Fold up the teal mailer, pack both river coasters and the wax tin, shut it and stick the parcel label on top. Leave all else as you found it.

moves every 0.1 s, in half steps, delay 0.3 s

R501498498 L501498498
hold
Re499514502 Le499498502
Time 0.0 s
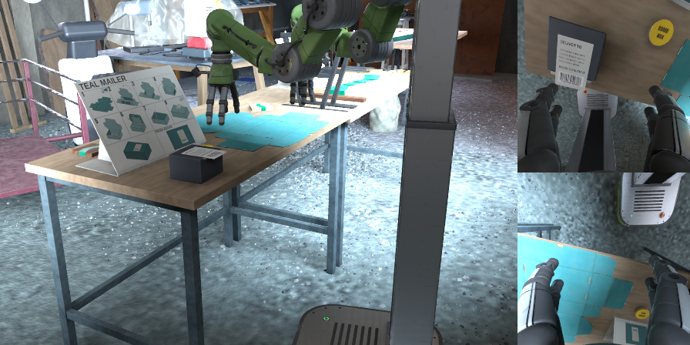C519 R533589708500600500475500403126t518426647i518574647m482574647r482426647e577540646 L471589645500600500526500597126t518574647i518426647m482426647r482574647e520543588

Re499524502
Re498522504 Le500498500
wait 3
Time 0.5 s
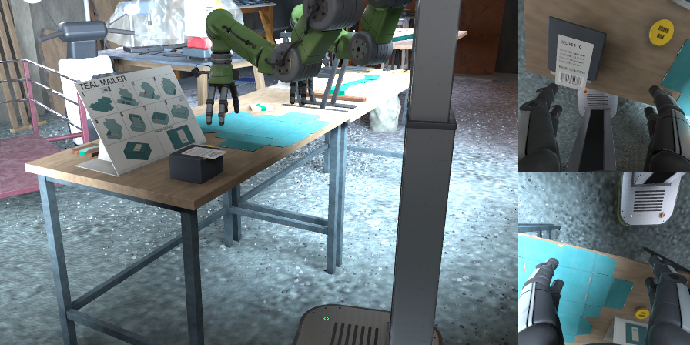C519 R533589708500600500474500403126t518426647i518574647m482574647r482426647e576543647 L471589645500600500526500597126t518574647i518426647m482426647r482574647e520542588

B500498499
B499492496
B498483491
B497473486
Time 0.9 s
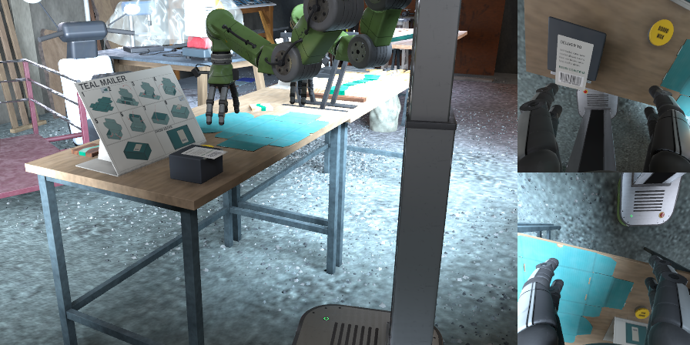C519 R533589708500600500474500403126t518426647i518574647m482574647r482426647e576544647 L471589645500600500526500597126t518574647i518426647m482426647r482574647e520542588

B496464481
B494455477
B493448474
B493443471
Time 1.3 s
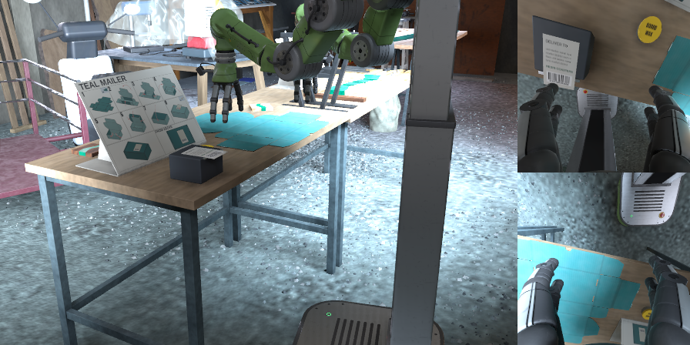C519 R540588718500600500471500404126t518426647i518574647m482574647r482426647e582544656 L475589656500600500529499596126t518574647i518426647m482426647r482574647e523542599

B492441469
B492439468
B492439468
B492440469
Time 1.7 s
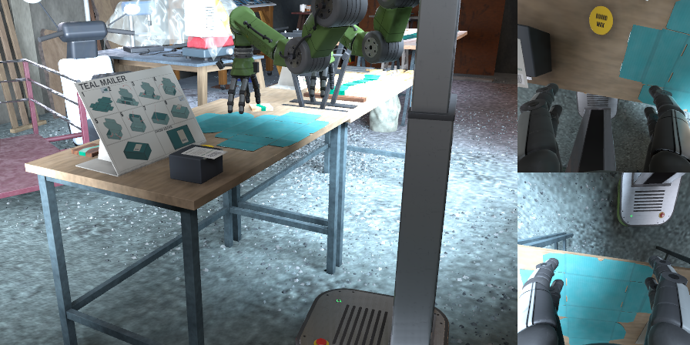C519 R559589742500600500463500407126t518426647i518574647m482574647r482426647e595544676 L490589687500600500537500593126t518574647i518426647m482426647r482574647e532542624

B492444471
R502498496 B493449474
B495455477
B496462480
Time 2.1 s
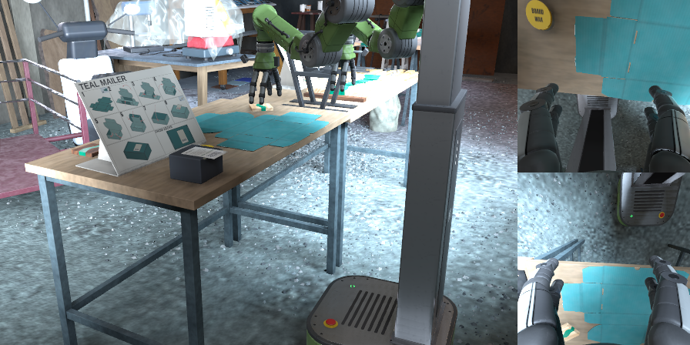C519 R582589766500600500455500411126t518426647i518574647m482574647r482426647e611544697 L507589717500600500545500589126t518574647i518426647m482426647r482574647e544542651

B497471485
B497481490
L499500493
hold
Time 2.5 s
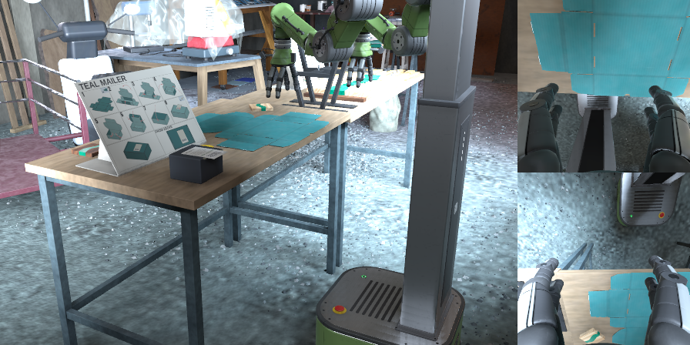C519 R597589781500600499450499413126t518426647i518574647m482574647r482426647e623544710 L520589736500600500550500587126t518574647i518426647m482426647r482574647e553542667

hold
hold
hold
hold
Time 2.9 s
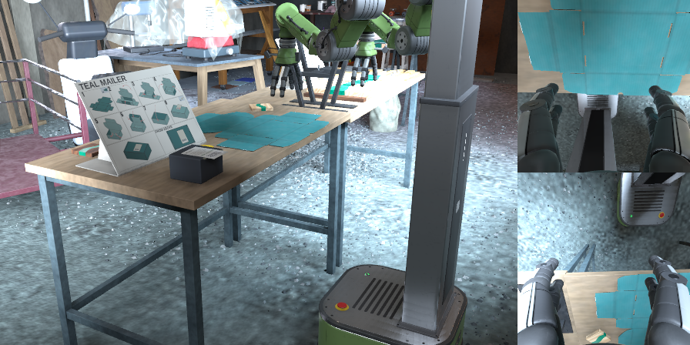C519 R599588782500600500450500414126t518426647i518574647m482574647r482426647e625544711 L522589737500600500551500586126t518574647i518426647m482426647r482574647e555543669

hold
hold
hold
hold
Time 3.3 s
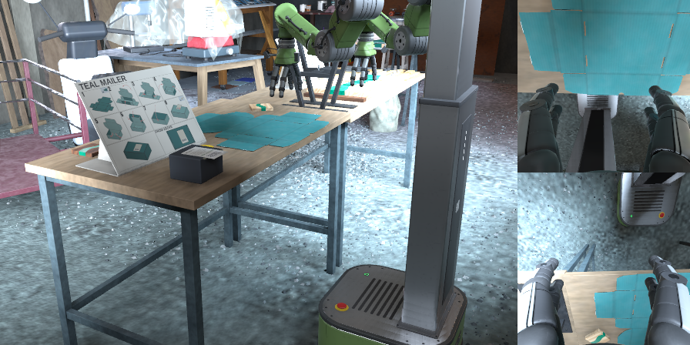C519 R599589782500600500450500414126t518426647i518574647m482574647r482426647e624544711 L522589738500600500551500586126t518574647i518426647m482426647r482574647e555542670

hold
R501506498e499508502 L501506498e499506502
R503520499e499522502 L503520499e499520502
R503538499e500536500 L503536499e500536500
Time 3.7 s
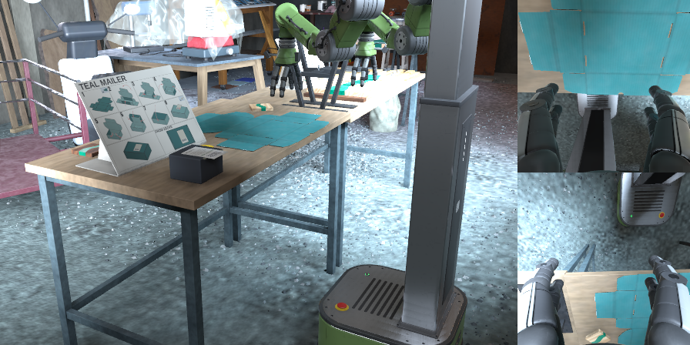C519 R599588782500600500450500414126t518426647i518574647m482574647r482426647e624544711 L522589737500600500551500586126t518574647i518426647m482426647r482574647e555542670

R501550498e500544500 L501550498e500546500
R499556497e500550500 L501556498e500550500
R499552497e500552500 L501554498e500550500
R501548498e500550500 L501548498e500548500
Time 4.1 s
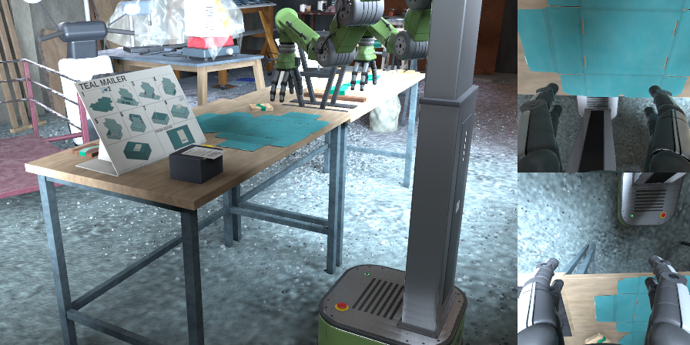C519 R599596782500600500450500414126t518426647i518574647m482574647r482426647e624550711 L522596738500600500551500586126t518574647i518426647m482426647r482574647e555549669

R501544498e500546500 L501544498e500546500
R502538496e500544500 L502540496e500544500
R502528496e499540502 L502528496e499542502
hold
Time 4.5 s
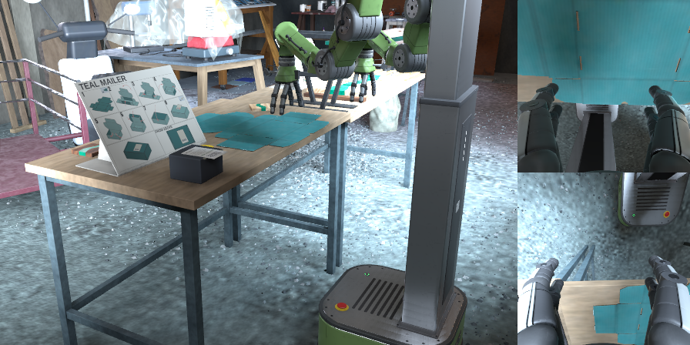C519 R599606782500600500450500414126t518426647i518574647m482574647r482426647e624560711 L522606738500600500551500586126t518574647i518426647m482426647r482574647e555559669

hold
hold
hold
R501500498
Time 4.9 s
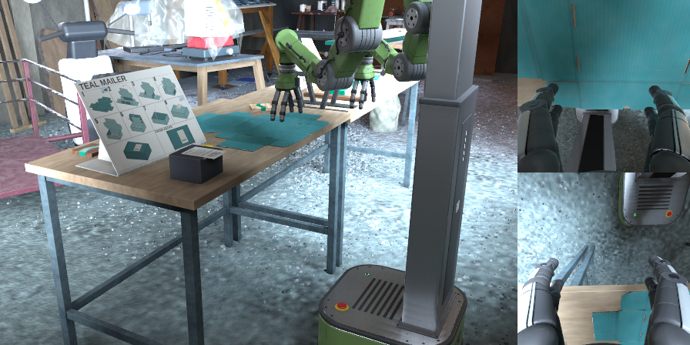C519 R599610782500600500450500414126t518426647i518574647m482574647r482426647e624565711 L522610738500600500551500586126t518574647i518426647m482426647r482574647e555564670

R495500502500496500500 L495500496500496500500
R476498511500482500500 L481498488500482500500
R454496522500468500500 L467496480500468500500
R443496528498460499500 L460496477498460499500
R440496529498458499500 L460496477498458499500
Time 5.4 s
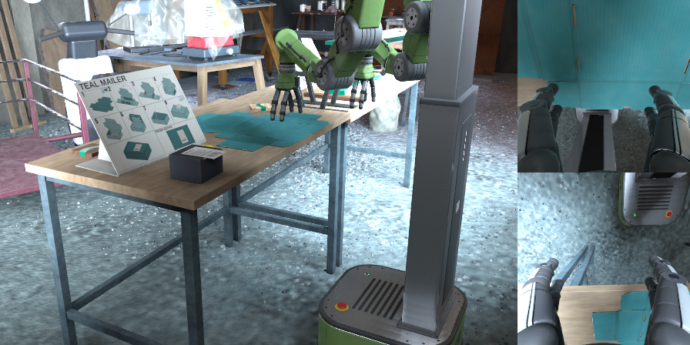C519 R599610782500600500452500413126t518426647i518574647m482574647r482426647e624565713 L522610737500600500549500587126t518574647i518426647m482426647r482574647e554564669

R443494528500458500500 L460496477498458499500
R444494529499458502500 L461496475497458501500
R444494529499458502500 L461496475497458501500
R443496528497460501500 L461496475500458500500
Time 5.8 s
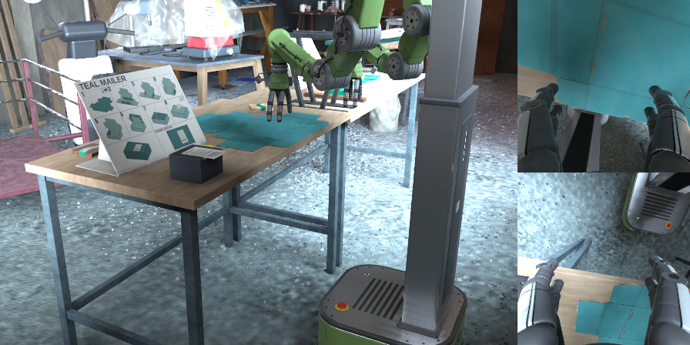C519 R587610788501600499478499403126t518426647i518574647m482574647r482426647e620566724 L514610733501600499523501597126t518574647i518426647m482426647r482574647e551564668

R443496528500460500500 L460496477500460500500
R443494528500458500500 L460496477498460499500
R443494528500458500500 L461496475497458501500
R443494528499460502500 L461496475497458501500
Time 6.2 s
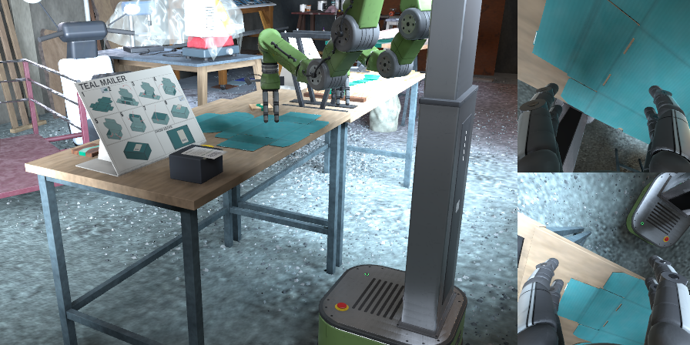C519 R575609795502600497507497400126t518426647i518574647m482574647r482426647e613565734 L505609728502600499493502600126t518574647i518426647m482426647r482574647e548563668

R443494528499460502500 L461496475498458499500
R443494528499458502500 L460494477500460500500
R443494528500458500500 L461494475500460500500
R443496528500460500500 L461496475497460501500
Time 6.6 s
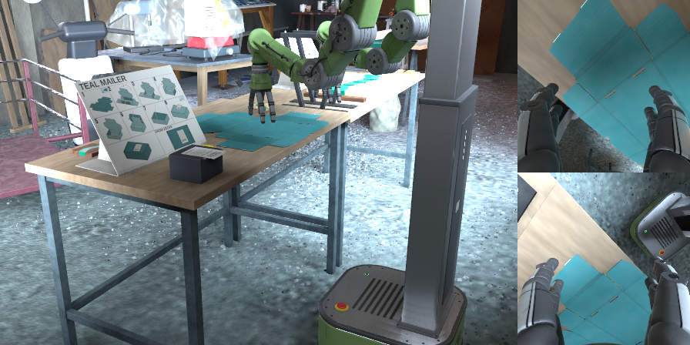C519 R563608801502600497536496407126t518426647i518574647m482574647r482426647e605563743 L497608724502600497464503593126t518574647i518426647m482426647r482574647e544562667

R443494528500460500500 L461496475497458501500
R444494529499458502500 L460496477498458499500
R443494528499458502500 L461496475498458499500
R445500527500460500500 L463500475498460499500
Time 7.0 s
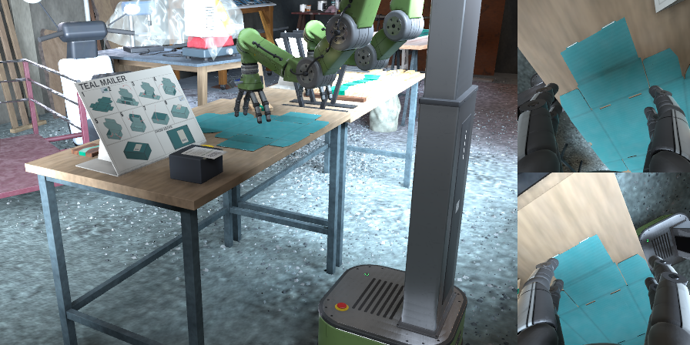C519 R551608807504600497561495421126t518426647i518574647m482574647r482426647e596560751 L489608719503600497439504579126t518574647i518426647m482426647r482574647e539561667

R451520523500466500500 L468520478499466502500
R463542517500472500500 L473544482499472502500
R479562508501484503500 L487564490500484500500
R495564502 L495562496
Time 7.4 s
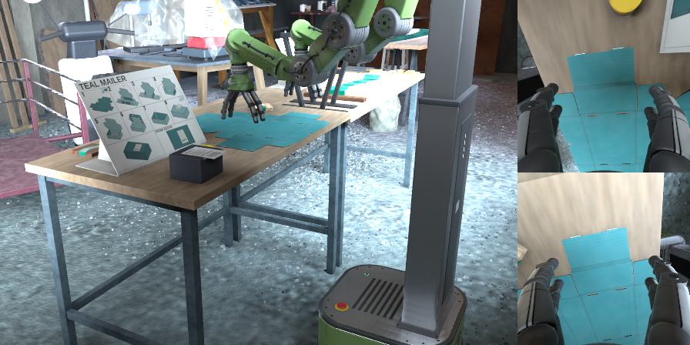C519 R540608813505600497581494442126t518426647i518574647m482574647r482426647e587555759 L480608715505600497419505558126t518574647i518426647m482426647r482574647e535560666

R503542497 L502540496
R505514498 L503514497
hold
hold
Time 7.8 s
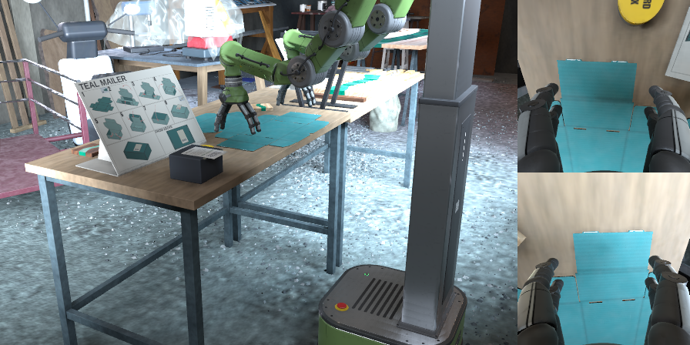C519 R535620815505600497587494451126t518426647i518574647m482574647r482426647e585555760 L478620713505600497413506550126t518574647i518426647m482426647r482574647e535560665

L501498498
hold
R502496496 L501498498
L502496496
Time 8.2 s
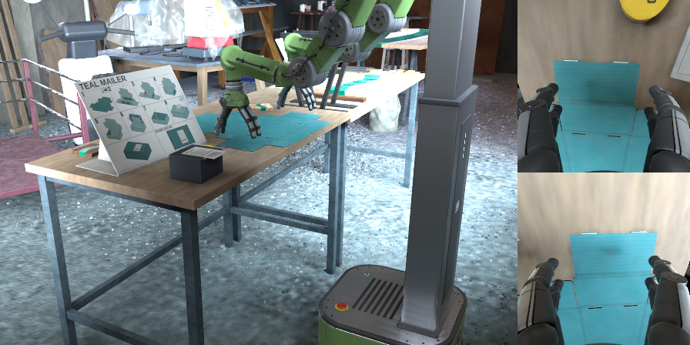C519 R536621815504600497587495450126t518426647i518574647m482574647r482426647e585555760 L478621713505600497413505550126t518574647i518426647m482426647r482574647e535561665

R502496496
hold
hold
R501502498 L501502498
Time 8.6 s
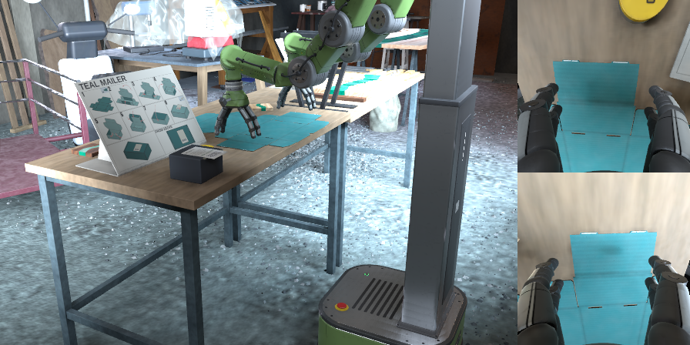C519 R536620815504600497587495450126t518426647i518574647m482574647r482426647e586555759 L478620713505600498413505550126t518574647i518426647m482426647r482574647e535561665

R499520497 L501522498
R500538496 L499540497
R501536494 L500538496
R503524493 L502524496
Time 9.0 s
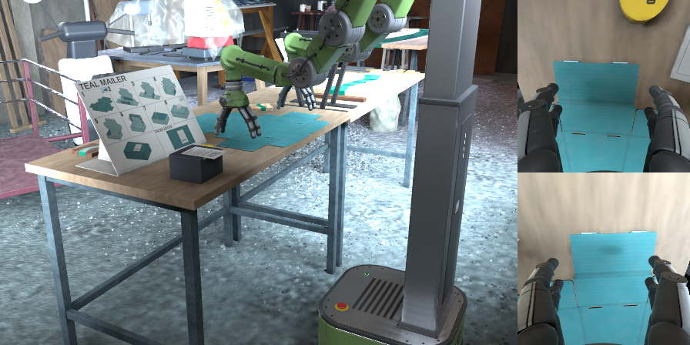C519 R536622815504600497586495450126t518426647i518574647m482574647r482426647e585555760 L478622713505600498413505550126t518574647i518426647m482426647r482574647e535561665

R504508484 L509510493
R511502474 L519502486
R525500461 L532500470
R540500452 L542500457
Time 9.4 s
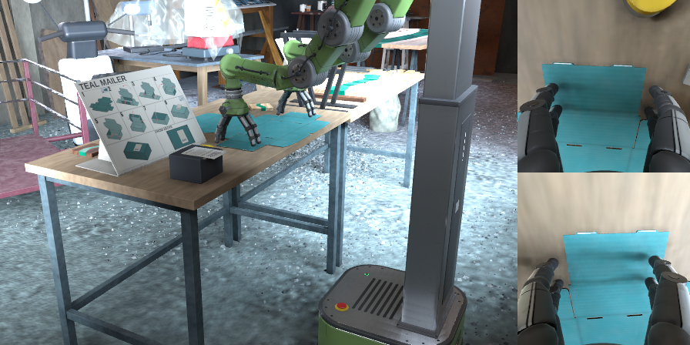C519 R536628814504600497586495450126t518426646i518574647m482574647r482426647e586556759 L478628712505600498413505550126t518575646i518426647m482426647r482575646e535561665

R550500448 L550500449
R551498446 L553500446r500498501
R551500446r500502501 L551500446
R550500448 L550500448t500499501
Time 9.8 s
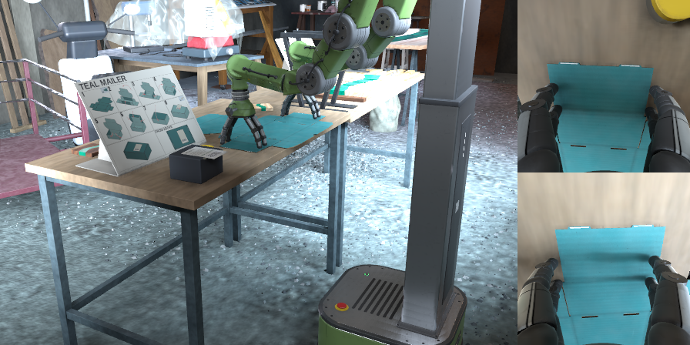C519 R543628805504600498587496450126t518426646i518574647m482574647r482425646e593563750 L485628705504600498413505550126t518575646i518426647m482426647r482575646e543567658

R550500449 L548500449
R549500451 L547502450t500499500
R546500459 L546502459
R539500469r500503501e527514472 L541500470r500498501
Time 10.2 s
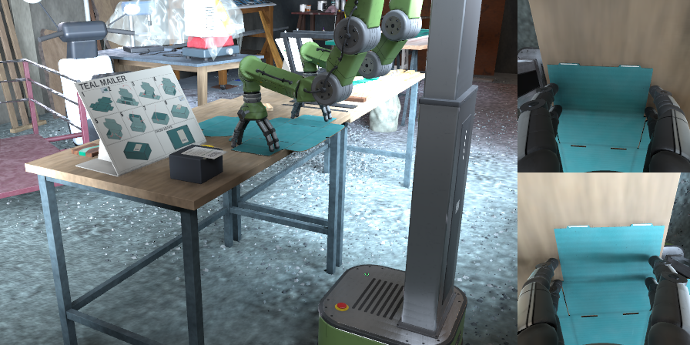C519 R553628795504600498587496450126t518426647i518574647m482574647r482425646e603568740 L495628695504600498414504550126t518574647i518426647m482426647r482574647e554572649

R530500480e518510484 L532500481
R518496488e511506489 L520496489498498499500
R503468488e502498496 L503468497498486499500
R486442481 L488444503500470500500r500498500
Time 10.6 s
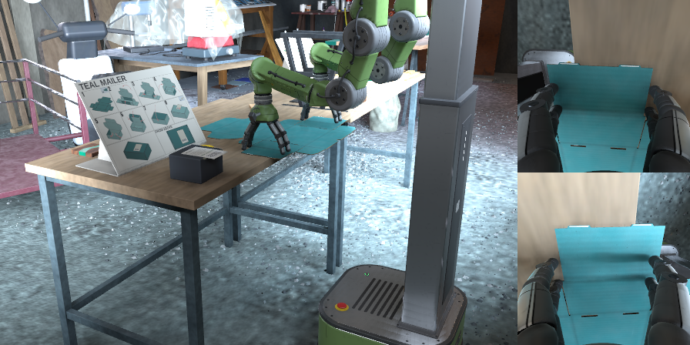C519 R561628788504600498587496450126t518426647i518574647m482574647r482426647e610571733 L503628688504600498413505550126t518574646i518426647m482426647r482575647e561574643

R461450464r500499500 L472446505503462499500r500500499
R442480443502500501500 L464468502503460499500r500501499
R429500433501500503500 L459488500503460499500t500501500
R427504432 L454496500502458501500
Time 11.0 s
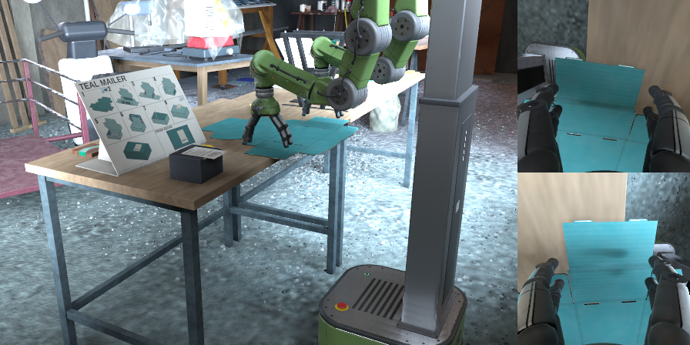C519 R558620784504600498587496450126t518426647i518574647m482574647r482427647e609570732 L502620689504600499406504534126t518573647i518426647m482426647r482572647e559573644

R430504435500500504500 L454500502502458501500r500501500
R430504434 L454500502502460501500
R432502434500500504500 L456498501504460502500
R434504435 L457498499504460502500
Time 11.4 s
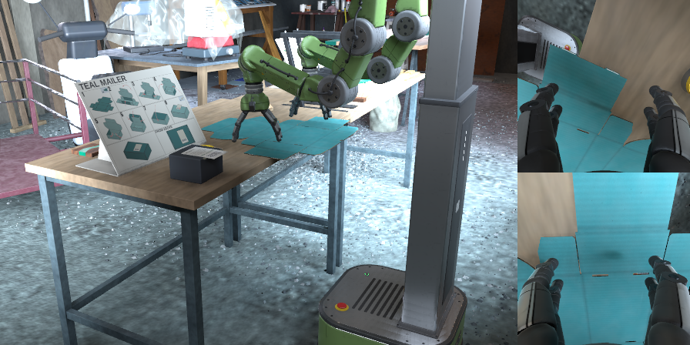C519 R543620771503600499587497450126t518426647i518574647m482574647r482426647e606570731 L492618689505600502400505506126t518574646i518426647m482426647r482574646e553571647

R444512443501500503500 L456498501504460502500
R455518457501500503500 L456500501502460501500
R475514476 L455500503502458501500
L455498503504458502500
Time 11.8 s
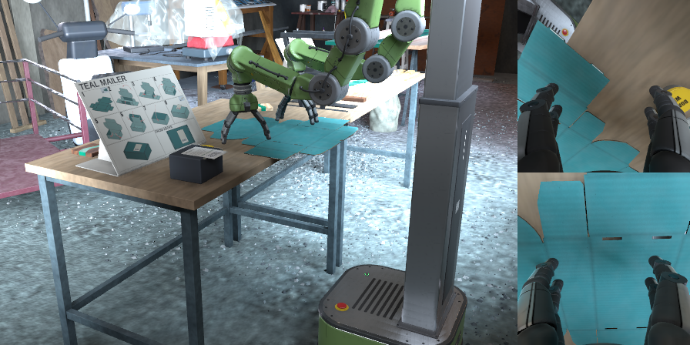C519 R530622758501600500587499450126t518426647i518574647m482574647r482426647e600569729 L483618690504600505403505478126t518575646i518426647m482426647r482574646e547570649

L455498503504460502500
L456498501504460502500
L456498501501460503500
L456498501503460503500
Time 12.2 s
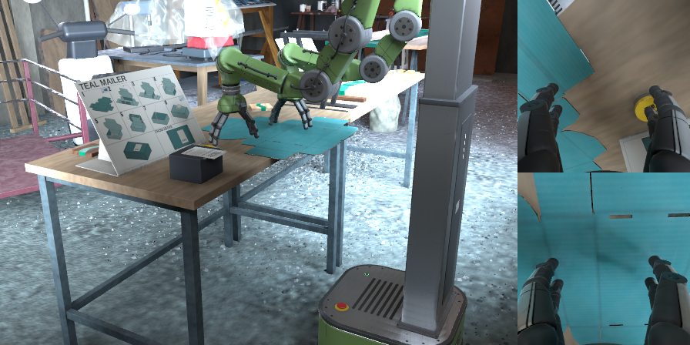C519 R526624755501600500587499450126t518426647i518574647m482574647r482426647e598569729 L473619691502600508413505451126t518575646i518426647m482426647r482574646e540568651

L456500501504460502500
L458500502504460502500
L460498503502462501500
L464498502502466501500
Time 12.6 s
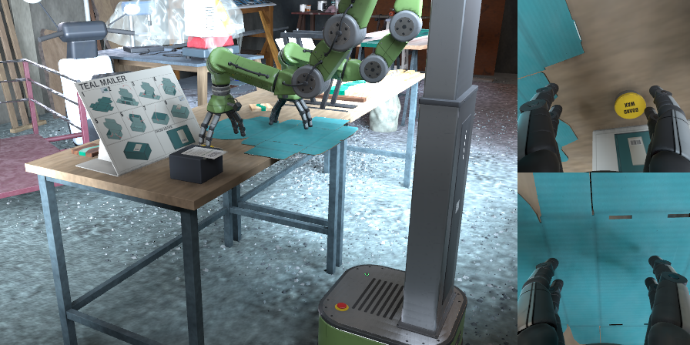C519 R526624756500600500587500450126t518426647i518574647m482574647r482426647e598569729 L464619691499600509431506428126t518575646i518426647m482426647r482574646e535565653

L478498501502478501500
hold
hold
hold
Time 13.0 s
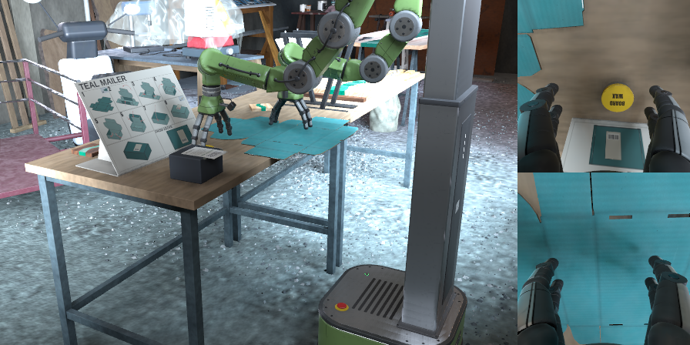C519 R526624756500600500587500450126t518426647i518574647m482574647r482426647e598569729 L456619692497599510449507414126t518575646i518426647m482426647r482574646e529562654

hold
hold
R502500501 L504498500
hold
hold
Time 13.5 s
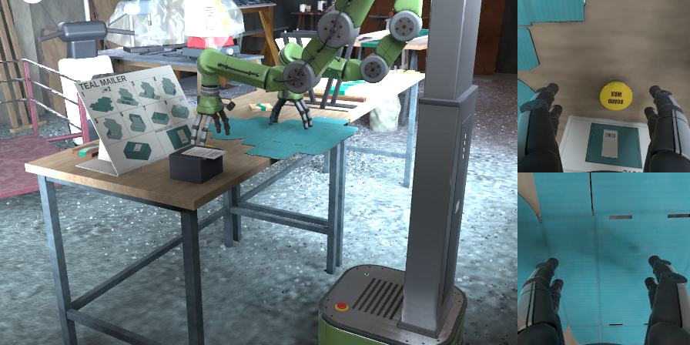C519 R526624756500600500587500450126t518426647i518574647m482574647r482426647e598569729 L456619691496599510449507414126t518575646i518426647m482426647r482574646e529562654

L502498501
hold
B499500500
B490500500
B475499500
B461499500
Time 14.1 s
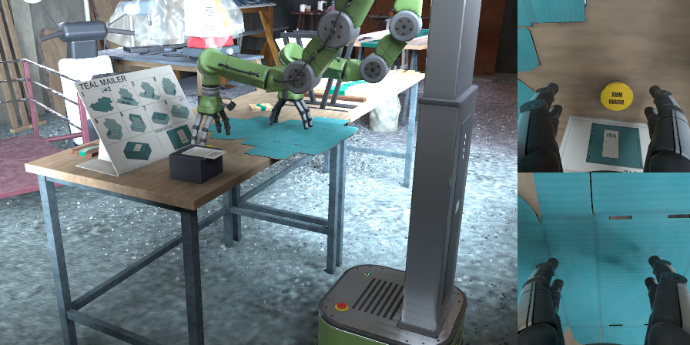C519 R527624756500600500587500450126t518426647i518574647m482574647r482426647e599569729 L457619692496599510449507414126t518575646i518426647m482426647r482574646e530562654

B457499500
B465499500
B481499500
hold
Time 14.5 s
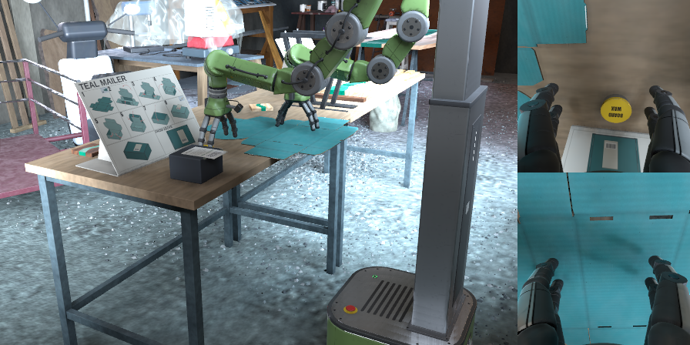C519 R538624749501600500587500450126t518426647i518574647m482574647r482426647e611569722 L468619685496599510449507414126t518575646i518426647m482426647r482574646e542563647

hold
hold
hold
hold
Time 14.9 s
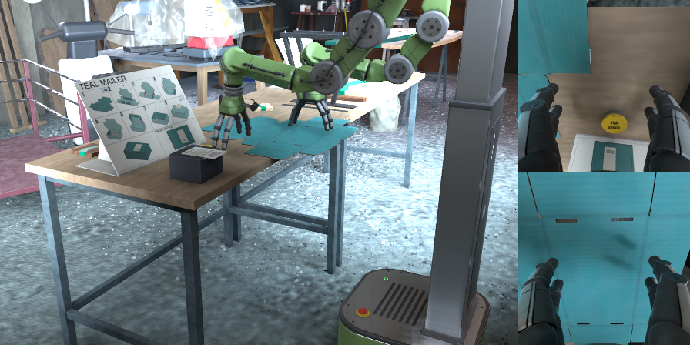C519 R543624747500600500587500450126t518426647i518574647m482574647r482426647e614569721 L473619683496599510449507414126t518575646i518426647m482426647r482574646e545562646

hold
hold
hold
hold
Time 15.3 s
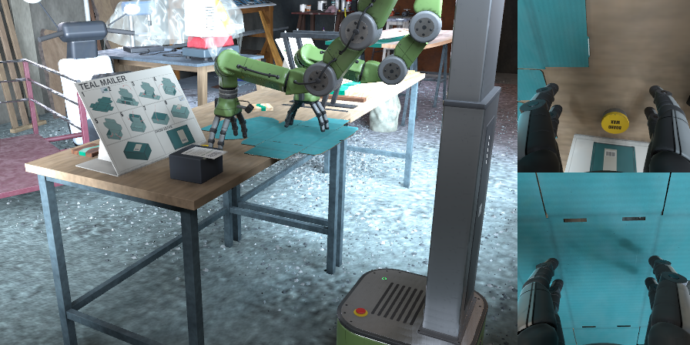C519 R542623747500600500587500450126t518426647i518574647m482574647r482426647e614569720 L472619683496599510449507414126t518575646i518426647m482426647r482574646e545562645

hold
R503498499 Lt500501499i500488495m500488495r500499500
Lt500490503i500486493m500486493r500487504
Lt500476507i500486492m500486492r500485504
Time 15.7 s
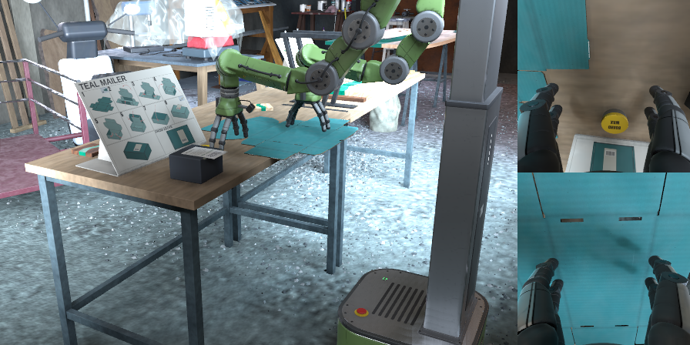C519 R542624747501600500587499450126t518426647i518574647m482574647r482426647e614569721 L472619683496599510449507414126t518575646i518426647m482426647r482574646e545562646

Lt500476507i500486491m500486491r500485504
Lt500474504i500487491m500487491r500484503
Lt500470500i500488491m500488491r500484503
Lt500470498i500491492m500491492r500484502
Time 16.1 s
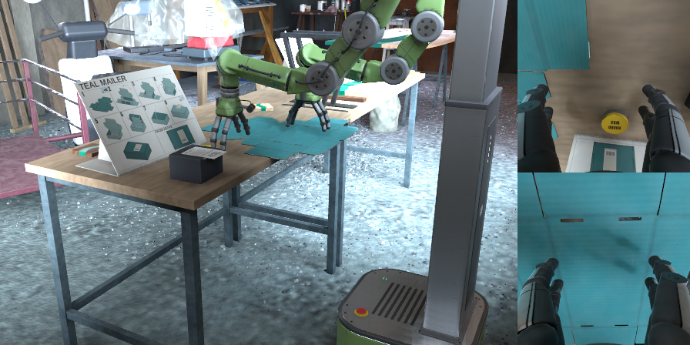C519 R542624747500600500587500450126t518426647i518574647m482574647r482426647e614569720 L472619683496599510449507414126t518555652i518411639m482411639r482561650e545562645

Lt500472496r500484501
Lt500473492r500484500
Lt500474490r500484499
Lt500475488r500485499
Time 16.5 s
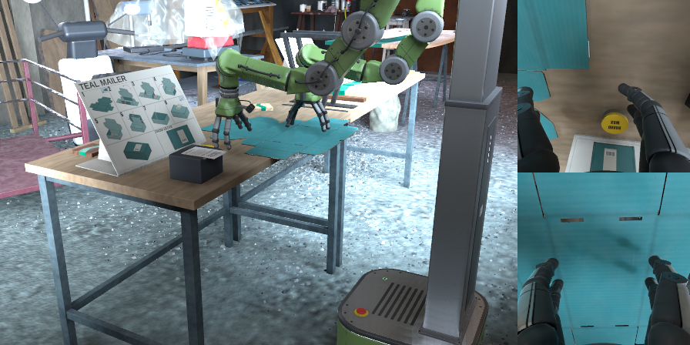C519 R542624747501600500587500450126t518426647i518574647m482574647r482426647e614569721 L472619683496599510449507414107t518521652i518398629m482398629r482543653e545562645

Lt500477485r500485498
R500502500 L500506500t500479483r500485497
R496514498 L497542503t500484483r500485496
R492528499500502500500 L492576508500502500500t500490483r500485495
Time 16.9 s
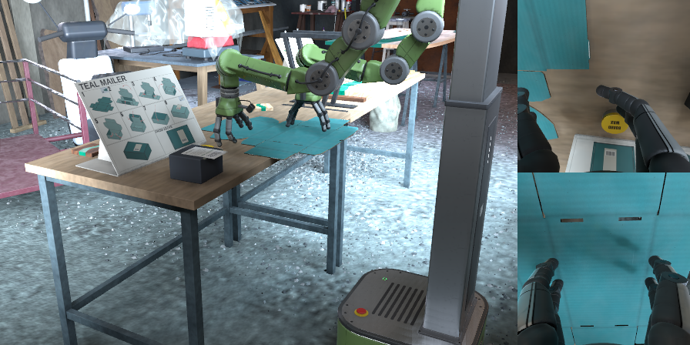C519 R542624747500600500587500450126t518426647i518574647m482574647r482426647e614569721 L472619683496599510449507414076t518489638i518397628m482397628r482525652e545562645

R494530499 L495562507t500494485r500486495
R498524499501502503500 L497524503t500496485r500486494
R503512497506500511500 L504510500r500487493
R509508495511500520500 L504510500t500499494r500487493
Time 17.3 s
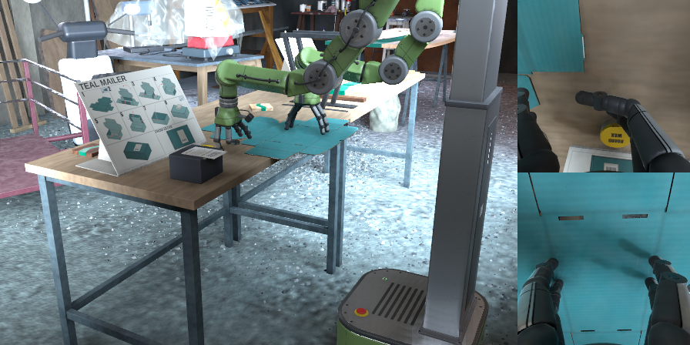C519 R541628747501600500586499449126t518426647i518574647m482574647r482426647e613569721 L470629684496599510449507414059t518472616i518397628m482397628r482506645e543561646

R511508494515500526500r500499499 L503518503t500500497r500488492
R511508494515500526500i500497501m500497501 L504524506t500500498r500488491
R509510495512500518500 L511520515t500500497r500489491
Rm500496502 L518512525t500501497r500490490
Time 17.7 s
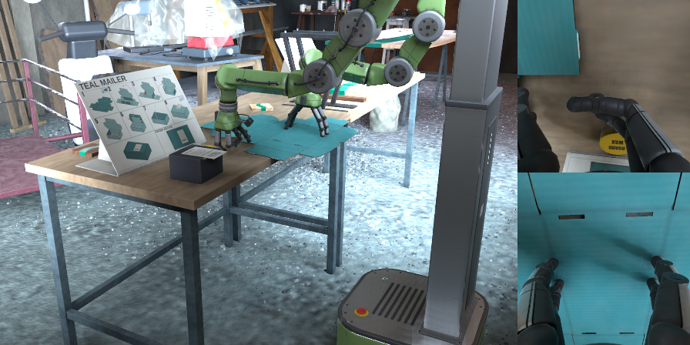C519 R541627747489599506585513450126t518426647i518576646m482576646r482427647e620571718 L471631684496599510449507415057t518470606i518397628m482397628r482490637e543561647

R503512499i500497502 L521504533t500502498r500492491
R502514501500500500500 L520496535t500502498
R500516500495500491500m500496502 L517474536t500502498
R500518500488500482500i500496502 L519454536499500497500t500501498i500502502m500500501
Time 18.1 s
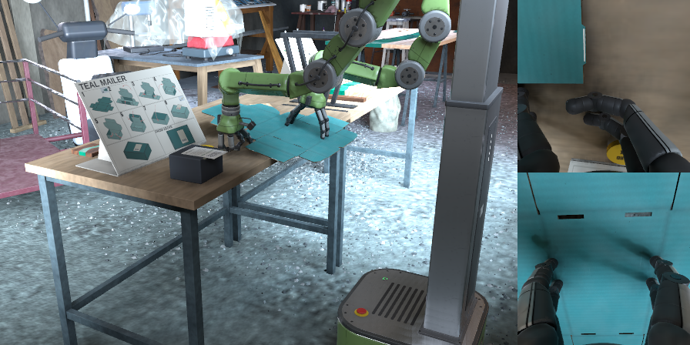C519 R541627747482598511584521450126t519425646i518575646m482575646r482426646e625572716 L474634688496599510449507414058t518471603i518397628m482397628r482477625e544561648

R497520501484500476500m500495502 L521444544t500501497i500504504
R497520501485500474500i500496502 L526452550500500496500m500501502
R500516500490500483500m500495502r500500501 L533468555500500496500t500501497i500499499m500499499
Ri500495502 L535480561t500501497i500496496m500495495
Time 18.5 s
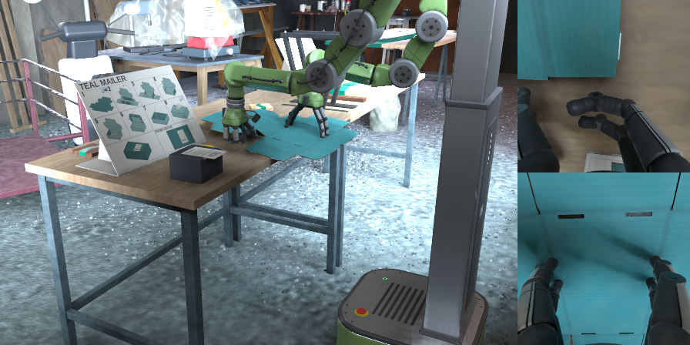C519 R541628747493600504586508449126t519425646i518575647m482575646r482425646e618570719 L477627696497599510449507414058t518473601i518400630m482397629r482475621e546561651

Ri500495501r500500501 L536498559499500497500t500501497i500495496m500495495
Rt499501501i500495501m500495502 L535514556t500501497m500497496
Rt499502501r500502501 L529528545499500497500i500498498
L522532535i500498498m500499500
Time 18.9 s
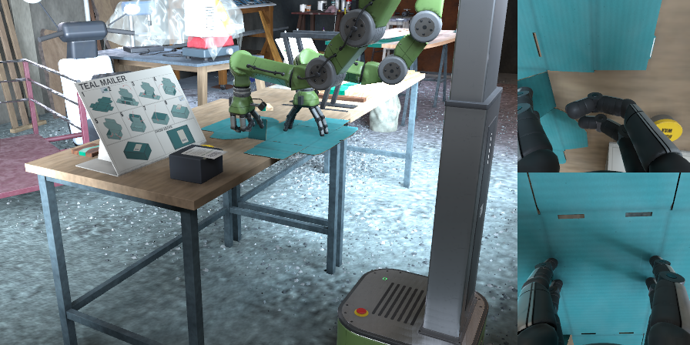C519 R540628747500600500586500449126t519425646i518575647m482574647r482425647e613569721 L484622708499600509449507414060t518474597i518398629m482397629r482474621e547560656

Rr500502500 L516534524501500498500i500497497m500499499
Rr500502500 L512532518501500498500m500499500
Rt500502501 L507520509
Ri500495502m500495502r500502501 Li500501500
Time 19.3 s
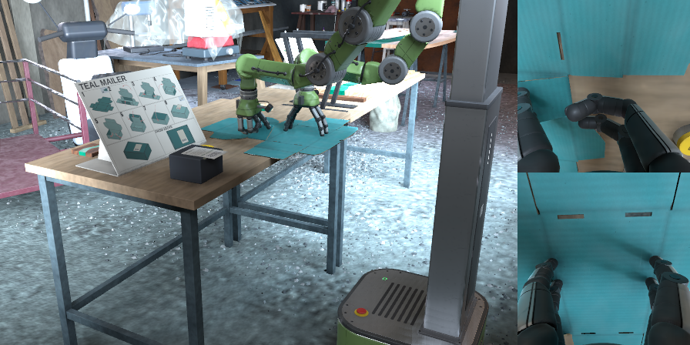C519 R540628747500600500586500449126t518425647i518574646m482574647r482425647e613569721 L489629715500600508449507414063t518475595i518396627m482396627r482474621e547558661

Rt500503501m500494502 L500500500i500502501
Rr500503501 Li500502502m500499499
L497494497m500497497
Ri500494502 L488466477i500503504m500499499
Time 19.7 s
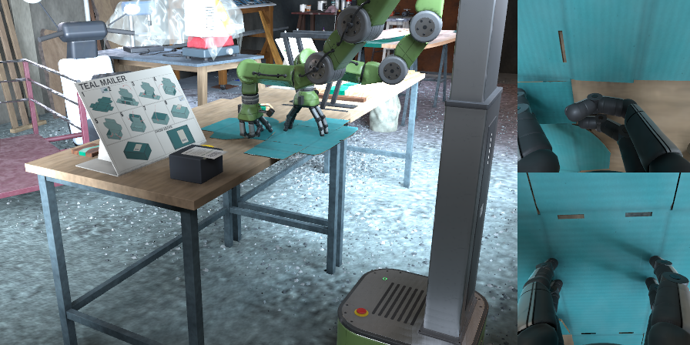C519 R540628747500600500586500449126t518425647i518574646m482574647r482425646e613569721 L490631717501600509449508414063t518475595i518396627m482396628r482474621e547557661

L474436454m500501500
Rm500494502 L466440427
Rt500503501 L466460407499500502500i500501500m500501501
Rm500494502 L492486397498500499500i500496496
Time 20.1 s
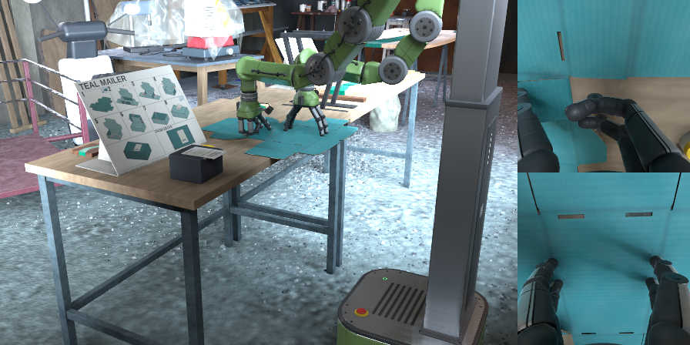C519 R540628747500600500586500449126t518426646i518575646m482575646r482425646e613569721 L487625713501600509449508414062t518475595i518397629m482395627r482474621e547559659

Rr500503502 L521500398497500497500
Rt500504501r500504502 L551512404496500494500i500495496m500501501
L570518412495500491500i500495496
Rm500493502 L579520416496500490500i500495495
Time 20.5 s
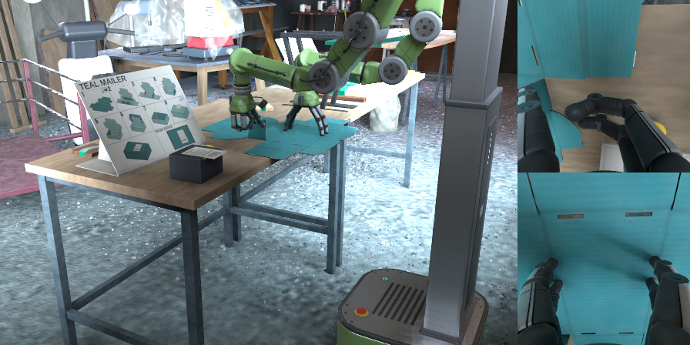C519 R540628747500600500586500449126t519425646i518574646m482575646r482425646e613569721 L485620693501600509449508414059t518475595i518400632m482396627r482474621e551564648

Ri500494503 L581520417496500490500i500498498
L581520417496500490500i500498498
Rt500504502 L579522416496500490500
Rm500494503 L578524418495500491500
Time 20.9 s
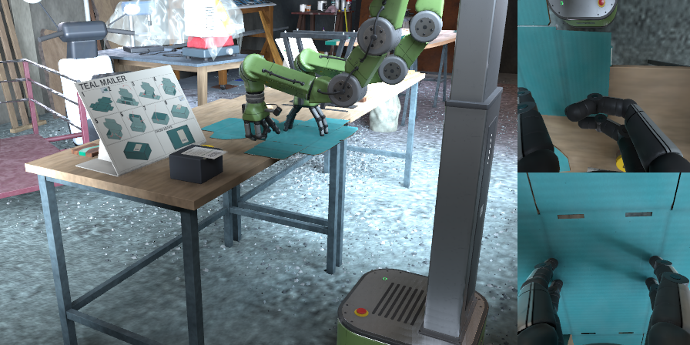C519 R540628747500600500586500449126t519426646i518574646m482574646r482425646e613569721 L500624676507600507449509414062t518475595i518397629m482397628r482474621e564571638

Rr500505502 L572530426495500491500
L557554448
L538574473498500495500
R505514498 L527568503
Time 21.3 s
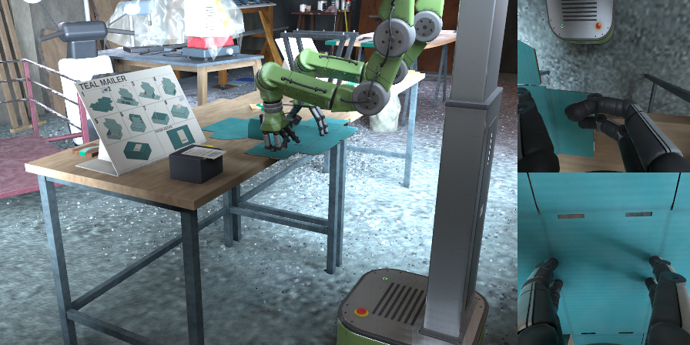C519 R540628747500600500586500449126t519426647i518574647m482574647r482426647e612569721 L515628659512599505450510414063t518475595i518396628m482397628r482474621e580574630

L524546525
Rt499503501 L524504536
Ri500493502 L523468534
Rm500495502 L516440529i500497497
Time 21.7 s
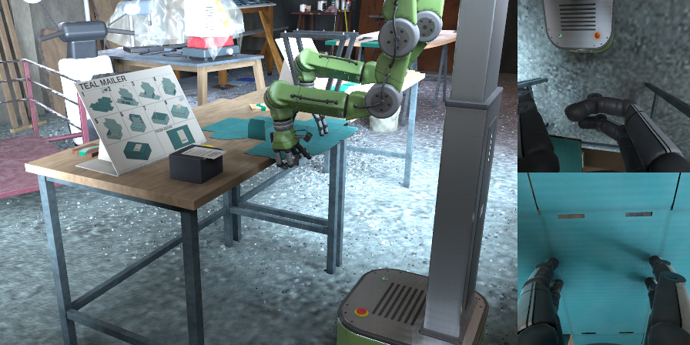C519 R540628747500600500586500449126t519426647i518574647m482574647r482426647e612569721 L522641658515599504450511414063t518475595i518396628m482397628r482474621e584575628

L517432527i500495495
L520432535501500503500i500495495
Ri500494502 L528442547
Rt500503501 L536460559i500498497
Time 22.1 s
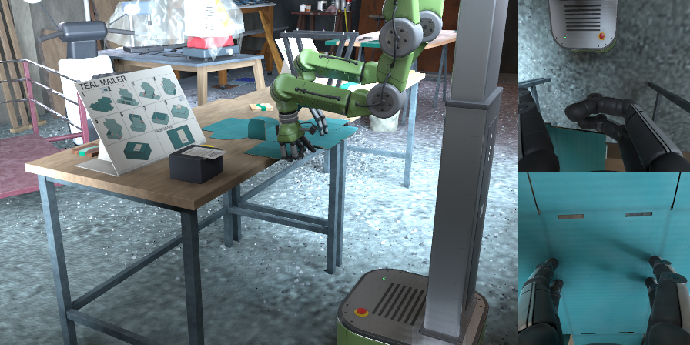C519 R540628747500600500586500449126t518426647i518574647m482574647r482426647e612569721 L526632664514599504450510414063t518475595i518396628m482397628r482474621e586575627

L539480567i500498498
L537504566502500501500i500499499
L535520561i500501501
Rr500504501 L528532547i500501501
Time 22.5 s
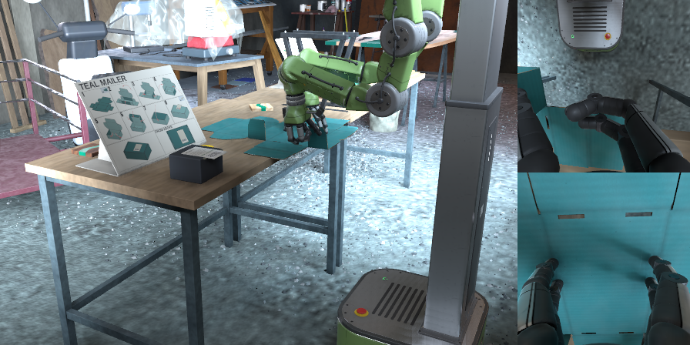C519 R540628747500600500586500449126t518426647i518574647m482574647r482426647e612569721 L532623675512599504450510414064t518475595i518395627m482397628r482474621e586574628

L522536535i500502502m500499499
L514536523502500501500i500501501m500499498
L508524512
L493484486m500500499
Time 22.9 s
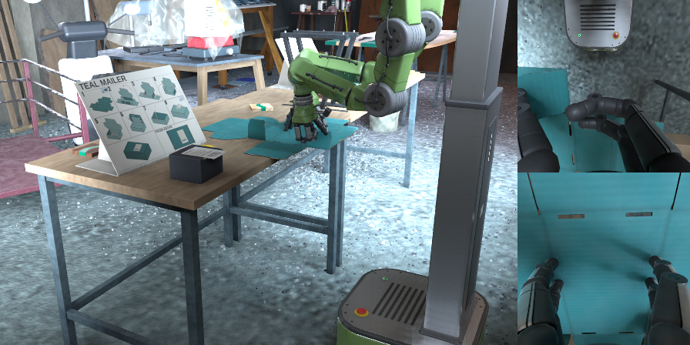C519 R540628747500600500586500449126t518426647i518574647m482574647r482426646e612569721 L538629685512599504450510414064t518475595i518395627m482397629r482474621e585575629

L476442459m500498499
Rm500495501 L459438433m500499500
L449462415
Ri500495502r500504502 L439488409m500501501
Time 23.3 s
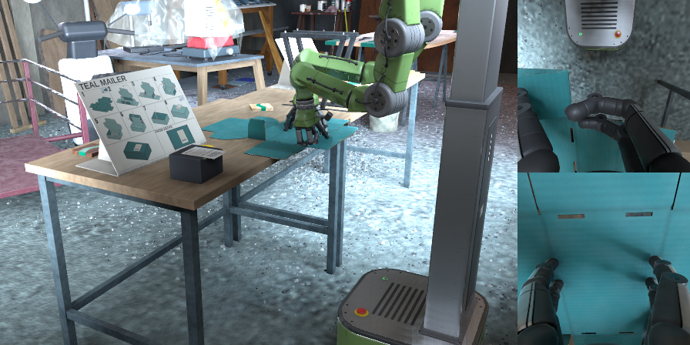C519 R540628747500600500586500449126t518426647i518574647m482574647r482426646e612569721 L537626683511599505450510414063t518475595i518396628m482397628r482474621e586574628

Rt500503501 L428504409
L421514414
L418520417
Rm500495502 L417522419
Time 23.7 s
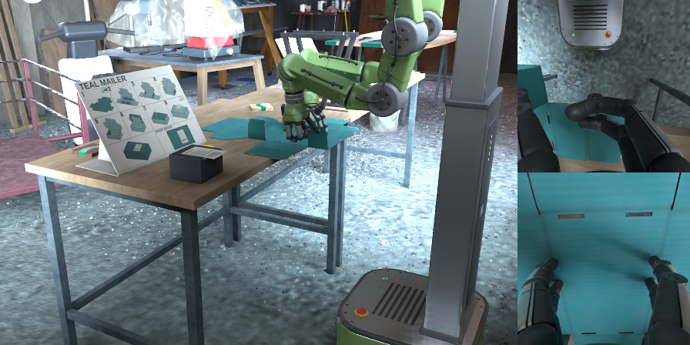C519 R540628747500600500586500449126t518426646i518574647m482574646r482426646e612569721 L525622666512599506450511414063t518475595i518396628m482396628r482474621e585574628

L418524422
L421528425
L428536435
Rt500502501 L447556460
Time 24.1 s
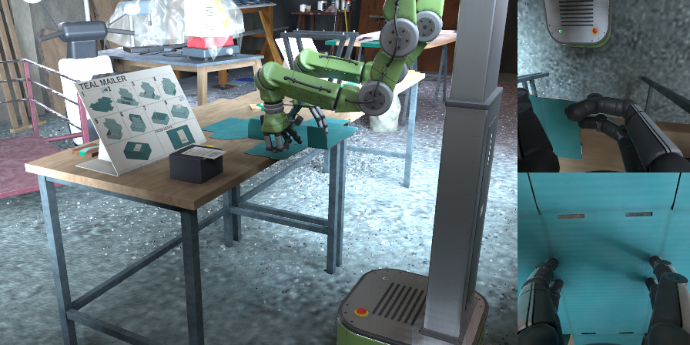C519 R540628747500600500586500449126t518426646i518574647m482574646r482426647e612569721 L508627650512599506450511414063t518475595i518396628m482396628r482474621e576573630

L469572491
Rm500495503 L499562523
L519534547
L534506562
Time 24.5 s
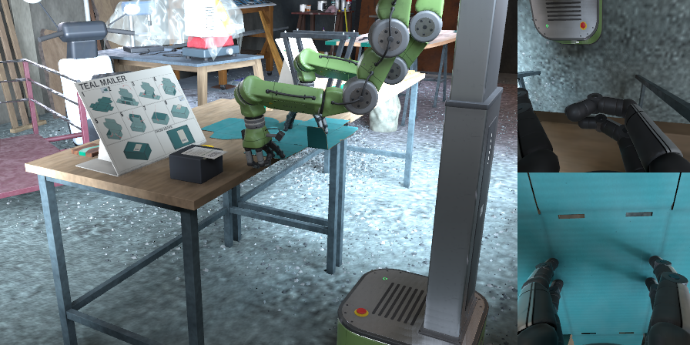C519 R540628747500600500586500449126t519426647i518574647m482574646r482426647e613569721 L497637642512599505450511414063t518475595i518396628m482396628r482474621e566572629

Rt500502501m500495502 L541486567
L542468570r500498497
L542458570
L539452567
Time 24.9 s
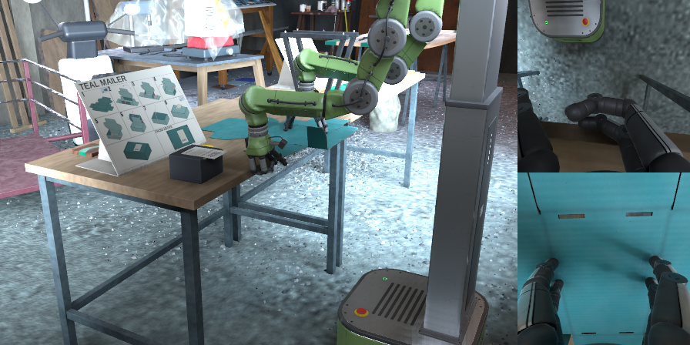C519 R540628747500600500586500449126t519426647i518574647m482574647r482426647e612569721 L503641653511599505450510414063t518475595i518396628m482396628r482474621e570573631

L534448562
L517448562i500499499
L499448563
L489456567i500499498
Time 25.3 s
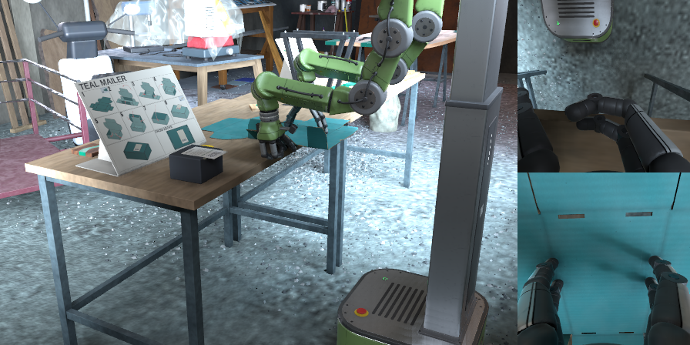C519 R540628747500600500586500449126t519426647i518574647m482574647r482426647e612569721 L511631666511599505450509414062t518475595i518397628m482396628r482473619e574573632

L489462571
Rm500496501 L505474576
Rt499502501 L521486574i500495496m500497497
L532502568i500496497m500498497
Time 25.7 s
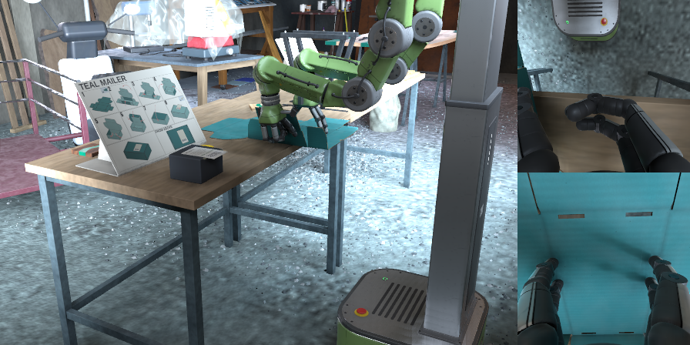C519 R540628747500600500586500449126t519426647i518574647m482574647r482426647e612569721 L510622679511599504449509414060t518475595i518399629m482398630r482473619e568571638

Ri500495502r500504501 L530512556i500499500
L521512533i500499500
Rt500502500 L507504509i500501501m500495496
L485488474i500501501m500496497
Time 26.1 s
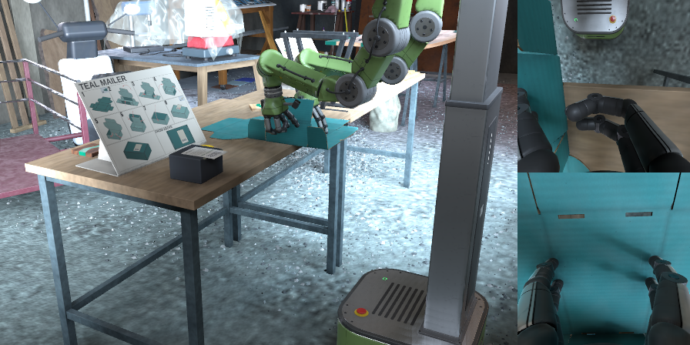C519 R540628747500600500586500449126t518426647i518574647m482574646r482426647e612569721 L514622693511599504450510414064t518475595i518395626m482399630r482473619e567570643

R505508498 L468476447i500499499m500499500e493504486
R507482499i500495502 L460470431e489502485
R506450501500502500500 L459470428i500498498m500504504e487500486
R507432518500514500500t500500501i500499501m500499501r500501501 L458466426e482494486
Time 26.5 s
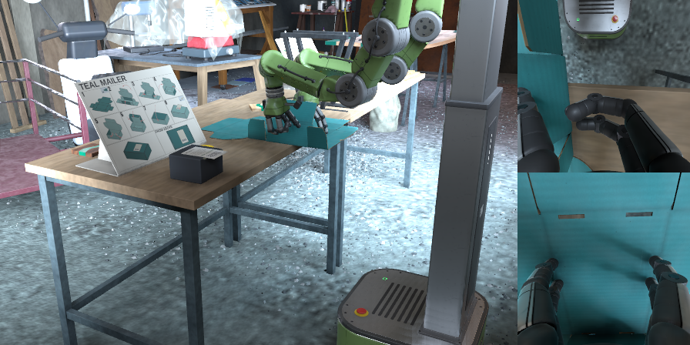C519 R540628747500600500586500449126t518426646i518574647m482574646r482426646e612569721 L512620690511599505450510414062t518475595i518397628m482395627r482473619e567570642

R514434534500528500500t500499500i500503499m500503499r500498500 L458466424i500498498m500500501
R517446546500536500500i500504498r500497499 L458466424i500499499m500498499
R516458544500534500500t500499499 L462470430
R509476530500522500500 L478482456
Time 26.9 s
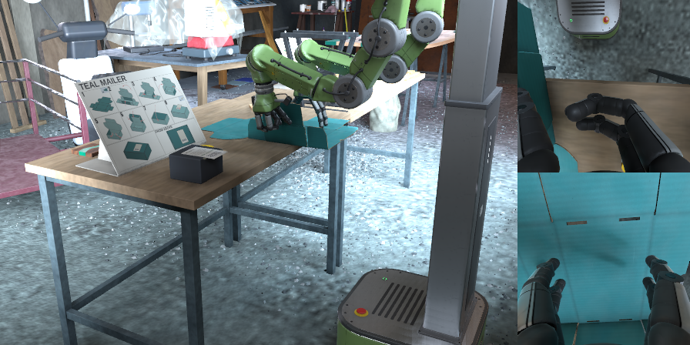C519 R542617751500600500581500441126t518427647i518571648m482571648r482428648e612567722 L503614675511599506450511414064t518475595i518395627m482398630r482473619e564570638

L492492483i500501501m500499499
L499498497
R503500499
hold
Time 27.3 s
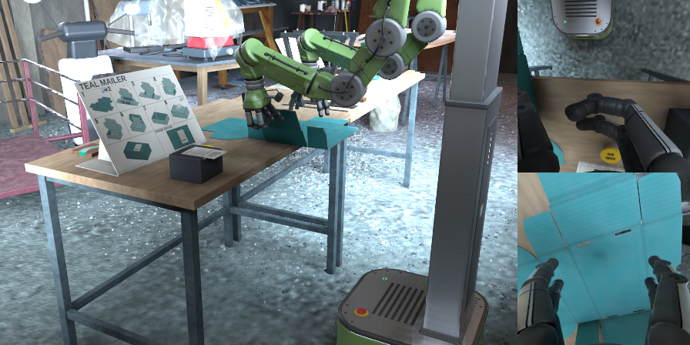C519 R544612757500600500570500429126t518426646i518574647m482574647r482426647e612565724 L498610666512599505450511414064t518475595i518395627m482397629r482473619e561568637

hold
hold
R503500497
hold
hold
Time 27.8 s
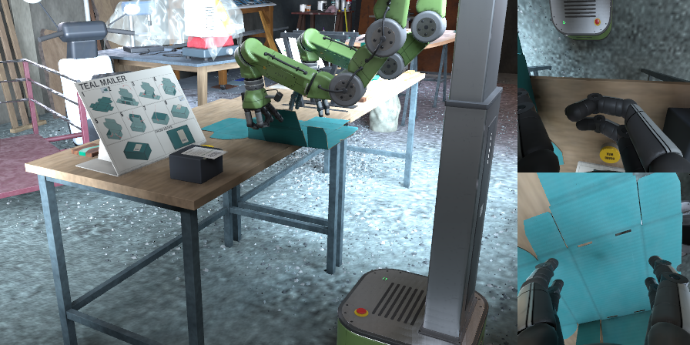C519 R544612757500600500570500429126t518426646i518574646m482574647r482426647e612565724 L498610666511599505450510414064t518475595i518395627m482397628r482473619e561568637

hold
Rt500502500i500512495m500513494r500502500
Rt500516505i500514493m500515493r500515505
Rt500524507i500514493m500514493r500515505
Rt500524506i500514491m500514491r500515504
Rt500527503i500513491m500513491r500516503
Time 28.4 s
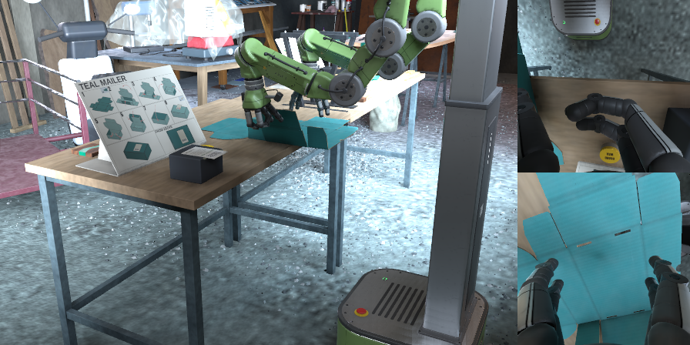C519 R544612757500600500570500429126t518427646i518579645m482579645r482428647e612565724 L498610666511599505450510414064t518475595i518395627m482397628r482473619e561568637

Rt500530498i500513490m500512490r500516502
Rt500529497i500510492m500509492r500516501
Rt500528494r500516501
Rt500526491r500516500
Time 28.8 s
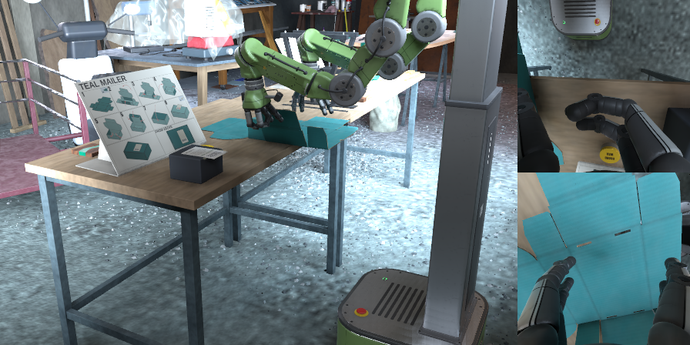C519 R544612757500600500570500429121t518459653i518595635m482596634r482447652e612565724 L498610666511599505450510414064t518475595i518395627m482397628r482473619e561568637

Rt500525489r500516499
Rt500524486r500515498
Rt500522484r500515498
R501498503500502500500t500520482r500515497 L501494503500502500500t500505515i500528517m500528516r500517514
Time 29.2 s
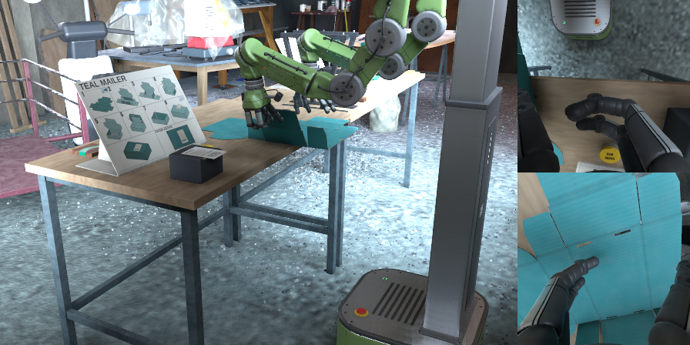C519 R544612757500600500570500429093t518495646i518603628m482603628r482465653e612565724 L498610666511599505450510414064t518475595i518395627m482397628r482473619e561568637

R504502521500512500500t500515482r500515496 L499474513497512501500t500532544i500569520m500564520r500558527
R506506542499524502500t500510483r500515496 L494450525496522500500t500561548i500560515m500556516r500563524
R509510556499532502500t500505484r500514495 L491432535494530499500t500559535i500533503m500532504r500555516
R512512564498536504500t500503489r500514494 L494420541493536497500t500543513i500500498m500502498r500539504
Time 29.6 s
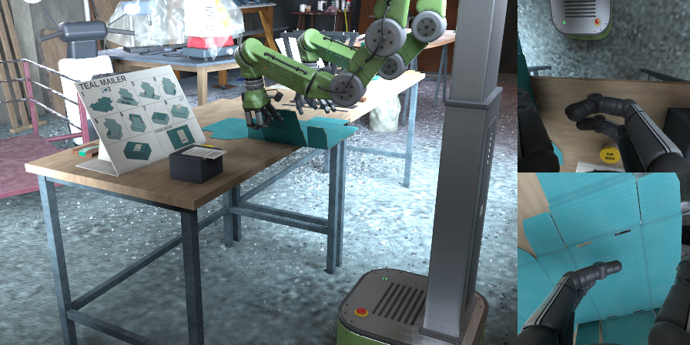C519 R544612757500600500569500428065t518522626i518603628m482603628r482483650e612565725 L498609666511599505449510415053t518477603i518408637m482409637r482479625e560567637

R513514571498540504500t500501494r500514493 L497416549494540498500t500530502i500488500m500491499r500526501
R513514571497540503500t500500496r500513493e497500518 L504426556496542498500i500490500e484412532
R511512572498540504500t500500498r500512493e494502519 L517446563498542499500e495430533
R511514572499540502500r500509494e489494537 L532468574501542498500e504448532
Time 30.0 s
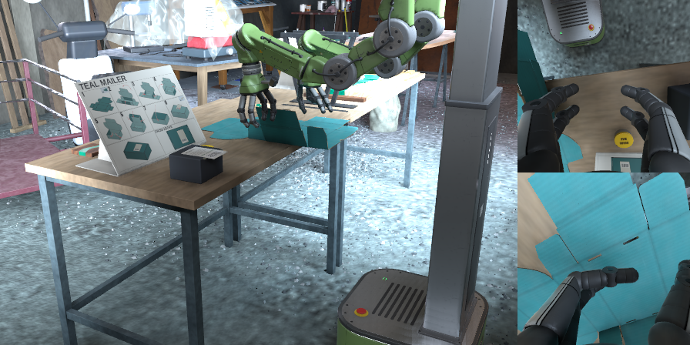C519 R545614769499600499551500414058t518530608i518603628m482603628r482500644e610564730 L496596673513599497431507428071t518539648i518452646m482451647r482544647e555550643

R511514572499542502500t500500498r500506495e486488538 L544486582503540497500e510462533
R511512572498542504500t500499497r500504496e492492523 L549494584505540498500e513468531
R512512570498540504500t500498498r500502496e490486539 L553498585507540499500e512478533
R513512571498540504500t500498498r500502496e488482543 L553498585508540497500
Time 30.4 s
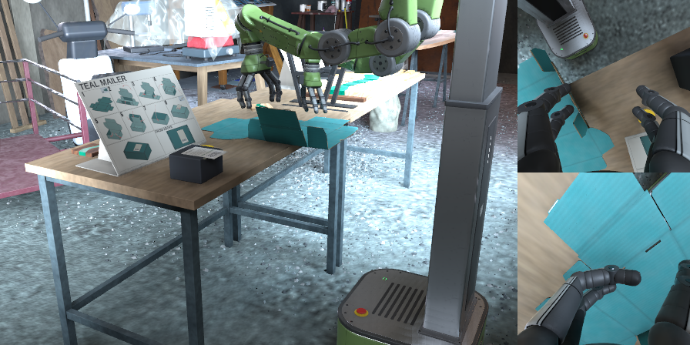C519 R547617784497600497525498403058t518530605i518603628m482603628r482513637e608563737 L500586687512599493413507451094t518555646i518445647m482445647r482555647e555538649

R511512572499540502500t500498498r500502496 L551498585506540496500
R512514570499540502500t500499497r500502496 L550502582505540498500
R510512569498540504500t500499497r500502496 L550508578507540499500
R512512570498542504500t500499497r500502496 L551520569508540501500
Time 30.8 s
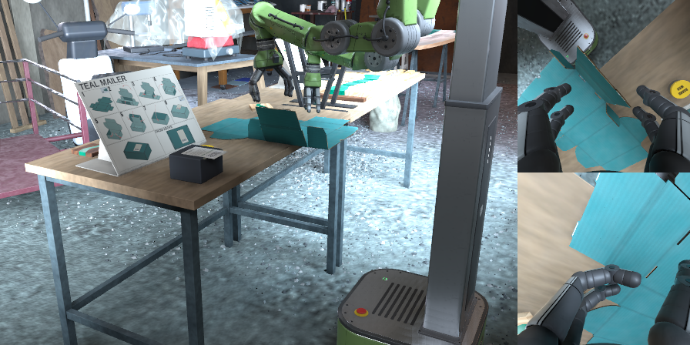C519 R549620799494600497496497400060t518528602i518603628m482603628r482517632e606560745 L511586705512599493403510478094t518555646i518445646m482445647r482555646e558534657

R512510570499540502500t500499497r500502496 L550532560507540503500
R511510566501538503500r500502496 L549546549508538506500
R508508553501532503500t500500498r500501496 L547554542510540507500
R505504528501518503500r500501496 L546562535510540507500
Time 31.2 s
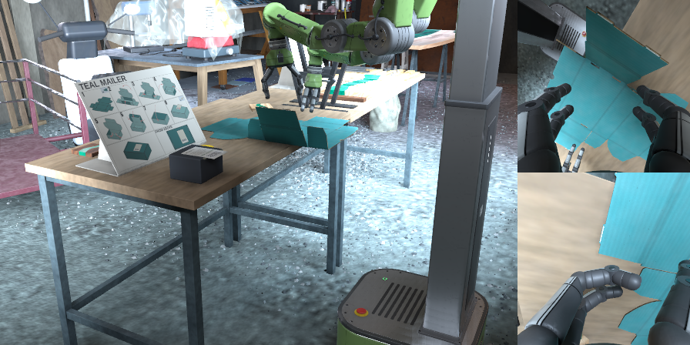C519 R551624814491600497467494406061t518526599i518603628m482603628r482519627e604554756 L521589721510599493401511507095t518555646i518445646m482445647r482555646e561536664

Rt500500499r500501496 L545568532509538508500
Rr500501495 L542576529509534508500
Rr500501496 L534586523508528506500
R502496496500500500500t500499499r500501495 L519596512506516502500
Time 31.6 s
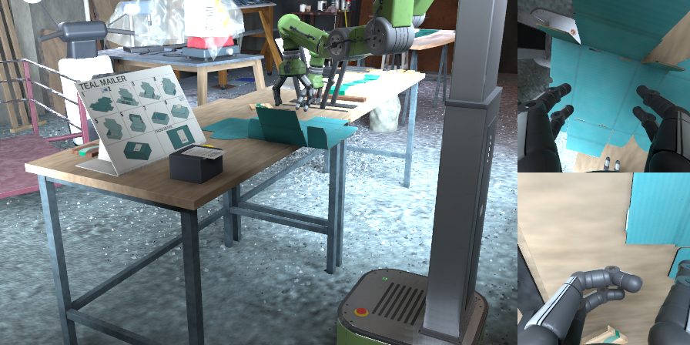C519 R553626823489599498451493413061t518526596i518603628m482603628r482521622e603550761 L530601730504600496407505535095t518555646i518445646m482445647r482555646e566544665

Rr500501495 L506586502504506502500
Rr500501495 L499550497
R500498496t500499499r500501495 L499514497
Rr500500495
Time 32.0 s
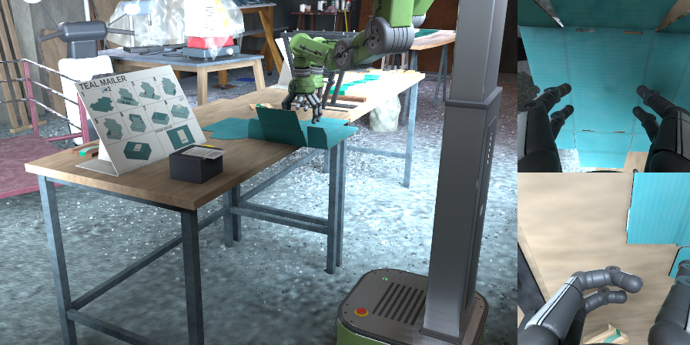C519 R553625823489599499451493413062t518525596i518603628m482603628r482522616e603550761 L536619735501600499414501550095t518555646i518445646m482445647r482555646e568551665

Rr500500496
Rr500500496
Rr500500496
R499498497r500500496 L498498495
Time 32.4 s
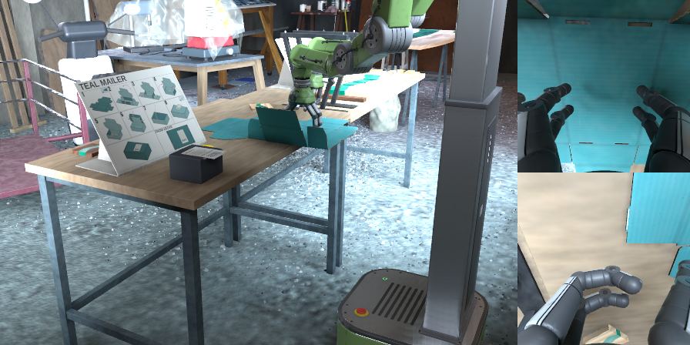C519 R552625823489599499451493413063t518524594i518603628m482603628r482523610e603550761 L536623735500600500414500550095t518555646i518445646m482445647r482555646e569552665

Rr500500496
Rr500500496
Rr500500496
Rr500499496
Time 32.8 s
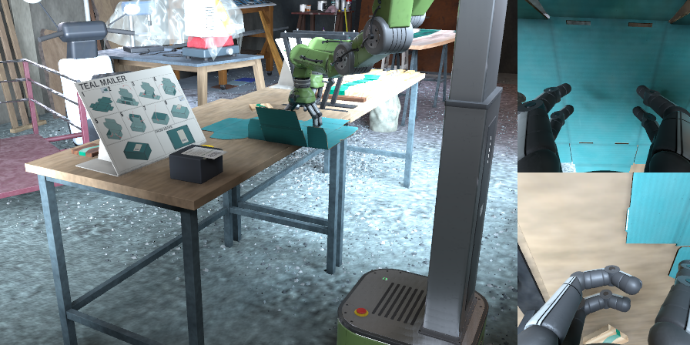C519 R552625823489599498451493413063t518524594i518603628m482603628r482523605e603550761 L535623735500600500414500550095t518555646i518445646m482445647r482555646e569552665

R502498496r500499496 L501500498
R498512495r500499496 L502514496
R495528491 L503532497
R495526491 L503538497
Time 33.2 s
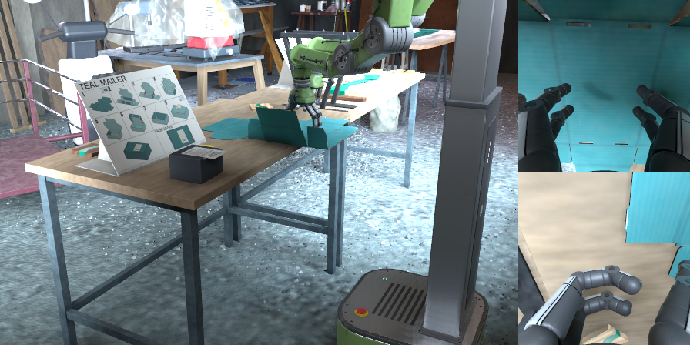C519 R552625823489599498451493413063t518524594i518603628m482603628r482522601e603550761 L535623734500600500414500550095t518555646i518445646m482445647r482555646e569552665

R498510495 L503530497
R502500496 L504518495505500509500
L508516492509500519500m500502500
R499512497t500501500 L508516491514500528500i500502501
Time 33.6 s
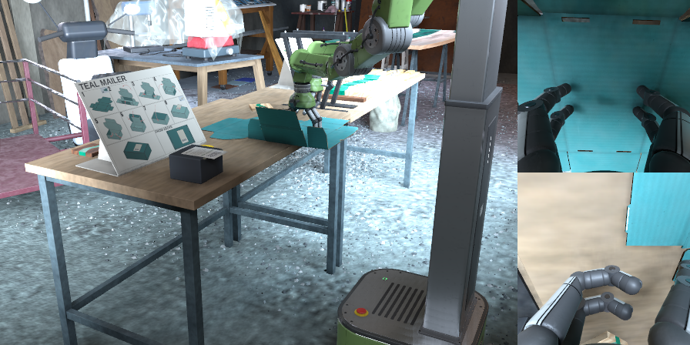C519 R551630822489599498451493413063t518524594i518603628m482603628r482522597e602549761 L535628735500600500414500550096t518555646i518443646m482443646r482554646e568553665

R497524497 L508514492516500529500m500503501r500502501
R491524485 L505516493511498520500i500503501
R485512474t500500501 Li500503502m500503501r500502501
R479502467 L500518496502500505500
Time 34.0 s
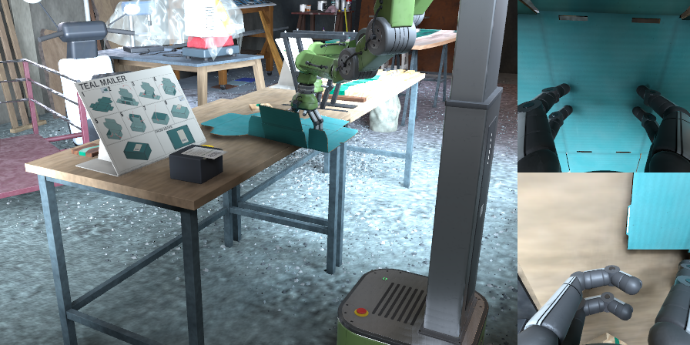C519 R551631821489599498451493413063t518525594i518603628m482603628r482522597e601548762 L536627734487599508415485550096t518555646i518443646m482443646r482555646e574557658

R479498467 L500520496501500503500m500503501
R478480469499500497500t500500499 L497522497496500494500m500504501
R477458468i500501499 L496524498488500482500r500502500
R473446462497500497500i500502498m500500501 L494524499484498476500r500502500
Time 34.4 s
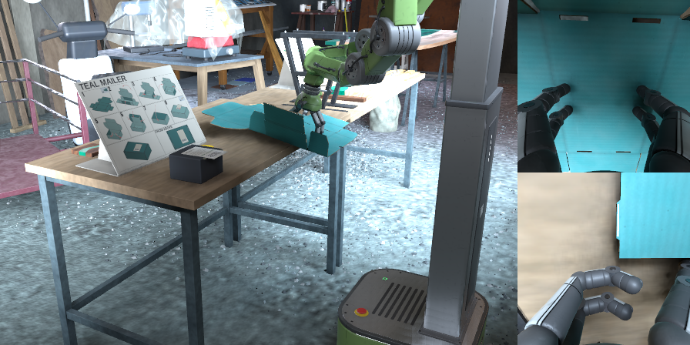C519 R548634816489599499451494413062t518525595i518603628m482603628r482522597e601551758 L536627734482598511416478549096t518555646i518443646m482443646r482555647e575558656

R471452455i500501499m500498502 L494524498485498474500m500504501
R468466447496500498500m500497503 L497524497490500483500i500503501
R467480440496500498500m500500501
R466498438m500502498 Li500505501m500505501
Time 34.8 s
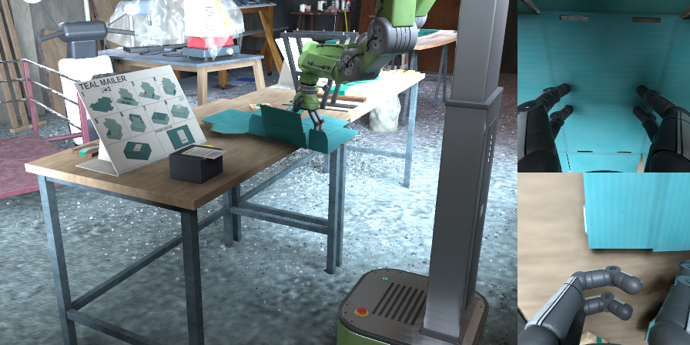C519 R544626809491600498451494413062t518525594i518603628m482603629r482522597e600553753 L536627735495600503414494550096t518555646i518444646m482444646r482555646e569554664

R467512440496500498500i500504496 L503520493500498500500i500505502r500503501
R474526450m500503497 L503520493i500505502m500505501
R477532462i500504496 Lm500505501
R483536473499500497500i500501499
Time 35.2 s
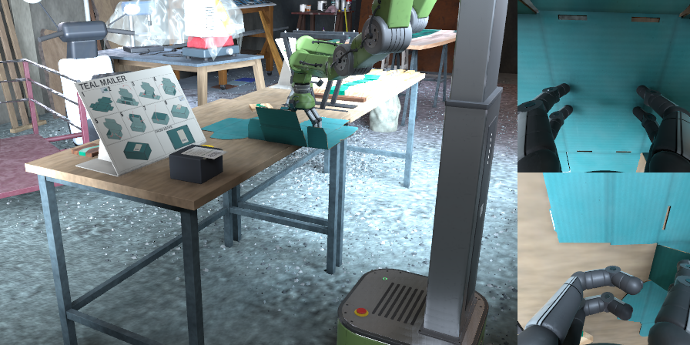C519 R537623797492600497451493413061t518525594i518602629m482601630r482522597e598555747 L535628735500600500414500551096t518555646i518443646m482444646r482555646e568553666

R489532480i500499501m500505495 Li500505501
R492522488i500498502m500505495
R498510495 Li500506501
Rm500505495
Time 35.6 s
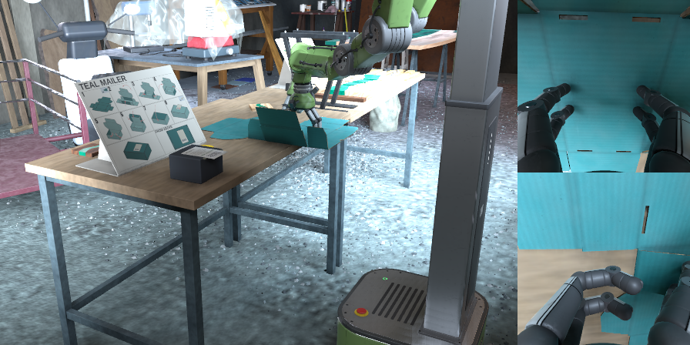C519 R533629790494600495450493414065t518525594i518606626m482603629r482522597e596555745 L535627735501600501414500550096t518555646i518444647m482445647r482555647e568553666

Ri500498502
Ri500497503m500500499 Lm500503500
Ri500496504m500498502
R499502502i500495505m500496504 Li500506501
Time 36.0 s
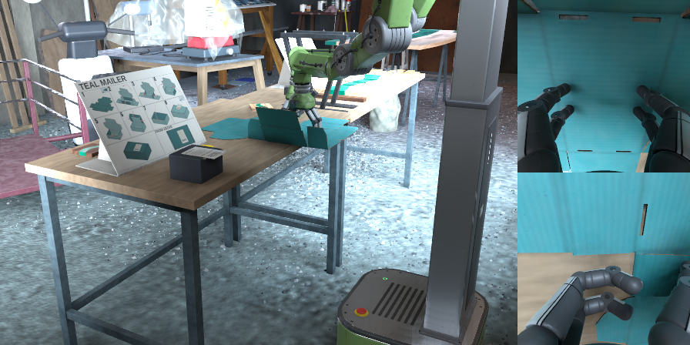C519 R532631789494600495450493414064t518525594i518605627m482607625r482522597e596555745 L536627735501600501414500550095t518555646i518444647m482445647r482556647e568553666

Lm500502500
R499502502
R499502502500500500500i500499500
Ri500505495 Li500507501
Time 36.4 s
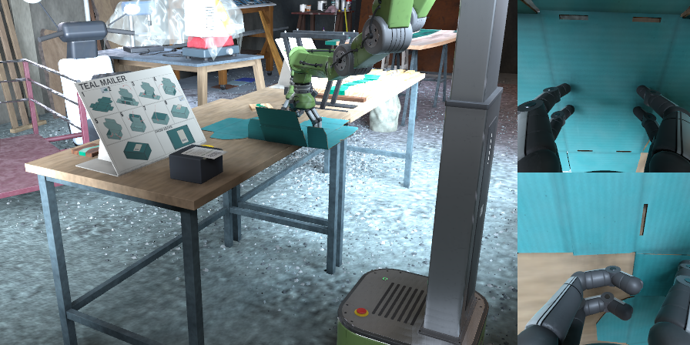C519 R532631789494600495450493413061t518525594i518603629m482605626r482522597e596555745 L536627735501600501414500550095t518555646i518444647m482446647r482556647e568553666

Ri500505495 Lm500501501r500502500
Ri500505495
Ri500505495
R505484509
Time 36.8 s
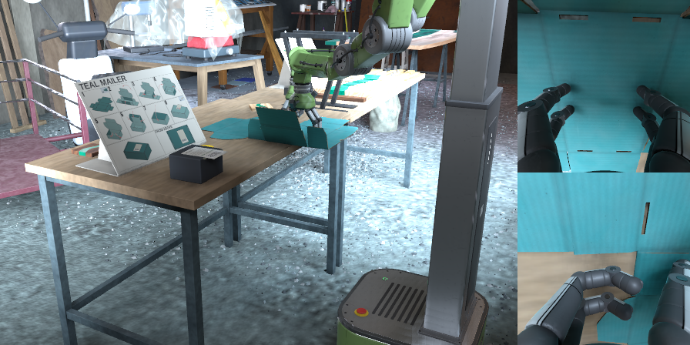C519 R532631789493600495450492413060t518525594i518601630m482604628r482522597e595555745 L536628735500600501414500550095t518555646i518444646m482446646r482556647e568553666

R518452529 Lm500500501
R536434554i500505495
R552448572502500501500
R571472569500500500500i500501499 Li500508501
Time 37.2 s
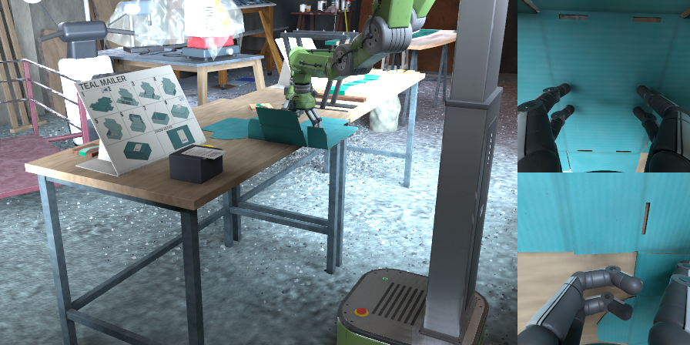C519 R533629791493600495450493413064t518525594i518605627m482604628r482522597e596555746 L536628735501600501414500550096t518555646i518444646m482445647r482556646e568553666

R588492548498500499500i500498502
R603506518497500497500i500497503 Lm500499500
R609516490496500494500i500497503
R608518476495500491500i500498502
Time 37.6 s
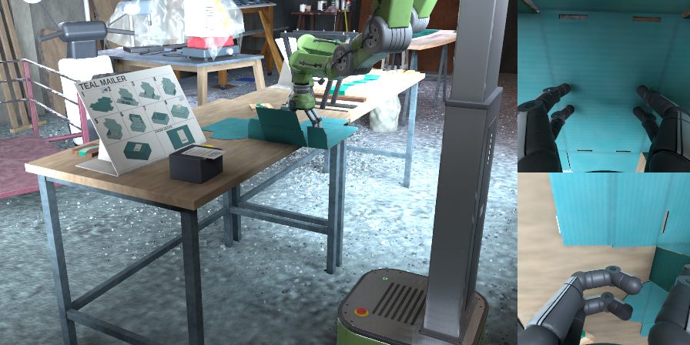C519 R545620804493600495450492413067t518525594i518608624m482604628r482522597e603555750 L535628735501600501414500550095t518555646i518444646m482445647r482555646e568553666

R609518473493500491500 Li500508502
R609518473493500491500i500499501
R610520471493500491500
R608522472493500491500
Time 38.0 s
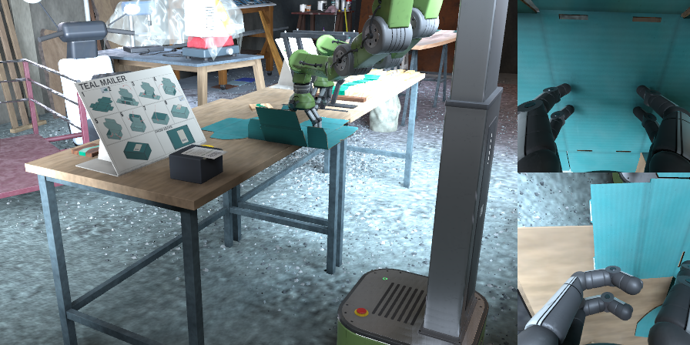C519 R567623802496600493450492414064t518525594i518605627m482604628r482522597e615562743 L536628735501600501414500550095t518555646i518444646m482445647r482556646e568553666

R605526473493500491500e542524461 Lm500498500
R588538477494500493500e534522467
R559562479e522520474 Lr500502501
R526572479e512516481
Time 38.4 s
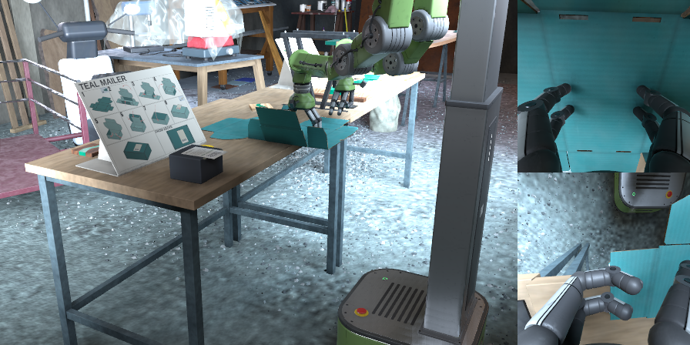C519 R590627797501599488450490414063t518525594i518604628m482604628r482522597e625567735 L536628735501600500414500550095t518555646i518444647m482445647r482556646e568553666

R500562470499500497500 Le503502497
R483530463
R478490465
R479458467502500501500
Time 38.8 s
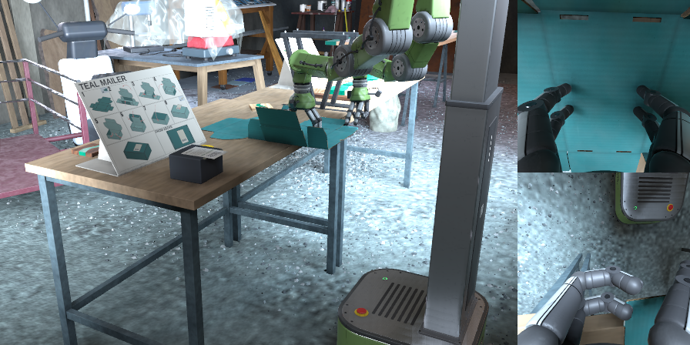C519 R600639792503599485449489414063t518525594i518604628m482604628r482522597e629570730 L536627735500600500414500550095t518555646i518445647m482444647r482556647e568553666

R483436473e508500477
R482430471i500503497e507496479 Lm500501500
R476436464500500500500e507494479 Lr500502500
R469450450499500502500 Li500507501
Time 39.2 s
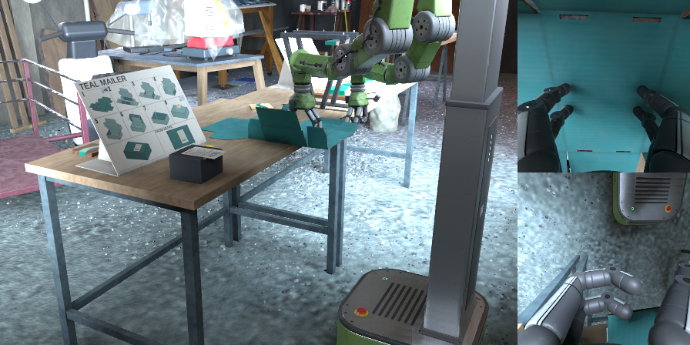C519 R597636785504599486449490414062t518525594i518603629m482604628r482522597e630570725 L536627735500600500414500550095t518555646i518445647m482444647r482556647e568553666

R463470439499500502500i500501498
R461490433499500502500
R462512436
R467526445499500502500i500502498m500502497
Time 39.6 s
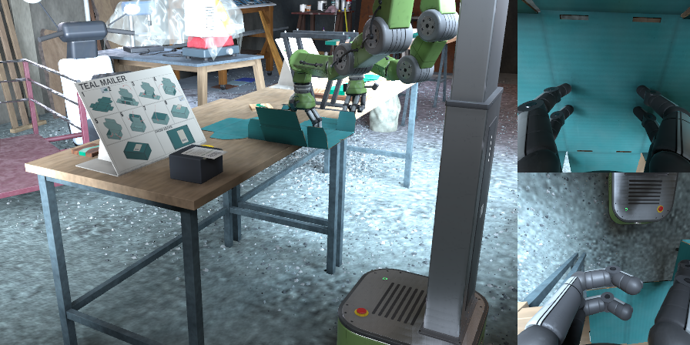C519 R592624777503599487450491414062t518525594i518603629m482603628r482522597e632569719 L536627735500600500414500550094t518555646i518445647m482444647r482556647e568552666

R475536457i500501499 Lr500501500
R480538470i500501500m500501498
R487536479m500503497
R496510498i500501500m500504497 Lr500500501
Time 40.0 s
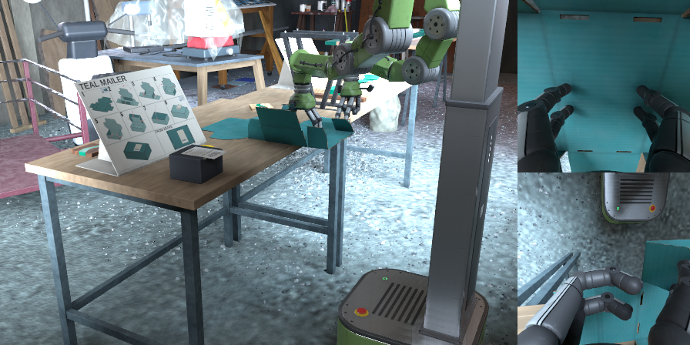C519 R584626764502599488450491414061t518525594i518602629m482602629r482522597e634569715 L536628735501600501414500550094t518555646i518445646m482444647r482556646e568552666

R514464523502500501500m500501500 Li500506502
R528436553m500497503
R542448574m500497503
R548474592m500499501
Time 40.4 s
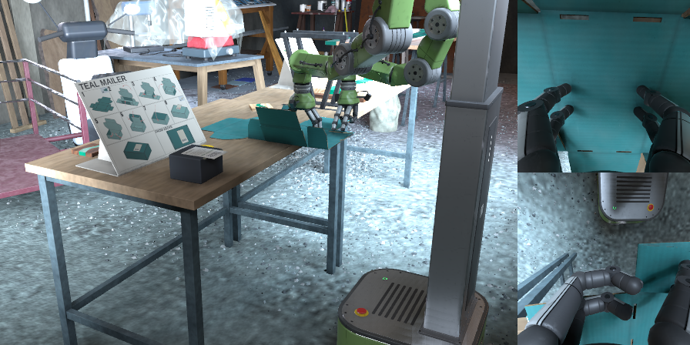C519 R583630762502599487450490414063t518525594i518604628m482605627r482522597e635569714 L536628735501600500414500550094t518555646i518445646m482444647r482556646e568552666

R548494603i500500499m500501499
R538508610m500501499
R532518614i500501498 Li500506501
R528522614i500504496
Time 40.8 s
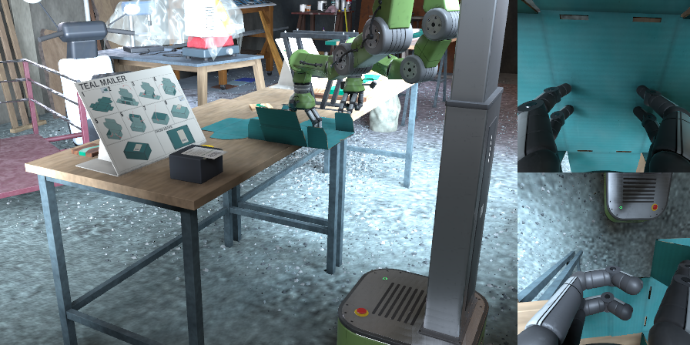C519 R591621777501599488450490414063t518525594i518604628m482603629r482522597e631568722 L536627735501600500414500550095t518555646i518445647m482444647r482556647e568552666

R526522613
R525526610
R521534604
R513548582
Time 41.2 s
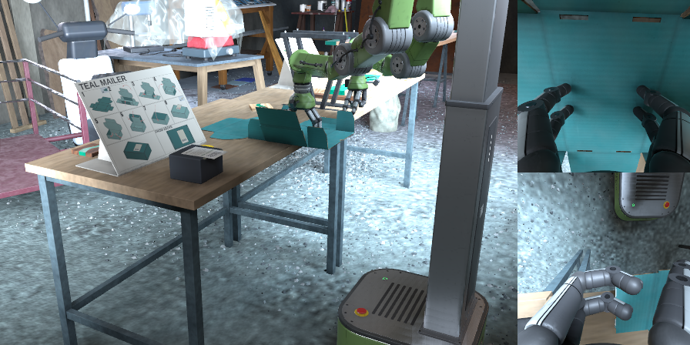C519 R598625800501599487450490414061t518525594i518602630m482603628r482522597e626565739 L536627735500600501414500550095t518555646i518444647m482444647r482556647e568552666

R499566549
R483570508
R469550471
R463520445
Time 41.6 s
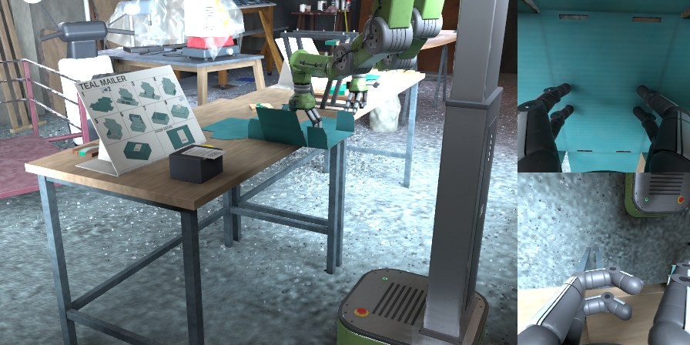C519 R602633819501599487450489414062t518525594i518603628m482603628r482522597e623560755 L536627735500600501414500550095t518555646i518444646m482444647r482556647e568552666

R459494433
R459476428
R459464428m500501499e503522442
R459456433m500502499e504518450
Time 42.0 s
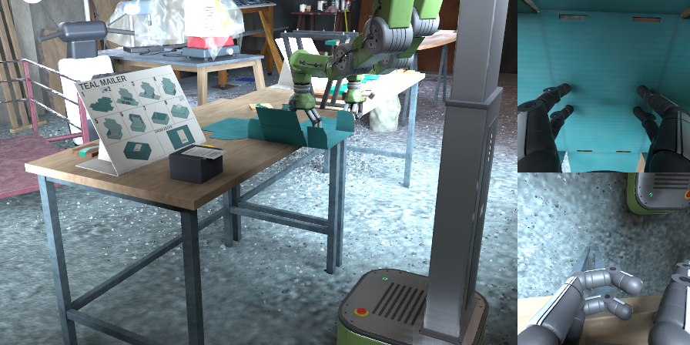C519 R596641813502599488450491414062t518525594i518603628m482603628r482522597e622564748 L536628735500600501414500550095t518555646i518444646m482444647r482555647e568552666

R461452438e503512458
R459450448m500501499
R450450464i500505495m500499501 Lr500501500
R441452475i500505495m500501498
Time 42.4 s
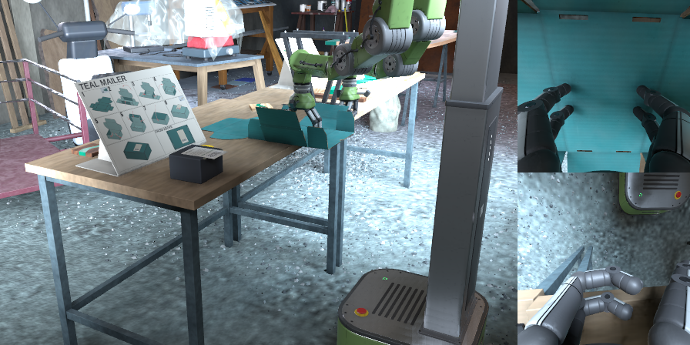C519 R588634799502599489450491414063t518525594i518604628m482605627r482522597e623568737 L536627735500600501414500550095t518555646i518444646m482444647r482555647e568553666

R434458476i500505495
R434470466
R440484451i500504496m500504496
R453494443 Li500507502
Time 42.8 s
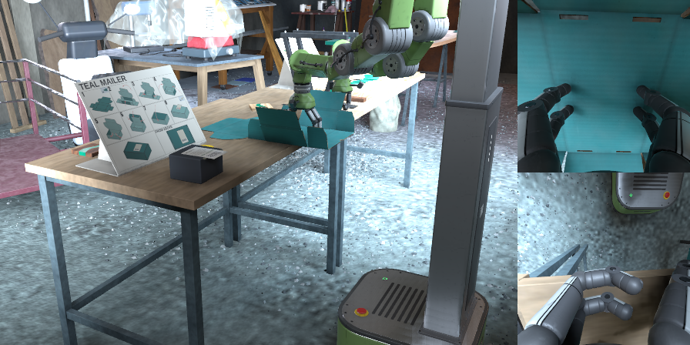C519 R578624792502599489450492414062t518525594i518603629m482603629r482522597e620566736 L536628735501600500414500550095t518555646i518444646m482444647r482556646e568552666

R467506449i500503497 Lm500501500
R478508465 Lr500500501
R491508481m500505495
R505496509i500499500
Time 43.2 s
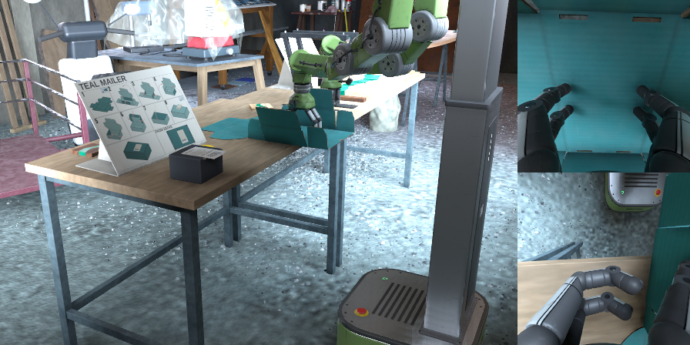C519 R567621782502599489450491414064t518525594i518605627m482603629r482522597e617565733 L536628735501600500414500550095t518555646i518444646m482444647r482556646e568552666

R527482544i500498501
R546476572i500498502m500504495 Lm500499500
R561488580
R572502576
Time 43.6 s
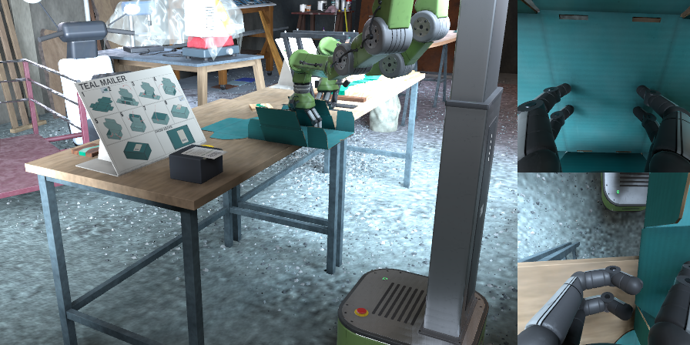C519 R566621781502599488450491414064t518525594i518605626m482605627r482522597e617565733 L535628735501600500414500550095t518555646i518444647m482445646r482555646e568552666

R580518562i500499501m500504495
R583526531m500503497
R581536484m500502498
R577538446 Lr500501501
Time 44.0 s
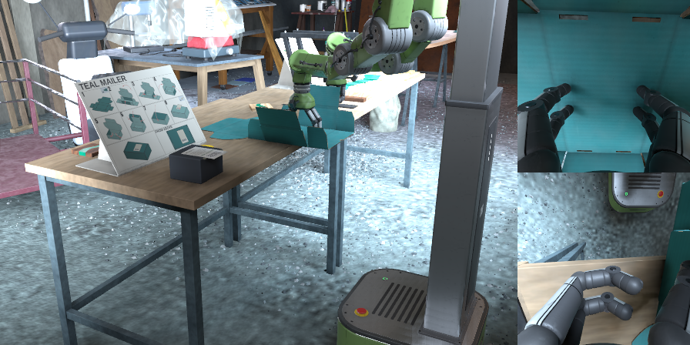C519 R579619797501599488450490414063t518525594i518604627m482605627r482522597e620564740 L535627735500600500414500550095t518555646i518444647m482444647r482555647e568552666

R572540428m500500499
R561542424
R544552427
R523558436m500503497
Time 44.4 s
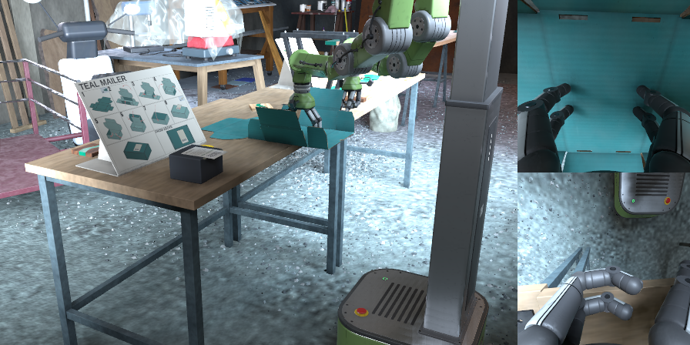C519 R595626793501599488450490414063t518525594i518604628m482605627r482522597e629569729 L535627735500600500414500550095t518555646i518444647m482444647r482555647e568552666

R500560448
R488550462
R491528481
hold
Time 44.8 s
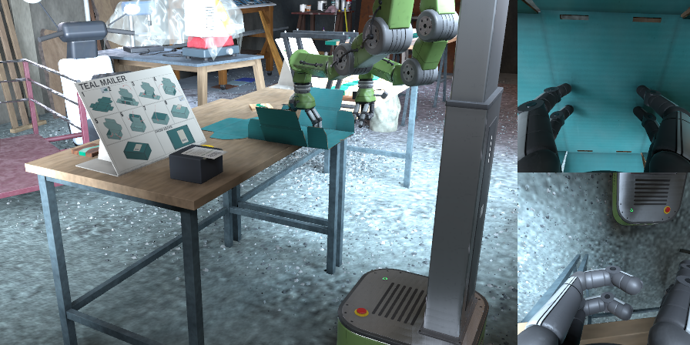C519 R603637779502599488450491414063t518525594i518604628m482602630r482522597e635572716 L536627735500600500414500550094t518555646i518445647m482444647r482556647e568552666

Rm500502498
Lr500501500
R491500490
R481500468 Lr500500499
R473498452
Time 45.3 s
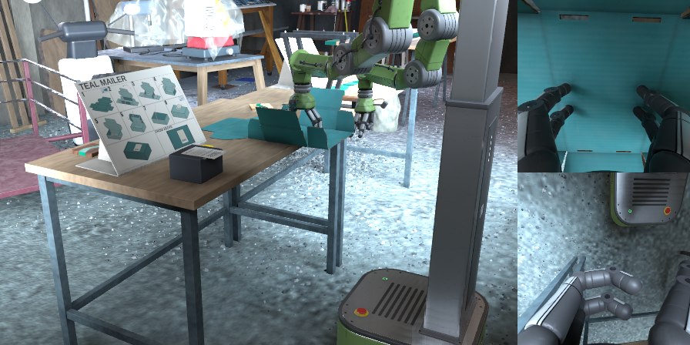C519 R601642775502599488450491414063t518525594i518604628m482604628r482522597e635572715 L536627735500600501414500550095t518555646i518445647m482444647r482556647e568552666

R471494446
R477482458 Li500507501r500500501
R488464477e508500491
R494450493m500505495e501498498 Li500506501
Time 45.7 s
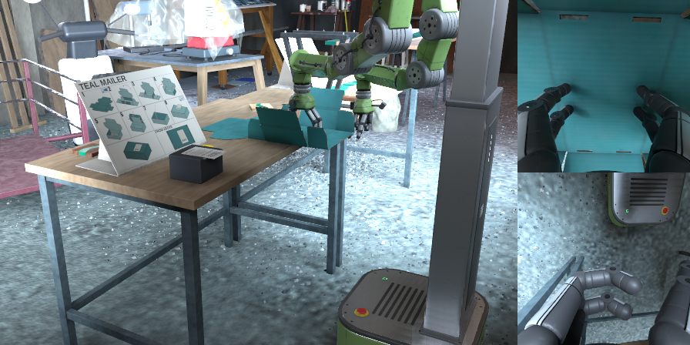C519 R598642769502599489450491414063t518525594i518604628m482604628r482522597e638572710 L536628735501600500414501550095t518555646i518445647m482444647r482556646e568552667

R491442501m500505495e497498503
R485442505m500505495 Lm500501500
R476446510m500505495 Lr500500501
R470450515497500503500m500505496
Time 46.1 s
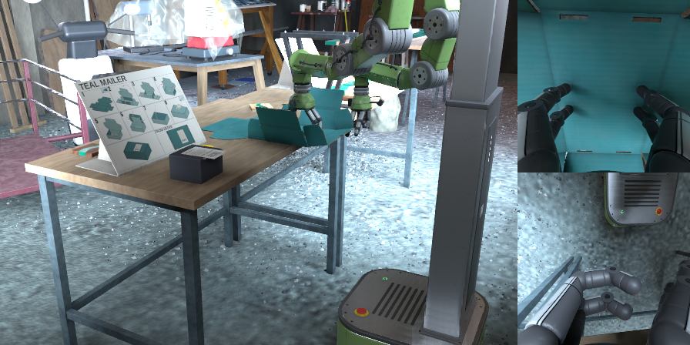C519 R596635764503599489449492414063t518525594i518604628m482596635r482522597e639571709 L536628735501600500414500550095t518555646i518444646m482444646r482556646e568553666

R461456520m500505496
R461468520m500505496 Lr500499502
R475482513m500505496
R502494510m500505496 Li500505502r500497502
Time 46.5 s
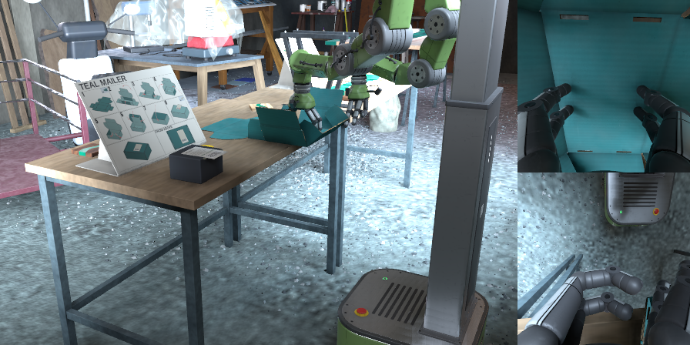C519 R592625767503599489450492414063t518525594i518604628m482589640r482522597e636570714 L536628735501600500413500550094t518555646i518445646m482445646r482556646e568553666

R537500516m500506496 Li500504502r500496501
R555502534
R553498559 Li500503502r500495500
R537490581m500505496
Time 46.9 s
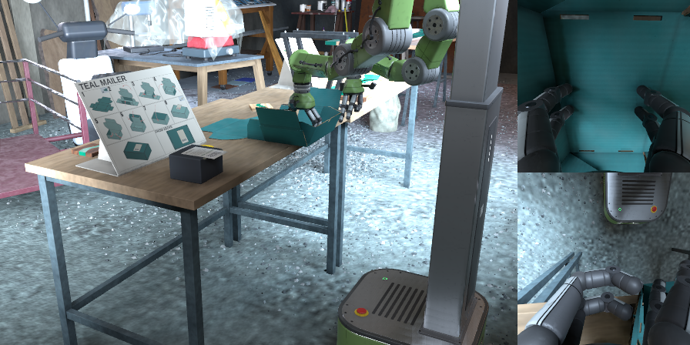C519 R590622769502599488450491414063t518525594i518604628m482585642r482522597e634569715 L535627735500600501413500550093t518555646i518446646m482445646r482558647e568553666

R520482596m500505496 Lr500494500
R501476600m500505496 Li500502501r500494501
R482472599 Lr500494501
R457474590 Lr500494501
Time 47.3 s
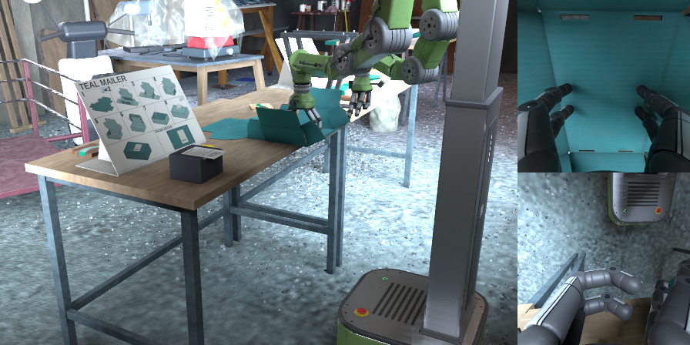C519 R599621782501599488450490414063t518525594i518604628m482589640r482522597e631569724 L535627735501600500413500550093t518555646i518446647m482445646r482558646e568552667

R434480579 Li500502501r500493501
R415486566
R409488557504500502500
R405486551 Lr500492501
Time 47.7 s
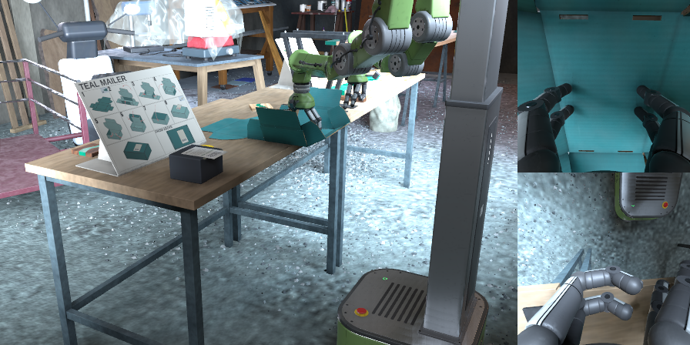C519 R594617802502599487449490414063t518525594i518604628m482589640r482522597e623563742 L535628735501600500413500550094t518555646i518445647m482445646r482557646e568552667

R402486546505500504500
R400486542507500505500
R399486540506500507500
R399484538506500507500 Li500502501
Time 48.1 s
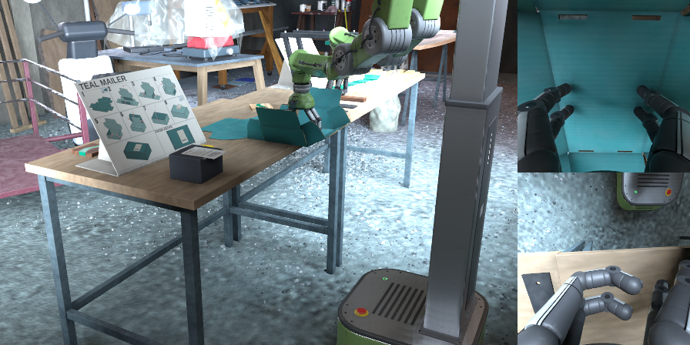C519 R575614814501599488450490414063t518525594i518604628m482589640r482522597e611555756 L535628736500600500413500550095t518555646i518445646m482445646r482557646e568552666

R403486535506500507500 Lr500492501
R421490527507500505500 Li500502502r500491502
R457494514
hold
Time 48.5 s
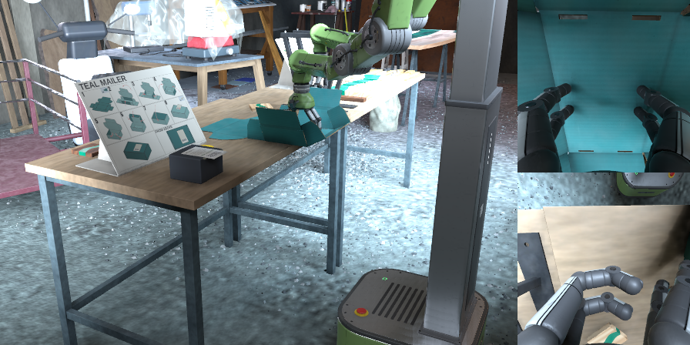C519 R555612823498600491450491414063t518525594i518604628m482589640r482522597e598542766 L535628736500600500413500550095t518555646i518445646m482445646r482557646e568553666

hold
hold
R499498497 Li500502501
R497498492t500497512i500476516m500491504r500493519
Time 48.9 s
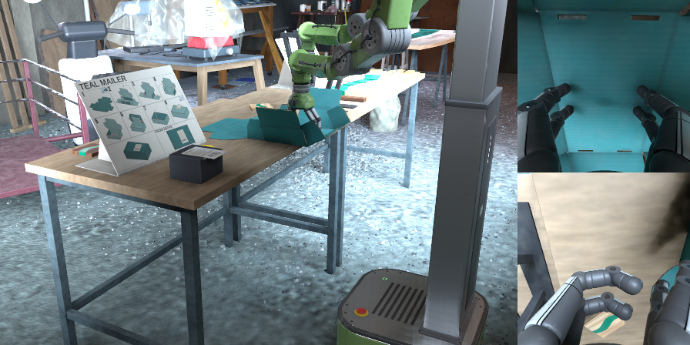C519 R547611826497600493450492414063t518525594i518604628m482589640r482522597e595537769 L535627736500600501413500550095t518555646i518444647m482445646r482556647e568552666

R477492462503500499500t500476540i500462518m500478506r500453549
R455486427503498497500t500450551i500461516m500475506
R438484404505498498500i500476506m500482501
R436482401505498498500t500438516i500485501m500492498e481532438
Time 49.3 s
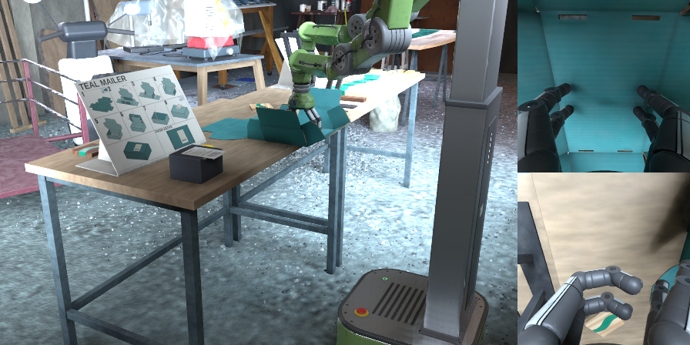C519 R547611825496600493450492414054t518524600i518594636m482584643r482520606e595539766 L535627736500600500413500550095t518555646i518445647m482445646r482556647e568552666

R436482399505498498500t500457503i500487500m500492499e477524440
R440484401504498495500i500487501m500489500e475516446
R449490400503500497500t500495498i500487500m500488500e481514448 Lr500491500
R463502404503500497500t500509499i500487500m500488500e489520450 Li500502500
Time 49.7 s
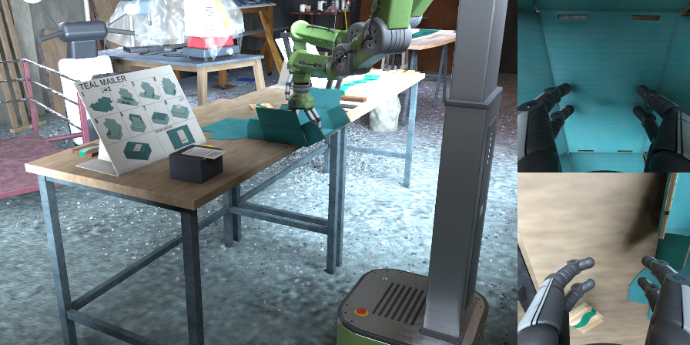C519 R535607806498600497451497413082t518462649i518560646m482561647r482476646e591546753 L535627736500600501413500550095t518555646i518444647m482445646r482556647e568553666

R483520417t500515500i500488500m500489500
R503540436t500515500i500488500m500488500
R510548465t500512500i500488500m500488500 Li500502501r500493501
R505546487t500511500i500488500m500488500 Lm500499500
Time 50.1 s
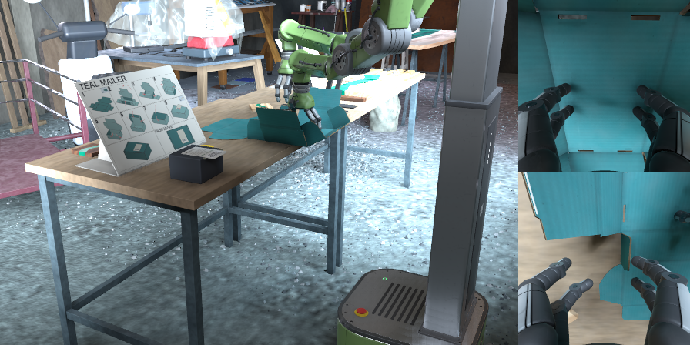C519 R525607787500600501451501413078t518450647i518544646m482547647r482475646e589551743 L535628736500600500413500550095t518555646i518444646m482445646r482555646e568553666

R501528498t500512500i500489500m500488500
R500512500t500511500i500495500m500489500
Rt500505500i500496500m500495500 Lm500499501
Ri500497500m500497500r500502500 Li500502502r500494502
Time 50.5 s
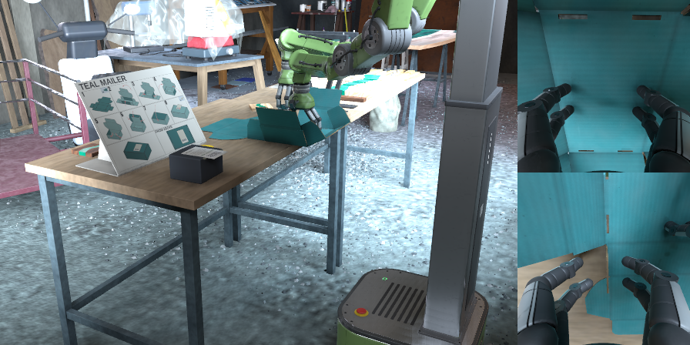C519 R526616781501600500451500413049t518466647i518531647m482534647r482475646e592554740 L535628736501600501413500550095t518555646i518445646m482445646r482554646e568553666

Rt500505498i500490498m500492498r500508498
Rt500502500i500499500m500498500r500501500 Lr500495502
R501498498t500501500r500498500
R502498496r500496501 Lm500498500
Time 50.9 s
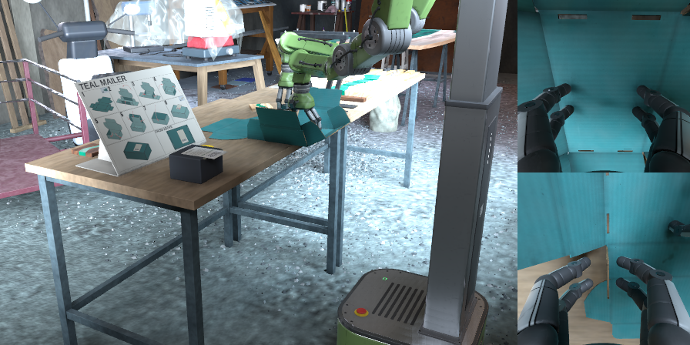C519 R526616781500600500451500413036t518473647i518525647m482526647r482476646e592554740 L535627736501600501413500550095t518555646i518445646m482445647r482554647e568553666

Li500501501r500496501
Rm500501500
hold
Lm500498499r500497500
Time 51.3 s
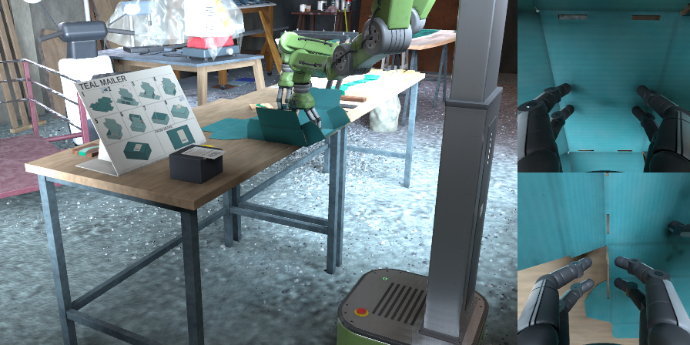C519 R526616780500600500451500413033t518475646i518524646m482524647r482476646e592554740 L535627736500600501413500550095t518555646i518445647m482445647r482554647e568553666

Rm500494501r500506501
Rm500487496r500513497
Rm500486496r500513496 Lm500501500r500497500
Rm500486495r500514495
Rm500489496r500511496 Li500501500r500498500
Rm500490497r500510497 Lr500498501
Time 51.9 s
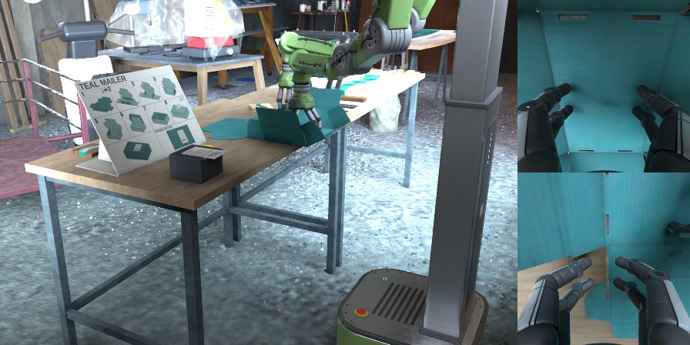C519 R526616780500600500451500413033t518475646i518525646m482517646r482483646e592554740 L535627736501600501413500550095t518555646i518445647m482443646r482554647e568552666

Rm500490497r500510497
Li500500501
Rm500490496r500510496
Rr500510496 Lr500498501
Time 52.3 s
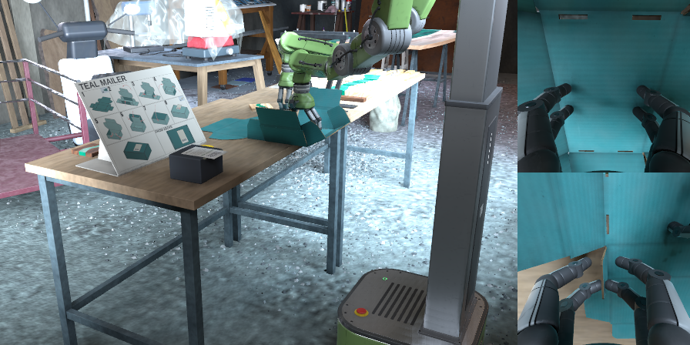C519 R526616780500600500451500413033t518475646i518525646m482508642r482492642e592554740 L535628735501600501413500550094t518555646i518445646m482444646r482555646e568553666

hold
Li500499501
hold
R507494494
R524484484 Lr500499501
R540478473
R550482469
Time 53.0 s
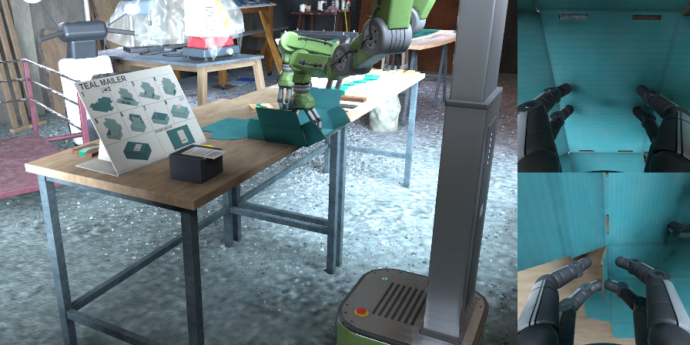C519 R527616780500600500451500413033t518475646i518525646m482507643r482493643e592555740 L535628735500600501413500550094t518555646i518445646m482444646r482555647e568553666

R553490468
R553498468 Lr500501501
R550508469 Li500500502
R548518468
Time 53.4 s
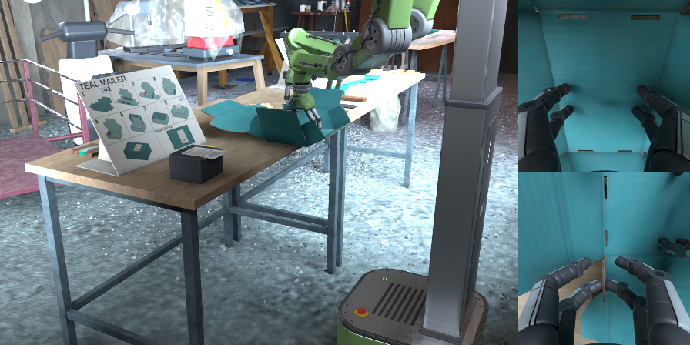C519 R535612775500600500451500413033t518475646i518525646m482507643r482493643e601559734 L535627735500600501414499551095t518555646i518444646m482444646r482554647e568553666

R546526469 Lr500502500
R539530475 Li500500501r500502500
R529534482 Lr500503500
R521536485
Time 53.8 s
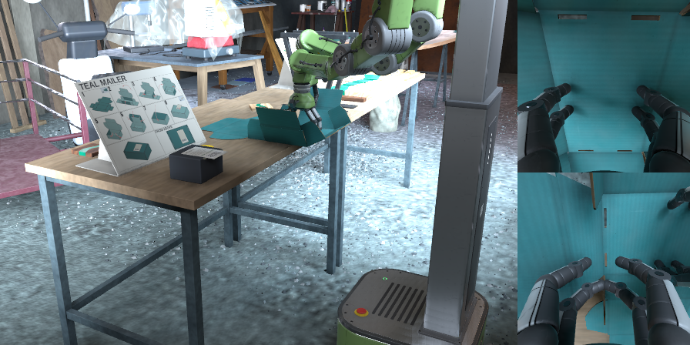C519 R545615769500600500451500413033t518475646i518525646m482505642r482495642e610564729 L535627735500600501414500551095t518555646i518444647m482444647r482554647e568553666

R515528489
R507516494
Lr500503500
R500500500
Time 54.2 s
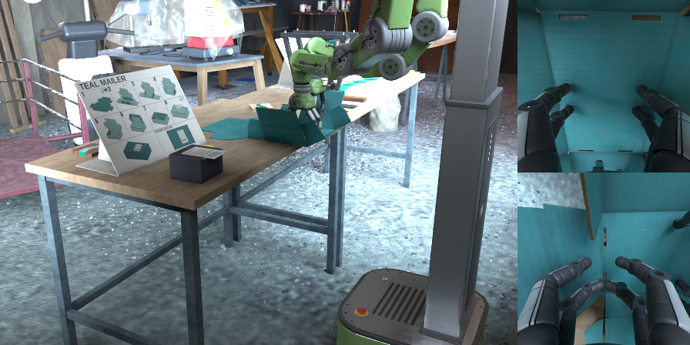C519 R550621766500600500451500413033t518475646i518525646m482506642r482494643e615567725 L535627735501600501414500551095t518555646i518445647m482444647r482554647e568552666

Li500499500r500504500
L503502488499498502500t500495500i500503500m500505500r500497500
L503466488501496503500t500489500i500509500m500511500r500490500
L513432490505496509500t500488500i500511500m500512500
L534418486513498521500i500511500m500512500r500489500
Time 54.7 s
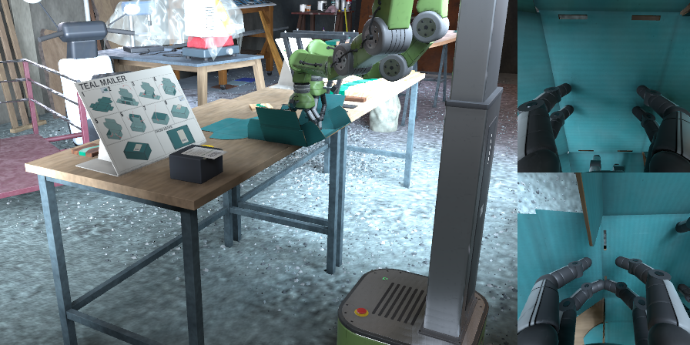C519 R550622766500600500451500413033t518476646i518525646m482506642r482494643e615567725 L535627735501600500414500551094t518555646i518445647m482444647r482555647e568553666

L559432473515498530500t500495500i500511500m500512500r500488500
L571442467517498536500t500497500i500512500m500512500r500488500
L572454468519500536500t500496500i500512500m500512500r500488500
L574472468519500536500t500493500i500512500m500512500r500488500
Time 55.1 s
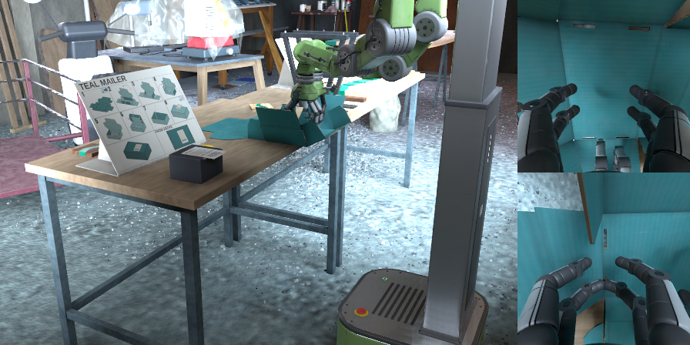C519 R550622766501600500451500413033t518475646i518525646m482506642r482494643e616567725 L539616733491599506413490549071t518543646i518456647m482457647r482544647e576554655

L576494465520500535500t500488500i500512500m500512500r500488500
L580518460520500535500t500488500i500511500m500505500r500489500
L581536458520500535500t500488500i500506500m500505500r500494500
L580546460520500535500t500498500i500504499m500503499r500497499
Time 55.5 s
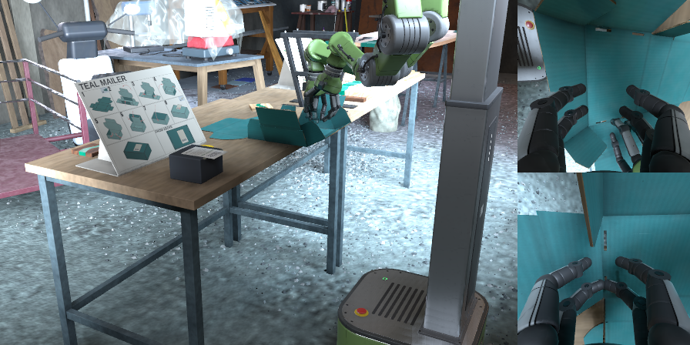C519 R550622766500600500451500413033t518475646i518525646m482506642r482494643e615567725 L553608727466592519419462545052t518537646i518469647m482471647r482530647e586559637

L557550472516500529500t500491498i500515495m500517495r500485495
L513550495510500517500t500497500i500502500m500502500r500499500
L477544514t500496500
L466536518t500498500i500501500m500501500r500499500
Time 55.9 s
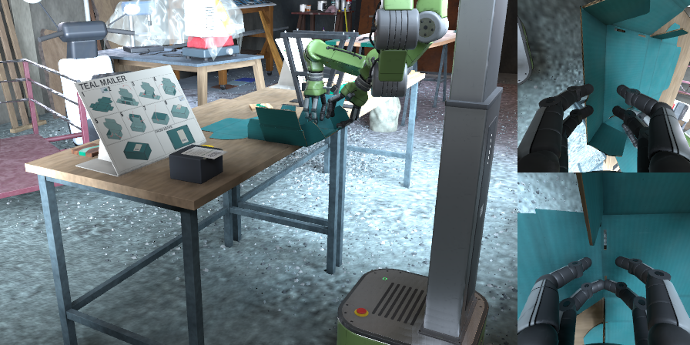C519 R550622766500600500451500413033t518475646i518525646m482506642r482494643e615567725 L569614720445578531432437538032t518526646i518478647m482478646r482521646e586563625

L476524511t500499501i500497501m500497501r500503501
L490510504
L498502499i500496501r500504501
hold
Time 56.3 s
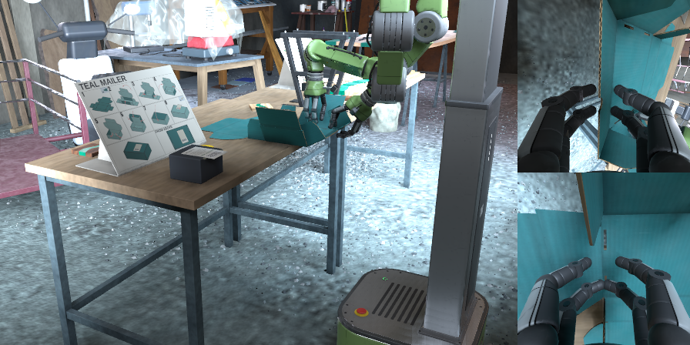C519 R550622766500600500451500413033t518475646i518525646m482506642r482494643e615567725 L565623722442574532435433536023t518521646i518482646m482482645r482517646e587565627

hold
hold
hold
hold
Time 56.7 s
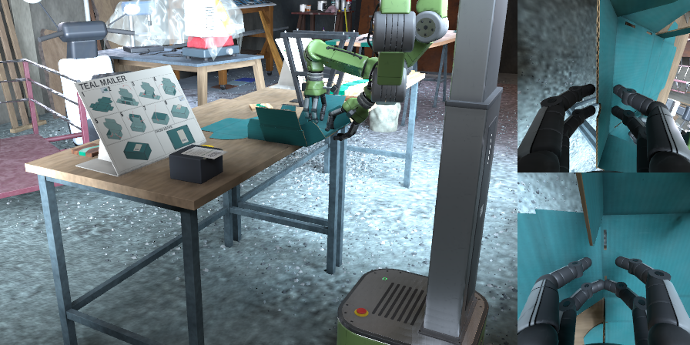C519 R550622766500600500451500413033t518475646i518525646m482506642r482494643e615567725 L564624723442575532435433536026t518521647i518479647m482480646r482521647e587565627

L503500499
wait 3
Lt500494500i500505500m500505500r500495500
hold
Lt500494500i500505500r500495500
Lt500494500i500505500m500505500r500495500
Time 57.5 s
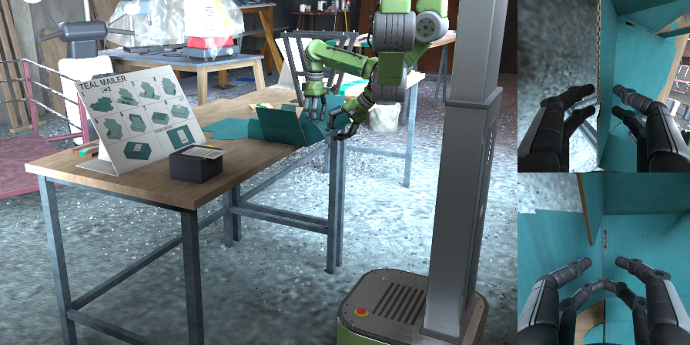C519 R550622766500600500451500413033t518475646i518525646m482506642r482494643e615567725 L564624723442575532435433536026t518521647i518479647m482480646r482521647e587565627

Lt500494500i500505500m500505500r500495500
Lt500494500i500505500r500495500
Lt500494500i500506500m500505500r500495500
Lt500494500i500506500m500505500r500495500
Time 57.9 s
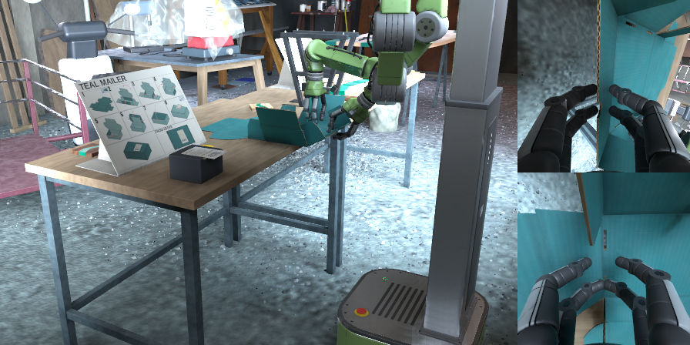C519 R550622766500600500451500413033t518475646i518525646m482506642r482494643e615567725 L564624723442575532435433536012t518513647i518485647m482485646r482515647e587565627

Li500506500m500505500r500495500
Lt500499499i500501500m500500499r500495500
Lt500493497i500508497m500507497r500494498
L500500500t500483491i500521488m500521489r500482489
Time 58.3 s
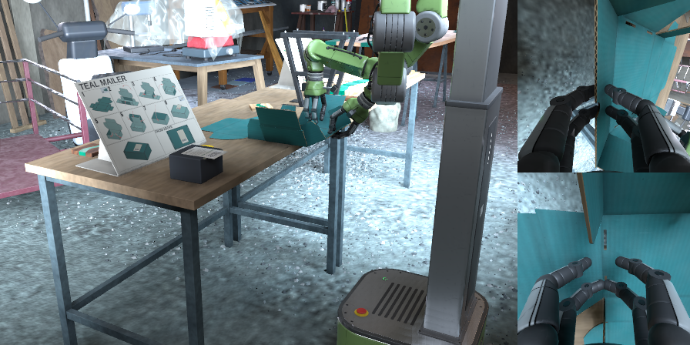C519 R550622766500600500451500413033t518475646i518525646m482506642r482494643e615567725 L564624723442575532435433536001t518507648i518490647m482490647r482509647e587565627

Lt500475486i500533479m500532481r500471481
Lt500473483i500536475m500536477r500468478
Lt500474484m500535477
Lr500470480
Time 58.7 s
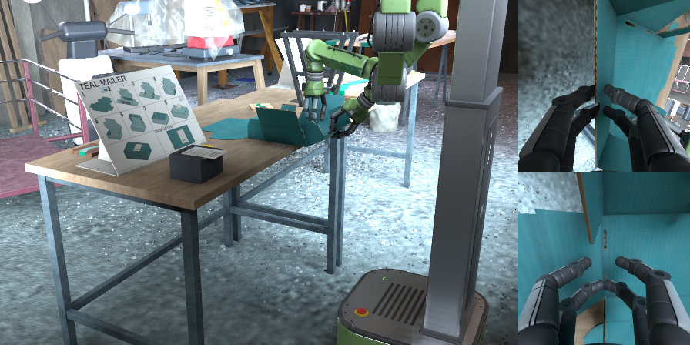C519 R550622766500600500451500413033t518475646i518525646m482506642r482494643e615567725 L564624723442574532435433536000t518505647i518492647m482491646r482505645e587565628

Lt500475485
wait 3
L497494501
L487480505499500497500
L478472510495500491500
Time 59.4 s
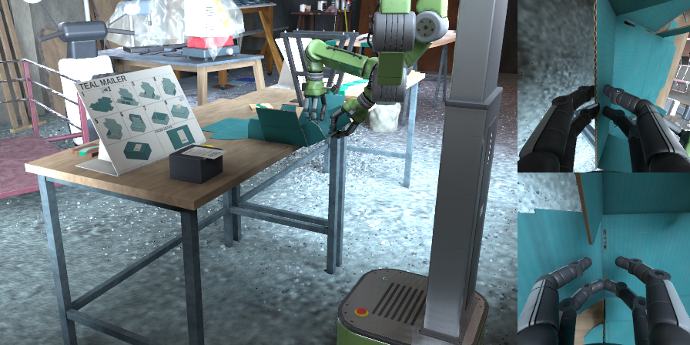C519 R550622766500600500451500413033t518475646i518525646m482506642r482494643e615567725 L564624723441574533435433536000t518505646i518492646m482492646r482505645e587565628

L472470514489500480500
L474476515486500472500
L477482514485500470500
L481488509483498469500
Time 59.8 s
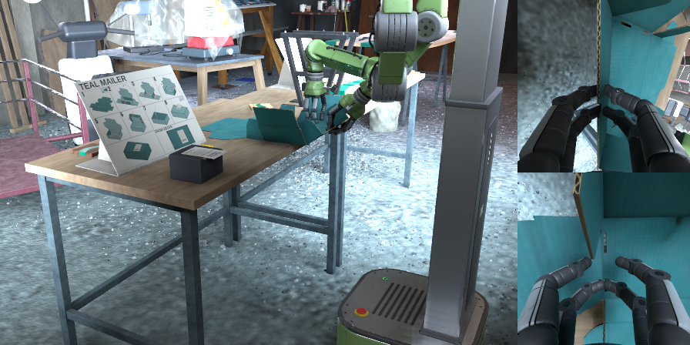C519 R550622766500600500451500413033t518476646i518525646m482506642r482494643e615567725 L560620725447579529431439539000t518505646i518492646m482492646r482505645e587564630

L481488509481498468500
L481492509482500466500
L480494511484500467500
L478496510484498467500
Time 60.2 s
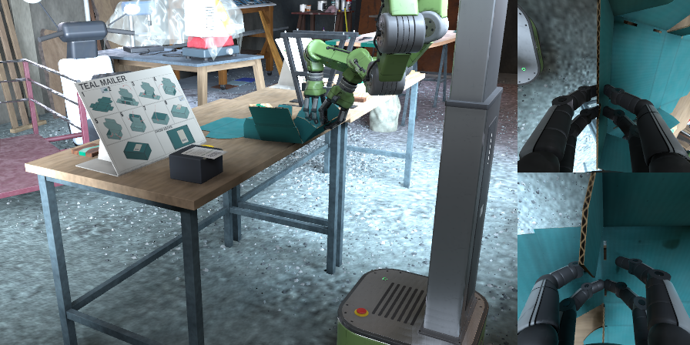C519 R550622766500600500451500413033t518476646i518525646m482506642r482494643e615567725 L556617727465592519420461545000t518505646i518492646m482492646r482505645e586561638

L477496512481498468500
L481498509486500472500
L490498504492500483500
hold
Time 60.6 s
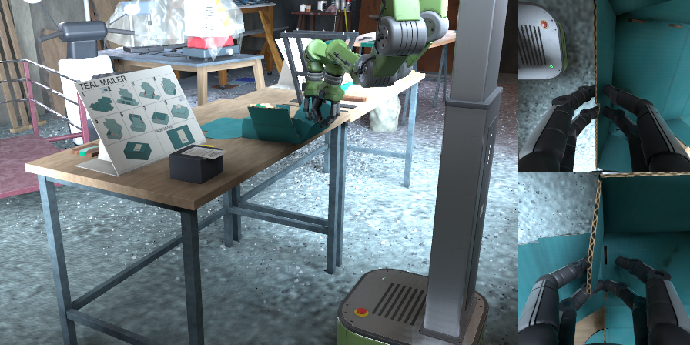C519 R550622766500600500451500413033t518476646i518525646m482506642r482494643e615567725 L553617729487599507414485548000t518505646i518492646m482492646r482505645e580557650

hold
hold
Lr500471481
Rt500506500i500493500
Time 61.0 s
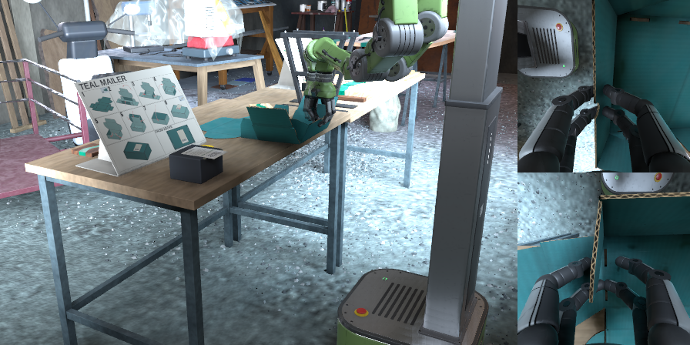C519 R550622766500600500451500413033t518476646i518525646m482506642r482494643e615567725 L551617730494600503413493549000t518505646i518492646m482492646r482505645e578555654

Rt500510500i500488497
Rt500516498i500488497
Rt500517497i500488497
Rt500516496i500490498
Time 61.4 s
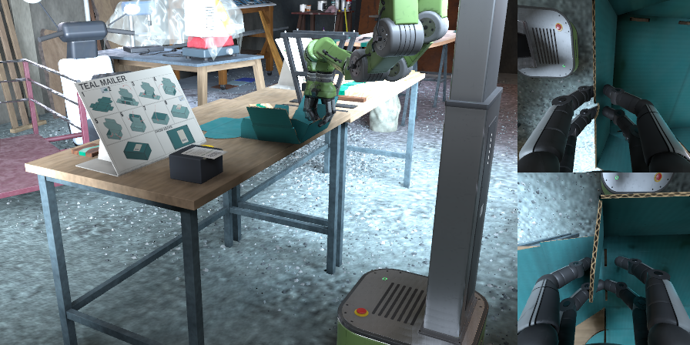C519 R550622766500600500451500413023t518480646i518520646m482506642r482494643e615567725 L551617730494600504413493549000t518505646i518492646m482492646r482505645e578555654

Rt500517494i500490498
Rt500518492i500490497
Rt500518491i500489496
Rt500519489
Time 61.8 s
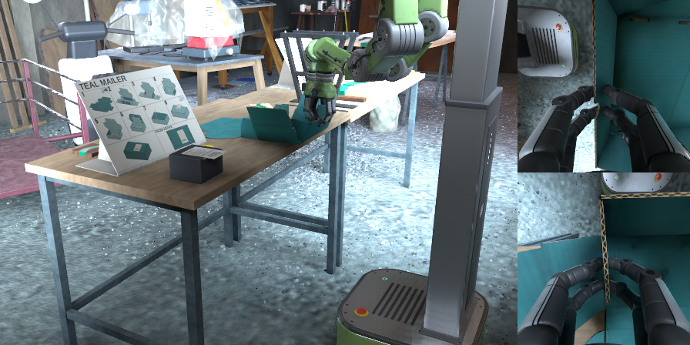C519 R550622766500600500451500413000t518496644i518511644m482506642r482494643e615567725 L551617730494600504413493549000t518505646i518492646m482492646r482505645e578555654

hold
Rt500517488
hold
hold
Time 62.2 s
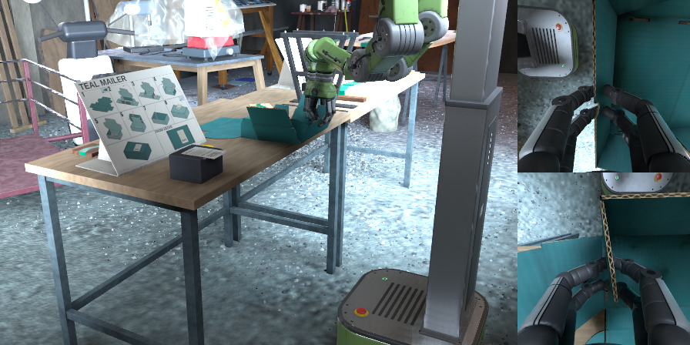C519 R550622766500600500451500413000t518500644i518514645m482506643r482494643e615567725 L551617730494600504413493549000t518505646i518492646m482492646r482505645e578555654

L501500498t500486493i500522489m500521489r500483491
Lt500499499i500502499m500502499r500498499
Lt500501500i500499500m500499500r500501500
Lt500502500m500499500r500502500
Lt500502500i500499499m500499499r500502500
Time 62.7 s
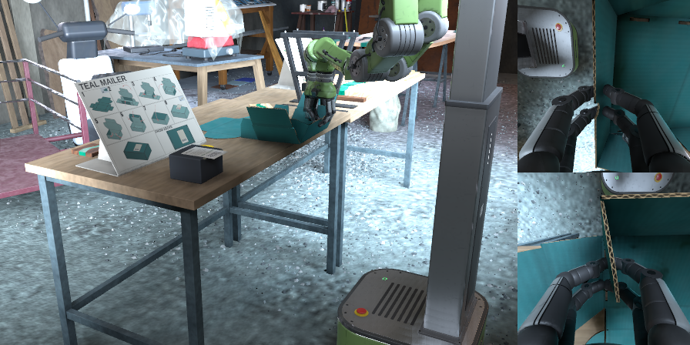C519 R550622766500600500451500413000t518501643i518514645m482506643r482494643e615567725 L551617730494600503413493549000t518505646i518491647m482491646r482505645e578555654

Lt500502500i500499499m500499499r500502500
Lt500510500i500493499m500493499r500508500
Lt500514500i500487499m500486499r500514501
Lt500518500i500480499m500479499r500519501
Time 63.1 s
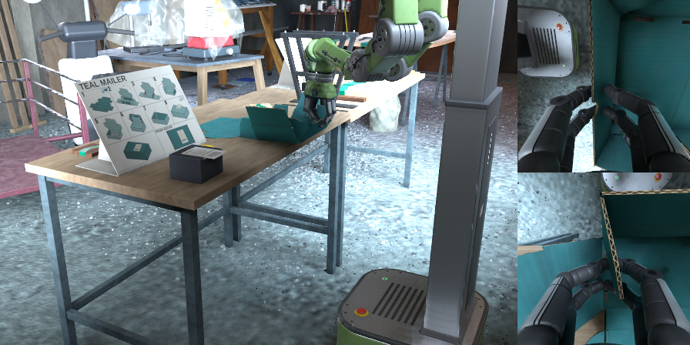C519 R550622766500600500451500413000t518502642i518515646m482506643r482494643e615567725 L551617730494600503413493549004t518508647i518488647m482488647r482507645e578555654

Lt500518500i500480499m500475498r500521501
Lt500518500i500482500m500480499r500521500
Lt500518500i500484500m500484500r500520500
Lt500518500i500483501m500486501r500520500
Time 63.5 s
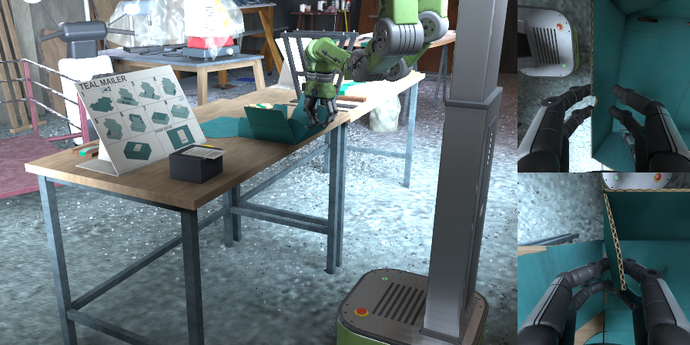C519 R550622766500600500451500413000t518503642i518516646m482506643r482494643e615567725 L551617730494600503413493549034t518524647i518474646m482472646r482522646e578555654

Lt500518500i500483500m500485501r500519500
Li500488500m500491501r500513500
hold
Li500498500
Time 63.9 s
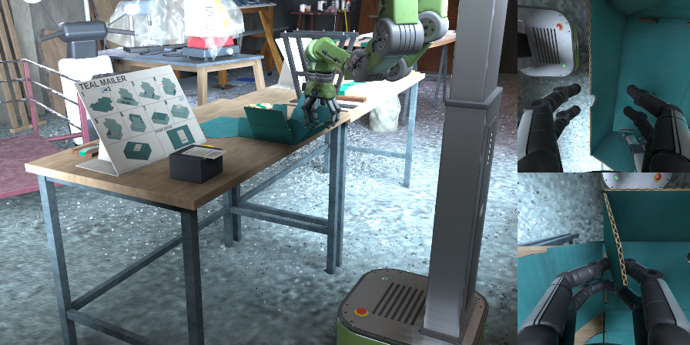C519 R550622766500600500451500413000t518503641i518516646m482506643r482494643e616567725 L551617730494600503413493549077t518546647i518453647m482451646r482546647e578555654

hold
hold
hold
hold
hold
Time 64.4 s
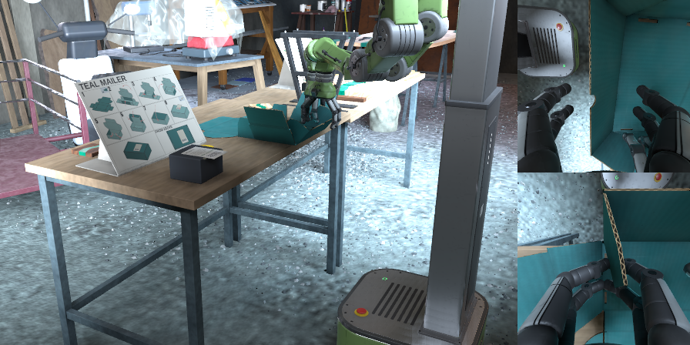C519 R550622766500600500451500413000t518503641i518516646m482506643r482494643e615567725 L551617730494600503413493549095t518555647i518445647m482444647r482555647e578555654

L499482497
L496448498
L477434508499500497500
L443452521498500495500
L418486530494500493500
L411516532494500493500
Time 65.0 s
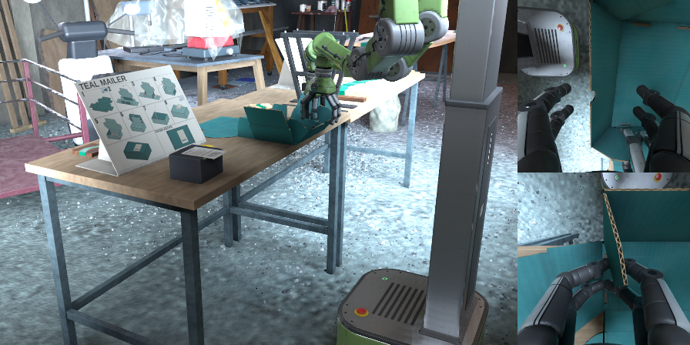C519 R550622766500600500451500413000t518503641i518516646m482506643r482494643e615567725 L550609730495600503413494549095t518555647i518445647m482444647r482555647e577553655

L426544527496500494500
L450568516
L473582506
L486582503
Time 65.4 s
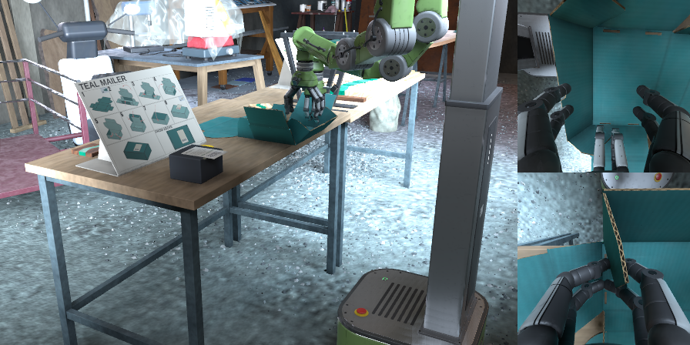C519 R550622766500600500451500413000t518504641i518516646m482506643r482494643e615567725 L533611737500600499413501549095t518555647i518445647m482444647r482555647e567548667

L493568501e491508511
L497548501
L501530498
hold
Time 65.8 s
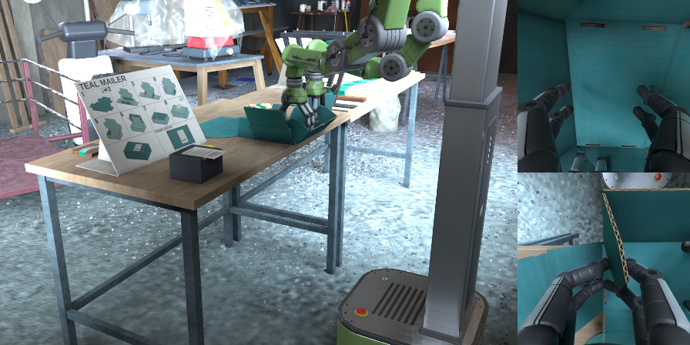C519 R550622766500600500451500413000t518504641i518517646m482506643r482494643e616567725 L529626738501600499413501549095t518555647i518445647m482444647r482555647e564550671

hold
Lr500502500
hold
Rt500498501i500490497m500495498r500505498 Li500502501m500502501r500503501
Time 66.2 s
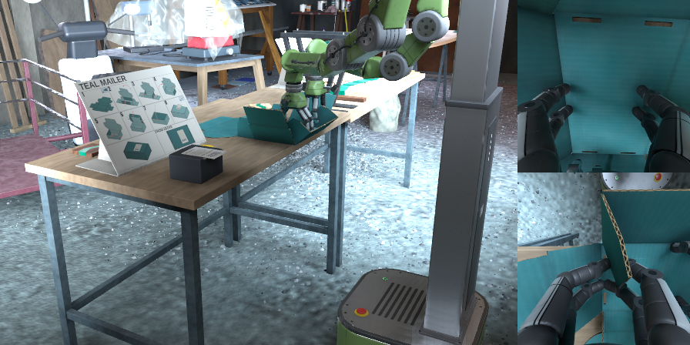C519 R551622765500600500451500413000t518504641i518517646m482506643r482494643e615567725 L528628739500600501413500549096t518555647i518444646m482444646r482554646e563550672

Rt500499500i500499500m500500499r500500499 Lr500504501
Ri500501500m500502500r500498500
Rt500500499i500502500m500502500r500498500 Lm500503500
R488494508t500499500i500502500m500503500r500497500 Lr500505500
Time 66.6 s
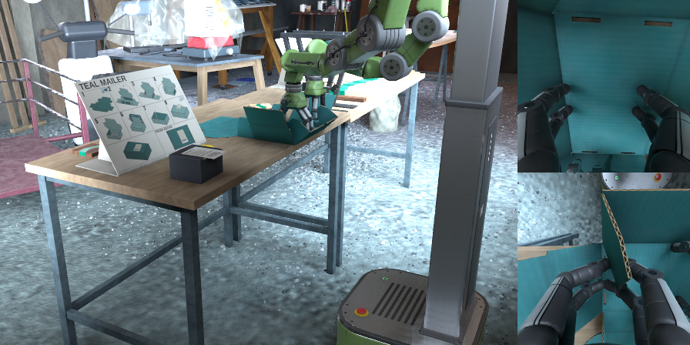C519 R550622765500600500451500413000t518502642i518517646m482506643r482494643e615567725 L528628739500600501413500549096t518555647i518443646m482443647r482554646e563550672

R464480524t500498500i500502500m500503500r500497500 Li500503501
R442470539500502500500t500485503i500508500m500510502r500491502 Lr500506500
R434470544t500478504i500511500m500516503r500485503 Lm500503501
R432480543500502500500t500479504i500508500m500514503
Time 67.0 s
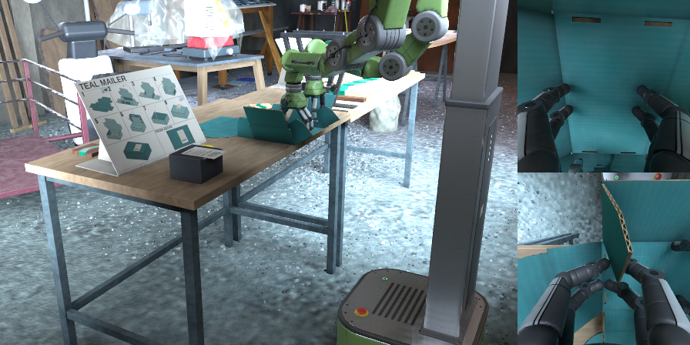C519 R548620767500600500451500413002t518501641i518519647m482509643r482491643e612565727 L528628739500600501413500549096t518555647i518444646m482444646r482554647e563550672

R431488540t500487502i500503500m500508502r500491502 Lr500506500
R431494540t500494501i500499500m500503501
R433498541t500497501i500497500m500501501r500498501 Lr500507500
R436498538
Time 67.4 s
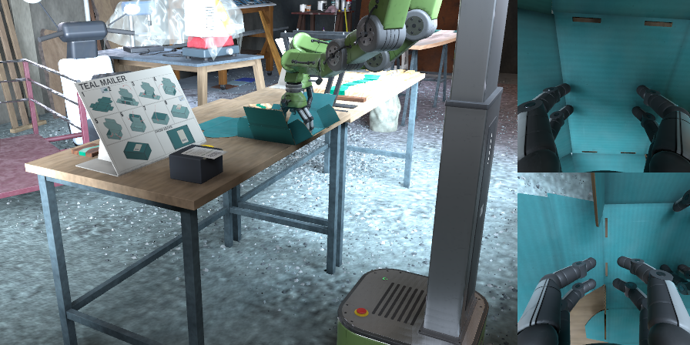C519 R534616776501600500450500413034t518479646i518528647m482524646r482477646e598558736 L528627739500600501413500549096t518555647i518444646m482444646r482554647e563550672

R442498534 Li500504502
R457498525t500499500 Lr500508500
R477500514
Li500504501
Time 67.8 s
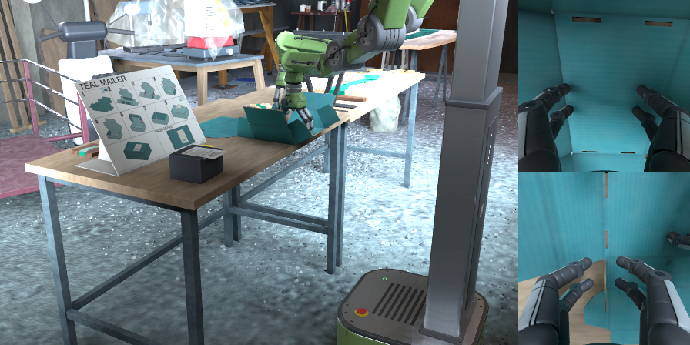C519 R521616784501600499450500413034t518476647i518526647m482525647r482476647e586548744 L528627739500600501413500549096t518555647i518444646m482444647r482554647e563550672

hold
Lr500507499
Rm500494502r500506502
Rm500487496r500514496
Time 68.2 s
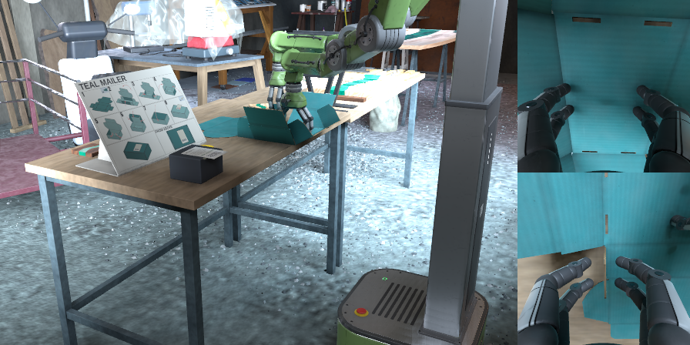C519 R518616786501600500450500413035t518475646i518525647m482525647r482476647e583545746 L528627739500600500413500549095t518555647i518444647m482445647r482556647e563550672

Rm500486496r500514496 Lm500501500
Rm500486495r500514495 Lr500504500
Rm500489496r500512496 Lr500503500
Rm500489496r500511496
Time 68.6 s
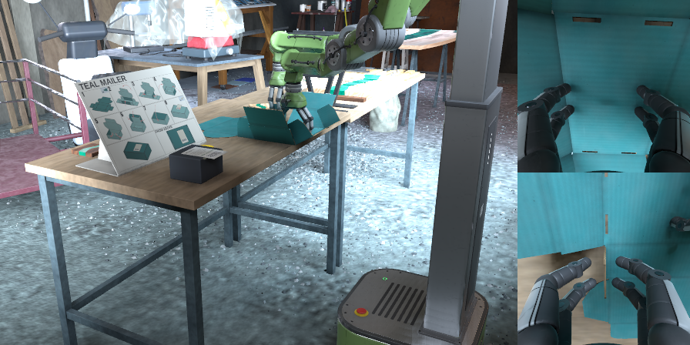C519 R518616786500600500450500413035t518475646i518525647m482514645r482486645e583545745 L528628739501600500413501549095t518555647i518444647m482445647r482558646e563550672

Rm500489496r500511495 Lr500502500
Rm500489495r500512494 Li500504501
Lm500501500
Lm500501500r500501500
Li500505500m500500501
Lr500500501
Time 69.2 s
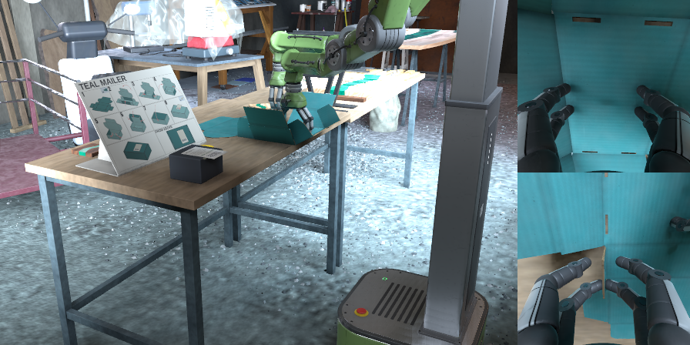C519 R518616786500600500450500413034t518475646i518525647m482507643r482493643e583545745 L528628739500600500413500549095t518555647i518444646m482445646r482558646e563550672

hold
R507494494 L505520493i500505501r500500501
R520484484 Li500504501r500500501
R534478475e536538476 Lm500501500
R545480471e541542474 Li500504501
R547488472e541538474 Lr500500501
R544496473 Lr500499500
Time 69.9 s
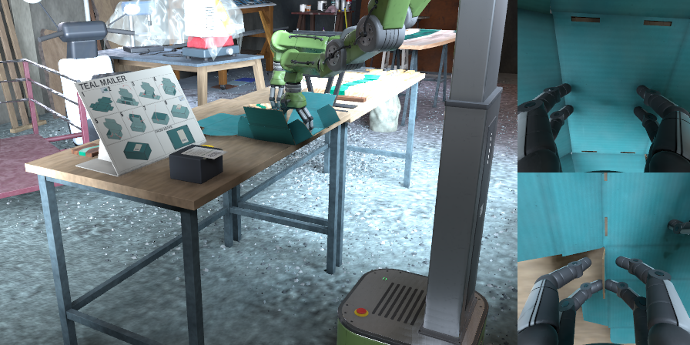C519 R520614784500600500450500413034t518475646i518525647m482507643r482493643e587549743 L528628739501600501413500549095t518555647i518445646m482444647r482556647e563550672

R535500478
R521502487
Lm500502501
hold
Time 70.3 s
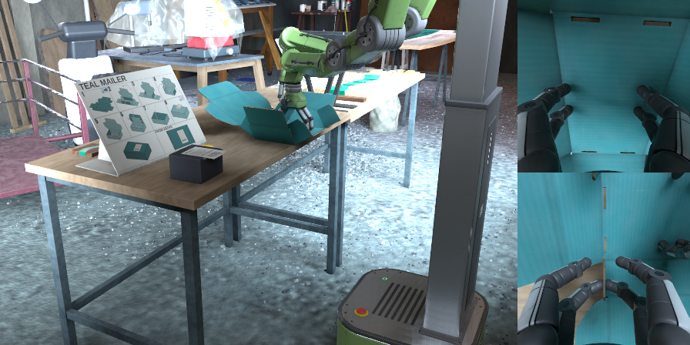C519 R529612779500600500450500413034t518475646i518525647m482507643r482493643e595556738 L528628739500600500413500549095t518556647i518445646m482444646r482556647e563550672

R503502499 Li500504502r500499501
R509506495
R523512488 Lm500503501
R535520480 Lr500499501
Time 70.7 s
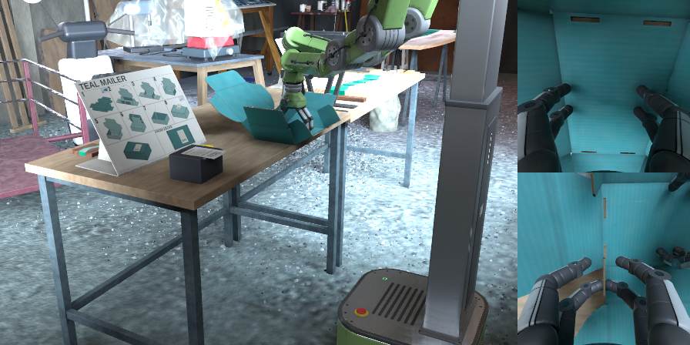C519 R530612778500600500450500413034t518475646i518525647m482507643r482493643e596556737 L528628739501600500413500549095t518555647i518444646m482444647r482556646e563550672

R538528477 Lm500503500
R535532478 Lm500503500
R532536481499502497500 Lr500498501
R529538484 Li500503501
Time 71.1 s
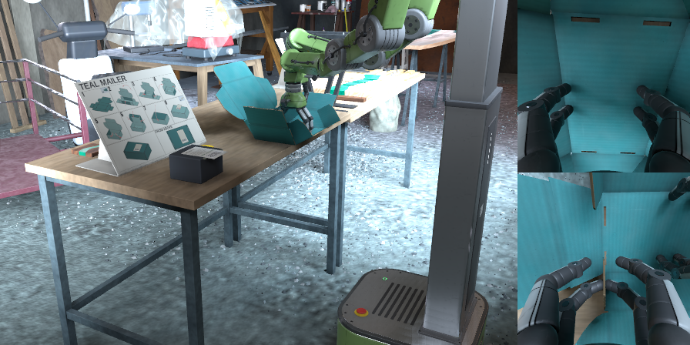C519 R535614775499600501450500413034t518475646i518525647m482507642r482494642e601560734 L528627739501600500413501549094t518555647i518445647m482444647r482557646e563549672

R523540486 Lr500497501
R517534490
Lm500501500
R503510499 Lr500496501
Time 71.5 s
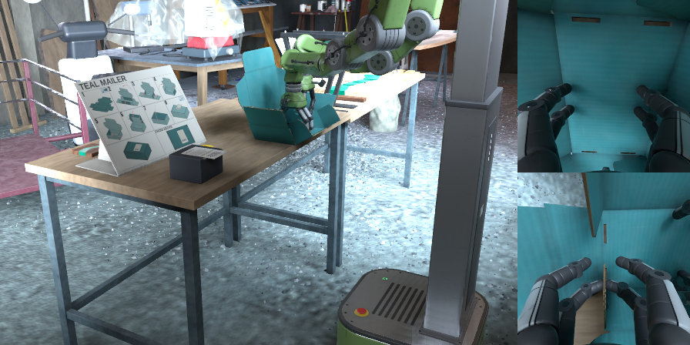C519 R541620771500600501449500414034t518475646i518525647m482508642r482494642e606563731 L528627739500600500413500549094t518556647i518445647m482446647r482557647e563549672

Li500502501
Lm500501500
L502504494t500495500i500505500m500505500r500494500
L496468498501500503500t500489500i500510500m500511500r500489500
L504436500505502509500t500489500i500511500m500512500r500488500
L530420491513502521500t500492500i500511500m500512500r500488500
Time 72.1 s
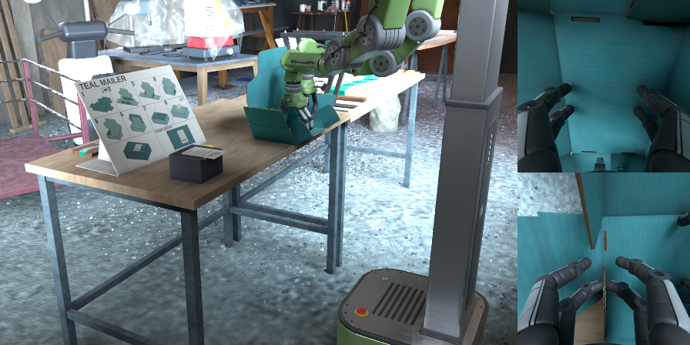C519 R542621771500600500449500414034t518475646i518525647m482508642r482494642e607564730 L528627739500600500413500549095t518556647i518445647m482445647r482556647e563549672

L556432476517502531500t500495500i500512500m500512500r500488500
L568442468520500535500t500496500i500512500m500512500r500488500
L572454468520500535500t500495500i500512500m500512500r500488500
L573472466520500535500t500492500i500512500m500512500r500488500
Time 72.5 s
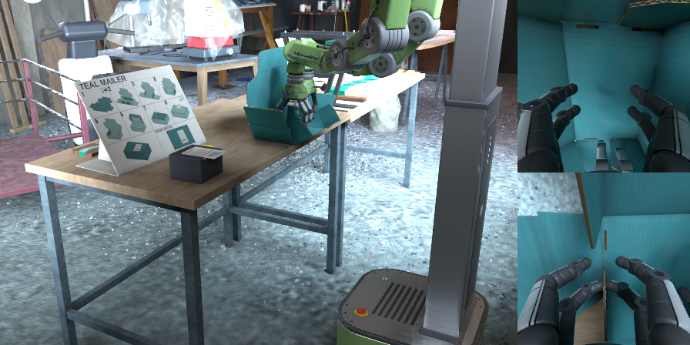C519 R542622771500600500449500414034t518475646i518525647m482508642r482494642e607564730 L531616738491599506414490550071t518544647i518457647m482459647r482543647e571552662

L576494465519500536500t500488500i500513500m500512500r500488500
L579516462519500536500t500488500i500506500m500505500r500490500
L581534458520500535500t500488500i500506500m500505500r500495500
L578546459520500535500t500497499i500505499m500504499r500497499
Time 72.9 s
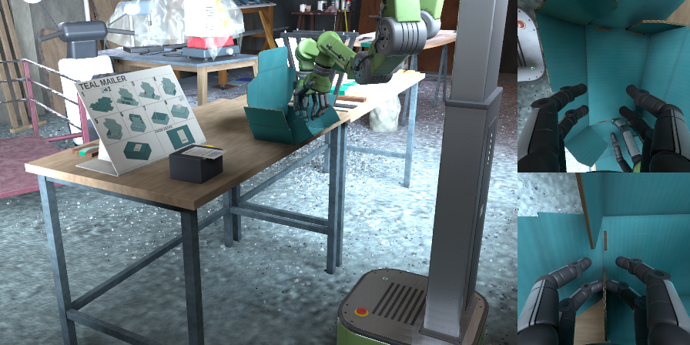C519 R542622771500600500449500414034t518475646i518525647m482508642r482494642e607564730 L544607732467592520420462546050t518537647i518471647m482472647r482529647e584559643

L556550471516500529500t500491497i500517495m500516495r500485495
L513550495511500515500t500496500i500501500m500501500r500499500
L479546513504500506500t500493499i500507498m500507498r500493498
L469538517502500501500t500502501i500493502m500493502r500506502
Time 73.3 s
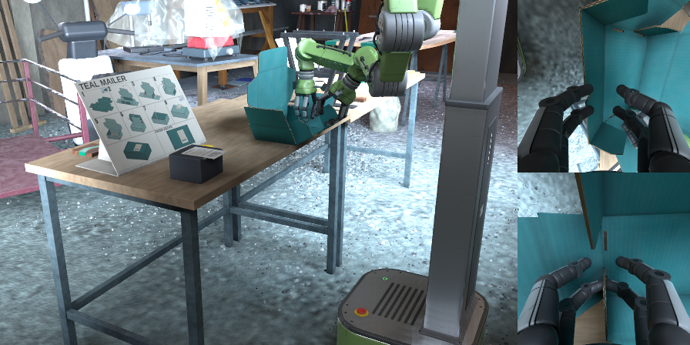C519 R542622771500600500449500414034t518475646i518525647m482508642r482494642e607564730 L559614725446578531433437539030t518525646i518479647m482479646r482522646e587564628

L477526514t500501501
Lm500494502r500505502
hold
L501498498
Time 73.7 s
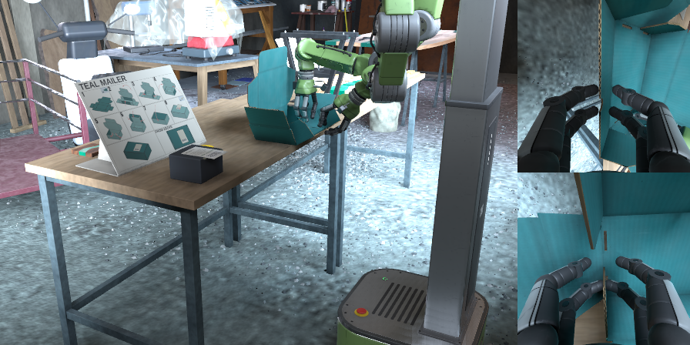C519 R542622771500600500449500414034t518475646i518525647m482508642r482494642e607564730 L556622727442574533436433537021t518521646i518484645m482484645r482517645e587566630

hold
hold
hold
Lt500495500i500504500m500505500r500495500
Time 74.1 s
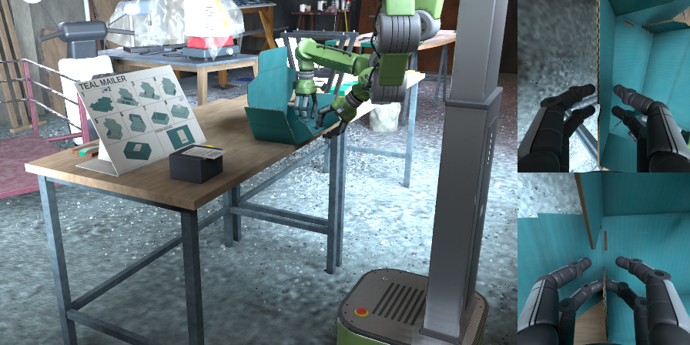C519 R542622771500600500449500414034t518475646i518525647m482508642r482494642e607564730 L555623728442574534435433537026t518521647i518480646m482479647r482521647e587566630

hold
Lt500494500i500505500m500505500r500495500
Lt500494500i500505500m500505500r500495500
Lt500495500i500505500m500505500r500495500
Lt500495500i500505500m500505500r500495500
Lt500495500i500505500m500506500r500495500
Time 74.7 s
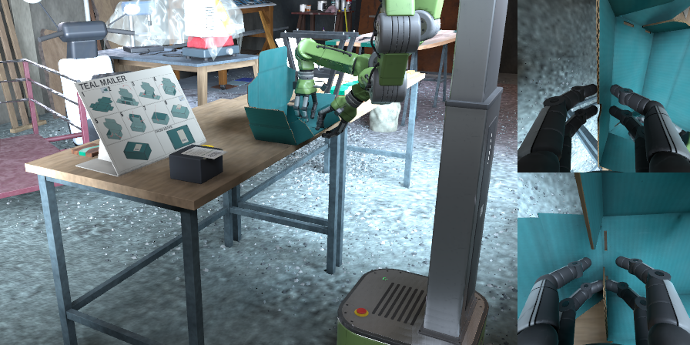C519 R542622771500600500449500414034t518475646i518525647m482508642r482494642e607564730 L555623728442574534436433537015t518515647i518484646m482484647r482516647e587566630

Lt500495500i500505500m500506500r500495500
Lt500495500i500505500m500506500r500495500
Lt500499500i500505500m500503500r500495500
Lt500495498i500506498m500507497r500494498
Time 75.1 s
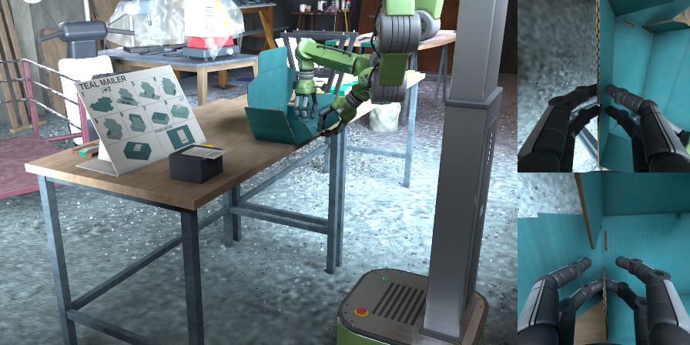C519 R542622771500600500449500414034t518475646i518525647m482508642r482494642e607564730 L555623728442574534436433537003t518509647i518490647m482490647r482510647e587566630

Lt500486492i500519489m500521488r500481489
Lt500477486i500531480m500532479r500469480
Lt500475485i500534477m500535476r500466477
Lr500468478
Lt500477486
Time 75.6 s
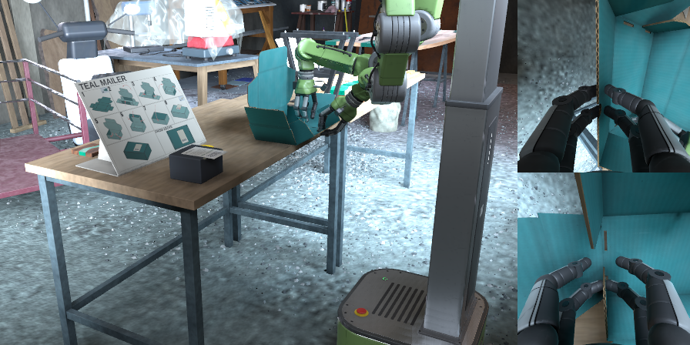C519 R542622771500600500449500414034t518475646i518525647m482508642r482494642e607564730 L555623728442574534436433537000t518506646i518493646m482493646r482506646e587566630

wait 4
L498494499
L489482506499500497500
L478472510495500491500
L474470515489500480500
L474478515484500471500
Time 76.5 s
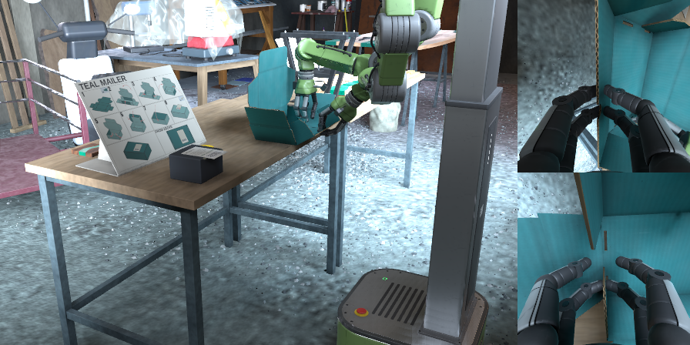C519 R542622771500600500449500414034t518475646i518525647m482508642r482494642e607564730 L554623728442574534436433537000t518506646i518493646m482493646r482506645e587566631

L478482517483500469500
L479486515483500469500
Re500502500 L479488515483500469500e479472560
L479490515482498466500
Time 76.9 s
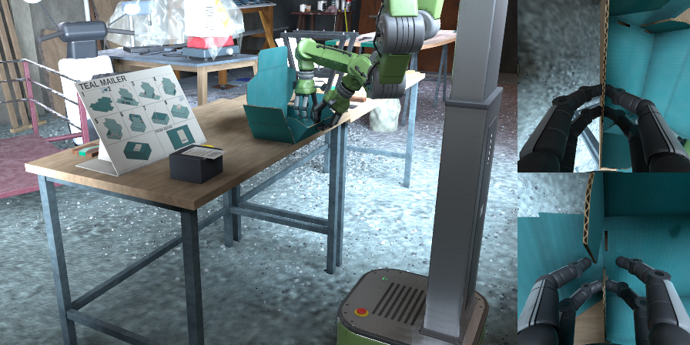C519 R542622771500600500449500414034t518475646i518525647m482508642r482494642e607564730 L550619730454585526427447543000t518506646i518494645m482493646r482506645e585563638

L479490515482498466500
L476492516483498469500
L475494518483498469500
L479496515487498475500
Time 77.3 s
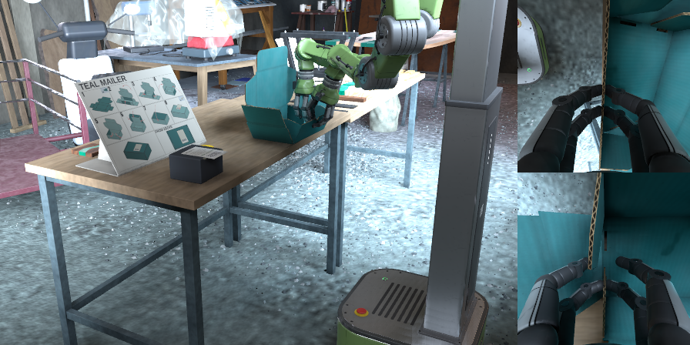C519 R542622771500600500449500414034t518475646i518525647m482508642r482494642e607564730 L546617732475596515417471548000t518506646i518494645m482493646r482505645e580558650

L488496508493498486500i500531479r500470480
hold
hold
Rt500505500i500493500
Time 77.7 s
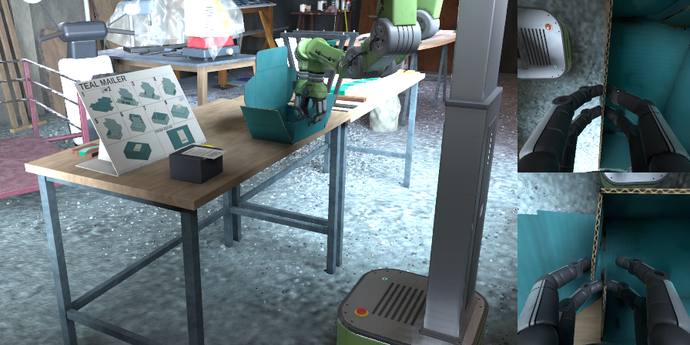C519 R541622771500600500449500414034t518475646i518525647m482508642r482494642e607564730 L543617734494600504414493550000t518506646i518494645m482493646r482505645e574553660

Rt500516498i500488497
Rt500516498i500487497
Rt500516497i500488497
Rt500514497i500489498
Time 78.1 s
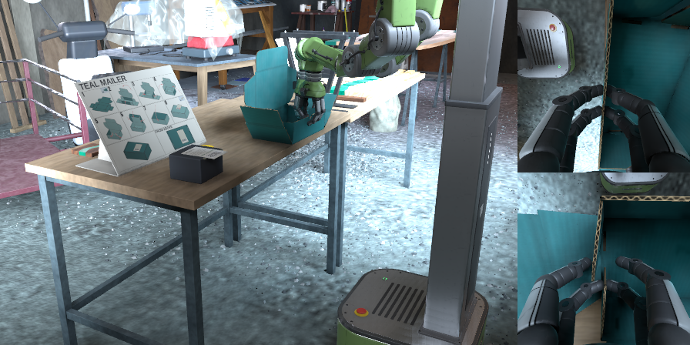C519 R542622771500600500449500414029t518477646i518523647m482508642r482494642e607564730 L543617734495600504414494551000t518506646i518494645m482493646r482505645e574553660

Ri500490497
Rt500510497i500489497
Rt501514493i500488495
hold
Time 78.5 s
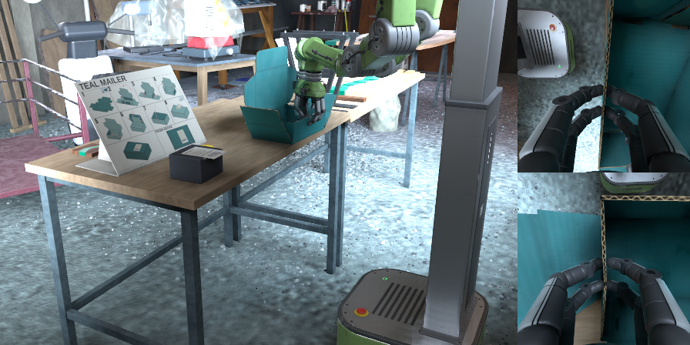C519 R542622771500600500449500414000t518495644i518511644m482508642r482494642e607564730 L543617734495600504414494551000t518506646i518494645m482493646r482505645e574553660

Rt500504497
Rt500507495
Rt500509494
Rt500512492
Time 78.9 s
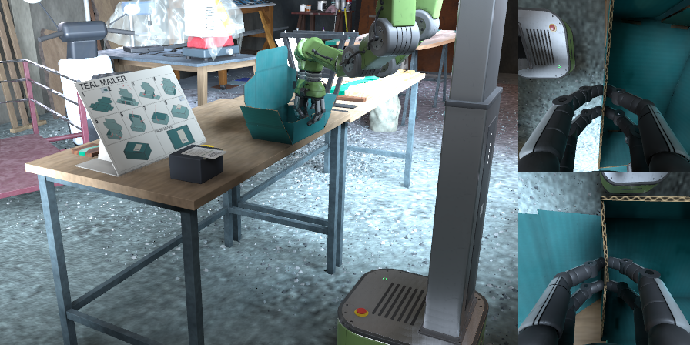C519 R542622771500600500449500414000t519498644i518511645m482508642r482494642e607564730 L543617735495600504414494551000t518506646i518494645m482493646r482505645e574553660

R504508495t500515491 Lt500486493i500518491m500521490r500482491
R504514495498502499500t500517490 Lt500499499i500502499m500502499r500498499
R504516495498504499500t500519489 Lt500501500i500499500m500499500r500501500
R504520495499506497500 Lt500501500i500499500m500499500r500501500
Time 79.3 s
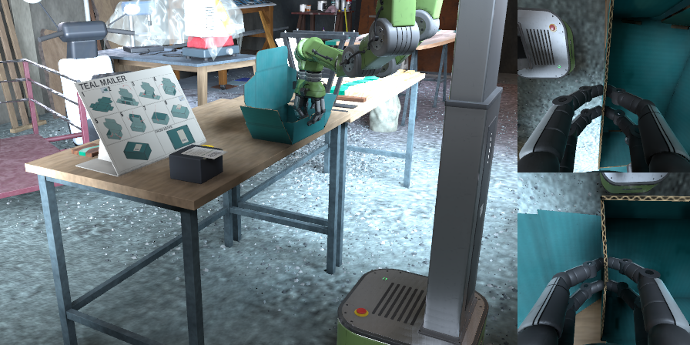C519 R542622771500600500449500414000t518497644i518511645m482508642r482494642e607564730 L543617734495600504414494551000t518506646i518494645m482493646r482505645e574553660

R504522495499506497500 Lt500501499i500499499m500499499r500501499
Lt500502499i500498499m500498499r500502499
L501480498t500508499i500491500m500492500r500509499
L502440496t500515500i500485501m500487501r500516500
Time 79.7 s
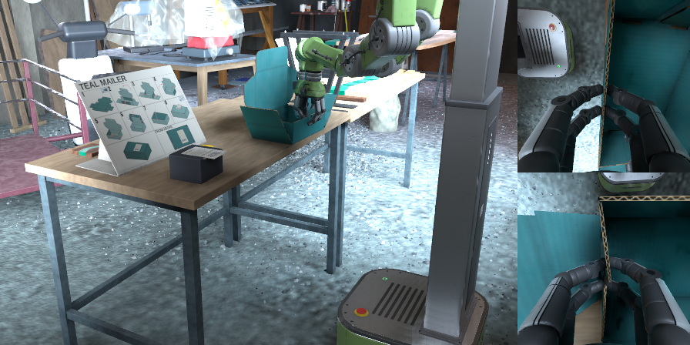C519 R541622771499600500447500415000t518501642i518514645m482508642r482494641e607564731 L543617735494600504414493550001t518509647i518492646m482490647r482508646e574553660

L488412488497492497500t500518501i500481502m500483501r500519501
L460416477493480491500t500518500i500480501m500481500r500520501
L433432467488470486500t500517501i500480501m500481500r500519501
L422444465487466484500t500515500i500483500m500483500r500517500
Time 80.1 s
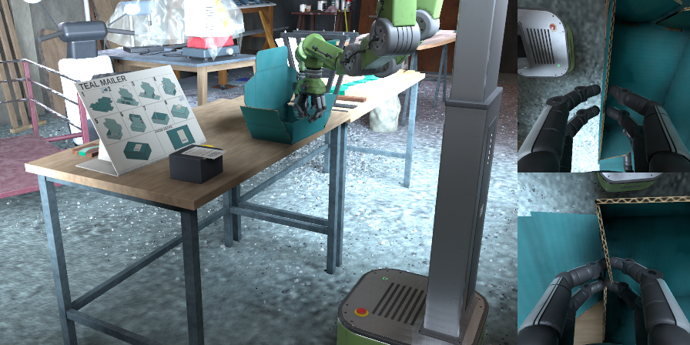C519 R541623771499600500446500416000t518501642i518515645m482508642r482494641e607564730 L543609734494600504413493549022t518520646i518482646m482482646r482518646e574550660

L421452462487464486500i500489500r500511500
L424458459488462486500
L432466456489460491500t500501500
L439474455492460494500
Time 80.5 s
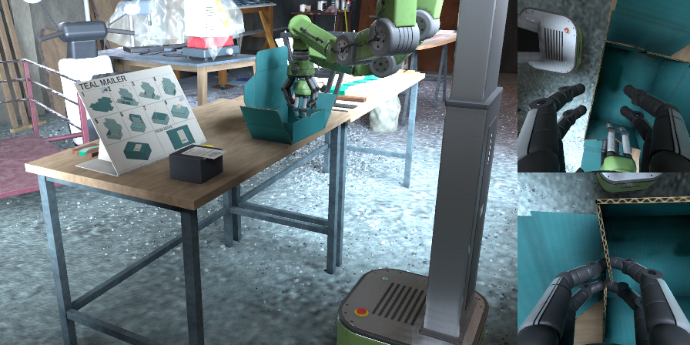C519 R541623771499600500446500416000t518501642i518515645m482508642r482494641e607564730 L530596728504600497405505531064t518540647i518460647m482461647r482539647e564541664

L448484454492460499500
L454492454493460501500
L457496453493460501500
L458498452493460501500
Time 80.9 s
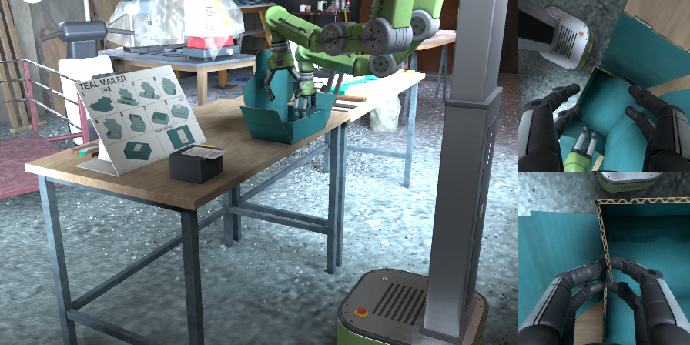C519 R541623771499600500446500416000t518501642i518515645m482508642r482494641e607564730 L516589719512599493401512503070t518543647i518457647m482457647r482542646e557536663

L459500452493460501500
L459498454494460504500
L459498454494460504500
L459498452494460504500
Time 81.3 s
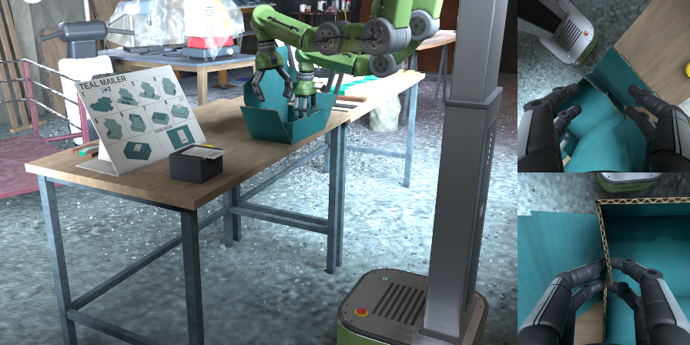C519 R541623771499600500446500416000t518501642i518515645m482508642r482494641e607564730 L507588709513599492404511474070t518543647i518457647m482457647r482542646e553536660

L459498452492460503500
L459498454492460503500
L459498454493460501500e477494488
Re498500499 L460498455495462502500e478486484
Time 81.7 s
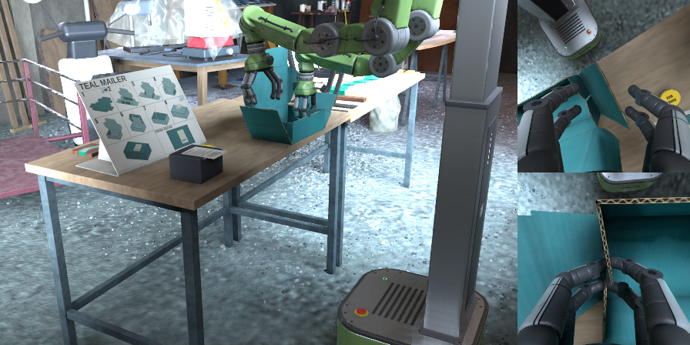C519 R541623771499600500446500416000t518501642i518515645m482508642r482494641e607564730 L499588700513599492415507447070t518543647i518457647m482457647r482542646e549537657

L461508453498462506500e486496481
L465530455500464511500
L474552463506472518500
L490568483512486523500
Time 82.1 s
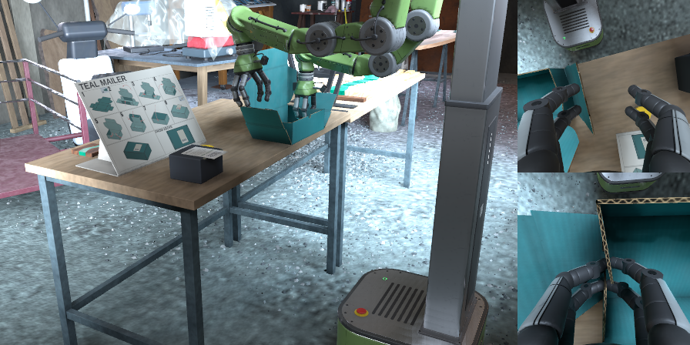C519 R541623771499600500446500416000t518501642i518515645m482508642r482494641e607564730 L490588690515599491433503426070t518543647i518457647m482457647r482542646e545536653

L511556509513496521500
L529514538
L540476560502502505500
L543464568
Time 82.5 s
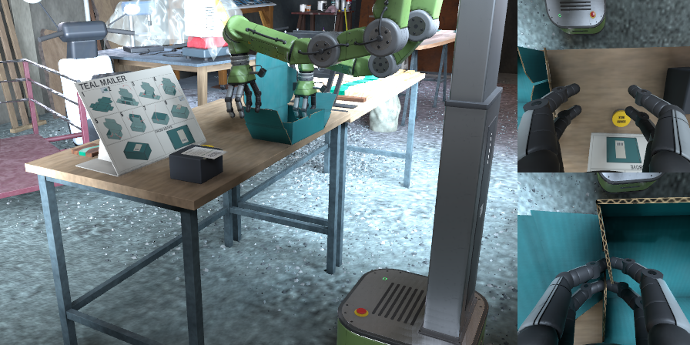C519 R541623771499600500446500416000t518501642i518515645m482508642r482494641e607565730 L486599684504600498446501416070t518543647i518457647m482457647r482543646e551548648

L546470570
L545474569
L545484567501500498500
L543494564503500497500
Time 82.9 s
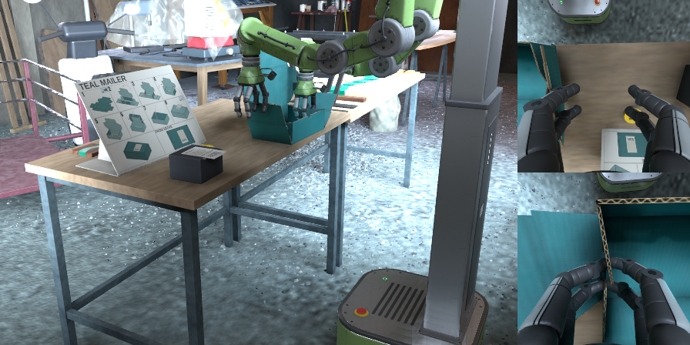C519 R541623771499600500446500416000t518501642i518515645m482508642r482494641e607565730 L493596696500600500446500416070t518543647i518457647m482457647r482543646e554547652

L540508558511500494500
L535522552520500489500
L528536542528500486500
L523546534532500485500
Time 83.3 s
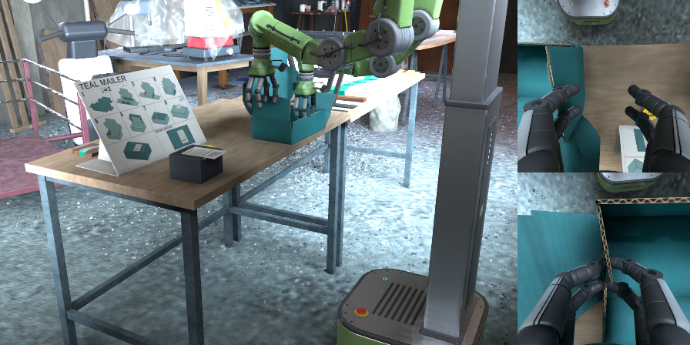C519 R541623771499600500446500416000t518501642i518515645m482508642r482494641e607565730 L502593710501600501446502416069t518543647i518457647m482457647r482542646e556547657

L519550528531500487500i500497500
L515552521526502489500m500498500
L512548518519502495500i500497500m500499500
L511540515512500498500i500496500
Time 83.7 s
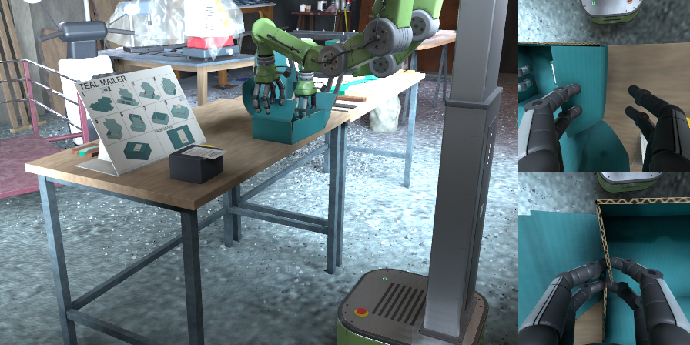C519 R541623771499600500446500416000t518501642i518515645m482508642r482494641e607565730 L507600718510597520447523418068t518543647i518459647m482458647r482543646e557554654

L509526510
L507514505
L502506501500500500500
hold
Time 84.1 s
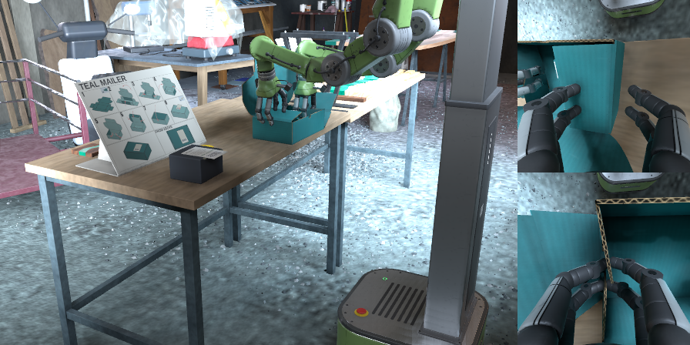C519 R541623771499600500446500416000t518501642i518515645m482508642r482494641e607565730 L510609722515594531447534422069t518543647i518457646m482457647r482543646e558558652

Li500499501
R504512495 L502502501497500501500t500495500i500505501m500505500r500495500
R504508495 L504504502494498504500t500489500i500511500m500511500r500489500
R505506498 L506508502490498509500t500489500i500512500m500512500r500489500
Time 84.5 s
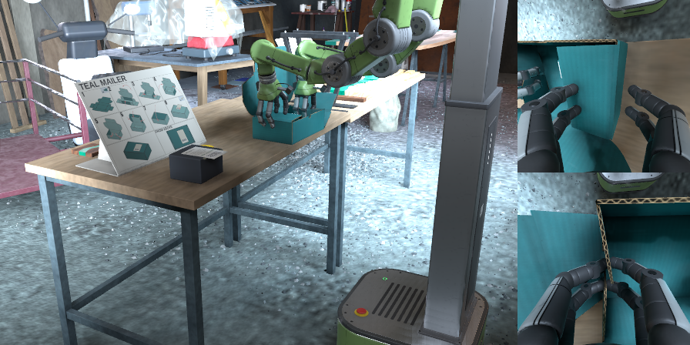C519 R541623771499600500446500416000t518501642i518515645m482508642r482494641e607565730 L510610723515594532448535422072t518543647i518455646m482457647r482543646e558558652

R505502498 L501514503486498513500t500495500i500512500m500505500r500495500
R503498497 L498524506481498518500t500497500i500505500m500505500r500496500
R502496496 L495532507479498524500i500505500r500498500
R501494498 L494538508479498528500i500502500
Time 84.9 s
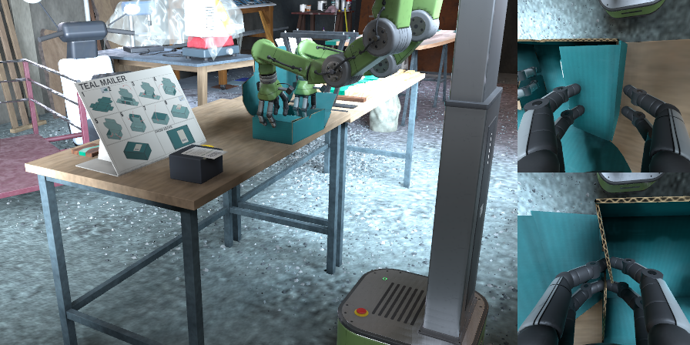C519 R542622771500600500446500416000t518501642i518515645m482508642r482494642e607565730 L511611723512595527447529420055t518533647i518462647m482465647r482533647e559558653

L494542508483496534500t500495499i500507499m500507499r500493499
L495538507491496535500t500499500i500504500m500501500r500499500
L497528503504498532500i500504500
L500518500510500522500t500501500r500502500
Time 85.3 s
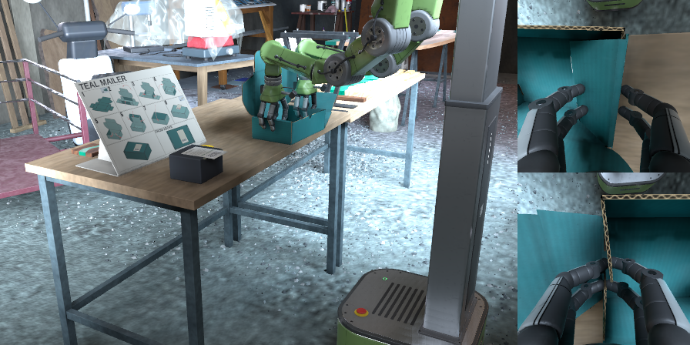C519 R542622771500600500446500416000t518501642i518515645m482508643r482494642e607564730 L509618724495599514445509417050t518531647i518465647m482468647r482531647e562559657

L501510498508500512500t500501500
Li500502500r500501500
hold
hold
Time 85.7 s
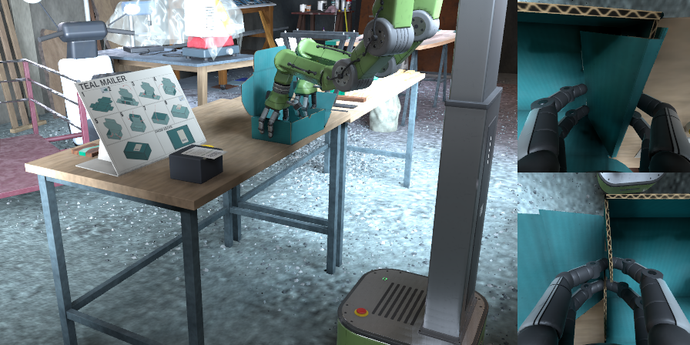C519 R542622771500600499446500416000t518501642i518515645m482508643r482494642e607564730 L508623725476596515446500416046t518531647i518469646m482469647r482531646e568563653

L501500494510500513500i500500501m500505500r500495500
L499502487517500527500
L498504480521500533500m500505500
L496502479523500534500i500501500m500505500r500495500
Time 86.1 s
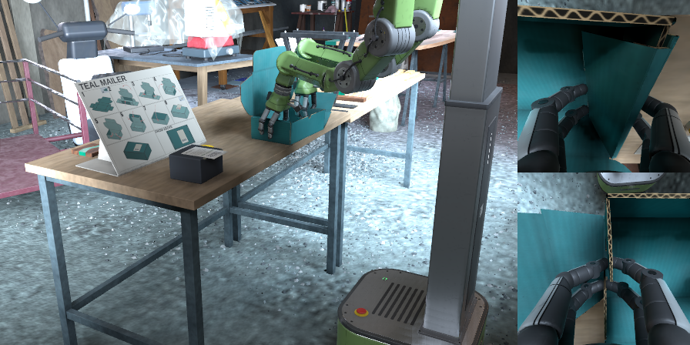C519 R542622771500600500446500416000t519501642i518515645m482508643r482494642e607564730 L507623726475596516446500416047t518532647i518469646m482469647r482531646e569564651

L497502481520500530500m500505500r500495500
L497502486516500524500m500505500
L499500493510500517500m500501500r500495500
Lm500500499r500495500
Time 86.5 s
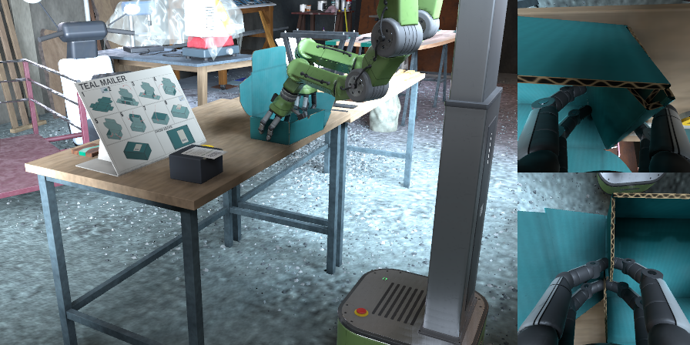C519 R542622771500600500446500416000t519502642i518515645m482508643r482494642e607564730 L506624723456585529446501416048t518532647i518467647m482475647r482525646e578569639

Lm500500499
L501500498r500495500
Lr500495500
hold
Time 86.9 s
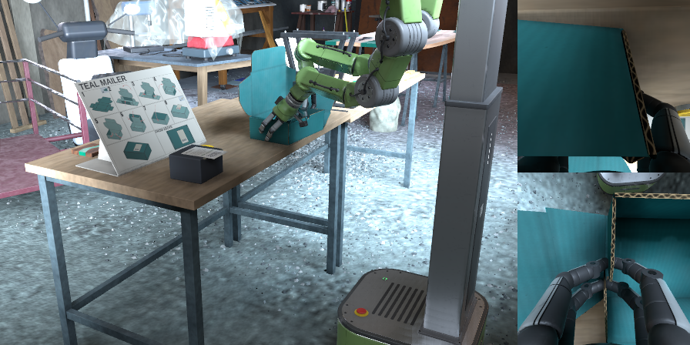C519 R542622771500600500446500416000t519502642i518515645m482508643r482494642e607564730 L506624722448578534446500416048t518532647i518467647m482475647r482520646e581570636

Lt500495499i500508498m500507498r500494498
Lt500484496i500523493m500521493r500481491
Lt500476492i500536487m500533486r500469483
Lt500477491i500534486m500533484r500467481
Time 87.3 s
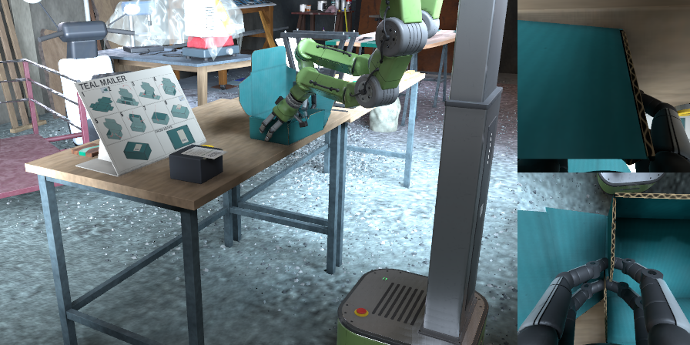C519 R542622771500600500446500416000t519502642i518515645m482508643r482494642e607564730 L505624722447578534446500416048t518532647i518467647m482475647r482516647e581570636

Lt500487494i500521490m500526486r500473484
Lt500499503i500506501m500513497r500479490
Lt500493503m500506501r500506500
Lr500506499
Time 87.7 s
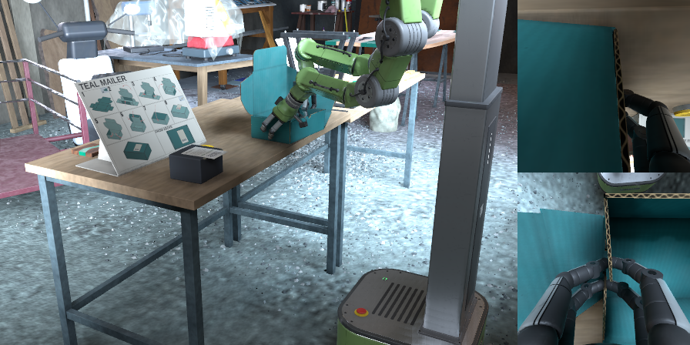C519 R542622771500600500446500416000t519501642i518515645m482508643r482494642e607564730 L505624722448578534446500416004t518511641i518490640m482489643r482508643e581570636

Lt500493501i500506501m500506501r500506499
Li500506501m500508500r500505499
L501498498502500501500r500500501
L501500498i500508499m500508497r500497500
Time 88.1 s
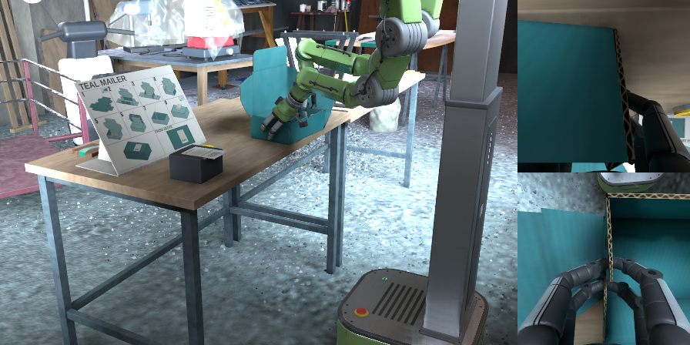C519 R542622771500600500446500416000t519501642i518515645m482508643r482494642e607564730 L505624722448578534446500416005t518511646i518490644m482489646r482512643e581570636

hold
hold
hold
L501498498t500495498i500504497m500504498
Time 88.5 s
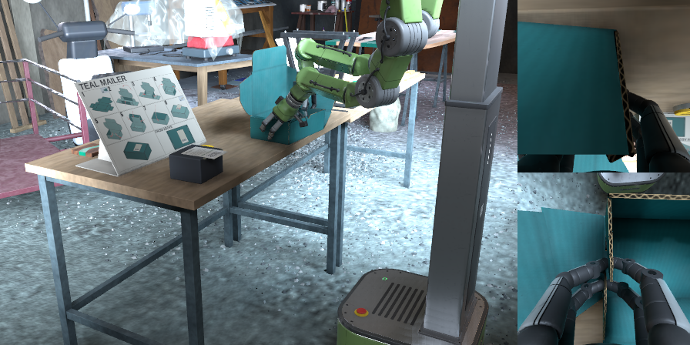C519 R542622771500600500446500416000t519501642i518515645m482508643r482494642e607564731 L506623722447578534446500416005t518512647i518491647m482489648r482513643e581570636

L499496497t500499500i500501500m500501500r500500501
L496496500500502500500t500501500i500499500m500499500r500501500
L491496505499504497500t500502500i500499500m500498500r500502500
L487496510497508497500t500502500i500498500m500498500r500503500
L485498509497508497500t500502500i500498500m500497500r500503500
L490498504499506497500t500504499i500493499m500493499r500507501
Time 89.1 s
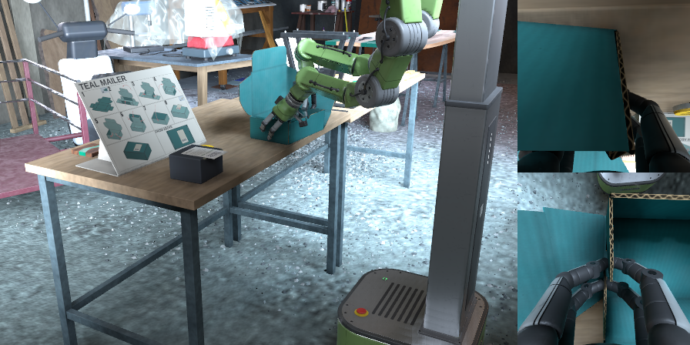C519 R542622771500600500446500416000t519502642i518515645m482508643r482494642e607564730 L505623722448578534445500417008t518514648i518490647m482488648r482513643e580570637

Lt500504498i500493499m500495499r500509502
Li500493499r500508503
L501500498t500500499r500504502
Lr500500502
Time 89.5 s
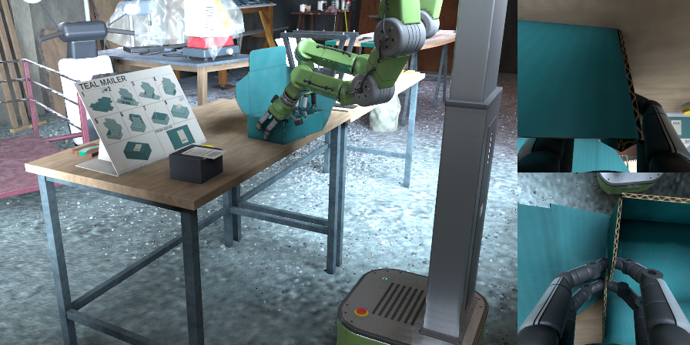C519 R542622771500600500446500416000t519502642i518515646m482508643r482494642e607564730 L503623723452580535441500419018t518518648i518484647m482484647r482518644e578569639

Li500501500r500497501
Li500502500r500496501
R495498502 L501500498500496500500i500503500r500496500
R488498508 L503500499500492500500r500496500
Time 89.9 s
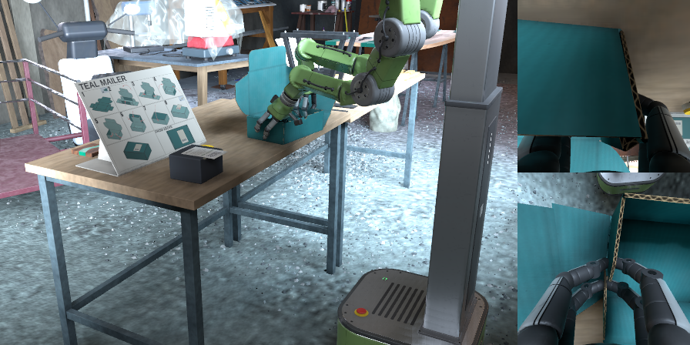C519 R542622771500600500446500416000t519502642i518515646m482508643r482494642e607564730 L503623723452580536441500419025t518519646i518478646m482481647r482524646e578569639

R484498513 L502500501500490500500i500504500
R480498516 L502498501500488500500i500502499m500503499r500498499
R480498516 L503498499500488500500t500496499i500507498m500508498r500493498
R484500513 L501500498499490502500t500493498i500512496m500513496r500489496
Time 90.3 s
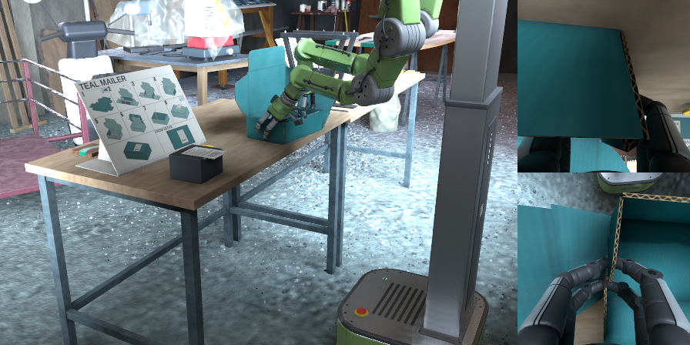C519 R540622772500600499446500416000t519502642i518515646m482508643r482494642e605563732 L503623724450580534444500417023t518519646i518479647m482481647r482519647e578569639

R493508506 L501500498t500493498m500511496
R500514500 L503498499500498500500i500507498
R503518497 Lt500498500i500499501m500504499r500497500
R503520497 L500498500t500500501m500500501r500500501
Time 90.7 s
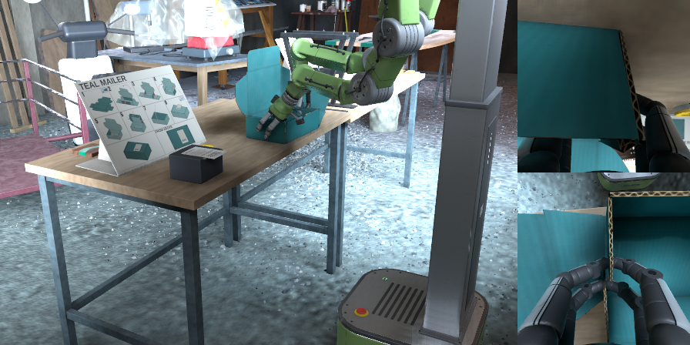C519 R536622775500600500446500416000t519502642i518515646m482508643r482494642e602562734 L502623724448580530450500413013t518515645i518486645m482487646r482513645e578569640

L495500502500502500500t500501501i500496502m500499501r500502501
L490500504500504500500t500502500i500496501m500499500
L485500505500506500500t500502500r500502500
L483500504500506500500i500497500r500502500
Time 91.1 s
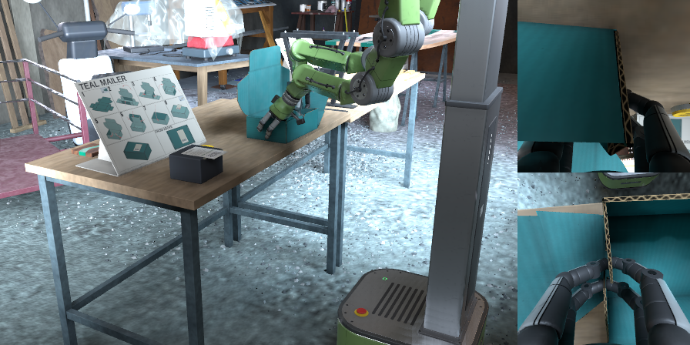C519 R536623775499600500446500416000t518502642i518515645m482509642r482495641e601562734 L503623723448580530451500413010t518514646i518487645m482488646r482512645e578569641

L483498504500506500500t500503501i500497501m500495501r500505501
L486498503m500495501r500504501
L491500501500502500500i500498501m500495501
L498500499m500498500
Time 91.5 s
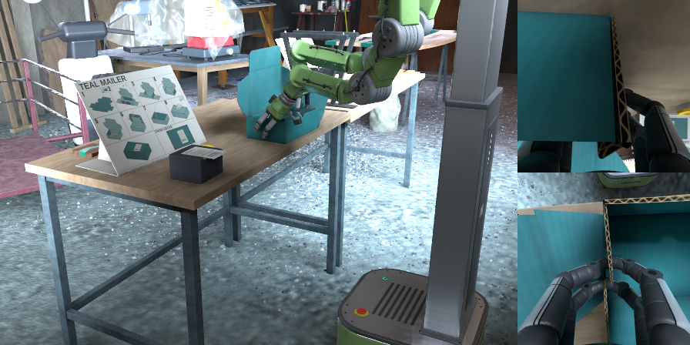C519 R536623775499600500446500416000t518502642i518515646m482509643r482495641e601562734 L500623724449580532447500415017t518516646i518483646m482485646r482514646e576569642

Li500501500m500501500
Li500502500
Lt500498500i500501500m500502500r500499500
R505510498 L502500501t500495500m500506499r500495500
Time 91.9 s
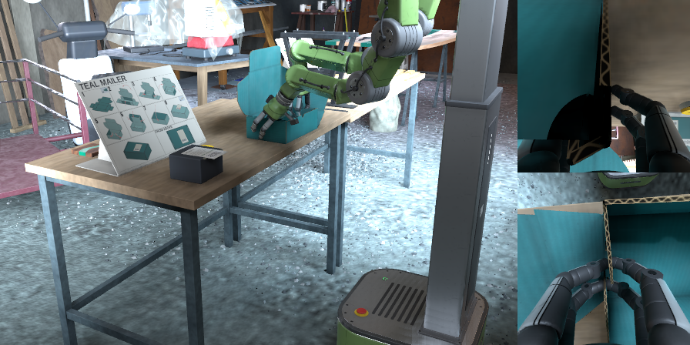C519 R536623775499600500446500416000t518502642i518515646m482509643r482495641e601562734 L498623725450580532446500416022t518518647i518480647m482480647r482518646e575569642

R505504498 L504502500501498503500i500501499
R506498496 Lt500495500m500501499r500495500
R504494495 L503502499501498503500t500496500r500495500
R503494497 L501500498503500503500t500496499i500508498m500508498r500494498
L502500496503500503500t500489494i500520492m500521492r500483491
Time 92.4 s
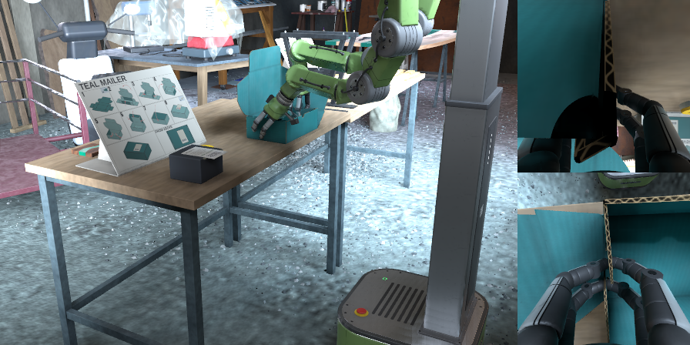C519 R536623775500600500446500416000t518502642i518515646m482509643r482495641e602562734 L499624725449579532446500416017t518513647i518480647m482483647r482514647e576569642

Lt500480488i500532484m500532483r500472483
Lt500480488i500529484m500531482r500472482
Lt500482490i500526487m500529484r500473484
Lt500482490i500526486m500529484r500473484
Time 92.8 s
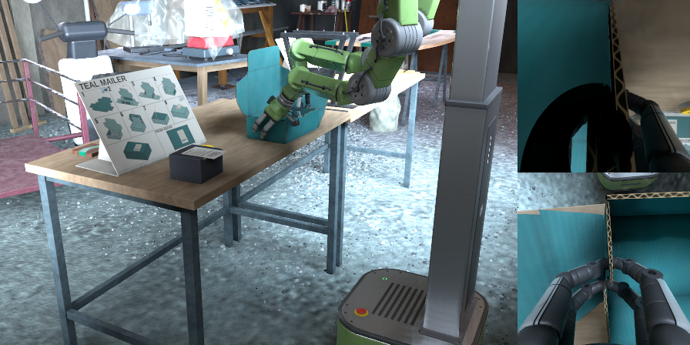C519 R536622775500600499446500416000t518502642i518515646m482509643r482495642e602562734 L499624725447578533447500415005t518508645i518488644m482488645r482508645e577569641

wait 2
Lt500486493i500521490m500524488r500478488
Lt500490495i500515493m500518492r500484492
L503498499503500503500t500492496i500512495m500514494r500487494
L503500497508500512500t500494497i500509496m500512495r500490496
L506506496512500518500t500495498i500507498m500510496r500492497
L507510494513500521500t500496498i500506498m500509496r500493497
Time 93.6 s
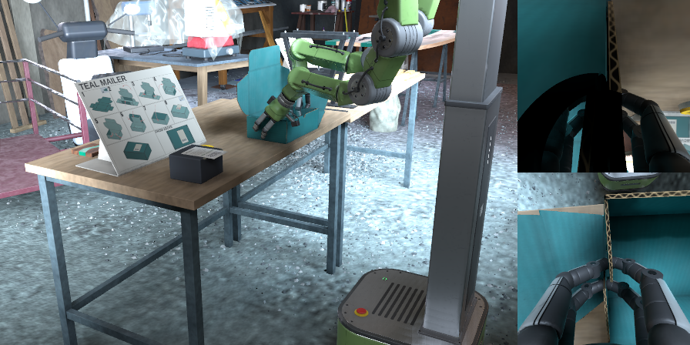C519 R536622775500600500446500416000t518502642i518515646m482509643r482495642e602562734 L499624725447578533447500415004t518508645i518489644m482489645r482508644e577569641

L505518493512500518500t500497499i500505499m500508497
L504528491507500514500i500504499m500507497r500493497
L502540490m500508497
L501548487m500507497r500493497
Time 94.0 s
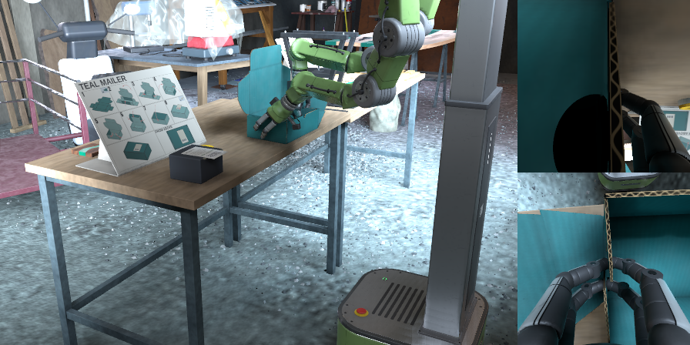C519 R536622775500600500446500416000t518502642i518515646m482509643r482495642e602561734 L499623725440570539446500416005t518509645i518488644m482488645r482509645e580571637

L503550484
Lr500493497
hold
Lt500495498i500502499
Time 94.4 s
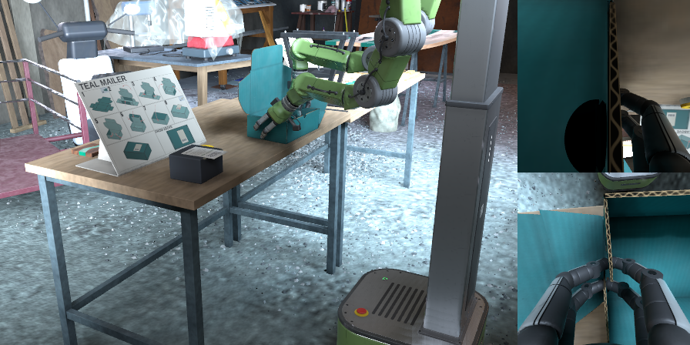C519 R537622775500600500446500416000t518502642i518515646m482509643r482495642e601561734 L499624725441571539446502416006t518511645i518489644m482489645r482510646e579570638

hold
hold
L501526487492500514500t500497499m500504498r500496498
L501510492487502505500t500499500i500501500m500501500r500499500
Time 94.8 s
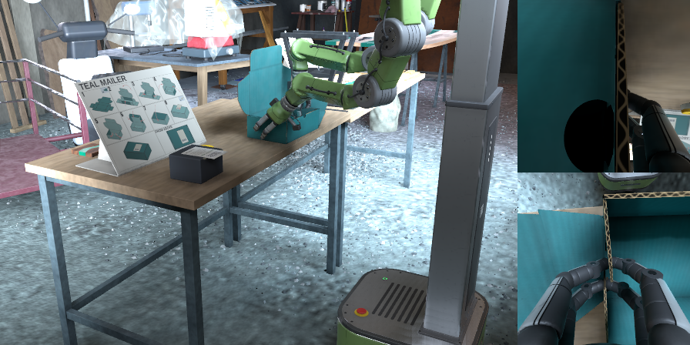C519 R537622774500600500446500416000t518502642i518515646m482509643r482495642e601561734 L499624725443571541447506415006t518512646i518490644m482489645r482510646e579570638

L496498498486500498500t500501500i500499500m500499500r500501500
L496492500487496484500t500502500i500499500m500498500r500501500
L496492500484498476500t500503500i500498500m500497500r500502500
L498492499482500471500t500503500i500498500m500497500r500503500
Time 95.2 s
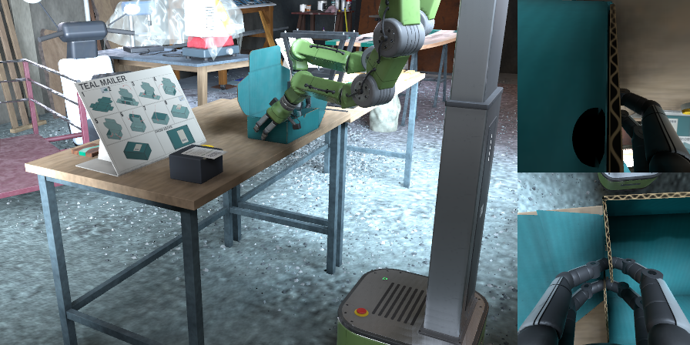C519 R536622775500600500446500416000t518502642i518515646m482509643r482495642e601562734 L500625725446576536446501416007t518512646i518488645m482489645r482511646e577570640

L500494500481500468500t500505500i500495500m500494500r500506500
L499496502479500467500t500505501i500493501m500495501r500506501
L497498503479500467500i500494502r500505501
L495498502479500467500i500497502m500498501
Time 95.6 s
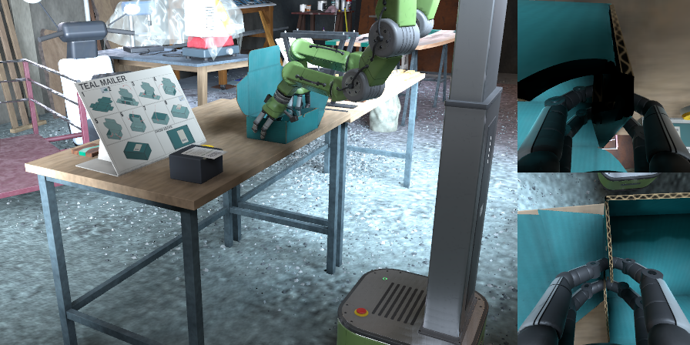C519 R536622775500600500446500416000t518502642i518515646m482509643r482495642e602562734 L499624725460588525447500415013t518515646i518486645m482485645r482514646e570566649

L495498502481500468500t500501500r500502500
L497496501483500473500
L500496500491500485500m500499500
L502498496496500494500
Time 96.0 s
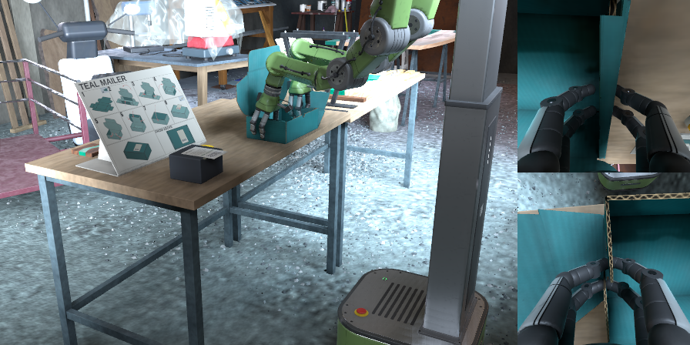C519 R536622775500600500446500416000t518502642i518515646m482509643r482495642e602562734 L499624725482598511447500415023t518519647i518480647m482481646r482519647e559558660

hold
L501498498
hold
Rt500499500i500487496m500491496r500508496 Lt500498500i500504500m500502500r500497500
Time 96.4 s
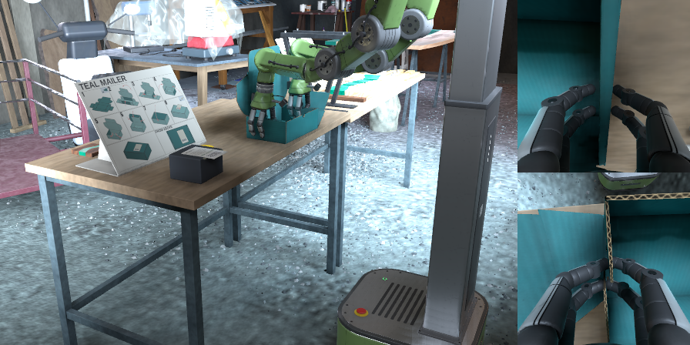C519 R536622775500600500446500416000t518502642i518515646m482509643r482495642e602562734 L499624725491600505447500415024t518520646i518480647m482480646r482520647e555555664

Rt500499500i500496499m500497499r500503499 Lt500496500i500506500m500505500r500495500
Ri500501500m500501500r500499500 Lt500496500
Rt500502499i500503500m500501500r500499500 Lt500496500i500506500m500505500r500495500
Rt500501499i500503500m500502500r500498500 Lt500496500i500506500m500505500r500495500
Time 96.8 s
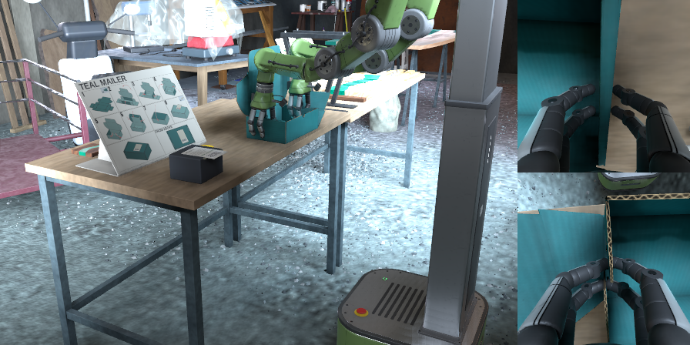C519 R536622775500600500446500416000t518500643i518514646m482509643r482494642e602562734 L499624725491600505447500415021t518519646i518481647m482481646r482519647e555554664

Rt500499499i500503500m500502500r500498500 Lt500496500i500506500m500505500r500495500
Rt500492500i500506500m500507500r500493501 Lt500496500i500506499m500505500r500495500
Rt500480503i500512501m500514502r500485503 Lt500498500i500501499m500505500r500498500
Rt500475504i500516501m500520503r500478504 Lt500495498i500509496m500507497r500492497
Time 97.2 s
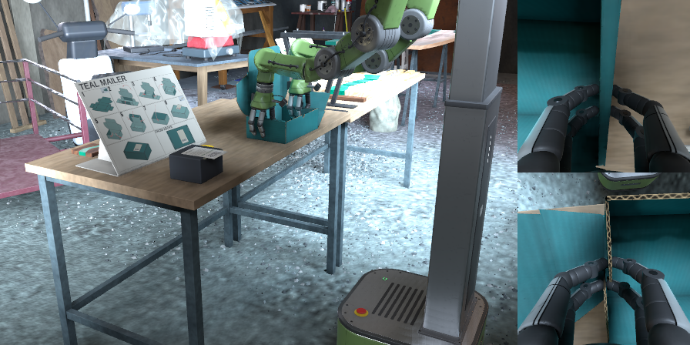C519 R536622775500600500446500416002t518499643i518517646m482511644r482493642e602562734 L499624725491599505447500415010t518513646i518488647m482487647r482513647e555554664

Rt500474503i500519500m500522502r500476503 Lt500486493i500522489m500520490r500479489
Rt500477501i500519500m500522501r500472501 Lt500477487i500534479m500531480r500467479
Rt500481500i500515500m500517500r500477500 Lt500476486i500535477m500533478r500465477
Rt500487500i500508500m500509500r500485500 Lt500477487r500466479
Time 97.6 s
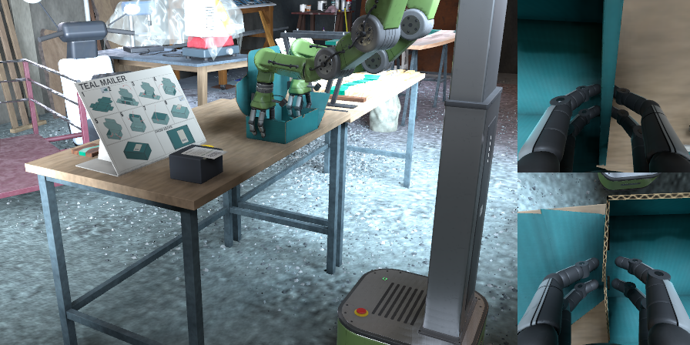C519 R536622775500600500446500416036t518478646i518530647m482526646r482477645e602562734 L499624725491599505447500415006t518512646i518490647m482489647r482511647e555554664

Rt500495500i500501500m500502500r500491500 Li500534478m500532479
Ri500498500m500499500r500495500
Rt500501500
Ri500498500
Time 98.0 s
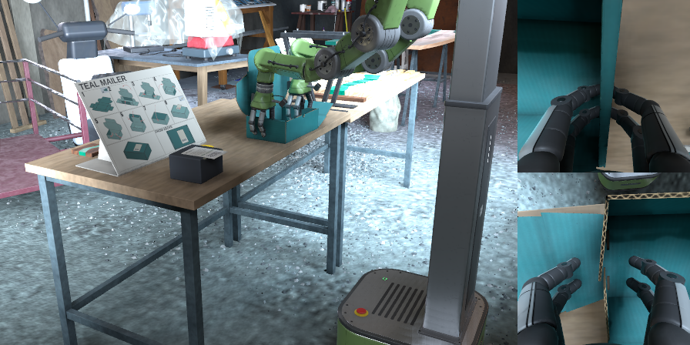C519 R536622775500600500446500416073t518456646i518546647m482544646r482454646e602562734 L499624725492600505447500415003t518510645i518491646m482491646r482510646e555554664

Rr500499500
R501492498
R500460496
R498424495r500501500
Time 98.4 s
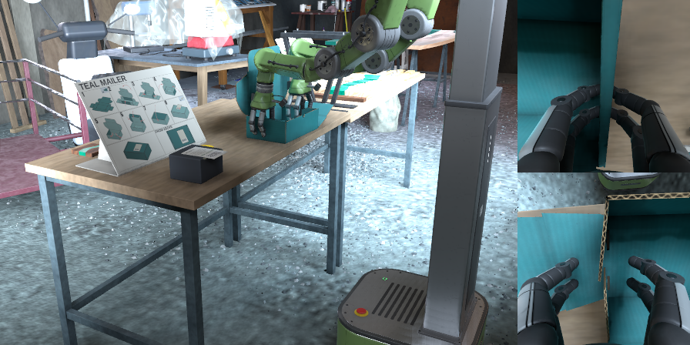C519 R536622775500600500446500416071t518457646i518543647m482544646r482451646e602562734 L499624725492600505447500415003t518510645i518491646m482491646r482510646e555554664

R498402499499500497500r500503500
R505398509497500492500r500505500
R520412535492498488500r500505500
R538430564489498485500
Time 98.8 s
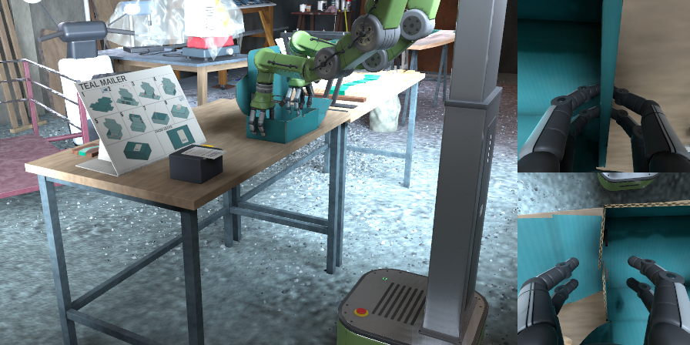C519 R536610775500600500446500416071t518457646i518543647m482544646r482452646e601559734 L499624725492600505447500415003t518510645i518491646m482491646r482510646e555554664

R553460585490500487500e489446556 Le497500501
R560480595e503462554 L503498499
R564494595500500496500e509480551 L503502497
R564496595 L505506493502502501500
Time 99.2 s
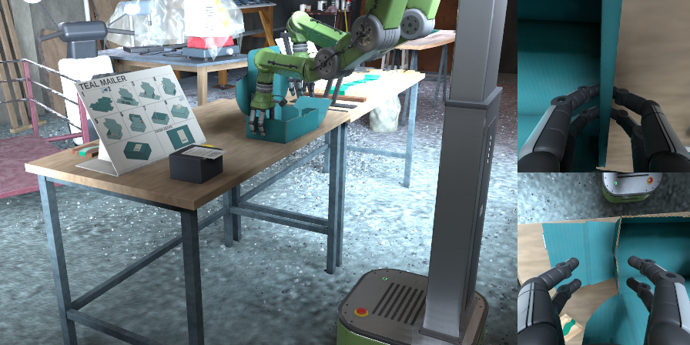C519 R542596786509599494446500416071t518457646i518543647m482544646r482456646e597549743 L498624725492600505447500415003t518510645i518491646m482491645r482510646e555555664

R564498595501500498500 L503506493
R559504590 L502506494
R546536570506500507500
R530566541512500514500
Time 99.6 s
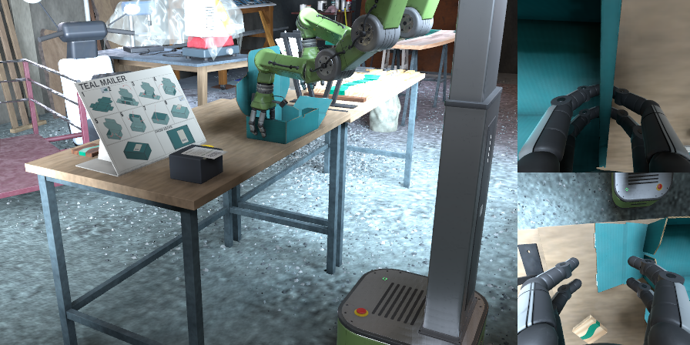C519 R555595806511599493446500416071t518457646i518543647m482544646r482456646e600545753 L499624725491599506446500416003t518510645i518491646m482491645r482510646e555556663

R510562502513500516500
R489528474510500513500
R471488451508498508500
R462462441
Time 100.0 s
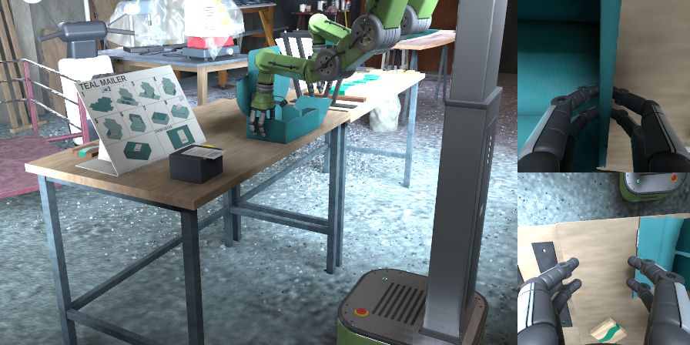C519 R562605816504600497446500416070t518457646i518543647m482544646r482456646e605551756 L499624725491599506446500416003t518510645i518491646m482491645r482510646e555555663

R458454435
R456460429i500506500
R454470424i500510501m500509501
R454478424i500512501m500511501
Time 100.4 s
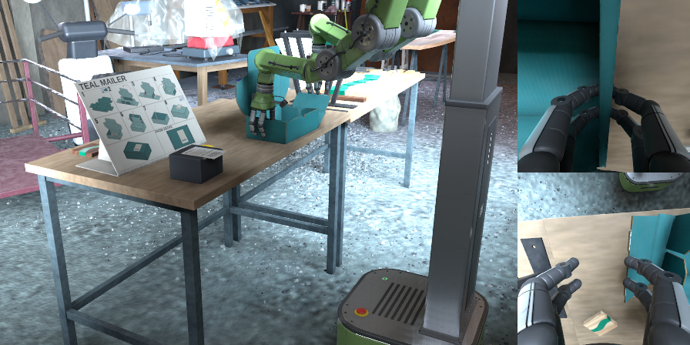C519 R556599807500600501447501415063t518457646i518535646m482536646r482456646e605553749 L499624725491599506446500416003t518510645i518491646m482491645r482510646e555555663

R454484424i500512501m500511501
R457488427497502501500i500505500m500505500
R461498433494502504500i500499500m500499500
R465508439489500506500i500496500m500497500
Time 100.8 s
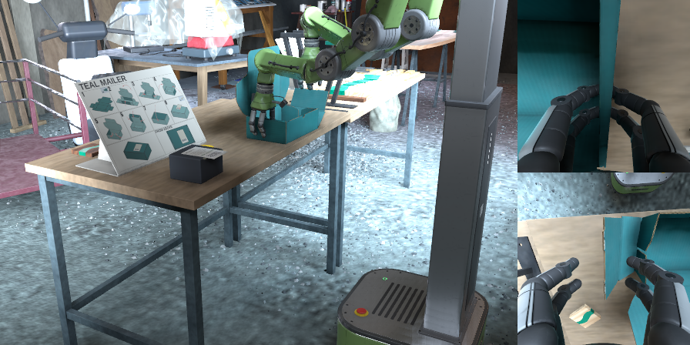C519 R546594792500600501447501415072t518457646i518545647m482545647r482456646e602551742 L499624725491599506446500416003t518510645i518491646m482491645r482510646e555555663

R470524448482498512500m500497500
R473536456476500520500
R480548465473500523500
R485550474475500524500
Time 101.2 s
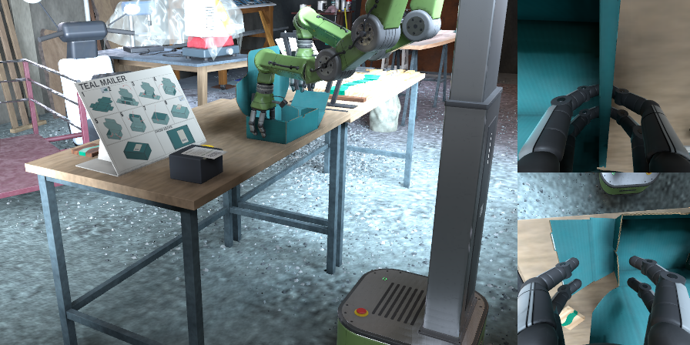C519 R539595779496600494447493416071t518457646i518544647m482544647r482456646e601551739 L499624725491599506446500416003t518510645i518491646m482491645r482510646e555555663

R488548477481498520500
R491544481487500514500
R492532483492500508500
R496520490
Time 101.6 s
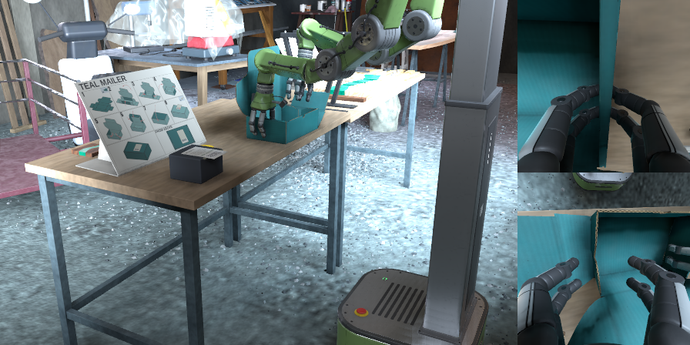C519 R535605773481595477450471419070t518457646i518543647m482543647r482456646e605556739 L499624725491599506446500416003t518510645i518491646m482491645r482510646e555555663

R498508495
hold
hold
R510462513511500489500e488492503
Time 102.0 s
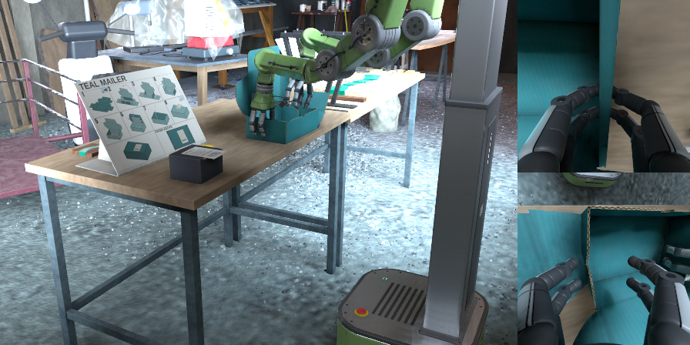C519 R533610771478594474451466420070t518457646i518543647m482543647r482456646e606558738 L499624725491599506446500416003t518510645i518491646m482491645r482510646e555555663

R521428528523500477500e476480510
R532416548525500472500e470462515 Le500502500
R541432563521500472500e481474514 Le499492502
R551456580513500479500
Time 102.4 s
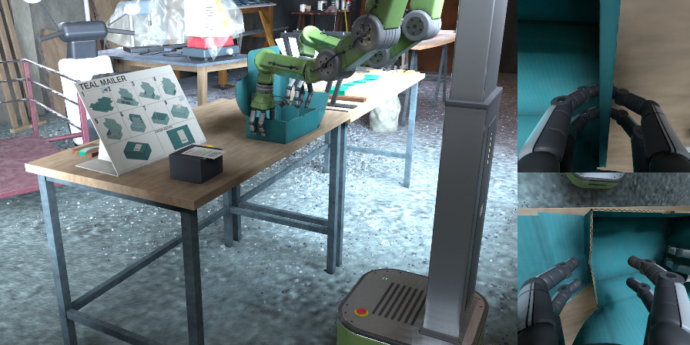C519 R535604774485597480449475418070t518457646i518543647m482543647r482456646e604557738 L499624725491599506446500416003t518510645i518491646m482491645r482510646e555556663

R558474594506500485500
R564490599
R564496599499500497500
R563502596
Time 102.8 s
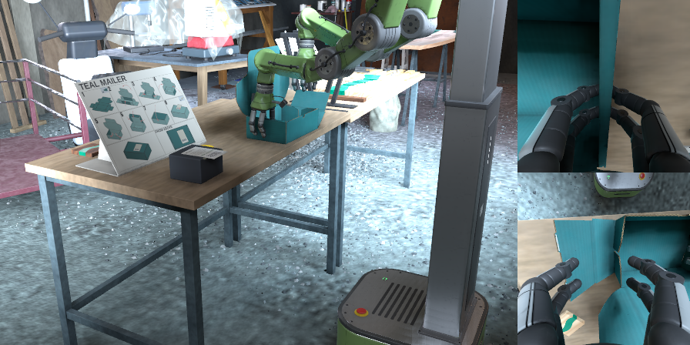C519 R545594789499600490446491416070t518457646i518543647m482543647r482456646e601551745 L499624725491599506446500416003t518510645i518491646m482491645r482510646e555554663

R560506593499500502500 Li500534479m500532480r500466478
R548532570500500504500
R532558546499500508500
R516576518501500509500
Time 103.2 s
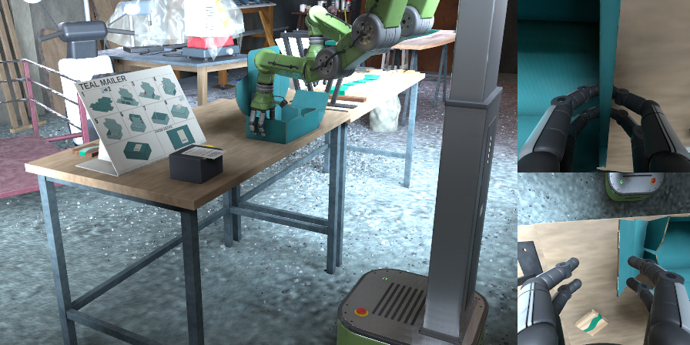C519 R558595810500599488446490416070t518457646i518543647m482543647r482456646e604548756 L499624725491599506446500416003t518510645i518491646m482491645r482510646e555555663

R504572502502500510500
R495552487
R490528483
R487508475
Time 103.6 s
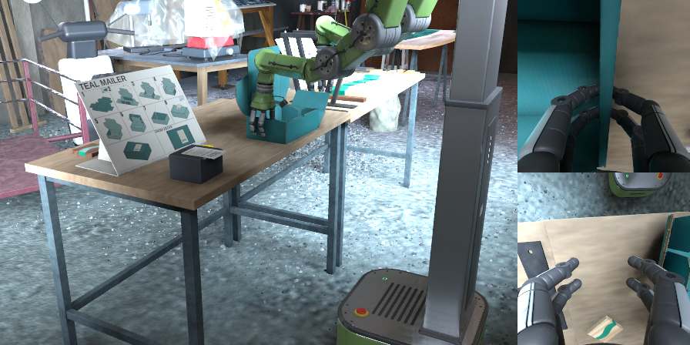C519 R562608816494599487447486416070t518457646i518543647m482543647r482456646e607552759 L499624725491599506446500416003t518510645i518491646m482491645r482510646e555555663

R484496467
R477478462
R474466459
R470462453
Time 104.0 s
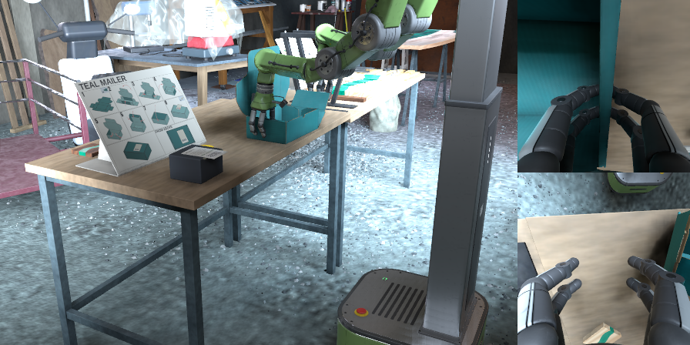C519 R560612812493599488447486416070t518457646i518543647m482543647r482456646e608554755 L499624725491599506446500416003t518510645i518491646m482491645r482510646e555555663

R468464447
R467470445
R468476443
R466482442
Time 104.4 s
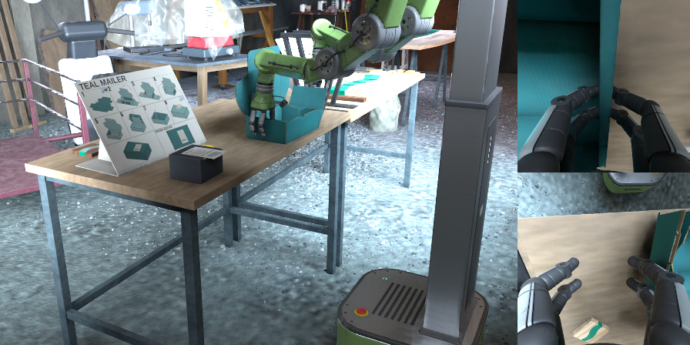C519 R554605803493599489447487416070t518457646i518543647m482543647r482456646e606555750 L499624725491599506446500416003t518510645i518491646m482491645r482510646e555554663

R463486443
R466494447
R471498451
R478504460494500504500
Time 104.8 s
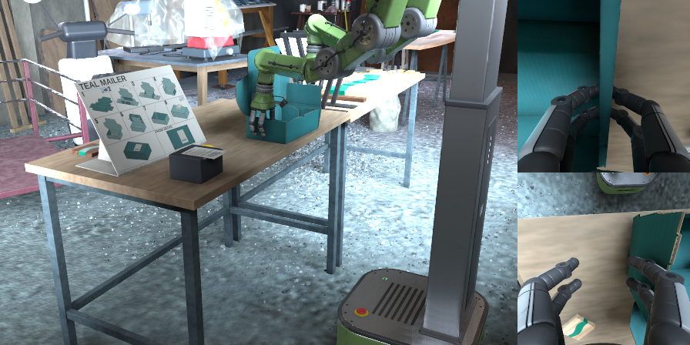C519 R547601791493599489447487416070t518457646i518543647m482543647r482456646e604555745 L499624725491599506446500416003t518510645i518491646m482491645r482510646e555554663

R483508469491500507500
R492506483491500505500
hold
hold
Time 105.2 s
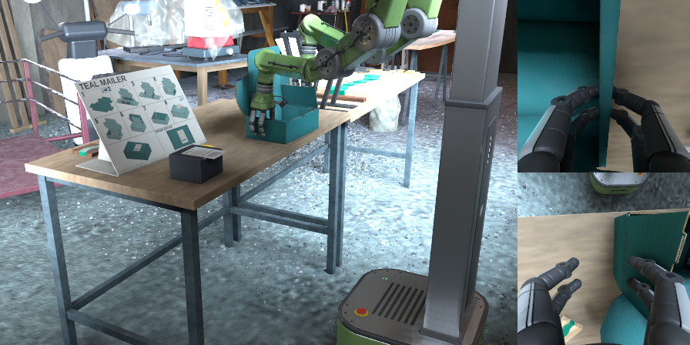C519 R542602783491599486447483417070t518457646i518543647m482543647r482456646e604555742 L499624725491599506446500416003t518510645i518491646m482491645r482510646e555554663

hold
R496502490497500503500
R491506481491500505500
R486512472490500509500
R482516466488500512500
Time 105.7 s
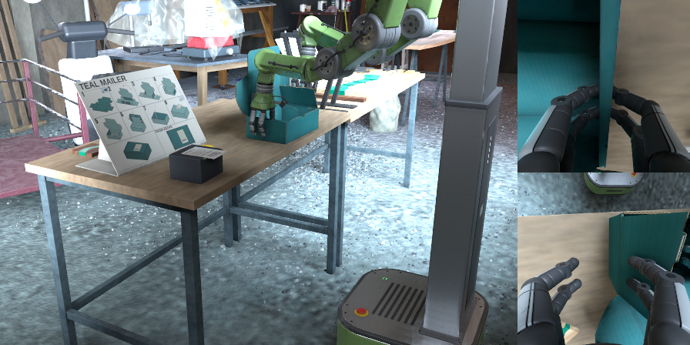C519 R541602782490598484448481417070t518457646i518543647m482543647r482456646e604555742 L499624725491599506446500416003t518510645i518491646m482491645r482510646e555554663

R479522463490500513500i500503500m500503500
R479524463493500512500 Li500533480
R480528465496498509500i500506500m500504500
R485530470498500506500m500501500
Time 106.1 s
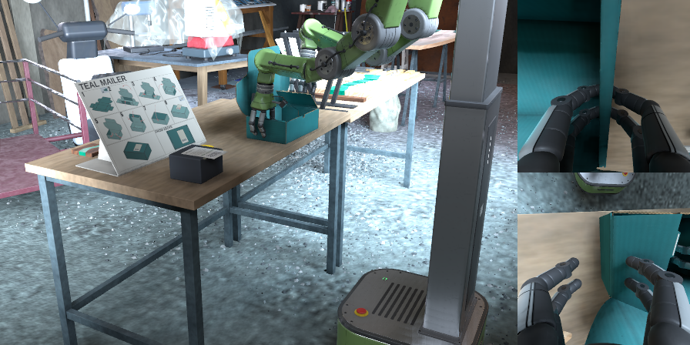C519 R538604777483596476449471419067t518457646i518539646m482540646r482456646e605557741 L499624725491599506446500416003t518510645i518491646m482491645r482510646e555554663

R490520483i500505500
R497508492m500499500
R499500497502500501500
Ri500501501
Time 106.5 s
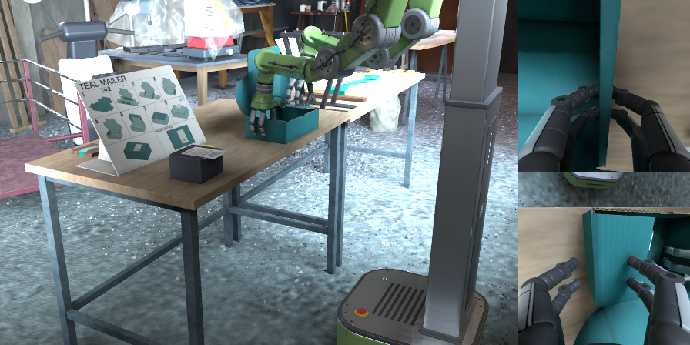C519 R534610771478594473451466420071t518457646i518543646m482544646r482456646e606560738 L499624725491599506446500416003t518510645i518491646m482491645r482510646e555554663

Rt500503500i500498501m500497500r500503500
R500502496503500499500t500509500i500491500m500492500r500509500
R498506495508502497500t500512500i500488500m500488500r500512500
R495512496516502494500t500505500i500488500m500494500
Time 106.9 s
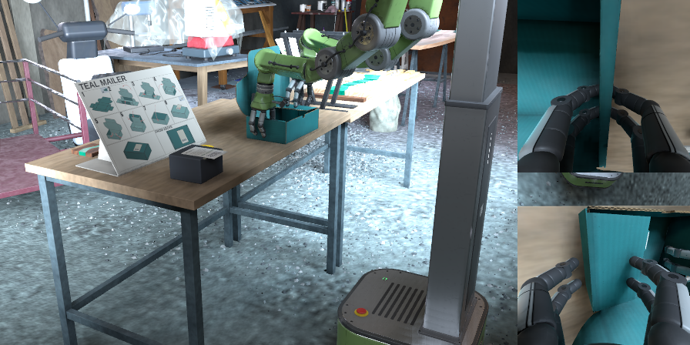C519 R533610771478594473451466420073t518457646i518545646m482543646r482456646e606560738 L499624725491599506446500416003t518510645i518491646m482491645r482510646e555554663

R494518499521502492500t500505500i500490500m500495500r500505500
R491528501528502490500i500495500m500497500r500503500
R487536501533504490500i500495500m500497500
R487540501536504496500m500497500r500503500
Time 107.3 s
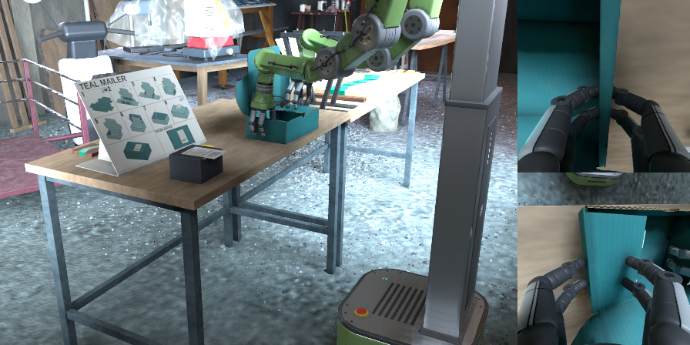C519 R533612770481596480450473418055t518466646i518538647m482534646r482467646e606561736 L499624725491599506446500416003t518510645i518491646m482491645r482510646e555554663

R488540502538504503500t500504499i500492499m500492499r500508499
R493534501531502513500
R496524500522502520500t500506499i500491498m500492498r500509498
R498514499511500515500i500494499
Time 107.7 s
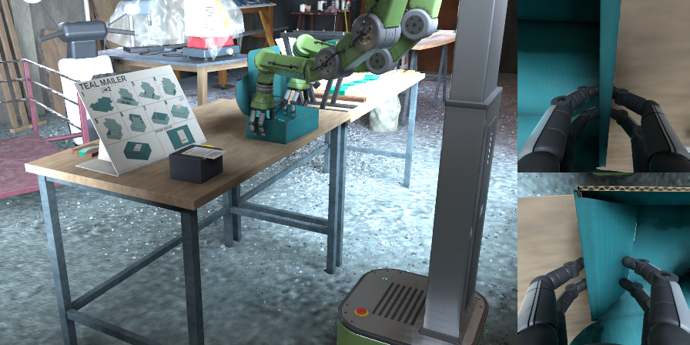C519 R530619772485599502447494416049t518469646i518534647m482531647r482469646e606564730 L499624725491599506446500416003t518510645i518491646m482491645r482510646e555554663

Rt500503500i500499500m500499500r500505499
Rt500501500i500502501m500503501r500503500
Rt500499500i500503501m500505501r500501500
R500502496501500503500t500501500i500500501m500501501r500504500
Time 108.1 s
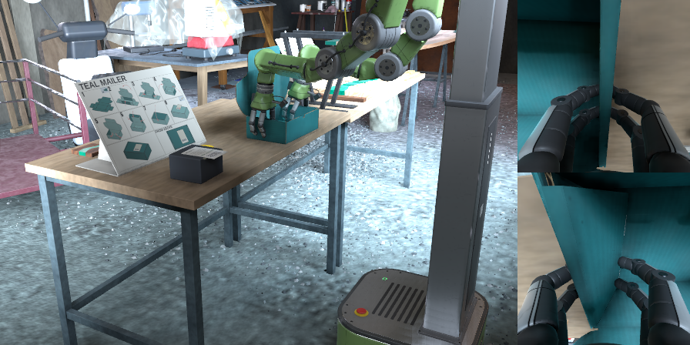C519 R529623773476596516446500416039t518472646i518528645m482523645r482473646e612567726 L499624725491599506446500416003t518510645i518491646m482491645r482510646e555554663

R504502500509500515500t500510498i500486497m500489497r500516496
R509504504515500526500t500511497i500484496m500486496r500517495
R515504506519500532500t500514496i500481495m500484495r500520494
R514500508521500533500t500513497i500484496m500487496r500520494
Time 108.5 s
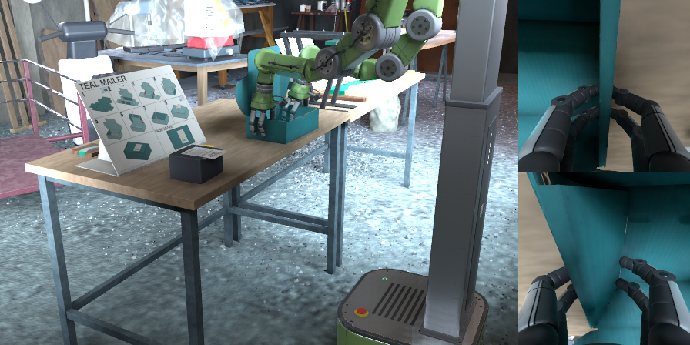C519 R529623773475595517446501416043t518471646i518530646m482526646r482472646e614568724 L499624725491599506446500416003t518510645i518491646m482491645r482510646e555554663

R512498507520500530500t500511497i500486496m500489496r500519494
R510500507516500524500i500483495m500487496r500518494
R508500506510500517500t500509497i500480494m500484494r500517493
R507502505507500509500i500478493m500483493r500518492
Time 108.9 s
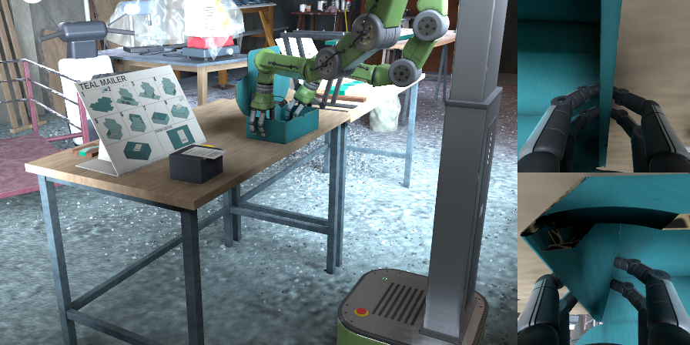C519 R531624775456585529446500416024t518482644i518522644m482516643r482482644e627572718 L499624725491599506446500416003t518510645i518491646m482491645r482510646e555554663

R505502504505500504500t500509497i500477492m500481492r500519492
Rt500509497m500481491r500519491
Rt500509497m500481491r500520491
Rt500509497m500482491r500520490
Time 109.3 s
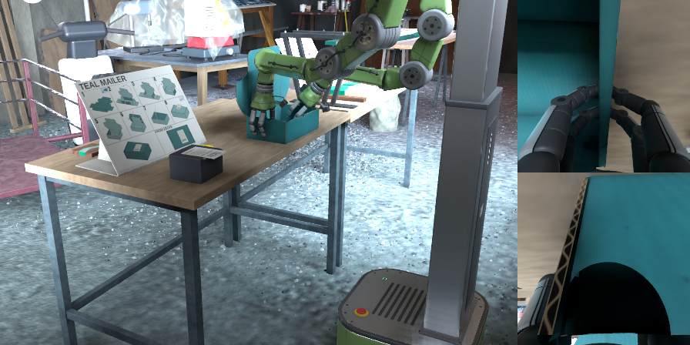C519 R532624775448579533446500416019t518485643i518520644m482515644r482485645e631573715 L499624725491599506446501416003t518510645i518491646m482491645r482510646e555554663

Rt500508497i500489496
Ri500490496m500483491r500519490
Rt500508496i500489495m500482490r500520489
Rt500509495i500488494m500481489r500521488
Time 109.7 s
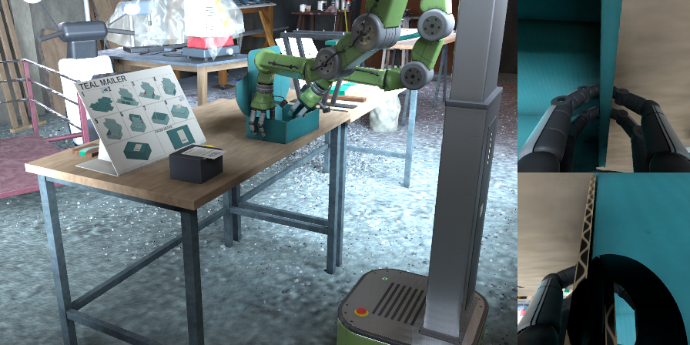C519 R532624776448578534446500416005t518489642i518510642m482509642r482489643e631573715 L499624725491599506446500416003t518510645i518491646m482491645r482510646e555554663

Rt500505497i500493497m500487493r500516492
Rt500501500i500498500m500492496r500510495
R501498498504500506500t500499501i500502502m500496498r500507497
R503500499508500512500t500497501i500505502m500498499r500505498
R504506500512500518500t500497501i500506502r500503499
R507510499515500521500t500497501i500501500m500501501r500501500
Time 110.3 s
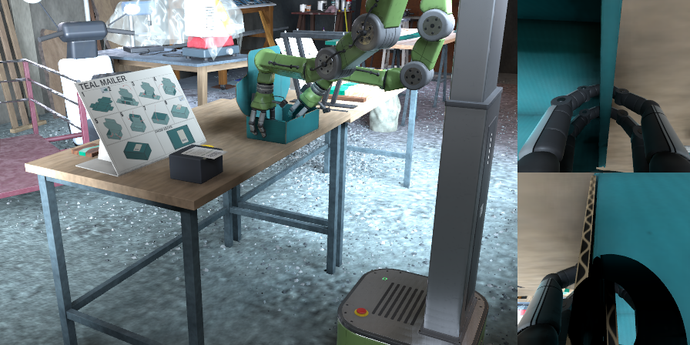C519 R532624776447577534446500416006t518488643i518510642m482510642r482489643e632573715 L499624725491599506446500416003t518510645i518491646m482491645r482510646e555554663

R510518498512500518500t500503501i500495499m500496500r500506499
R512530497i500495499m500496500r500505499
R516542498r500505499
R518550499
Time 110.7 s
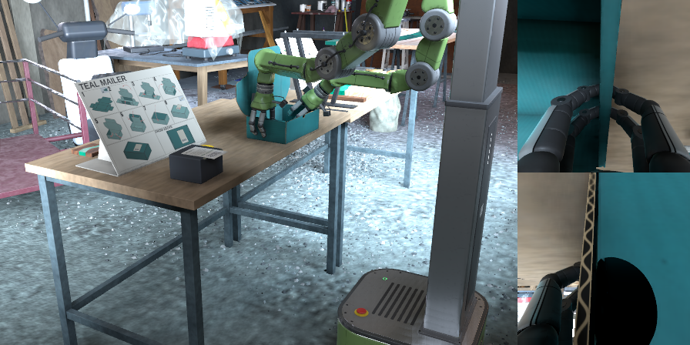C519 R531623777439568540446500416012t518486644i518513643m482512643r482489644e636573713 L499624725491599506446501416003t518510645i518491646m482491645r482510646e555554663

R518552499506498507500
Rm500496499
Ri500498500
Rm500496499
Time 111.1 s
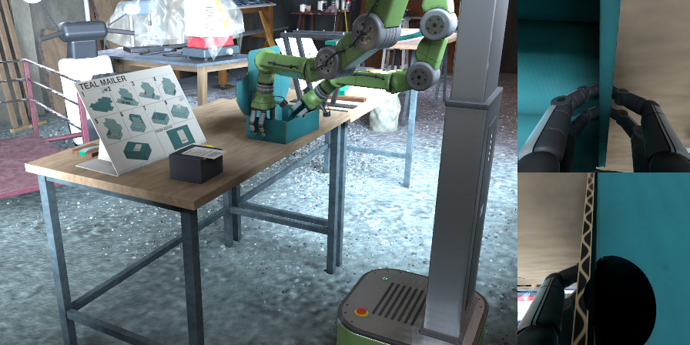C519 R531623777438568540445499416007t518489644i518512644m482512644r482490644e635573713 L499624725491599507446501416003t518510645i518491646m482491645r482510646e555554664

Rr500503499
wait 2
R515530495504496495500i500499500m500498499r500502500 Lt500488494i500518492m500518491r500481491
R509506493498496488500i500499500m500499500r500501500 Lt500500499i500501500m500501500r500499500
R505472493492498483500t500499500i500501500m500501500r500499500 Lt500501500i500499500m500499500r500501500
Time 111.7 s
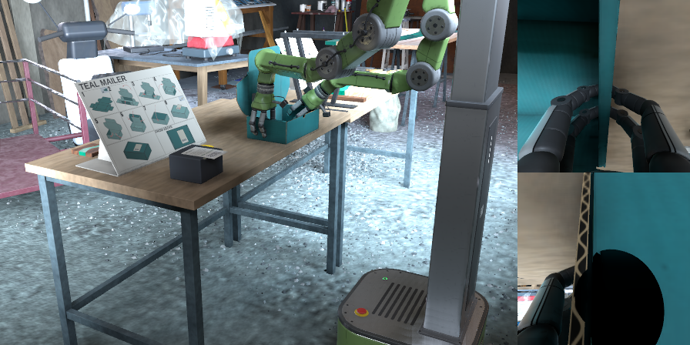C519 R531623777438568539445498417007t518489644i518512644m482512645r482490644e635573713 L499624725491599506446501416003t518510645i518491646m482491645r482510646e555554664

R502436494486500481500t500498500i500501499m500502500r500498499 Lt500501500i500499500m500499500r500501500
R505422493483500473500t500497500i500502500m500503500 Lt500501500i500498500m500498500r500501500
R507430494480498470500t500496500i500503500m500503500r500497500 L504494495t500502500i500498500m500498500r500502500
R506438501479496467500t500490501i500511501m500510501r500488501 L505458493498500499500t500510501i500489500m500490500r500510500
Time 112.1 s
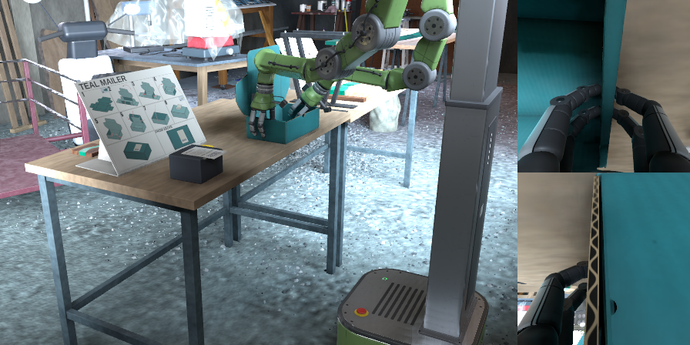C519 R533619776449579533446500416009t518488644i518513644m482514645r482489644e631572715 L499625725491599506446500416007t518512645i518489647m482489646r482512646e555555663

R508446512482492466500t500484502i500517502m500516501r500482502 L506418492t500516501i500481499m500485500r500516500
R509462534487482469500t500480502i500521502m500520501r500478502 L506396485498506499500i500484499m500485500r500515500
R510478554491472475500t500479501i500522501m500521501r500478501 L507402473499512497500i500490500
R509490565494466478500t500480501i500521501m500521501r500479501 L499430456497524497500r500504500
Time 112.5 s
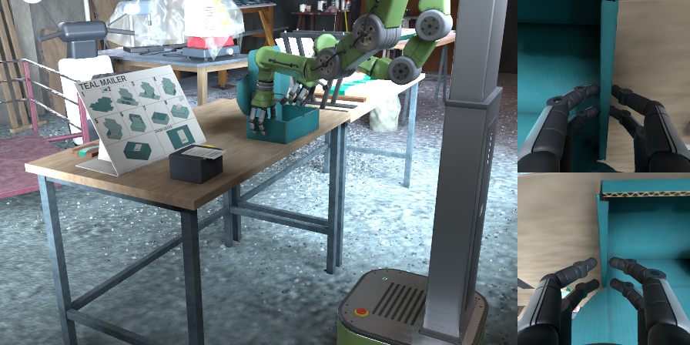C519 R534607776467592521448500414028t518478645i518522645m482522646r482479645e619568723 L499617724492600505446500416025t518521646i518480647m482481646r482519646e556554662

R509492567495464481500t500481500i500521500m500520500r500480500e450476561 L493462440496534498500
R509496567497464481500t500481500i500520500m500520500r500480500e471490538 L488482432496540498500e503494467
R509496567497464481500t500484500i500520500m500519500r500481500e456470564 L488486430496542498500i500501500
R508496569497464481500t500487500i500513500m500514500r500486500e455456566 L488484430496542498500
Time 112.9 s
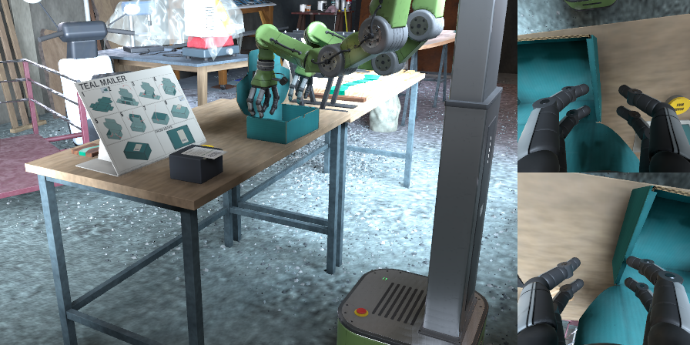C519 R536604788479597510469503405078t518453647i518547647m482547647r482454647e608562735 L499603716493600505434500425042t518529647i518470646m482471646r482529646e557552658

R508494569497464481500 L490488431496542498500
R509500567496464483500 L488488430496540500500
R508496564498464484500 L488486430496540500500
R508496553499470487500t500499500 L490486431496540498500
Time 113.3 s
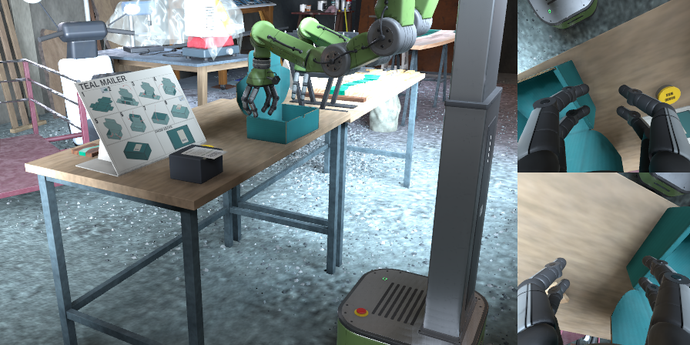C519 R538604802490599503494502400115t518435647i518566647m482565647r482435647e600555747 L497600702496600505415499447042t518529647i518471646m482471646r482529646e558550650

R505496539500478489500 L490488433496542498500
R504498521501488494500 L488488432497542501500
L488488430497542501500
L490488431496540498500
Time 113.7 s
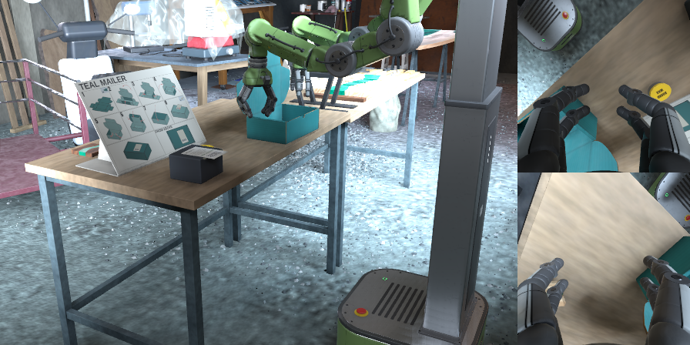C519 R539604813500600499516499401117t518433647i518566647m482566647r482434647e593545757 L494597689497600504404499474042t518529647i518471646m482471646r482529646e560549644

L490486431496540498500
L490486433496542498500
L490486433497542501500
L490488433497542501500
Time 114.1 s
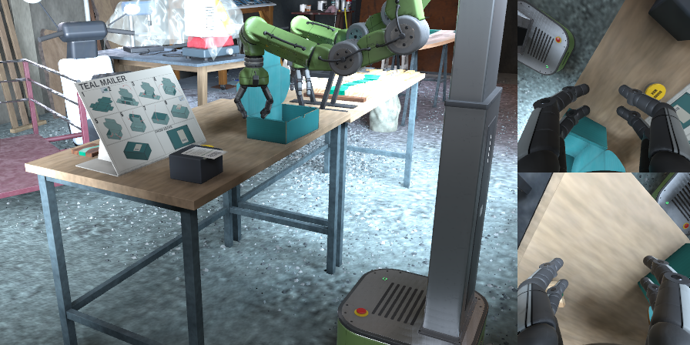C519 R540604814501600500518500402117t518433647i518566647m482566647r482434647e593544758 L492595675499600503400499502042t518529647i518471646m482471646r482529646e561547639

L490488433496540500500
L490488433496540498500
L489488434496540498500
L491488444498534499500
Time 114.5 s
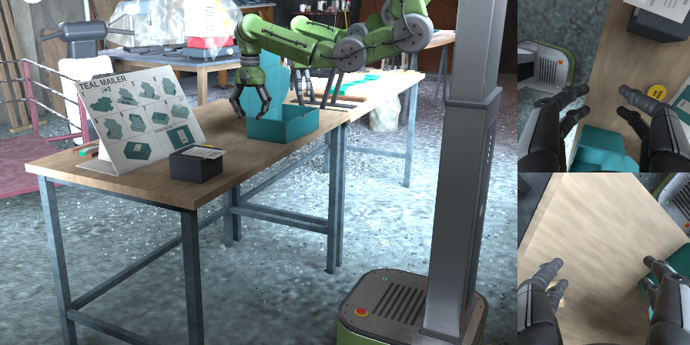C519 R539604814500600500518500402117t518433647i518566647m482566647r482434647e593544758 L490592661499600502405499531042t518529647i518471646m482471646r482529646e562544635

L496492459497526501500
L499496478
hold
hold
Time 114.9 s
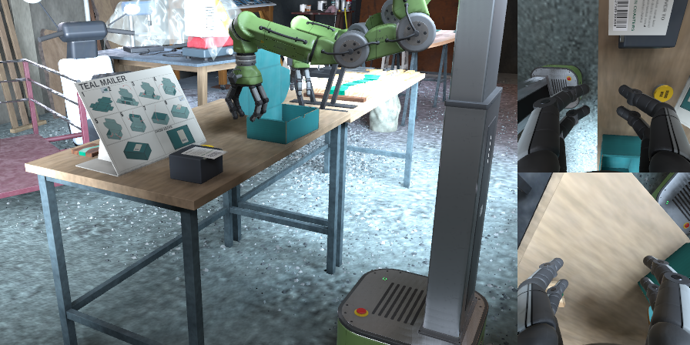C519 R539604814500600500518500402117t518433647i518566647m482566647r482434647e593544758 L488590650500600501415500553042t518529647i518471646m482471646r482529646e562541633

hold
B502499500
B508497500
B518494500
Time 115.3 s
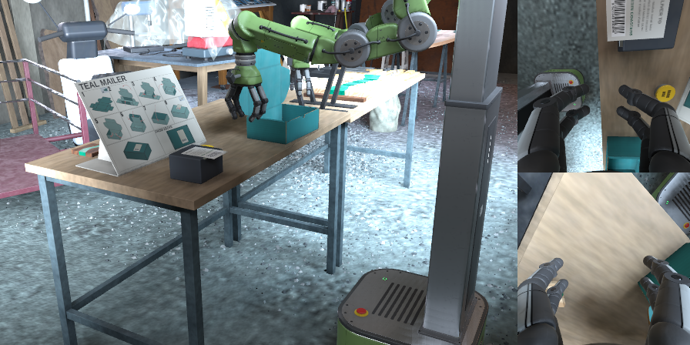C519 R539604814500600500518500402117t518433647i518566647m482566647r482434647e593544758 L487590649500600500416500554042t518529647i518471646m482471646r482529646e562541632

B529490500
B539486500
B546484500
B550483500
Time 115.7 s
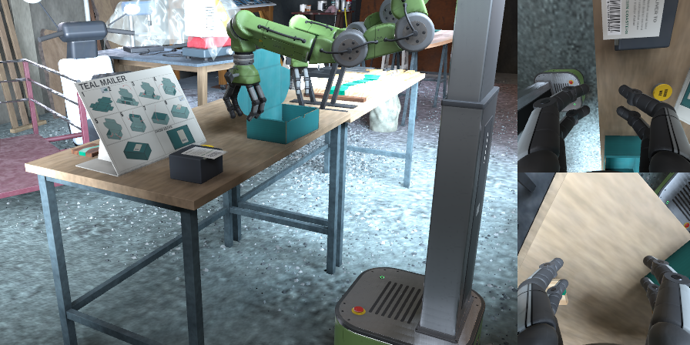C519 R536603818500600500518500402117t518433647i518566647m482566647r482434647e588544763 L484590653500600500416499554042t518529647i518471646m482471646r482529646e557541638

B553482500
B553481501
B552482501
B548483501
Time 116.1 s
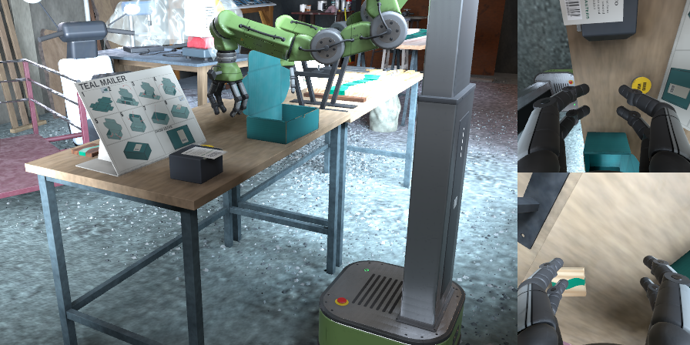C519 R521604835501600500518500402117t518433647i518566647m482566647r482434647e574544779 L469591671500600500416500554042t518529647i518471646m482471646r482529646e544541654

B542486500
B535488500
B525491500
B515494500
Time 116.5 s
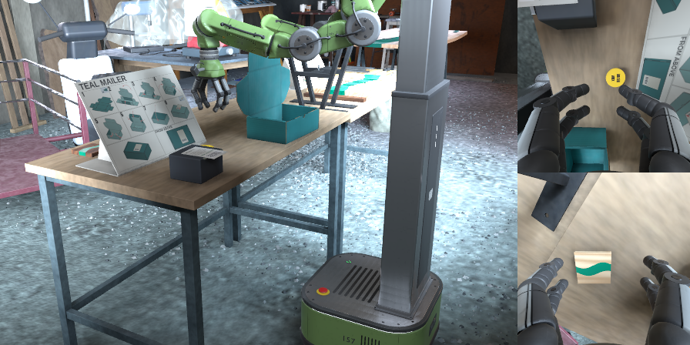C519 R507604851501600500518500402117t518433647i518566647m482566647r482434647e561544795 L455590686500600500416500554042t518529647i518471646m482471646r482529646e530541669

hold
hold
hold
hold
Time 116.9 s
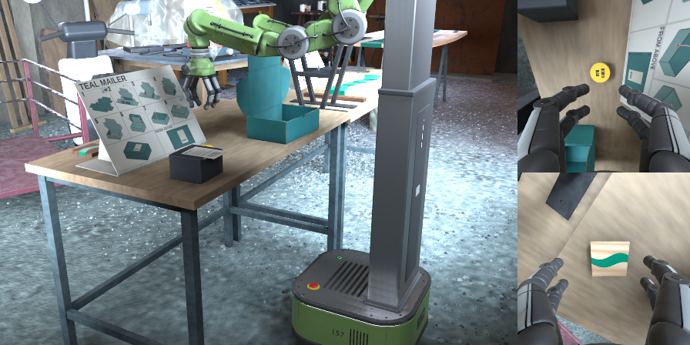C519 R502604858501600500518499402117t518433647i518566647m482566647r482434647e556545801 L450590693500600500416500554042t518529647i518471646m482471646r482529646e526541675

hold
hold
hold
hold
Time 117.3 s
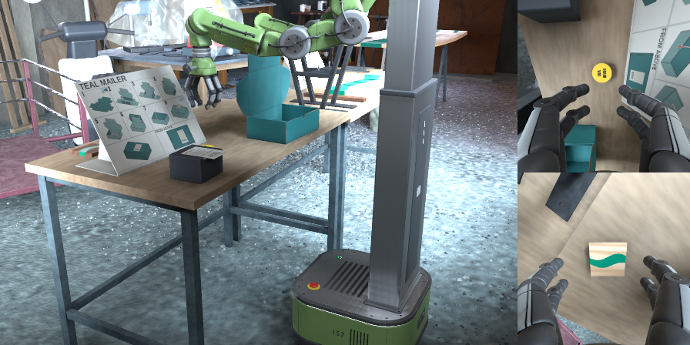C519 R503603856500600500518500402117t518433647i518566647m482566647r482434647e556544801 L451590691500600500416500554042t518529647i518471646m482471646r482529646e525541675

hold
hold
R493536486500502500500
R483576478
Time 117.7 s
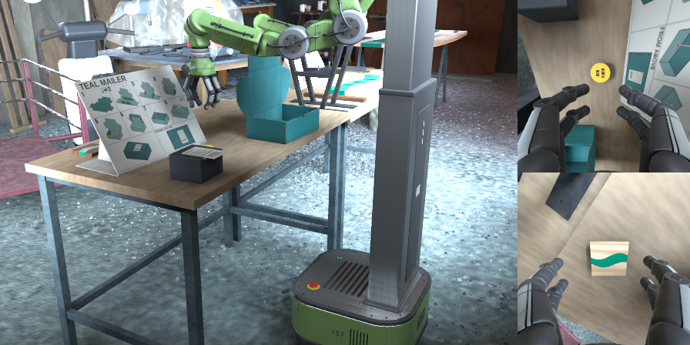C519 R502604857501600500518500402117t518433647i518566647m482566647r482434647e556544801 L451590692500600500416500554042t518529647i518471646m482471646r482529646e525541675

R483596478500502500500
R489586485
R496572490
R501556494
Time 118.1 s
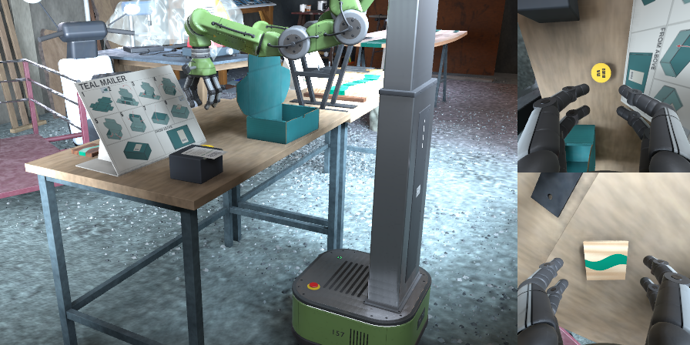C519 R500616854501600499517499401117t518433647i518566647m482566647r482434647e554545800 L451590692500600500416500554042t518529647i518471646m482471646r482529646e525541675

R503530499
hold
hold
hold
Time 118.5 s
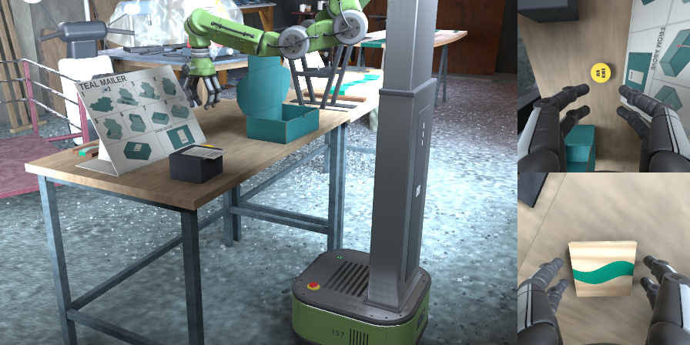C519 R499628853501600499517499401117t518433647i518566647m482566647r482434647e552543801 L451590692500600500416500554042t518529647i518471646m482471646r482529646e525541675

R502498496t500503500i500498500m500498500r500503500
Rt500509500i500493500m500493500r500508500
Rt500512500i500489500m500489500r500512500
Rt500510500i500489500m500489500r500512500
Rt500507500i500489500m500489500r500512500
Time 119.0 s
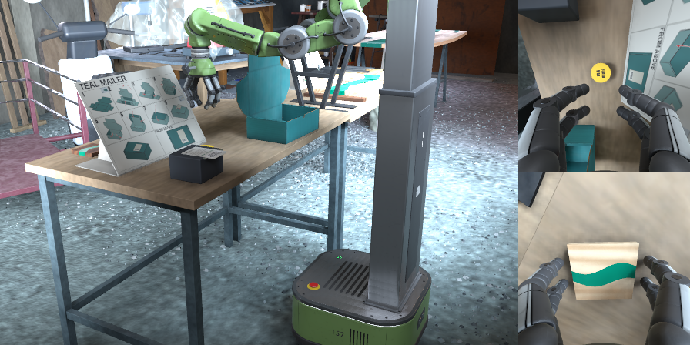C519 R499628853500600500517500401111t518437647i518564647m482564647r482437647e553543801 L451590692500600500416500554042t518529647i518471646m482471646r482529646e525541675

Rt500504500i500490500m500490500r500505500
Ri500502500m500501500r500499500
Rt500500501i500491501m500491501r500511501
Rt500508501i500481500m500481500r500523500
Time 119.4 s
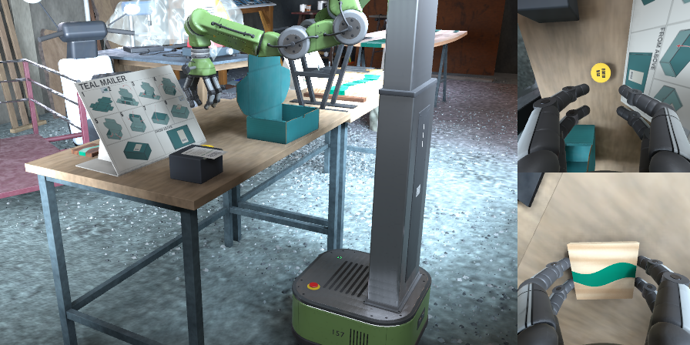C519 R499628853500600500517500401091t518446647i518553647m482553647r482446646e553543801 L451590692500600500416500554042t518529647i518471646m482471646r482529646e525541675

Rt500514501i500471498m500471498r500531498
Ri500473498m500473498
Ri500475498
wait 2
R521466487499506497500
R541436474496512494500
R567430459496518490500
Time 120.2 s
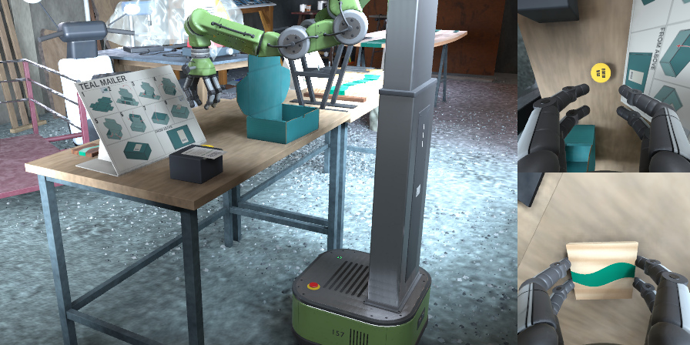C519 R499628853500600500517500401088t518447648i518551647m482551647r482447647e553543801 L451590692500600500416500554042t518529647i518471646m482471646r482529646e525541675

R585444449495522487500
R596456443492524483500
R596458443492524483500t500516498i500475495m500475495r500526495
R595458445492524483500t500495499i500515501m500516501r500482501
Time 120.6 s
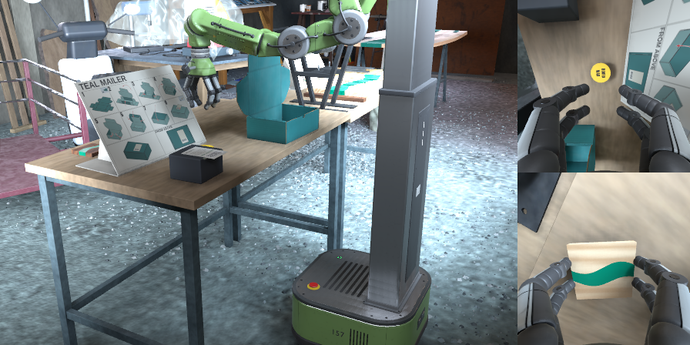C519 R511616846506600497505497400074t518452648i518542647m482543647r482457647e562554793 L451590692500600500416500554042t518529647i518471646m482471646r482529646e525541675

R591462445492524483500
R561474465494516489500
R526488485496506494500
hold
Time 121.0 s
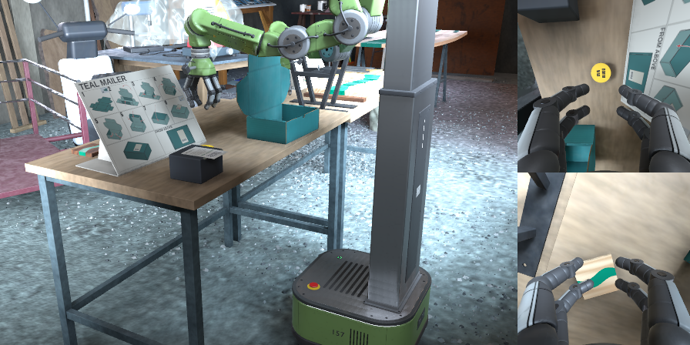C519 R530608834515598491488493401064t518457647i518537647m482537647r482463647e573558784 L451590692500600500416500554042t518529647i518471646m482471646r482529646e525541675

Rr500499500
R497502501501498503500t500496500i500505500m500504500r500496500
R486506507504492506500t500491500i500510500m500510500r500490500
R473510512504486510500t500485500i500515500m500515500r500485500
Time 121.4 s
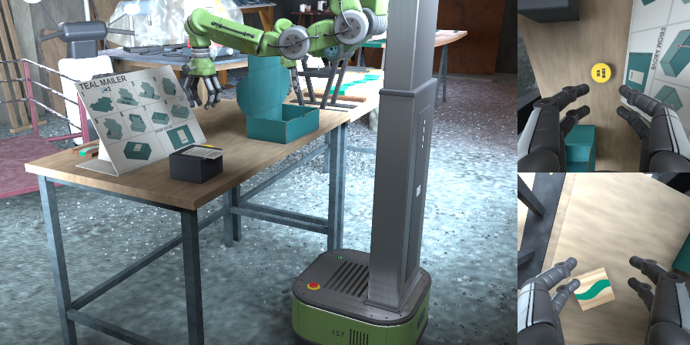C519 R533607832517598489485492401076t518453647i518546647m482546647r482454647e574557783 L451590692500600500416500554042t518529647i518471646m482471646r482529646e525541675

R467512516506482511500t500482500i500517500m500517500r500483500
R465516516505482513500t500488500
R465516516505482513500t500493499
R466516514506482511500
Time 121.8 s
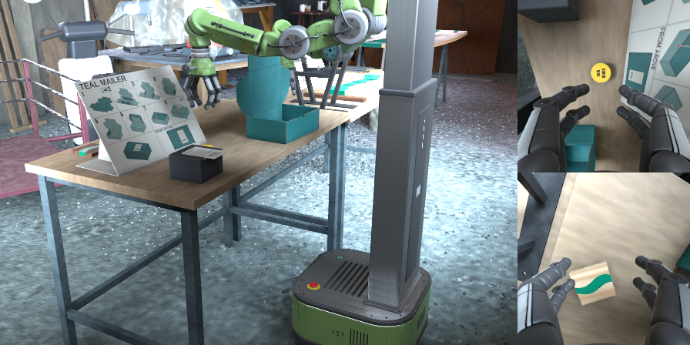C519 R528609835512599493494494400105t518439647i518560647m482560647r482440647e573559784 L451590692500600500416500554042t518529647i518471646m482471646r482529646e525541675

R468516515506482511500t500500499
R470522514506482511500t500501500
R477530512504486510500
R484538506503492508500
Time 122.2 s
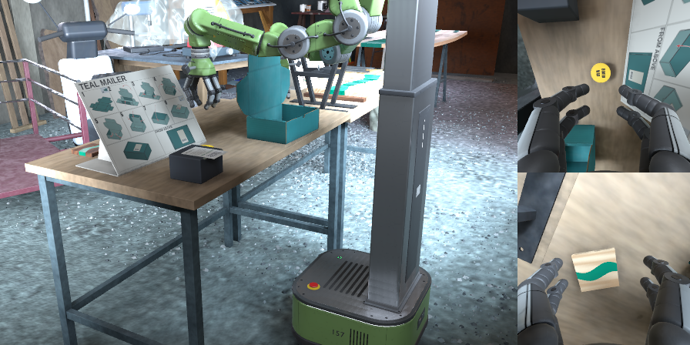C519 R521613838505600497507497400118t518432646i518566647m482566647r482434647e571561785 L451590692500600500416500554042t518529647i518471646m482471646r482529646e525541675

R495544502
R500546500
R503546499
R501536498
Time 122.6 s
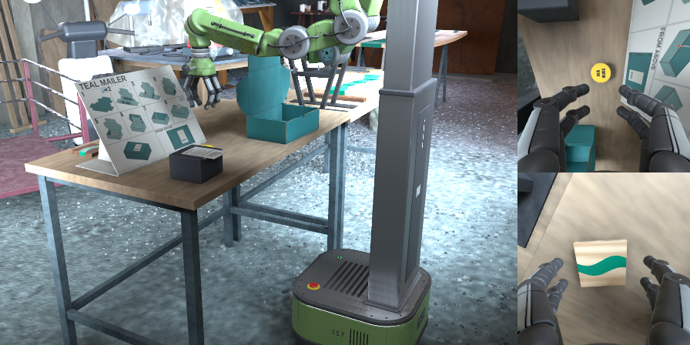C519 R517620840500600499514499401117t518433647i518566647m482566647r482434647e571562785 L451590692500600500416500554042t518529647i518471646m482471646r482529646e525541675

R501520498
hold
hold
Rt500501500
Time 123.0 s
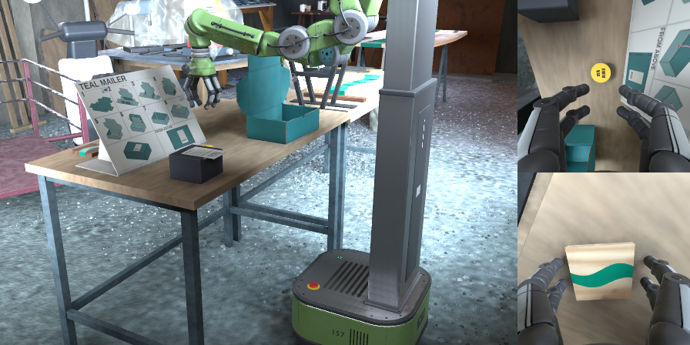C519 R517628840500600500514500401117t518433647i518566647m482566647r482434647e571562785 L451590692500600500416500554042t518529647i518471646m482471646r482529646e525541675

R503498499t500507500i500494500m500495500r500506500
Rt500512500i500489500m500489500r500511500
Rt500511500i500489500r500511500
Rt500508500i500490500m500490500r500511500
Rt500495500i500489500m500489500r500511500
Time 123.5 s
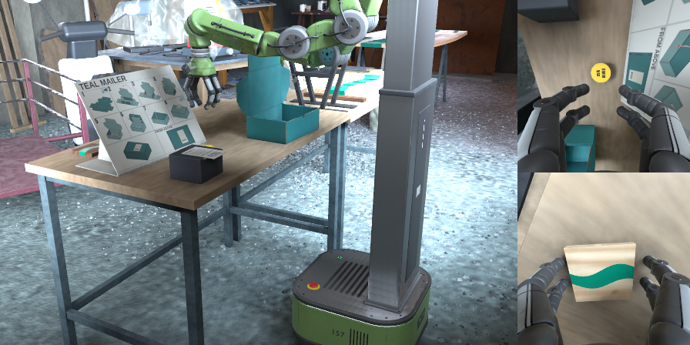C519 R517628840500600500514500401105t518440647i518561647m482562647r482439647e571562785 L451590692500600500416500554042t518529647i518471646m482471646r482529646e525541675

Rt500496500i500496500m500496500r500504500
Rt500505501i500486500m500486500r500515500
Rt500518501i500474499m500474499r500528499
Rt500521500i500468497m500468497r500534497
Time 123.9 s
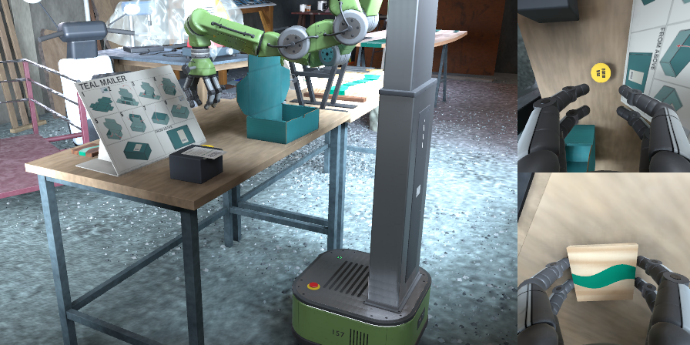C519 R517628840500600500514500401095t518441647i518552647m482553647r482446647e571562785 L451590692500600500416500554042t518529647i518471646m482471646r482529646e525541675

Rt500518500r500534497
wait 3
R503474497
R511448494499502497500
R530436485497510492500
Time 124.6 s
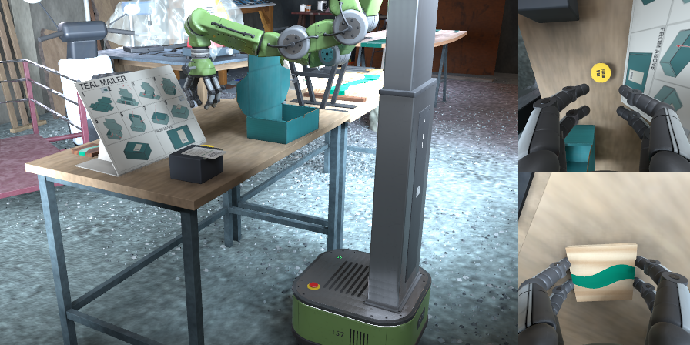C519 R517628840500600500514500401088t518446647i518550647m482551647r482447647e571562785 L451590692500600500416500554042t518529647i518471646m482471646r482529646e525541675

R555444469493520486500
R574448460491528481500
R582450456490530478500
R584450455490532478500
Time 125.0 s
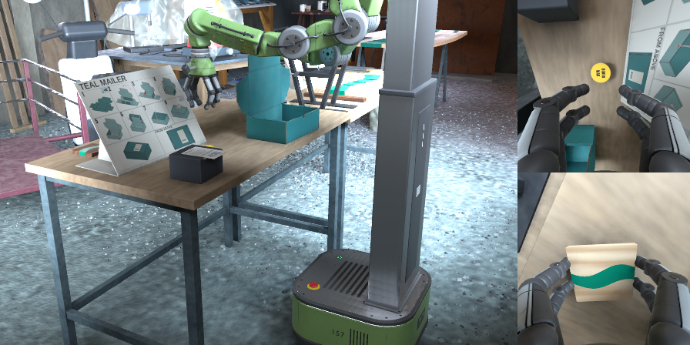C519 R521619838504600498509498400088t518446647i518550647m482551647r482447647e573563783 L451590692500600500416500554042t518529647i518471646m482471646r482529646e525541675

R582452450490532478500
R573454435497530477500
R557458416505528478500
R537464398515524480500
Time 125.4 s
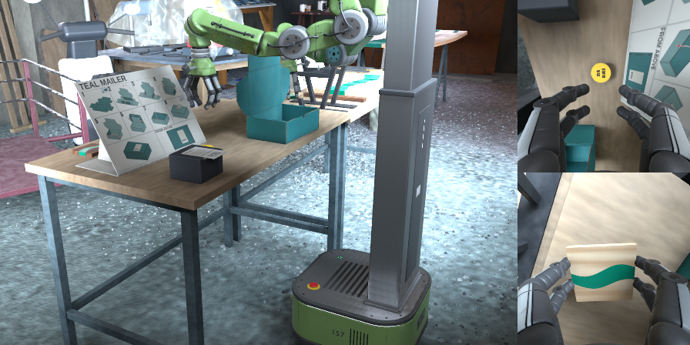C519 R537609829515598490487492401088t518446647i518550647m482551647r482447647e580559778 L451590692500600500416500554042t518529647i518471646m482471646r482529646e525541675

R519472389523518482500
R506478383523516486500
R498482382521516492500
R489486382510516502500
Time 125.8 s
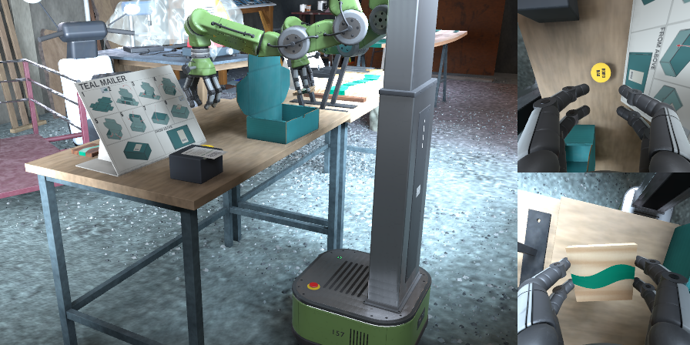C519 R548601812527596493469501405088t518446647i518550647m482551647r482447647e589550764 L451590692500600500416500554042t518529647i518471646m482471646r482529646e525541675

R481490386502514512500
R477494386496514520500
R472496386494514525500
R467500388493512527500
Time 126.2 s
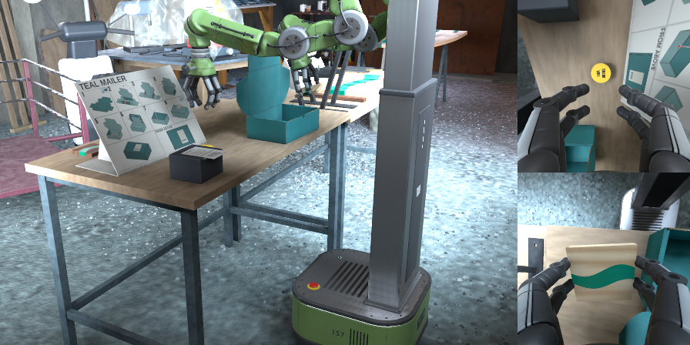C519 R546598789529596502459514410088t518446647i518550647m482551647r482447647e599544756 L451590692500600500416500554042t518529647i518471646m482471646r482529646e525541675

R461506392494512525500
R449522409496508520500
R436538425500504515500
R429548437502502512500
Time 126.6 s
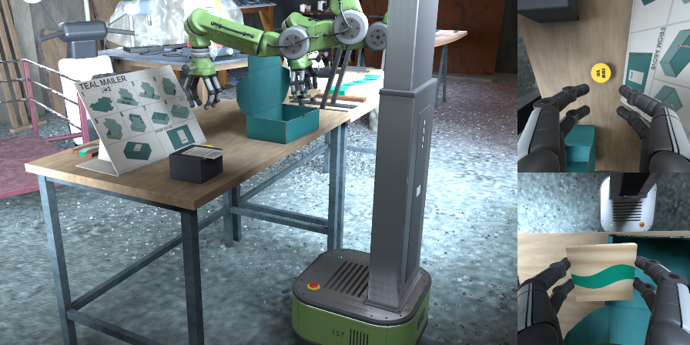C519 R540598766513599498450505414088t518446647i518550647m482551647r482447647e607545754 L451590692500600500416500554042t518529647i518471646m482471646r482529646e525541675

R429554446503500512500
R447566460502500510500
R469576476
R489576489
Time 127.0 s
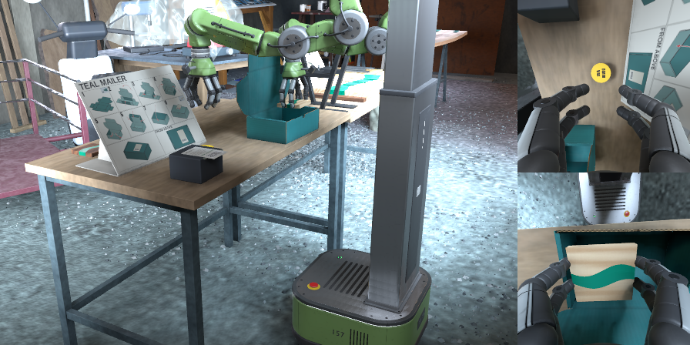C519 R527606752504600499447501415088t518446647i518550647m482551647r482447647e600551755 L451590692500600500416500554042t518529647i518471646m482471646r482529646e525541675

R497568497
R503552499
R501534498
R503516499501500503500
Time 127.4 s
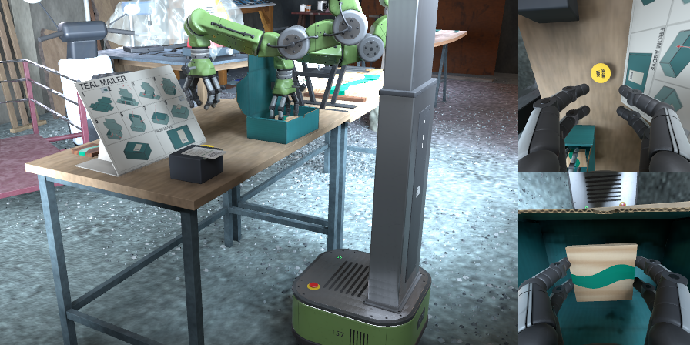C519 R520621747501600500447501415088t518446647i518550647m482551647r482447647e596556755 L451590692500600500416500554042t518529647i518471646m482471646r482529646e525541675

hold
R502500501
hold
Rt500512501i500477499m500477499r500526499 Lt500503500i500497500m500497500r500503500
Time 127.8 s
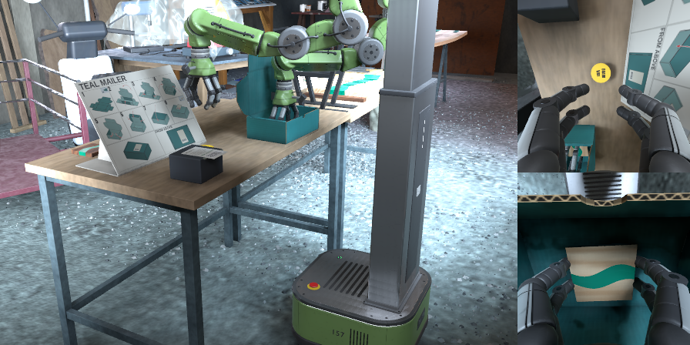C519 R520627747500600500447500415088t518446647i518550647m482551647r482447647e597557755 L451590692500600500416500554042t518529647i518471646m482471646r482529646e525541675

Rt500504500i500492500m500492500r500509500 Lt500509500i500491500m500491500r500509500
Rt500499500i500501500m500501500r500499500 Lt500514500i500486500m500486500r500514500
Rt500499500i500501500m500501500r500499500 Lt500517500i500482500m500483500r500518500
Rt500499500i500502500m500502500r500499500 Lt500518500i500481500m500481500r500519500
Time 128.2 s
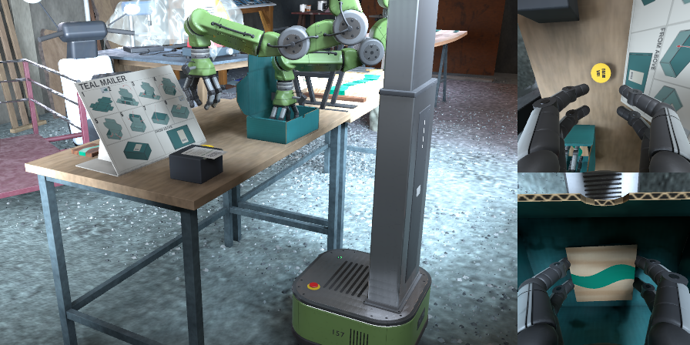C519 R520627747500600500447500415089t518445647i518550647m482551647r482447647e597558755 L451590692500600500416500554047t518532647i518469646m482468646r482531646e525541675

Rt500498500i500502500m500502500r500498500 Lt500518500i500481500m500481500r500519500
Rt500495500i500507500m500506500r500495500 Lt500515500i500481500m500481500r500519500
Rt500491499i500511500m500510500r500490500 Lt500513500i500486500m500486500r500514500
Rt500493499r500493500
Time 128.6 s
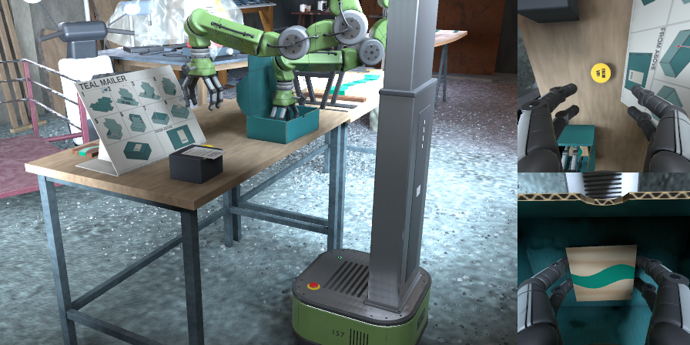C519 R520627747500600500447500415094t518443647i518553647m482554647r482444646e597558755 L451590692500600500416500554090t518554647i518447647m482447647r482552647e525541675

Rt500497500
hold
hold
hold
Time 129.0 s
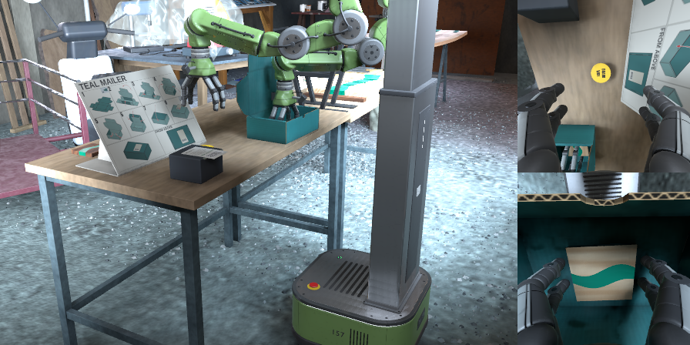C519 R520627747500600500447500415112t518435647i518563647m482563647r482436647e597558755 L451590692500600500416500554117t518566647i518434647m482434647r482566647e525541675

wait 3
R503492499e500512500 Le500498500
R503460499
R502424501
R503402499500502500500
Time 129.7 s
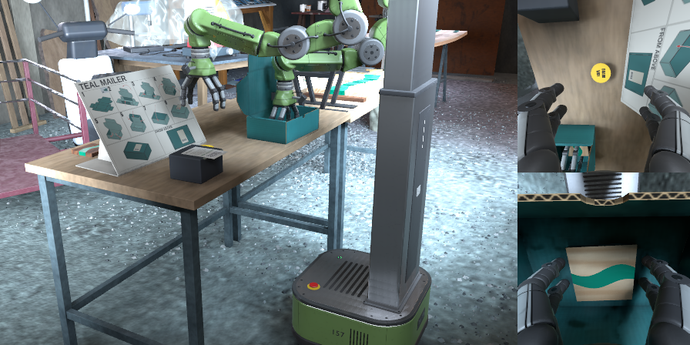C519 R520627747500600500447500415112t518436647i518564647m482563647r482436647e597558755 L451590692500600500416500554117t518567647i518434647m482434647r482566647e525540675

R510404496
R531416487
R554430480
R573446472
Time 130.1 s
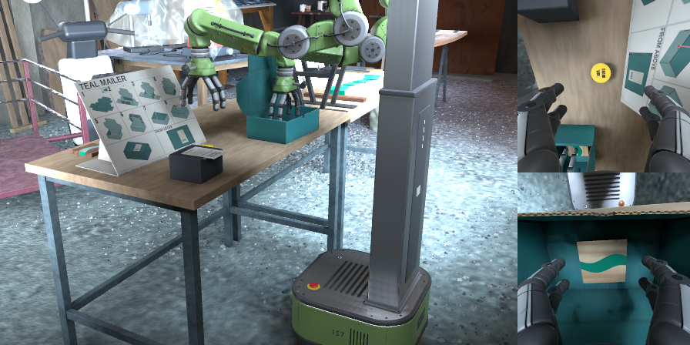C519 R521610747500600500446500416112t518436647i518564647m482563647r482436647e598554755 L451590692500600500416500554117t518567647i518434647m482434647r482566647e525540675

R573460470
R550478480
R521492492
hold
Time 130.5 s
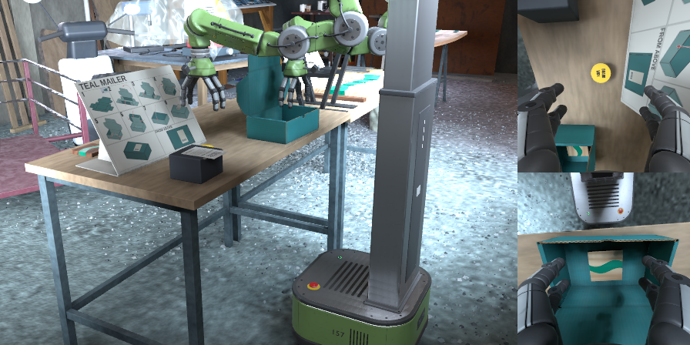C519 R533598742499600500446500416112t518436647i518564647m482563647r482436647e608548757 L451590692500600500416500554117t518567647i518434647m482434647r482566647e525540675

hold
hold
hold
R504500500
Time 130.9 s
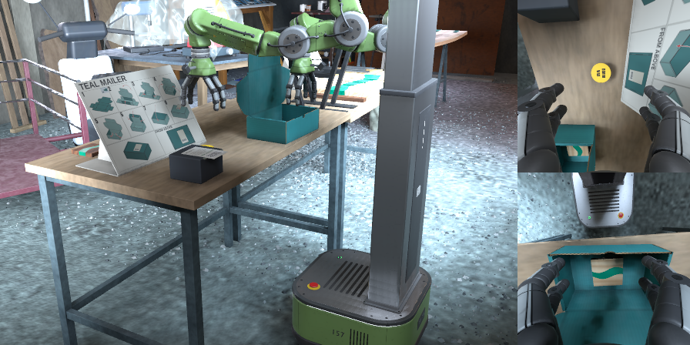C519 R536597741500600500446500416112t518436647i518564647m482563647r482436647e610547758 L451590692500600500416500554117t518567647i518434647m482434647r482566647e525540675

L504496500
R504500502
hold
L502500501
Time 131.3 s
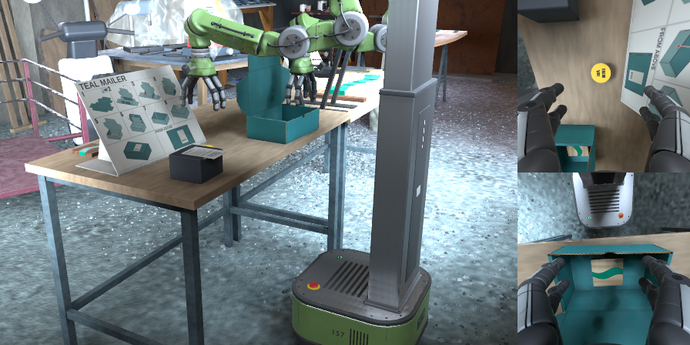C519 R536597741500600500446500416112t518436647i518564647m482563647r482436647e610547758 L451590692500600500416500554117t518567647i518434647m482434647r482566647e525540675

R503500499
B500501500
B499505500
B497511500
B496517500
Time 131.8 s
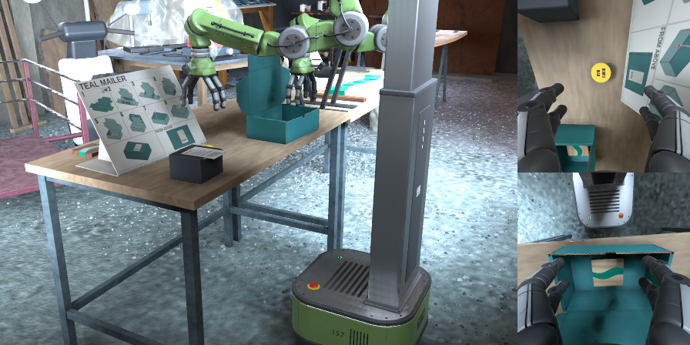C519 R536598741500600500446500416112t518436647i518564647m482563647r482436647e610547757 L451590692500600500416500554117t518567647i518434647m482434647r482566647e525540675

B495523500
B493528500
B491534500
B490539499
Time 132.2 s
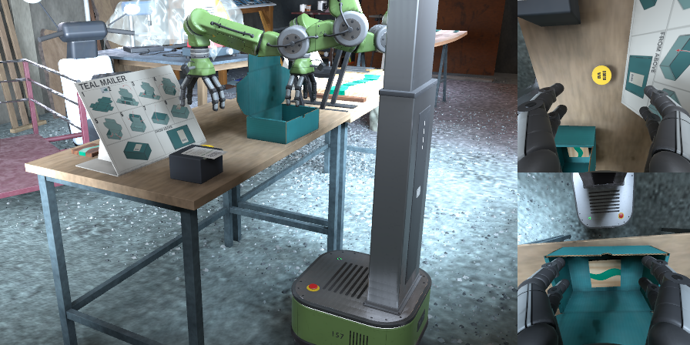C519 R535598737500600500446500416112t518436647i518564647m482563647r482436647e608547752 L450590688500600500416500554117t518567647i518434647m482434647r482566647e523540669

B490544499
B489548499
B488552500
B486556500
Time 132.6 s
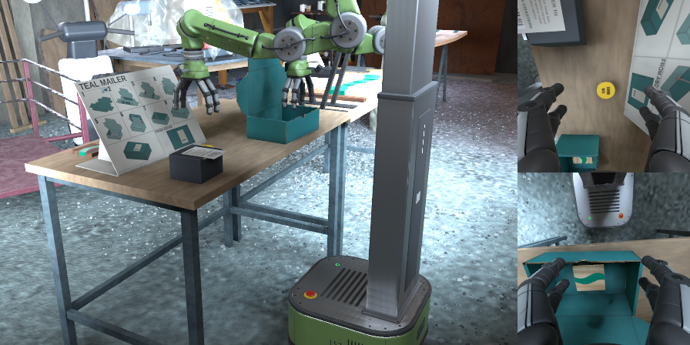C519 R531597723500600500446500416112t518436647i518564647m482563647r482436647e604547736 L446590673500600500416500554117t518567647i518434647m482434647r482566647e519540654

B485560500
B485563499
B485565499
B484567499
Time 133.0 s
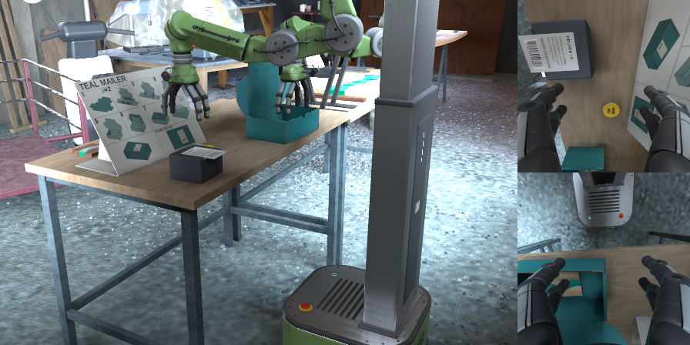C519 R524598701500600500446500416112t518436647i518564647m482563647r482436647e597547714 L439590652500600500416500554117t518567647i518434647m482434647r482566647e512540632

B483569500
B483571500
B483572500
B483572499
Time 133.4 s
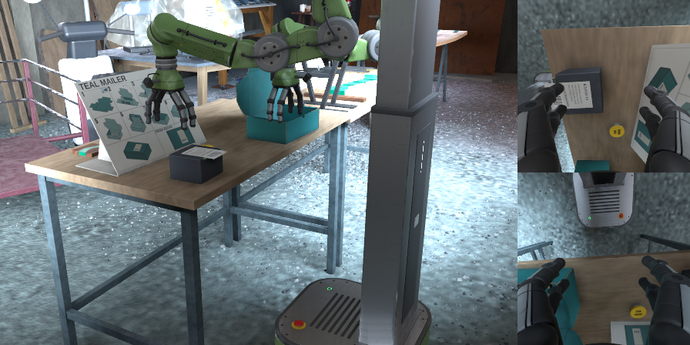C519 R516598675500600500446500416112t518436647i518564647m482563647r482436647e589547687 L431590626500600500416500554117t518567647i518434647m482434647r482566647e504540606

B483571499
B483570499
B483569500
B484567500
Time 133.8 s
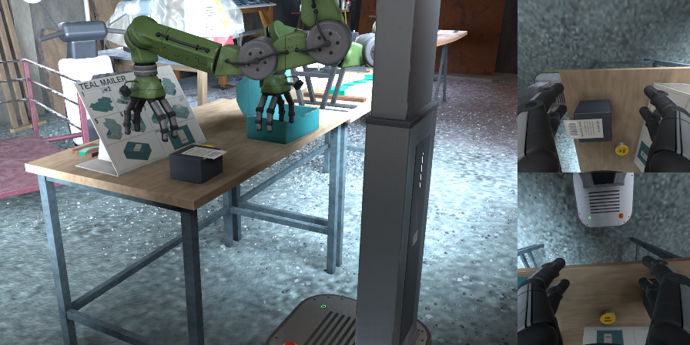C519 R507597646500600500446500416112t518436647i518564647m482563647r482436647e580547659 L422590597500600500416500555117t518567647i518434647m482434647r482566647e495540577

B484564499
B485562499
B486559499
B487556500
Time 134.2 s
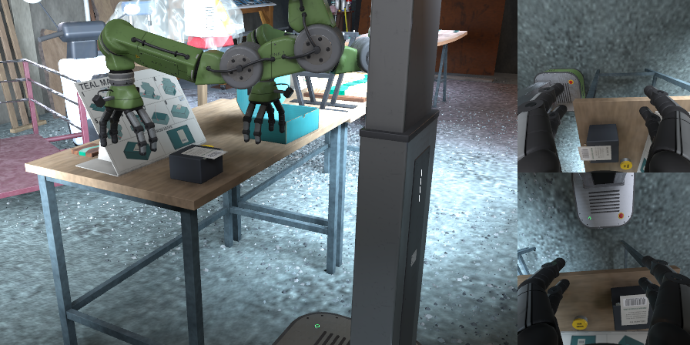C519 R499597618500600500446500416112t518436647i518564647m482563647r482436647e572547631 L413590570500600500416500555117t518567647i518434647m482434647r482566647e487540550

B487552500
B488548500
B490543499
B491538499
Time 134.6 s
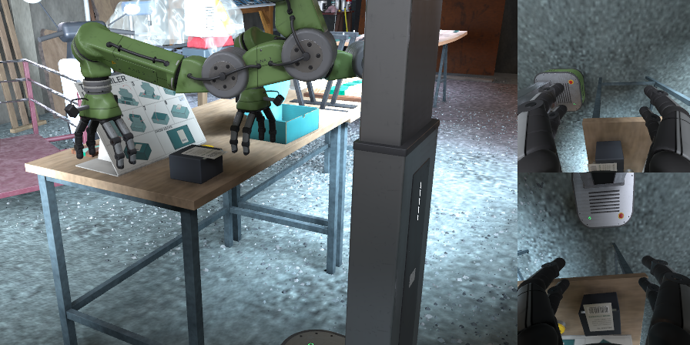C519 R492597595500600500446500416112t518436647i518564647m482563647r482436647e565547609 L406590547500600500416500555117t518567647i518434647m482434647r482566647e480540527

B492532500
B494527500
B495521500
B496516500
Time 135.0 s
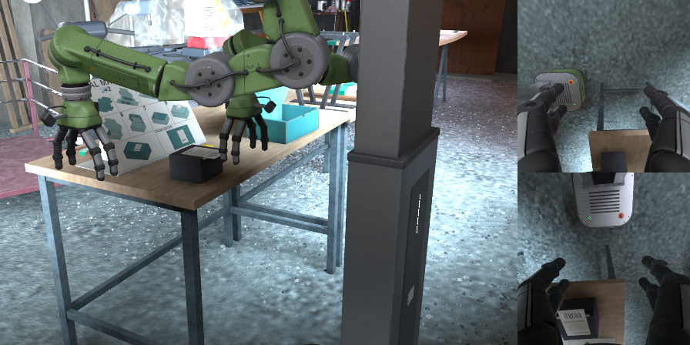C519 R487597578500600500446500416112t518436647i518564647m482563647r482436647e561547593 L401590530500600500416500555117t518567647i518434647m482434647r482566647e475540512

B497510500
hold
B501503497
B503506493
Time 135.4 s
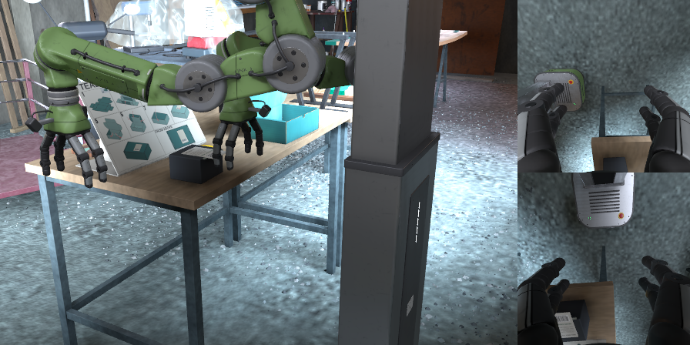C519 R484598570500600500446500416112t518436647i518564647m482563647r482436647e558547586 L398590522500600500416500555117t518567647i518434647m482434647r482566647e473540505

B505512488
B507517483
B509522478
B512527473
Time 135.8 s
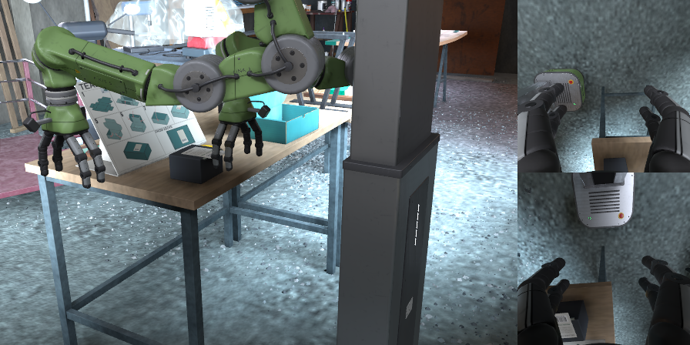C519 R484597570500600500444500417112t518436647i518564647m482563647r482436647e557547584 L398590523500600500417500556117t518567647i518434647m482434647r482566647e470540504

B514531468
B516535463
B517539459
B519543455
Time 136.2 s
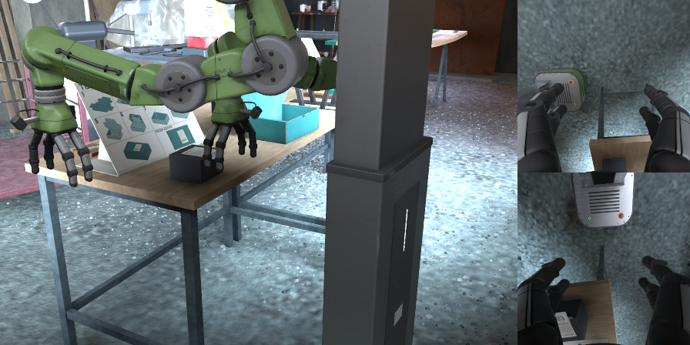C519 R478597567500600500439500421112t518436647i518564647m482563647r482436647e552547576 L389590526500600500421500561117t518567647i518434647m482434647r482566647e459540503

B522547450
B524550446
B525554443
B527557440
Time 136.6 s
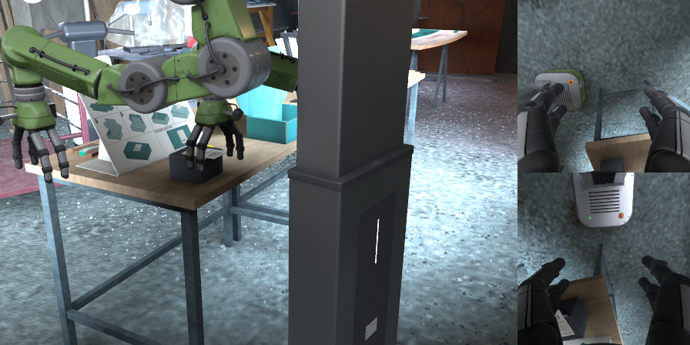C519 R468597565500600500430500429112t518436647i518564647m482563647r482436647e542547564 L374590534500600500429500570117t518567647i518434647m482434647r482566647e441540503

B528560437
B530562434
B531564432
B532565431
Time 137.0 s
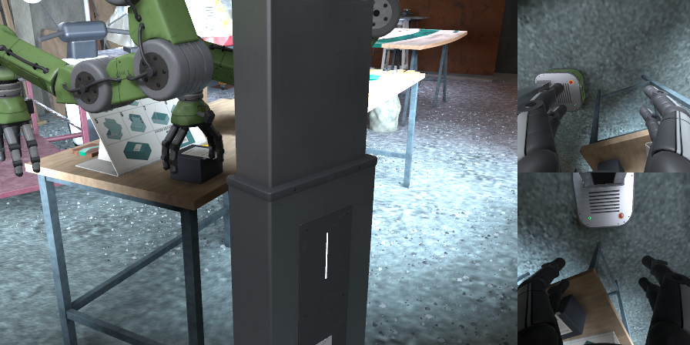C519 R453597563500600500419500441112t518436647i518564647m482563647r482436647e526547549 L356590548500600500441500581117t518567647i518434647m482434647r482566647e416540507

B532567429
B533568427
B534569426
B534570426
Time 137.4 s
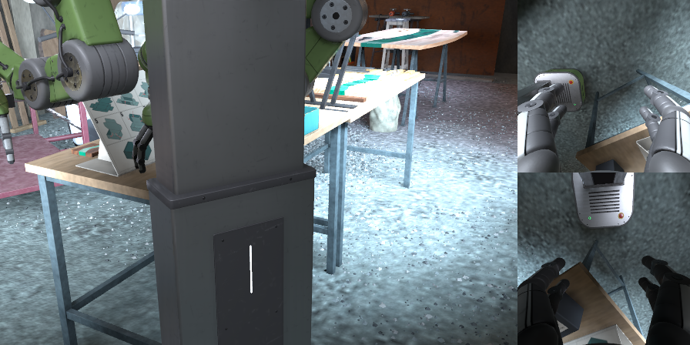C519 R436597564500600500409500458112t518436647i518564647m482563647r482436647e505547536 L338590568500600500458500591117t518567647i518434647m482434647r482566647e388540516

B534570426
B534570426
B534569426
B533569427
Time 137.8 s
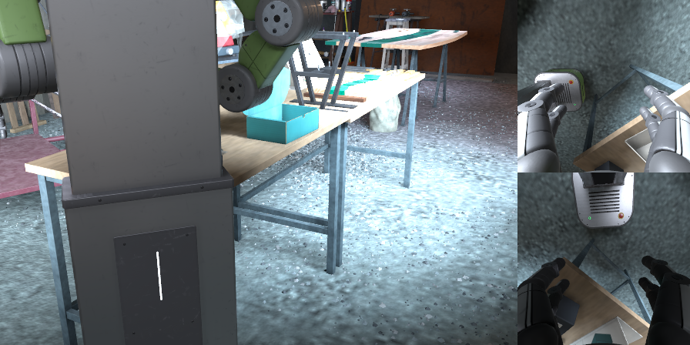C519 R418597568500600500403500478112t518436647i518564647m482563647r482436647e479547527 L323590593500600500478500598117t518567647i518434647m482434647r482566647e361540532

B533567428
B532566430
B531564432
B529562435
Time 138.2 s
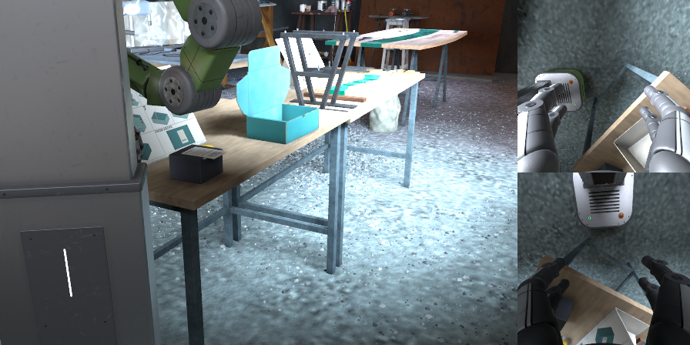C519 R402597577500600500400500498112t518436647i518564647m482563647r482436647e453547524 L314590621500600500499500600117t518567647i518434647m482434647r482566647e339540553

B528559437
B527557440
B525553443
B523550447
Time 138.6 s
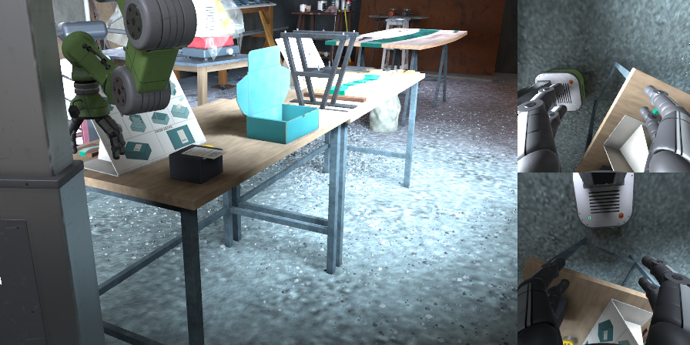C519 R388597588500600500402500517112t518436647i518564647m482563647r482436647e429547525 L311590647500600500518500598117t518567647i518434647m482434647r482566647e322540575

B521546451
B520543455
B518539459
B516535463
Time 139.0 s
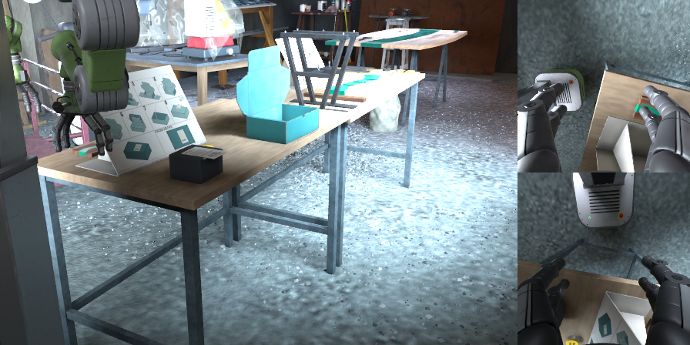C519 R379598598500600500406500533112t518436647i518564647m482563647r482436647e411547530 L312590670500600500533500594117t518567647i518434647m482434647r482566647e312540596

B513531468
B511526473
B509521478
B507516483
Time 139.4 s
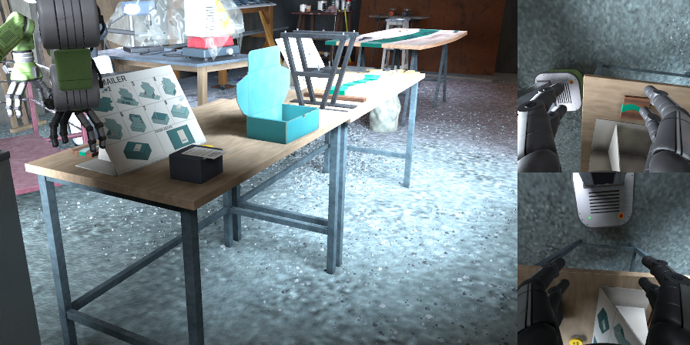C519 R374598607500600500410500544112t518436647i518564647m482563647r482436647e398547535 L315590685500600500544500590117t518567647i518434647m482434647r482566647e307540611

B505511488
B503506494
hold
hold
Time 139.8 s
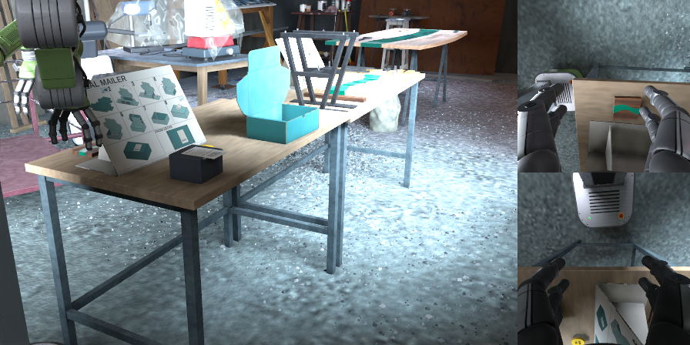C519 R371597611500600500413500549112t518436647i518564647m482563647r482436647e392547538 L318590693500600500549500587117t518567647i518434647m482434647r482566647e305540618

hold
hold
hold
hold
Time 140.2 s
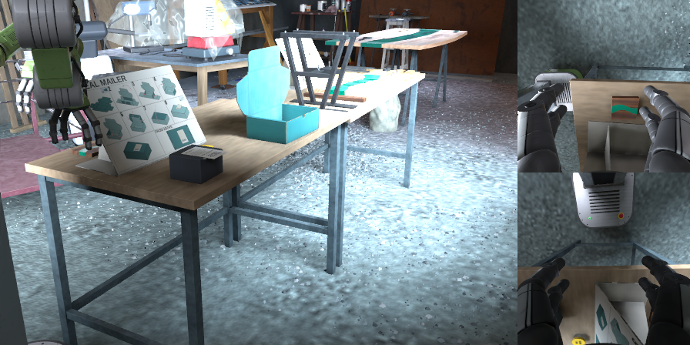C519 R372598611500600500413500549112t518436647i518564647m482563647r482436647e392547538 L318590694500600500550500587117t518567647i518434647m482434647r482566647e305540619

L534524501
L572548504
L592560504
L594560505
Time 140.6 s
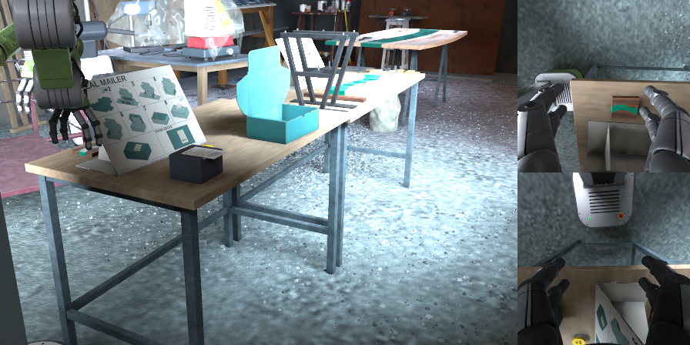C519 R371597612500600500413500549112t518436647i518564647m482563647r482436647e392547538 L318591694500600500550500587117t518567647i518434647m482434647r482566647e306541619

L592560504501498498500
L592560504
L583562505
L570564504503500499500
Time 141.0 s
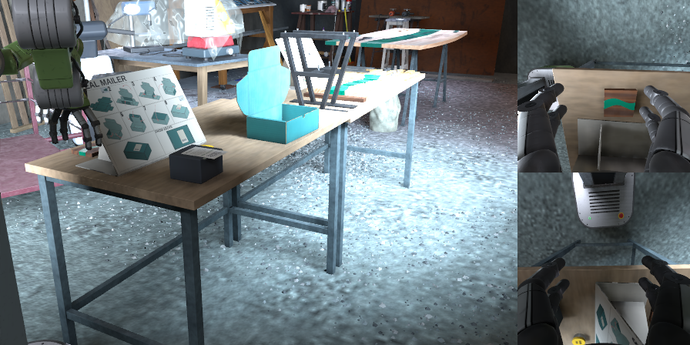C519 R372598611500600500413500549112t518436647i518564647m482563647r482436647e392547538 L336603695499600499550501587117t518567647i518434647m482434647r482566647e312547624

L545568502
L522570499
L507562499
L501548498
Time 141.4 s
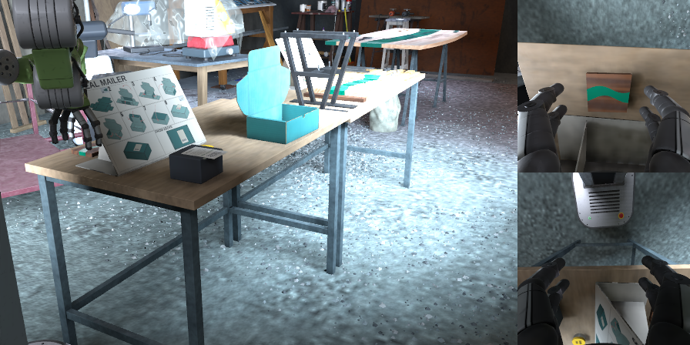C519 R372597611500600500413500549112t518436647i518564647m482563647r482436647e392547538 L352616697499600499549501587117t518567647i518434647m482434647r482566647e318550628

L499526497
L499508497
hold
hold
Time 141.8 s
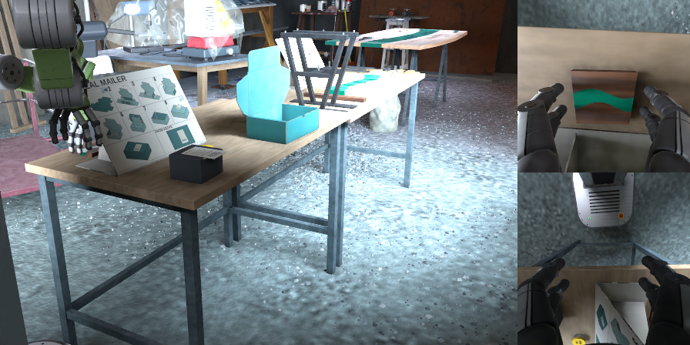C519 R372597611500600500413500549112t518436647i518564647m482563647r482436647e392547538 L354628697500600500549500587117t518567647i518434647m482434647r482566647e319554629

Lt500494500i500505500m500506500r500495500
Lt500488500i500510500m500511500r500489500
Lt500488500i500511500m500512500r500489500
Lt500492500i500511500m500512500r500489500
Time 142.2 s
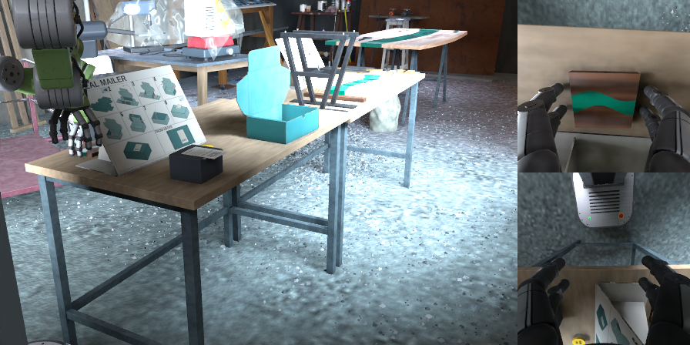C519 R372597611500600500413500549112t518436647i518564647m482563647r482436647e392547538 L354628696500600500549500587115t518566647i518434647m482435647r482566647e319554628

Lt500496500i500511500m500511500r500489500
Lt500496500i500510500m500505500r500496500
Lt500506500i500501500m500502500r500499500
Lt500497501i500512501m500514501r500486501
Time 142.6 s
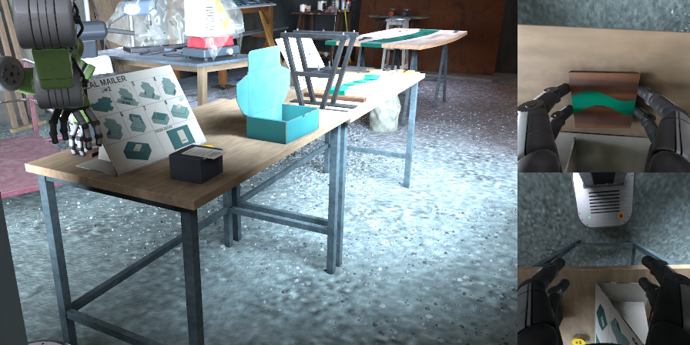C519 R372597611500600500413500549112t518436647i518564647m482563647r482436647e392547538 L354628696500600500549500587092t518554647i518446647m482447646r482554647e319554628

Lt500487501i500524499m500526499r500473499
Lt500479500i500534497m500535496r500464497
hold
Lr500464496
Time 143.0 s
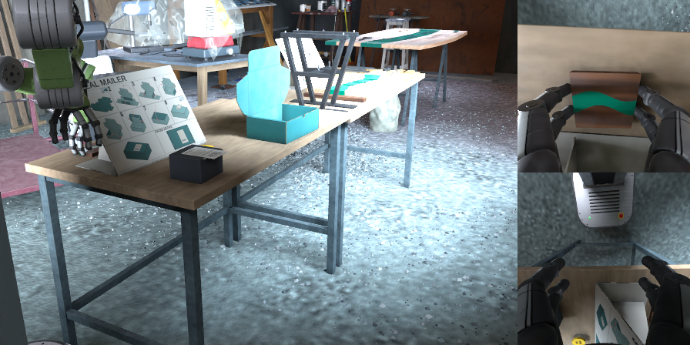C519 R372597611500600500413500549112t518436647i518564647m482563647r482436647e392547538 L354628696500600500549500587090t518554647i518449647m482449647r482554647e319554628

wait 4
L500500500
hold
hold
hold
R538496512500484500500t500506500i500495500m500495500r500506500e491516505 L498478499
R579492525500468500500t500512500i500490500m500489500r500511500e486524513 L496452498500498500500e497484497
R600488530500460500500i500489500m500489500r500512500 L485434500500488500500
R602486530501460498500t500508499i500489500m500489500r500512500 L472432499500478500500
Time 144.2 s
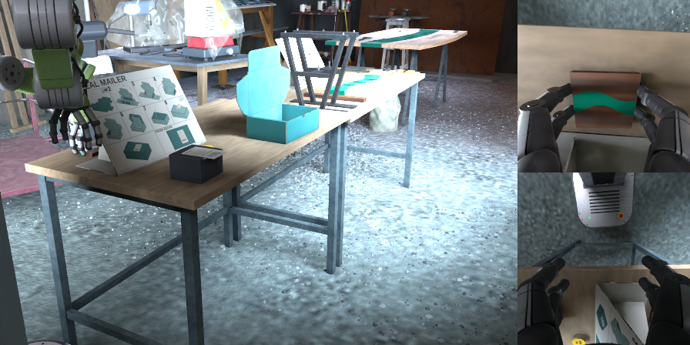C519 R372597611500600500413500549111t518436647i518564647m482563647r482436647e391548538 L354628697500600500549500587088t518554647i518450647m482450647r482553647e319553628

R602490530501460498500t500504499i500489500m500489500r500512500 L458440497500470500500
R603488533501458498500t500504500i500489500m500489500r500512500 L449446498500464500500
R607488535501458498500t500505500i500489500m500488500r500512500 L445452496500460500500
R609486535501458498500t500507500i500489500m500488500r500512500 L444452498500458500500
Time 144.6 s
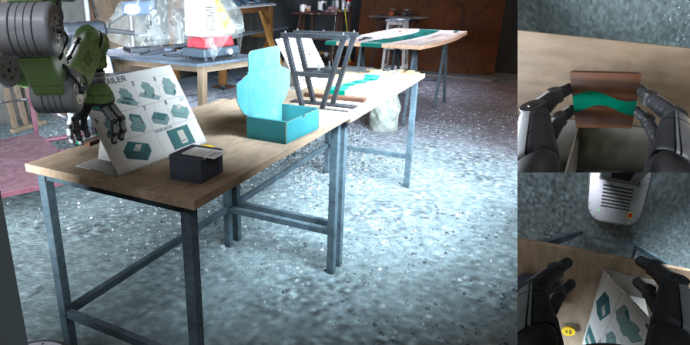C519 R392595618499600500403500523087t518449647i518551647m482551647r482450647e388551544 L350616697500600500540500592088t518554647i518450647m482450647r482553647e316550626

R611484536501458498500t500508500i500488500m500488500r500512500e527488564 L446452499497458501500e489496495
R610484538501458498500t500509500i500488500m500488500r500512500 L446452499497458501500
R612484539501460498500t500510500i500488500m500488500r500511500 L444452498499458502500
R610484538502460496500t500512500i500494500m500494500r500505500 L442452497500458500500
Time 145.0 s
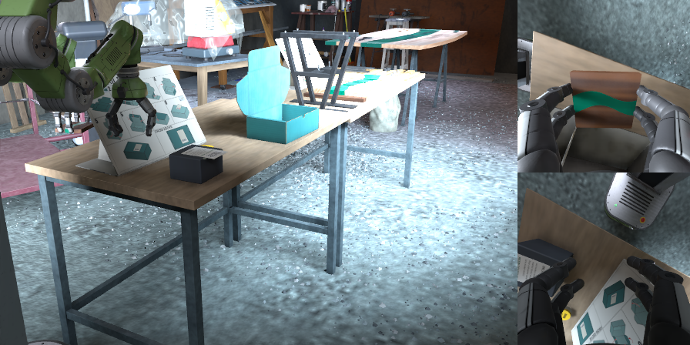C519 R413593625499600500400499494067t518455647i518538647m482537647r482464647e392551557 L339606696501600501513499599088t518554647i518450647m482450647r482553647e312549624

R608482537502460496500t500512500i500494500m500494500r500505500 L445452496500460500500
R596484534501462498500i500499500m500499500r500501500 L449454498499462502500
R562488522501476498500t500505498i500487497m500487497r500512497 L467470497497474501500
R525494508t500502500i500498500m500499500r500501500 L486488498
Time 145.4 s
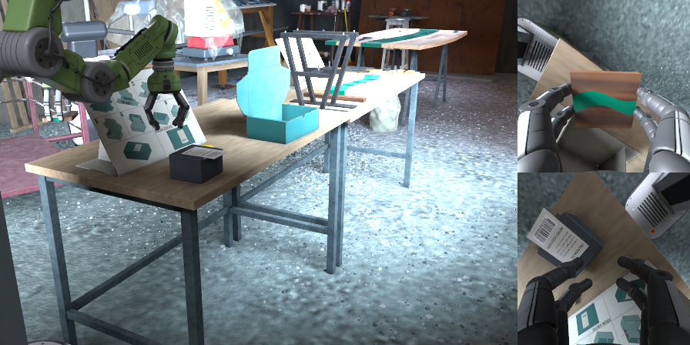C519 R436590633499600500406499466043t518468647i518527647m482526647r482475647e402549571 L328596696501600501484499599088t518554647i518450647m482450647r482553647e308547622

Rt500503499i500496499m500496499r500504499e501506503 Le500488500
Rt500510498i500489497m500489497r500510497
Rt500502501i500502501m500503501r500497501
Rt500500501i500504501m500505501
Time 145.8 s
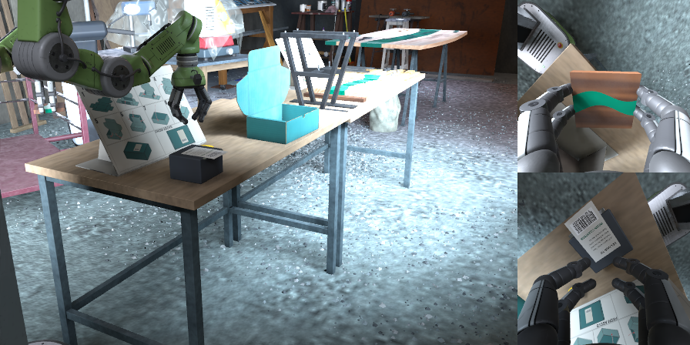C519 R447589637500600499411499454030t518474646i518520646m482519646r482481646e407549576 L322592696500600500469500595088t518554647i518450647m482450647r482553647e307545622

B499497502
B497492507
B495486512
B493480517
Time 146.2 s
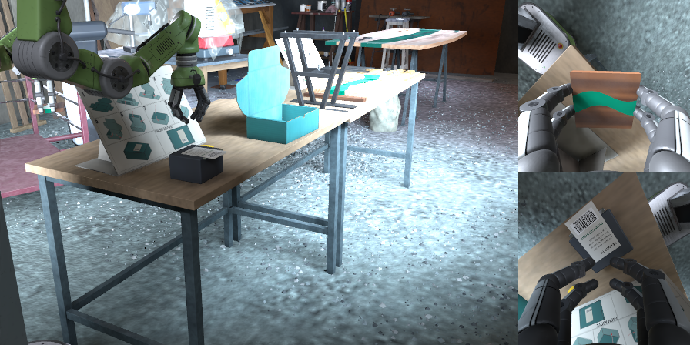C519 R447589637500600500411500454026t518478646i518520646m482520646r482479646e407549575 L322592696500600500470500595088t518554647i518450647m482450647r482553647e307544622

L503494493502500501500 B491474522
B489468527
B488462532
B487457536
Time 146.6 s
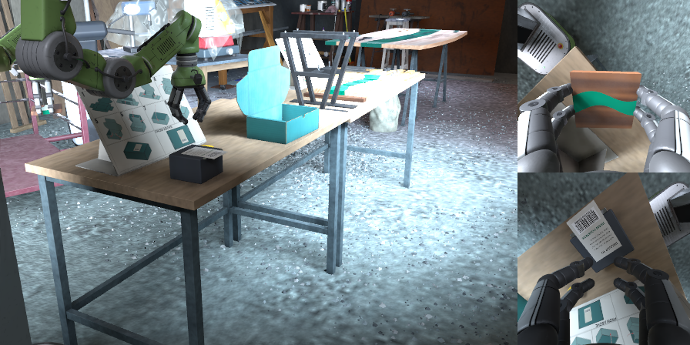C519 R447589637500600500413500450029t518477646i518523647m482523646r482477647e411549573 L321592691500600500466501594088t518554647i518450647m482450647r482553647e309544614

B485452541
B483448545
B482444548
R502498494 B482440551
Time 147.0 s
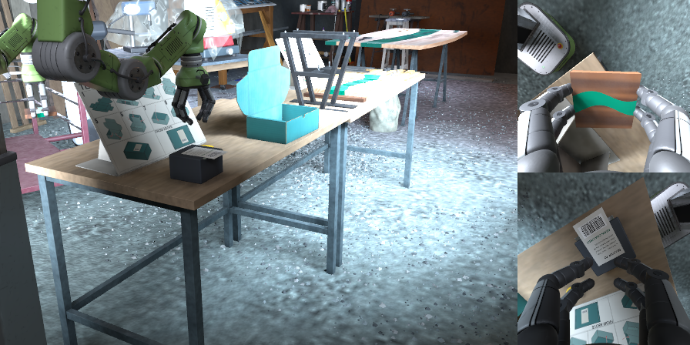C519 R451589635500600500418500442029t518477646i518523647m482523646r482477647e422549568 L320592677500600500457500591088t518554647i518450647m482450647r482553647e316544599

B481436554
B480433557
B479430559
B478428561
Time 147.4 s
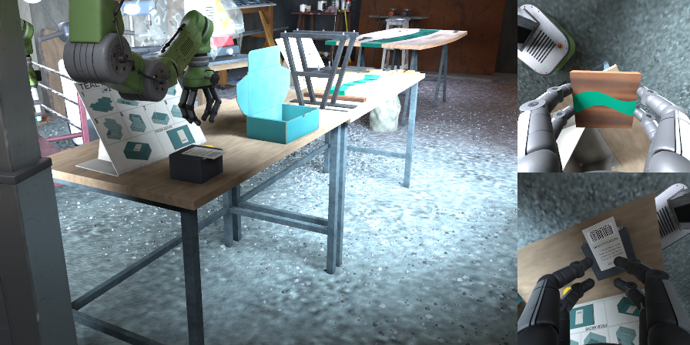C519 R456589634500600500427500432029t518477646i518523647m482523646r482477647e437549563 L321592657500600500445500584088t518554647i518450647m482450647r482553647e328544579

B478426562
B478425563
B478425563
B478424564
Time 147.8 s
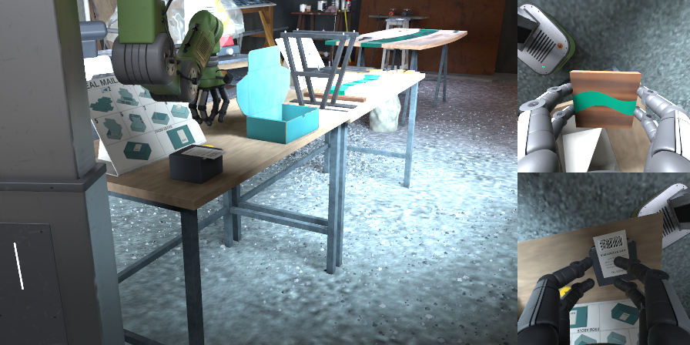C519 R463589633500600500440500420029t518477646i518523647m482523646r482477647e456549559 L326592633500600500432500573088t518554647i518450647m482450647r482553647e347544557

B478425564
B478426563
B478427561
B478428560
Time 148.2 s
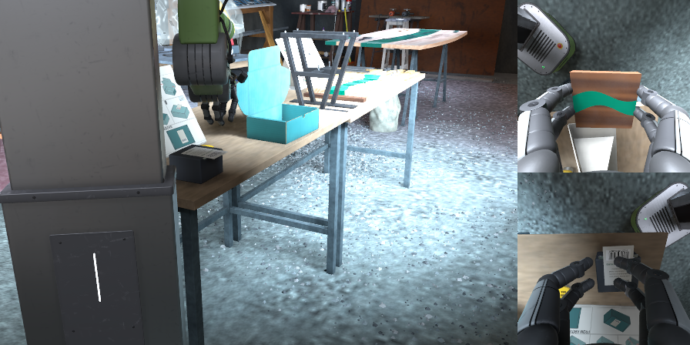C519 R471589633500600500455500411029t518477646i518523647m482523646r482477647e477549560 L336592608500600500420500560088t518554647i518450647m482450647r482553647e370544537

B479431558
B480435556
B481438553
B482442550
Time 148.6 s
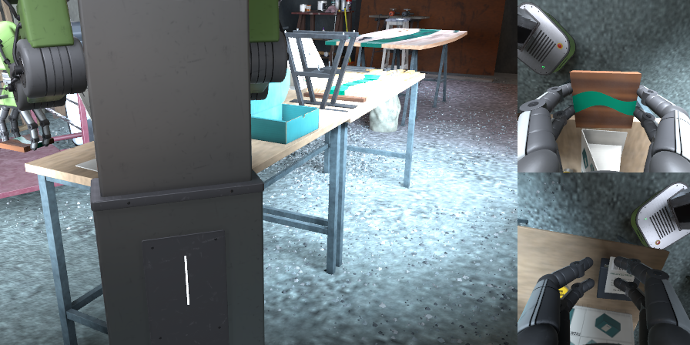C519 R478589635500600500471500404029t518477646i518523647m482523646r482477647e497549563 L349592587500600500411500545088t518554647i518450647m482450647r482553647e395544523

B483445546
B485450542
B486455538
B487460535
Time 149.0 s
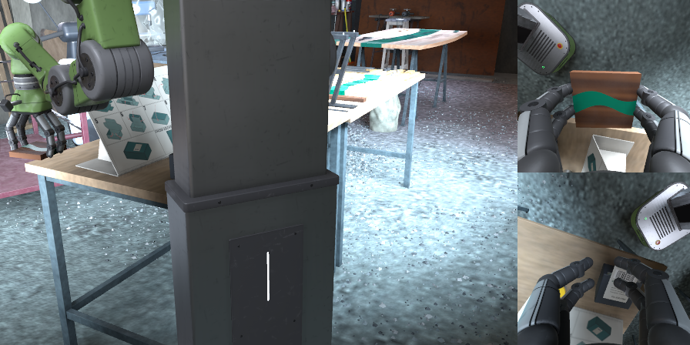C519 R484589637500600500486500401029t518477646i518523647m482523646r482477647e512549569 L363591571500600500405500531088t518554647i518450647m482450647r482553647e417544514

B488465530
B490471525
B492477520
B494482515
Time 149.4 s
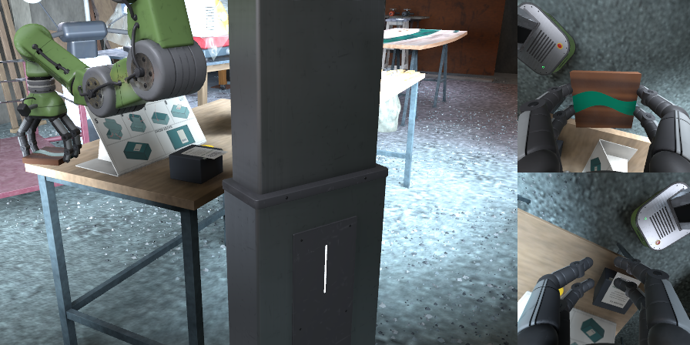C519 R488589639500600500496500400029t518477646i518523647m482523646r482477647e522549574 L375591561500600500402500521088t518554647i518450647m482450647r482553647e433544510

B496488510
hold
B500497502
B501494501
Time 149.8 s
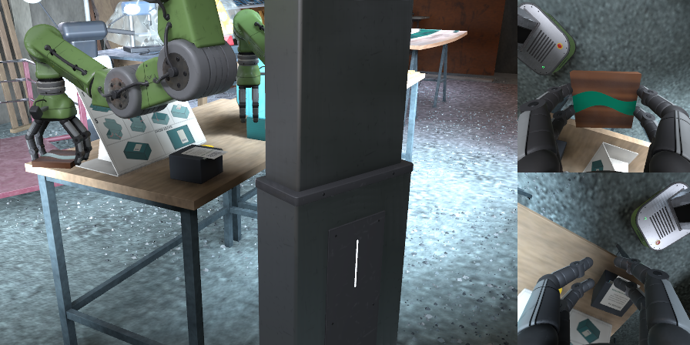C519 R490589641500600500502500400029t518477646i518523647m482523646r482477647e527549577 L381591556500600500401500516088t518554647i518450647m482450647r482553647e441544509

B501488503
B501483504
B502477505
B502471506
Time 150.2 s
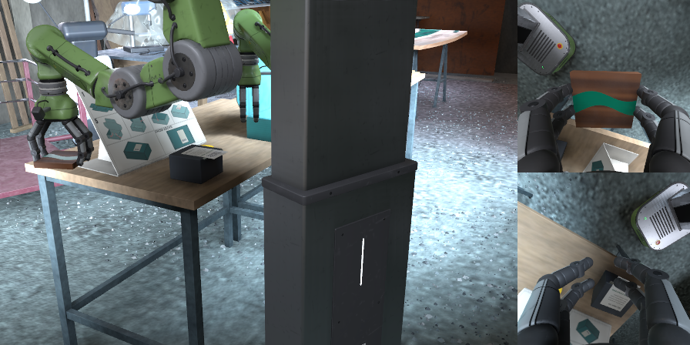C519 R490589641501600500502500400029t518477646i518523647m482523646r482477647e528549579 L382592556500600500401500515088t518554647i518450647m482450647r482553647e443544510

B503466507
B503462508
B504457510
B504453511
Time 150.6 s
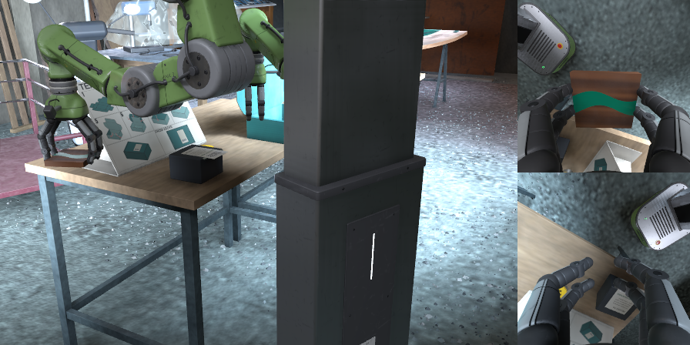C519 R496589647500600500504500400029t518477646i518523647m482523646r482477647e536549586 L389592560500600500401500513088t518554647i518450647m482450647r482553647e451544516

B504449512
B504445512
B505441513
B506437514
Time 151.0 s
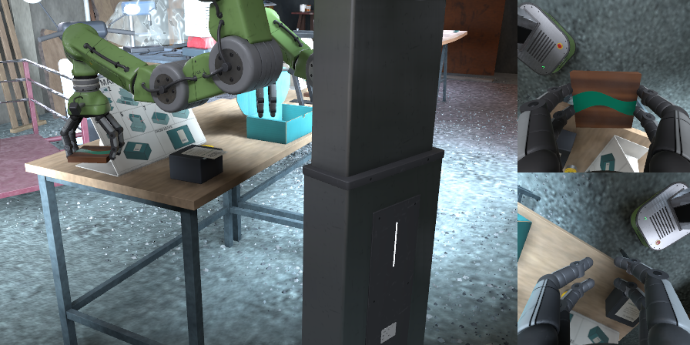C519 R505589659501600500507500400029t518477646i518523647m482523646r482477647e547549599 L401592568500600500401500511088t518554647i518450647m482450647r482553647e465544526

B506435514
B506432515
B506431516
B506429516
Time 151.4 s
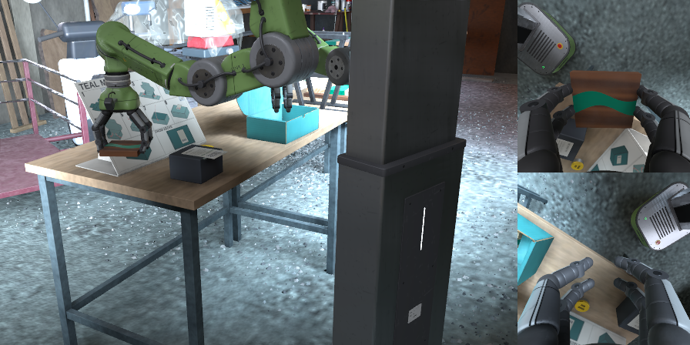C519 R518589674500600500510500401029t518477646i518523647m482523646r482477647e562549617 L417592580500600500400500507088t518554647i518450647m482450647r482553647e483544541

B506427516
B506426516
B507426517
B507426517
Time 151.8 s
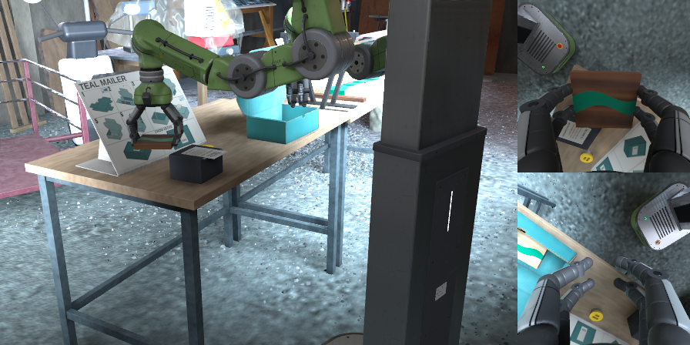C519 R531589693500600500515500401029t518477646i518523647m482523646r482477647e579549638 L435592595500600500400500502088t518554647i518450647m482450647r482553647e503544559

B507426517
B506427516
B506428516
B506430516
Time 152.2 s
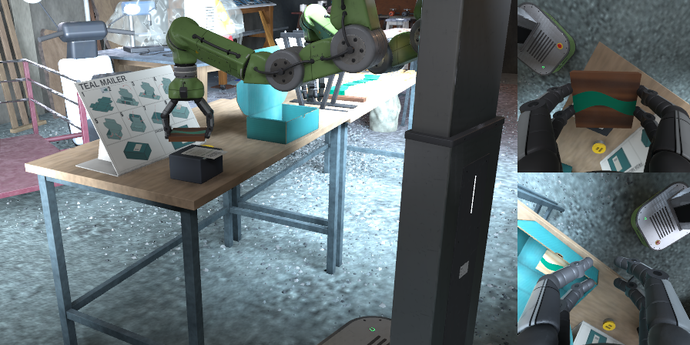C519 R545589714500600500520500402029t518477646i518523647m482523646r482477647e595549661 L454592612500600500400500498088t518554647i518450647m482450647r482553647e523544578

B506432515
B506434514
B506437514
B505441514
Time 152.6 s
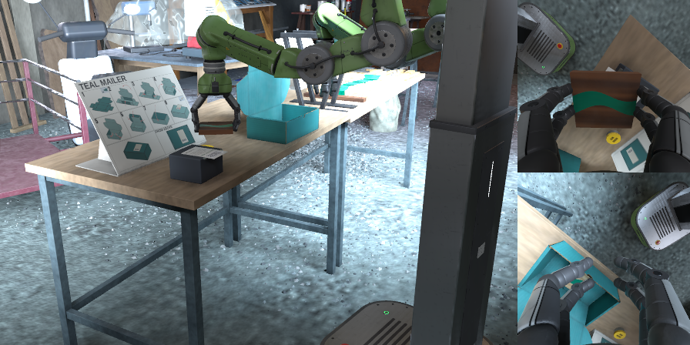C519 R558589735500600500524500403029t518477646i518523647m482523646r482477647e610549684 L471591628500600500400500493088t518554647i518450647m482450647r482553647e541544598

B505444513
B504448512
B504452511
B503456510
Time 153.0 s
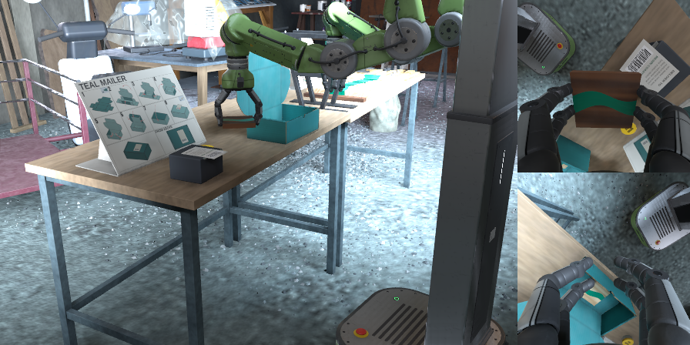C519 R567589754500600500528500404029t518477646i518523647m482523646r482477647e621549704 L485592644500600500401500489088t518554647i518450647m482450647r482553647e556544615

B504460508
B503465507
B503471507
B502476506
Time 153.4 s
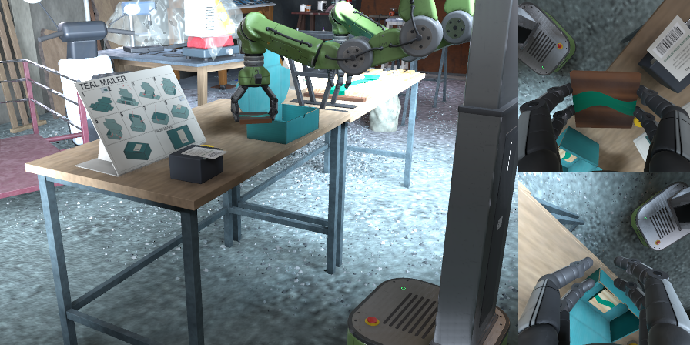C519 R574589768500600500531500405029t518477646i518523647m482523646r482477647e629549719 L496591655500600500401500486088t518554647i518450647m482450647r482553647e567544629

B502481504
B501487503
B500493502
hold
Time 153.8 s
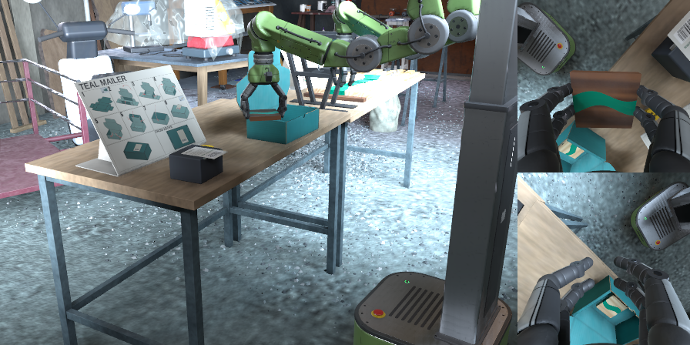C519 R578589777500600500532500405029t518477646i518523647m482523646r482477647e634549728 L501591663500600500401500484088t518554647i518450647m482450647r482553647e573544636

hold
hold
hold
hold
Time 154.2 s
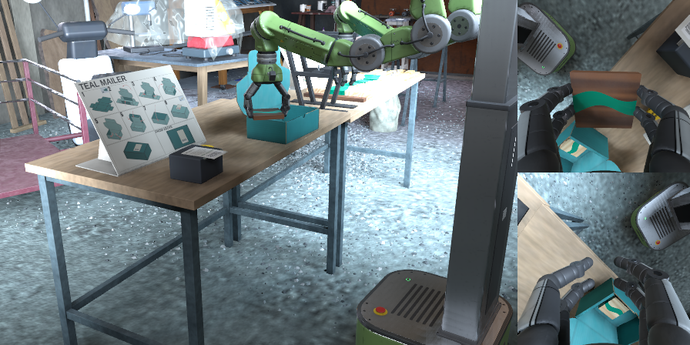C519 R579589778500600500533500406029t518477646i518523647m482523646r482477647e634549729 L503591664500600500401500484088t518554647i518450647m482450647r482553647e574544638

hold
B502499501
B511497504
B524493509
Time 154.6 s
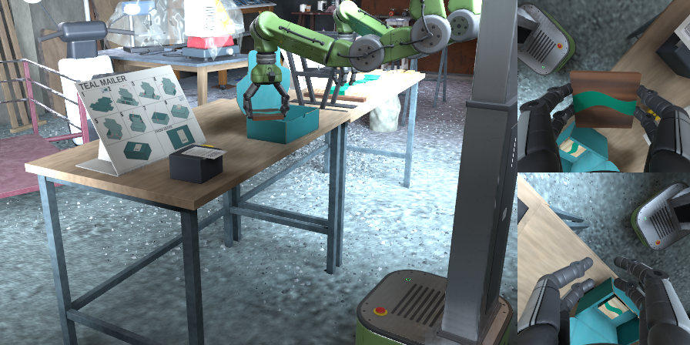C519 R579589778500600500533500406029t518477646i518523647m482523646r482477647e634549729 L503592664500600500401500484088t518554647i518450647m482450647r482553647e574544638

B536489513
B540487514
B537489513
B526492509
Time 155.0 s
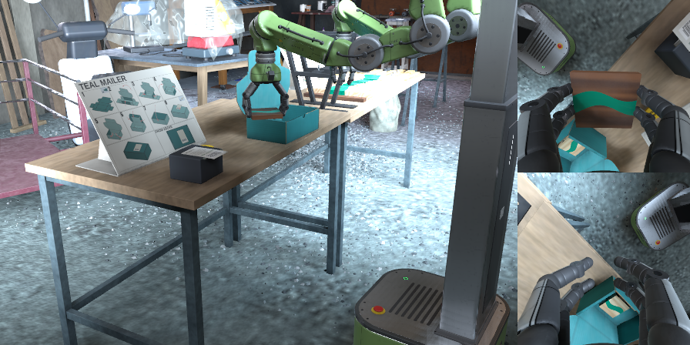C519 R574588781500600501534501406029t518477646i518523647m482523646r482477647e627549736 L500591665499600501402499482088t518554647i518450647m482450647r482553647e569544643

B512497505
hold
hold
hold
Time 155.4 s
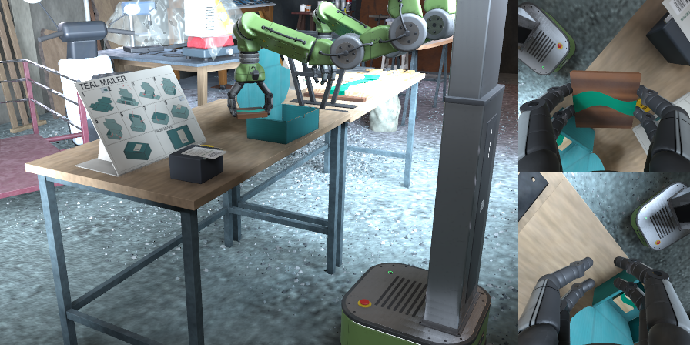C519 R559590793501600499537499407029t518477646i518523647m482523646r482477647e618549745 L488593675501600499402500479088t518554647i518450647m482450647r482553647e563544650

hold
hold
hold
hold
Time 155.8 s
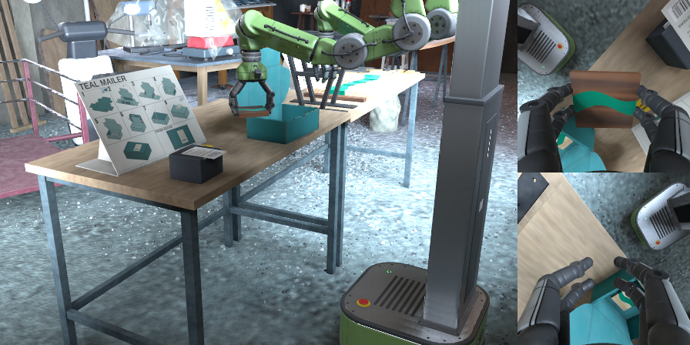C519 R562588789500600501538501407029t518477646i518523647m482523646r482477647e618549744 L491591671499600501402500479088t518554647i518450647m482450647r482553647e563544649

hold
hold
R502490496500498500500 L507498503500498500500
R481462498500488500500 L517504542500488500500
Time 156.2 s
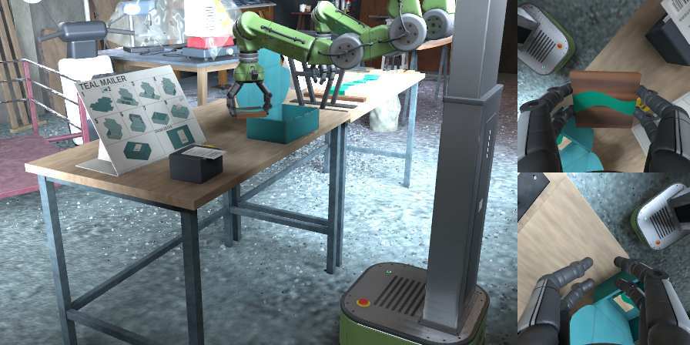C519 R560589791501600500538500407029t518477646i518523647m482523646r482477647e618549744 L490592673500600500402500479088t518554647i518450647m482450647r482553647e563544650

R459428500500476500500 L531512581500476500500
R449410498498468499500 L541514602500470500500
R447410497498466499500 L545514604500468500500
R436426497498464499500 L545510604502468501500
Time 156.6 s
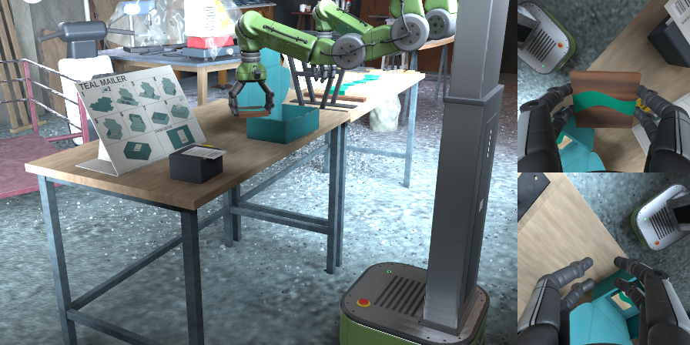C519 R558584790500600500543500410029t518477646i518523647m482523646r482477647e615544746 L492592677500600500404500474088t518554647i518450647m482450647r482553647e563546652

R423446498500462500500 L546512602502468501500
R410472501500460500500 L544512601503468499500
R405490503500462500500 L543514603503468499500
R412498504499466502500 L543512603502468501500
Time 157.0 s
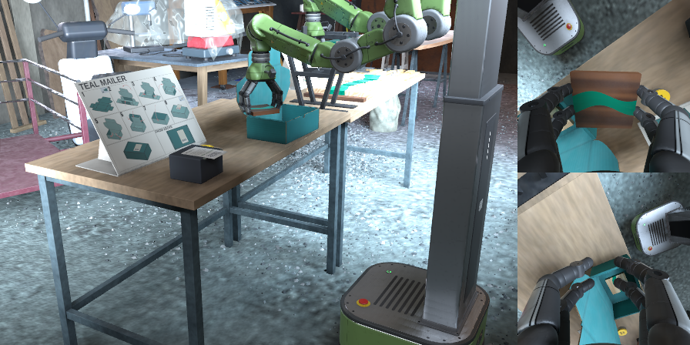C519 R546568790502600499563498423029t518477646i518523647m482523646r482477647e603530751 L501595699499600499412499453088t518554647i518450647m482450647r482553647e565549659

R425500503499472502500 L543512603502470501500
R458498502501482503500 L544512601503470499500
R486498498 L547512600503468499500
L543520594502470501500
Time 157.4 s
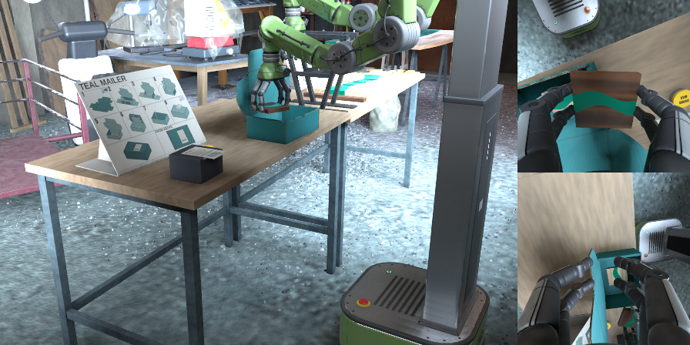C519 R527566791503600499581497441029t518477646i518523647m482523646r482477647e588527755 L509599720499600499425499434088t518554647i518450647m482450647r482553647e564551668

Re508454497 L538532584502474501500
L523556558502482501500
R503500499 L508576532503490499500
L500582511
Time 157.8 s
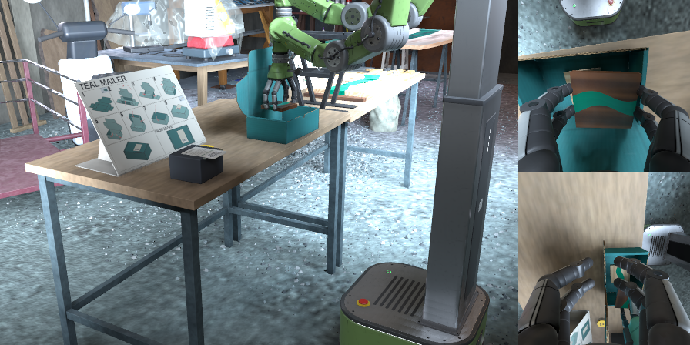C519 R523565791502600499584498446029t518477646i518523647m482523646r482477647e586527756 L518603740500600499440499420088t518554647i518450647m482450647r482553647e563551680

L497570501
Re506450496 L500552496
L500534496
L500516496
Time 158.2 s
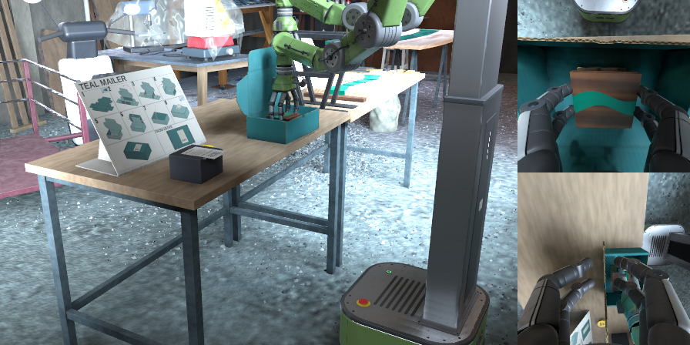C519 R523566791502600499584498446029t518477646i518523647m482523646r482477647e587527756 L520617747501600499446500416088t518554647i518450647m482450647r482553647e563553683

Re505450498
Re505450498
hold
L501498498
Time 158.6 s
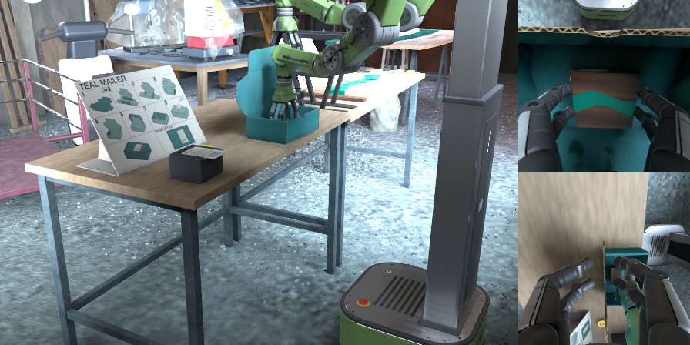C519 R523566791502600499584498446029t518477646i518523647m482523646r482477647e587527756 L520624747500600500446500416088t518554647i518450647m482450647r482553647e563554683

Re506450496
Re506448496
R502496496
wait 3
Lt500491501i500516500m500517500r500481500
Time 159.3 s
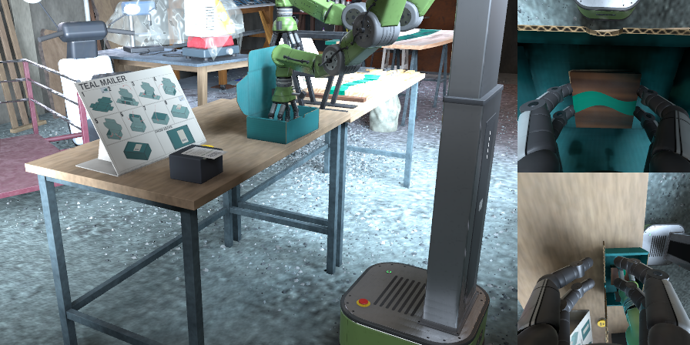C519 R523565791502600499584498446029t518477646i518523647m482523646r482477647e586527756 L520624747500600500446500416088t518554647i518450647m482450647r482553647e563554683

Lt500499500i500500501m500500501r500500501
Lt500501500i500499500m500499500r500501500
Lt500502500i500499500m500499500r500501500
Lt500502500i500499500m500499500r500502500
Lt500503500i500498500m500498500r500502500
Lt500507500i500491500m500490500r500509500
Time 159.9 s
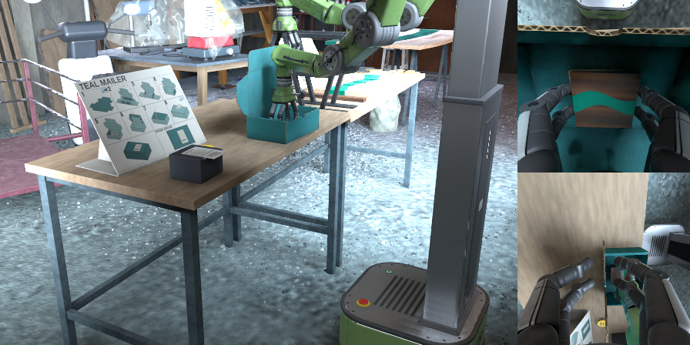C519 R523565791502600499584498446029t518477646i518523647m482523646r482477647e586527756 L520624747500600500446500416093t518556647i518447647m482447647r482556647e563554682

Lt500508500i500490500m500489500
L502500496t500505499i500491499r500506499
hold
hold
hold
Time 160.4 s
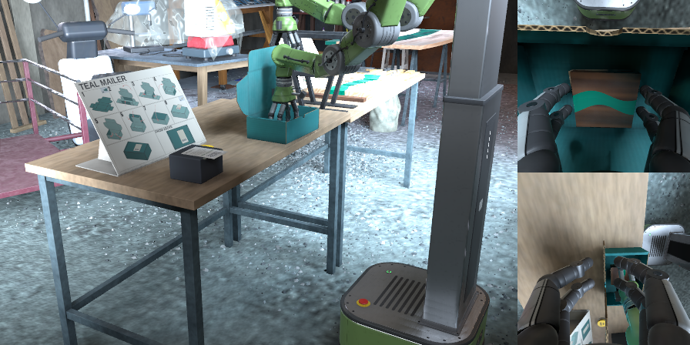C519 R523565791502600499584498446029t518477646i518523647m482523646r482477647e586527756 L520624747500600500446500416109t518563647i518439647m482438647r482564647e563554682

hold
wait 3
L501474498
L501428498
L497398488499500502500
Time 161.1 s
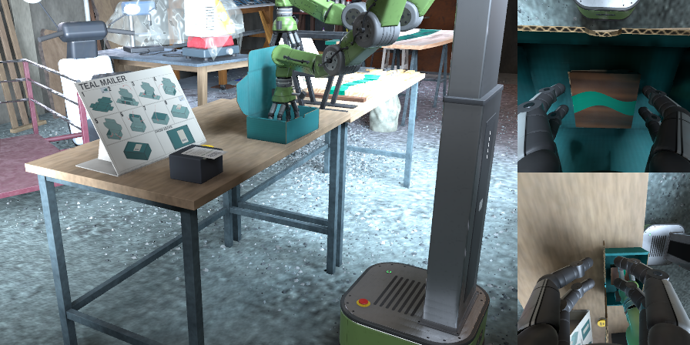C519 R523565791502600499584498446029t518477646i518523647m482523646r482477647e586527756 L520624747500600500446500416112t518564646i518436646m482436647r482564646e563555682

L485396468499502502500
L472422438497504501500
L459456413496508500500
L452486397495508502500
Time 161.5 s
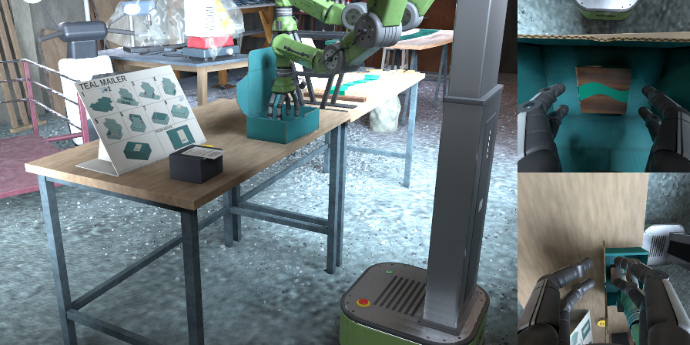C519 R523565791502600499584498446029t518477646i518523647m482523646r482477647e586527756 L519610745499600500446500416112t518564646i518436646m482436647r482564646e563552680

L448496393495508502500
L448496391495508502500
L448496391494510504500
L444498396494510504500
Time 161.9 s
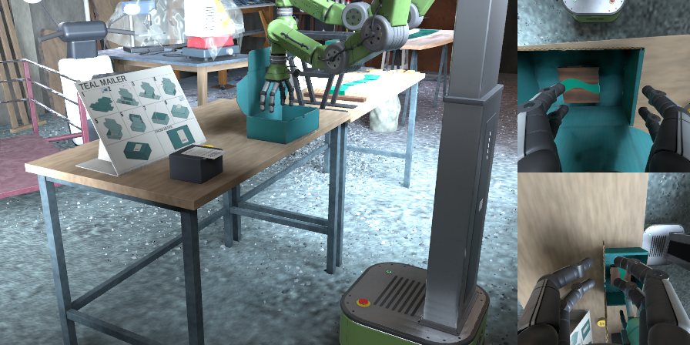C519 R523565791502600499584498446029t518477646i518523647m482523646r482477647e586527756 L511602728498600499442498419112t518564646i518436646m482436647r482564646e563553671

L435498403494510504500
L420498418494508504500
L404500440494508504500
L394500457494508504500
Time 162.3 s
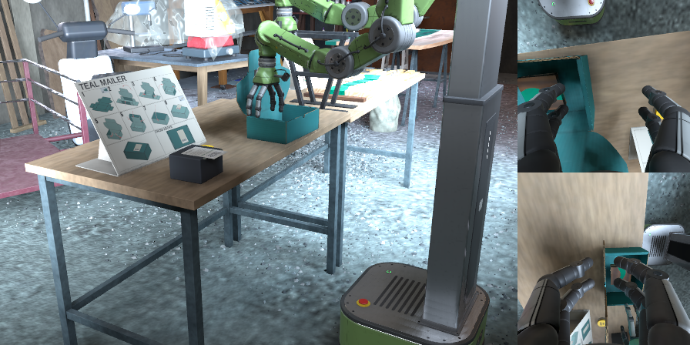C519 R523565791502600499584498446029t518477646i518523647m482523646r482477647e586527756 L499601707496600496436494423112t518564646i518436646m482436647r482564646e561554662

L390500467496510505500
L387500469496510505500
L386500471496508505500
L396498473498508506500
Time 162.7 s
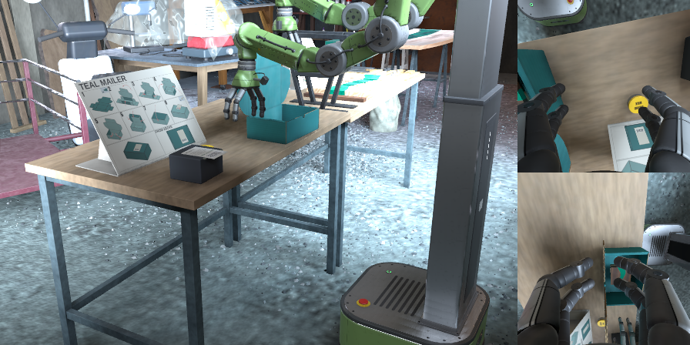C519 R523565791502600499584498446029t518477646i518523647m482523646r482477647e586527756 L479602695494600493432490427112t518564646i518436646m482436647r482564646e549549663

L414498479498508506500
L441498486
L473496493
hold
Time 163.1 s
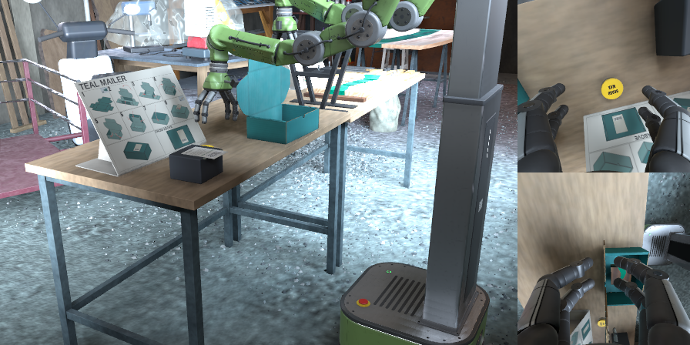C519 R523565791502600499584498446029t518477646i518523647m482523646r482477647e587527755 L457602689491599491428488432112t518564646i518436646m482436647r482564646e532540665

R504498500
hold
L502498501
L502506501t500495500i500503500m500501499r500496500
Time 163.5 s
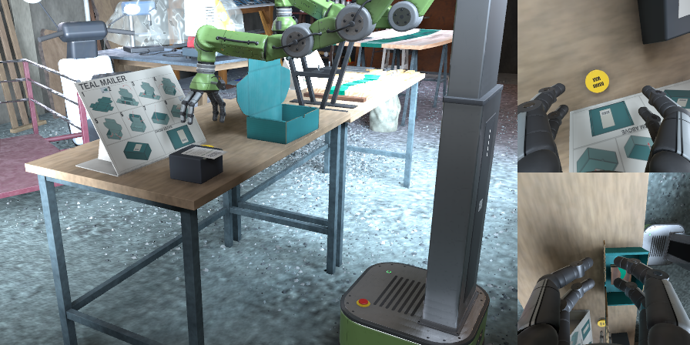C519 R523565791502600499584498446029t518477646i518523647m482523646r482477647e587527755 L451602688490599491427486433112t518564646i518436646m482436647r482564646e530538665

L503542503t500490500i500509500m500507499r500490500
L505578504t500487500i500513500m500511499r500487500
L507596505i500513500m500512500r500486500
L505590504i500512500m500513500r500494500
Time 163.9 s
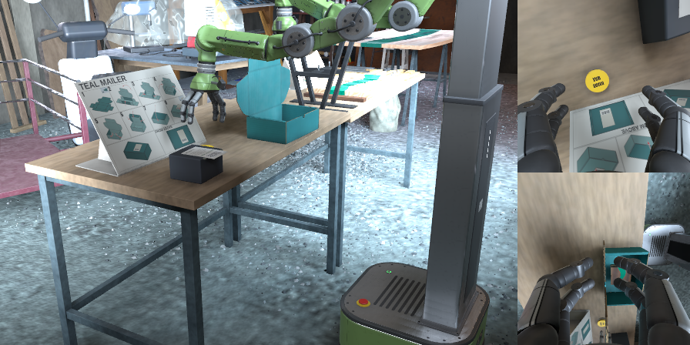C519 R523565791502600499584498446029t518477646i518523647m482523646r482477647e586527756 L451603688490599491427486433108t518561646i518437646m482437647r482562646e529538665

L506574502t500497500i500506500m500506500r500494500
L504552500t500496500i500504500m500506500r500496500
L503526499t500502500i500502500
Lt500497501i500514500m500514500r500486500
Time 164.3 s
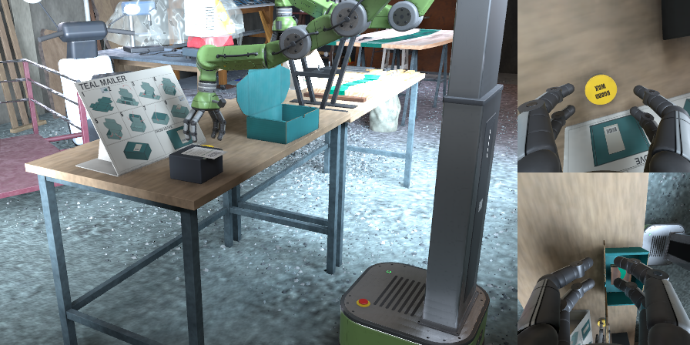C519 R523565791502600499584498446029t518477646i518523647m482523646r482477647e586527756 L451622689490599490427486433082t518550647i518452646m482451646r482549646e526538667

Lt500486500i500526497m500527497r500474497
L506502496t500478498i500533494m500533494r500468494
Lt500500499i500491501m500491501r500509501
Li500482501m500480502r500517501
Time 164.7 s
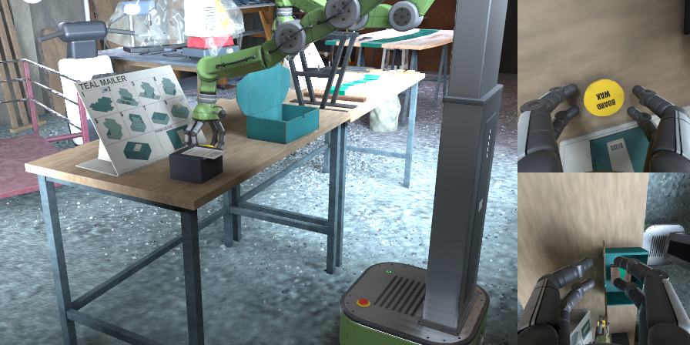C519 R523565791502600499584498446029t518477646i518523647m482523646r482477647e586527756 L451627689490599491427487433073t518548647i518459646m482459646r482541646e524536668

Lt500511500i500479501m500476502r500519501
Lt500505500i500482500r500509500
Lt500495500i500502500m500503500r500495500
Lt500488500i500511500m500511500r500488500
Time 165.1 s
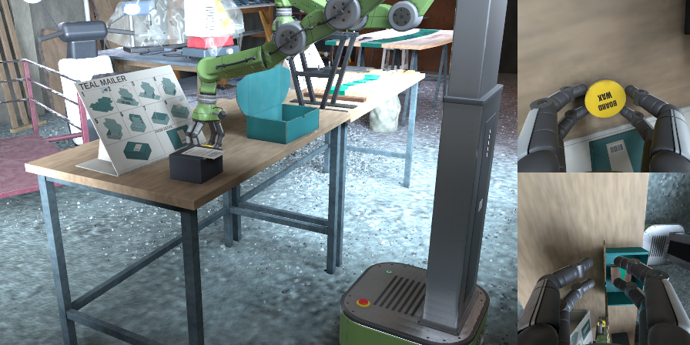C519 R523565791502600499584498446029t518477646i518523647m482523646r482477647e586527756 L450627689490599491427486433066t518543646i518461646m482462646r482542647e524536668

Lt500488500r500488500
Lt500488500i500512500m500512500r500488500
Lt500489500i500512500m500512500r500488500
Lt500499500i500501500m500501500r500499500
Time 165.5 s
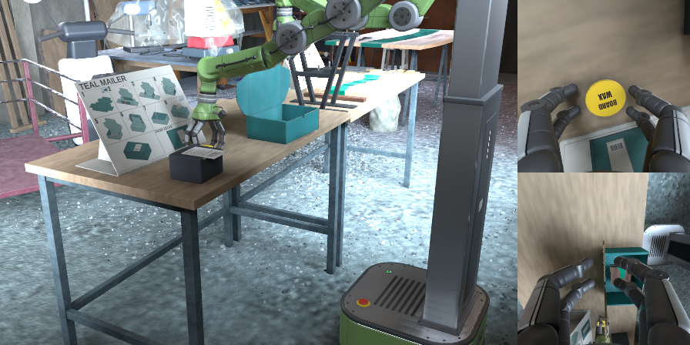C519 R523565791502600499584498446029t518477646i518523647m482523646r482477647e586527756 L451627689490599491427487433063t518538646i518459646m482461646r482539646e524536668

Lt500496499i500509499m500508499r500493499
Lt500489497i500517496m500517496r500485496
Lt500482494i500525493m500524492r500476492
Lt500483495i500523494m500522493r500478493
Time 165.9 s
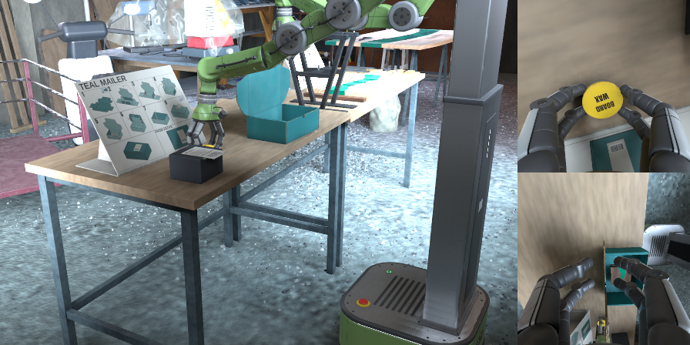C519 R523565791502600499584498446029t518477646i518523647m482523646r482477647e586527756 L451627689490599491427486433047t518531646i518468646m482469646r482530646e524536668

hold
Li500522494r500480494
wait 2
L511468500
L523440503
L554432512499496502500
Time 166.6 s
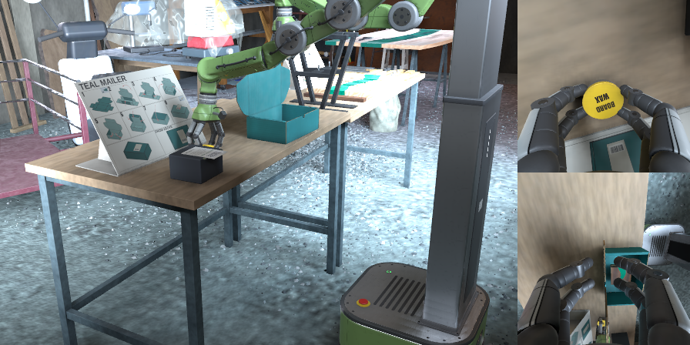C519 R523565791502600499584498446029t518477646i518523647m482523646r482477647e586527756 L451627689490599491427486433044t519530646i518469646m482471646r482528646e524536668

L585442519500492500500
L606450526500492500500
L608452528500492500500
L609454529498490499500
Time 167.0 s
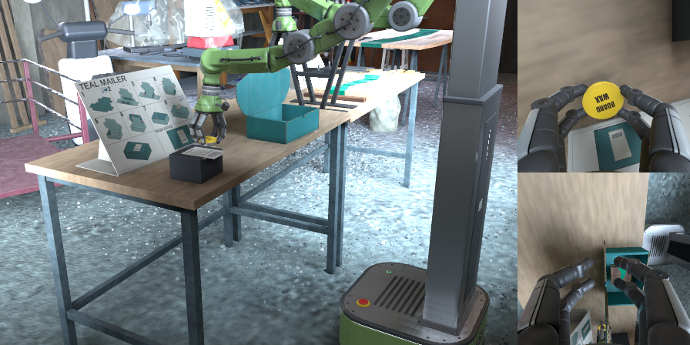C519 R522565791502600499584498446029t518477646i518523647m482523646r482477647e586527756 L458618691489599491428486432044t519530646i518469646m482471646r482528646e538547665

L609456531499490497500
L605458538499490497500
R503498499500500500500 L602462547499490497500
Re497500503 L590474569501490498500e533488519
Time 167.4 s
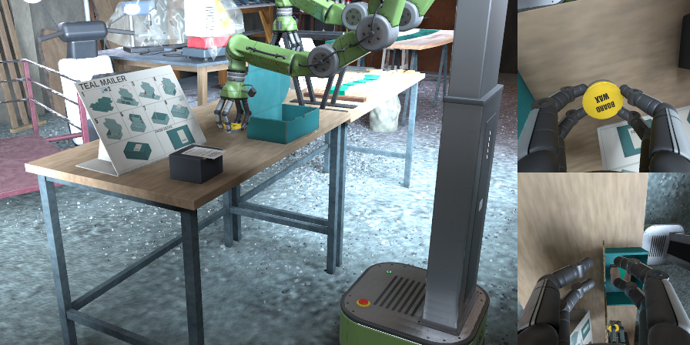C519 R523565791502600499584498446029t518477646i518523647m482523646r482477647e586527756 L479608696489599490433485428044t519529646i518469646m482471646r482528646e554554663

L575488588501490498500
L564496601501492498500
L559500606501492498500
L557498607501492498500
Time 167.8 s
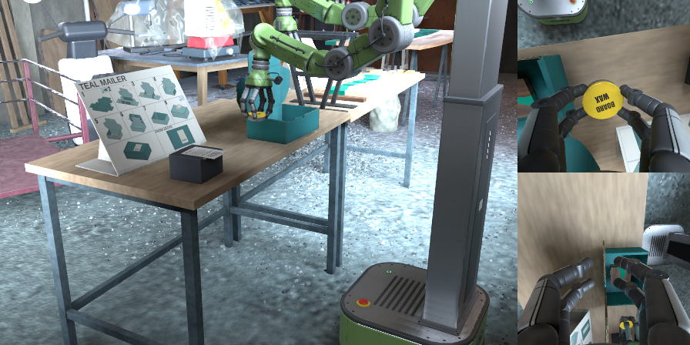C519 R523565791502600499584498446029t518477646i518523647m482523646r482477647e586527756 L498602708490599489437486423044t519529646i518469646m482471646r482528646e563553666

L556500604500490500500
L555504601500492500500
L552512594503492499500
L538540570503494499500
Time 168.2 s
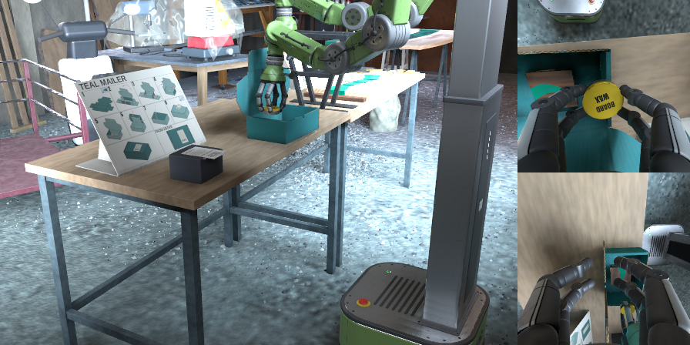C519 R523566791502600499584498446029t518477646i518523647m482523646r482477647e586527756 L510602729492599488442486420044t519529646i518469646m482471646r482528646e563551678

L523566542
L511572515
L504560502
L500540496
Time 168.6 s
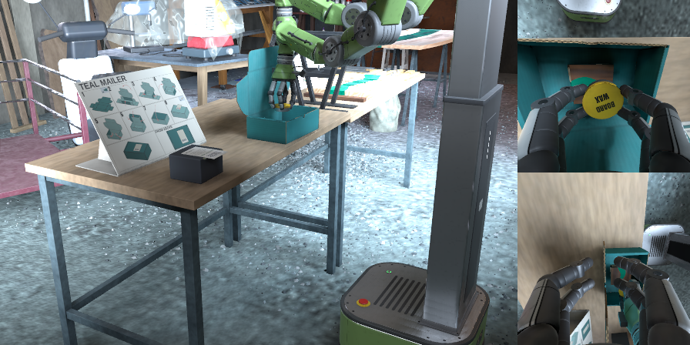C519 R523565791502600499584498446029t518477646i518523647m482523646r482477647e586527756 L519608746493599487446485417044t519529646i518469646m482471646r482528646e563549688

L500524496
hold
hold
hold
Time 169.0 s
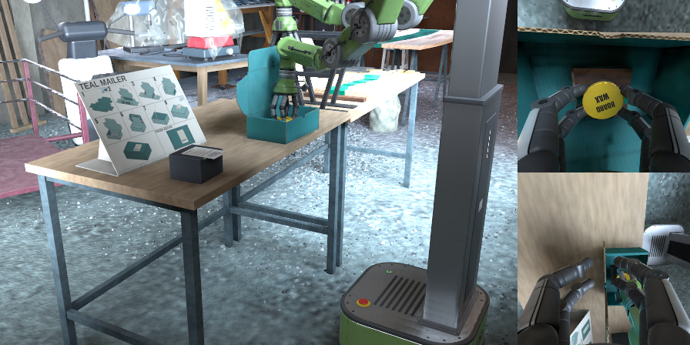C519 R523565791502600499584498446029t518477646i518523647m482523646r482477647e586527756 L520619748493599488446486417044t519529646i518469646m482471646r482528646e563551688

R502498496
hold
hold
hold
hold
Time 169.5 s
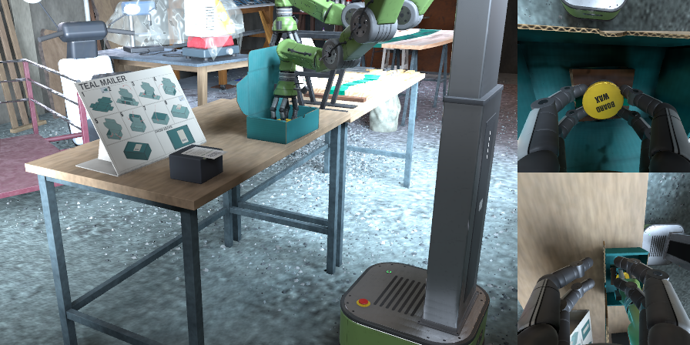C519 R523565791502600499584498446029t518477646i518523647m482523646r482477647e586527756 L520620748493599488446486417044t519529646i518469646m482471646r482528646e563551688

hold
L500498496t500492498i501512498m501511498r501490498
Lt500501500i500501500m500501500r500499500
Li500499500m500499500r500501500
Lt500501500i500498500m500499500r500501500
L503498499t500501500i500498500m500498500r500501500
Lt500502500i500498500m500498500r500502500
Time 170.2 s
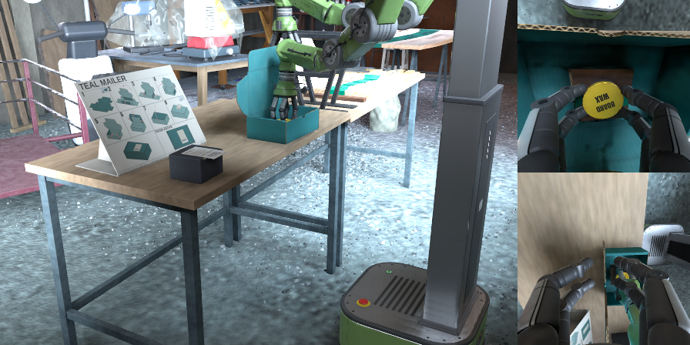C519 R523565791502600499584498446029t518477646i518523647m482523646r482477647e586527756 L519620747493599488446486417048t519532646i518468646m482469646r482530646e563551688

Lt500509500i500491500m500490500r500510500
Lt500511500i500487500m500487500r500513500
Lt500508500i500487500m500487500r500510500
Li500490500m500489500
Li500493500
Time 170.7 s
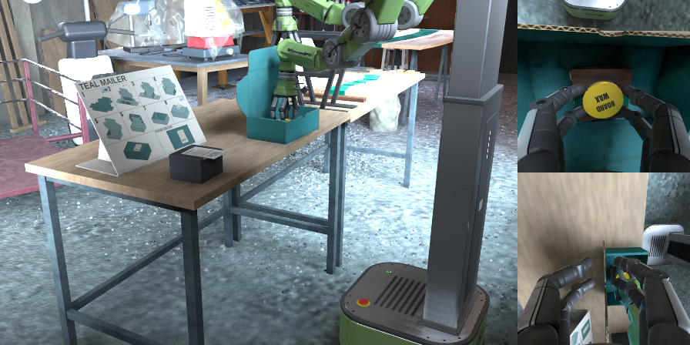C519 R523565791502600499584498446029t518477646i518523647m482523646r482477647e586527756 L520620748493599488446486417057t519537646i518463646m482465646r482535646e563551688

hold
hold
Lm500498500
L503476497i500502500
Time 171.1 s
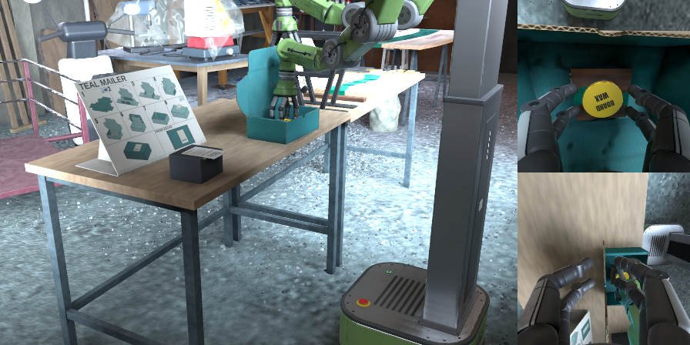C519 R523565791502600499584498446029t518477646i518523647m482523646r482477647e586527756 L520619748493599488446486417073t519542646i518454646m482455646r482542646e563551688

L505432493i500506500m500499500
L499400487500508500500m500502500
L489400476501522498500m500504500
L480418465499532497500
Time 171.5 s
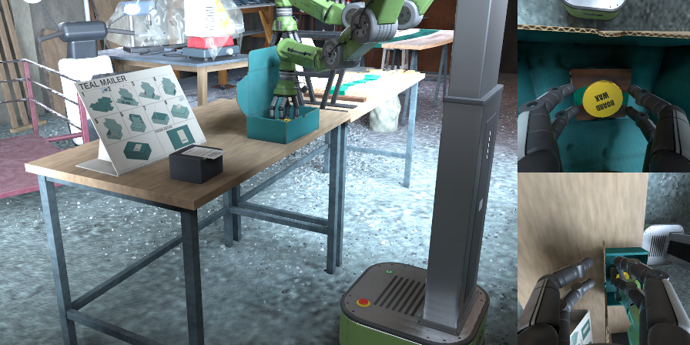C519 R523566791502600499584498446029t518477646i518523647m482523646r482477647e586527756 L520616748493599488446486417074t519542646i518452646m482453646r482542646e563550687

L473438460500538496500
L470452459500540496500
L469458461500542496500
L469458461499542497500
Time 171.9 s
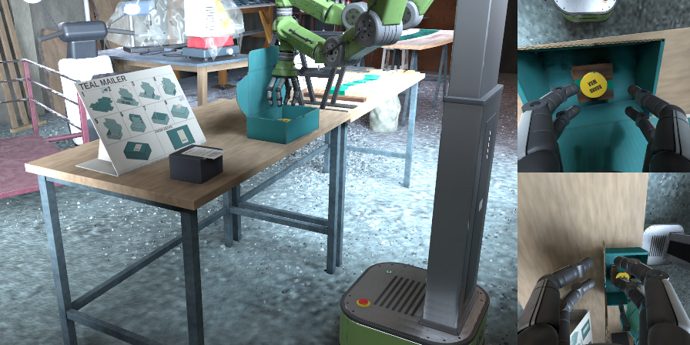C519 R523565791502600499584498446029t518477646i518523647m482523646r482477647e586527756 L517598743492599491433487426069t519542646i518457646m482456646r482542646e563548683

L470458459499540497500
L471460460500540496500
L471460460500540496500
L469458461499542497500
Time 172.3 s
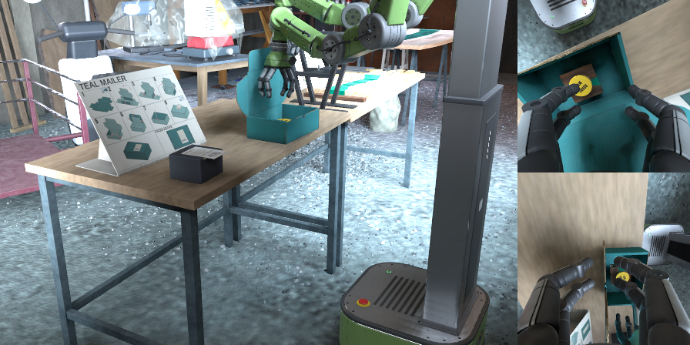C519 R523566791502600499584498446029t518477646i518523647m482523646r482477647e586527756 L510590735492599493415490449069t519542646i518457646m482457646r482542646e561544678

L469458461499542497500
L470458463500540496500
L469460465500540496500
L467462471500540496500
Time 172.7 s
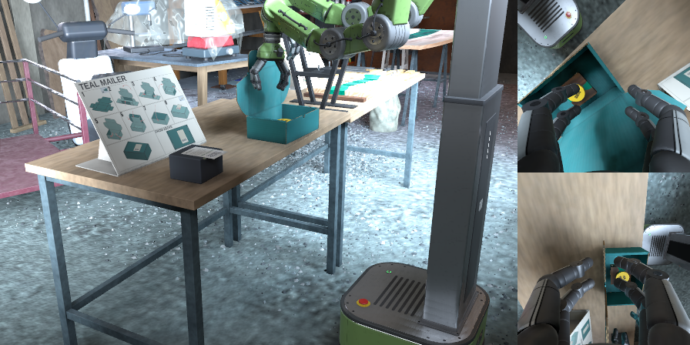C519 R523565791502600499584498446029t518477646i518523647m482523646r482477647e586527756 L504581727493600496403492476069t519542646i518457646m482457646r482542646e559539675

L465466481500542496500
L462470493500542496500
L460472503500540496500
L459476511501540494500
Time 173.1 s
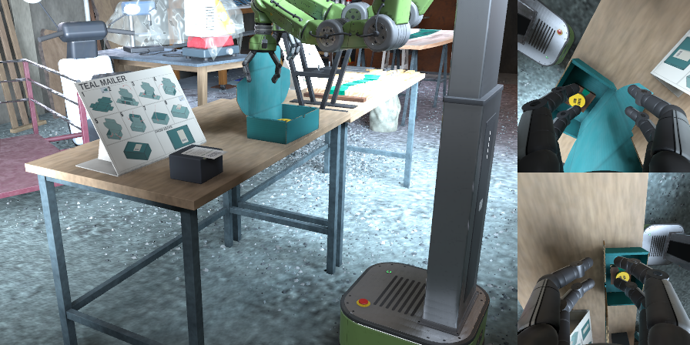C519 R523565791502600499584498446029t518477646i518523647m482523646r482477647e586527756 L497574721496600498400496504069t519542646i518457646m482457646r482542646e554533673

L458480517501540494500
L456482522501540494500
L456482522500538496500
L466484518502530496500
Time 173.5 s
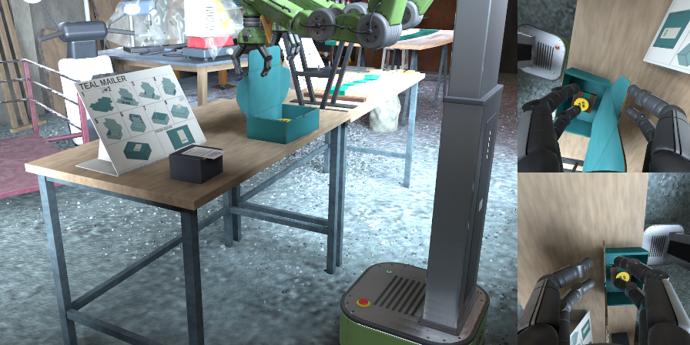C519 R523565791502600499584498446029t518477646i518523647m482523646r482477647e586527756 L489569722500600498405500532069t519542646i518457646m482457646r482542646e546524677

L485490509503516499500
hold
hold
hold
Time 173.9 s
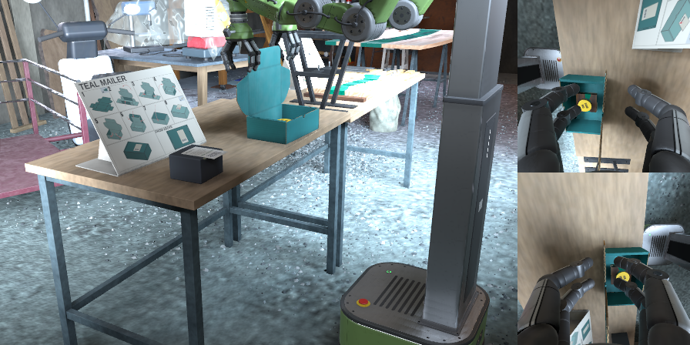C519 R523566791502600499584498446029t518477646i518523647m482523646r482477647e586527756 L481566727504600498416504554069t519542646i518457646m482457646r482542646e539517681

hold
L502500501
hold
hold
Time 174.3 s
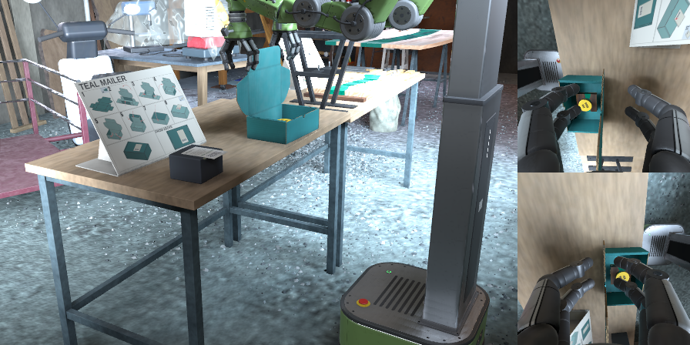C519 R523565791502600499584498446029t518477646i518523647m482523646r482477647e586527756 L481566727503600498416503554069t519542646i518457646m482457646r482542646e539518681

hold
hold
R504526495 L509524495501500503500t499494500i500506500m500506500r500494500e506512496
R504552495e506530496 L514548493501498503500t499489500i500512500m500512500r500488500
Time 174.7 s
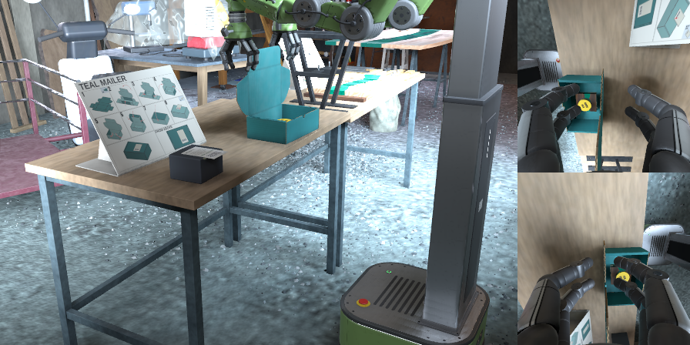C519 R523565791502600499584498446029t518477646i518523647m482523646r482477647e586527756 L481566727503600498416503554069t519542646i518457646m482457646r482542646e539518681

R506566496500498500500 L513560495501498503500t500488500i500512500m500512500r500488500
R503554499 L505552498t500489500i500512500m500512500r500488500
R503554497 L503554497t500490500i500511500m500512500r500489500
R503544499 L503548497t500494499i500509499m500509499r500491499
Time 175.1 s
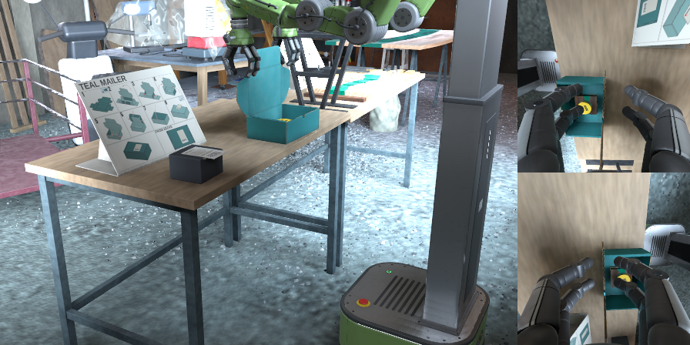C519 R523574790502600499584498446029t518477646i518523647m482523646r482477647e587532755 L482573726501600499416502554051t518533646i518466646m482466646r482534646e542522679

R503526499 L503530497t500499500i500501500m500501500r500499500
R503508499 L503512497t500499500i500502500m500502500r500498500
Lt500492498i500511497m500511497r500489497
Lt500499501i500501501m500501501r500499501
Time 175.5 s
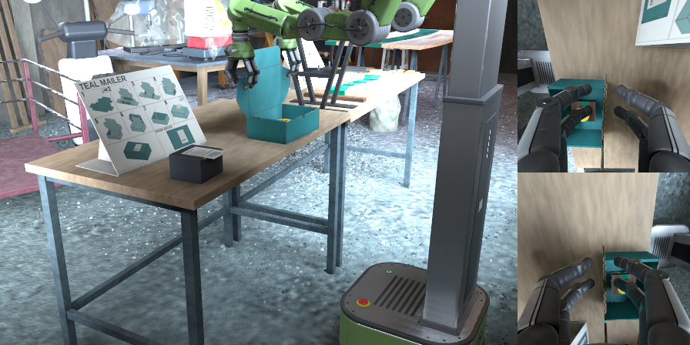C519 R523583790502600499584498447029t518477646i518523647m482523646r482477647e588537754 L482583726501600499416502554032t518524646i518476646m482476646r482523646e542528679

Lt500496500i500506499m500506499r500494499
Lt500503502i500496502m500496502r500505502
Rt500505500i500495500m500495500r500505500 Lt500496501i500503501m500503501r500497501
Lt500496500m500503501
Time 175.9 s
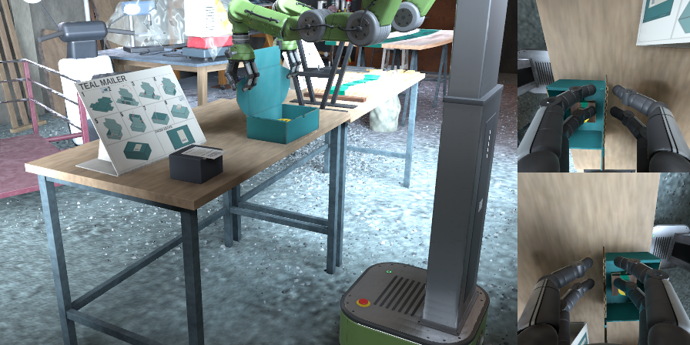C519 R523583790502600499584498446029t518477646i518523647m482523646r482477647e589537754 L482583726501600499416501554025t518521646i518480646m482480646r482519646e543528679

Ri500495500r500505500 L503498499t500495500i500504500r500496500
R503498497t500505500i500495500m500495500r500505500 Lt500494500i500505500m500505500r500495500
Rt500505500i500495500m500495500r500505500 Lt500495500i500505500m500505500r500495500
Ri500495500m500495500r500505500 Lt500495500i500505500m500505500r500495500
Rt500505500i500495500m500495500r500505500 Lt500495500i500505500m500505500r500495500
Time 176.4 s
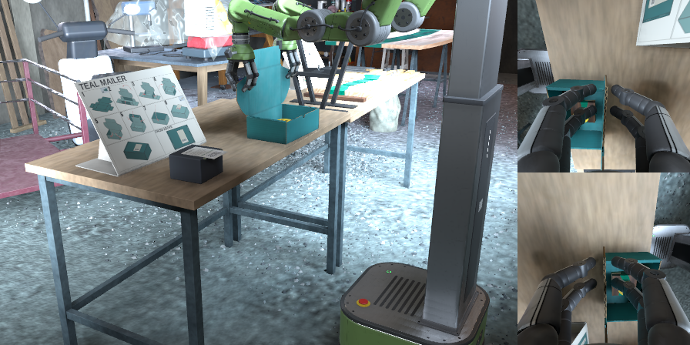C519 R523583790502600499584498446020t518482646i518518647m482518646r482482647e589537754 L482583726501600499416501554018t518517647i518482647m482483647r482517647e543528679

Rt500505500i500495500m500495500r500505500 Lt500495500i500505500m500505500r500495500
Ri500495500m500495500r500505500 Lt500495500i500505500m500505500r500495500
Rt500505500i500495500m500495500r500506500 Lt500494500i500505500m500505500r500495500
Rt500505500i500495500m500495500r500506500 Lt500498500i500505500m500506500r500495500
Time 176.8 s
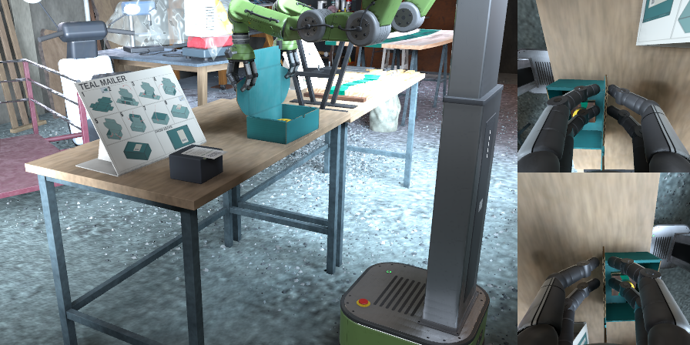C519 R523583790502600499584498446008t518488646i518512647m482513647r482487647e589537754 L482583726501600499416501554006t518510647i518488647m482488647r482512647e542528679

Ri500497500m500495500 Lt500495497i500508496m500508496r500493496
Rt500508496i500486494m500487494r500513494 Lt500486492i500522488m500521488r500479489
Rt500517490i500473484m500474484r500526484 Lt500477485i500532478m500532478r500468478
Rt500524484i500464475m500465475r500535475 Lt500475484i500533477m500533477r500466476
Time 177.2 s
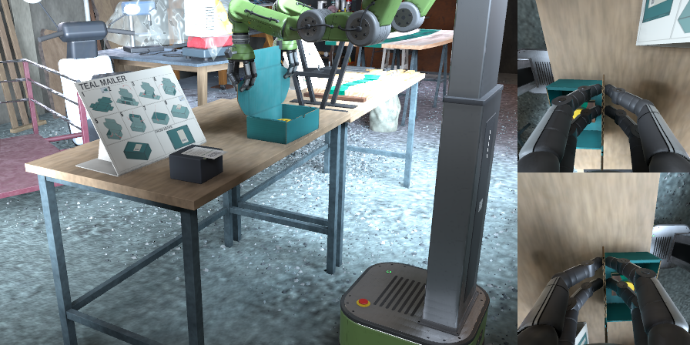C519 R523583790502600499584498446000t518493647i518509647m482509647r482492647e589537754 L482583726501600499416501554000t518507648i518491648m482492648r482508648e542528679

Rt500523485r500534476 Lt500476485r500467477
Rm500467478r500533477 Lr500467478
Rt500522486i500466477 Lt500477486
hold
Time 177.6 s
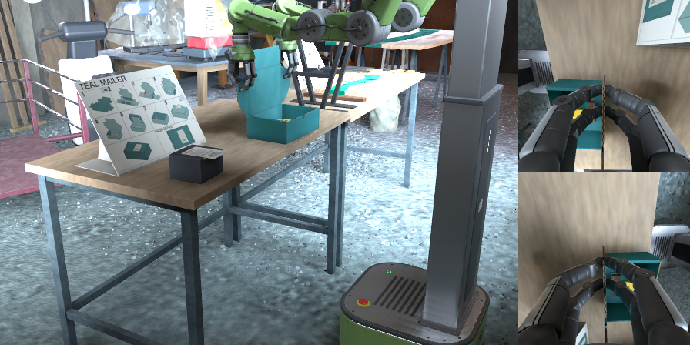C519 R523583790502600499584498446000t518495646i518507646m482507646r482494646e589537754 L482584726501600499416501554000t518506646i518493646m482494646r482506646e543529679

hold
R503498497500510500500 L503496497500492500500
R509498495500524500500 L509496495500476500500
R513498490500536500500 L514496493500464500500
R514498488502540501500 L516498494500458500500
R512498488502542501500 L516498494500458500500
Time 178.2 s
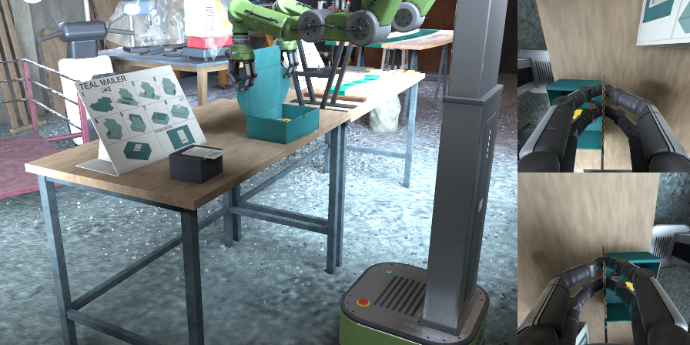C519 R523583790502600499582498443000t518494646i518507646m482507646r482494646e589537754 L483583726501600499414501551000t518506646i518493646m482494646r482506646e543529678

R510498487500542500500 L515498495500458500500
R510498487500542500500 L515498495500458500500
R508498486501542498500 L516498498500458500500
R508498486501542498500 L516498498500458500500
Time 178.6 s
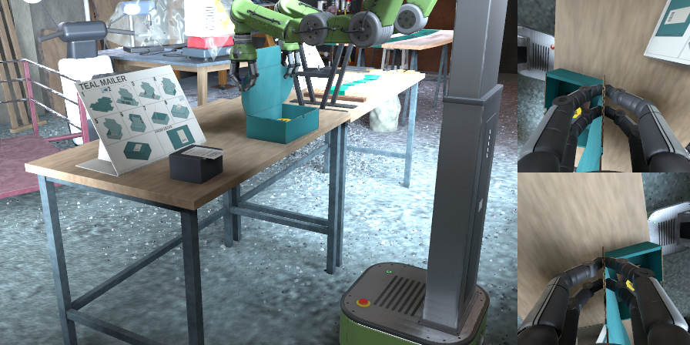C519 R525583788501600499563499422000t518494646i518507646m482507646r482495646e591538752 L485583725501600499403501524000t518506646i518493646m482494646r482506646e545532677

R506498485500542500500 L515496500500458500500
R506498485500542500500 L515498500498458499500
R506498485500542500500 L517498501498458499500
R504498484500542500500 L516498503500458500500
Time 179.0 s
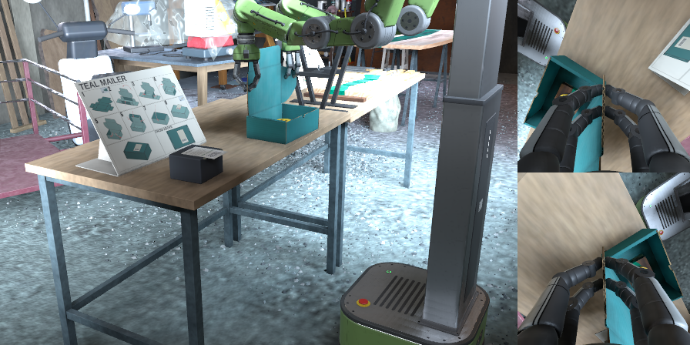C519 R527583786502600499537499407000t518494646i518507646m482507646r482495646e593537751 L488583725501600500400501495000t518506646i518493646m482494646r482506646e547534677

R503498484501542498500 L516498504500458500500
R502498486501542498500 L514496504499458502500
R502498486502542501500 L514496504499458502500
R502498486502542501500 L513496505500458500500
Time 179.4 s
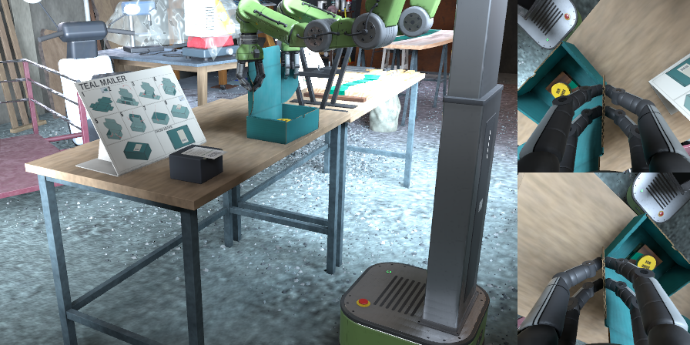C519 R527583783501600499509499400000t518494646i518507646m482507646r482494646e594536749 L490583725501600499406501466000t518506646i518493646m482494646r482506646e548536677

R500498485500540500500 L513498505500460500500
R500498485500540500500 L512498507500460500500
R497498486500540500500 L512498507500460500500
R497498486502542501500 L512498507501460503500
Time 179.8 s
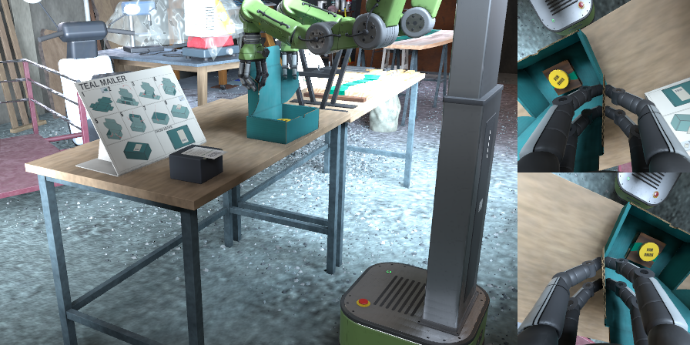C519 R527583781501600499479500402000t518494646i518507646m482507646r482495646e595535748 L493583727501600499420500440000t518506646i518493646m482494646r482506646e549538677

R500498485503540503500 L513498505503460503500
R507502483505536509500 L519502502505464509500
R515506480510528517500e539542475 L524506495511472515500e515520491
R525512478514518523500e529534482 L531510487516482524500e554556460
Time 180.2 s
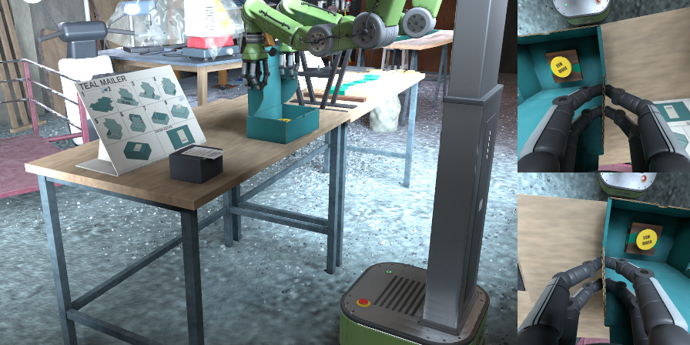C519 R526583778501600500452500412000t518494646i518507646m482507646r482495646e596534746 L495583728500600500440500420000t518506646i518493646m482494646r482506646e550540678

R532516475517508531500 L537514479522490531500
R539520475522502535500 L539520475523498534500
R538524477524498536500 L535524478522502535500
R533528479525498534500 L531526478522502535500
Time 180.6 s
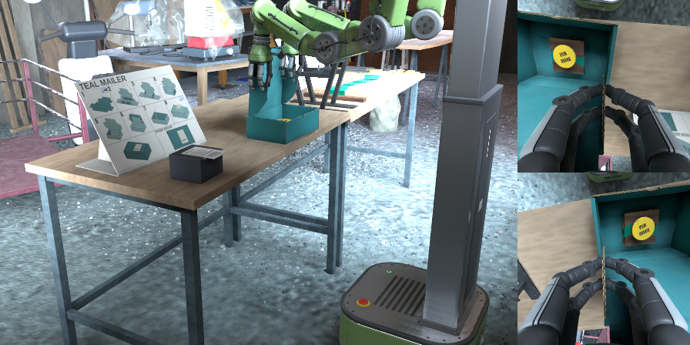C519 R529585774490599507438499422000t518494646i518507646m482507646r482495646e608542739 L499585728488599507455501411000t518506646i518493646m482494646r482506646e561551670

R529532482523496534500 L528530479520502535500
R529532484523496532500 L526532480519504536500
R529534484525496532500 L525534482519504536500
R528538486527496533500 L523536482521504537500
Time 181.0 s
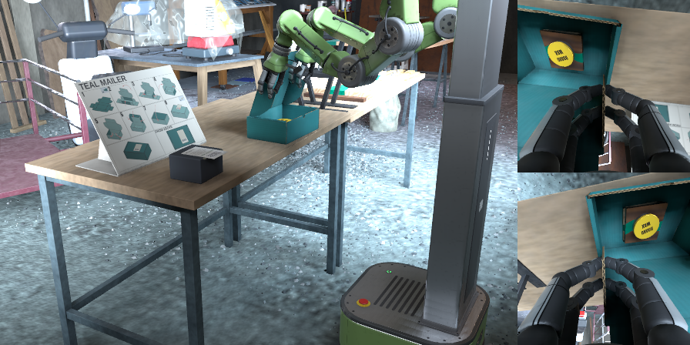C519 R535590770465591523439496421000t518494646i518507646m482507646r482495646e629555729 L505590723465591522454504412000t518506646i518493646m482494646r482506646e577564655

R525540487526496535500 L520538484521504537500
R522542490525498534500 L519540486520502539500
R519542491525498534500 L516540487520502539500
R515534491521498528500 L513532490518502529500
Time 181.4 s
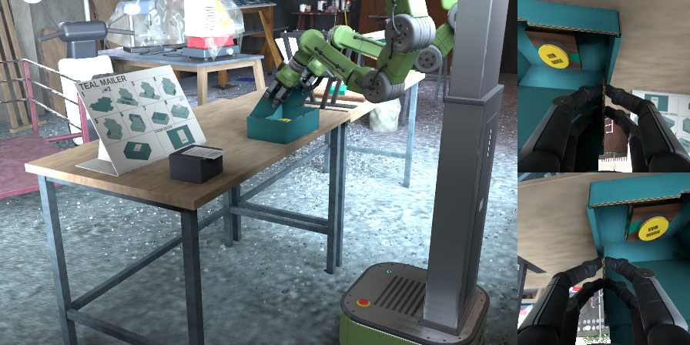C519 R540596768445576535443497418000t518494646i518506646m482507646r482495646e649562722 L510597720445576535450504413000t518506646i518493646m482494646r482506646e592570638

L509518495
R503506499 L503504499504500506500
hold
R500502500i500467478m500466477r500532478 L498500499499500502500
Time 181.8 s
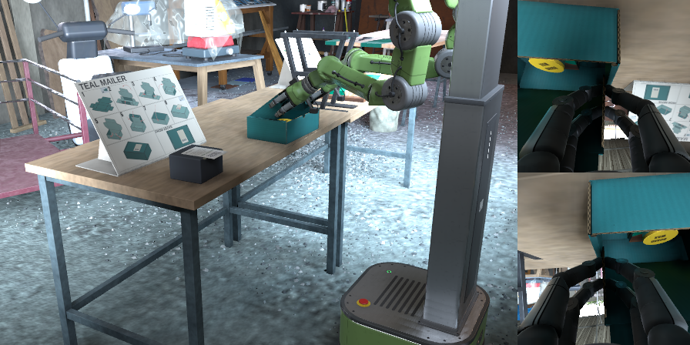C519 R543603766431557544445498417000t518494646i518507646m482507646r482494646e661564720 L512603719431557544448503415000t518506646i518493646m482494646r482506646e599571627

Re500510500 Le499498502
hold
hold
Lt500482490i500525485m500526484r500475485
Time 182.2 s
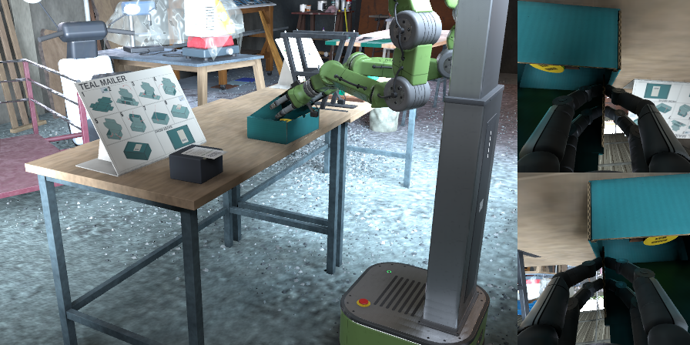C519 R543603766430556544445497417000t518494646i518507646m482507646r482495646e661565720 L512603719430556545448503415000t518506646i518493645m482493646r482506646e600571627

Lt500494497i500509496m500510496r500491496
Lt500501500i500499500m500499500r500501500
Lt500501500i500499500m500499500r500501500
Lt500501500i500498500m500499500r500501500
L503500499t500501499i500498499m500499499r500502499
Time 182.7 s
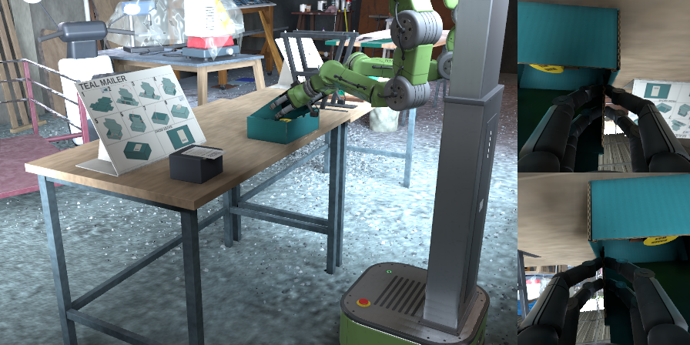C519 R543603766430556544445498417000t518494646i518507646m482507646r482495646e661565720 L512603719430556544448503415000t518507646i518493646m482493646r482507646e600570627

Lt500505500i500494500m500495500r500506500
Lt500512500i500489501m500488500r500512500
Lt500519499i500484501m500484500r500516500
Lt500515500i500485501m500485500r500515500
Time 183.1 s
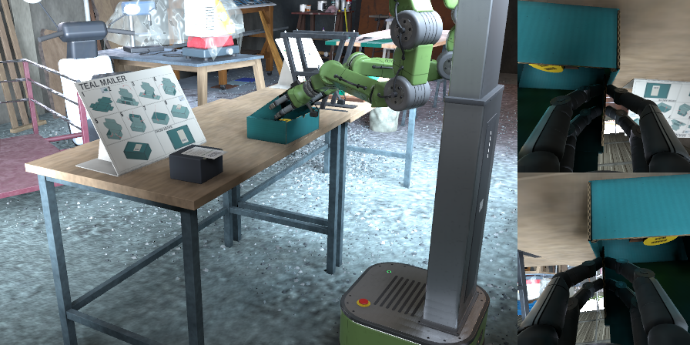C519 R543603766431557544445498417000t518494646i518507646m482507646r482495646e661565720 L512603718430556544448503415003t518510646i518491645m482491646r482509646e600570627

Lt500508500i500490500
hold
hold
hold
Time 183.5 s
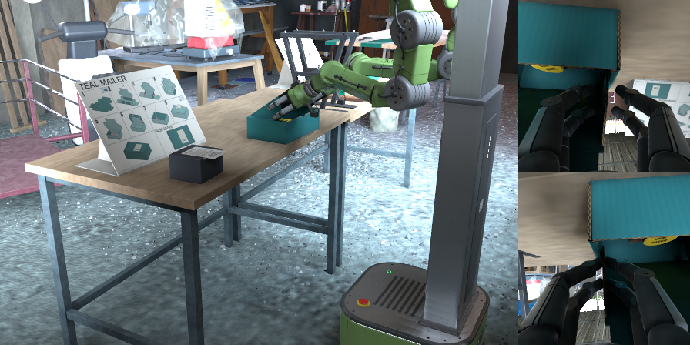C519 R543603766431557544445497417000t518494646i518507646m482507646r482495646e661565720 L512603719430556545448503415037t518528646i518475647m482475646r482525646e600570627

L506496496
L532482477498500499500
L560468456494500499500
L570466438481500498500
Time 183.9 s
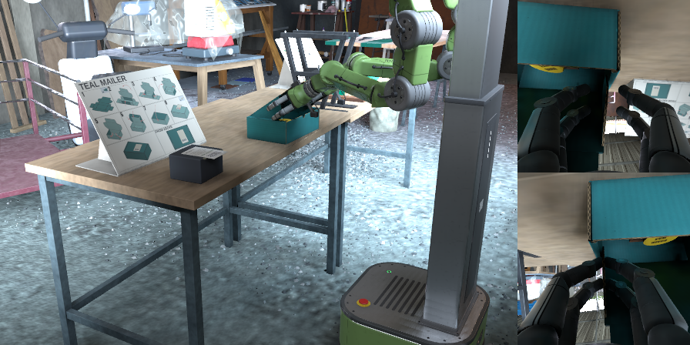C519 R543603766431557544445497417000t518494646i518507646m482507646r482495646e661565720 L512603718430556545448503415040t518528646i518472646m482472646r482528646e600570627

L563472429469500496500
L551470426464498493500
L536458431465492490500
L507432449478484486500
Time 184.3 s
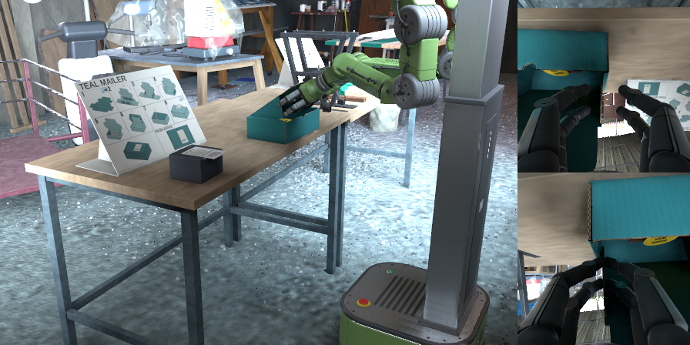C519 R543603766430556545445498417000t518494646i518507646m482507646r482495646e661565720 L525598707431562538448494415040t518528646i518472646m482472646r482528646e603566615

L483408469489478480500
L486400498499484471500
L502408525502496464500
L516422544504508460500
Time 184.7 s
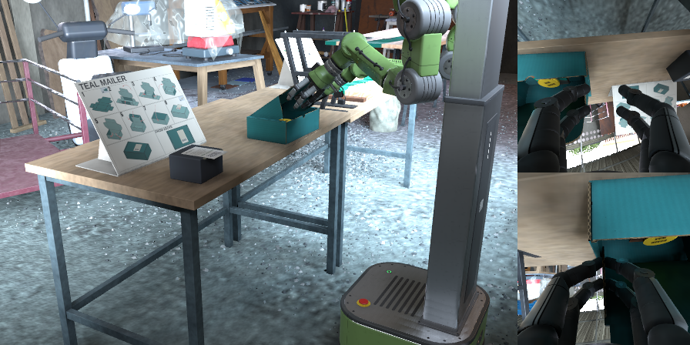C519 R543603766431556545445498417000t518494646i518507646m482507646r482494646e661565720 L528585696435573521454484413040t518528646i518472646m482472646r482528646e602563618

L521436557504512460500
L523462573499512461500
L522490586492512462500
L524512593490510461500
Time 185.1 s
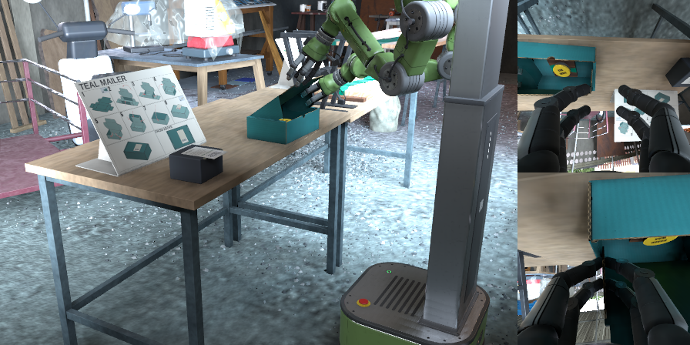C519 R543603766431557545445498417000t518494646i518507646m482507646r482495646e661565720 L530570703456587524450499413040t518528646i518472646m482472646r482528646e593559636

L525524591490508463500
L525530565490504472500e470474555
Re500500500 L524534536494502484500e490486524
L517524511e501498503
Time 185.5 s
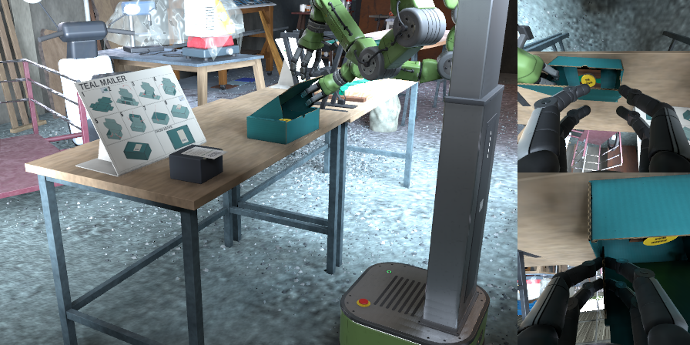C519 R543603766431557545445498417000t518494646i518507646m482507646r482495646e661565720 L536571721483596520445507417040t518528646i518472646m482472646r482528646e582551654

L506510501501502498500e501504498
L501498498e500500500
L501500498500500500500e500500500
Le501502498
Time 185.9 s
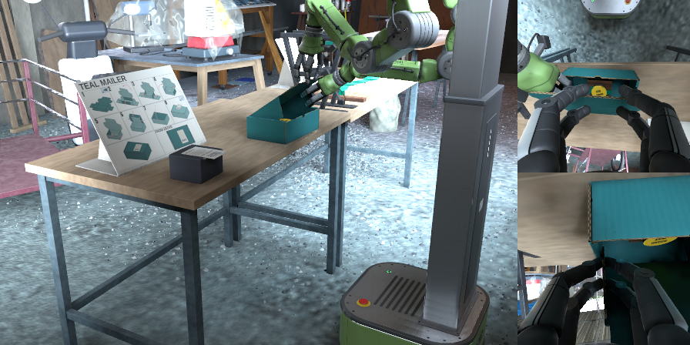C519 R543603766431556545445498417000t518494646i518507646m482507646r482495646e661565720 L539576726490598517445508417040t518528646i518472646m482472646r482528646e581550657

hold
Rt500517491i500474485m500473484r500525485 Lt500503500i500496500m500497500r500503500
Rt500506498i500491496m500490496r500509496 Lt500509500i500491500m500491500r500509500
Rt500499500i500501500m500501500r500499500 Lt500514500i500486500m500486500r500514500
Rt500499500m500501500r500499500 Lt500517500i500483500m500482500r500518500
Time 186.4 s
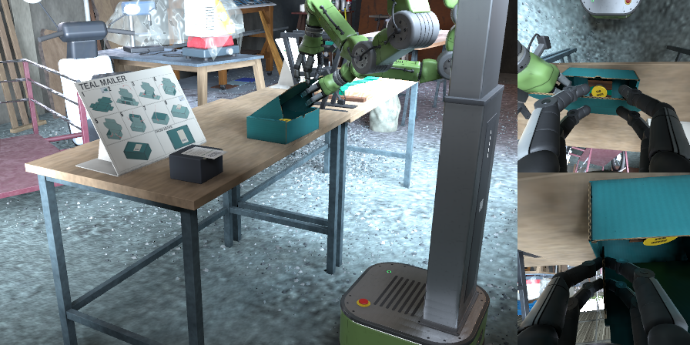C519 R543603766431557544445498417000t518494646i518507646m482507646r482495646e661565720 L539576726490598517445508417040t518528646i518472646m482472646r482528646e581550657

Rt500499500i500502500m500501500r500499500 Lt500518500i500481500m500481500r500519500
Rt500499499m500501499r500498499 Lt500514500i500484500m500484500r500516500
Rt500495500i500506500m500505500r500493500 Lt500509500r500510500
Rt500487499i500511500m500512499r500486499
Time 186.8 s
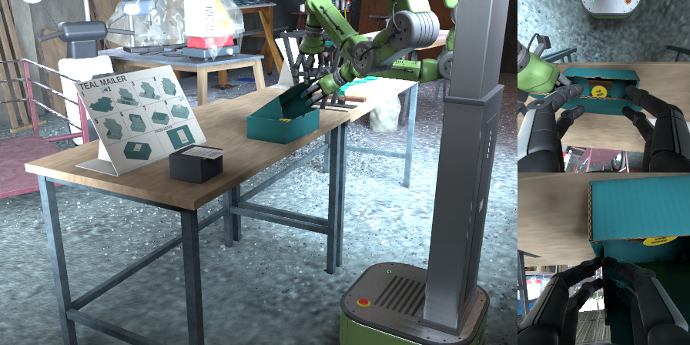C519 R543603766430556545445497417001t518491646i518508646m482509647r482492647e661565720 L539576726490598517445508417071t518544647i518457647m482457647r482543647e581550657

Rt500480499i500516500m500516500r500483500
Rt500485500i500515500m500515500r500485500
Rt500493501
Rt500499501
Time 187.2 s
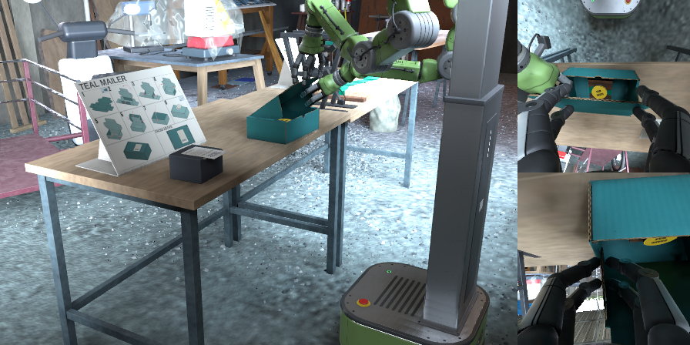C519 R543603766430556545445497417016t518483646i518515646m482516646r482484646e661565720 L539576726490598517445508417095t518556647i518445647m482444647r482555647e581550657

Lr500501500
hold
R507496494
R534482477503500499500 Lr500501500
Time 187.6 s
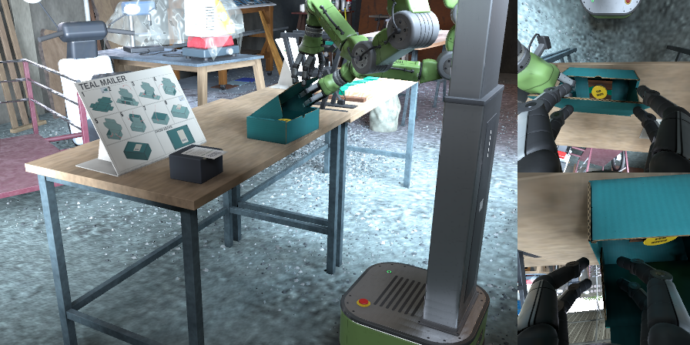C519 R543603766430556545445497417040t518472647i518528646m482528646r482472646e661565720 L539576726490598517445508417096t518556647i518444647m482444647r482556647e581550657

R564468462504498495500
R578472464510494487500
R574484484518490477500
R555498513525488472500
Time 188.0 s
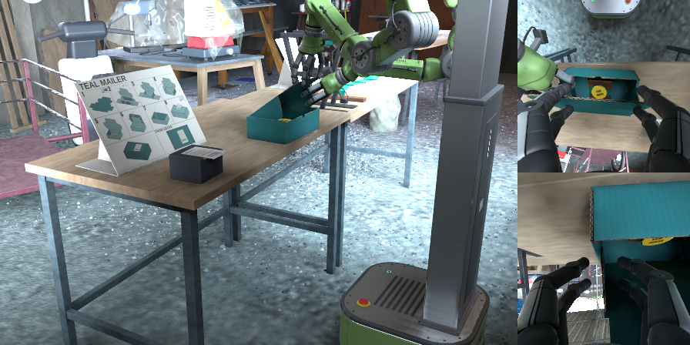C519 R549600763431557545445499417040t518472647i518528646m482528646r482472646e668563719 L539576726490598516445508417096t518556647i518444647m482444647r482556647e581550657

R532504537526488470500
R507512566528488470500
R492516586529488473500
R481516596529488473500
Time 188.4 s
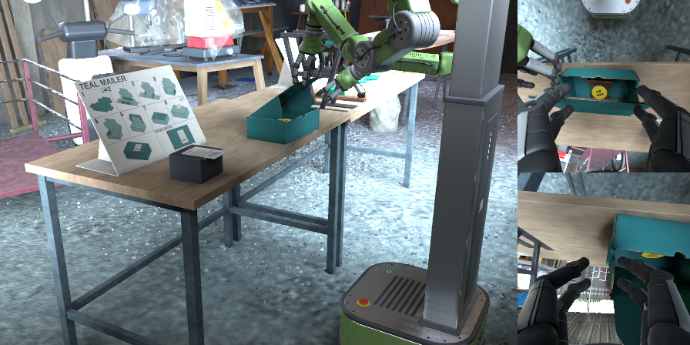C519 R561599764438561549453521414040t518472647i518528646m482528646r482472646e675560718 L539576726490598517445508417096t518556647i518444647m482444647r482557647e581550657

R475514596527486472500 L502502496
R453506584524482473500 L510520491499500497500
R432498569520478474500 L521540487498500495500
R409488551514476471500 L524552484495498491500r500499500
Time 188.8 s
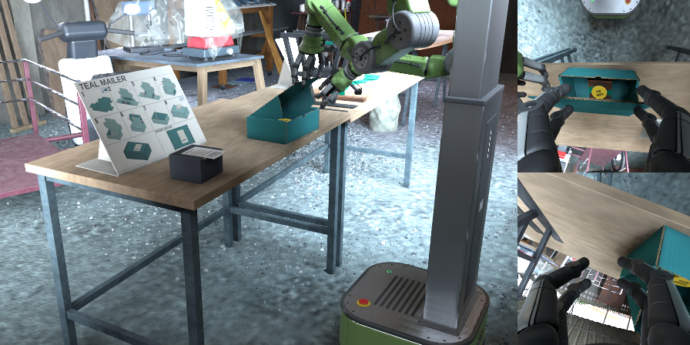C519 R558602783445563555468546417040t518472647i518528646m482528646r482472646e662563716 L539576726490598517445508417096t518556647i518444647m482444647r482556647e581550656

R397482539510474472500 L524554484495498491500r500499500
R393480533509472473500 L519556486495500491500
R393480531509472473500 L518556488495500491500
R397482522507470473500 L515554489497500492500
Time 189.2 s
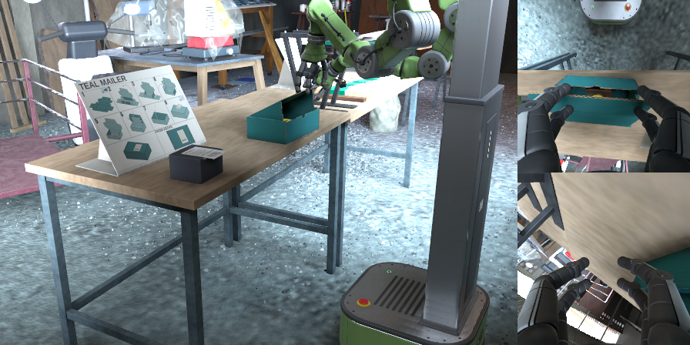C519 R541601795448567554492559419040t518472647i518528646m482528646r482472646e641565725 L543585723494599514446508416096t518556647i518444647m482444647r482557646e583554653

R405488510505470474500 L512550492497500492500r500499500
R420498488501468477500 L507532494
R433508469499468478500
R441516455496466479500
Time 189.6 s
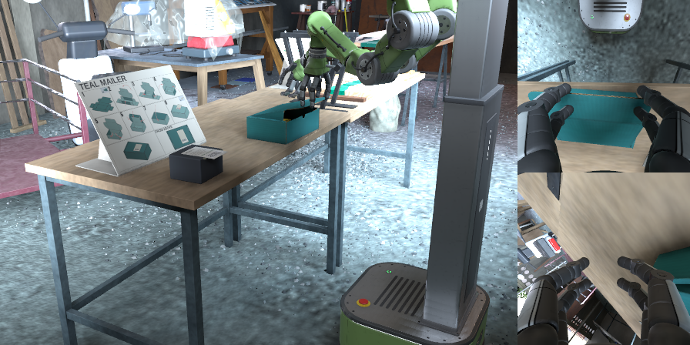C519 R519599800451574547520562424040t518472647i518528646m482528646r482472646e619560736 L546596721499599510446508416096t518556647i518444647m482444647r482556646e584558651

R443516450494466478500
R445518446494466478500
R444516448494466478500 Lr500499501
R444520448494466478500
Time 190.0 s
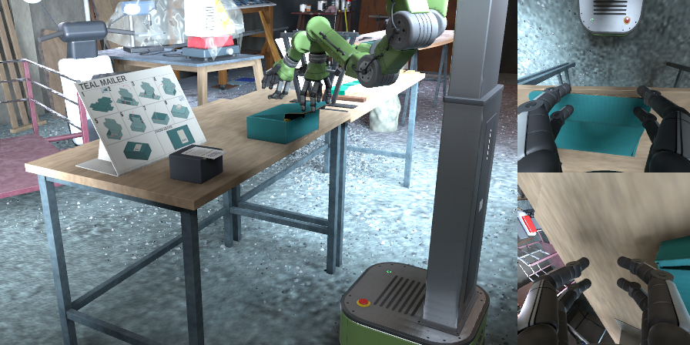C519 R506602791454582534547555431040t518472647i518528646m482528646r482472646e606554740 L547598721500600510446509416096t518556647i518444647m482444647r482556646e584559651

R445518451496468479500
R453516456497472481500 L503500499
R465510465495478485500
R483504480497486492500
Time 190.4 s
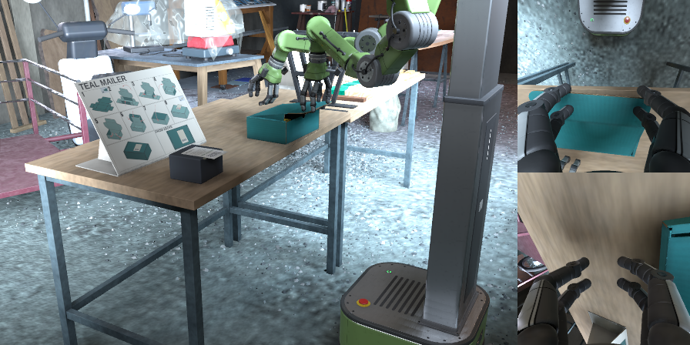C519 R494606781462590521570543443040t518472647i518528646m482528646r482472646e591546742 L547598721500600510446508416096t518556647i518444647m482444647r482555647e584559651

hold
Lr500501500
hold
hold
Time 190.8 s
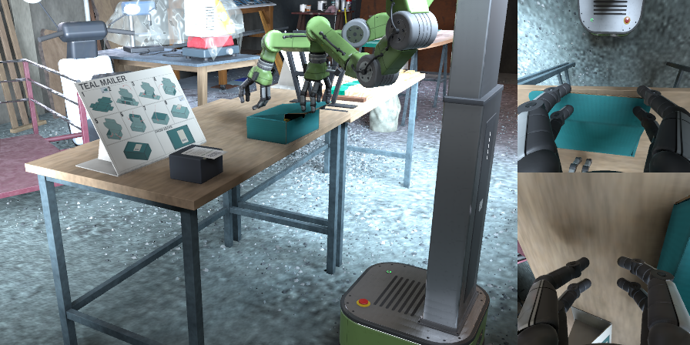C519 R489608776466593516579537451040t518472647i518528646m482528646r482472646e584540743 L547598721500600510446508416096t518556647i518444647m482444647r482555647e584559651

Lr500500499
R500498500
L500500500
R502498501 L500500500
hold
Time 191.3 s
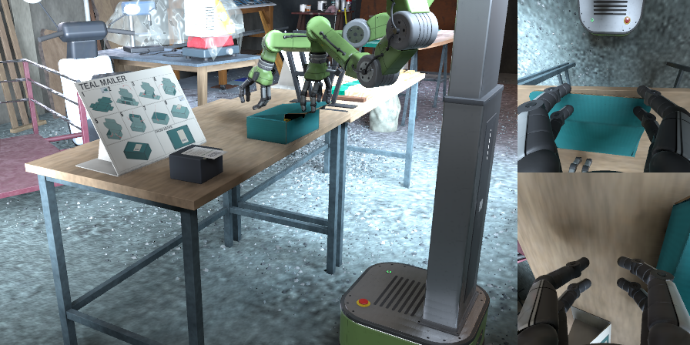C519 R490608776466593516579537450040t518472647i518528646m482528646r482472646e584540743 L547598721500600510446509416096t518556647i518444647m482444647r482556647e584559651

hold
hold
Rt500494500i500506500m500506500r500494500 L502518496498502499500
Rt500488500i500512500m500511500r500489500 L502538494497502497500r500501501
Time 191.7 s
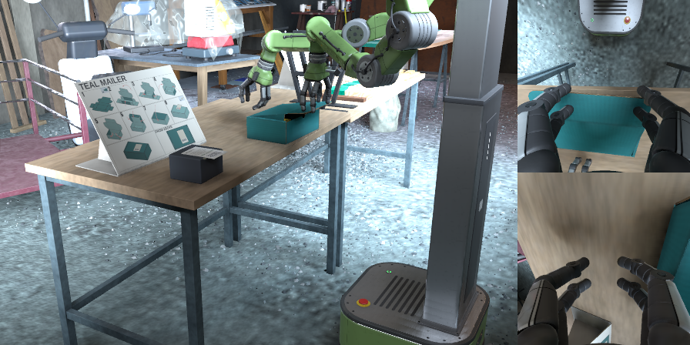C519 R489608776466593516578537450040t518472647i518528646m482528646r482472646e584540743 L547598721500599510446509416096t518556647i518444647m482444647r482556646e584559651

Rt500484500i500517500m500516500r500484500 L502550494498502495500
Rt500482500i500519500m500518500r500482500 L502552494500502496500
Rt500482500i500519500m500519500r500481500 L502554494499502497500
Rt500482500i500519500m500519500r500481500 L504556495499500497500
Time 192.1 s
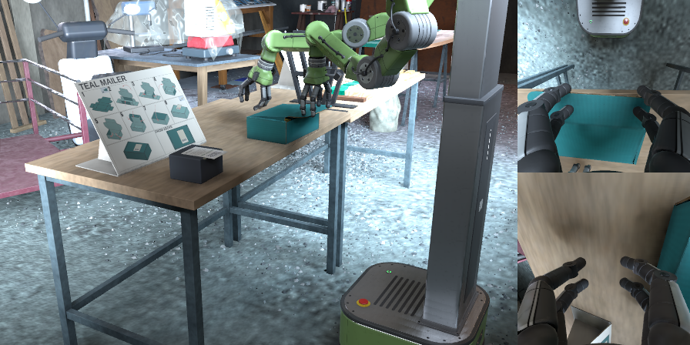C519 R490608776466593516578537450060t518461647i518537647m482537647r482463646e584540743 L547604720502600508445508417096t518556647i518444647m482444647r482556647e584561651

Rt500486500i500514500m500515500r500485500 L507560494499500497500
L507562494
R504500500500502500500 L506558496r500501500
R510500498 L503546497
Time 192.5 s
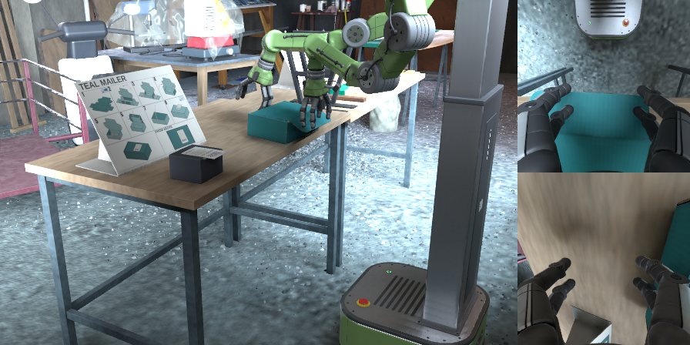C519 R490608776466593516578537450104t518440647i518560647m482559647r482441647e584540743 L547615719503600507445508417096t518556647i518444647m482444647r482556647e585564650

R512498497500502500500t500501500 L500506500
R512498497500502500500 L497462503r500499500
R510498498 L493440506
R510502498i500503499m500502499 L491436507
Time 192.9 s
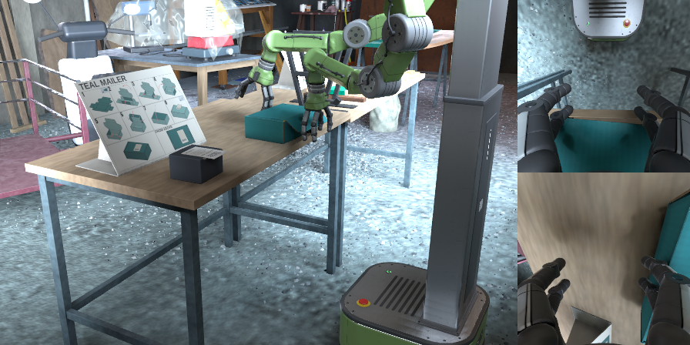C519 R491608776466593516578537450109t518437647i518562647m482562647r482437647e585541743 L548623719505600507445508417096t518556647i518444647m482444647r482557647e585566649

Rm500503499 L485436509501498503500r500499500
Ri500506499m500505499 L479440515
Ri500507498m500506498 L466456523503498503500r500499500
Rt500499500i500508498m500507498 L457474530r500499500
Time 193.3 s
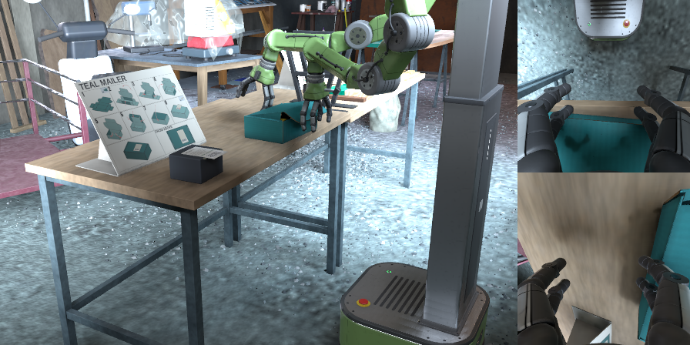C519 R491607776466592516577538449105t518438647i518559648m482559648r482437647e586542742 L547612720504600508444509417096t518556647i518444647m482444647r482557647e584563650

L454488532501498503500
Ri500508498m500507498 L452492532500498504500m500501500
Ri500508498m500507498 L457496530
Rm500507498 L469494522503498503500
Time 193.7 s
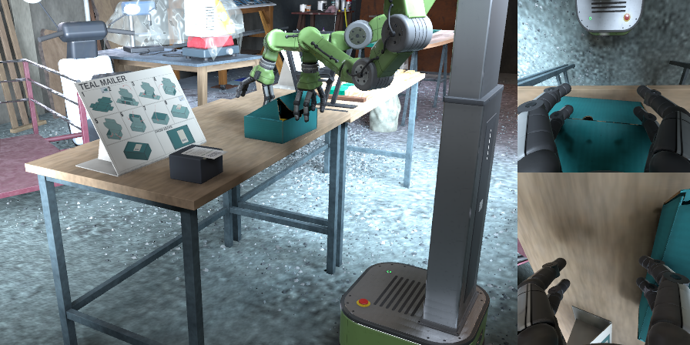C519 R491607776466593516577538449107t518437647i518560647m482560647r482437647e586541743 L539606725502600509444509418096t518556647i518444647m482444647r482556647e580561657

Ri500508497m500507498 L509490495504498506500
Rm500507498 L552486465503498508500
L576480450502498510500
L573468451502500510500
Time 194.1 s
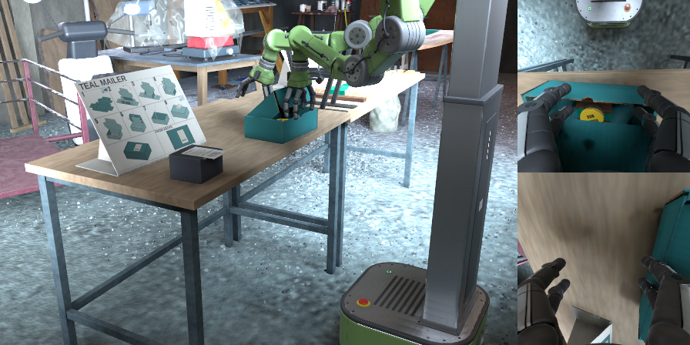C519 R491607776466593516577537449111t518437647i518563647m482563646r482437647e586541743 L534605729500599511444509417096t518556647i518444647m482444647r482556647e577560660

Ri500503499m500503499 L553446466505500513500
Ri500501500m500501500e500504500 L531426483506498518500e522478468
Ri500499500 L517418492506498518500
Ri500498501m500499501 L511422494506500518500
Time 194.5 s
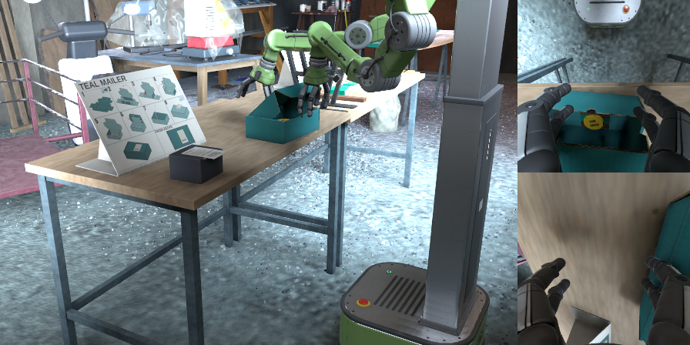C519 R492607776466593516578537449115t518436647i518567645m482567645r482437647e586542743 L547599720492599514444507417096t518556647i518444647m482444647r482556647e587561647

Ri500497501 L509452495
Rm500498501 L505480498
Ri500498501
Ri500498501m500499500
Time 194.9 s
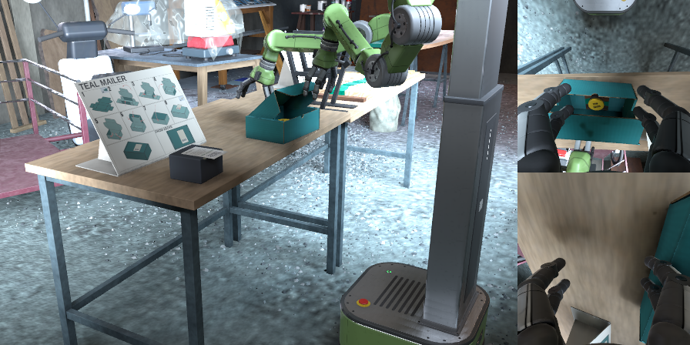C519 R492608776467593516578537449113t518436647i518566646m482566646r482437647e586542743 L549584719480596518444504417096t518556647i518444647m482444647r482556647e589557644

Rm500499500 L498496499500502500500t500497500i500502500m500503500r500497500
R503498503500504500500 L484476506498518504500t500492500i500508500m500508500r500492500
R506498507500508500500i500499500m500499500 L468460515495538507500t500488500i500512500m500512500r500488500
R507498505 L460462522491554511500t500490500i500512500m500512500r500488500
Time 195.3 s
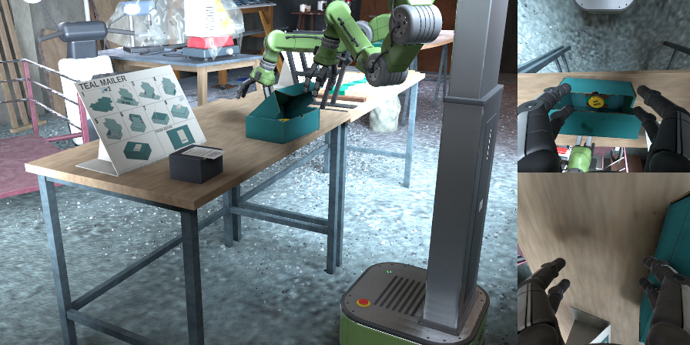C519 R492608776466593516578537449111t518437647i518564647m482564647r482437647e586542742 L548584719481597517443503418095t518556647i518444647m482445647r482555647e589557644

L461478525488562512500t500494500i500512500m500512500r500488500
L465488526487566514500t500496500i500505500m500505500r500495500
L467490527489568515500t500496500i500505500m500505500r500495500
L468490525490568513500t500499500i500501500m500501500r500499500
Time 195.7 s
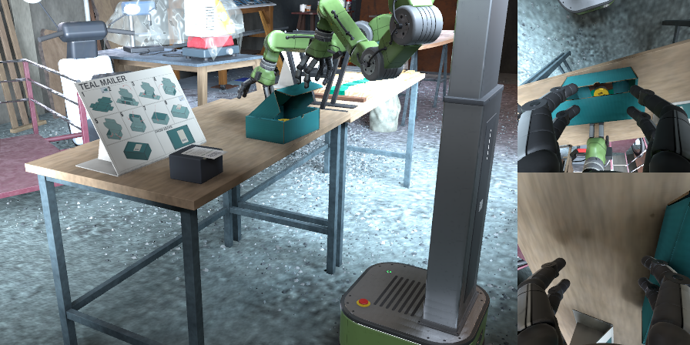C519 R493608777467593517576537446110t518437647i518563647m482563647r482437647e586542743 L541577723481596518419495441071t518544647i518457647m482458647r482542647e585552650

L468492523488568512500t500497500i500513499m500512499r500488499
L472496521486568512500i500502500m500501500r500499500
L476500520487568510500t500495499i500506499m500506499r500494499
L480504517486566507500t500498500i500496500m500496500r500504500
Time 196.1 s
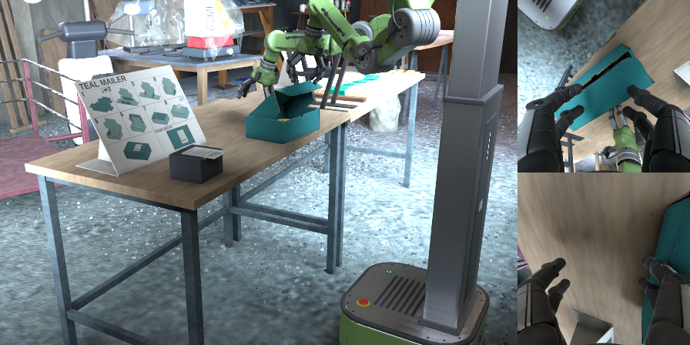C519 R492608777467593517576537446110t518437647i518563647m482563647r482437647e587542742 L534576728481596519402484486063t518541647i518463647m482463647r482537647e581548656

L483508515485566505500
L486508512486562503500
L489512511489554506500
L496532505498534514500i500499500
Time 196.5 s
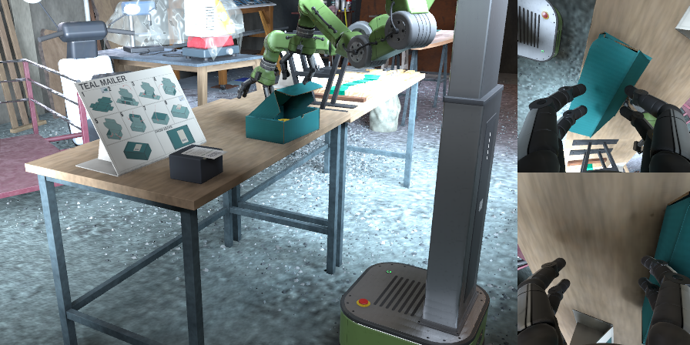C519 R492608777467593517576537446110t518437647i518563647m482563647r482437647e587542742 L529577732486597517408481533057t518538646i518465646m482465646r482535646e577545661

L500552500510514522500
L501558498521502528500e542552442
Re497498501 L497548503522498529500e538546447
L485544511510498513500
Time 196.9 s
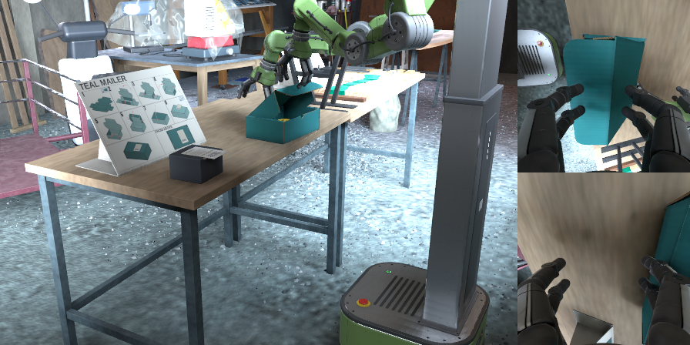C519 R492608777467593517576537446110t518437647i518563647m482563647r482437647e587542742 L527583734482597519422474557059t518538647i518463646m482463646r482537646e578547660

L474540521495500491500
L468540523486500481500
L474542520486500481500i500503501
Rm500501500 L493542506497500497500i500504501
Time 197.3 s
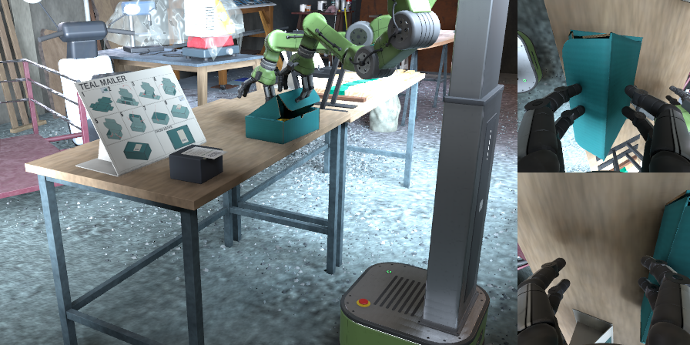C519 R493608777467593517576537446109t518437647i518562647m482562647r482437647e586542743 L524593736474593525424464554062t518538647i518460646m482462646r482537646e580552657

Ri500502500 L510538491509500510500m500503501
L526532480i500506500
Ri500503499m500502499 L526524480503500503500t500499499i500503499m500502500r500499500
L519520486492500488500t500493499i500506499m500506499r500493500
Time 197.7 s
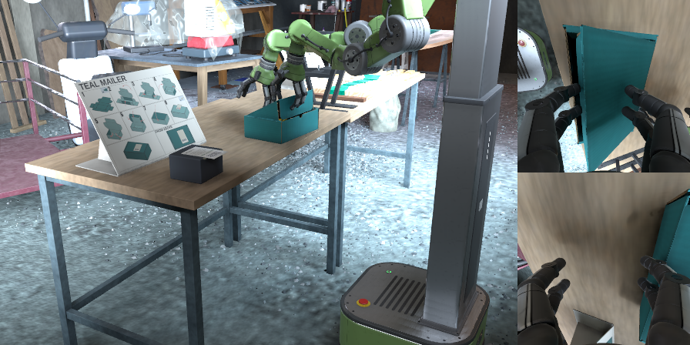C519 R492608777467593517576536446109t518437647i518561647m482562647r482437647e586542743 L522601738479595521422470556062t518538647i518460647m482460646r482537646e578553660

Rm500502499 L512518492480500474500t500489499i500506499m500509499r500489499
L505514498477500468500t500491499
L503514499475500466500t500493499i500508499m500508499r500489498
Ri500499500 L503514499475500466500t500493500i500509499m500509499r500490499
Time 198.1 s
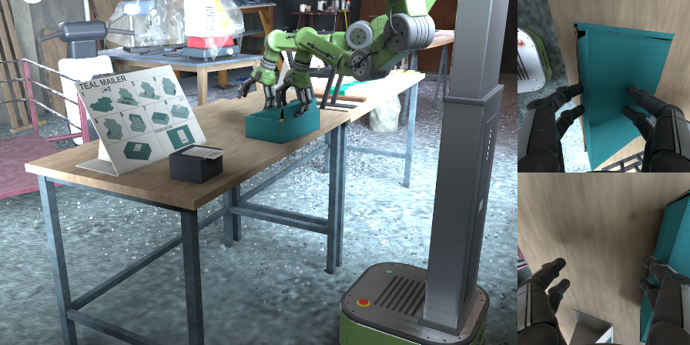C519 R493608777467593517576537446111t518437647i518564646m482563646r482437647e586542743 L526605735485597517421477557055t518536646i518464646m482464646r482536646e578554660

R503496499 L501512498477500466500t500494500i500506499m500506499r500496500
L501508498485500479500t500502500i500499500m500498500r500505501
Rm500500501 Lt500508501i500492501m500491501r500512502
Lt500511501i500491501m500491501r500512501
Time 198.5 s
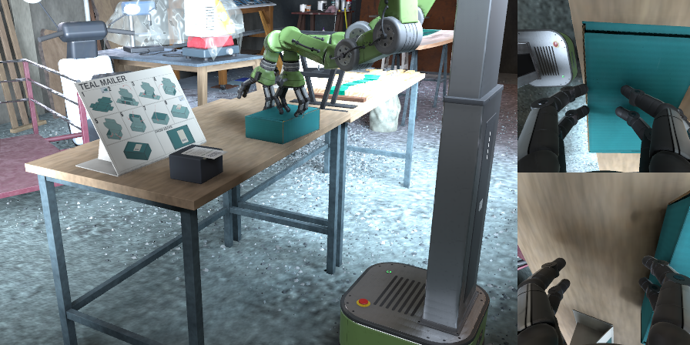C519 R492608777467593517576537446111t518437647i518564646m482564646r482437647e587542742 L526608735507600501419506558041t518529646i518472646m482472645r482525645e568547672

Lt500512502
Rm500499500 Lt500512502
Lt500512502r500503500
L500500500t500512502r500501500
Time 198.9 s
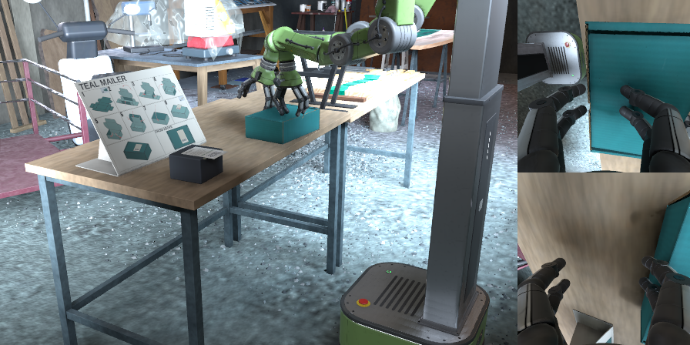C519 R493608777467593517576537446110t518437647i518563646m482564647r482437647e587542742 L527608734511599498419510558052t518532645i518464646m482464646r482535646e566546673

Lt500513501
Lt500511501
hold
hold
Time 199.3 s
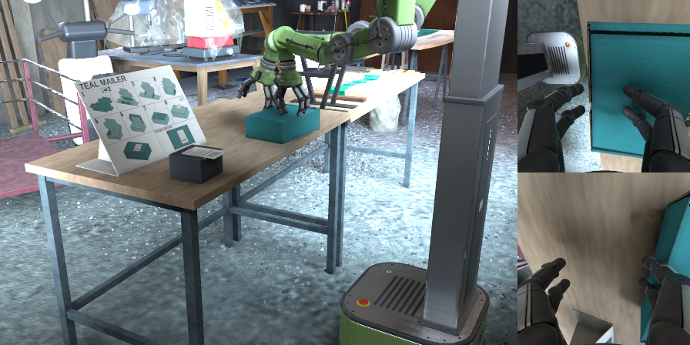C519 R493608777467593517576537446110t518437647i518563646m482563647r482437647e586542743 L527607734511599498419510558059t518538647i518463646m482463646r482538646e566546673

R492464508t500501500i500498500r500501500 L497470497i500501500m500501500r500499500
R491434516499500497500t500506500i500493500m500494500r500506500 L493440491t500495500i500507500m500507500r500493500
R519426512496500494500t500512500i500487500m500489500r500511500 L482424477t500490499i500512500m500512500r500488500
R560450502492502488500i500487501m500489500r500511500 L475432461t500489499i500512500m500512500r500488500
R586464493491502485500t500508500i500487500m500489500r500511500 L472438453t500490500i500505500m500505500r500494500
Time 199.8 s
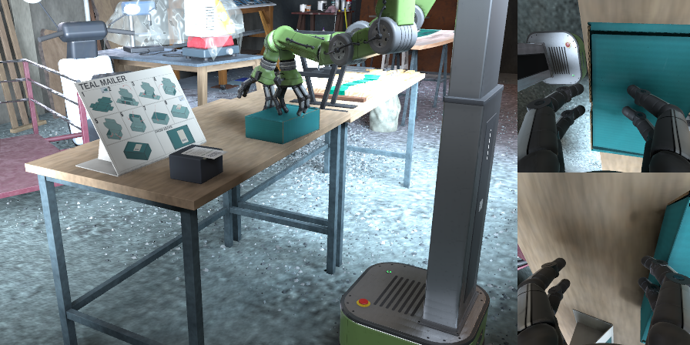C519 R491604778467593517576537446109t518437647i518562646m482563647r482438647e585539744 L526604734511599498419510558066t518545647i518463646m482463646r482537646e566543673

R592468493491502485500t500504500i500495500m500489500r500511500 L473446456t500488500i500505500m500505500r500495500
R590474493492502483500t500504500i500496500m500495500r500505500 L482468471t500497500i500505499m500505499r500495499
R579480494491502485500t500506500i500497500m500495500r500505500 Lt500490497i500519495m500519495r500481495
R549488497494500489500t500498500i500498500m500498500r500502500 Lt500497500i500501500m500501500r500499500
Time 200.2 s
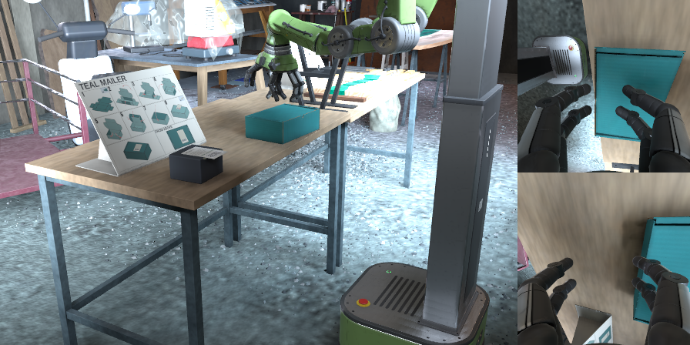C519 R503594779474596513578528444082t518449647i518547647m482550647r482450647e593541743 L521590727511599499419510558041t518531647i518474647m482474646r482526646e565538669

R520496500t500504500i500487499m500487499r500513499 L500500500t500492498i500507498m500507498r500493498
R504500500499500497500t500499500i500499500m500498500r500501500 Lt500500501i500492502m500491502r500508502
Rt500505500 Lt500501501r500505502
Rr500495500 Lr500506502
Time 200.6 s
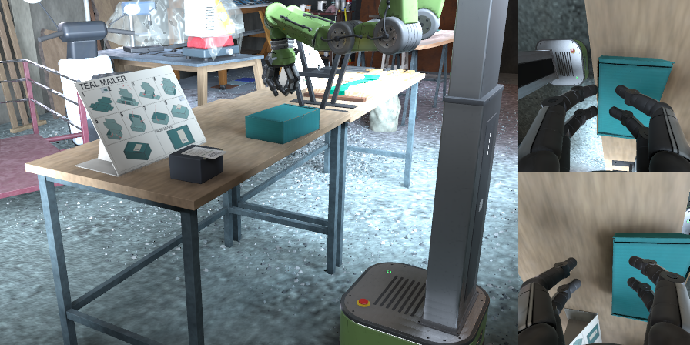C519 R516590778482598509579520443076t518452647i518544647m482544647r482456647e598541743 L519588724511599498419510558022t518522646i518484645m482484645r482517645e564537669

Lm500497501
R504498495
Rm500501500 L503498497
hold
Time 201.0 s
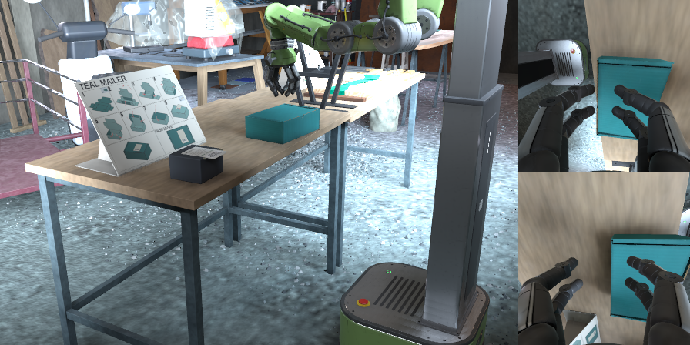C519 R516590778482598508579519442071t518456647i518543647m482542647r482457647e598541743 L519588724511599498419510558029t518523647i518478646m482477646r482522646e564537669

L503498499
hold
hold
L502500496499500502500
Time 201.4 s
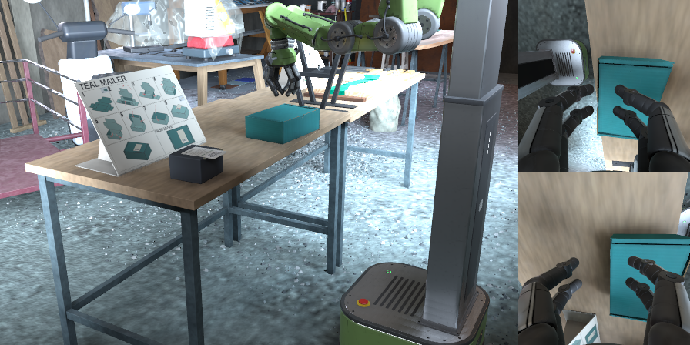C519 R516590777482598508579519442070t518457647i518543647m482543647r482457646e598541743 L519588724511599498419510558029t518523647i518478646m482477646r482523647e565537669

L497504492498500504500
L487510486495502507500
L476516475493506512500
L465522464489508517500
L455530453484510522500
L443532441480514526500
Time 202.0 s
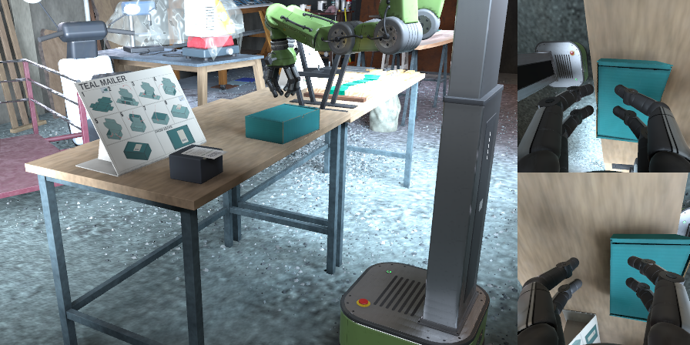C519 R517590777482598508579519442070t518457647i518543647m482543647r482457646e598541743 L517589722508600496419509559029t518523647i518478646m482477646r482523647e565537668

L434532431474518530500
L428528419468520534500
L423524411465524537500
L418518407458530539500
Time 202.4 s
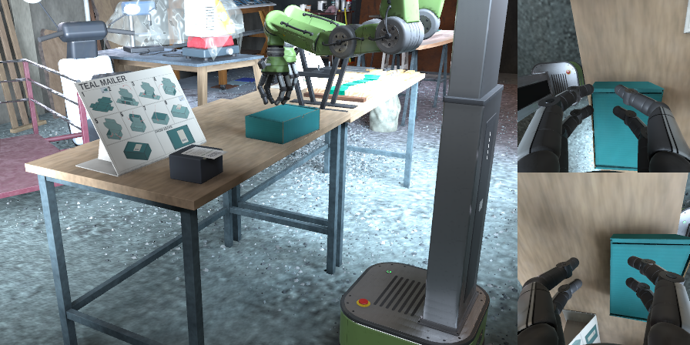C519 R516590777482598508579519442070t518457647i518543647m482543647r482457646e598541743 L507595712492598484424504565029t518523647i518478646m482477646r482523647e566541666

L415508403451536540500
L417496404444540539500
L422486408439546537500
L427476421433552535500
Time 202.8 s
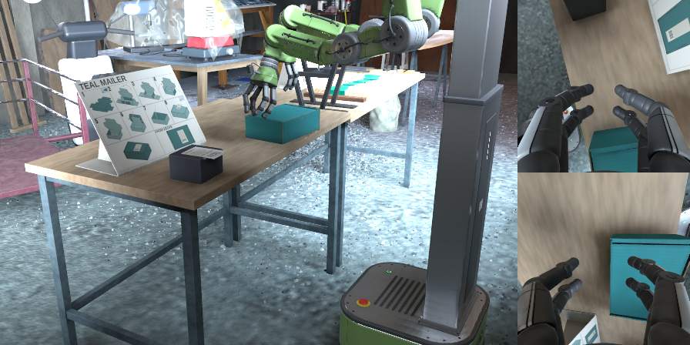C519 R516590777482598508579519442070t518457647i518543647m482543647r482457646e598541743 L489600693464586464436505577029t518523647i518478646m482477646r482523647e568546662

L437472439431556529500
L447480462431560519500
L457494484436562508500e529526467
L465514500443564495500
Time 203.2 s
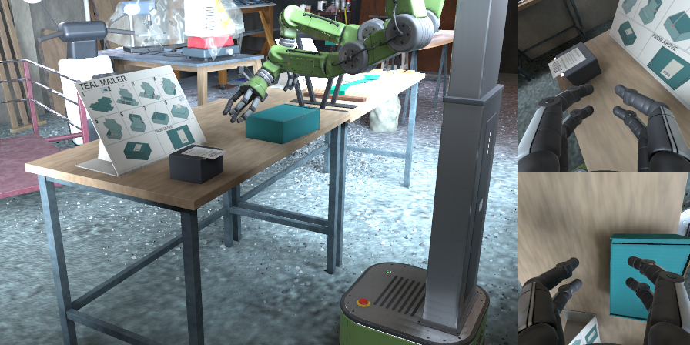C519 R516590777482598508579519442070t518457647i518543647m482543647r482457646e598541743 L472596676432554451460528587029t518523647i518478646m482477646r482523647e574552655

L472528514453564487500
L478530526465564485500
L485526531472566488500
L489512532477566497500
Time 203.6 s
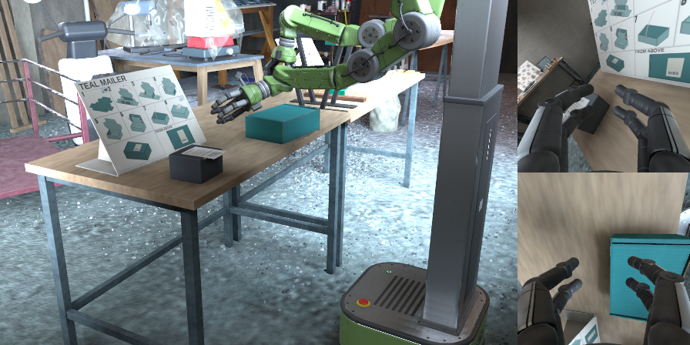C519 R516590777482598508579519442070t518457647i518543647m482543647r482457646e598541743 L463596673412535467496563577029t518523647i518478646m482477646r482523647e579555649

L493496527481562509500
L497480516488554519500
L501466494497542527500
L500454465505530535500
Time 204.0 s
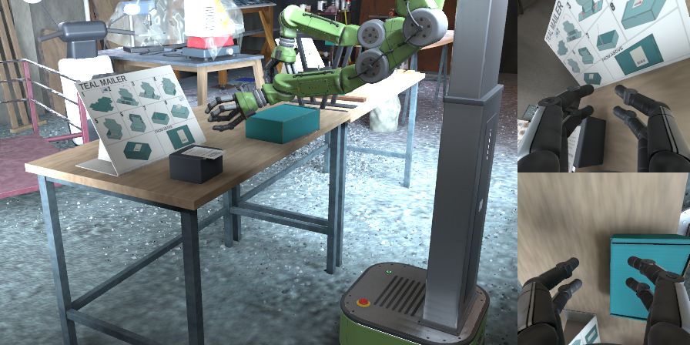C519 R516590777482598508579519442070t518457647i518543647m482543647r482457646e598541743 L459600681407537500530576557029t518523647i518478646m482477646r482523647e583554645

L501446431511516541500
L502438399511506546500
L508430373509496550500e538564499
L519424352505490554500
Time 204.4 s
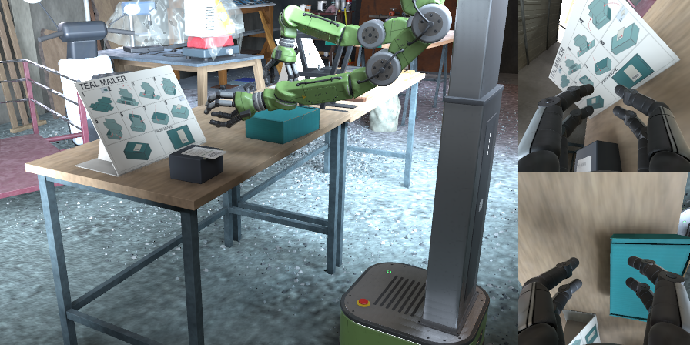C519 R516590777482598508579519442070t518457647i518543647m482543647r482457646e598541743 L459593678405519525528583548029t518523647i518478646m482477646r482523647e590562641

L535420335501484559500
L553432344494482554500
L564438375488486549500
L569444403479494543500
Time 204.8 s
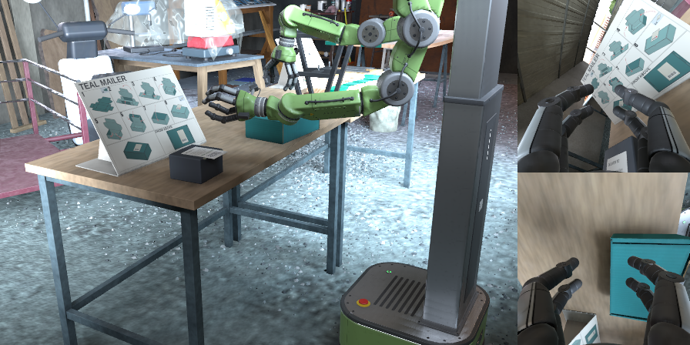C519 R516590777483598508579519442070t518457647i518543647m482543647r482457646e598540743 L461580654404486523500586552029t518523647i518478646m482477646r482523647e597571642

L558456446467508532500
L534480486458520513500
L514508508457524495500
L503530508460522481500
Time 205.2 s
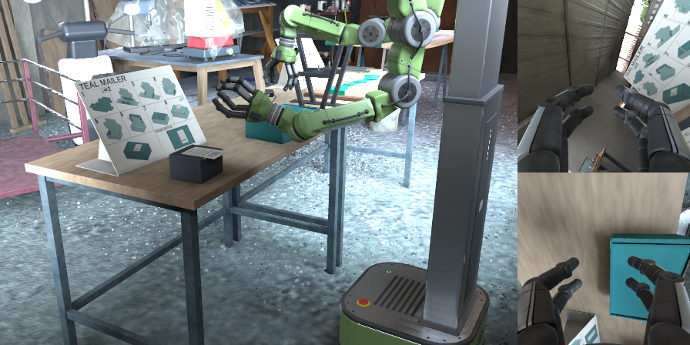C519 R516590777482598508579519442070t518457647i518543647m482543647r482457646e598540743 L474567631411459521470586541029t518523647i518478646m482477646r482523647e598572645

L503544499463518474500
L504550486466512468500
L508554477470508468500
L511554470473504467500e488506493
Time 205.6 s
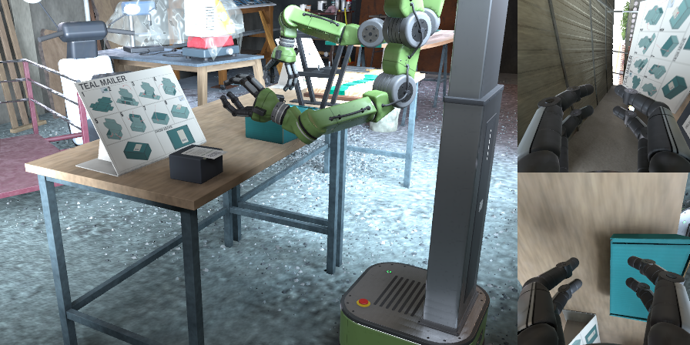C519 R516590777483598508579519442070t518457647i518543647m482543647r482457646e598540743 L476570632415473545480596518029t518523647i518478646m482477646r482523647e594572644

L513554464477502466500e490508493
L513548460479498467500
L515540461481496472500
L516538463484494476500
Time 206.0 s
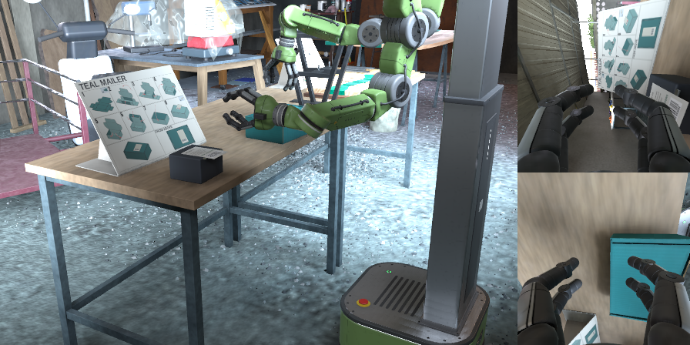C519 R516591777482598508579519442070t518457647i518543647m482543647r482457646e598541743 L478583627415503552503600498029t518523647i518478646m482477646r482523647e591572642

L516532468488494477500
L514524471491496481500
L511516479495496487500
L507510488497498492500
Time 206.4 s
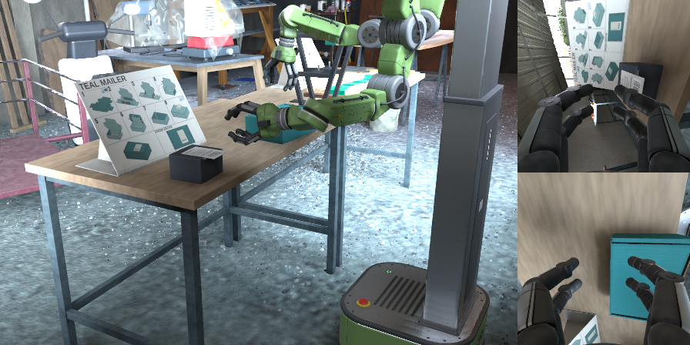C519 R516590777482598508579519442070t518457647i518543647m482543647r482457646e598541743 L480592619416525548522597487029t518523647i518478646m482477646r482523647e590572641

L504502495
L503498499498500499500
hold
hold
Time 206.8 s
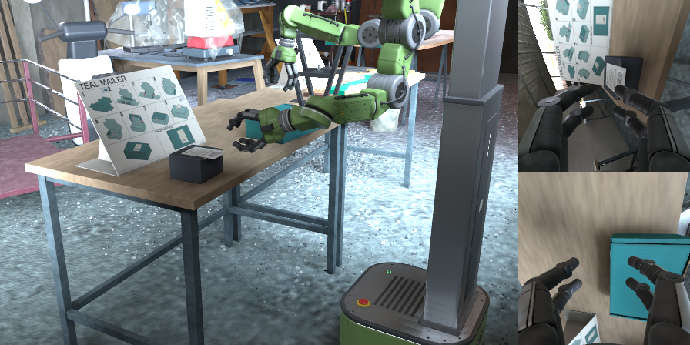C519 R516590777483598508579519442070t518457647i518543647m482543647r482457646e598541743 L482596615418534545530594484029t518523647i518478646m482477646r482523647e589572641

hold
hold
L502498501
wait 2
L491528505
L480558511
L471568518
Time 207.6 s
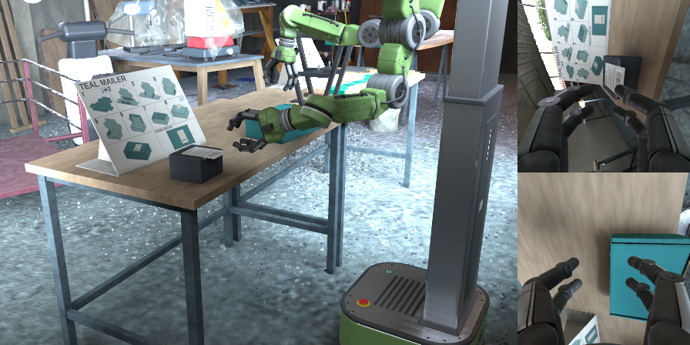C519 R516590777483598508579519442070t518457647i518543647m482543647r482457646e598541743 L482596615418534545530594484029t518523647i518478646m482477646r482523647e589572641

L464556519
L460540522
L460526522
L465516522
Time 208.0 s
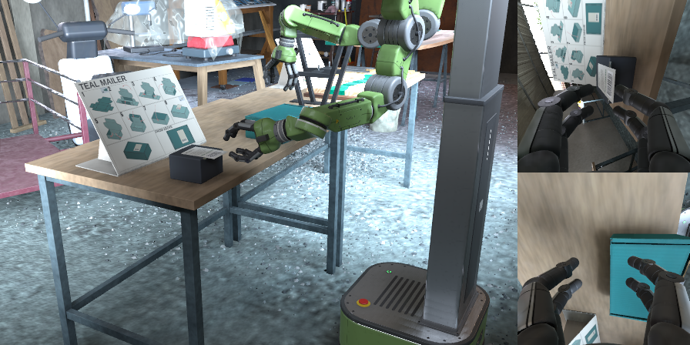C519 R516590777483598508579519442070t518457647i518543647m482543647r482457646e598541743 L477606618418534545530594484029t518523647i518478646m482477646r482523647e587573638

L471510518
L485504511
hold
hold
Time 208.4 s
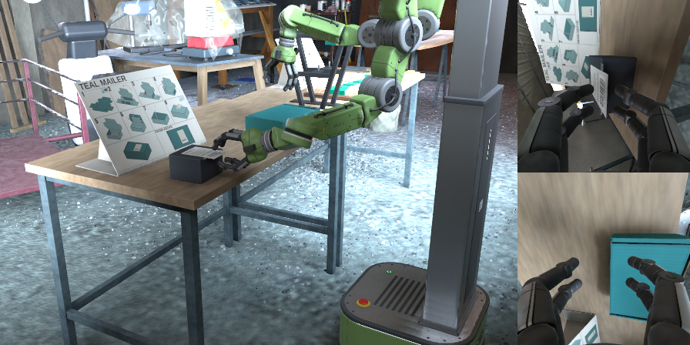C519 R516590777483598508579519442070t518457647i518543647m482543647r482457646e598541743 L469612622418534545530594484029t518523647i518478646m482477646r482523647e582573636

hold
hold
Lt500495500i500504500m500505500r500495500
hold
Lt500495500r500495500
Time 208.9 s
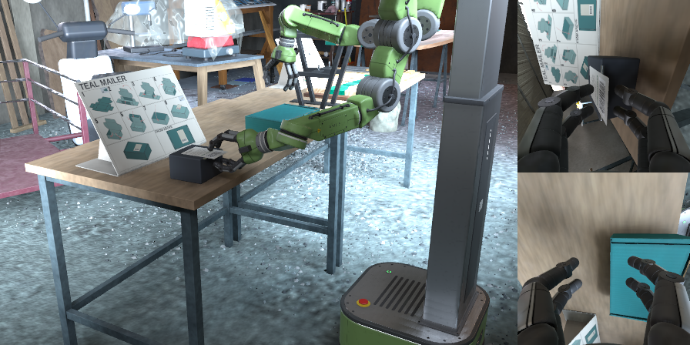C519 R516590777483598508579519442070t518457647i518543647m482543647r482457646e598541743 L467612623418534545530594484029t518523647i518478646m482477646r482523647e582573636

Lt500495500i500504500m500505500r500495500
Lt500495500i500504500m500505500r500495500
Lt500495500r500495500
Lt500495500i500504500m500505500r500495500
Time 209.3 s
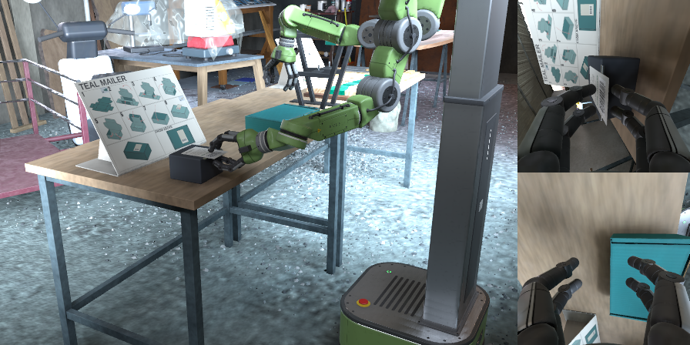C519 R516590777483598508579519442070t518457647i518543647m482543647r482457646e598541743 L467612623418534545530594484019t518517647i518482646m482482646r482518647e582573636

Lt500495500i500504500m500505500r500495500
Lt500495500m500505500r500495500
Lt500495500i500504501m500505500r500495500
Lt500495500i500504501m500505500r500495500
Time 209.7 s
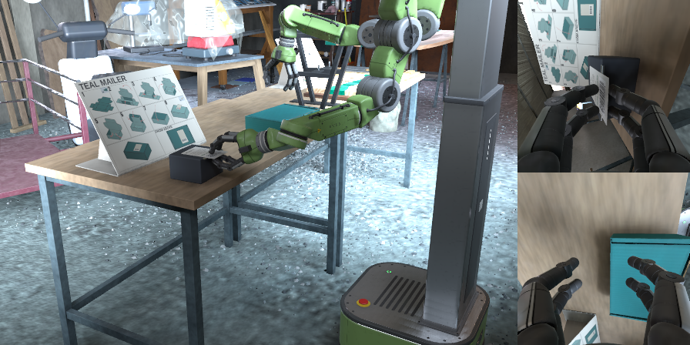C519 R516590777483598508579519442070t518457647i518543647m482543647r482457646e598541743 L467612623418534545530594484009t518511647i518486646m482487647r482512647e582573636

Li500504500m500505500r500495500
Li500506500m500502500
Lt500495498i500508497m500507497r500493497
Lt500486492i500520489m500521488r500480488
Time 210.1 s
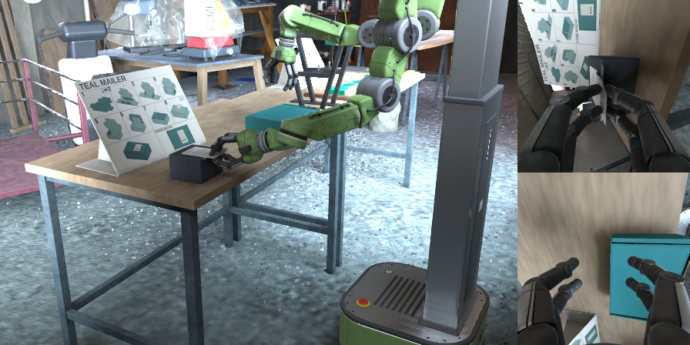C519 R516590777483598508579519442070t518457647i518543647m482543647r482457646e598541743 L467612623418534545530594484000t518506647i518490647m482491647r482507647e582573636

Lt500477486i500531480m500533479r500469479
L502500501t500475484i500534477m500536476r500466476
L504490500i500533478
L505472498r500468478
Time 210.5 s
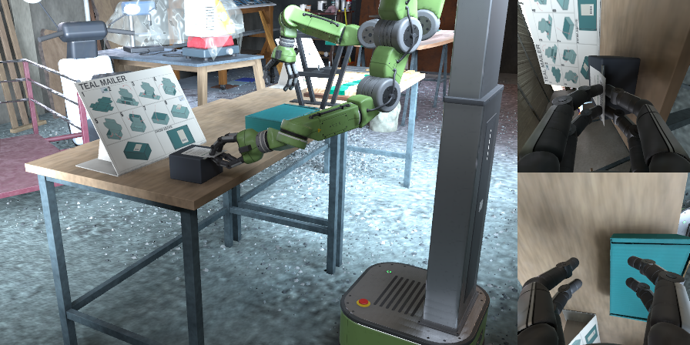C519 R516590777483598508579519442070t518457647i518543647m482543647r482457646e598541743 L467612623417534545530594484000t518504646i518492646m482493646r482505646e582573636

R503498499 L508450497i500532479m500534477
L510432498t500478486
L508418501
L508412508
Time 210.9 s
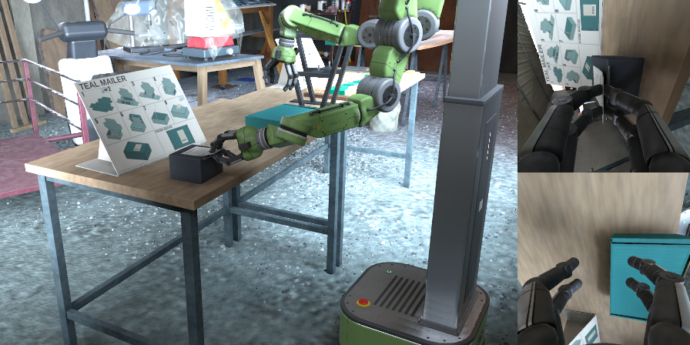C519 R516590777483598508579519442070t518457647i518543647m482543647r482457646e598541743 L468607623418534545530594484000t518503645i518493646m482494646r482504645e583572637

L509422530500506500500
L509448567500512500500
L508474595500518500500
L506490609498520499500
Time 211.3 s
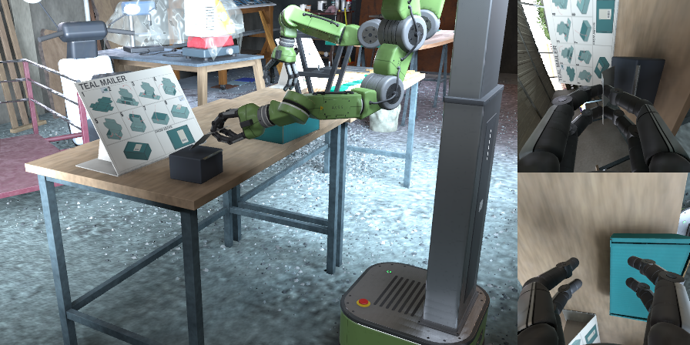C519 R516590777483598508579519442070t518457647i518543647m482543647r482457646e598541743 L469591625418535545531594483000t518503645i518493646m482494646r482504645e585571638

L506498613498520499500
L508500614498520499500
L508502614500522500500
L506500613500522500500
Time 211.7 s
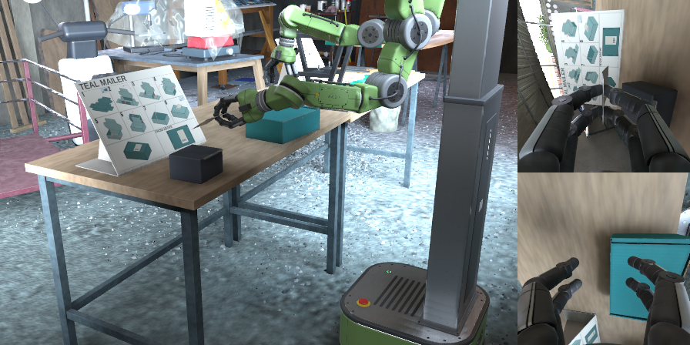C519 R516590777483598508579519442070t518457647i518543647m482543647r482457646e598541743 L470588646425536555529593478000t518503645i518493646m482494646r482504645e589571641

L505500615498522499500
L505498615498520499500
L505500615498520499500
L506500613499520497500
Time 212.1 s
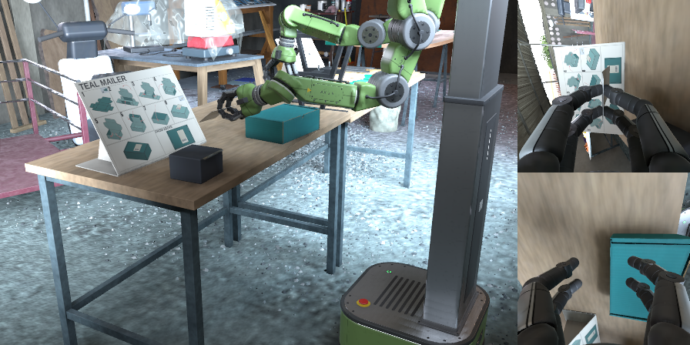C519 R516590777483598508579519442070t518457647i518543647m482543647r482457646e598541743 L471589670434538565526593473000t518503645i518493646m482494646r482504645e589571641

L508500614499520497500
L511500613500520500500
L518500612500518500500
L527500609499514497500
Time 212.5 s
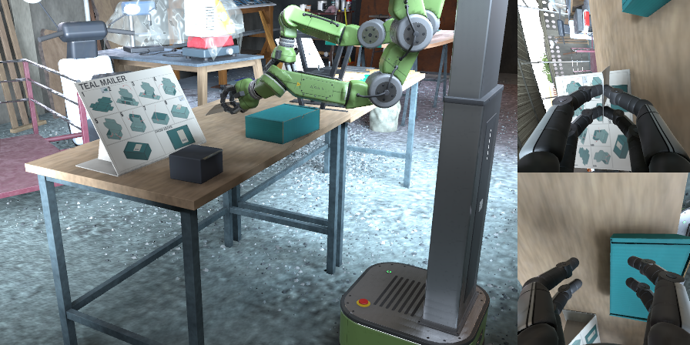C519 R516590777483598508579519442070t518457647i518543647m482543647r482457646e598541743 L473589693443539572524592469000t518503645i518493646m482494646r482504645e585570642

L544500606
L560500599498500499500
L577500589498492499500
L594502577499486497500
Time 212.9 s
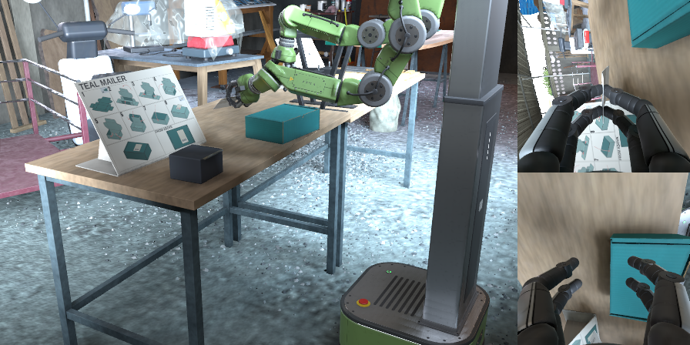C519 R516591777483598508579519442070t518457647i518543647m482543647r482457646e598541743 L478589716451541577522591466000t518503645i518493646m482494646r482504645e582570644

L603500563499480497500
L609500551498476499500
L613500541498474499500
L613500537500472500500
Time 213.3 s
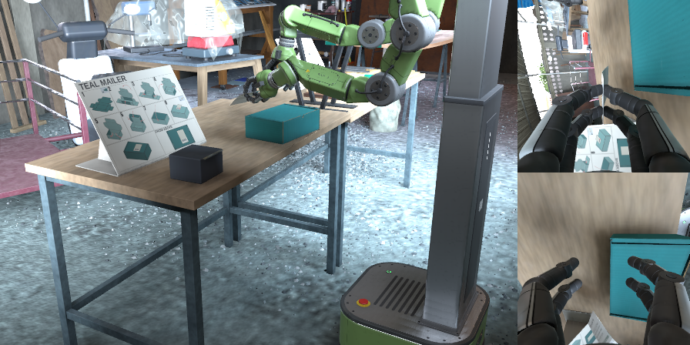C519 R516590777483598508579519442070t518457647i518543647m482543647r482457646e598541743 L495590732445543571527590466000t518503645i518493646m482494646r482504645e591569640

L604500536500472500500
L593498531500474500500
L569496523501480498500
L535496510
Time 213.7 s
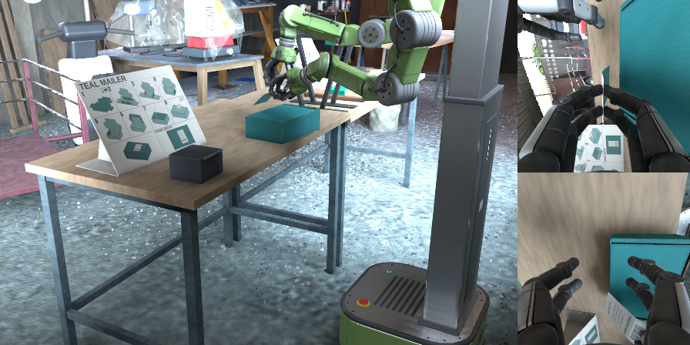C519 R517590777482598508579519442070t518457647i518543647m482543647r482457646e598541743 L517590740432544559533590471000t518503645i518493646m482494646r482504645e593569634

L510500502
hold
hold
hold
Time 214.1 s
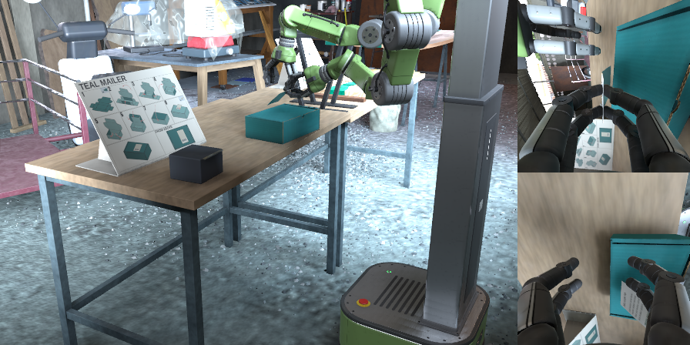C519 R516591778482598508579519442070t518457647i518543647m482543647r482457646e598541743 L526590743427544553536590474000t518503645i518493646m482494646r482504645e591569636

hold
L501500498
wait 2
L501498498
hold
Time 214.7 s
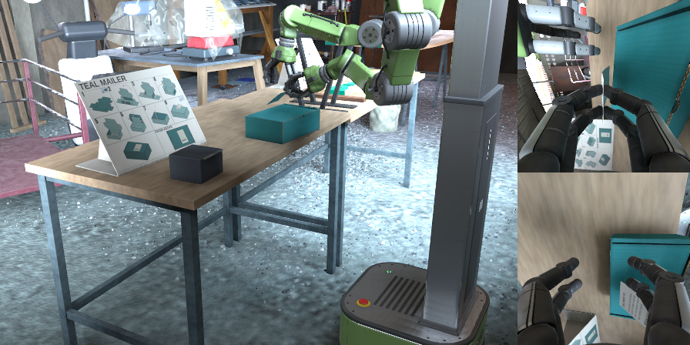C519 R516590777482598508579519442070t518457647i518543647m482543647r482457646e598541743 L526590743428544553536590474000t518503645i518493646m482494646r482504645e591569635

L501502498
L503522499
R498500495 L506542496
R482512475 L511548494
R463522454 L515542491
R453530441 L515538489
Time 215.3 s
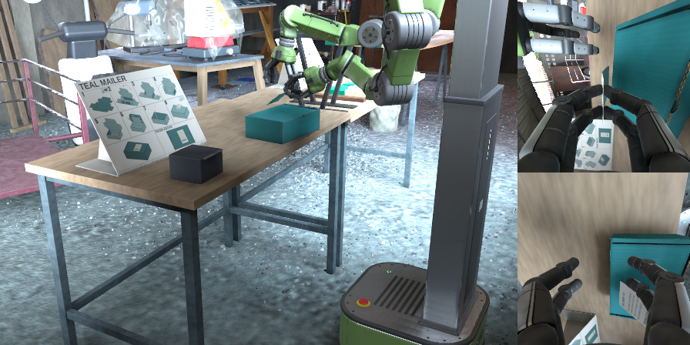C519 R516590777482598508579519442070t518457647i518543647m482543647r482457646e598541743 L526593743428544553536590474000t518503645i518493646m482494646r482504645e592569635

R451528440 L513532490
R457532443 L507520494
R462534451
R480540470 L503500499
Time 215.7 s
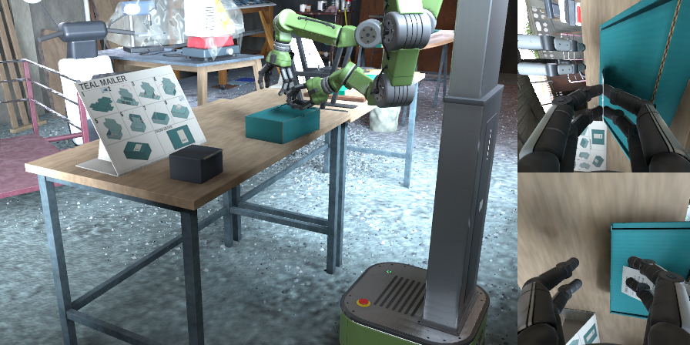C519 R509595768483598508579519442070t518457647i518543647m482543647r482457646e592540740 L528602741428544553536590474000t518503645i518493646m482494646r482504645e592570633

R495540487
R503534497
R504524500
R504516500
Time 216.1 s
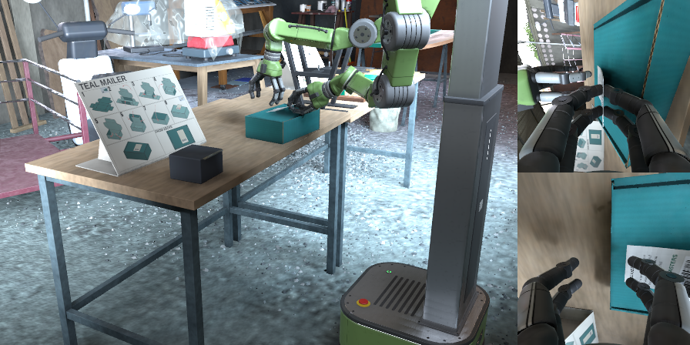C519 R502603760483598508579519442070t518457647i518543647m482543647r482457646e588541737 L529604741428544553536590474000t518503645i518493646m482494646r482504645e592570633

hold
hold
Ri500503501 Lt500495496i500513492m500516491r500489494
Rm500502500 Lt500511499i500494499m500494499r500510502
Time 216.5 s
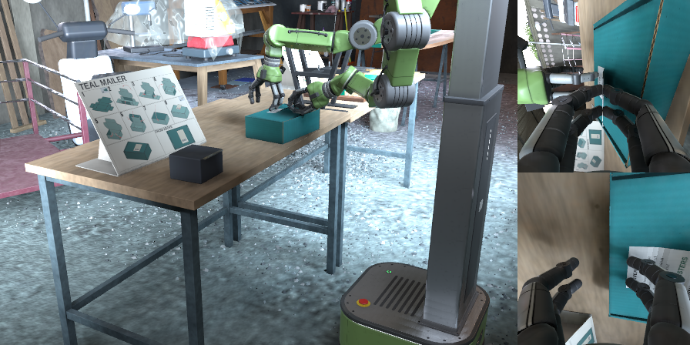C519 R502606760483598508579519442068t518457647i518541646m482542646r482457646e588541737 L529604741428544553536590474000t519503645i518493646m482494646r482504645e592570633

Ri500504501 Lt500509498
Ri500504502 Lt500509498i500494499r500511503
Lt500506499i500492500m500493500r500510503
Ri500505502m500502500 Lt500500499i500491501m500491501r500506503
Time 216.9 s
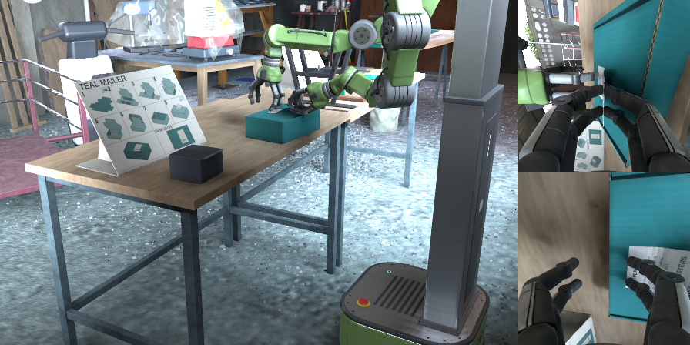C519 R502606760483598508580518442069t518457647i518541646m482542646r482457646e588541737 L529604741428544553536590474000t518509645i518493644m482493645r482507646e592570633

Ri500505502 Lt501491500i500489502m500490501r500500502
Ri500506502
hold
Ri500507502
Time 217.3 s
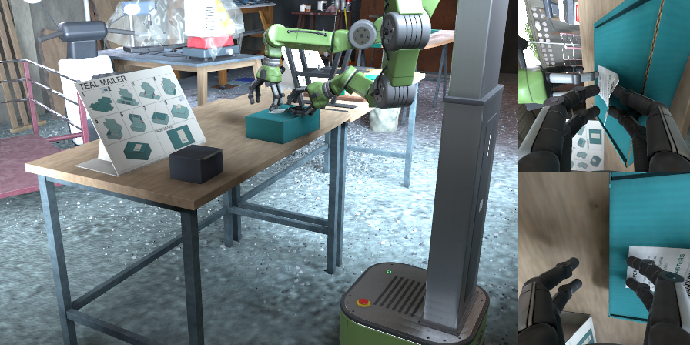C519 R502606760483598509580518442068t518457647i518541646m482543646r482457646e588541737 L529603741427544553536590474018t518518645i518483645m482484645r482515648e592570633

Rm500499500 Lt499499500i500493500m500492501r500497498
Lr500495497
Ri500508501 Lt498500500r500494496
Lt499502501r500493496
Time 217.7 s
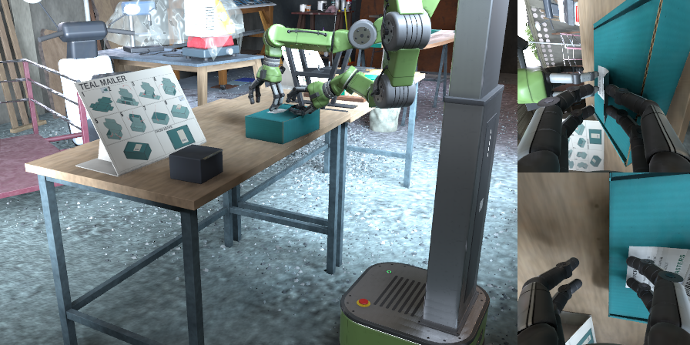C519 R502606760483598509580518442068t518457647i518541646m482544646r482457646e587541737 L529603741428544553536590474016t519509645i518477646m482478646r482511648e592570633

R508514497i500508501 Lt499504502r500492496
R514514493i500509501 Lt501506503
R517514490
R518516488
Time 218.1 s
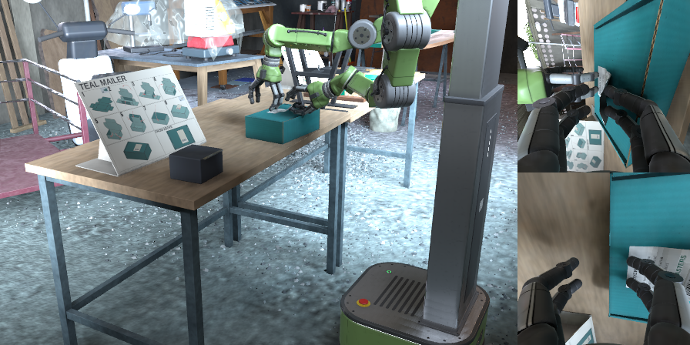C519 R502606760483598509580518442069t518457647i518541647m482543646r482457646e588541737 L529603741428544553536590474020t517507645i518471646m482471647r482508646e592570633

R517518492i500514501 L503500499499502502500t500499499r500504502
R510522496i500514501 L504500495499508502500r500508504
R507524499i500515501 L505500493500514500500r500510504
Ri500516501 L504500495500514500500t500499500r500510504
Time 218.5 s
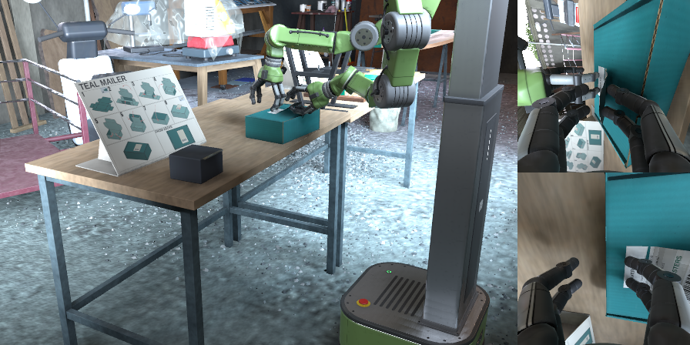C519 R504606759483598509580519442066t518457647i518539646m482542646r482457646e590543736 L529603741428544553536590474026t518513647i518471646m482471647r482504644e592570632

Ri500517501 L504500495500514500500
Ri500517501 L505498498500516500500r500501501
Ri500518501 L506498496500514500500r500493498
Ri500519501m500501501 L506498496502508501500r500488495
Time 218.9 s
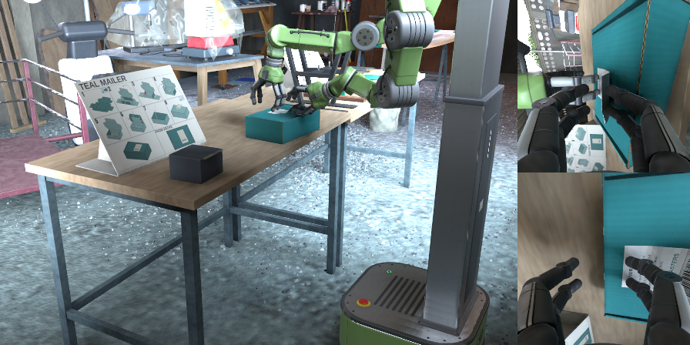C519 R504606759483598509580519443067t518457647i518539646m482543646r482457646e589542736 L530604740432544559533590471023t518510646i518471646m482471647r482514649e594570629

L507500494502504501500r500486495
Ri500520501 L507500494500502500500r500487494
R510524498i500520501m500500501 L508498492r500489495
L510498491r500493496
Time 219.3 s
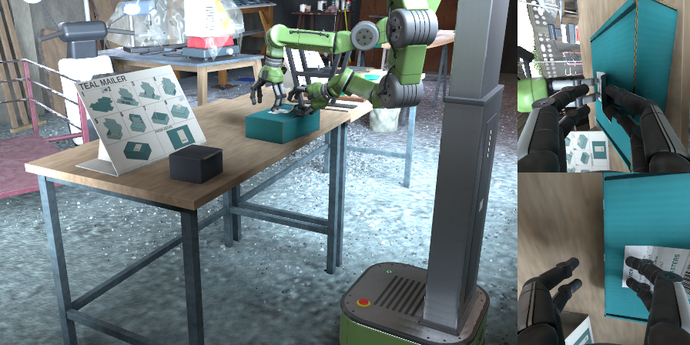C519 R504606759483598509580518443067t518457647i518540646m482543646r482457646e589542736 L531603739437544565531590469023t518509646i518471646m482471647r482510648e595569626

Ri500519500 L511498489r500498497
Rm500498500 L510500491500496500500r500503499
Ri500514500 L509500493500494500500r500507500
Ri500513500m500499499 L513500490499490502500r500507500
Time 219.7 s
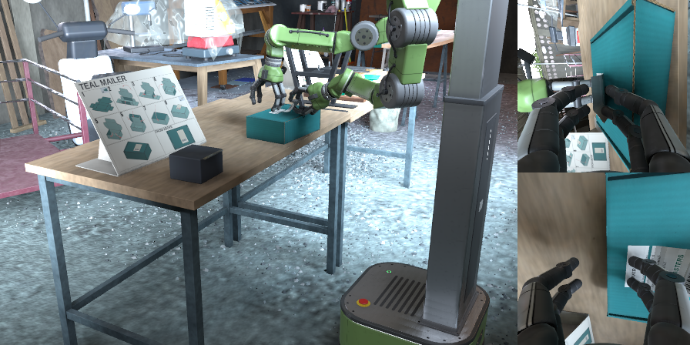C519 R504606759484598508580518442074t518457647i518546646m482544647r482457646e589542736 L533603738438544565530590468023t518509646i518471646m482471647r482503645e595569625

Ri500511501 L516500487497488501500r500505500
Ri500508502 L521498485500486500500r500500499
Ri500503503 L516498487500488500500r500493499
Ri500499503 L510500491r500490498
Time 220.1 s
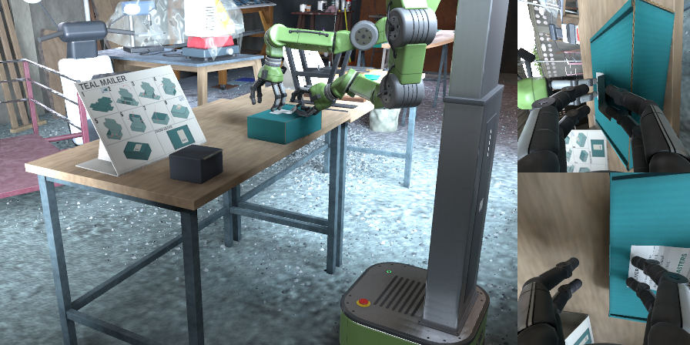C519 R504606759484598508580517442079t518457647i518552645m482543647r482457646e589542736 L534604737435544562531590470023t518510646i518471646m482471647r482513647e594569624

Ri500494503 L504500495r500490498
Ri500491503 Lr500488496
Ri500488503 Lr500487495
Ri500486503 Lr500490495
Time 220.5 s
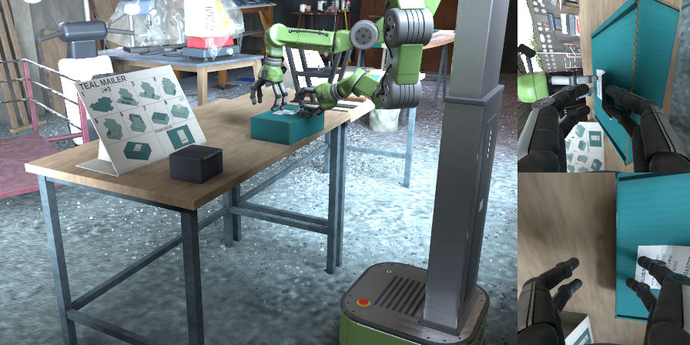C519 R504606758485599508580517442085t518457647i518557646m482543646r482457646e588541737 L537603735432543559533590472023t518510646i518471646m482471647r482511648e593569623

Ri500483503 Lr500494496
Ri500481503 Lr500500498
Ri500480502 L503500499t500501500i500499500r500505500
Ri500479502 L503502499t500503501i500499501m500499500r500508503
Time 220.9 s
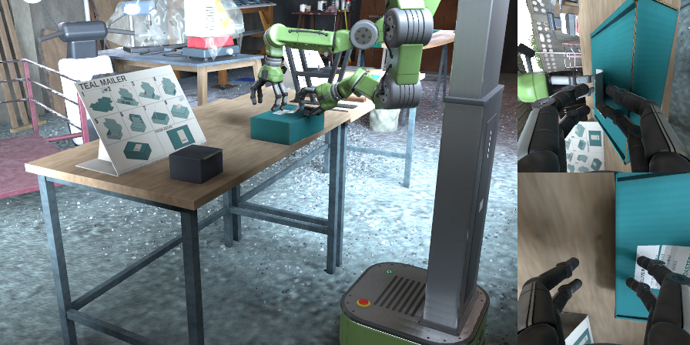C519 R504606758485599508580516442083t518457647i518556646m482543646r482457646e588541737 L537603735432544559533590472023t518510646i518471646m482471647r482504647e593569623

Ri500478501 L503502499t500504501m500498500r500507502
Ri500477501 L503502499i500499501
Ri500476501 L504502500t500502500r500503501
Ri500474501 L505502498
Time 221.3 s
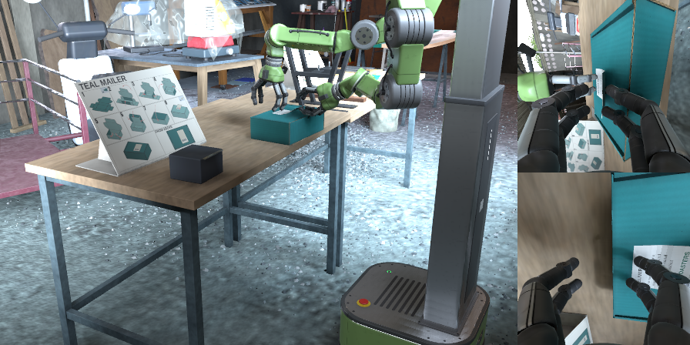C519 R505606758486599508580516442079t518457647i518552646m482543646r482457646e589541736 L538603734431543558533590472025t518511646i518470646m482471647r482507646e593569622

Ri500473500 L505502498t500501500
Ri500476500 L505502498r500501500
L507502499
Ri500492500 L508500497
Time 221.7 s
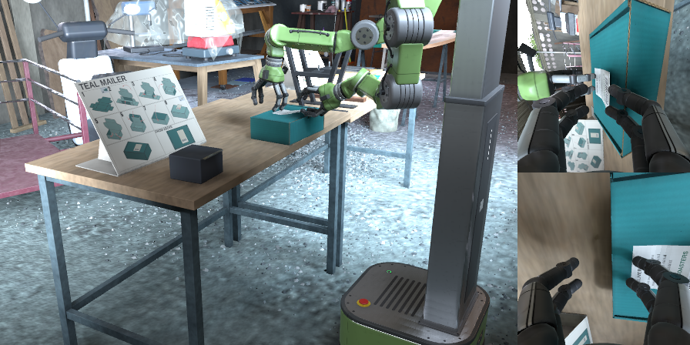C519 R505606758486599508580516442071t518457647i518544646m482543646r482457646e589542736 L539603733431544558533590472029t518514647i518469647m482469647r482511647e593568621

Ri500500501m500498502 L509500495
Ri500506501 L512500492
Ri500509501m500496503 L513502490
Ri500513501 L515502491
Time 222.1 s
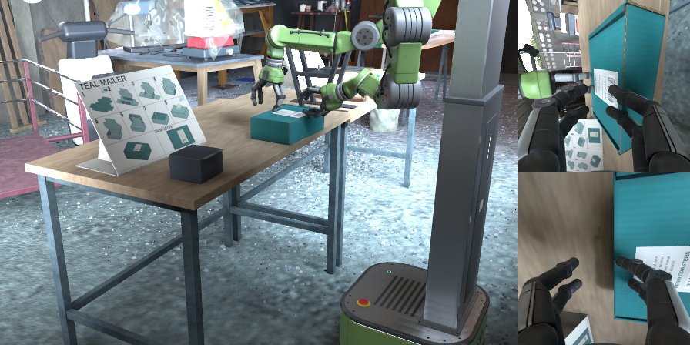C519 R505606758484598507580517442052t518457647i518525646m482546645r482457646e589542737 L541603732431544558533590472029t518514647i518469647m482469647r482511647e592568620

Ri500515501m500495503 L514500493
Ri500516501m500494503
Ri500516501m500493503
Ri500516500
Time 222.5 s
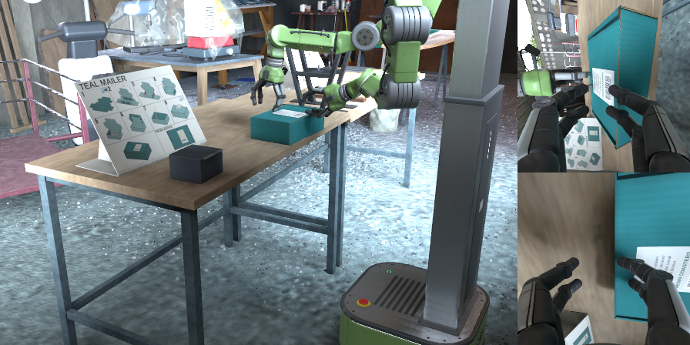C519 R504606758483598507580518442057t518457647i518530646m482546645r482457646e590542737 L544603730431544558533590472029t518514647i518469647m482469647r482511647e591567617

Ri500516500m500492502
Ri500515500
Ri500513500m500491501
Ri500512500m500490501 L497504503
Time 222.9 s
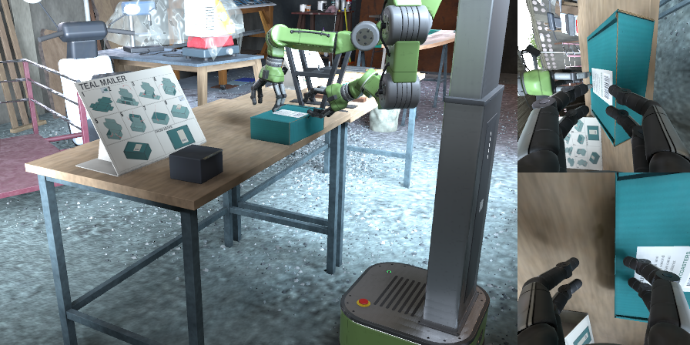C519 R504606758483598507580518442066t518457647i518539646m482546647r482457646e589542737 L544603730431544558533590472029t518514647i518469647m482469647r482511647e591567617

Ri500512500
Rm500489501
hold
Ri500512501m500488501
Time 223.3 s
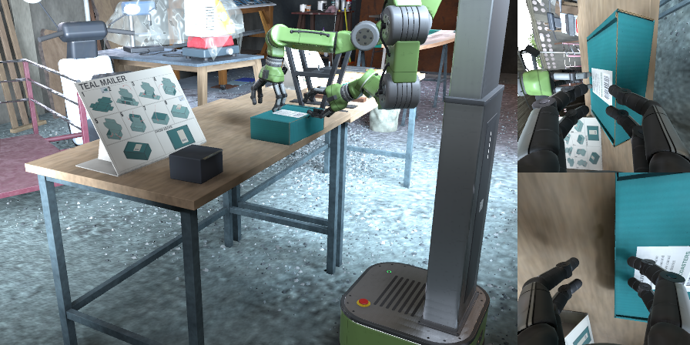C519 R504606758483598507580518442070t518457647i518542646m482546647r482457646e589542737 L544604730431544558533590472029t518514647i518469647m482469647r482511647e591567617

L499502502t500498500i500502500m500501500r500498500
R504516500503500503500m500487500 L510516498498492499500t500495500i500505500m500505500r500495500
R505506493503496503500 L524534490498480499500t500494500i500505500r500495500
R507500490m500498499 L527554488500480500500t500494500i500506500m500505500r500494500
R511498489501496503500m500507499 L522572490t500494500i500506500m500505500
R517500490i500508500m500509499 L506572496i500506500m500505500
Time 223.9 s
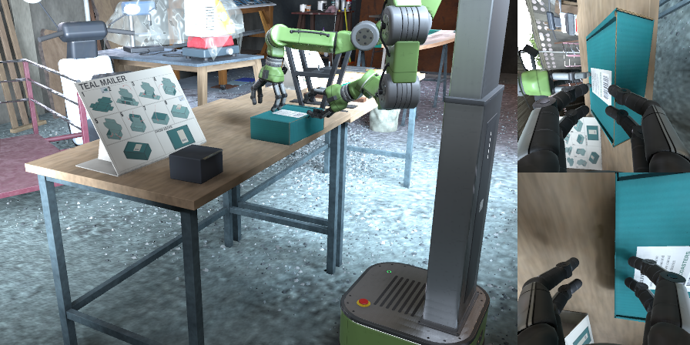C519 R504606758483598507580518443071t518457647i518543646m482536647r482457646e590542736 L545606729430544555534590472023t518511647i518472647m482472647r482509647e589568619

R520506489i500506500m500507500 L491558507i500506500m500505500
R515512491i500504500m500504500 L481534514i500506500m500505500
R510516496i500504500 L479516515i500505500m500505500
R515518491 L478506517i500503501m500503501
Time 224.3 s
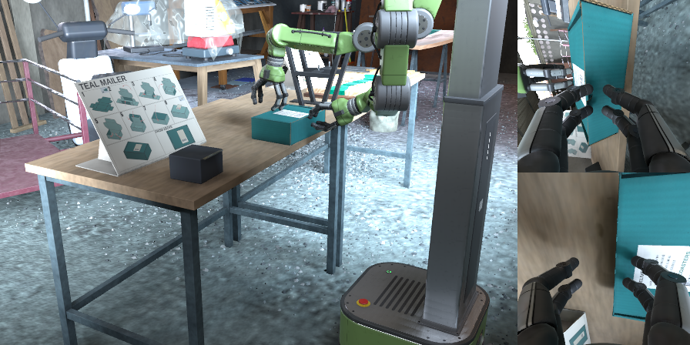C519 R506605756483598508581519445076t518457647i518548647m482540646r482457646e593544735 L548619728426544551536590475010t518505647i518478647m482477647r482504647e589571623

R526516485 L479504515i500503501m500502501
R535514478 L481502514i500501502m500501502
R538514477i500516500 L481502514i500501502m500501502
R538514477 L483500515i500501502m500501502
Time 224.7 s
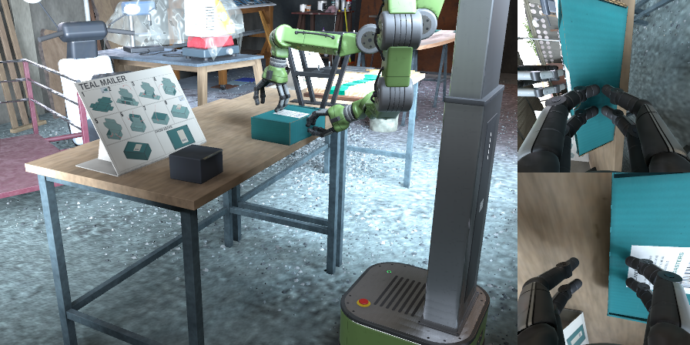C519 R508606755482598508581520445064t518457647i518537646m482542646r482457646e595546734 L545622730426543551536590475000t518504647i518489645m482487645r482504647e590571625

R537512479i500517500m500502500 L484500513i500502501m500502501
R535512478i500516501 L484500513i500502501m500503501
R535512480i500515501 L484500513i500502501m500504501
R535512478i500514501m500500501 L483500515i500502501
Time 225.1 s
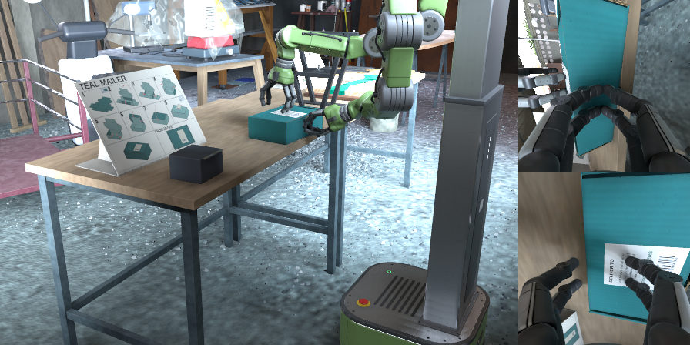C519 R514606750482598508581520445068t518457647i518540646m482542646r482457646e602549732 L542622732426544551536590475000t518506648i518493645m482490646r482505647e590572627

R537512479m500499500 L481498514t500495498i500499500m500501499r500496498
R529512484m500499500 L485500511t500493497i500502499m500503498r500493497
Lt500494497i500501499
Lm500504498r500493497
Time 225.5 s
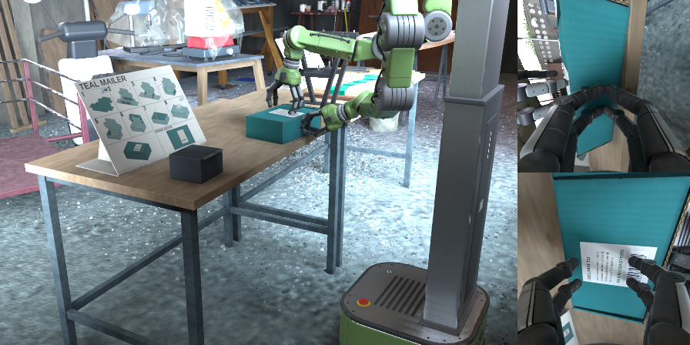C519 R521606746482598508581519445072t518457647i518544646m482544647r482457646e608551729 L539622734426544551536590475000t518507648i518495646m482493647r482506648e591572629

Ri500511500
R504510500
R506484502500506500500i500510500 L505492489500502500500t500500498i500497501m500499499r500498498
R508446508499510502500i500510501 L520484467500506500500t500512500i500485503m500488501r500511500
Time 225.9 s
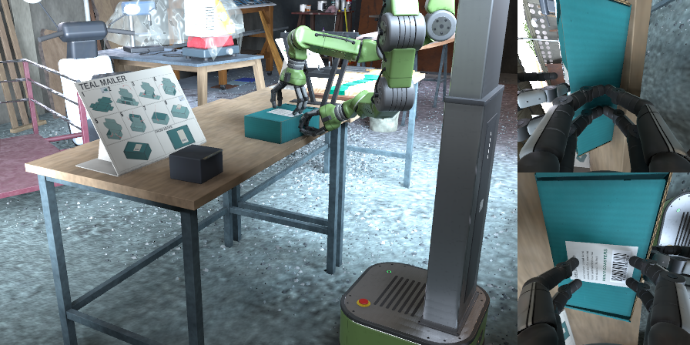C519 R523606745482598508581519445072t518457647i518545647m482543647r482457646e609551729 L539622734426544551536590475000t518507647i518495644m482493646r482505647e591572629

R518420529499510502500i500499500 L527476446500508500500t500517500i500477502m500479501r500523500
R541422552499508502500i500491500 L525468435500506500500t500523500i500477501m500479501r500525500
R558434568500504500500i500490499 L516464431500504500500
R563440577 L503462432
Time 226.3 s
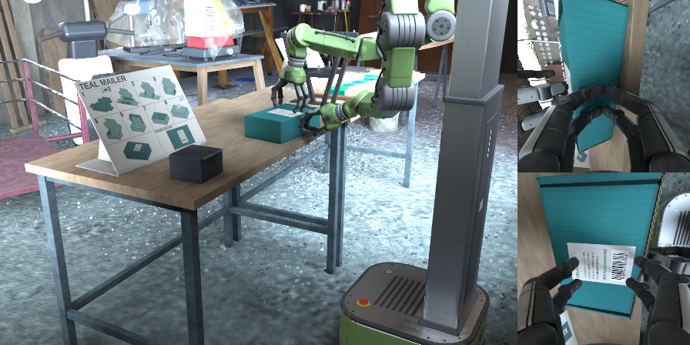C519 R523600746482598508579519442082t518457647i518554647m482543647r482457646e610548730 L541621730428544553536590474008t518512647i518488646m482488646r482509647e591570621

R561444580i500496500 L494462432r500503500
R558450579i500498500 L491464435
R542464555 L494474454501500503500t500499500i500501500
R522484525 L498488480
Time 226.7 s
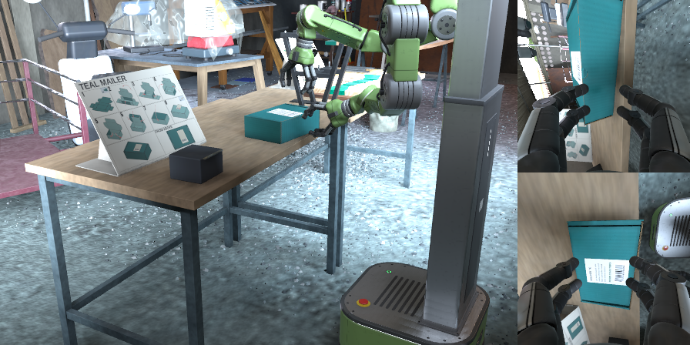C519 R534586760482598509577519440072t518457647i518544646m482543647r482457646e617545733 L543613716429545555535589473046t518531647i518469647m482470647r482530647e593564606

hold
hold
hold
hold
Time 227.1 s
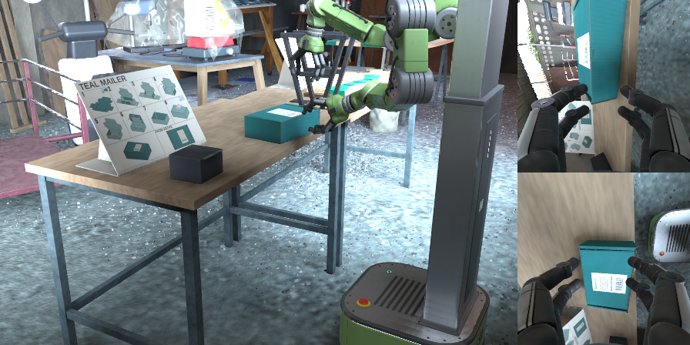C519 R541581769483598508578519440070t518457647i518543646m482543647r482457646e619544735 L542609709429544555535590473045t518531646i518469647m482470647r482531647e594561600

L503500499
R500500500 L503498497
L503498497
hold
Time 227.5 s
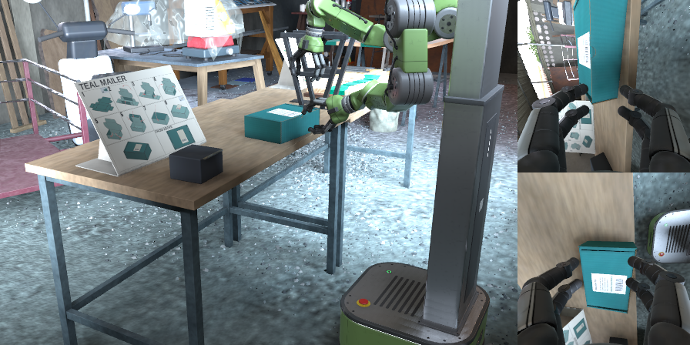C519 R541581769483598509578519440070t518457647i518543646m482543647r482457646e619544735 L542609709429544555535590473045t518530646i518469647m482470647r482531647e594561601

R502498501
hold
hold
hold
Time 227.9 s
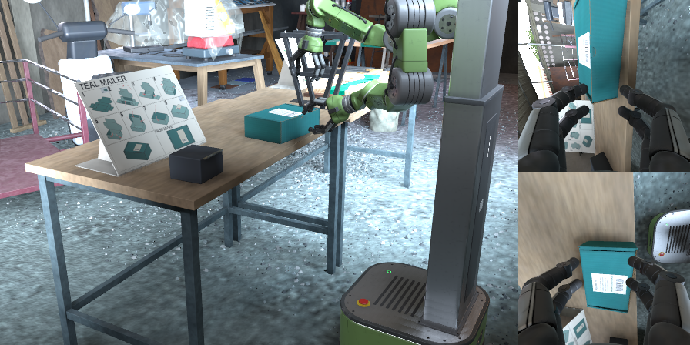C519 R541581769483598509578519440070t518457647i518543646m482543647r482457646e619544735 L542609709429544555535590473045t518530646i518469647m482470647r482531647e594561600

hold
hold
hold
hold
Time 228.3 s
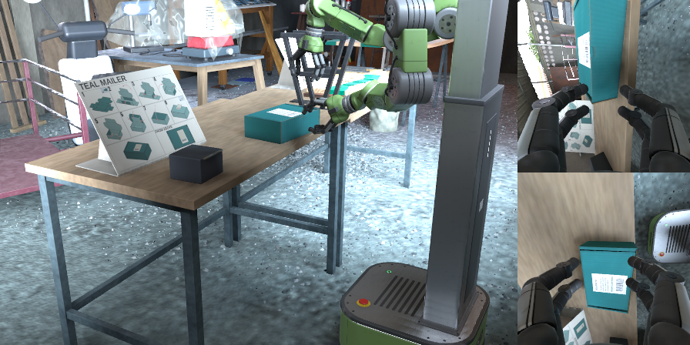C519 R541581769483598509578519440070t518457647i518543646m482543647r482457646e619544735 L542609709429544555535590473045t518530646i518469647m482470647r482531647e594561600

hold
hold
hold
hold
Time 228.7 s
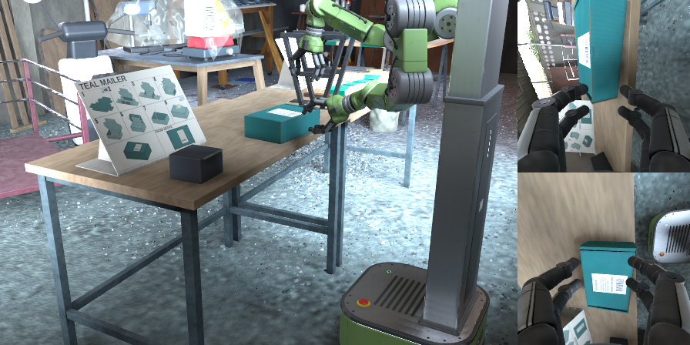C519 R541581769483598509578519440070t518457647i518543646m482543647r482457646e619544735 L542609709429544555535590473045t518530646i518469647m482470647r482531647e594561600

done
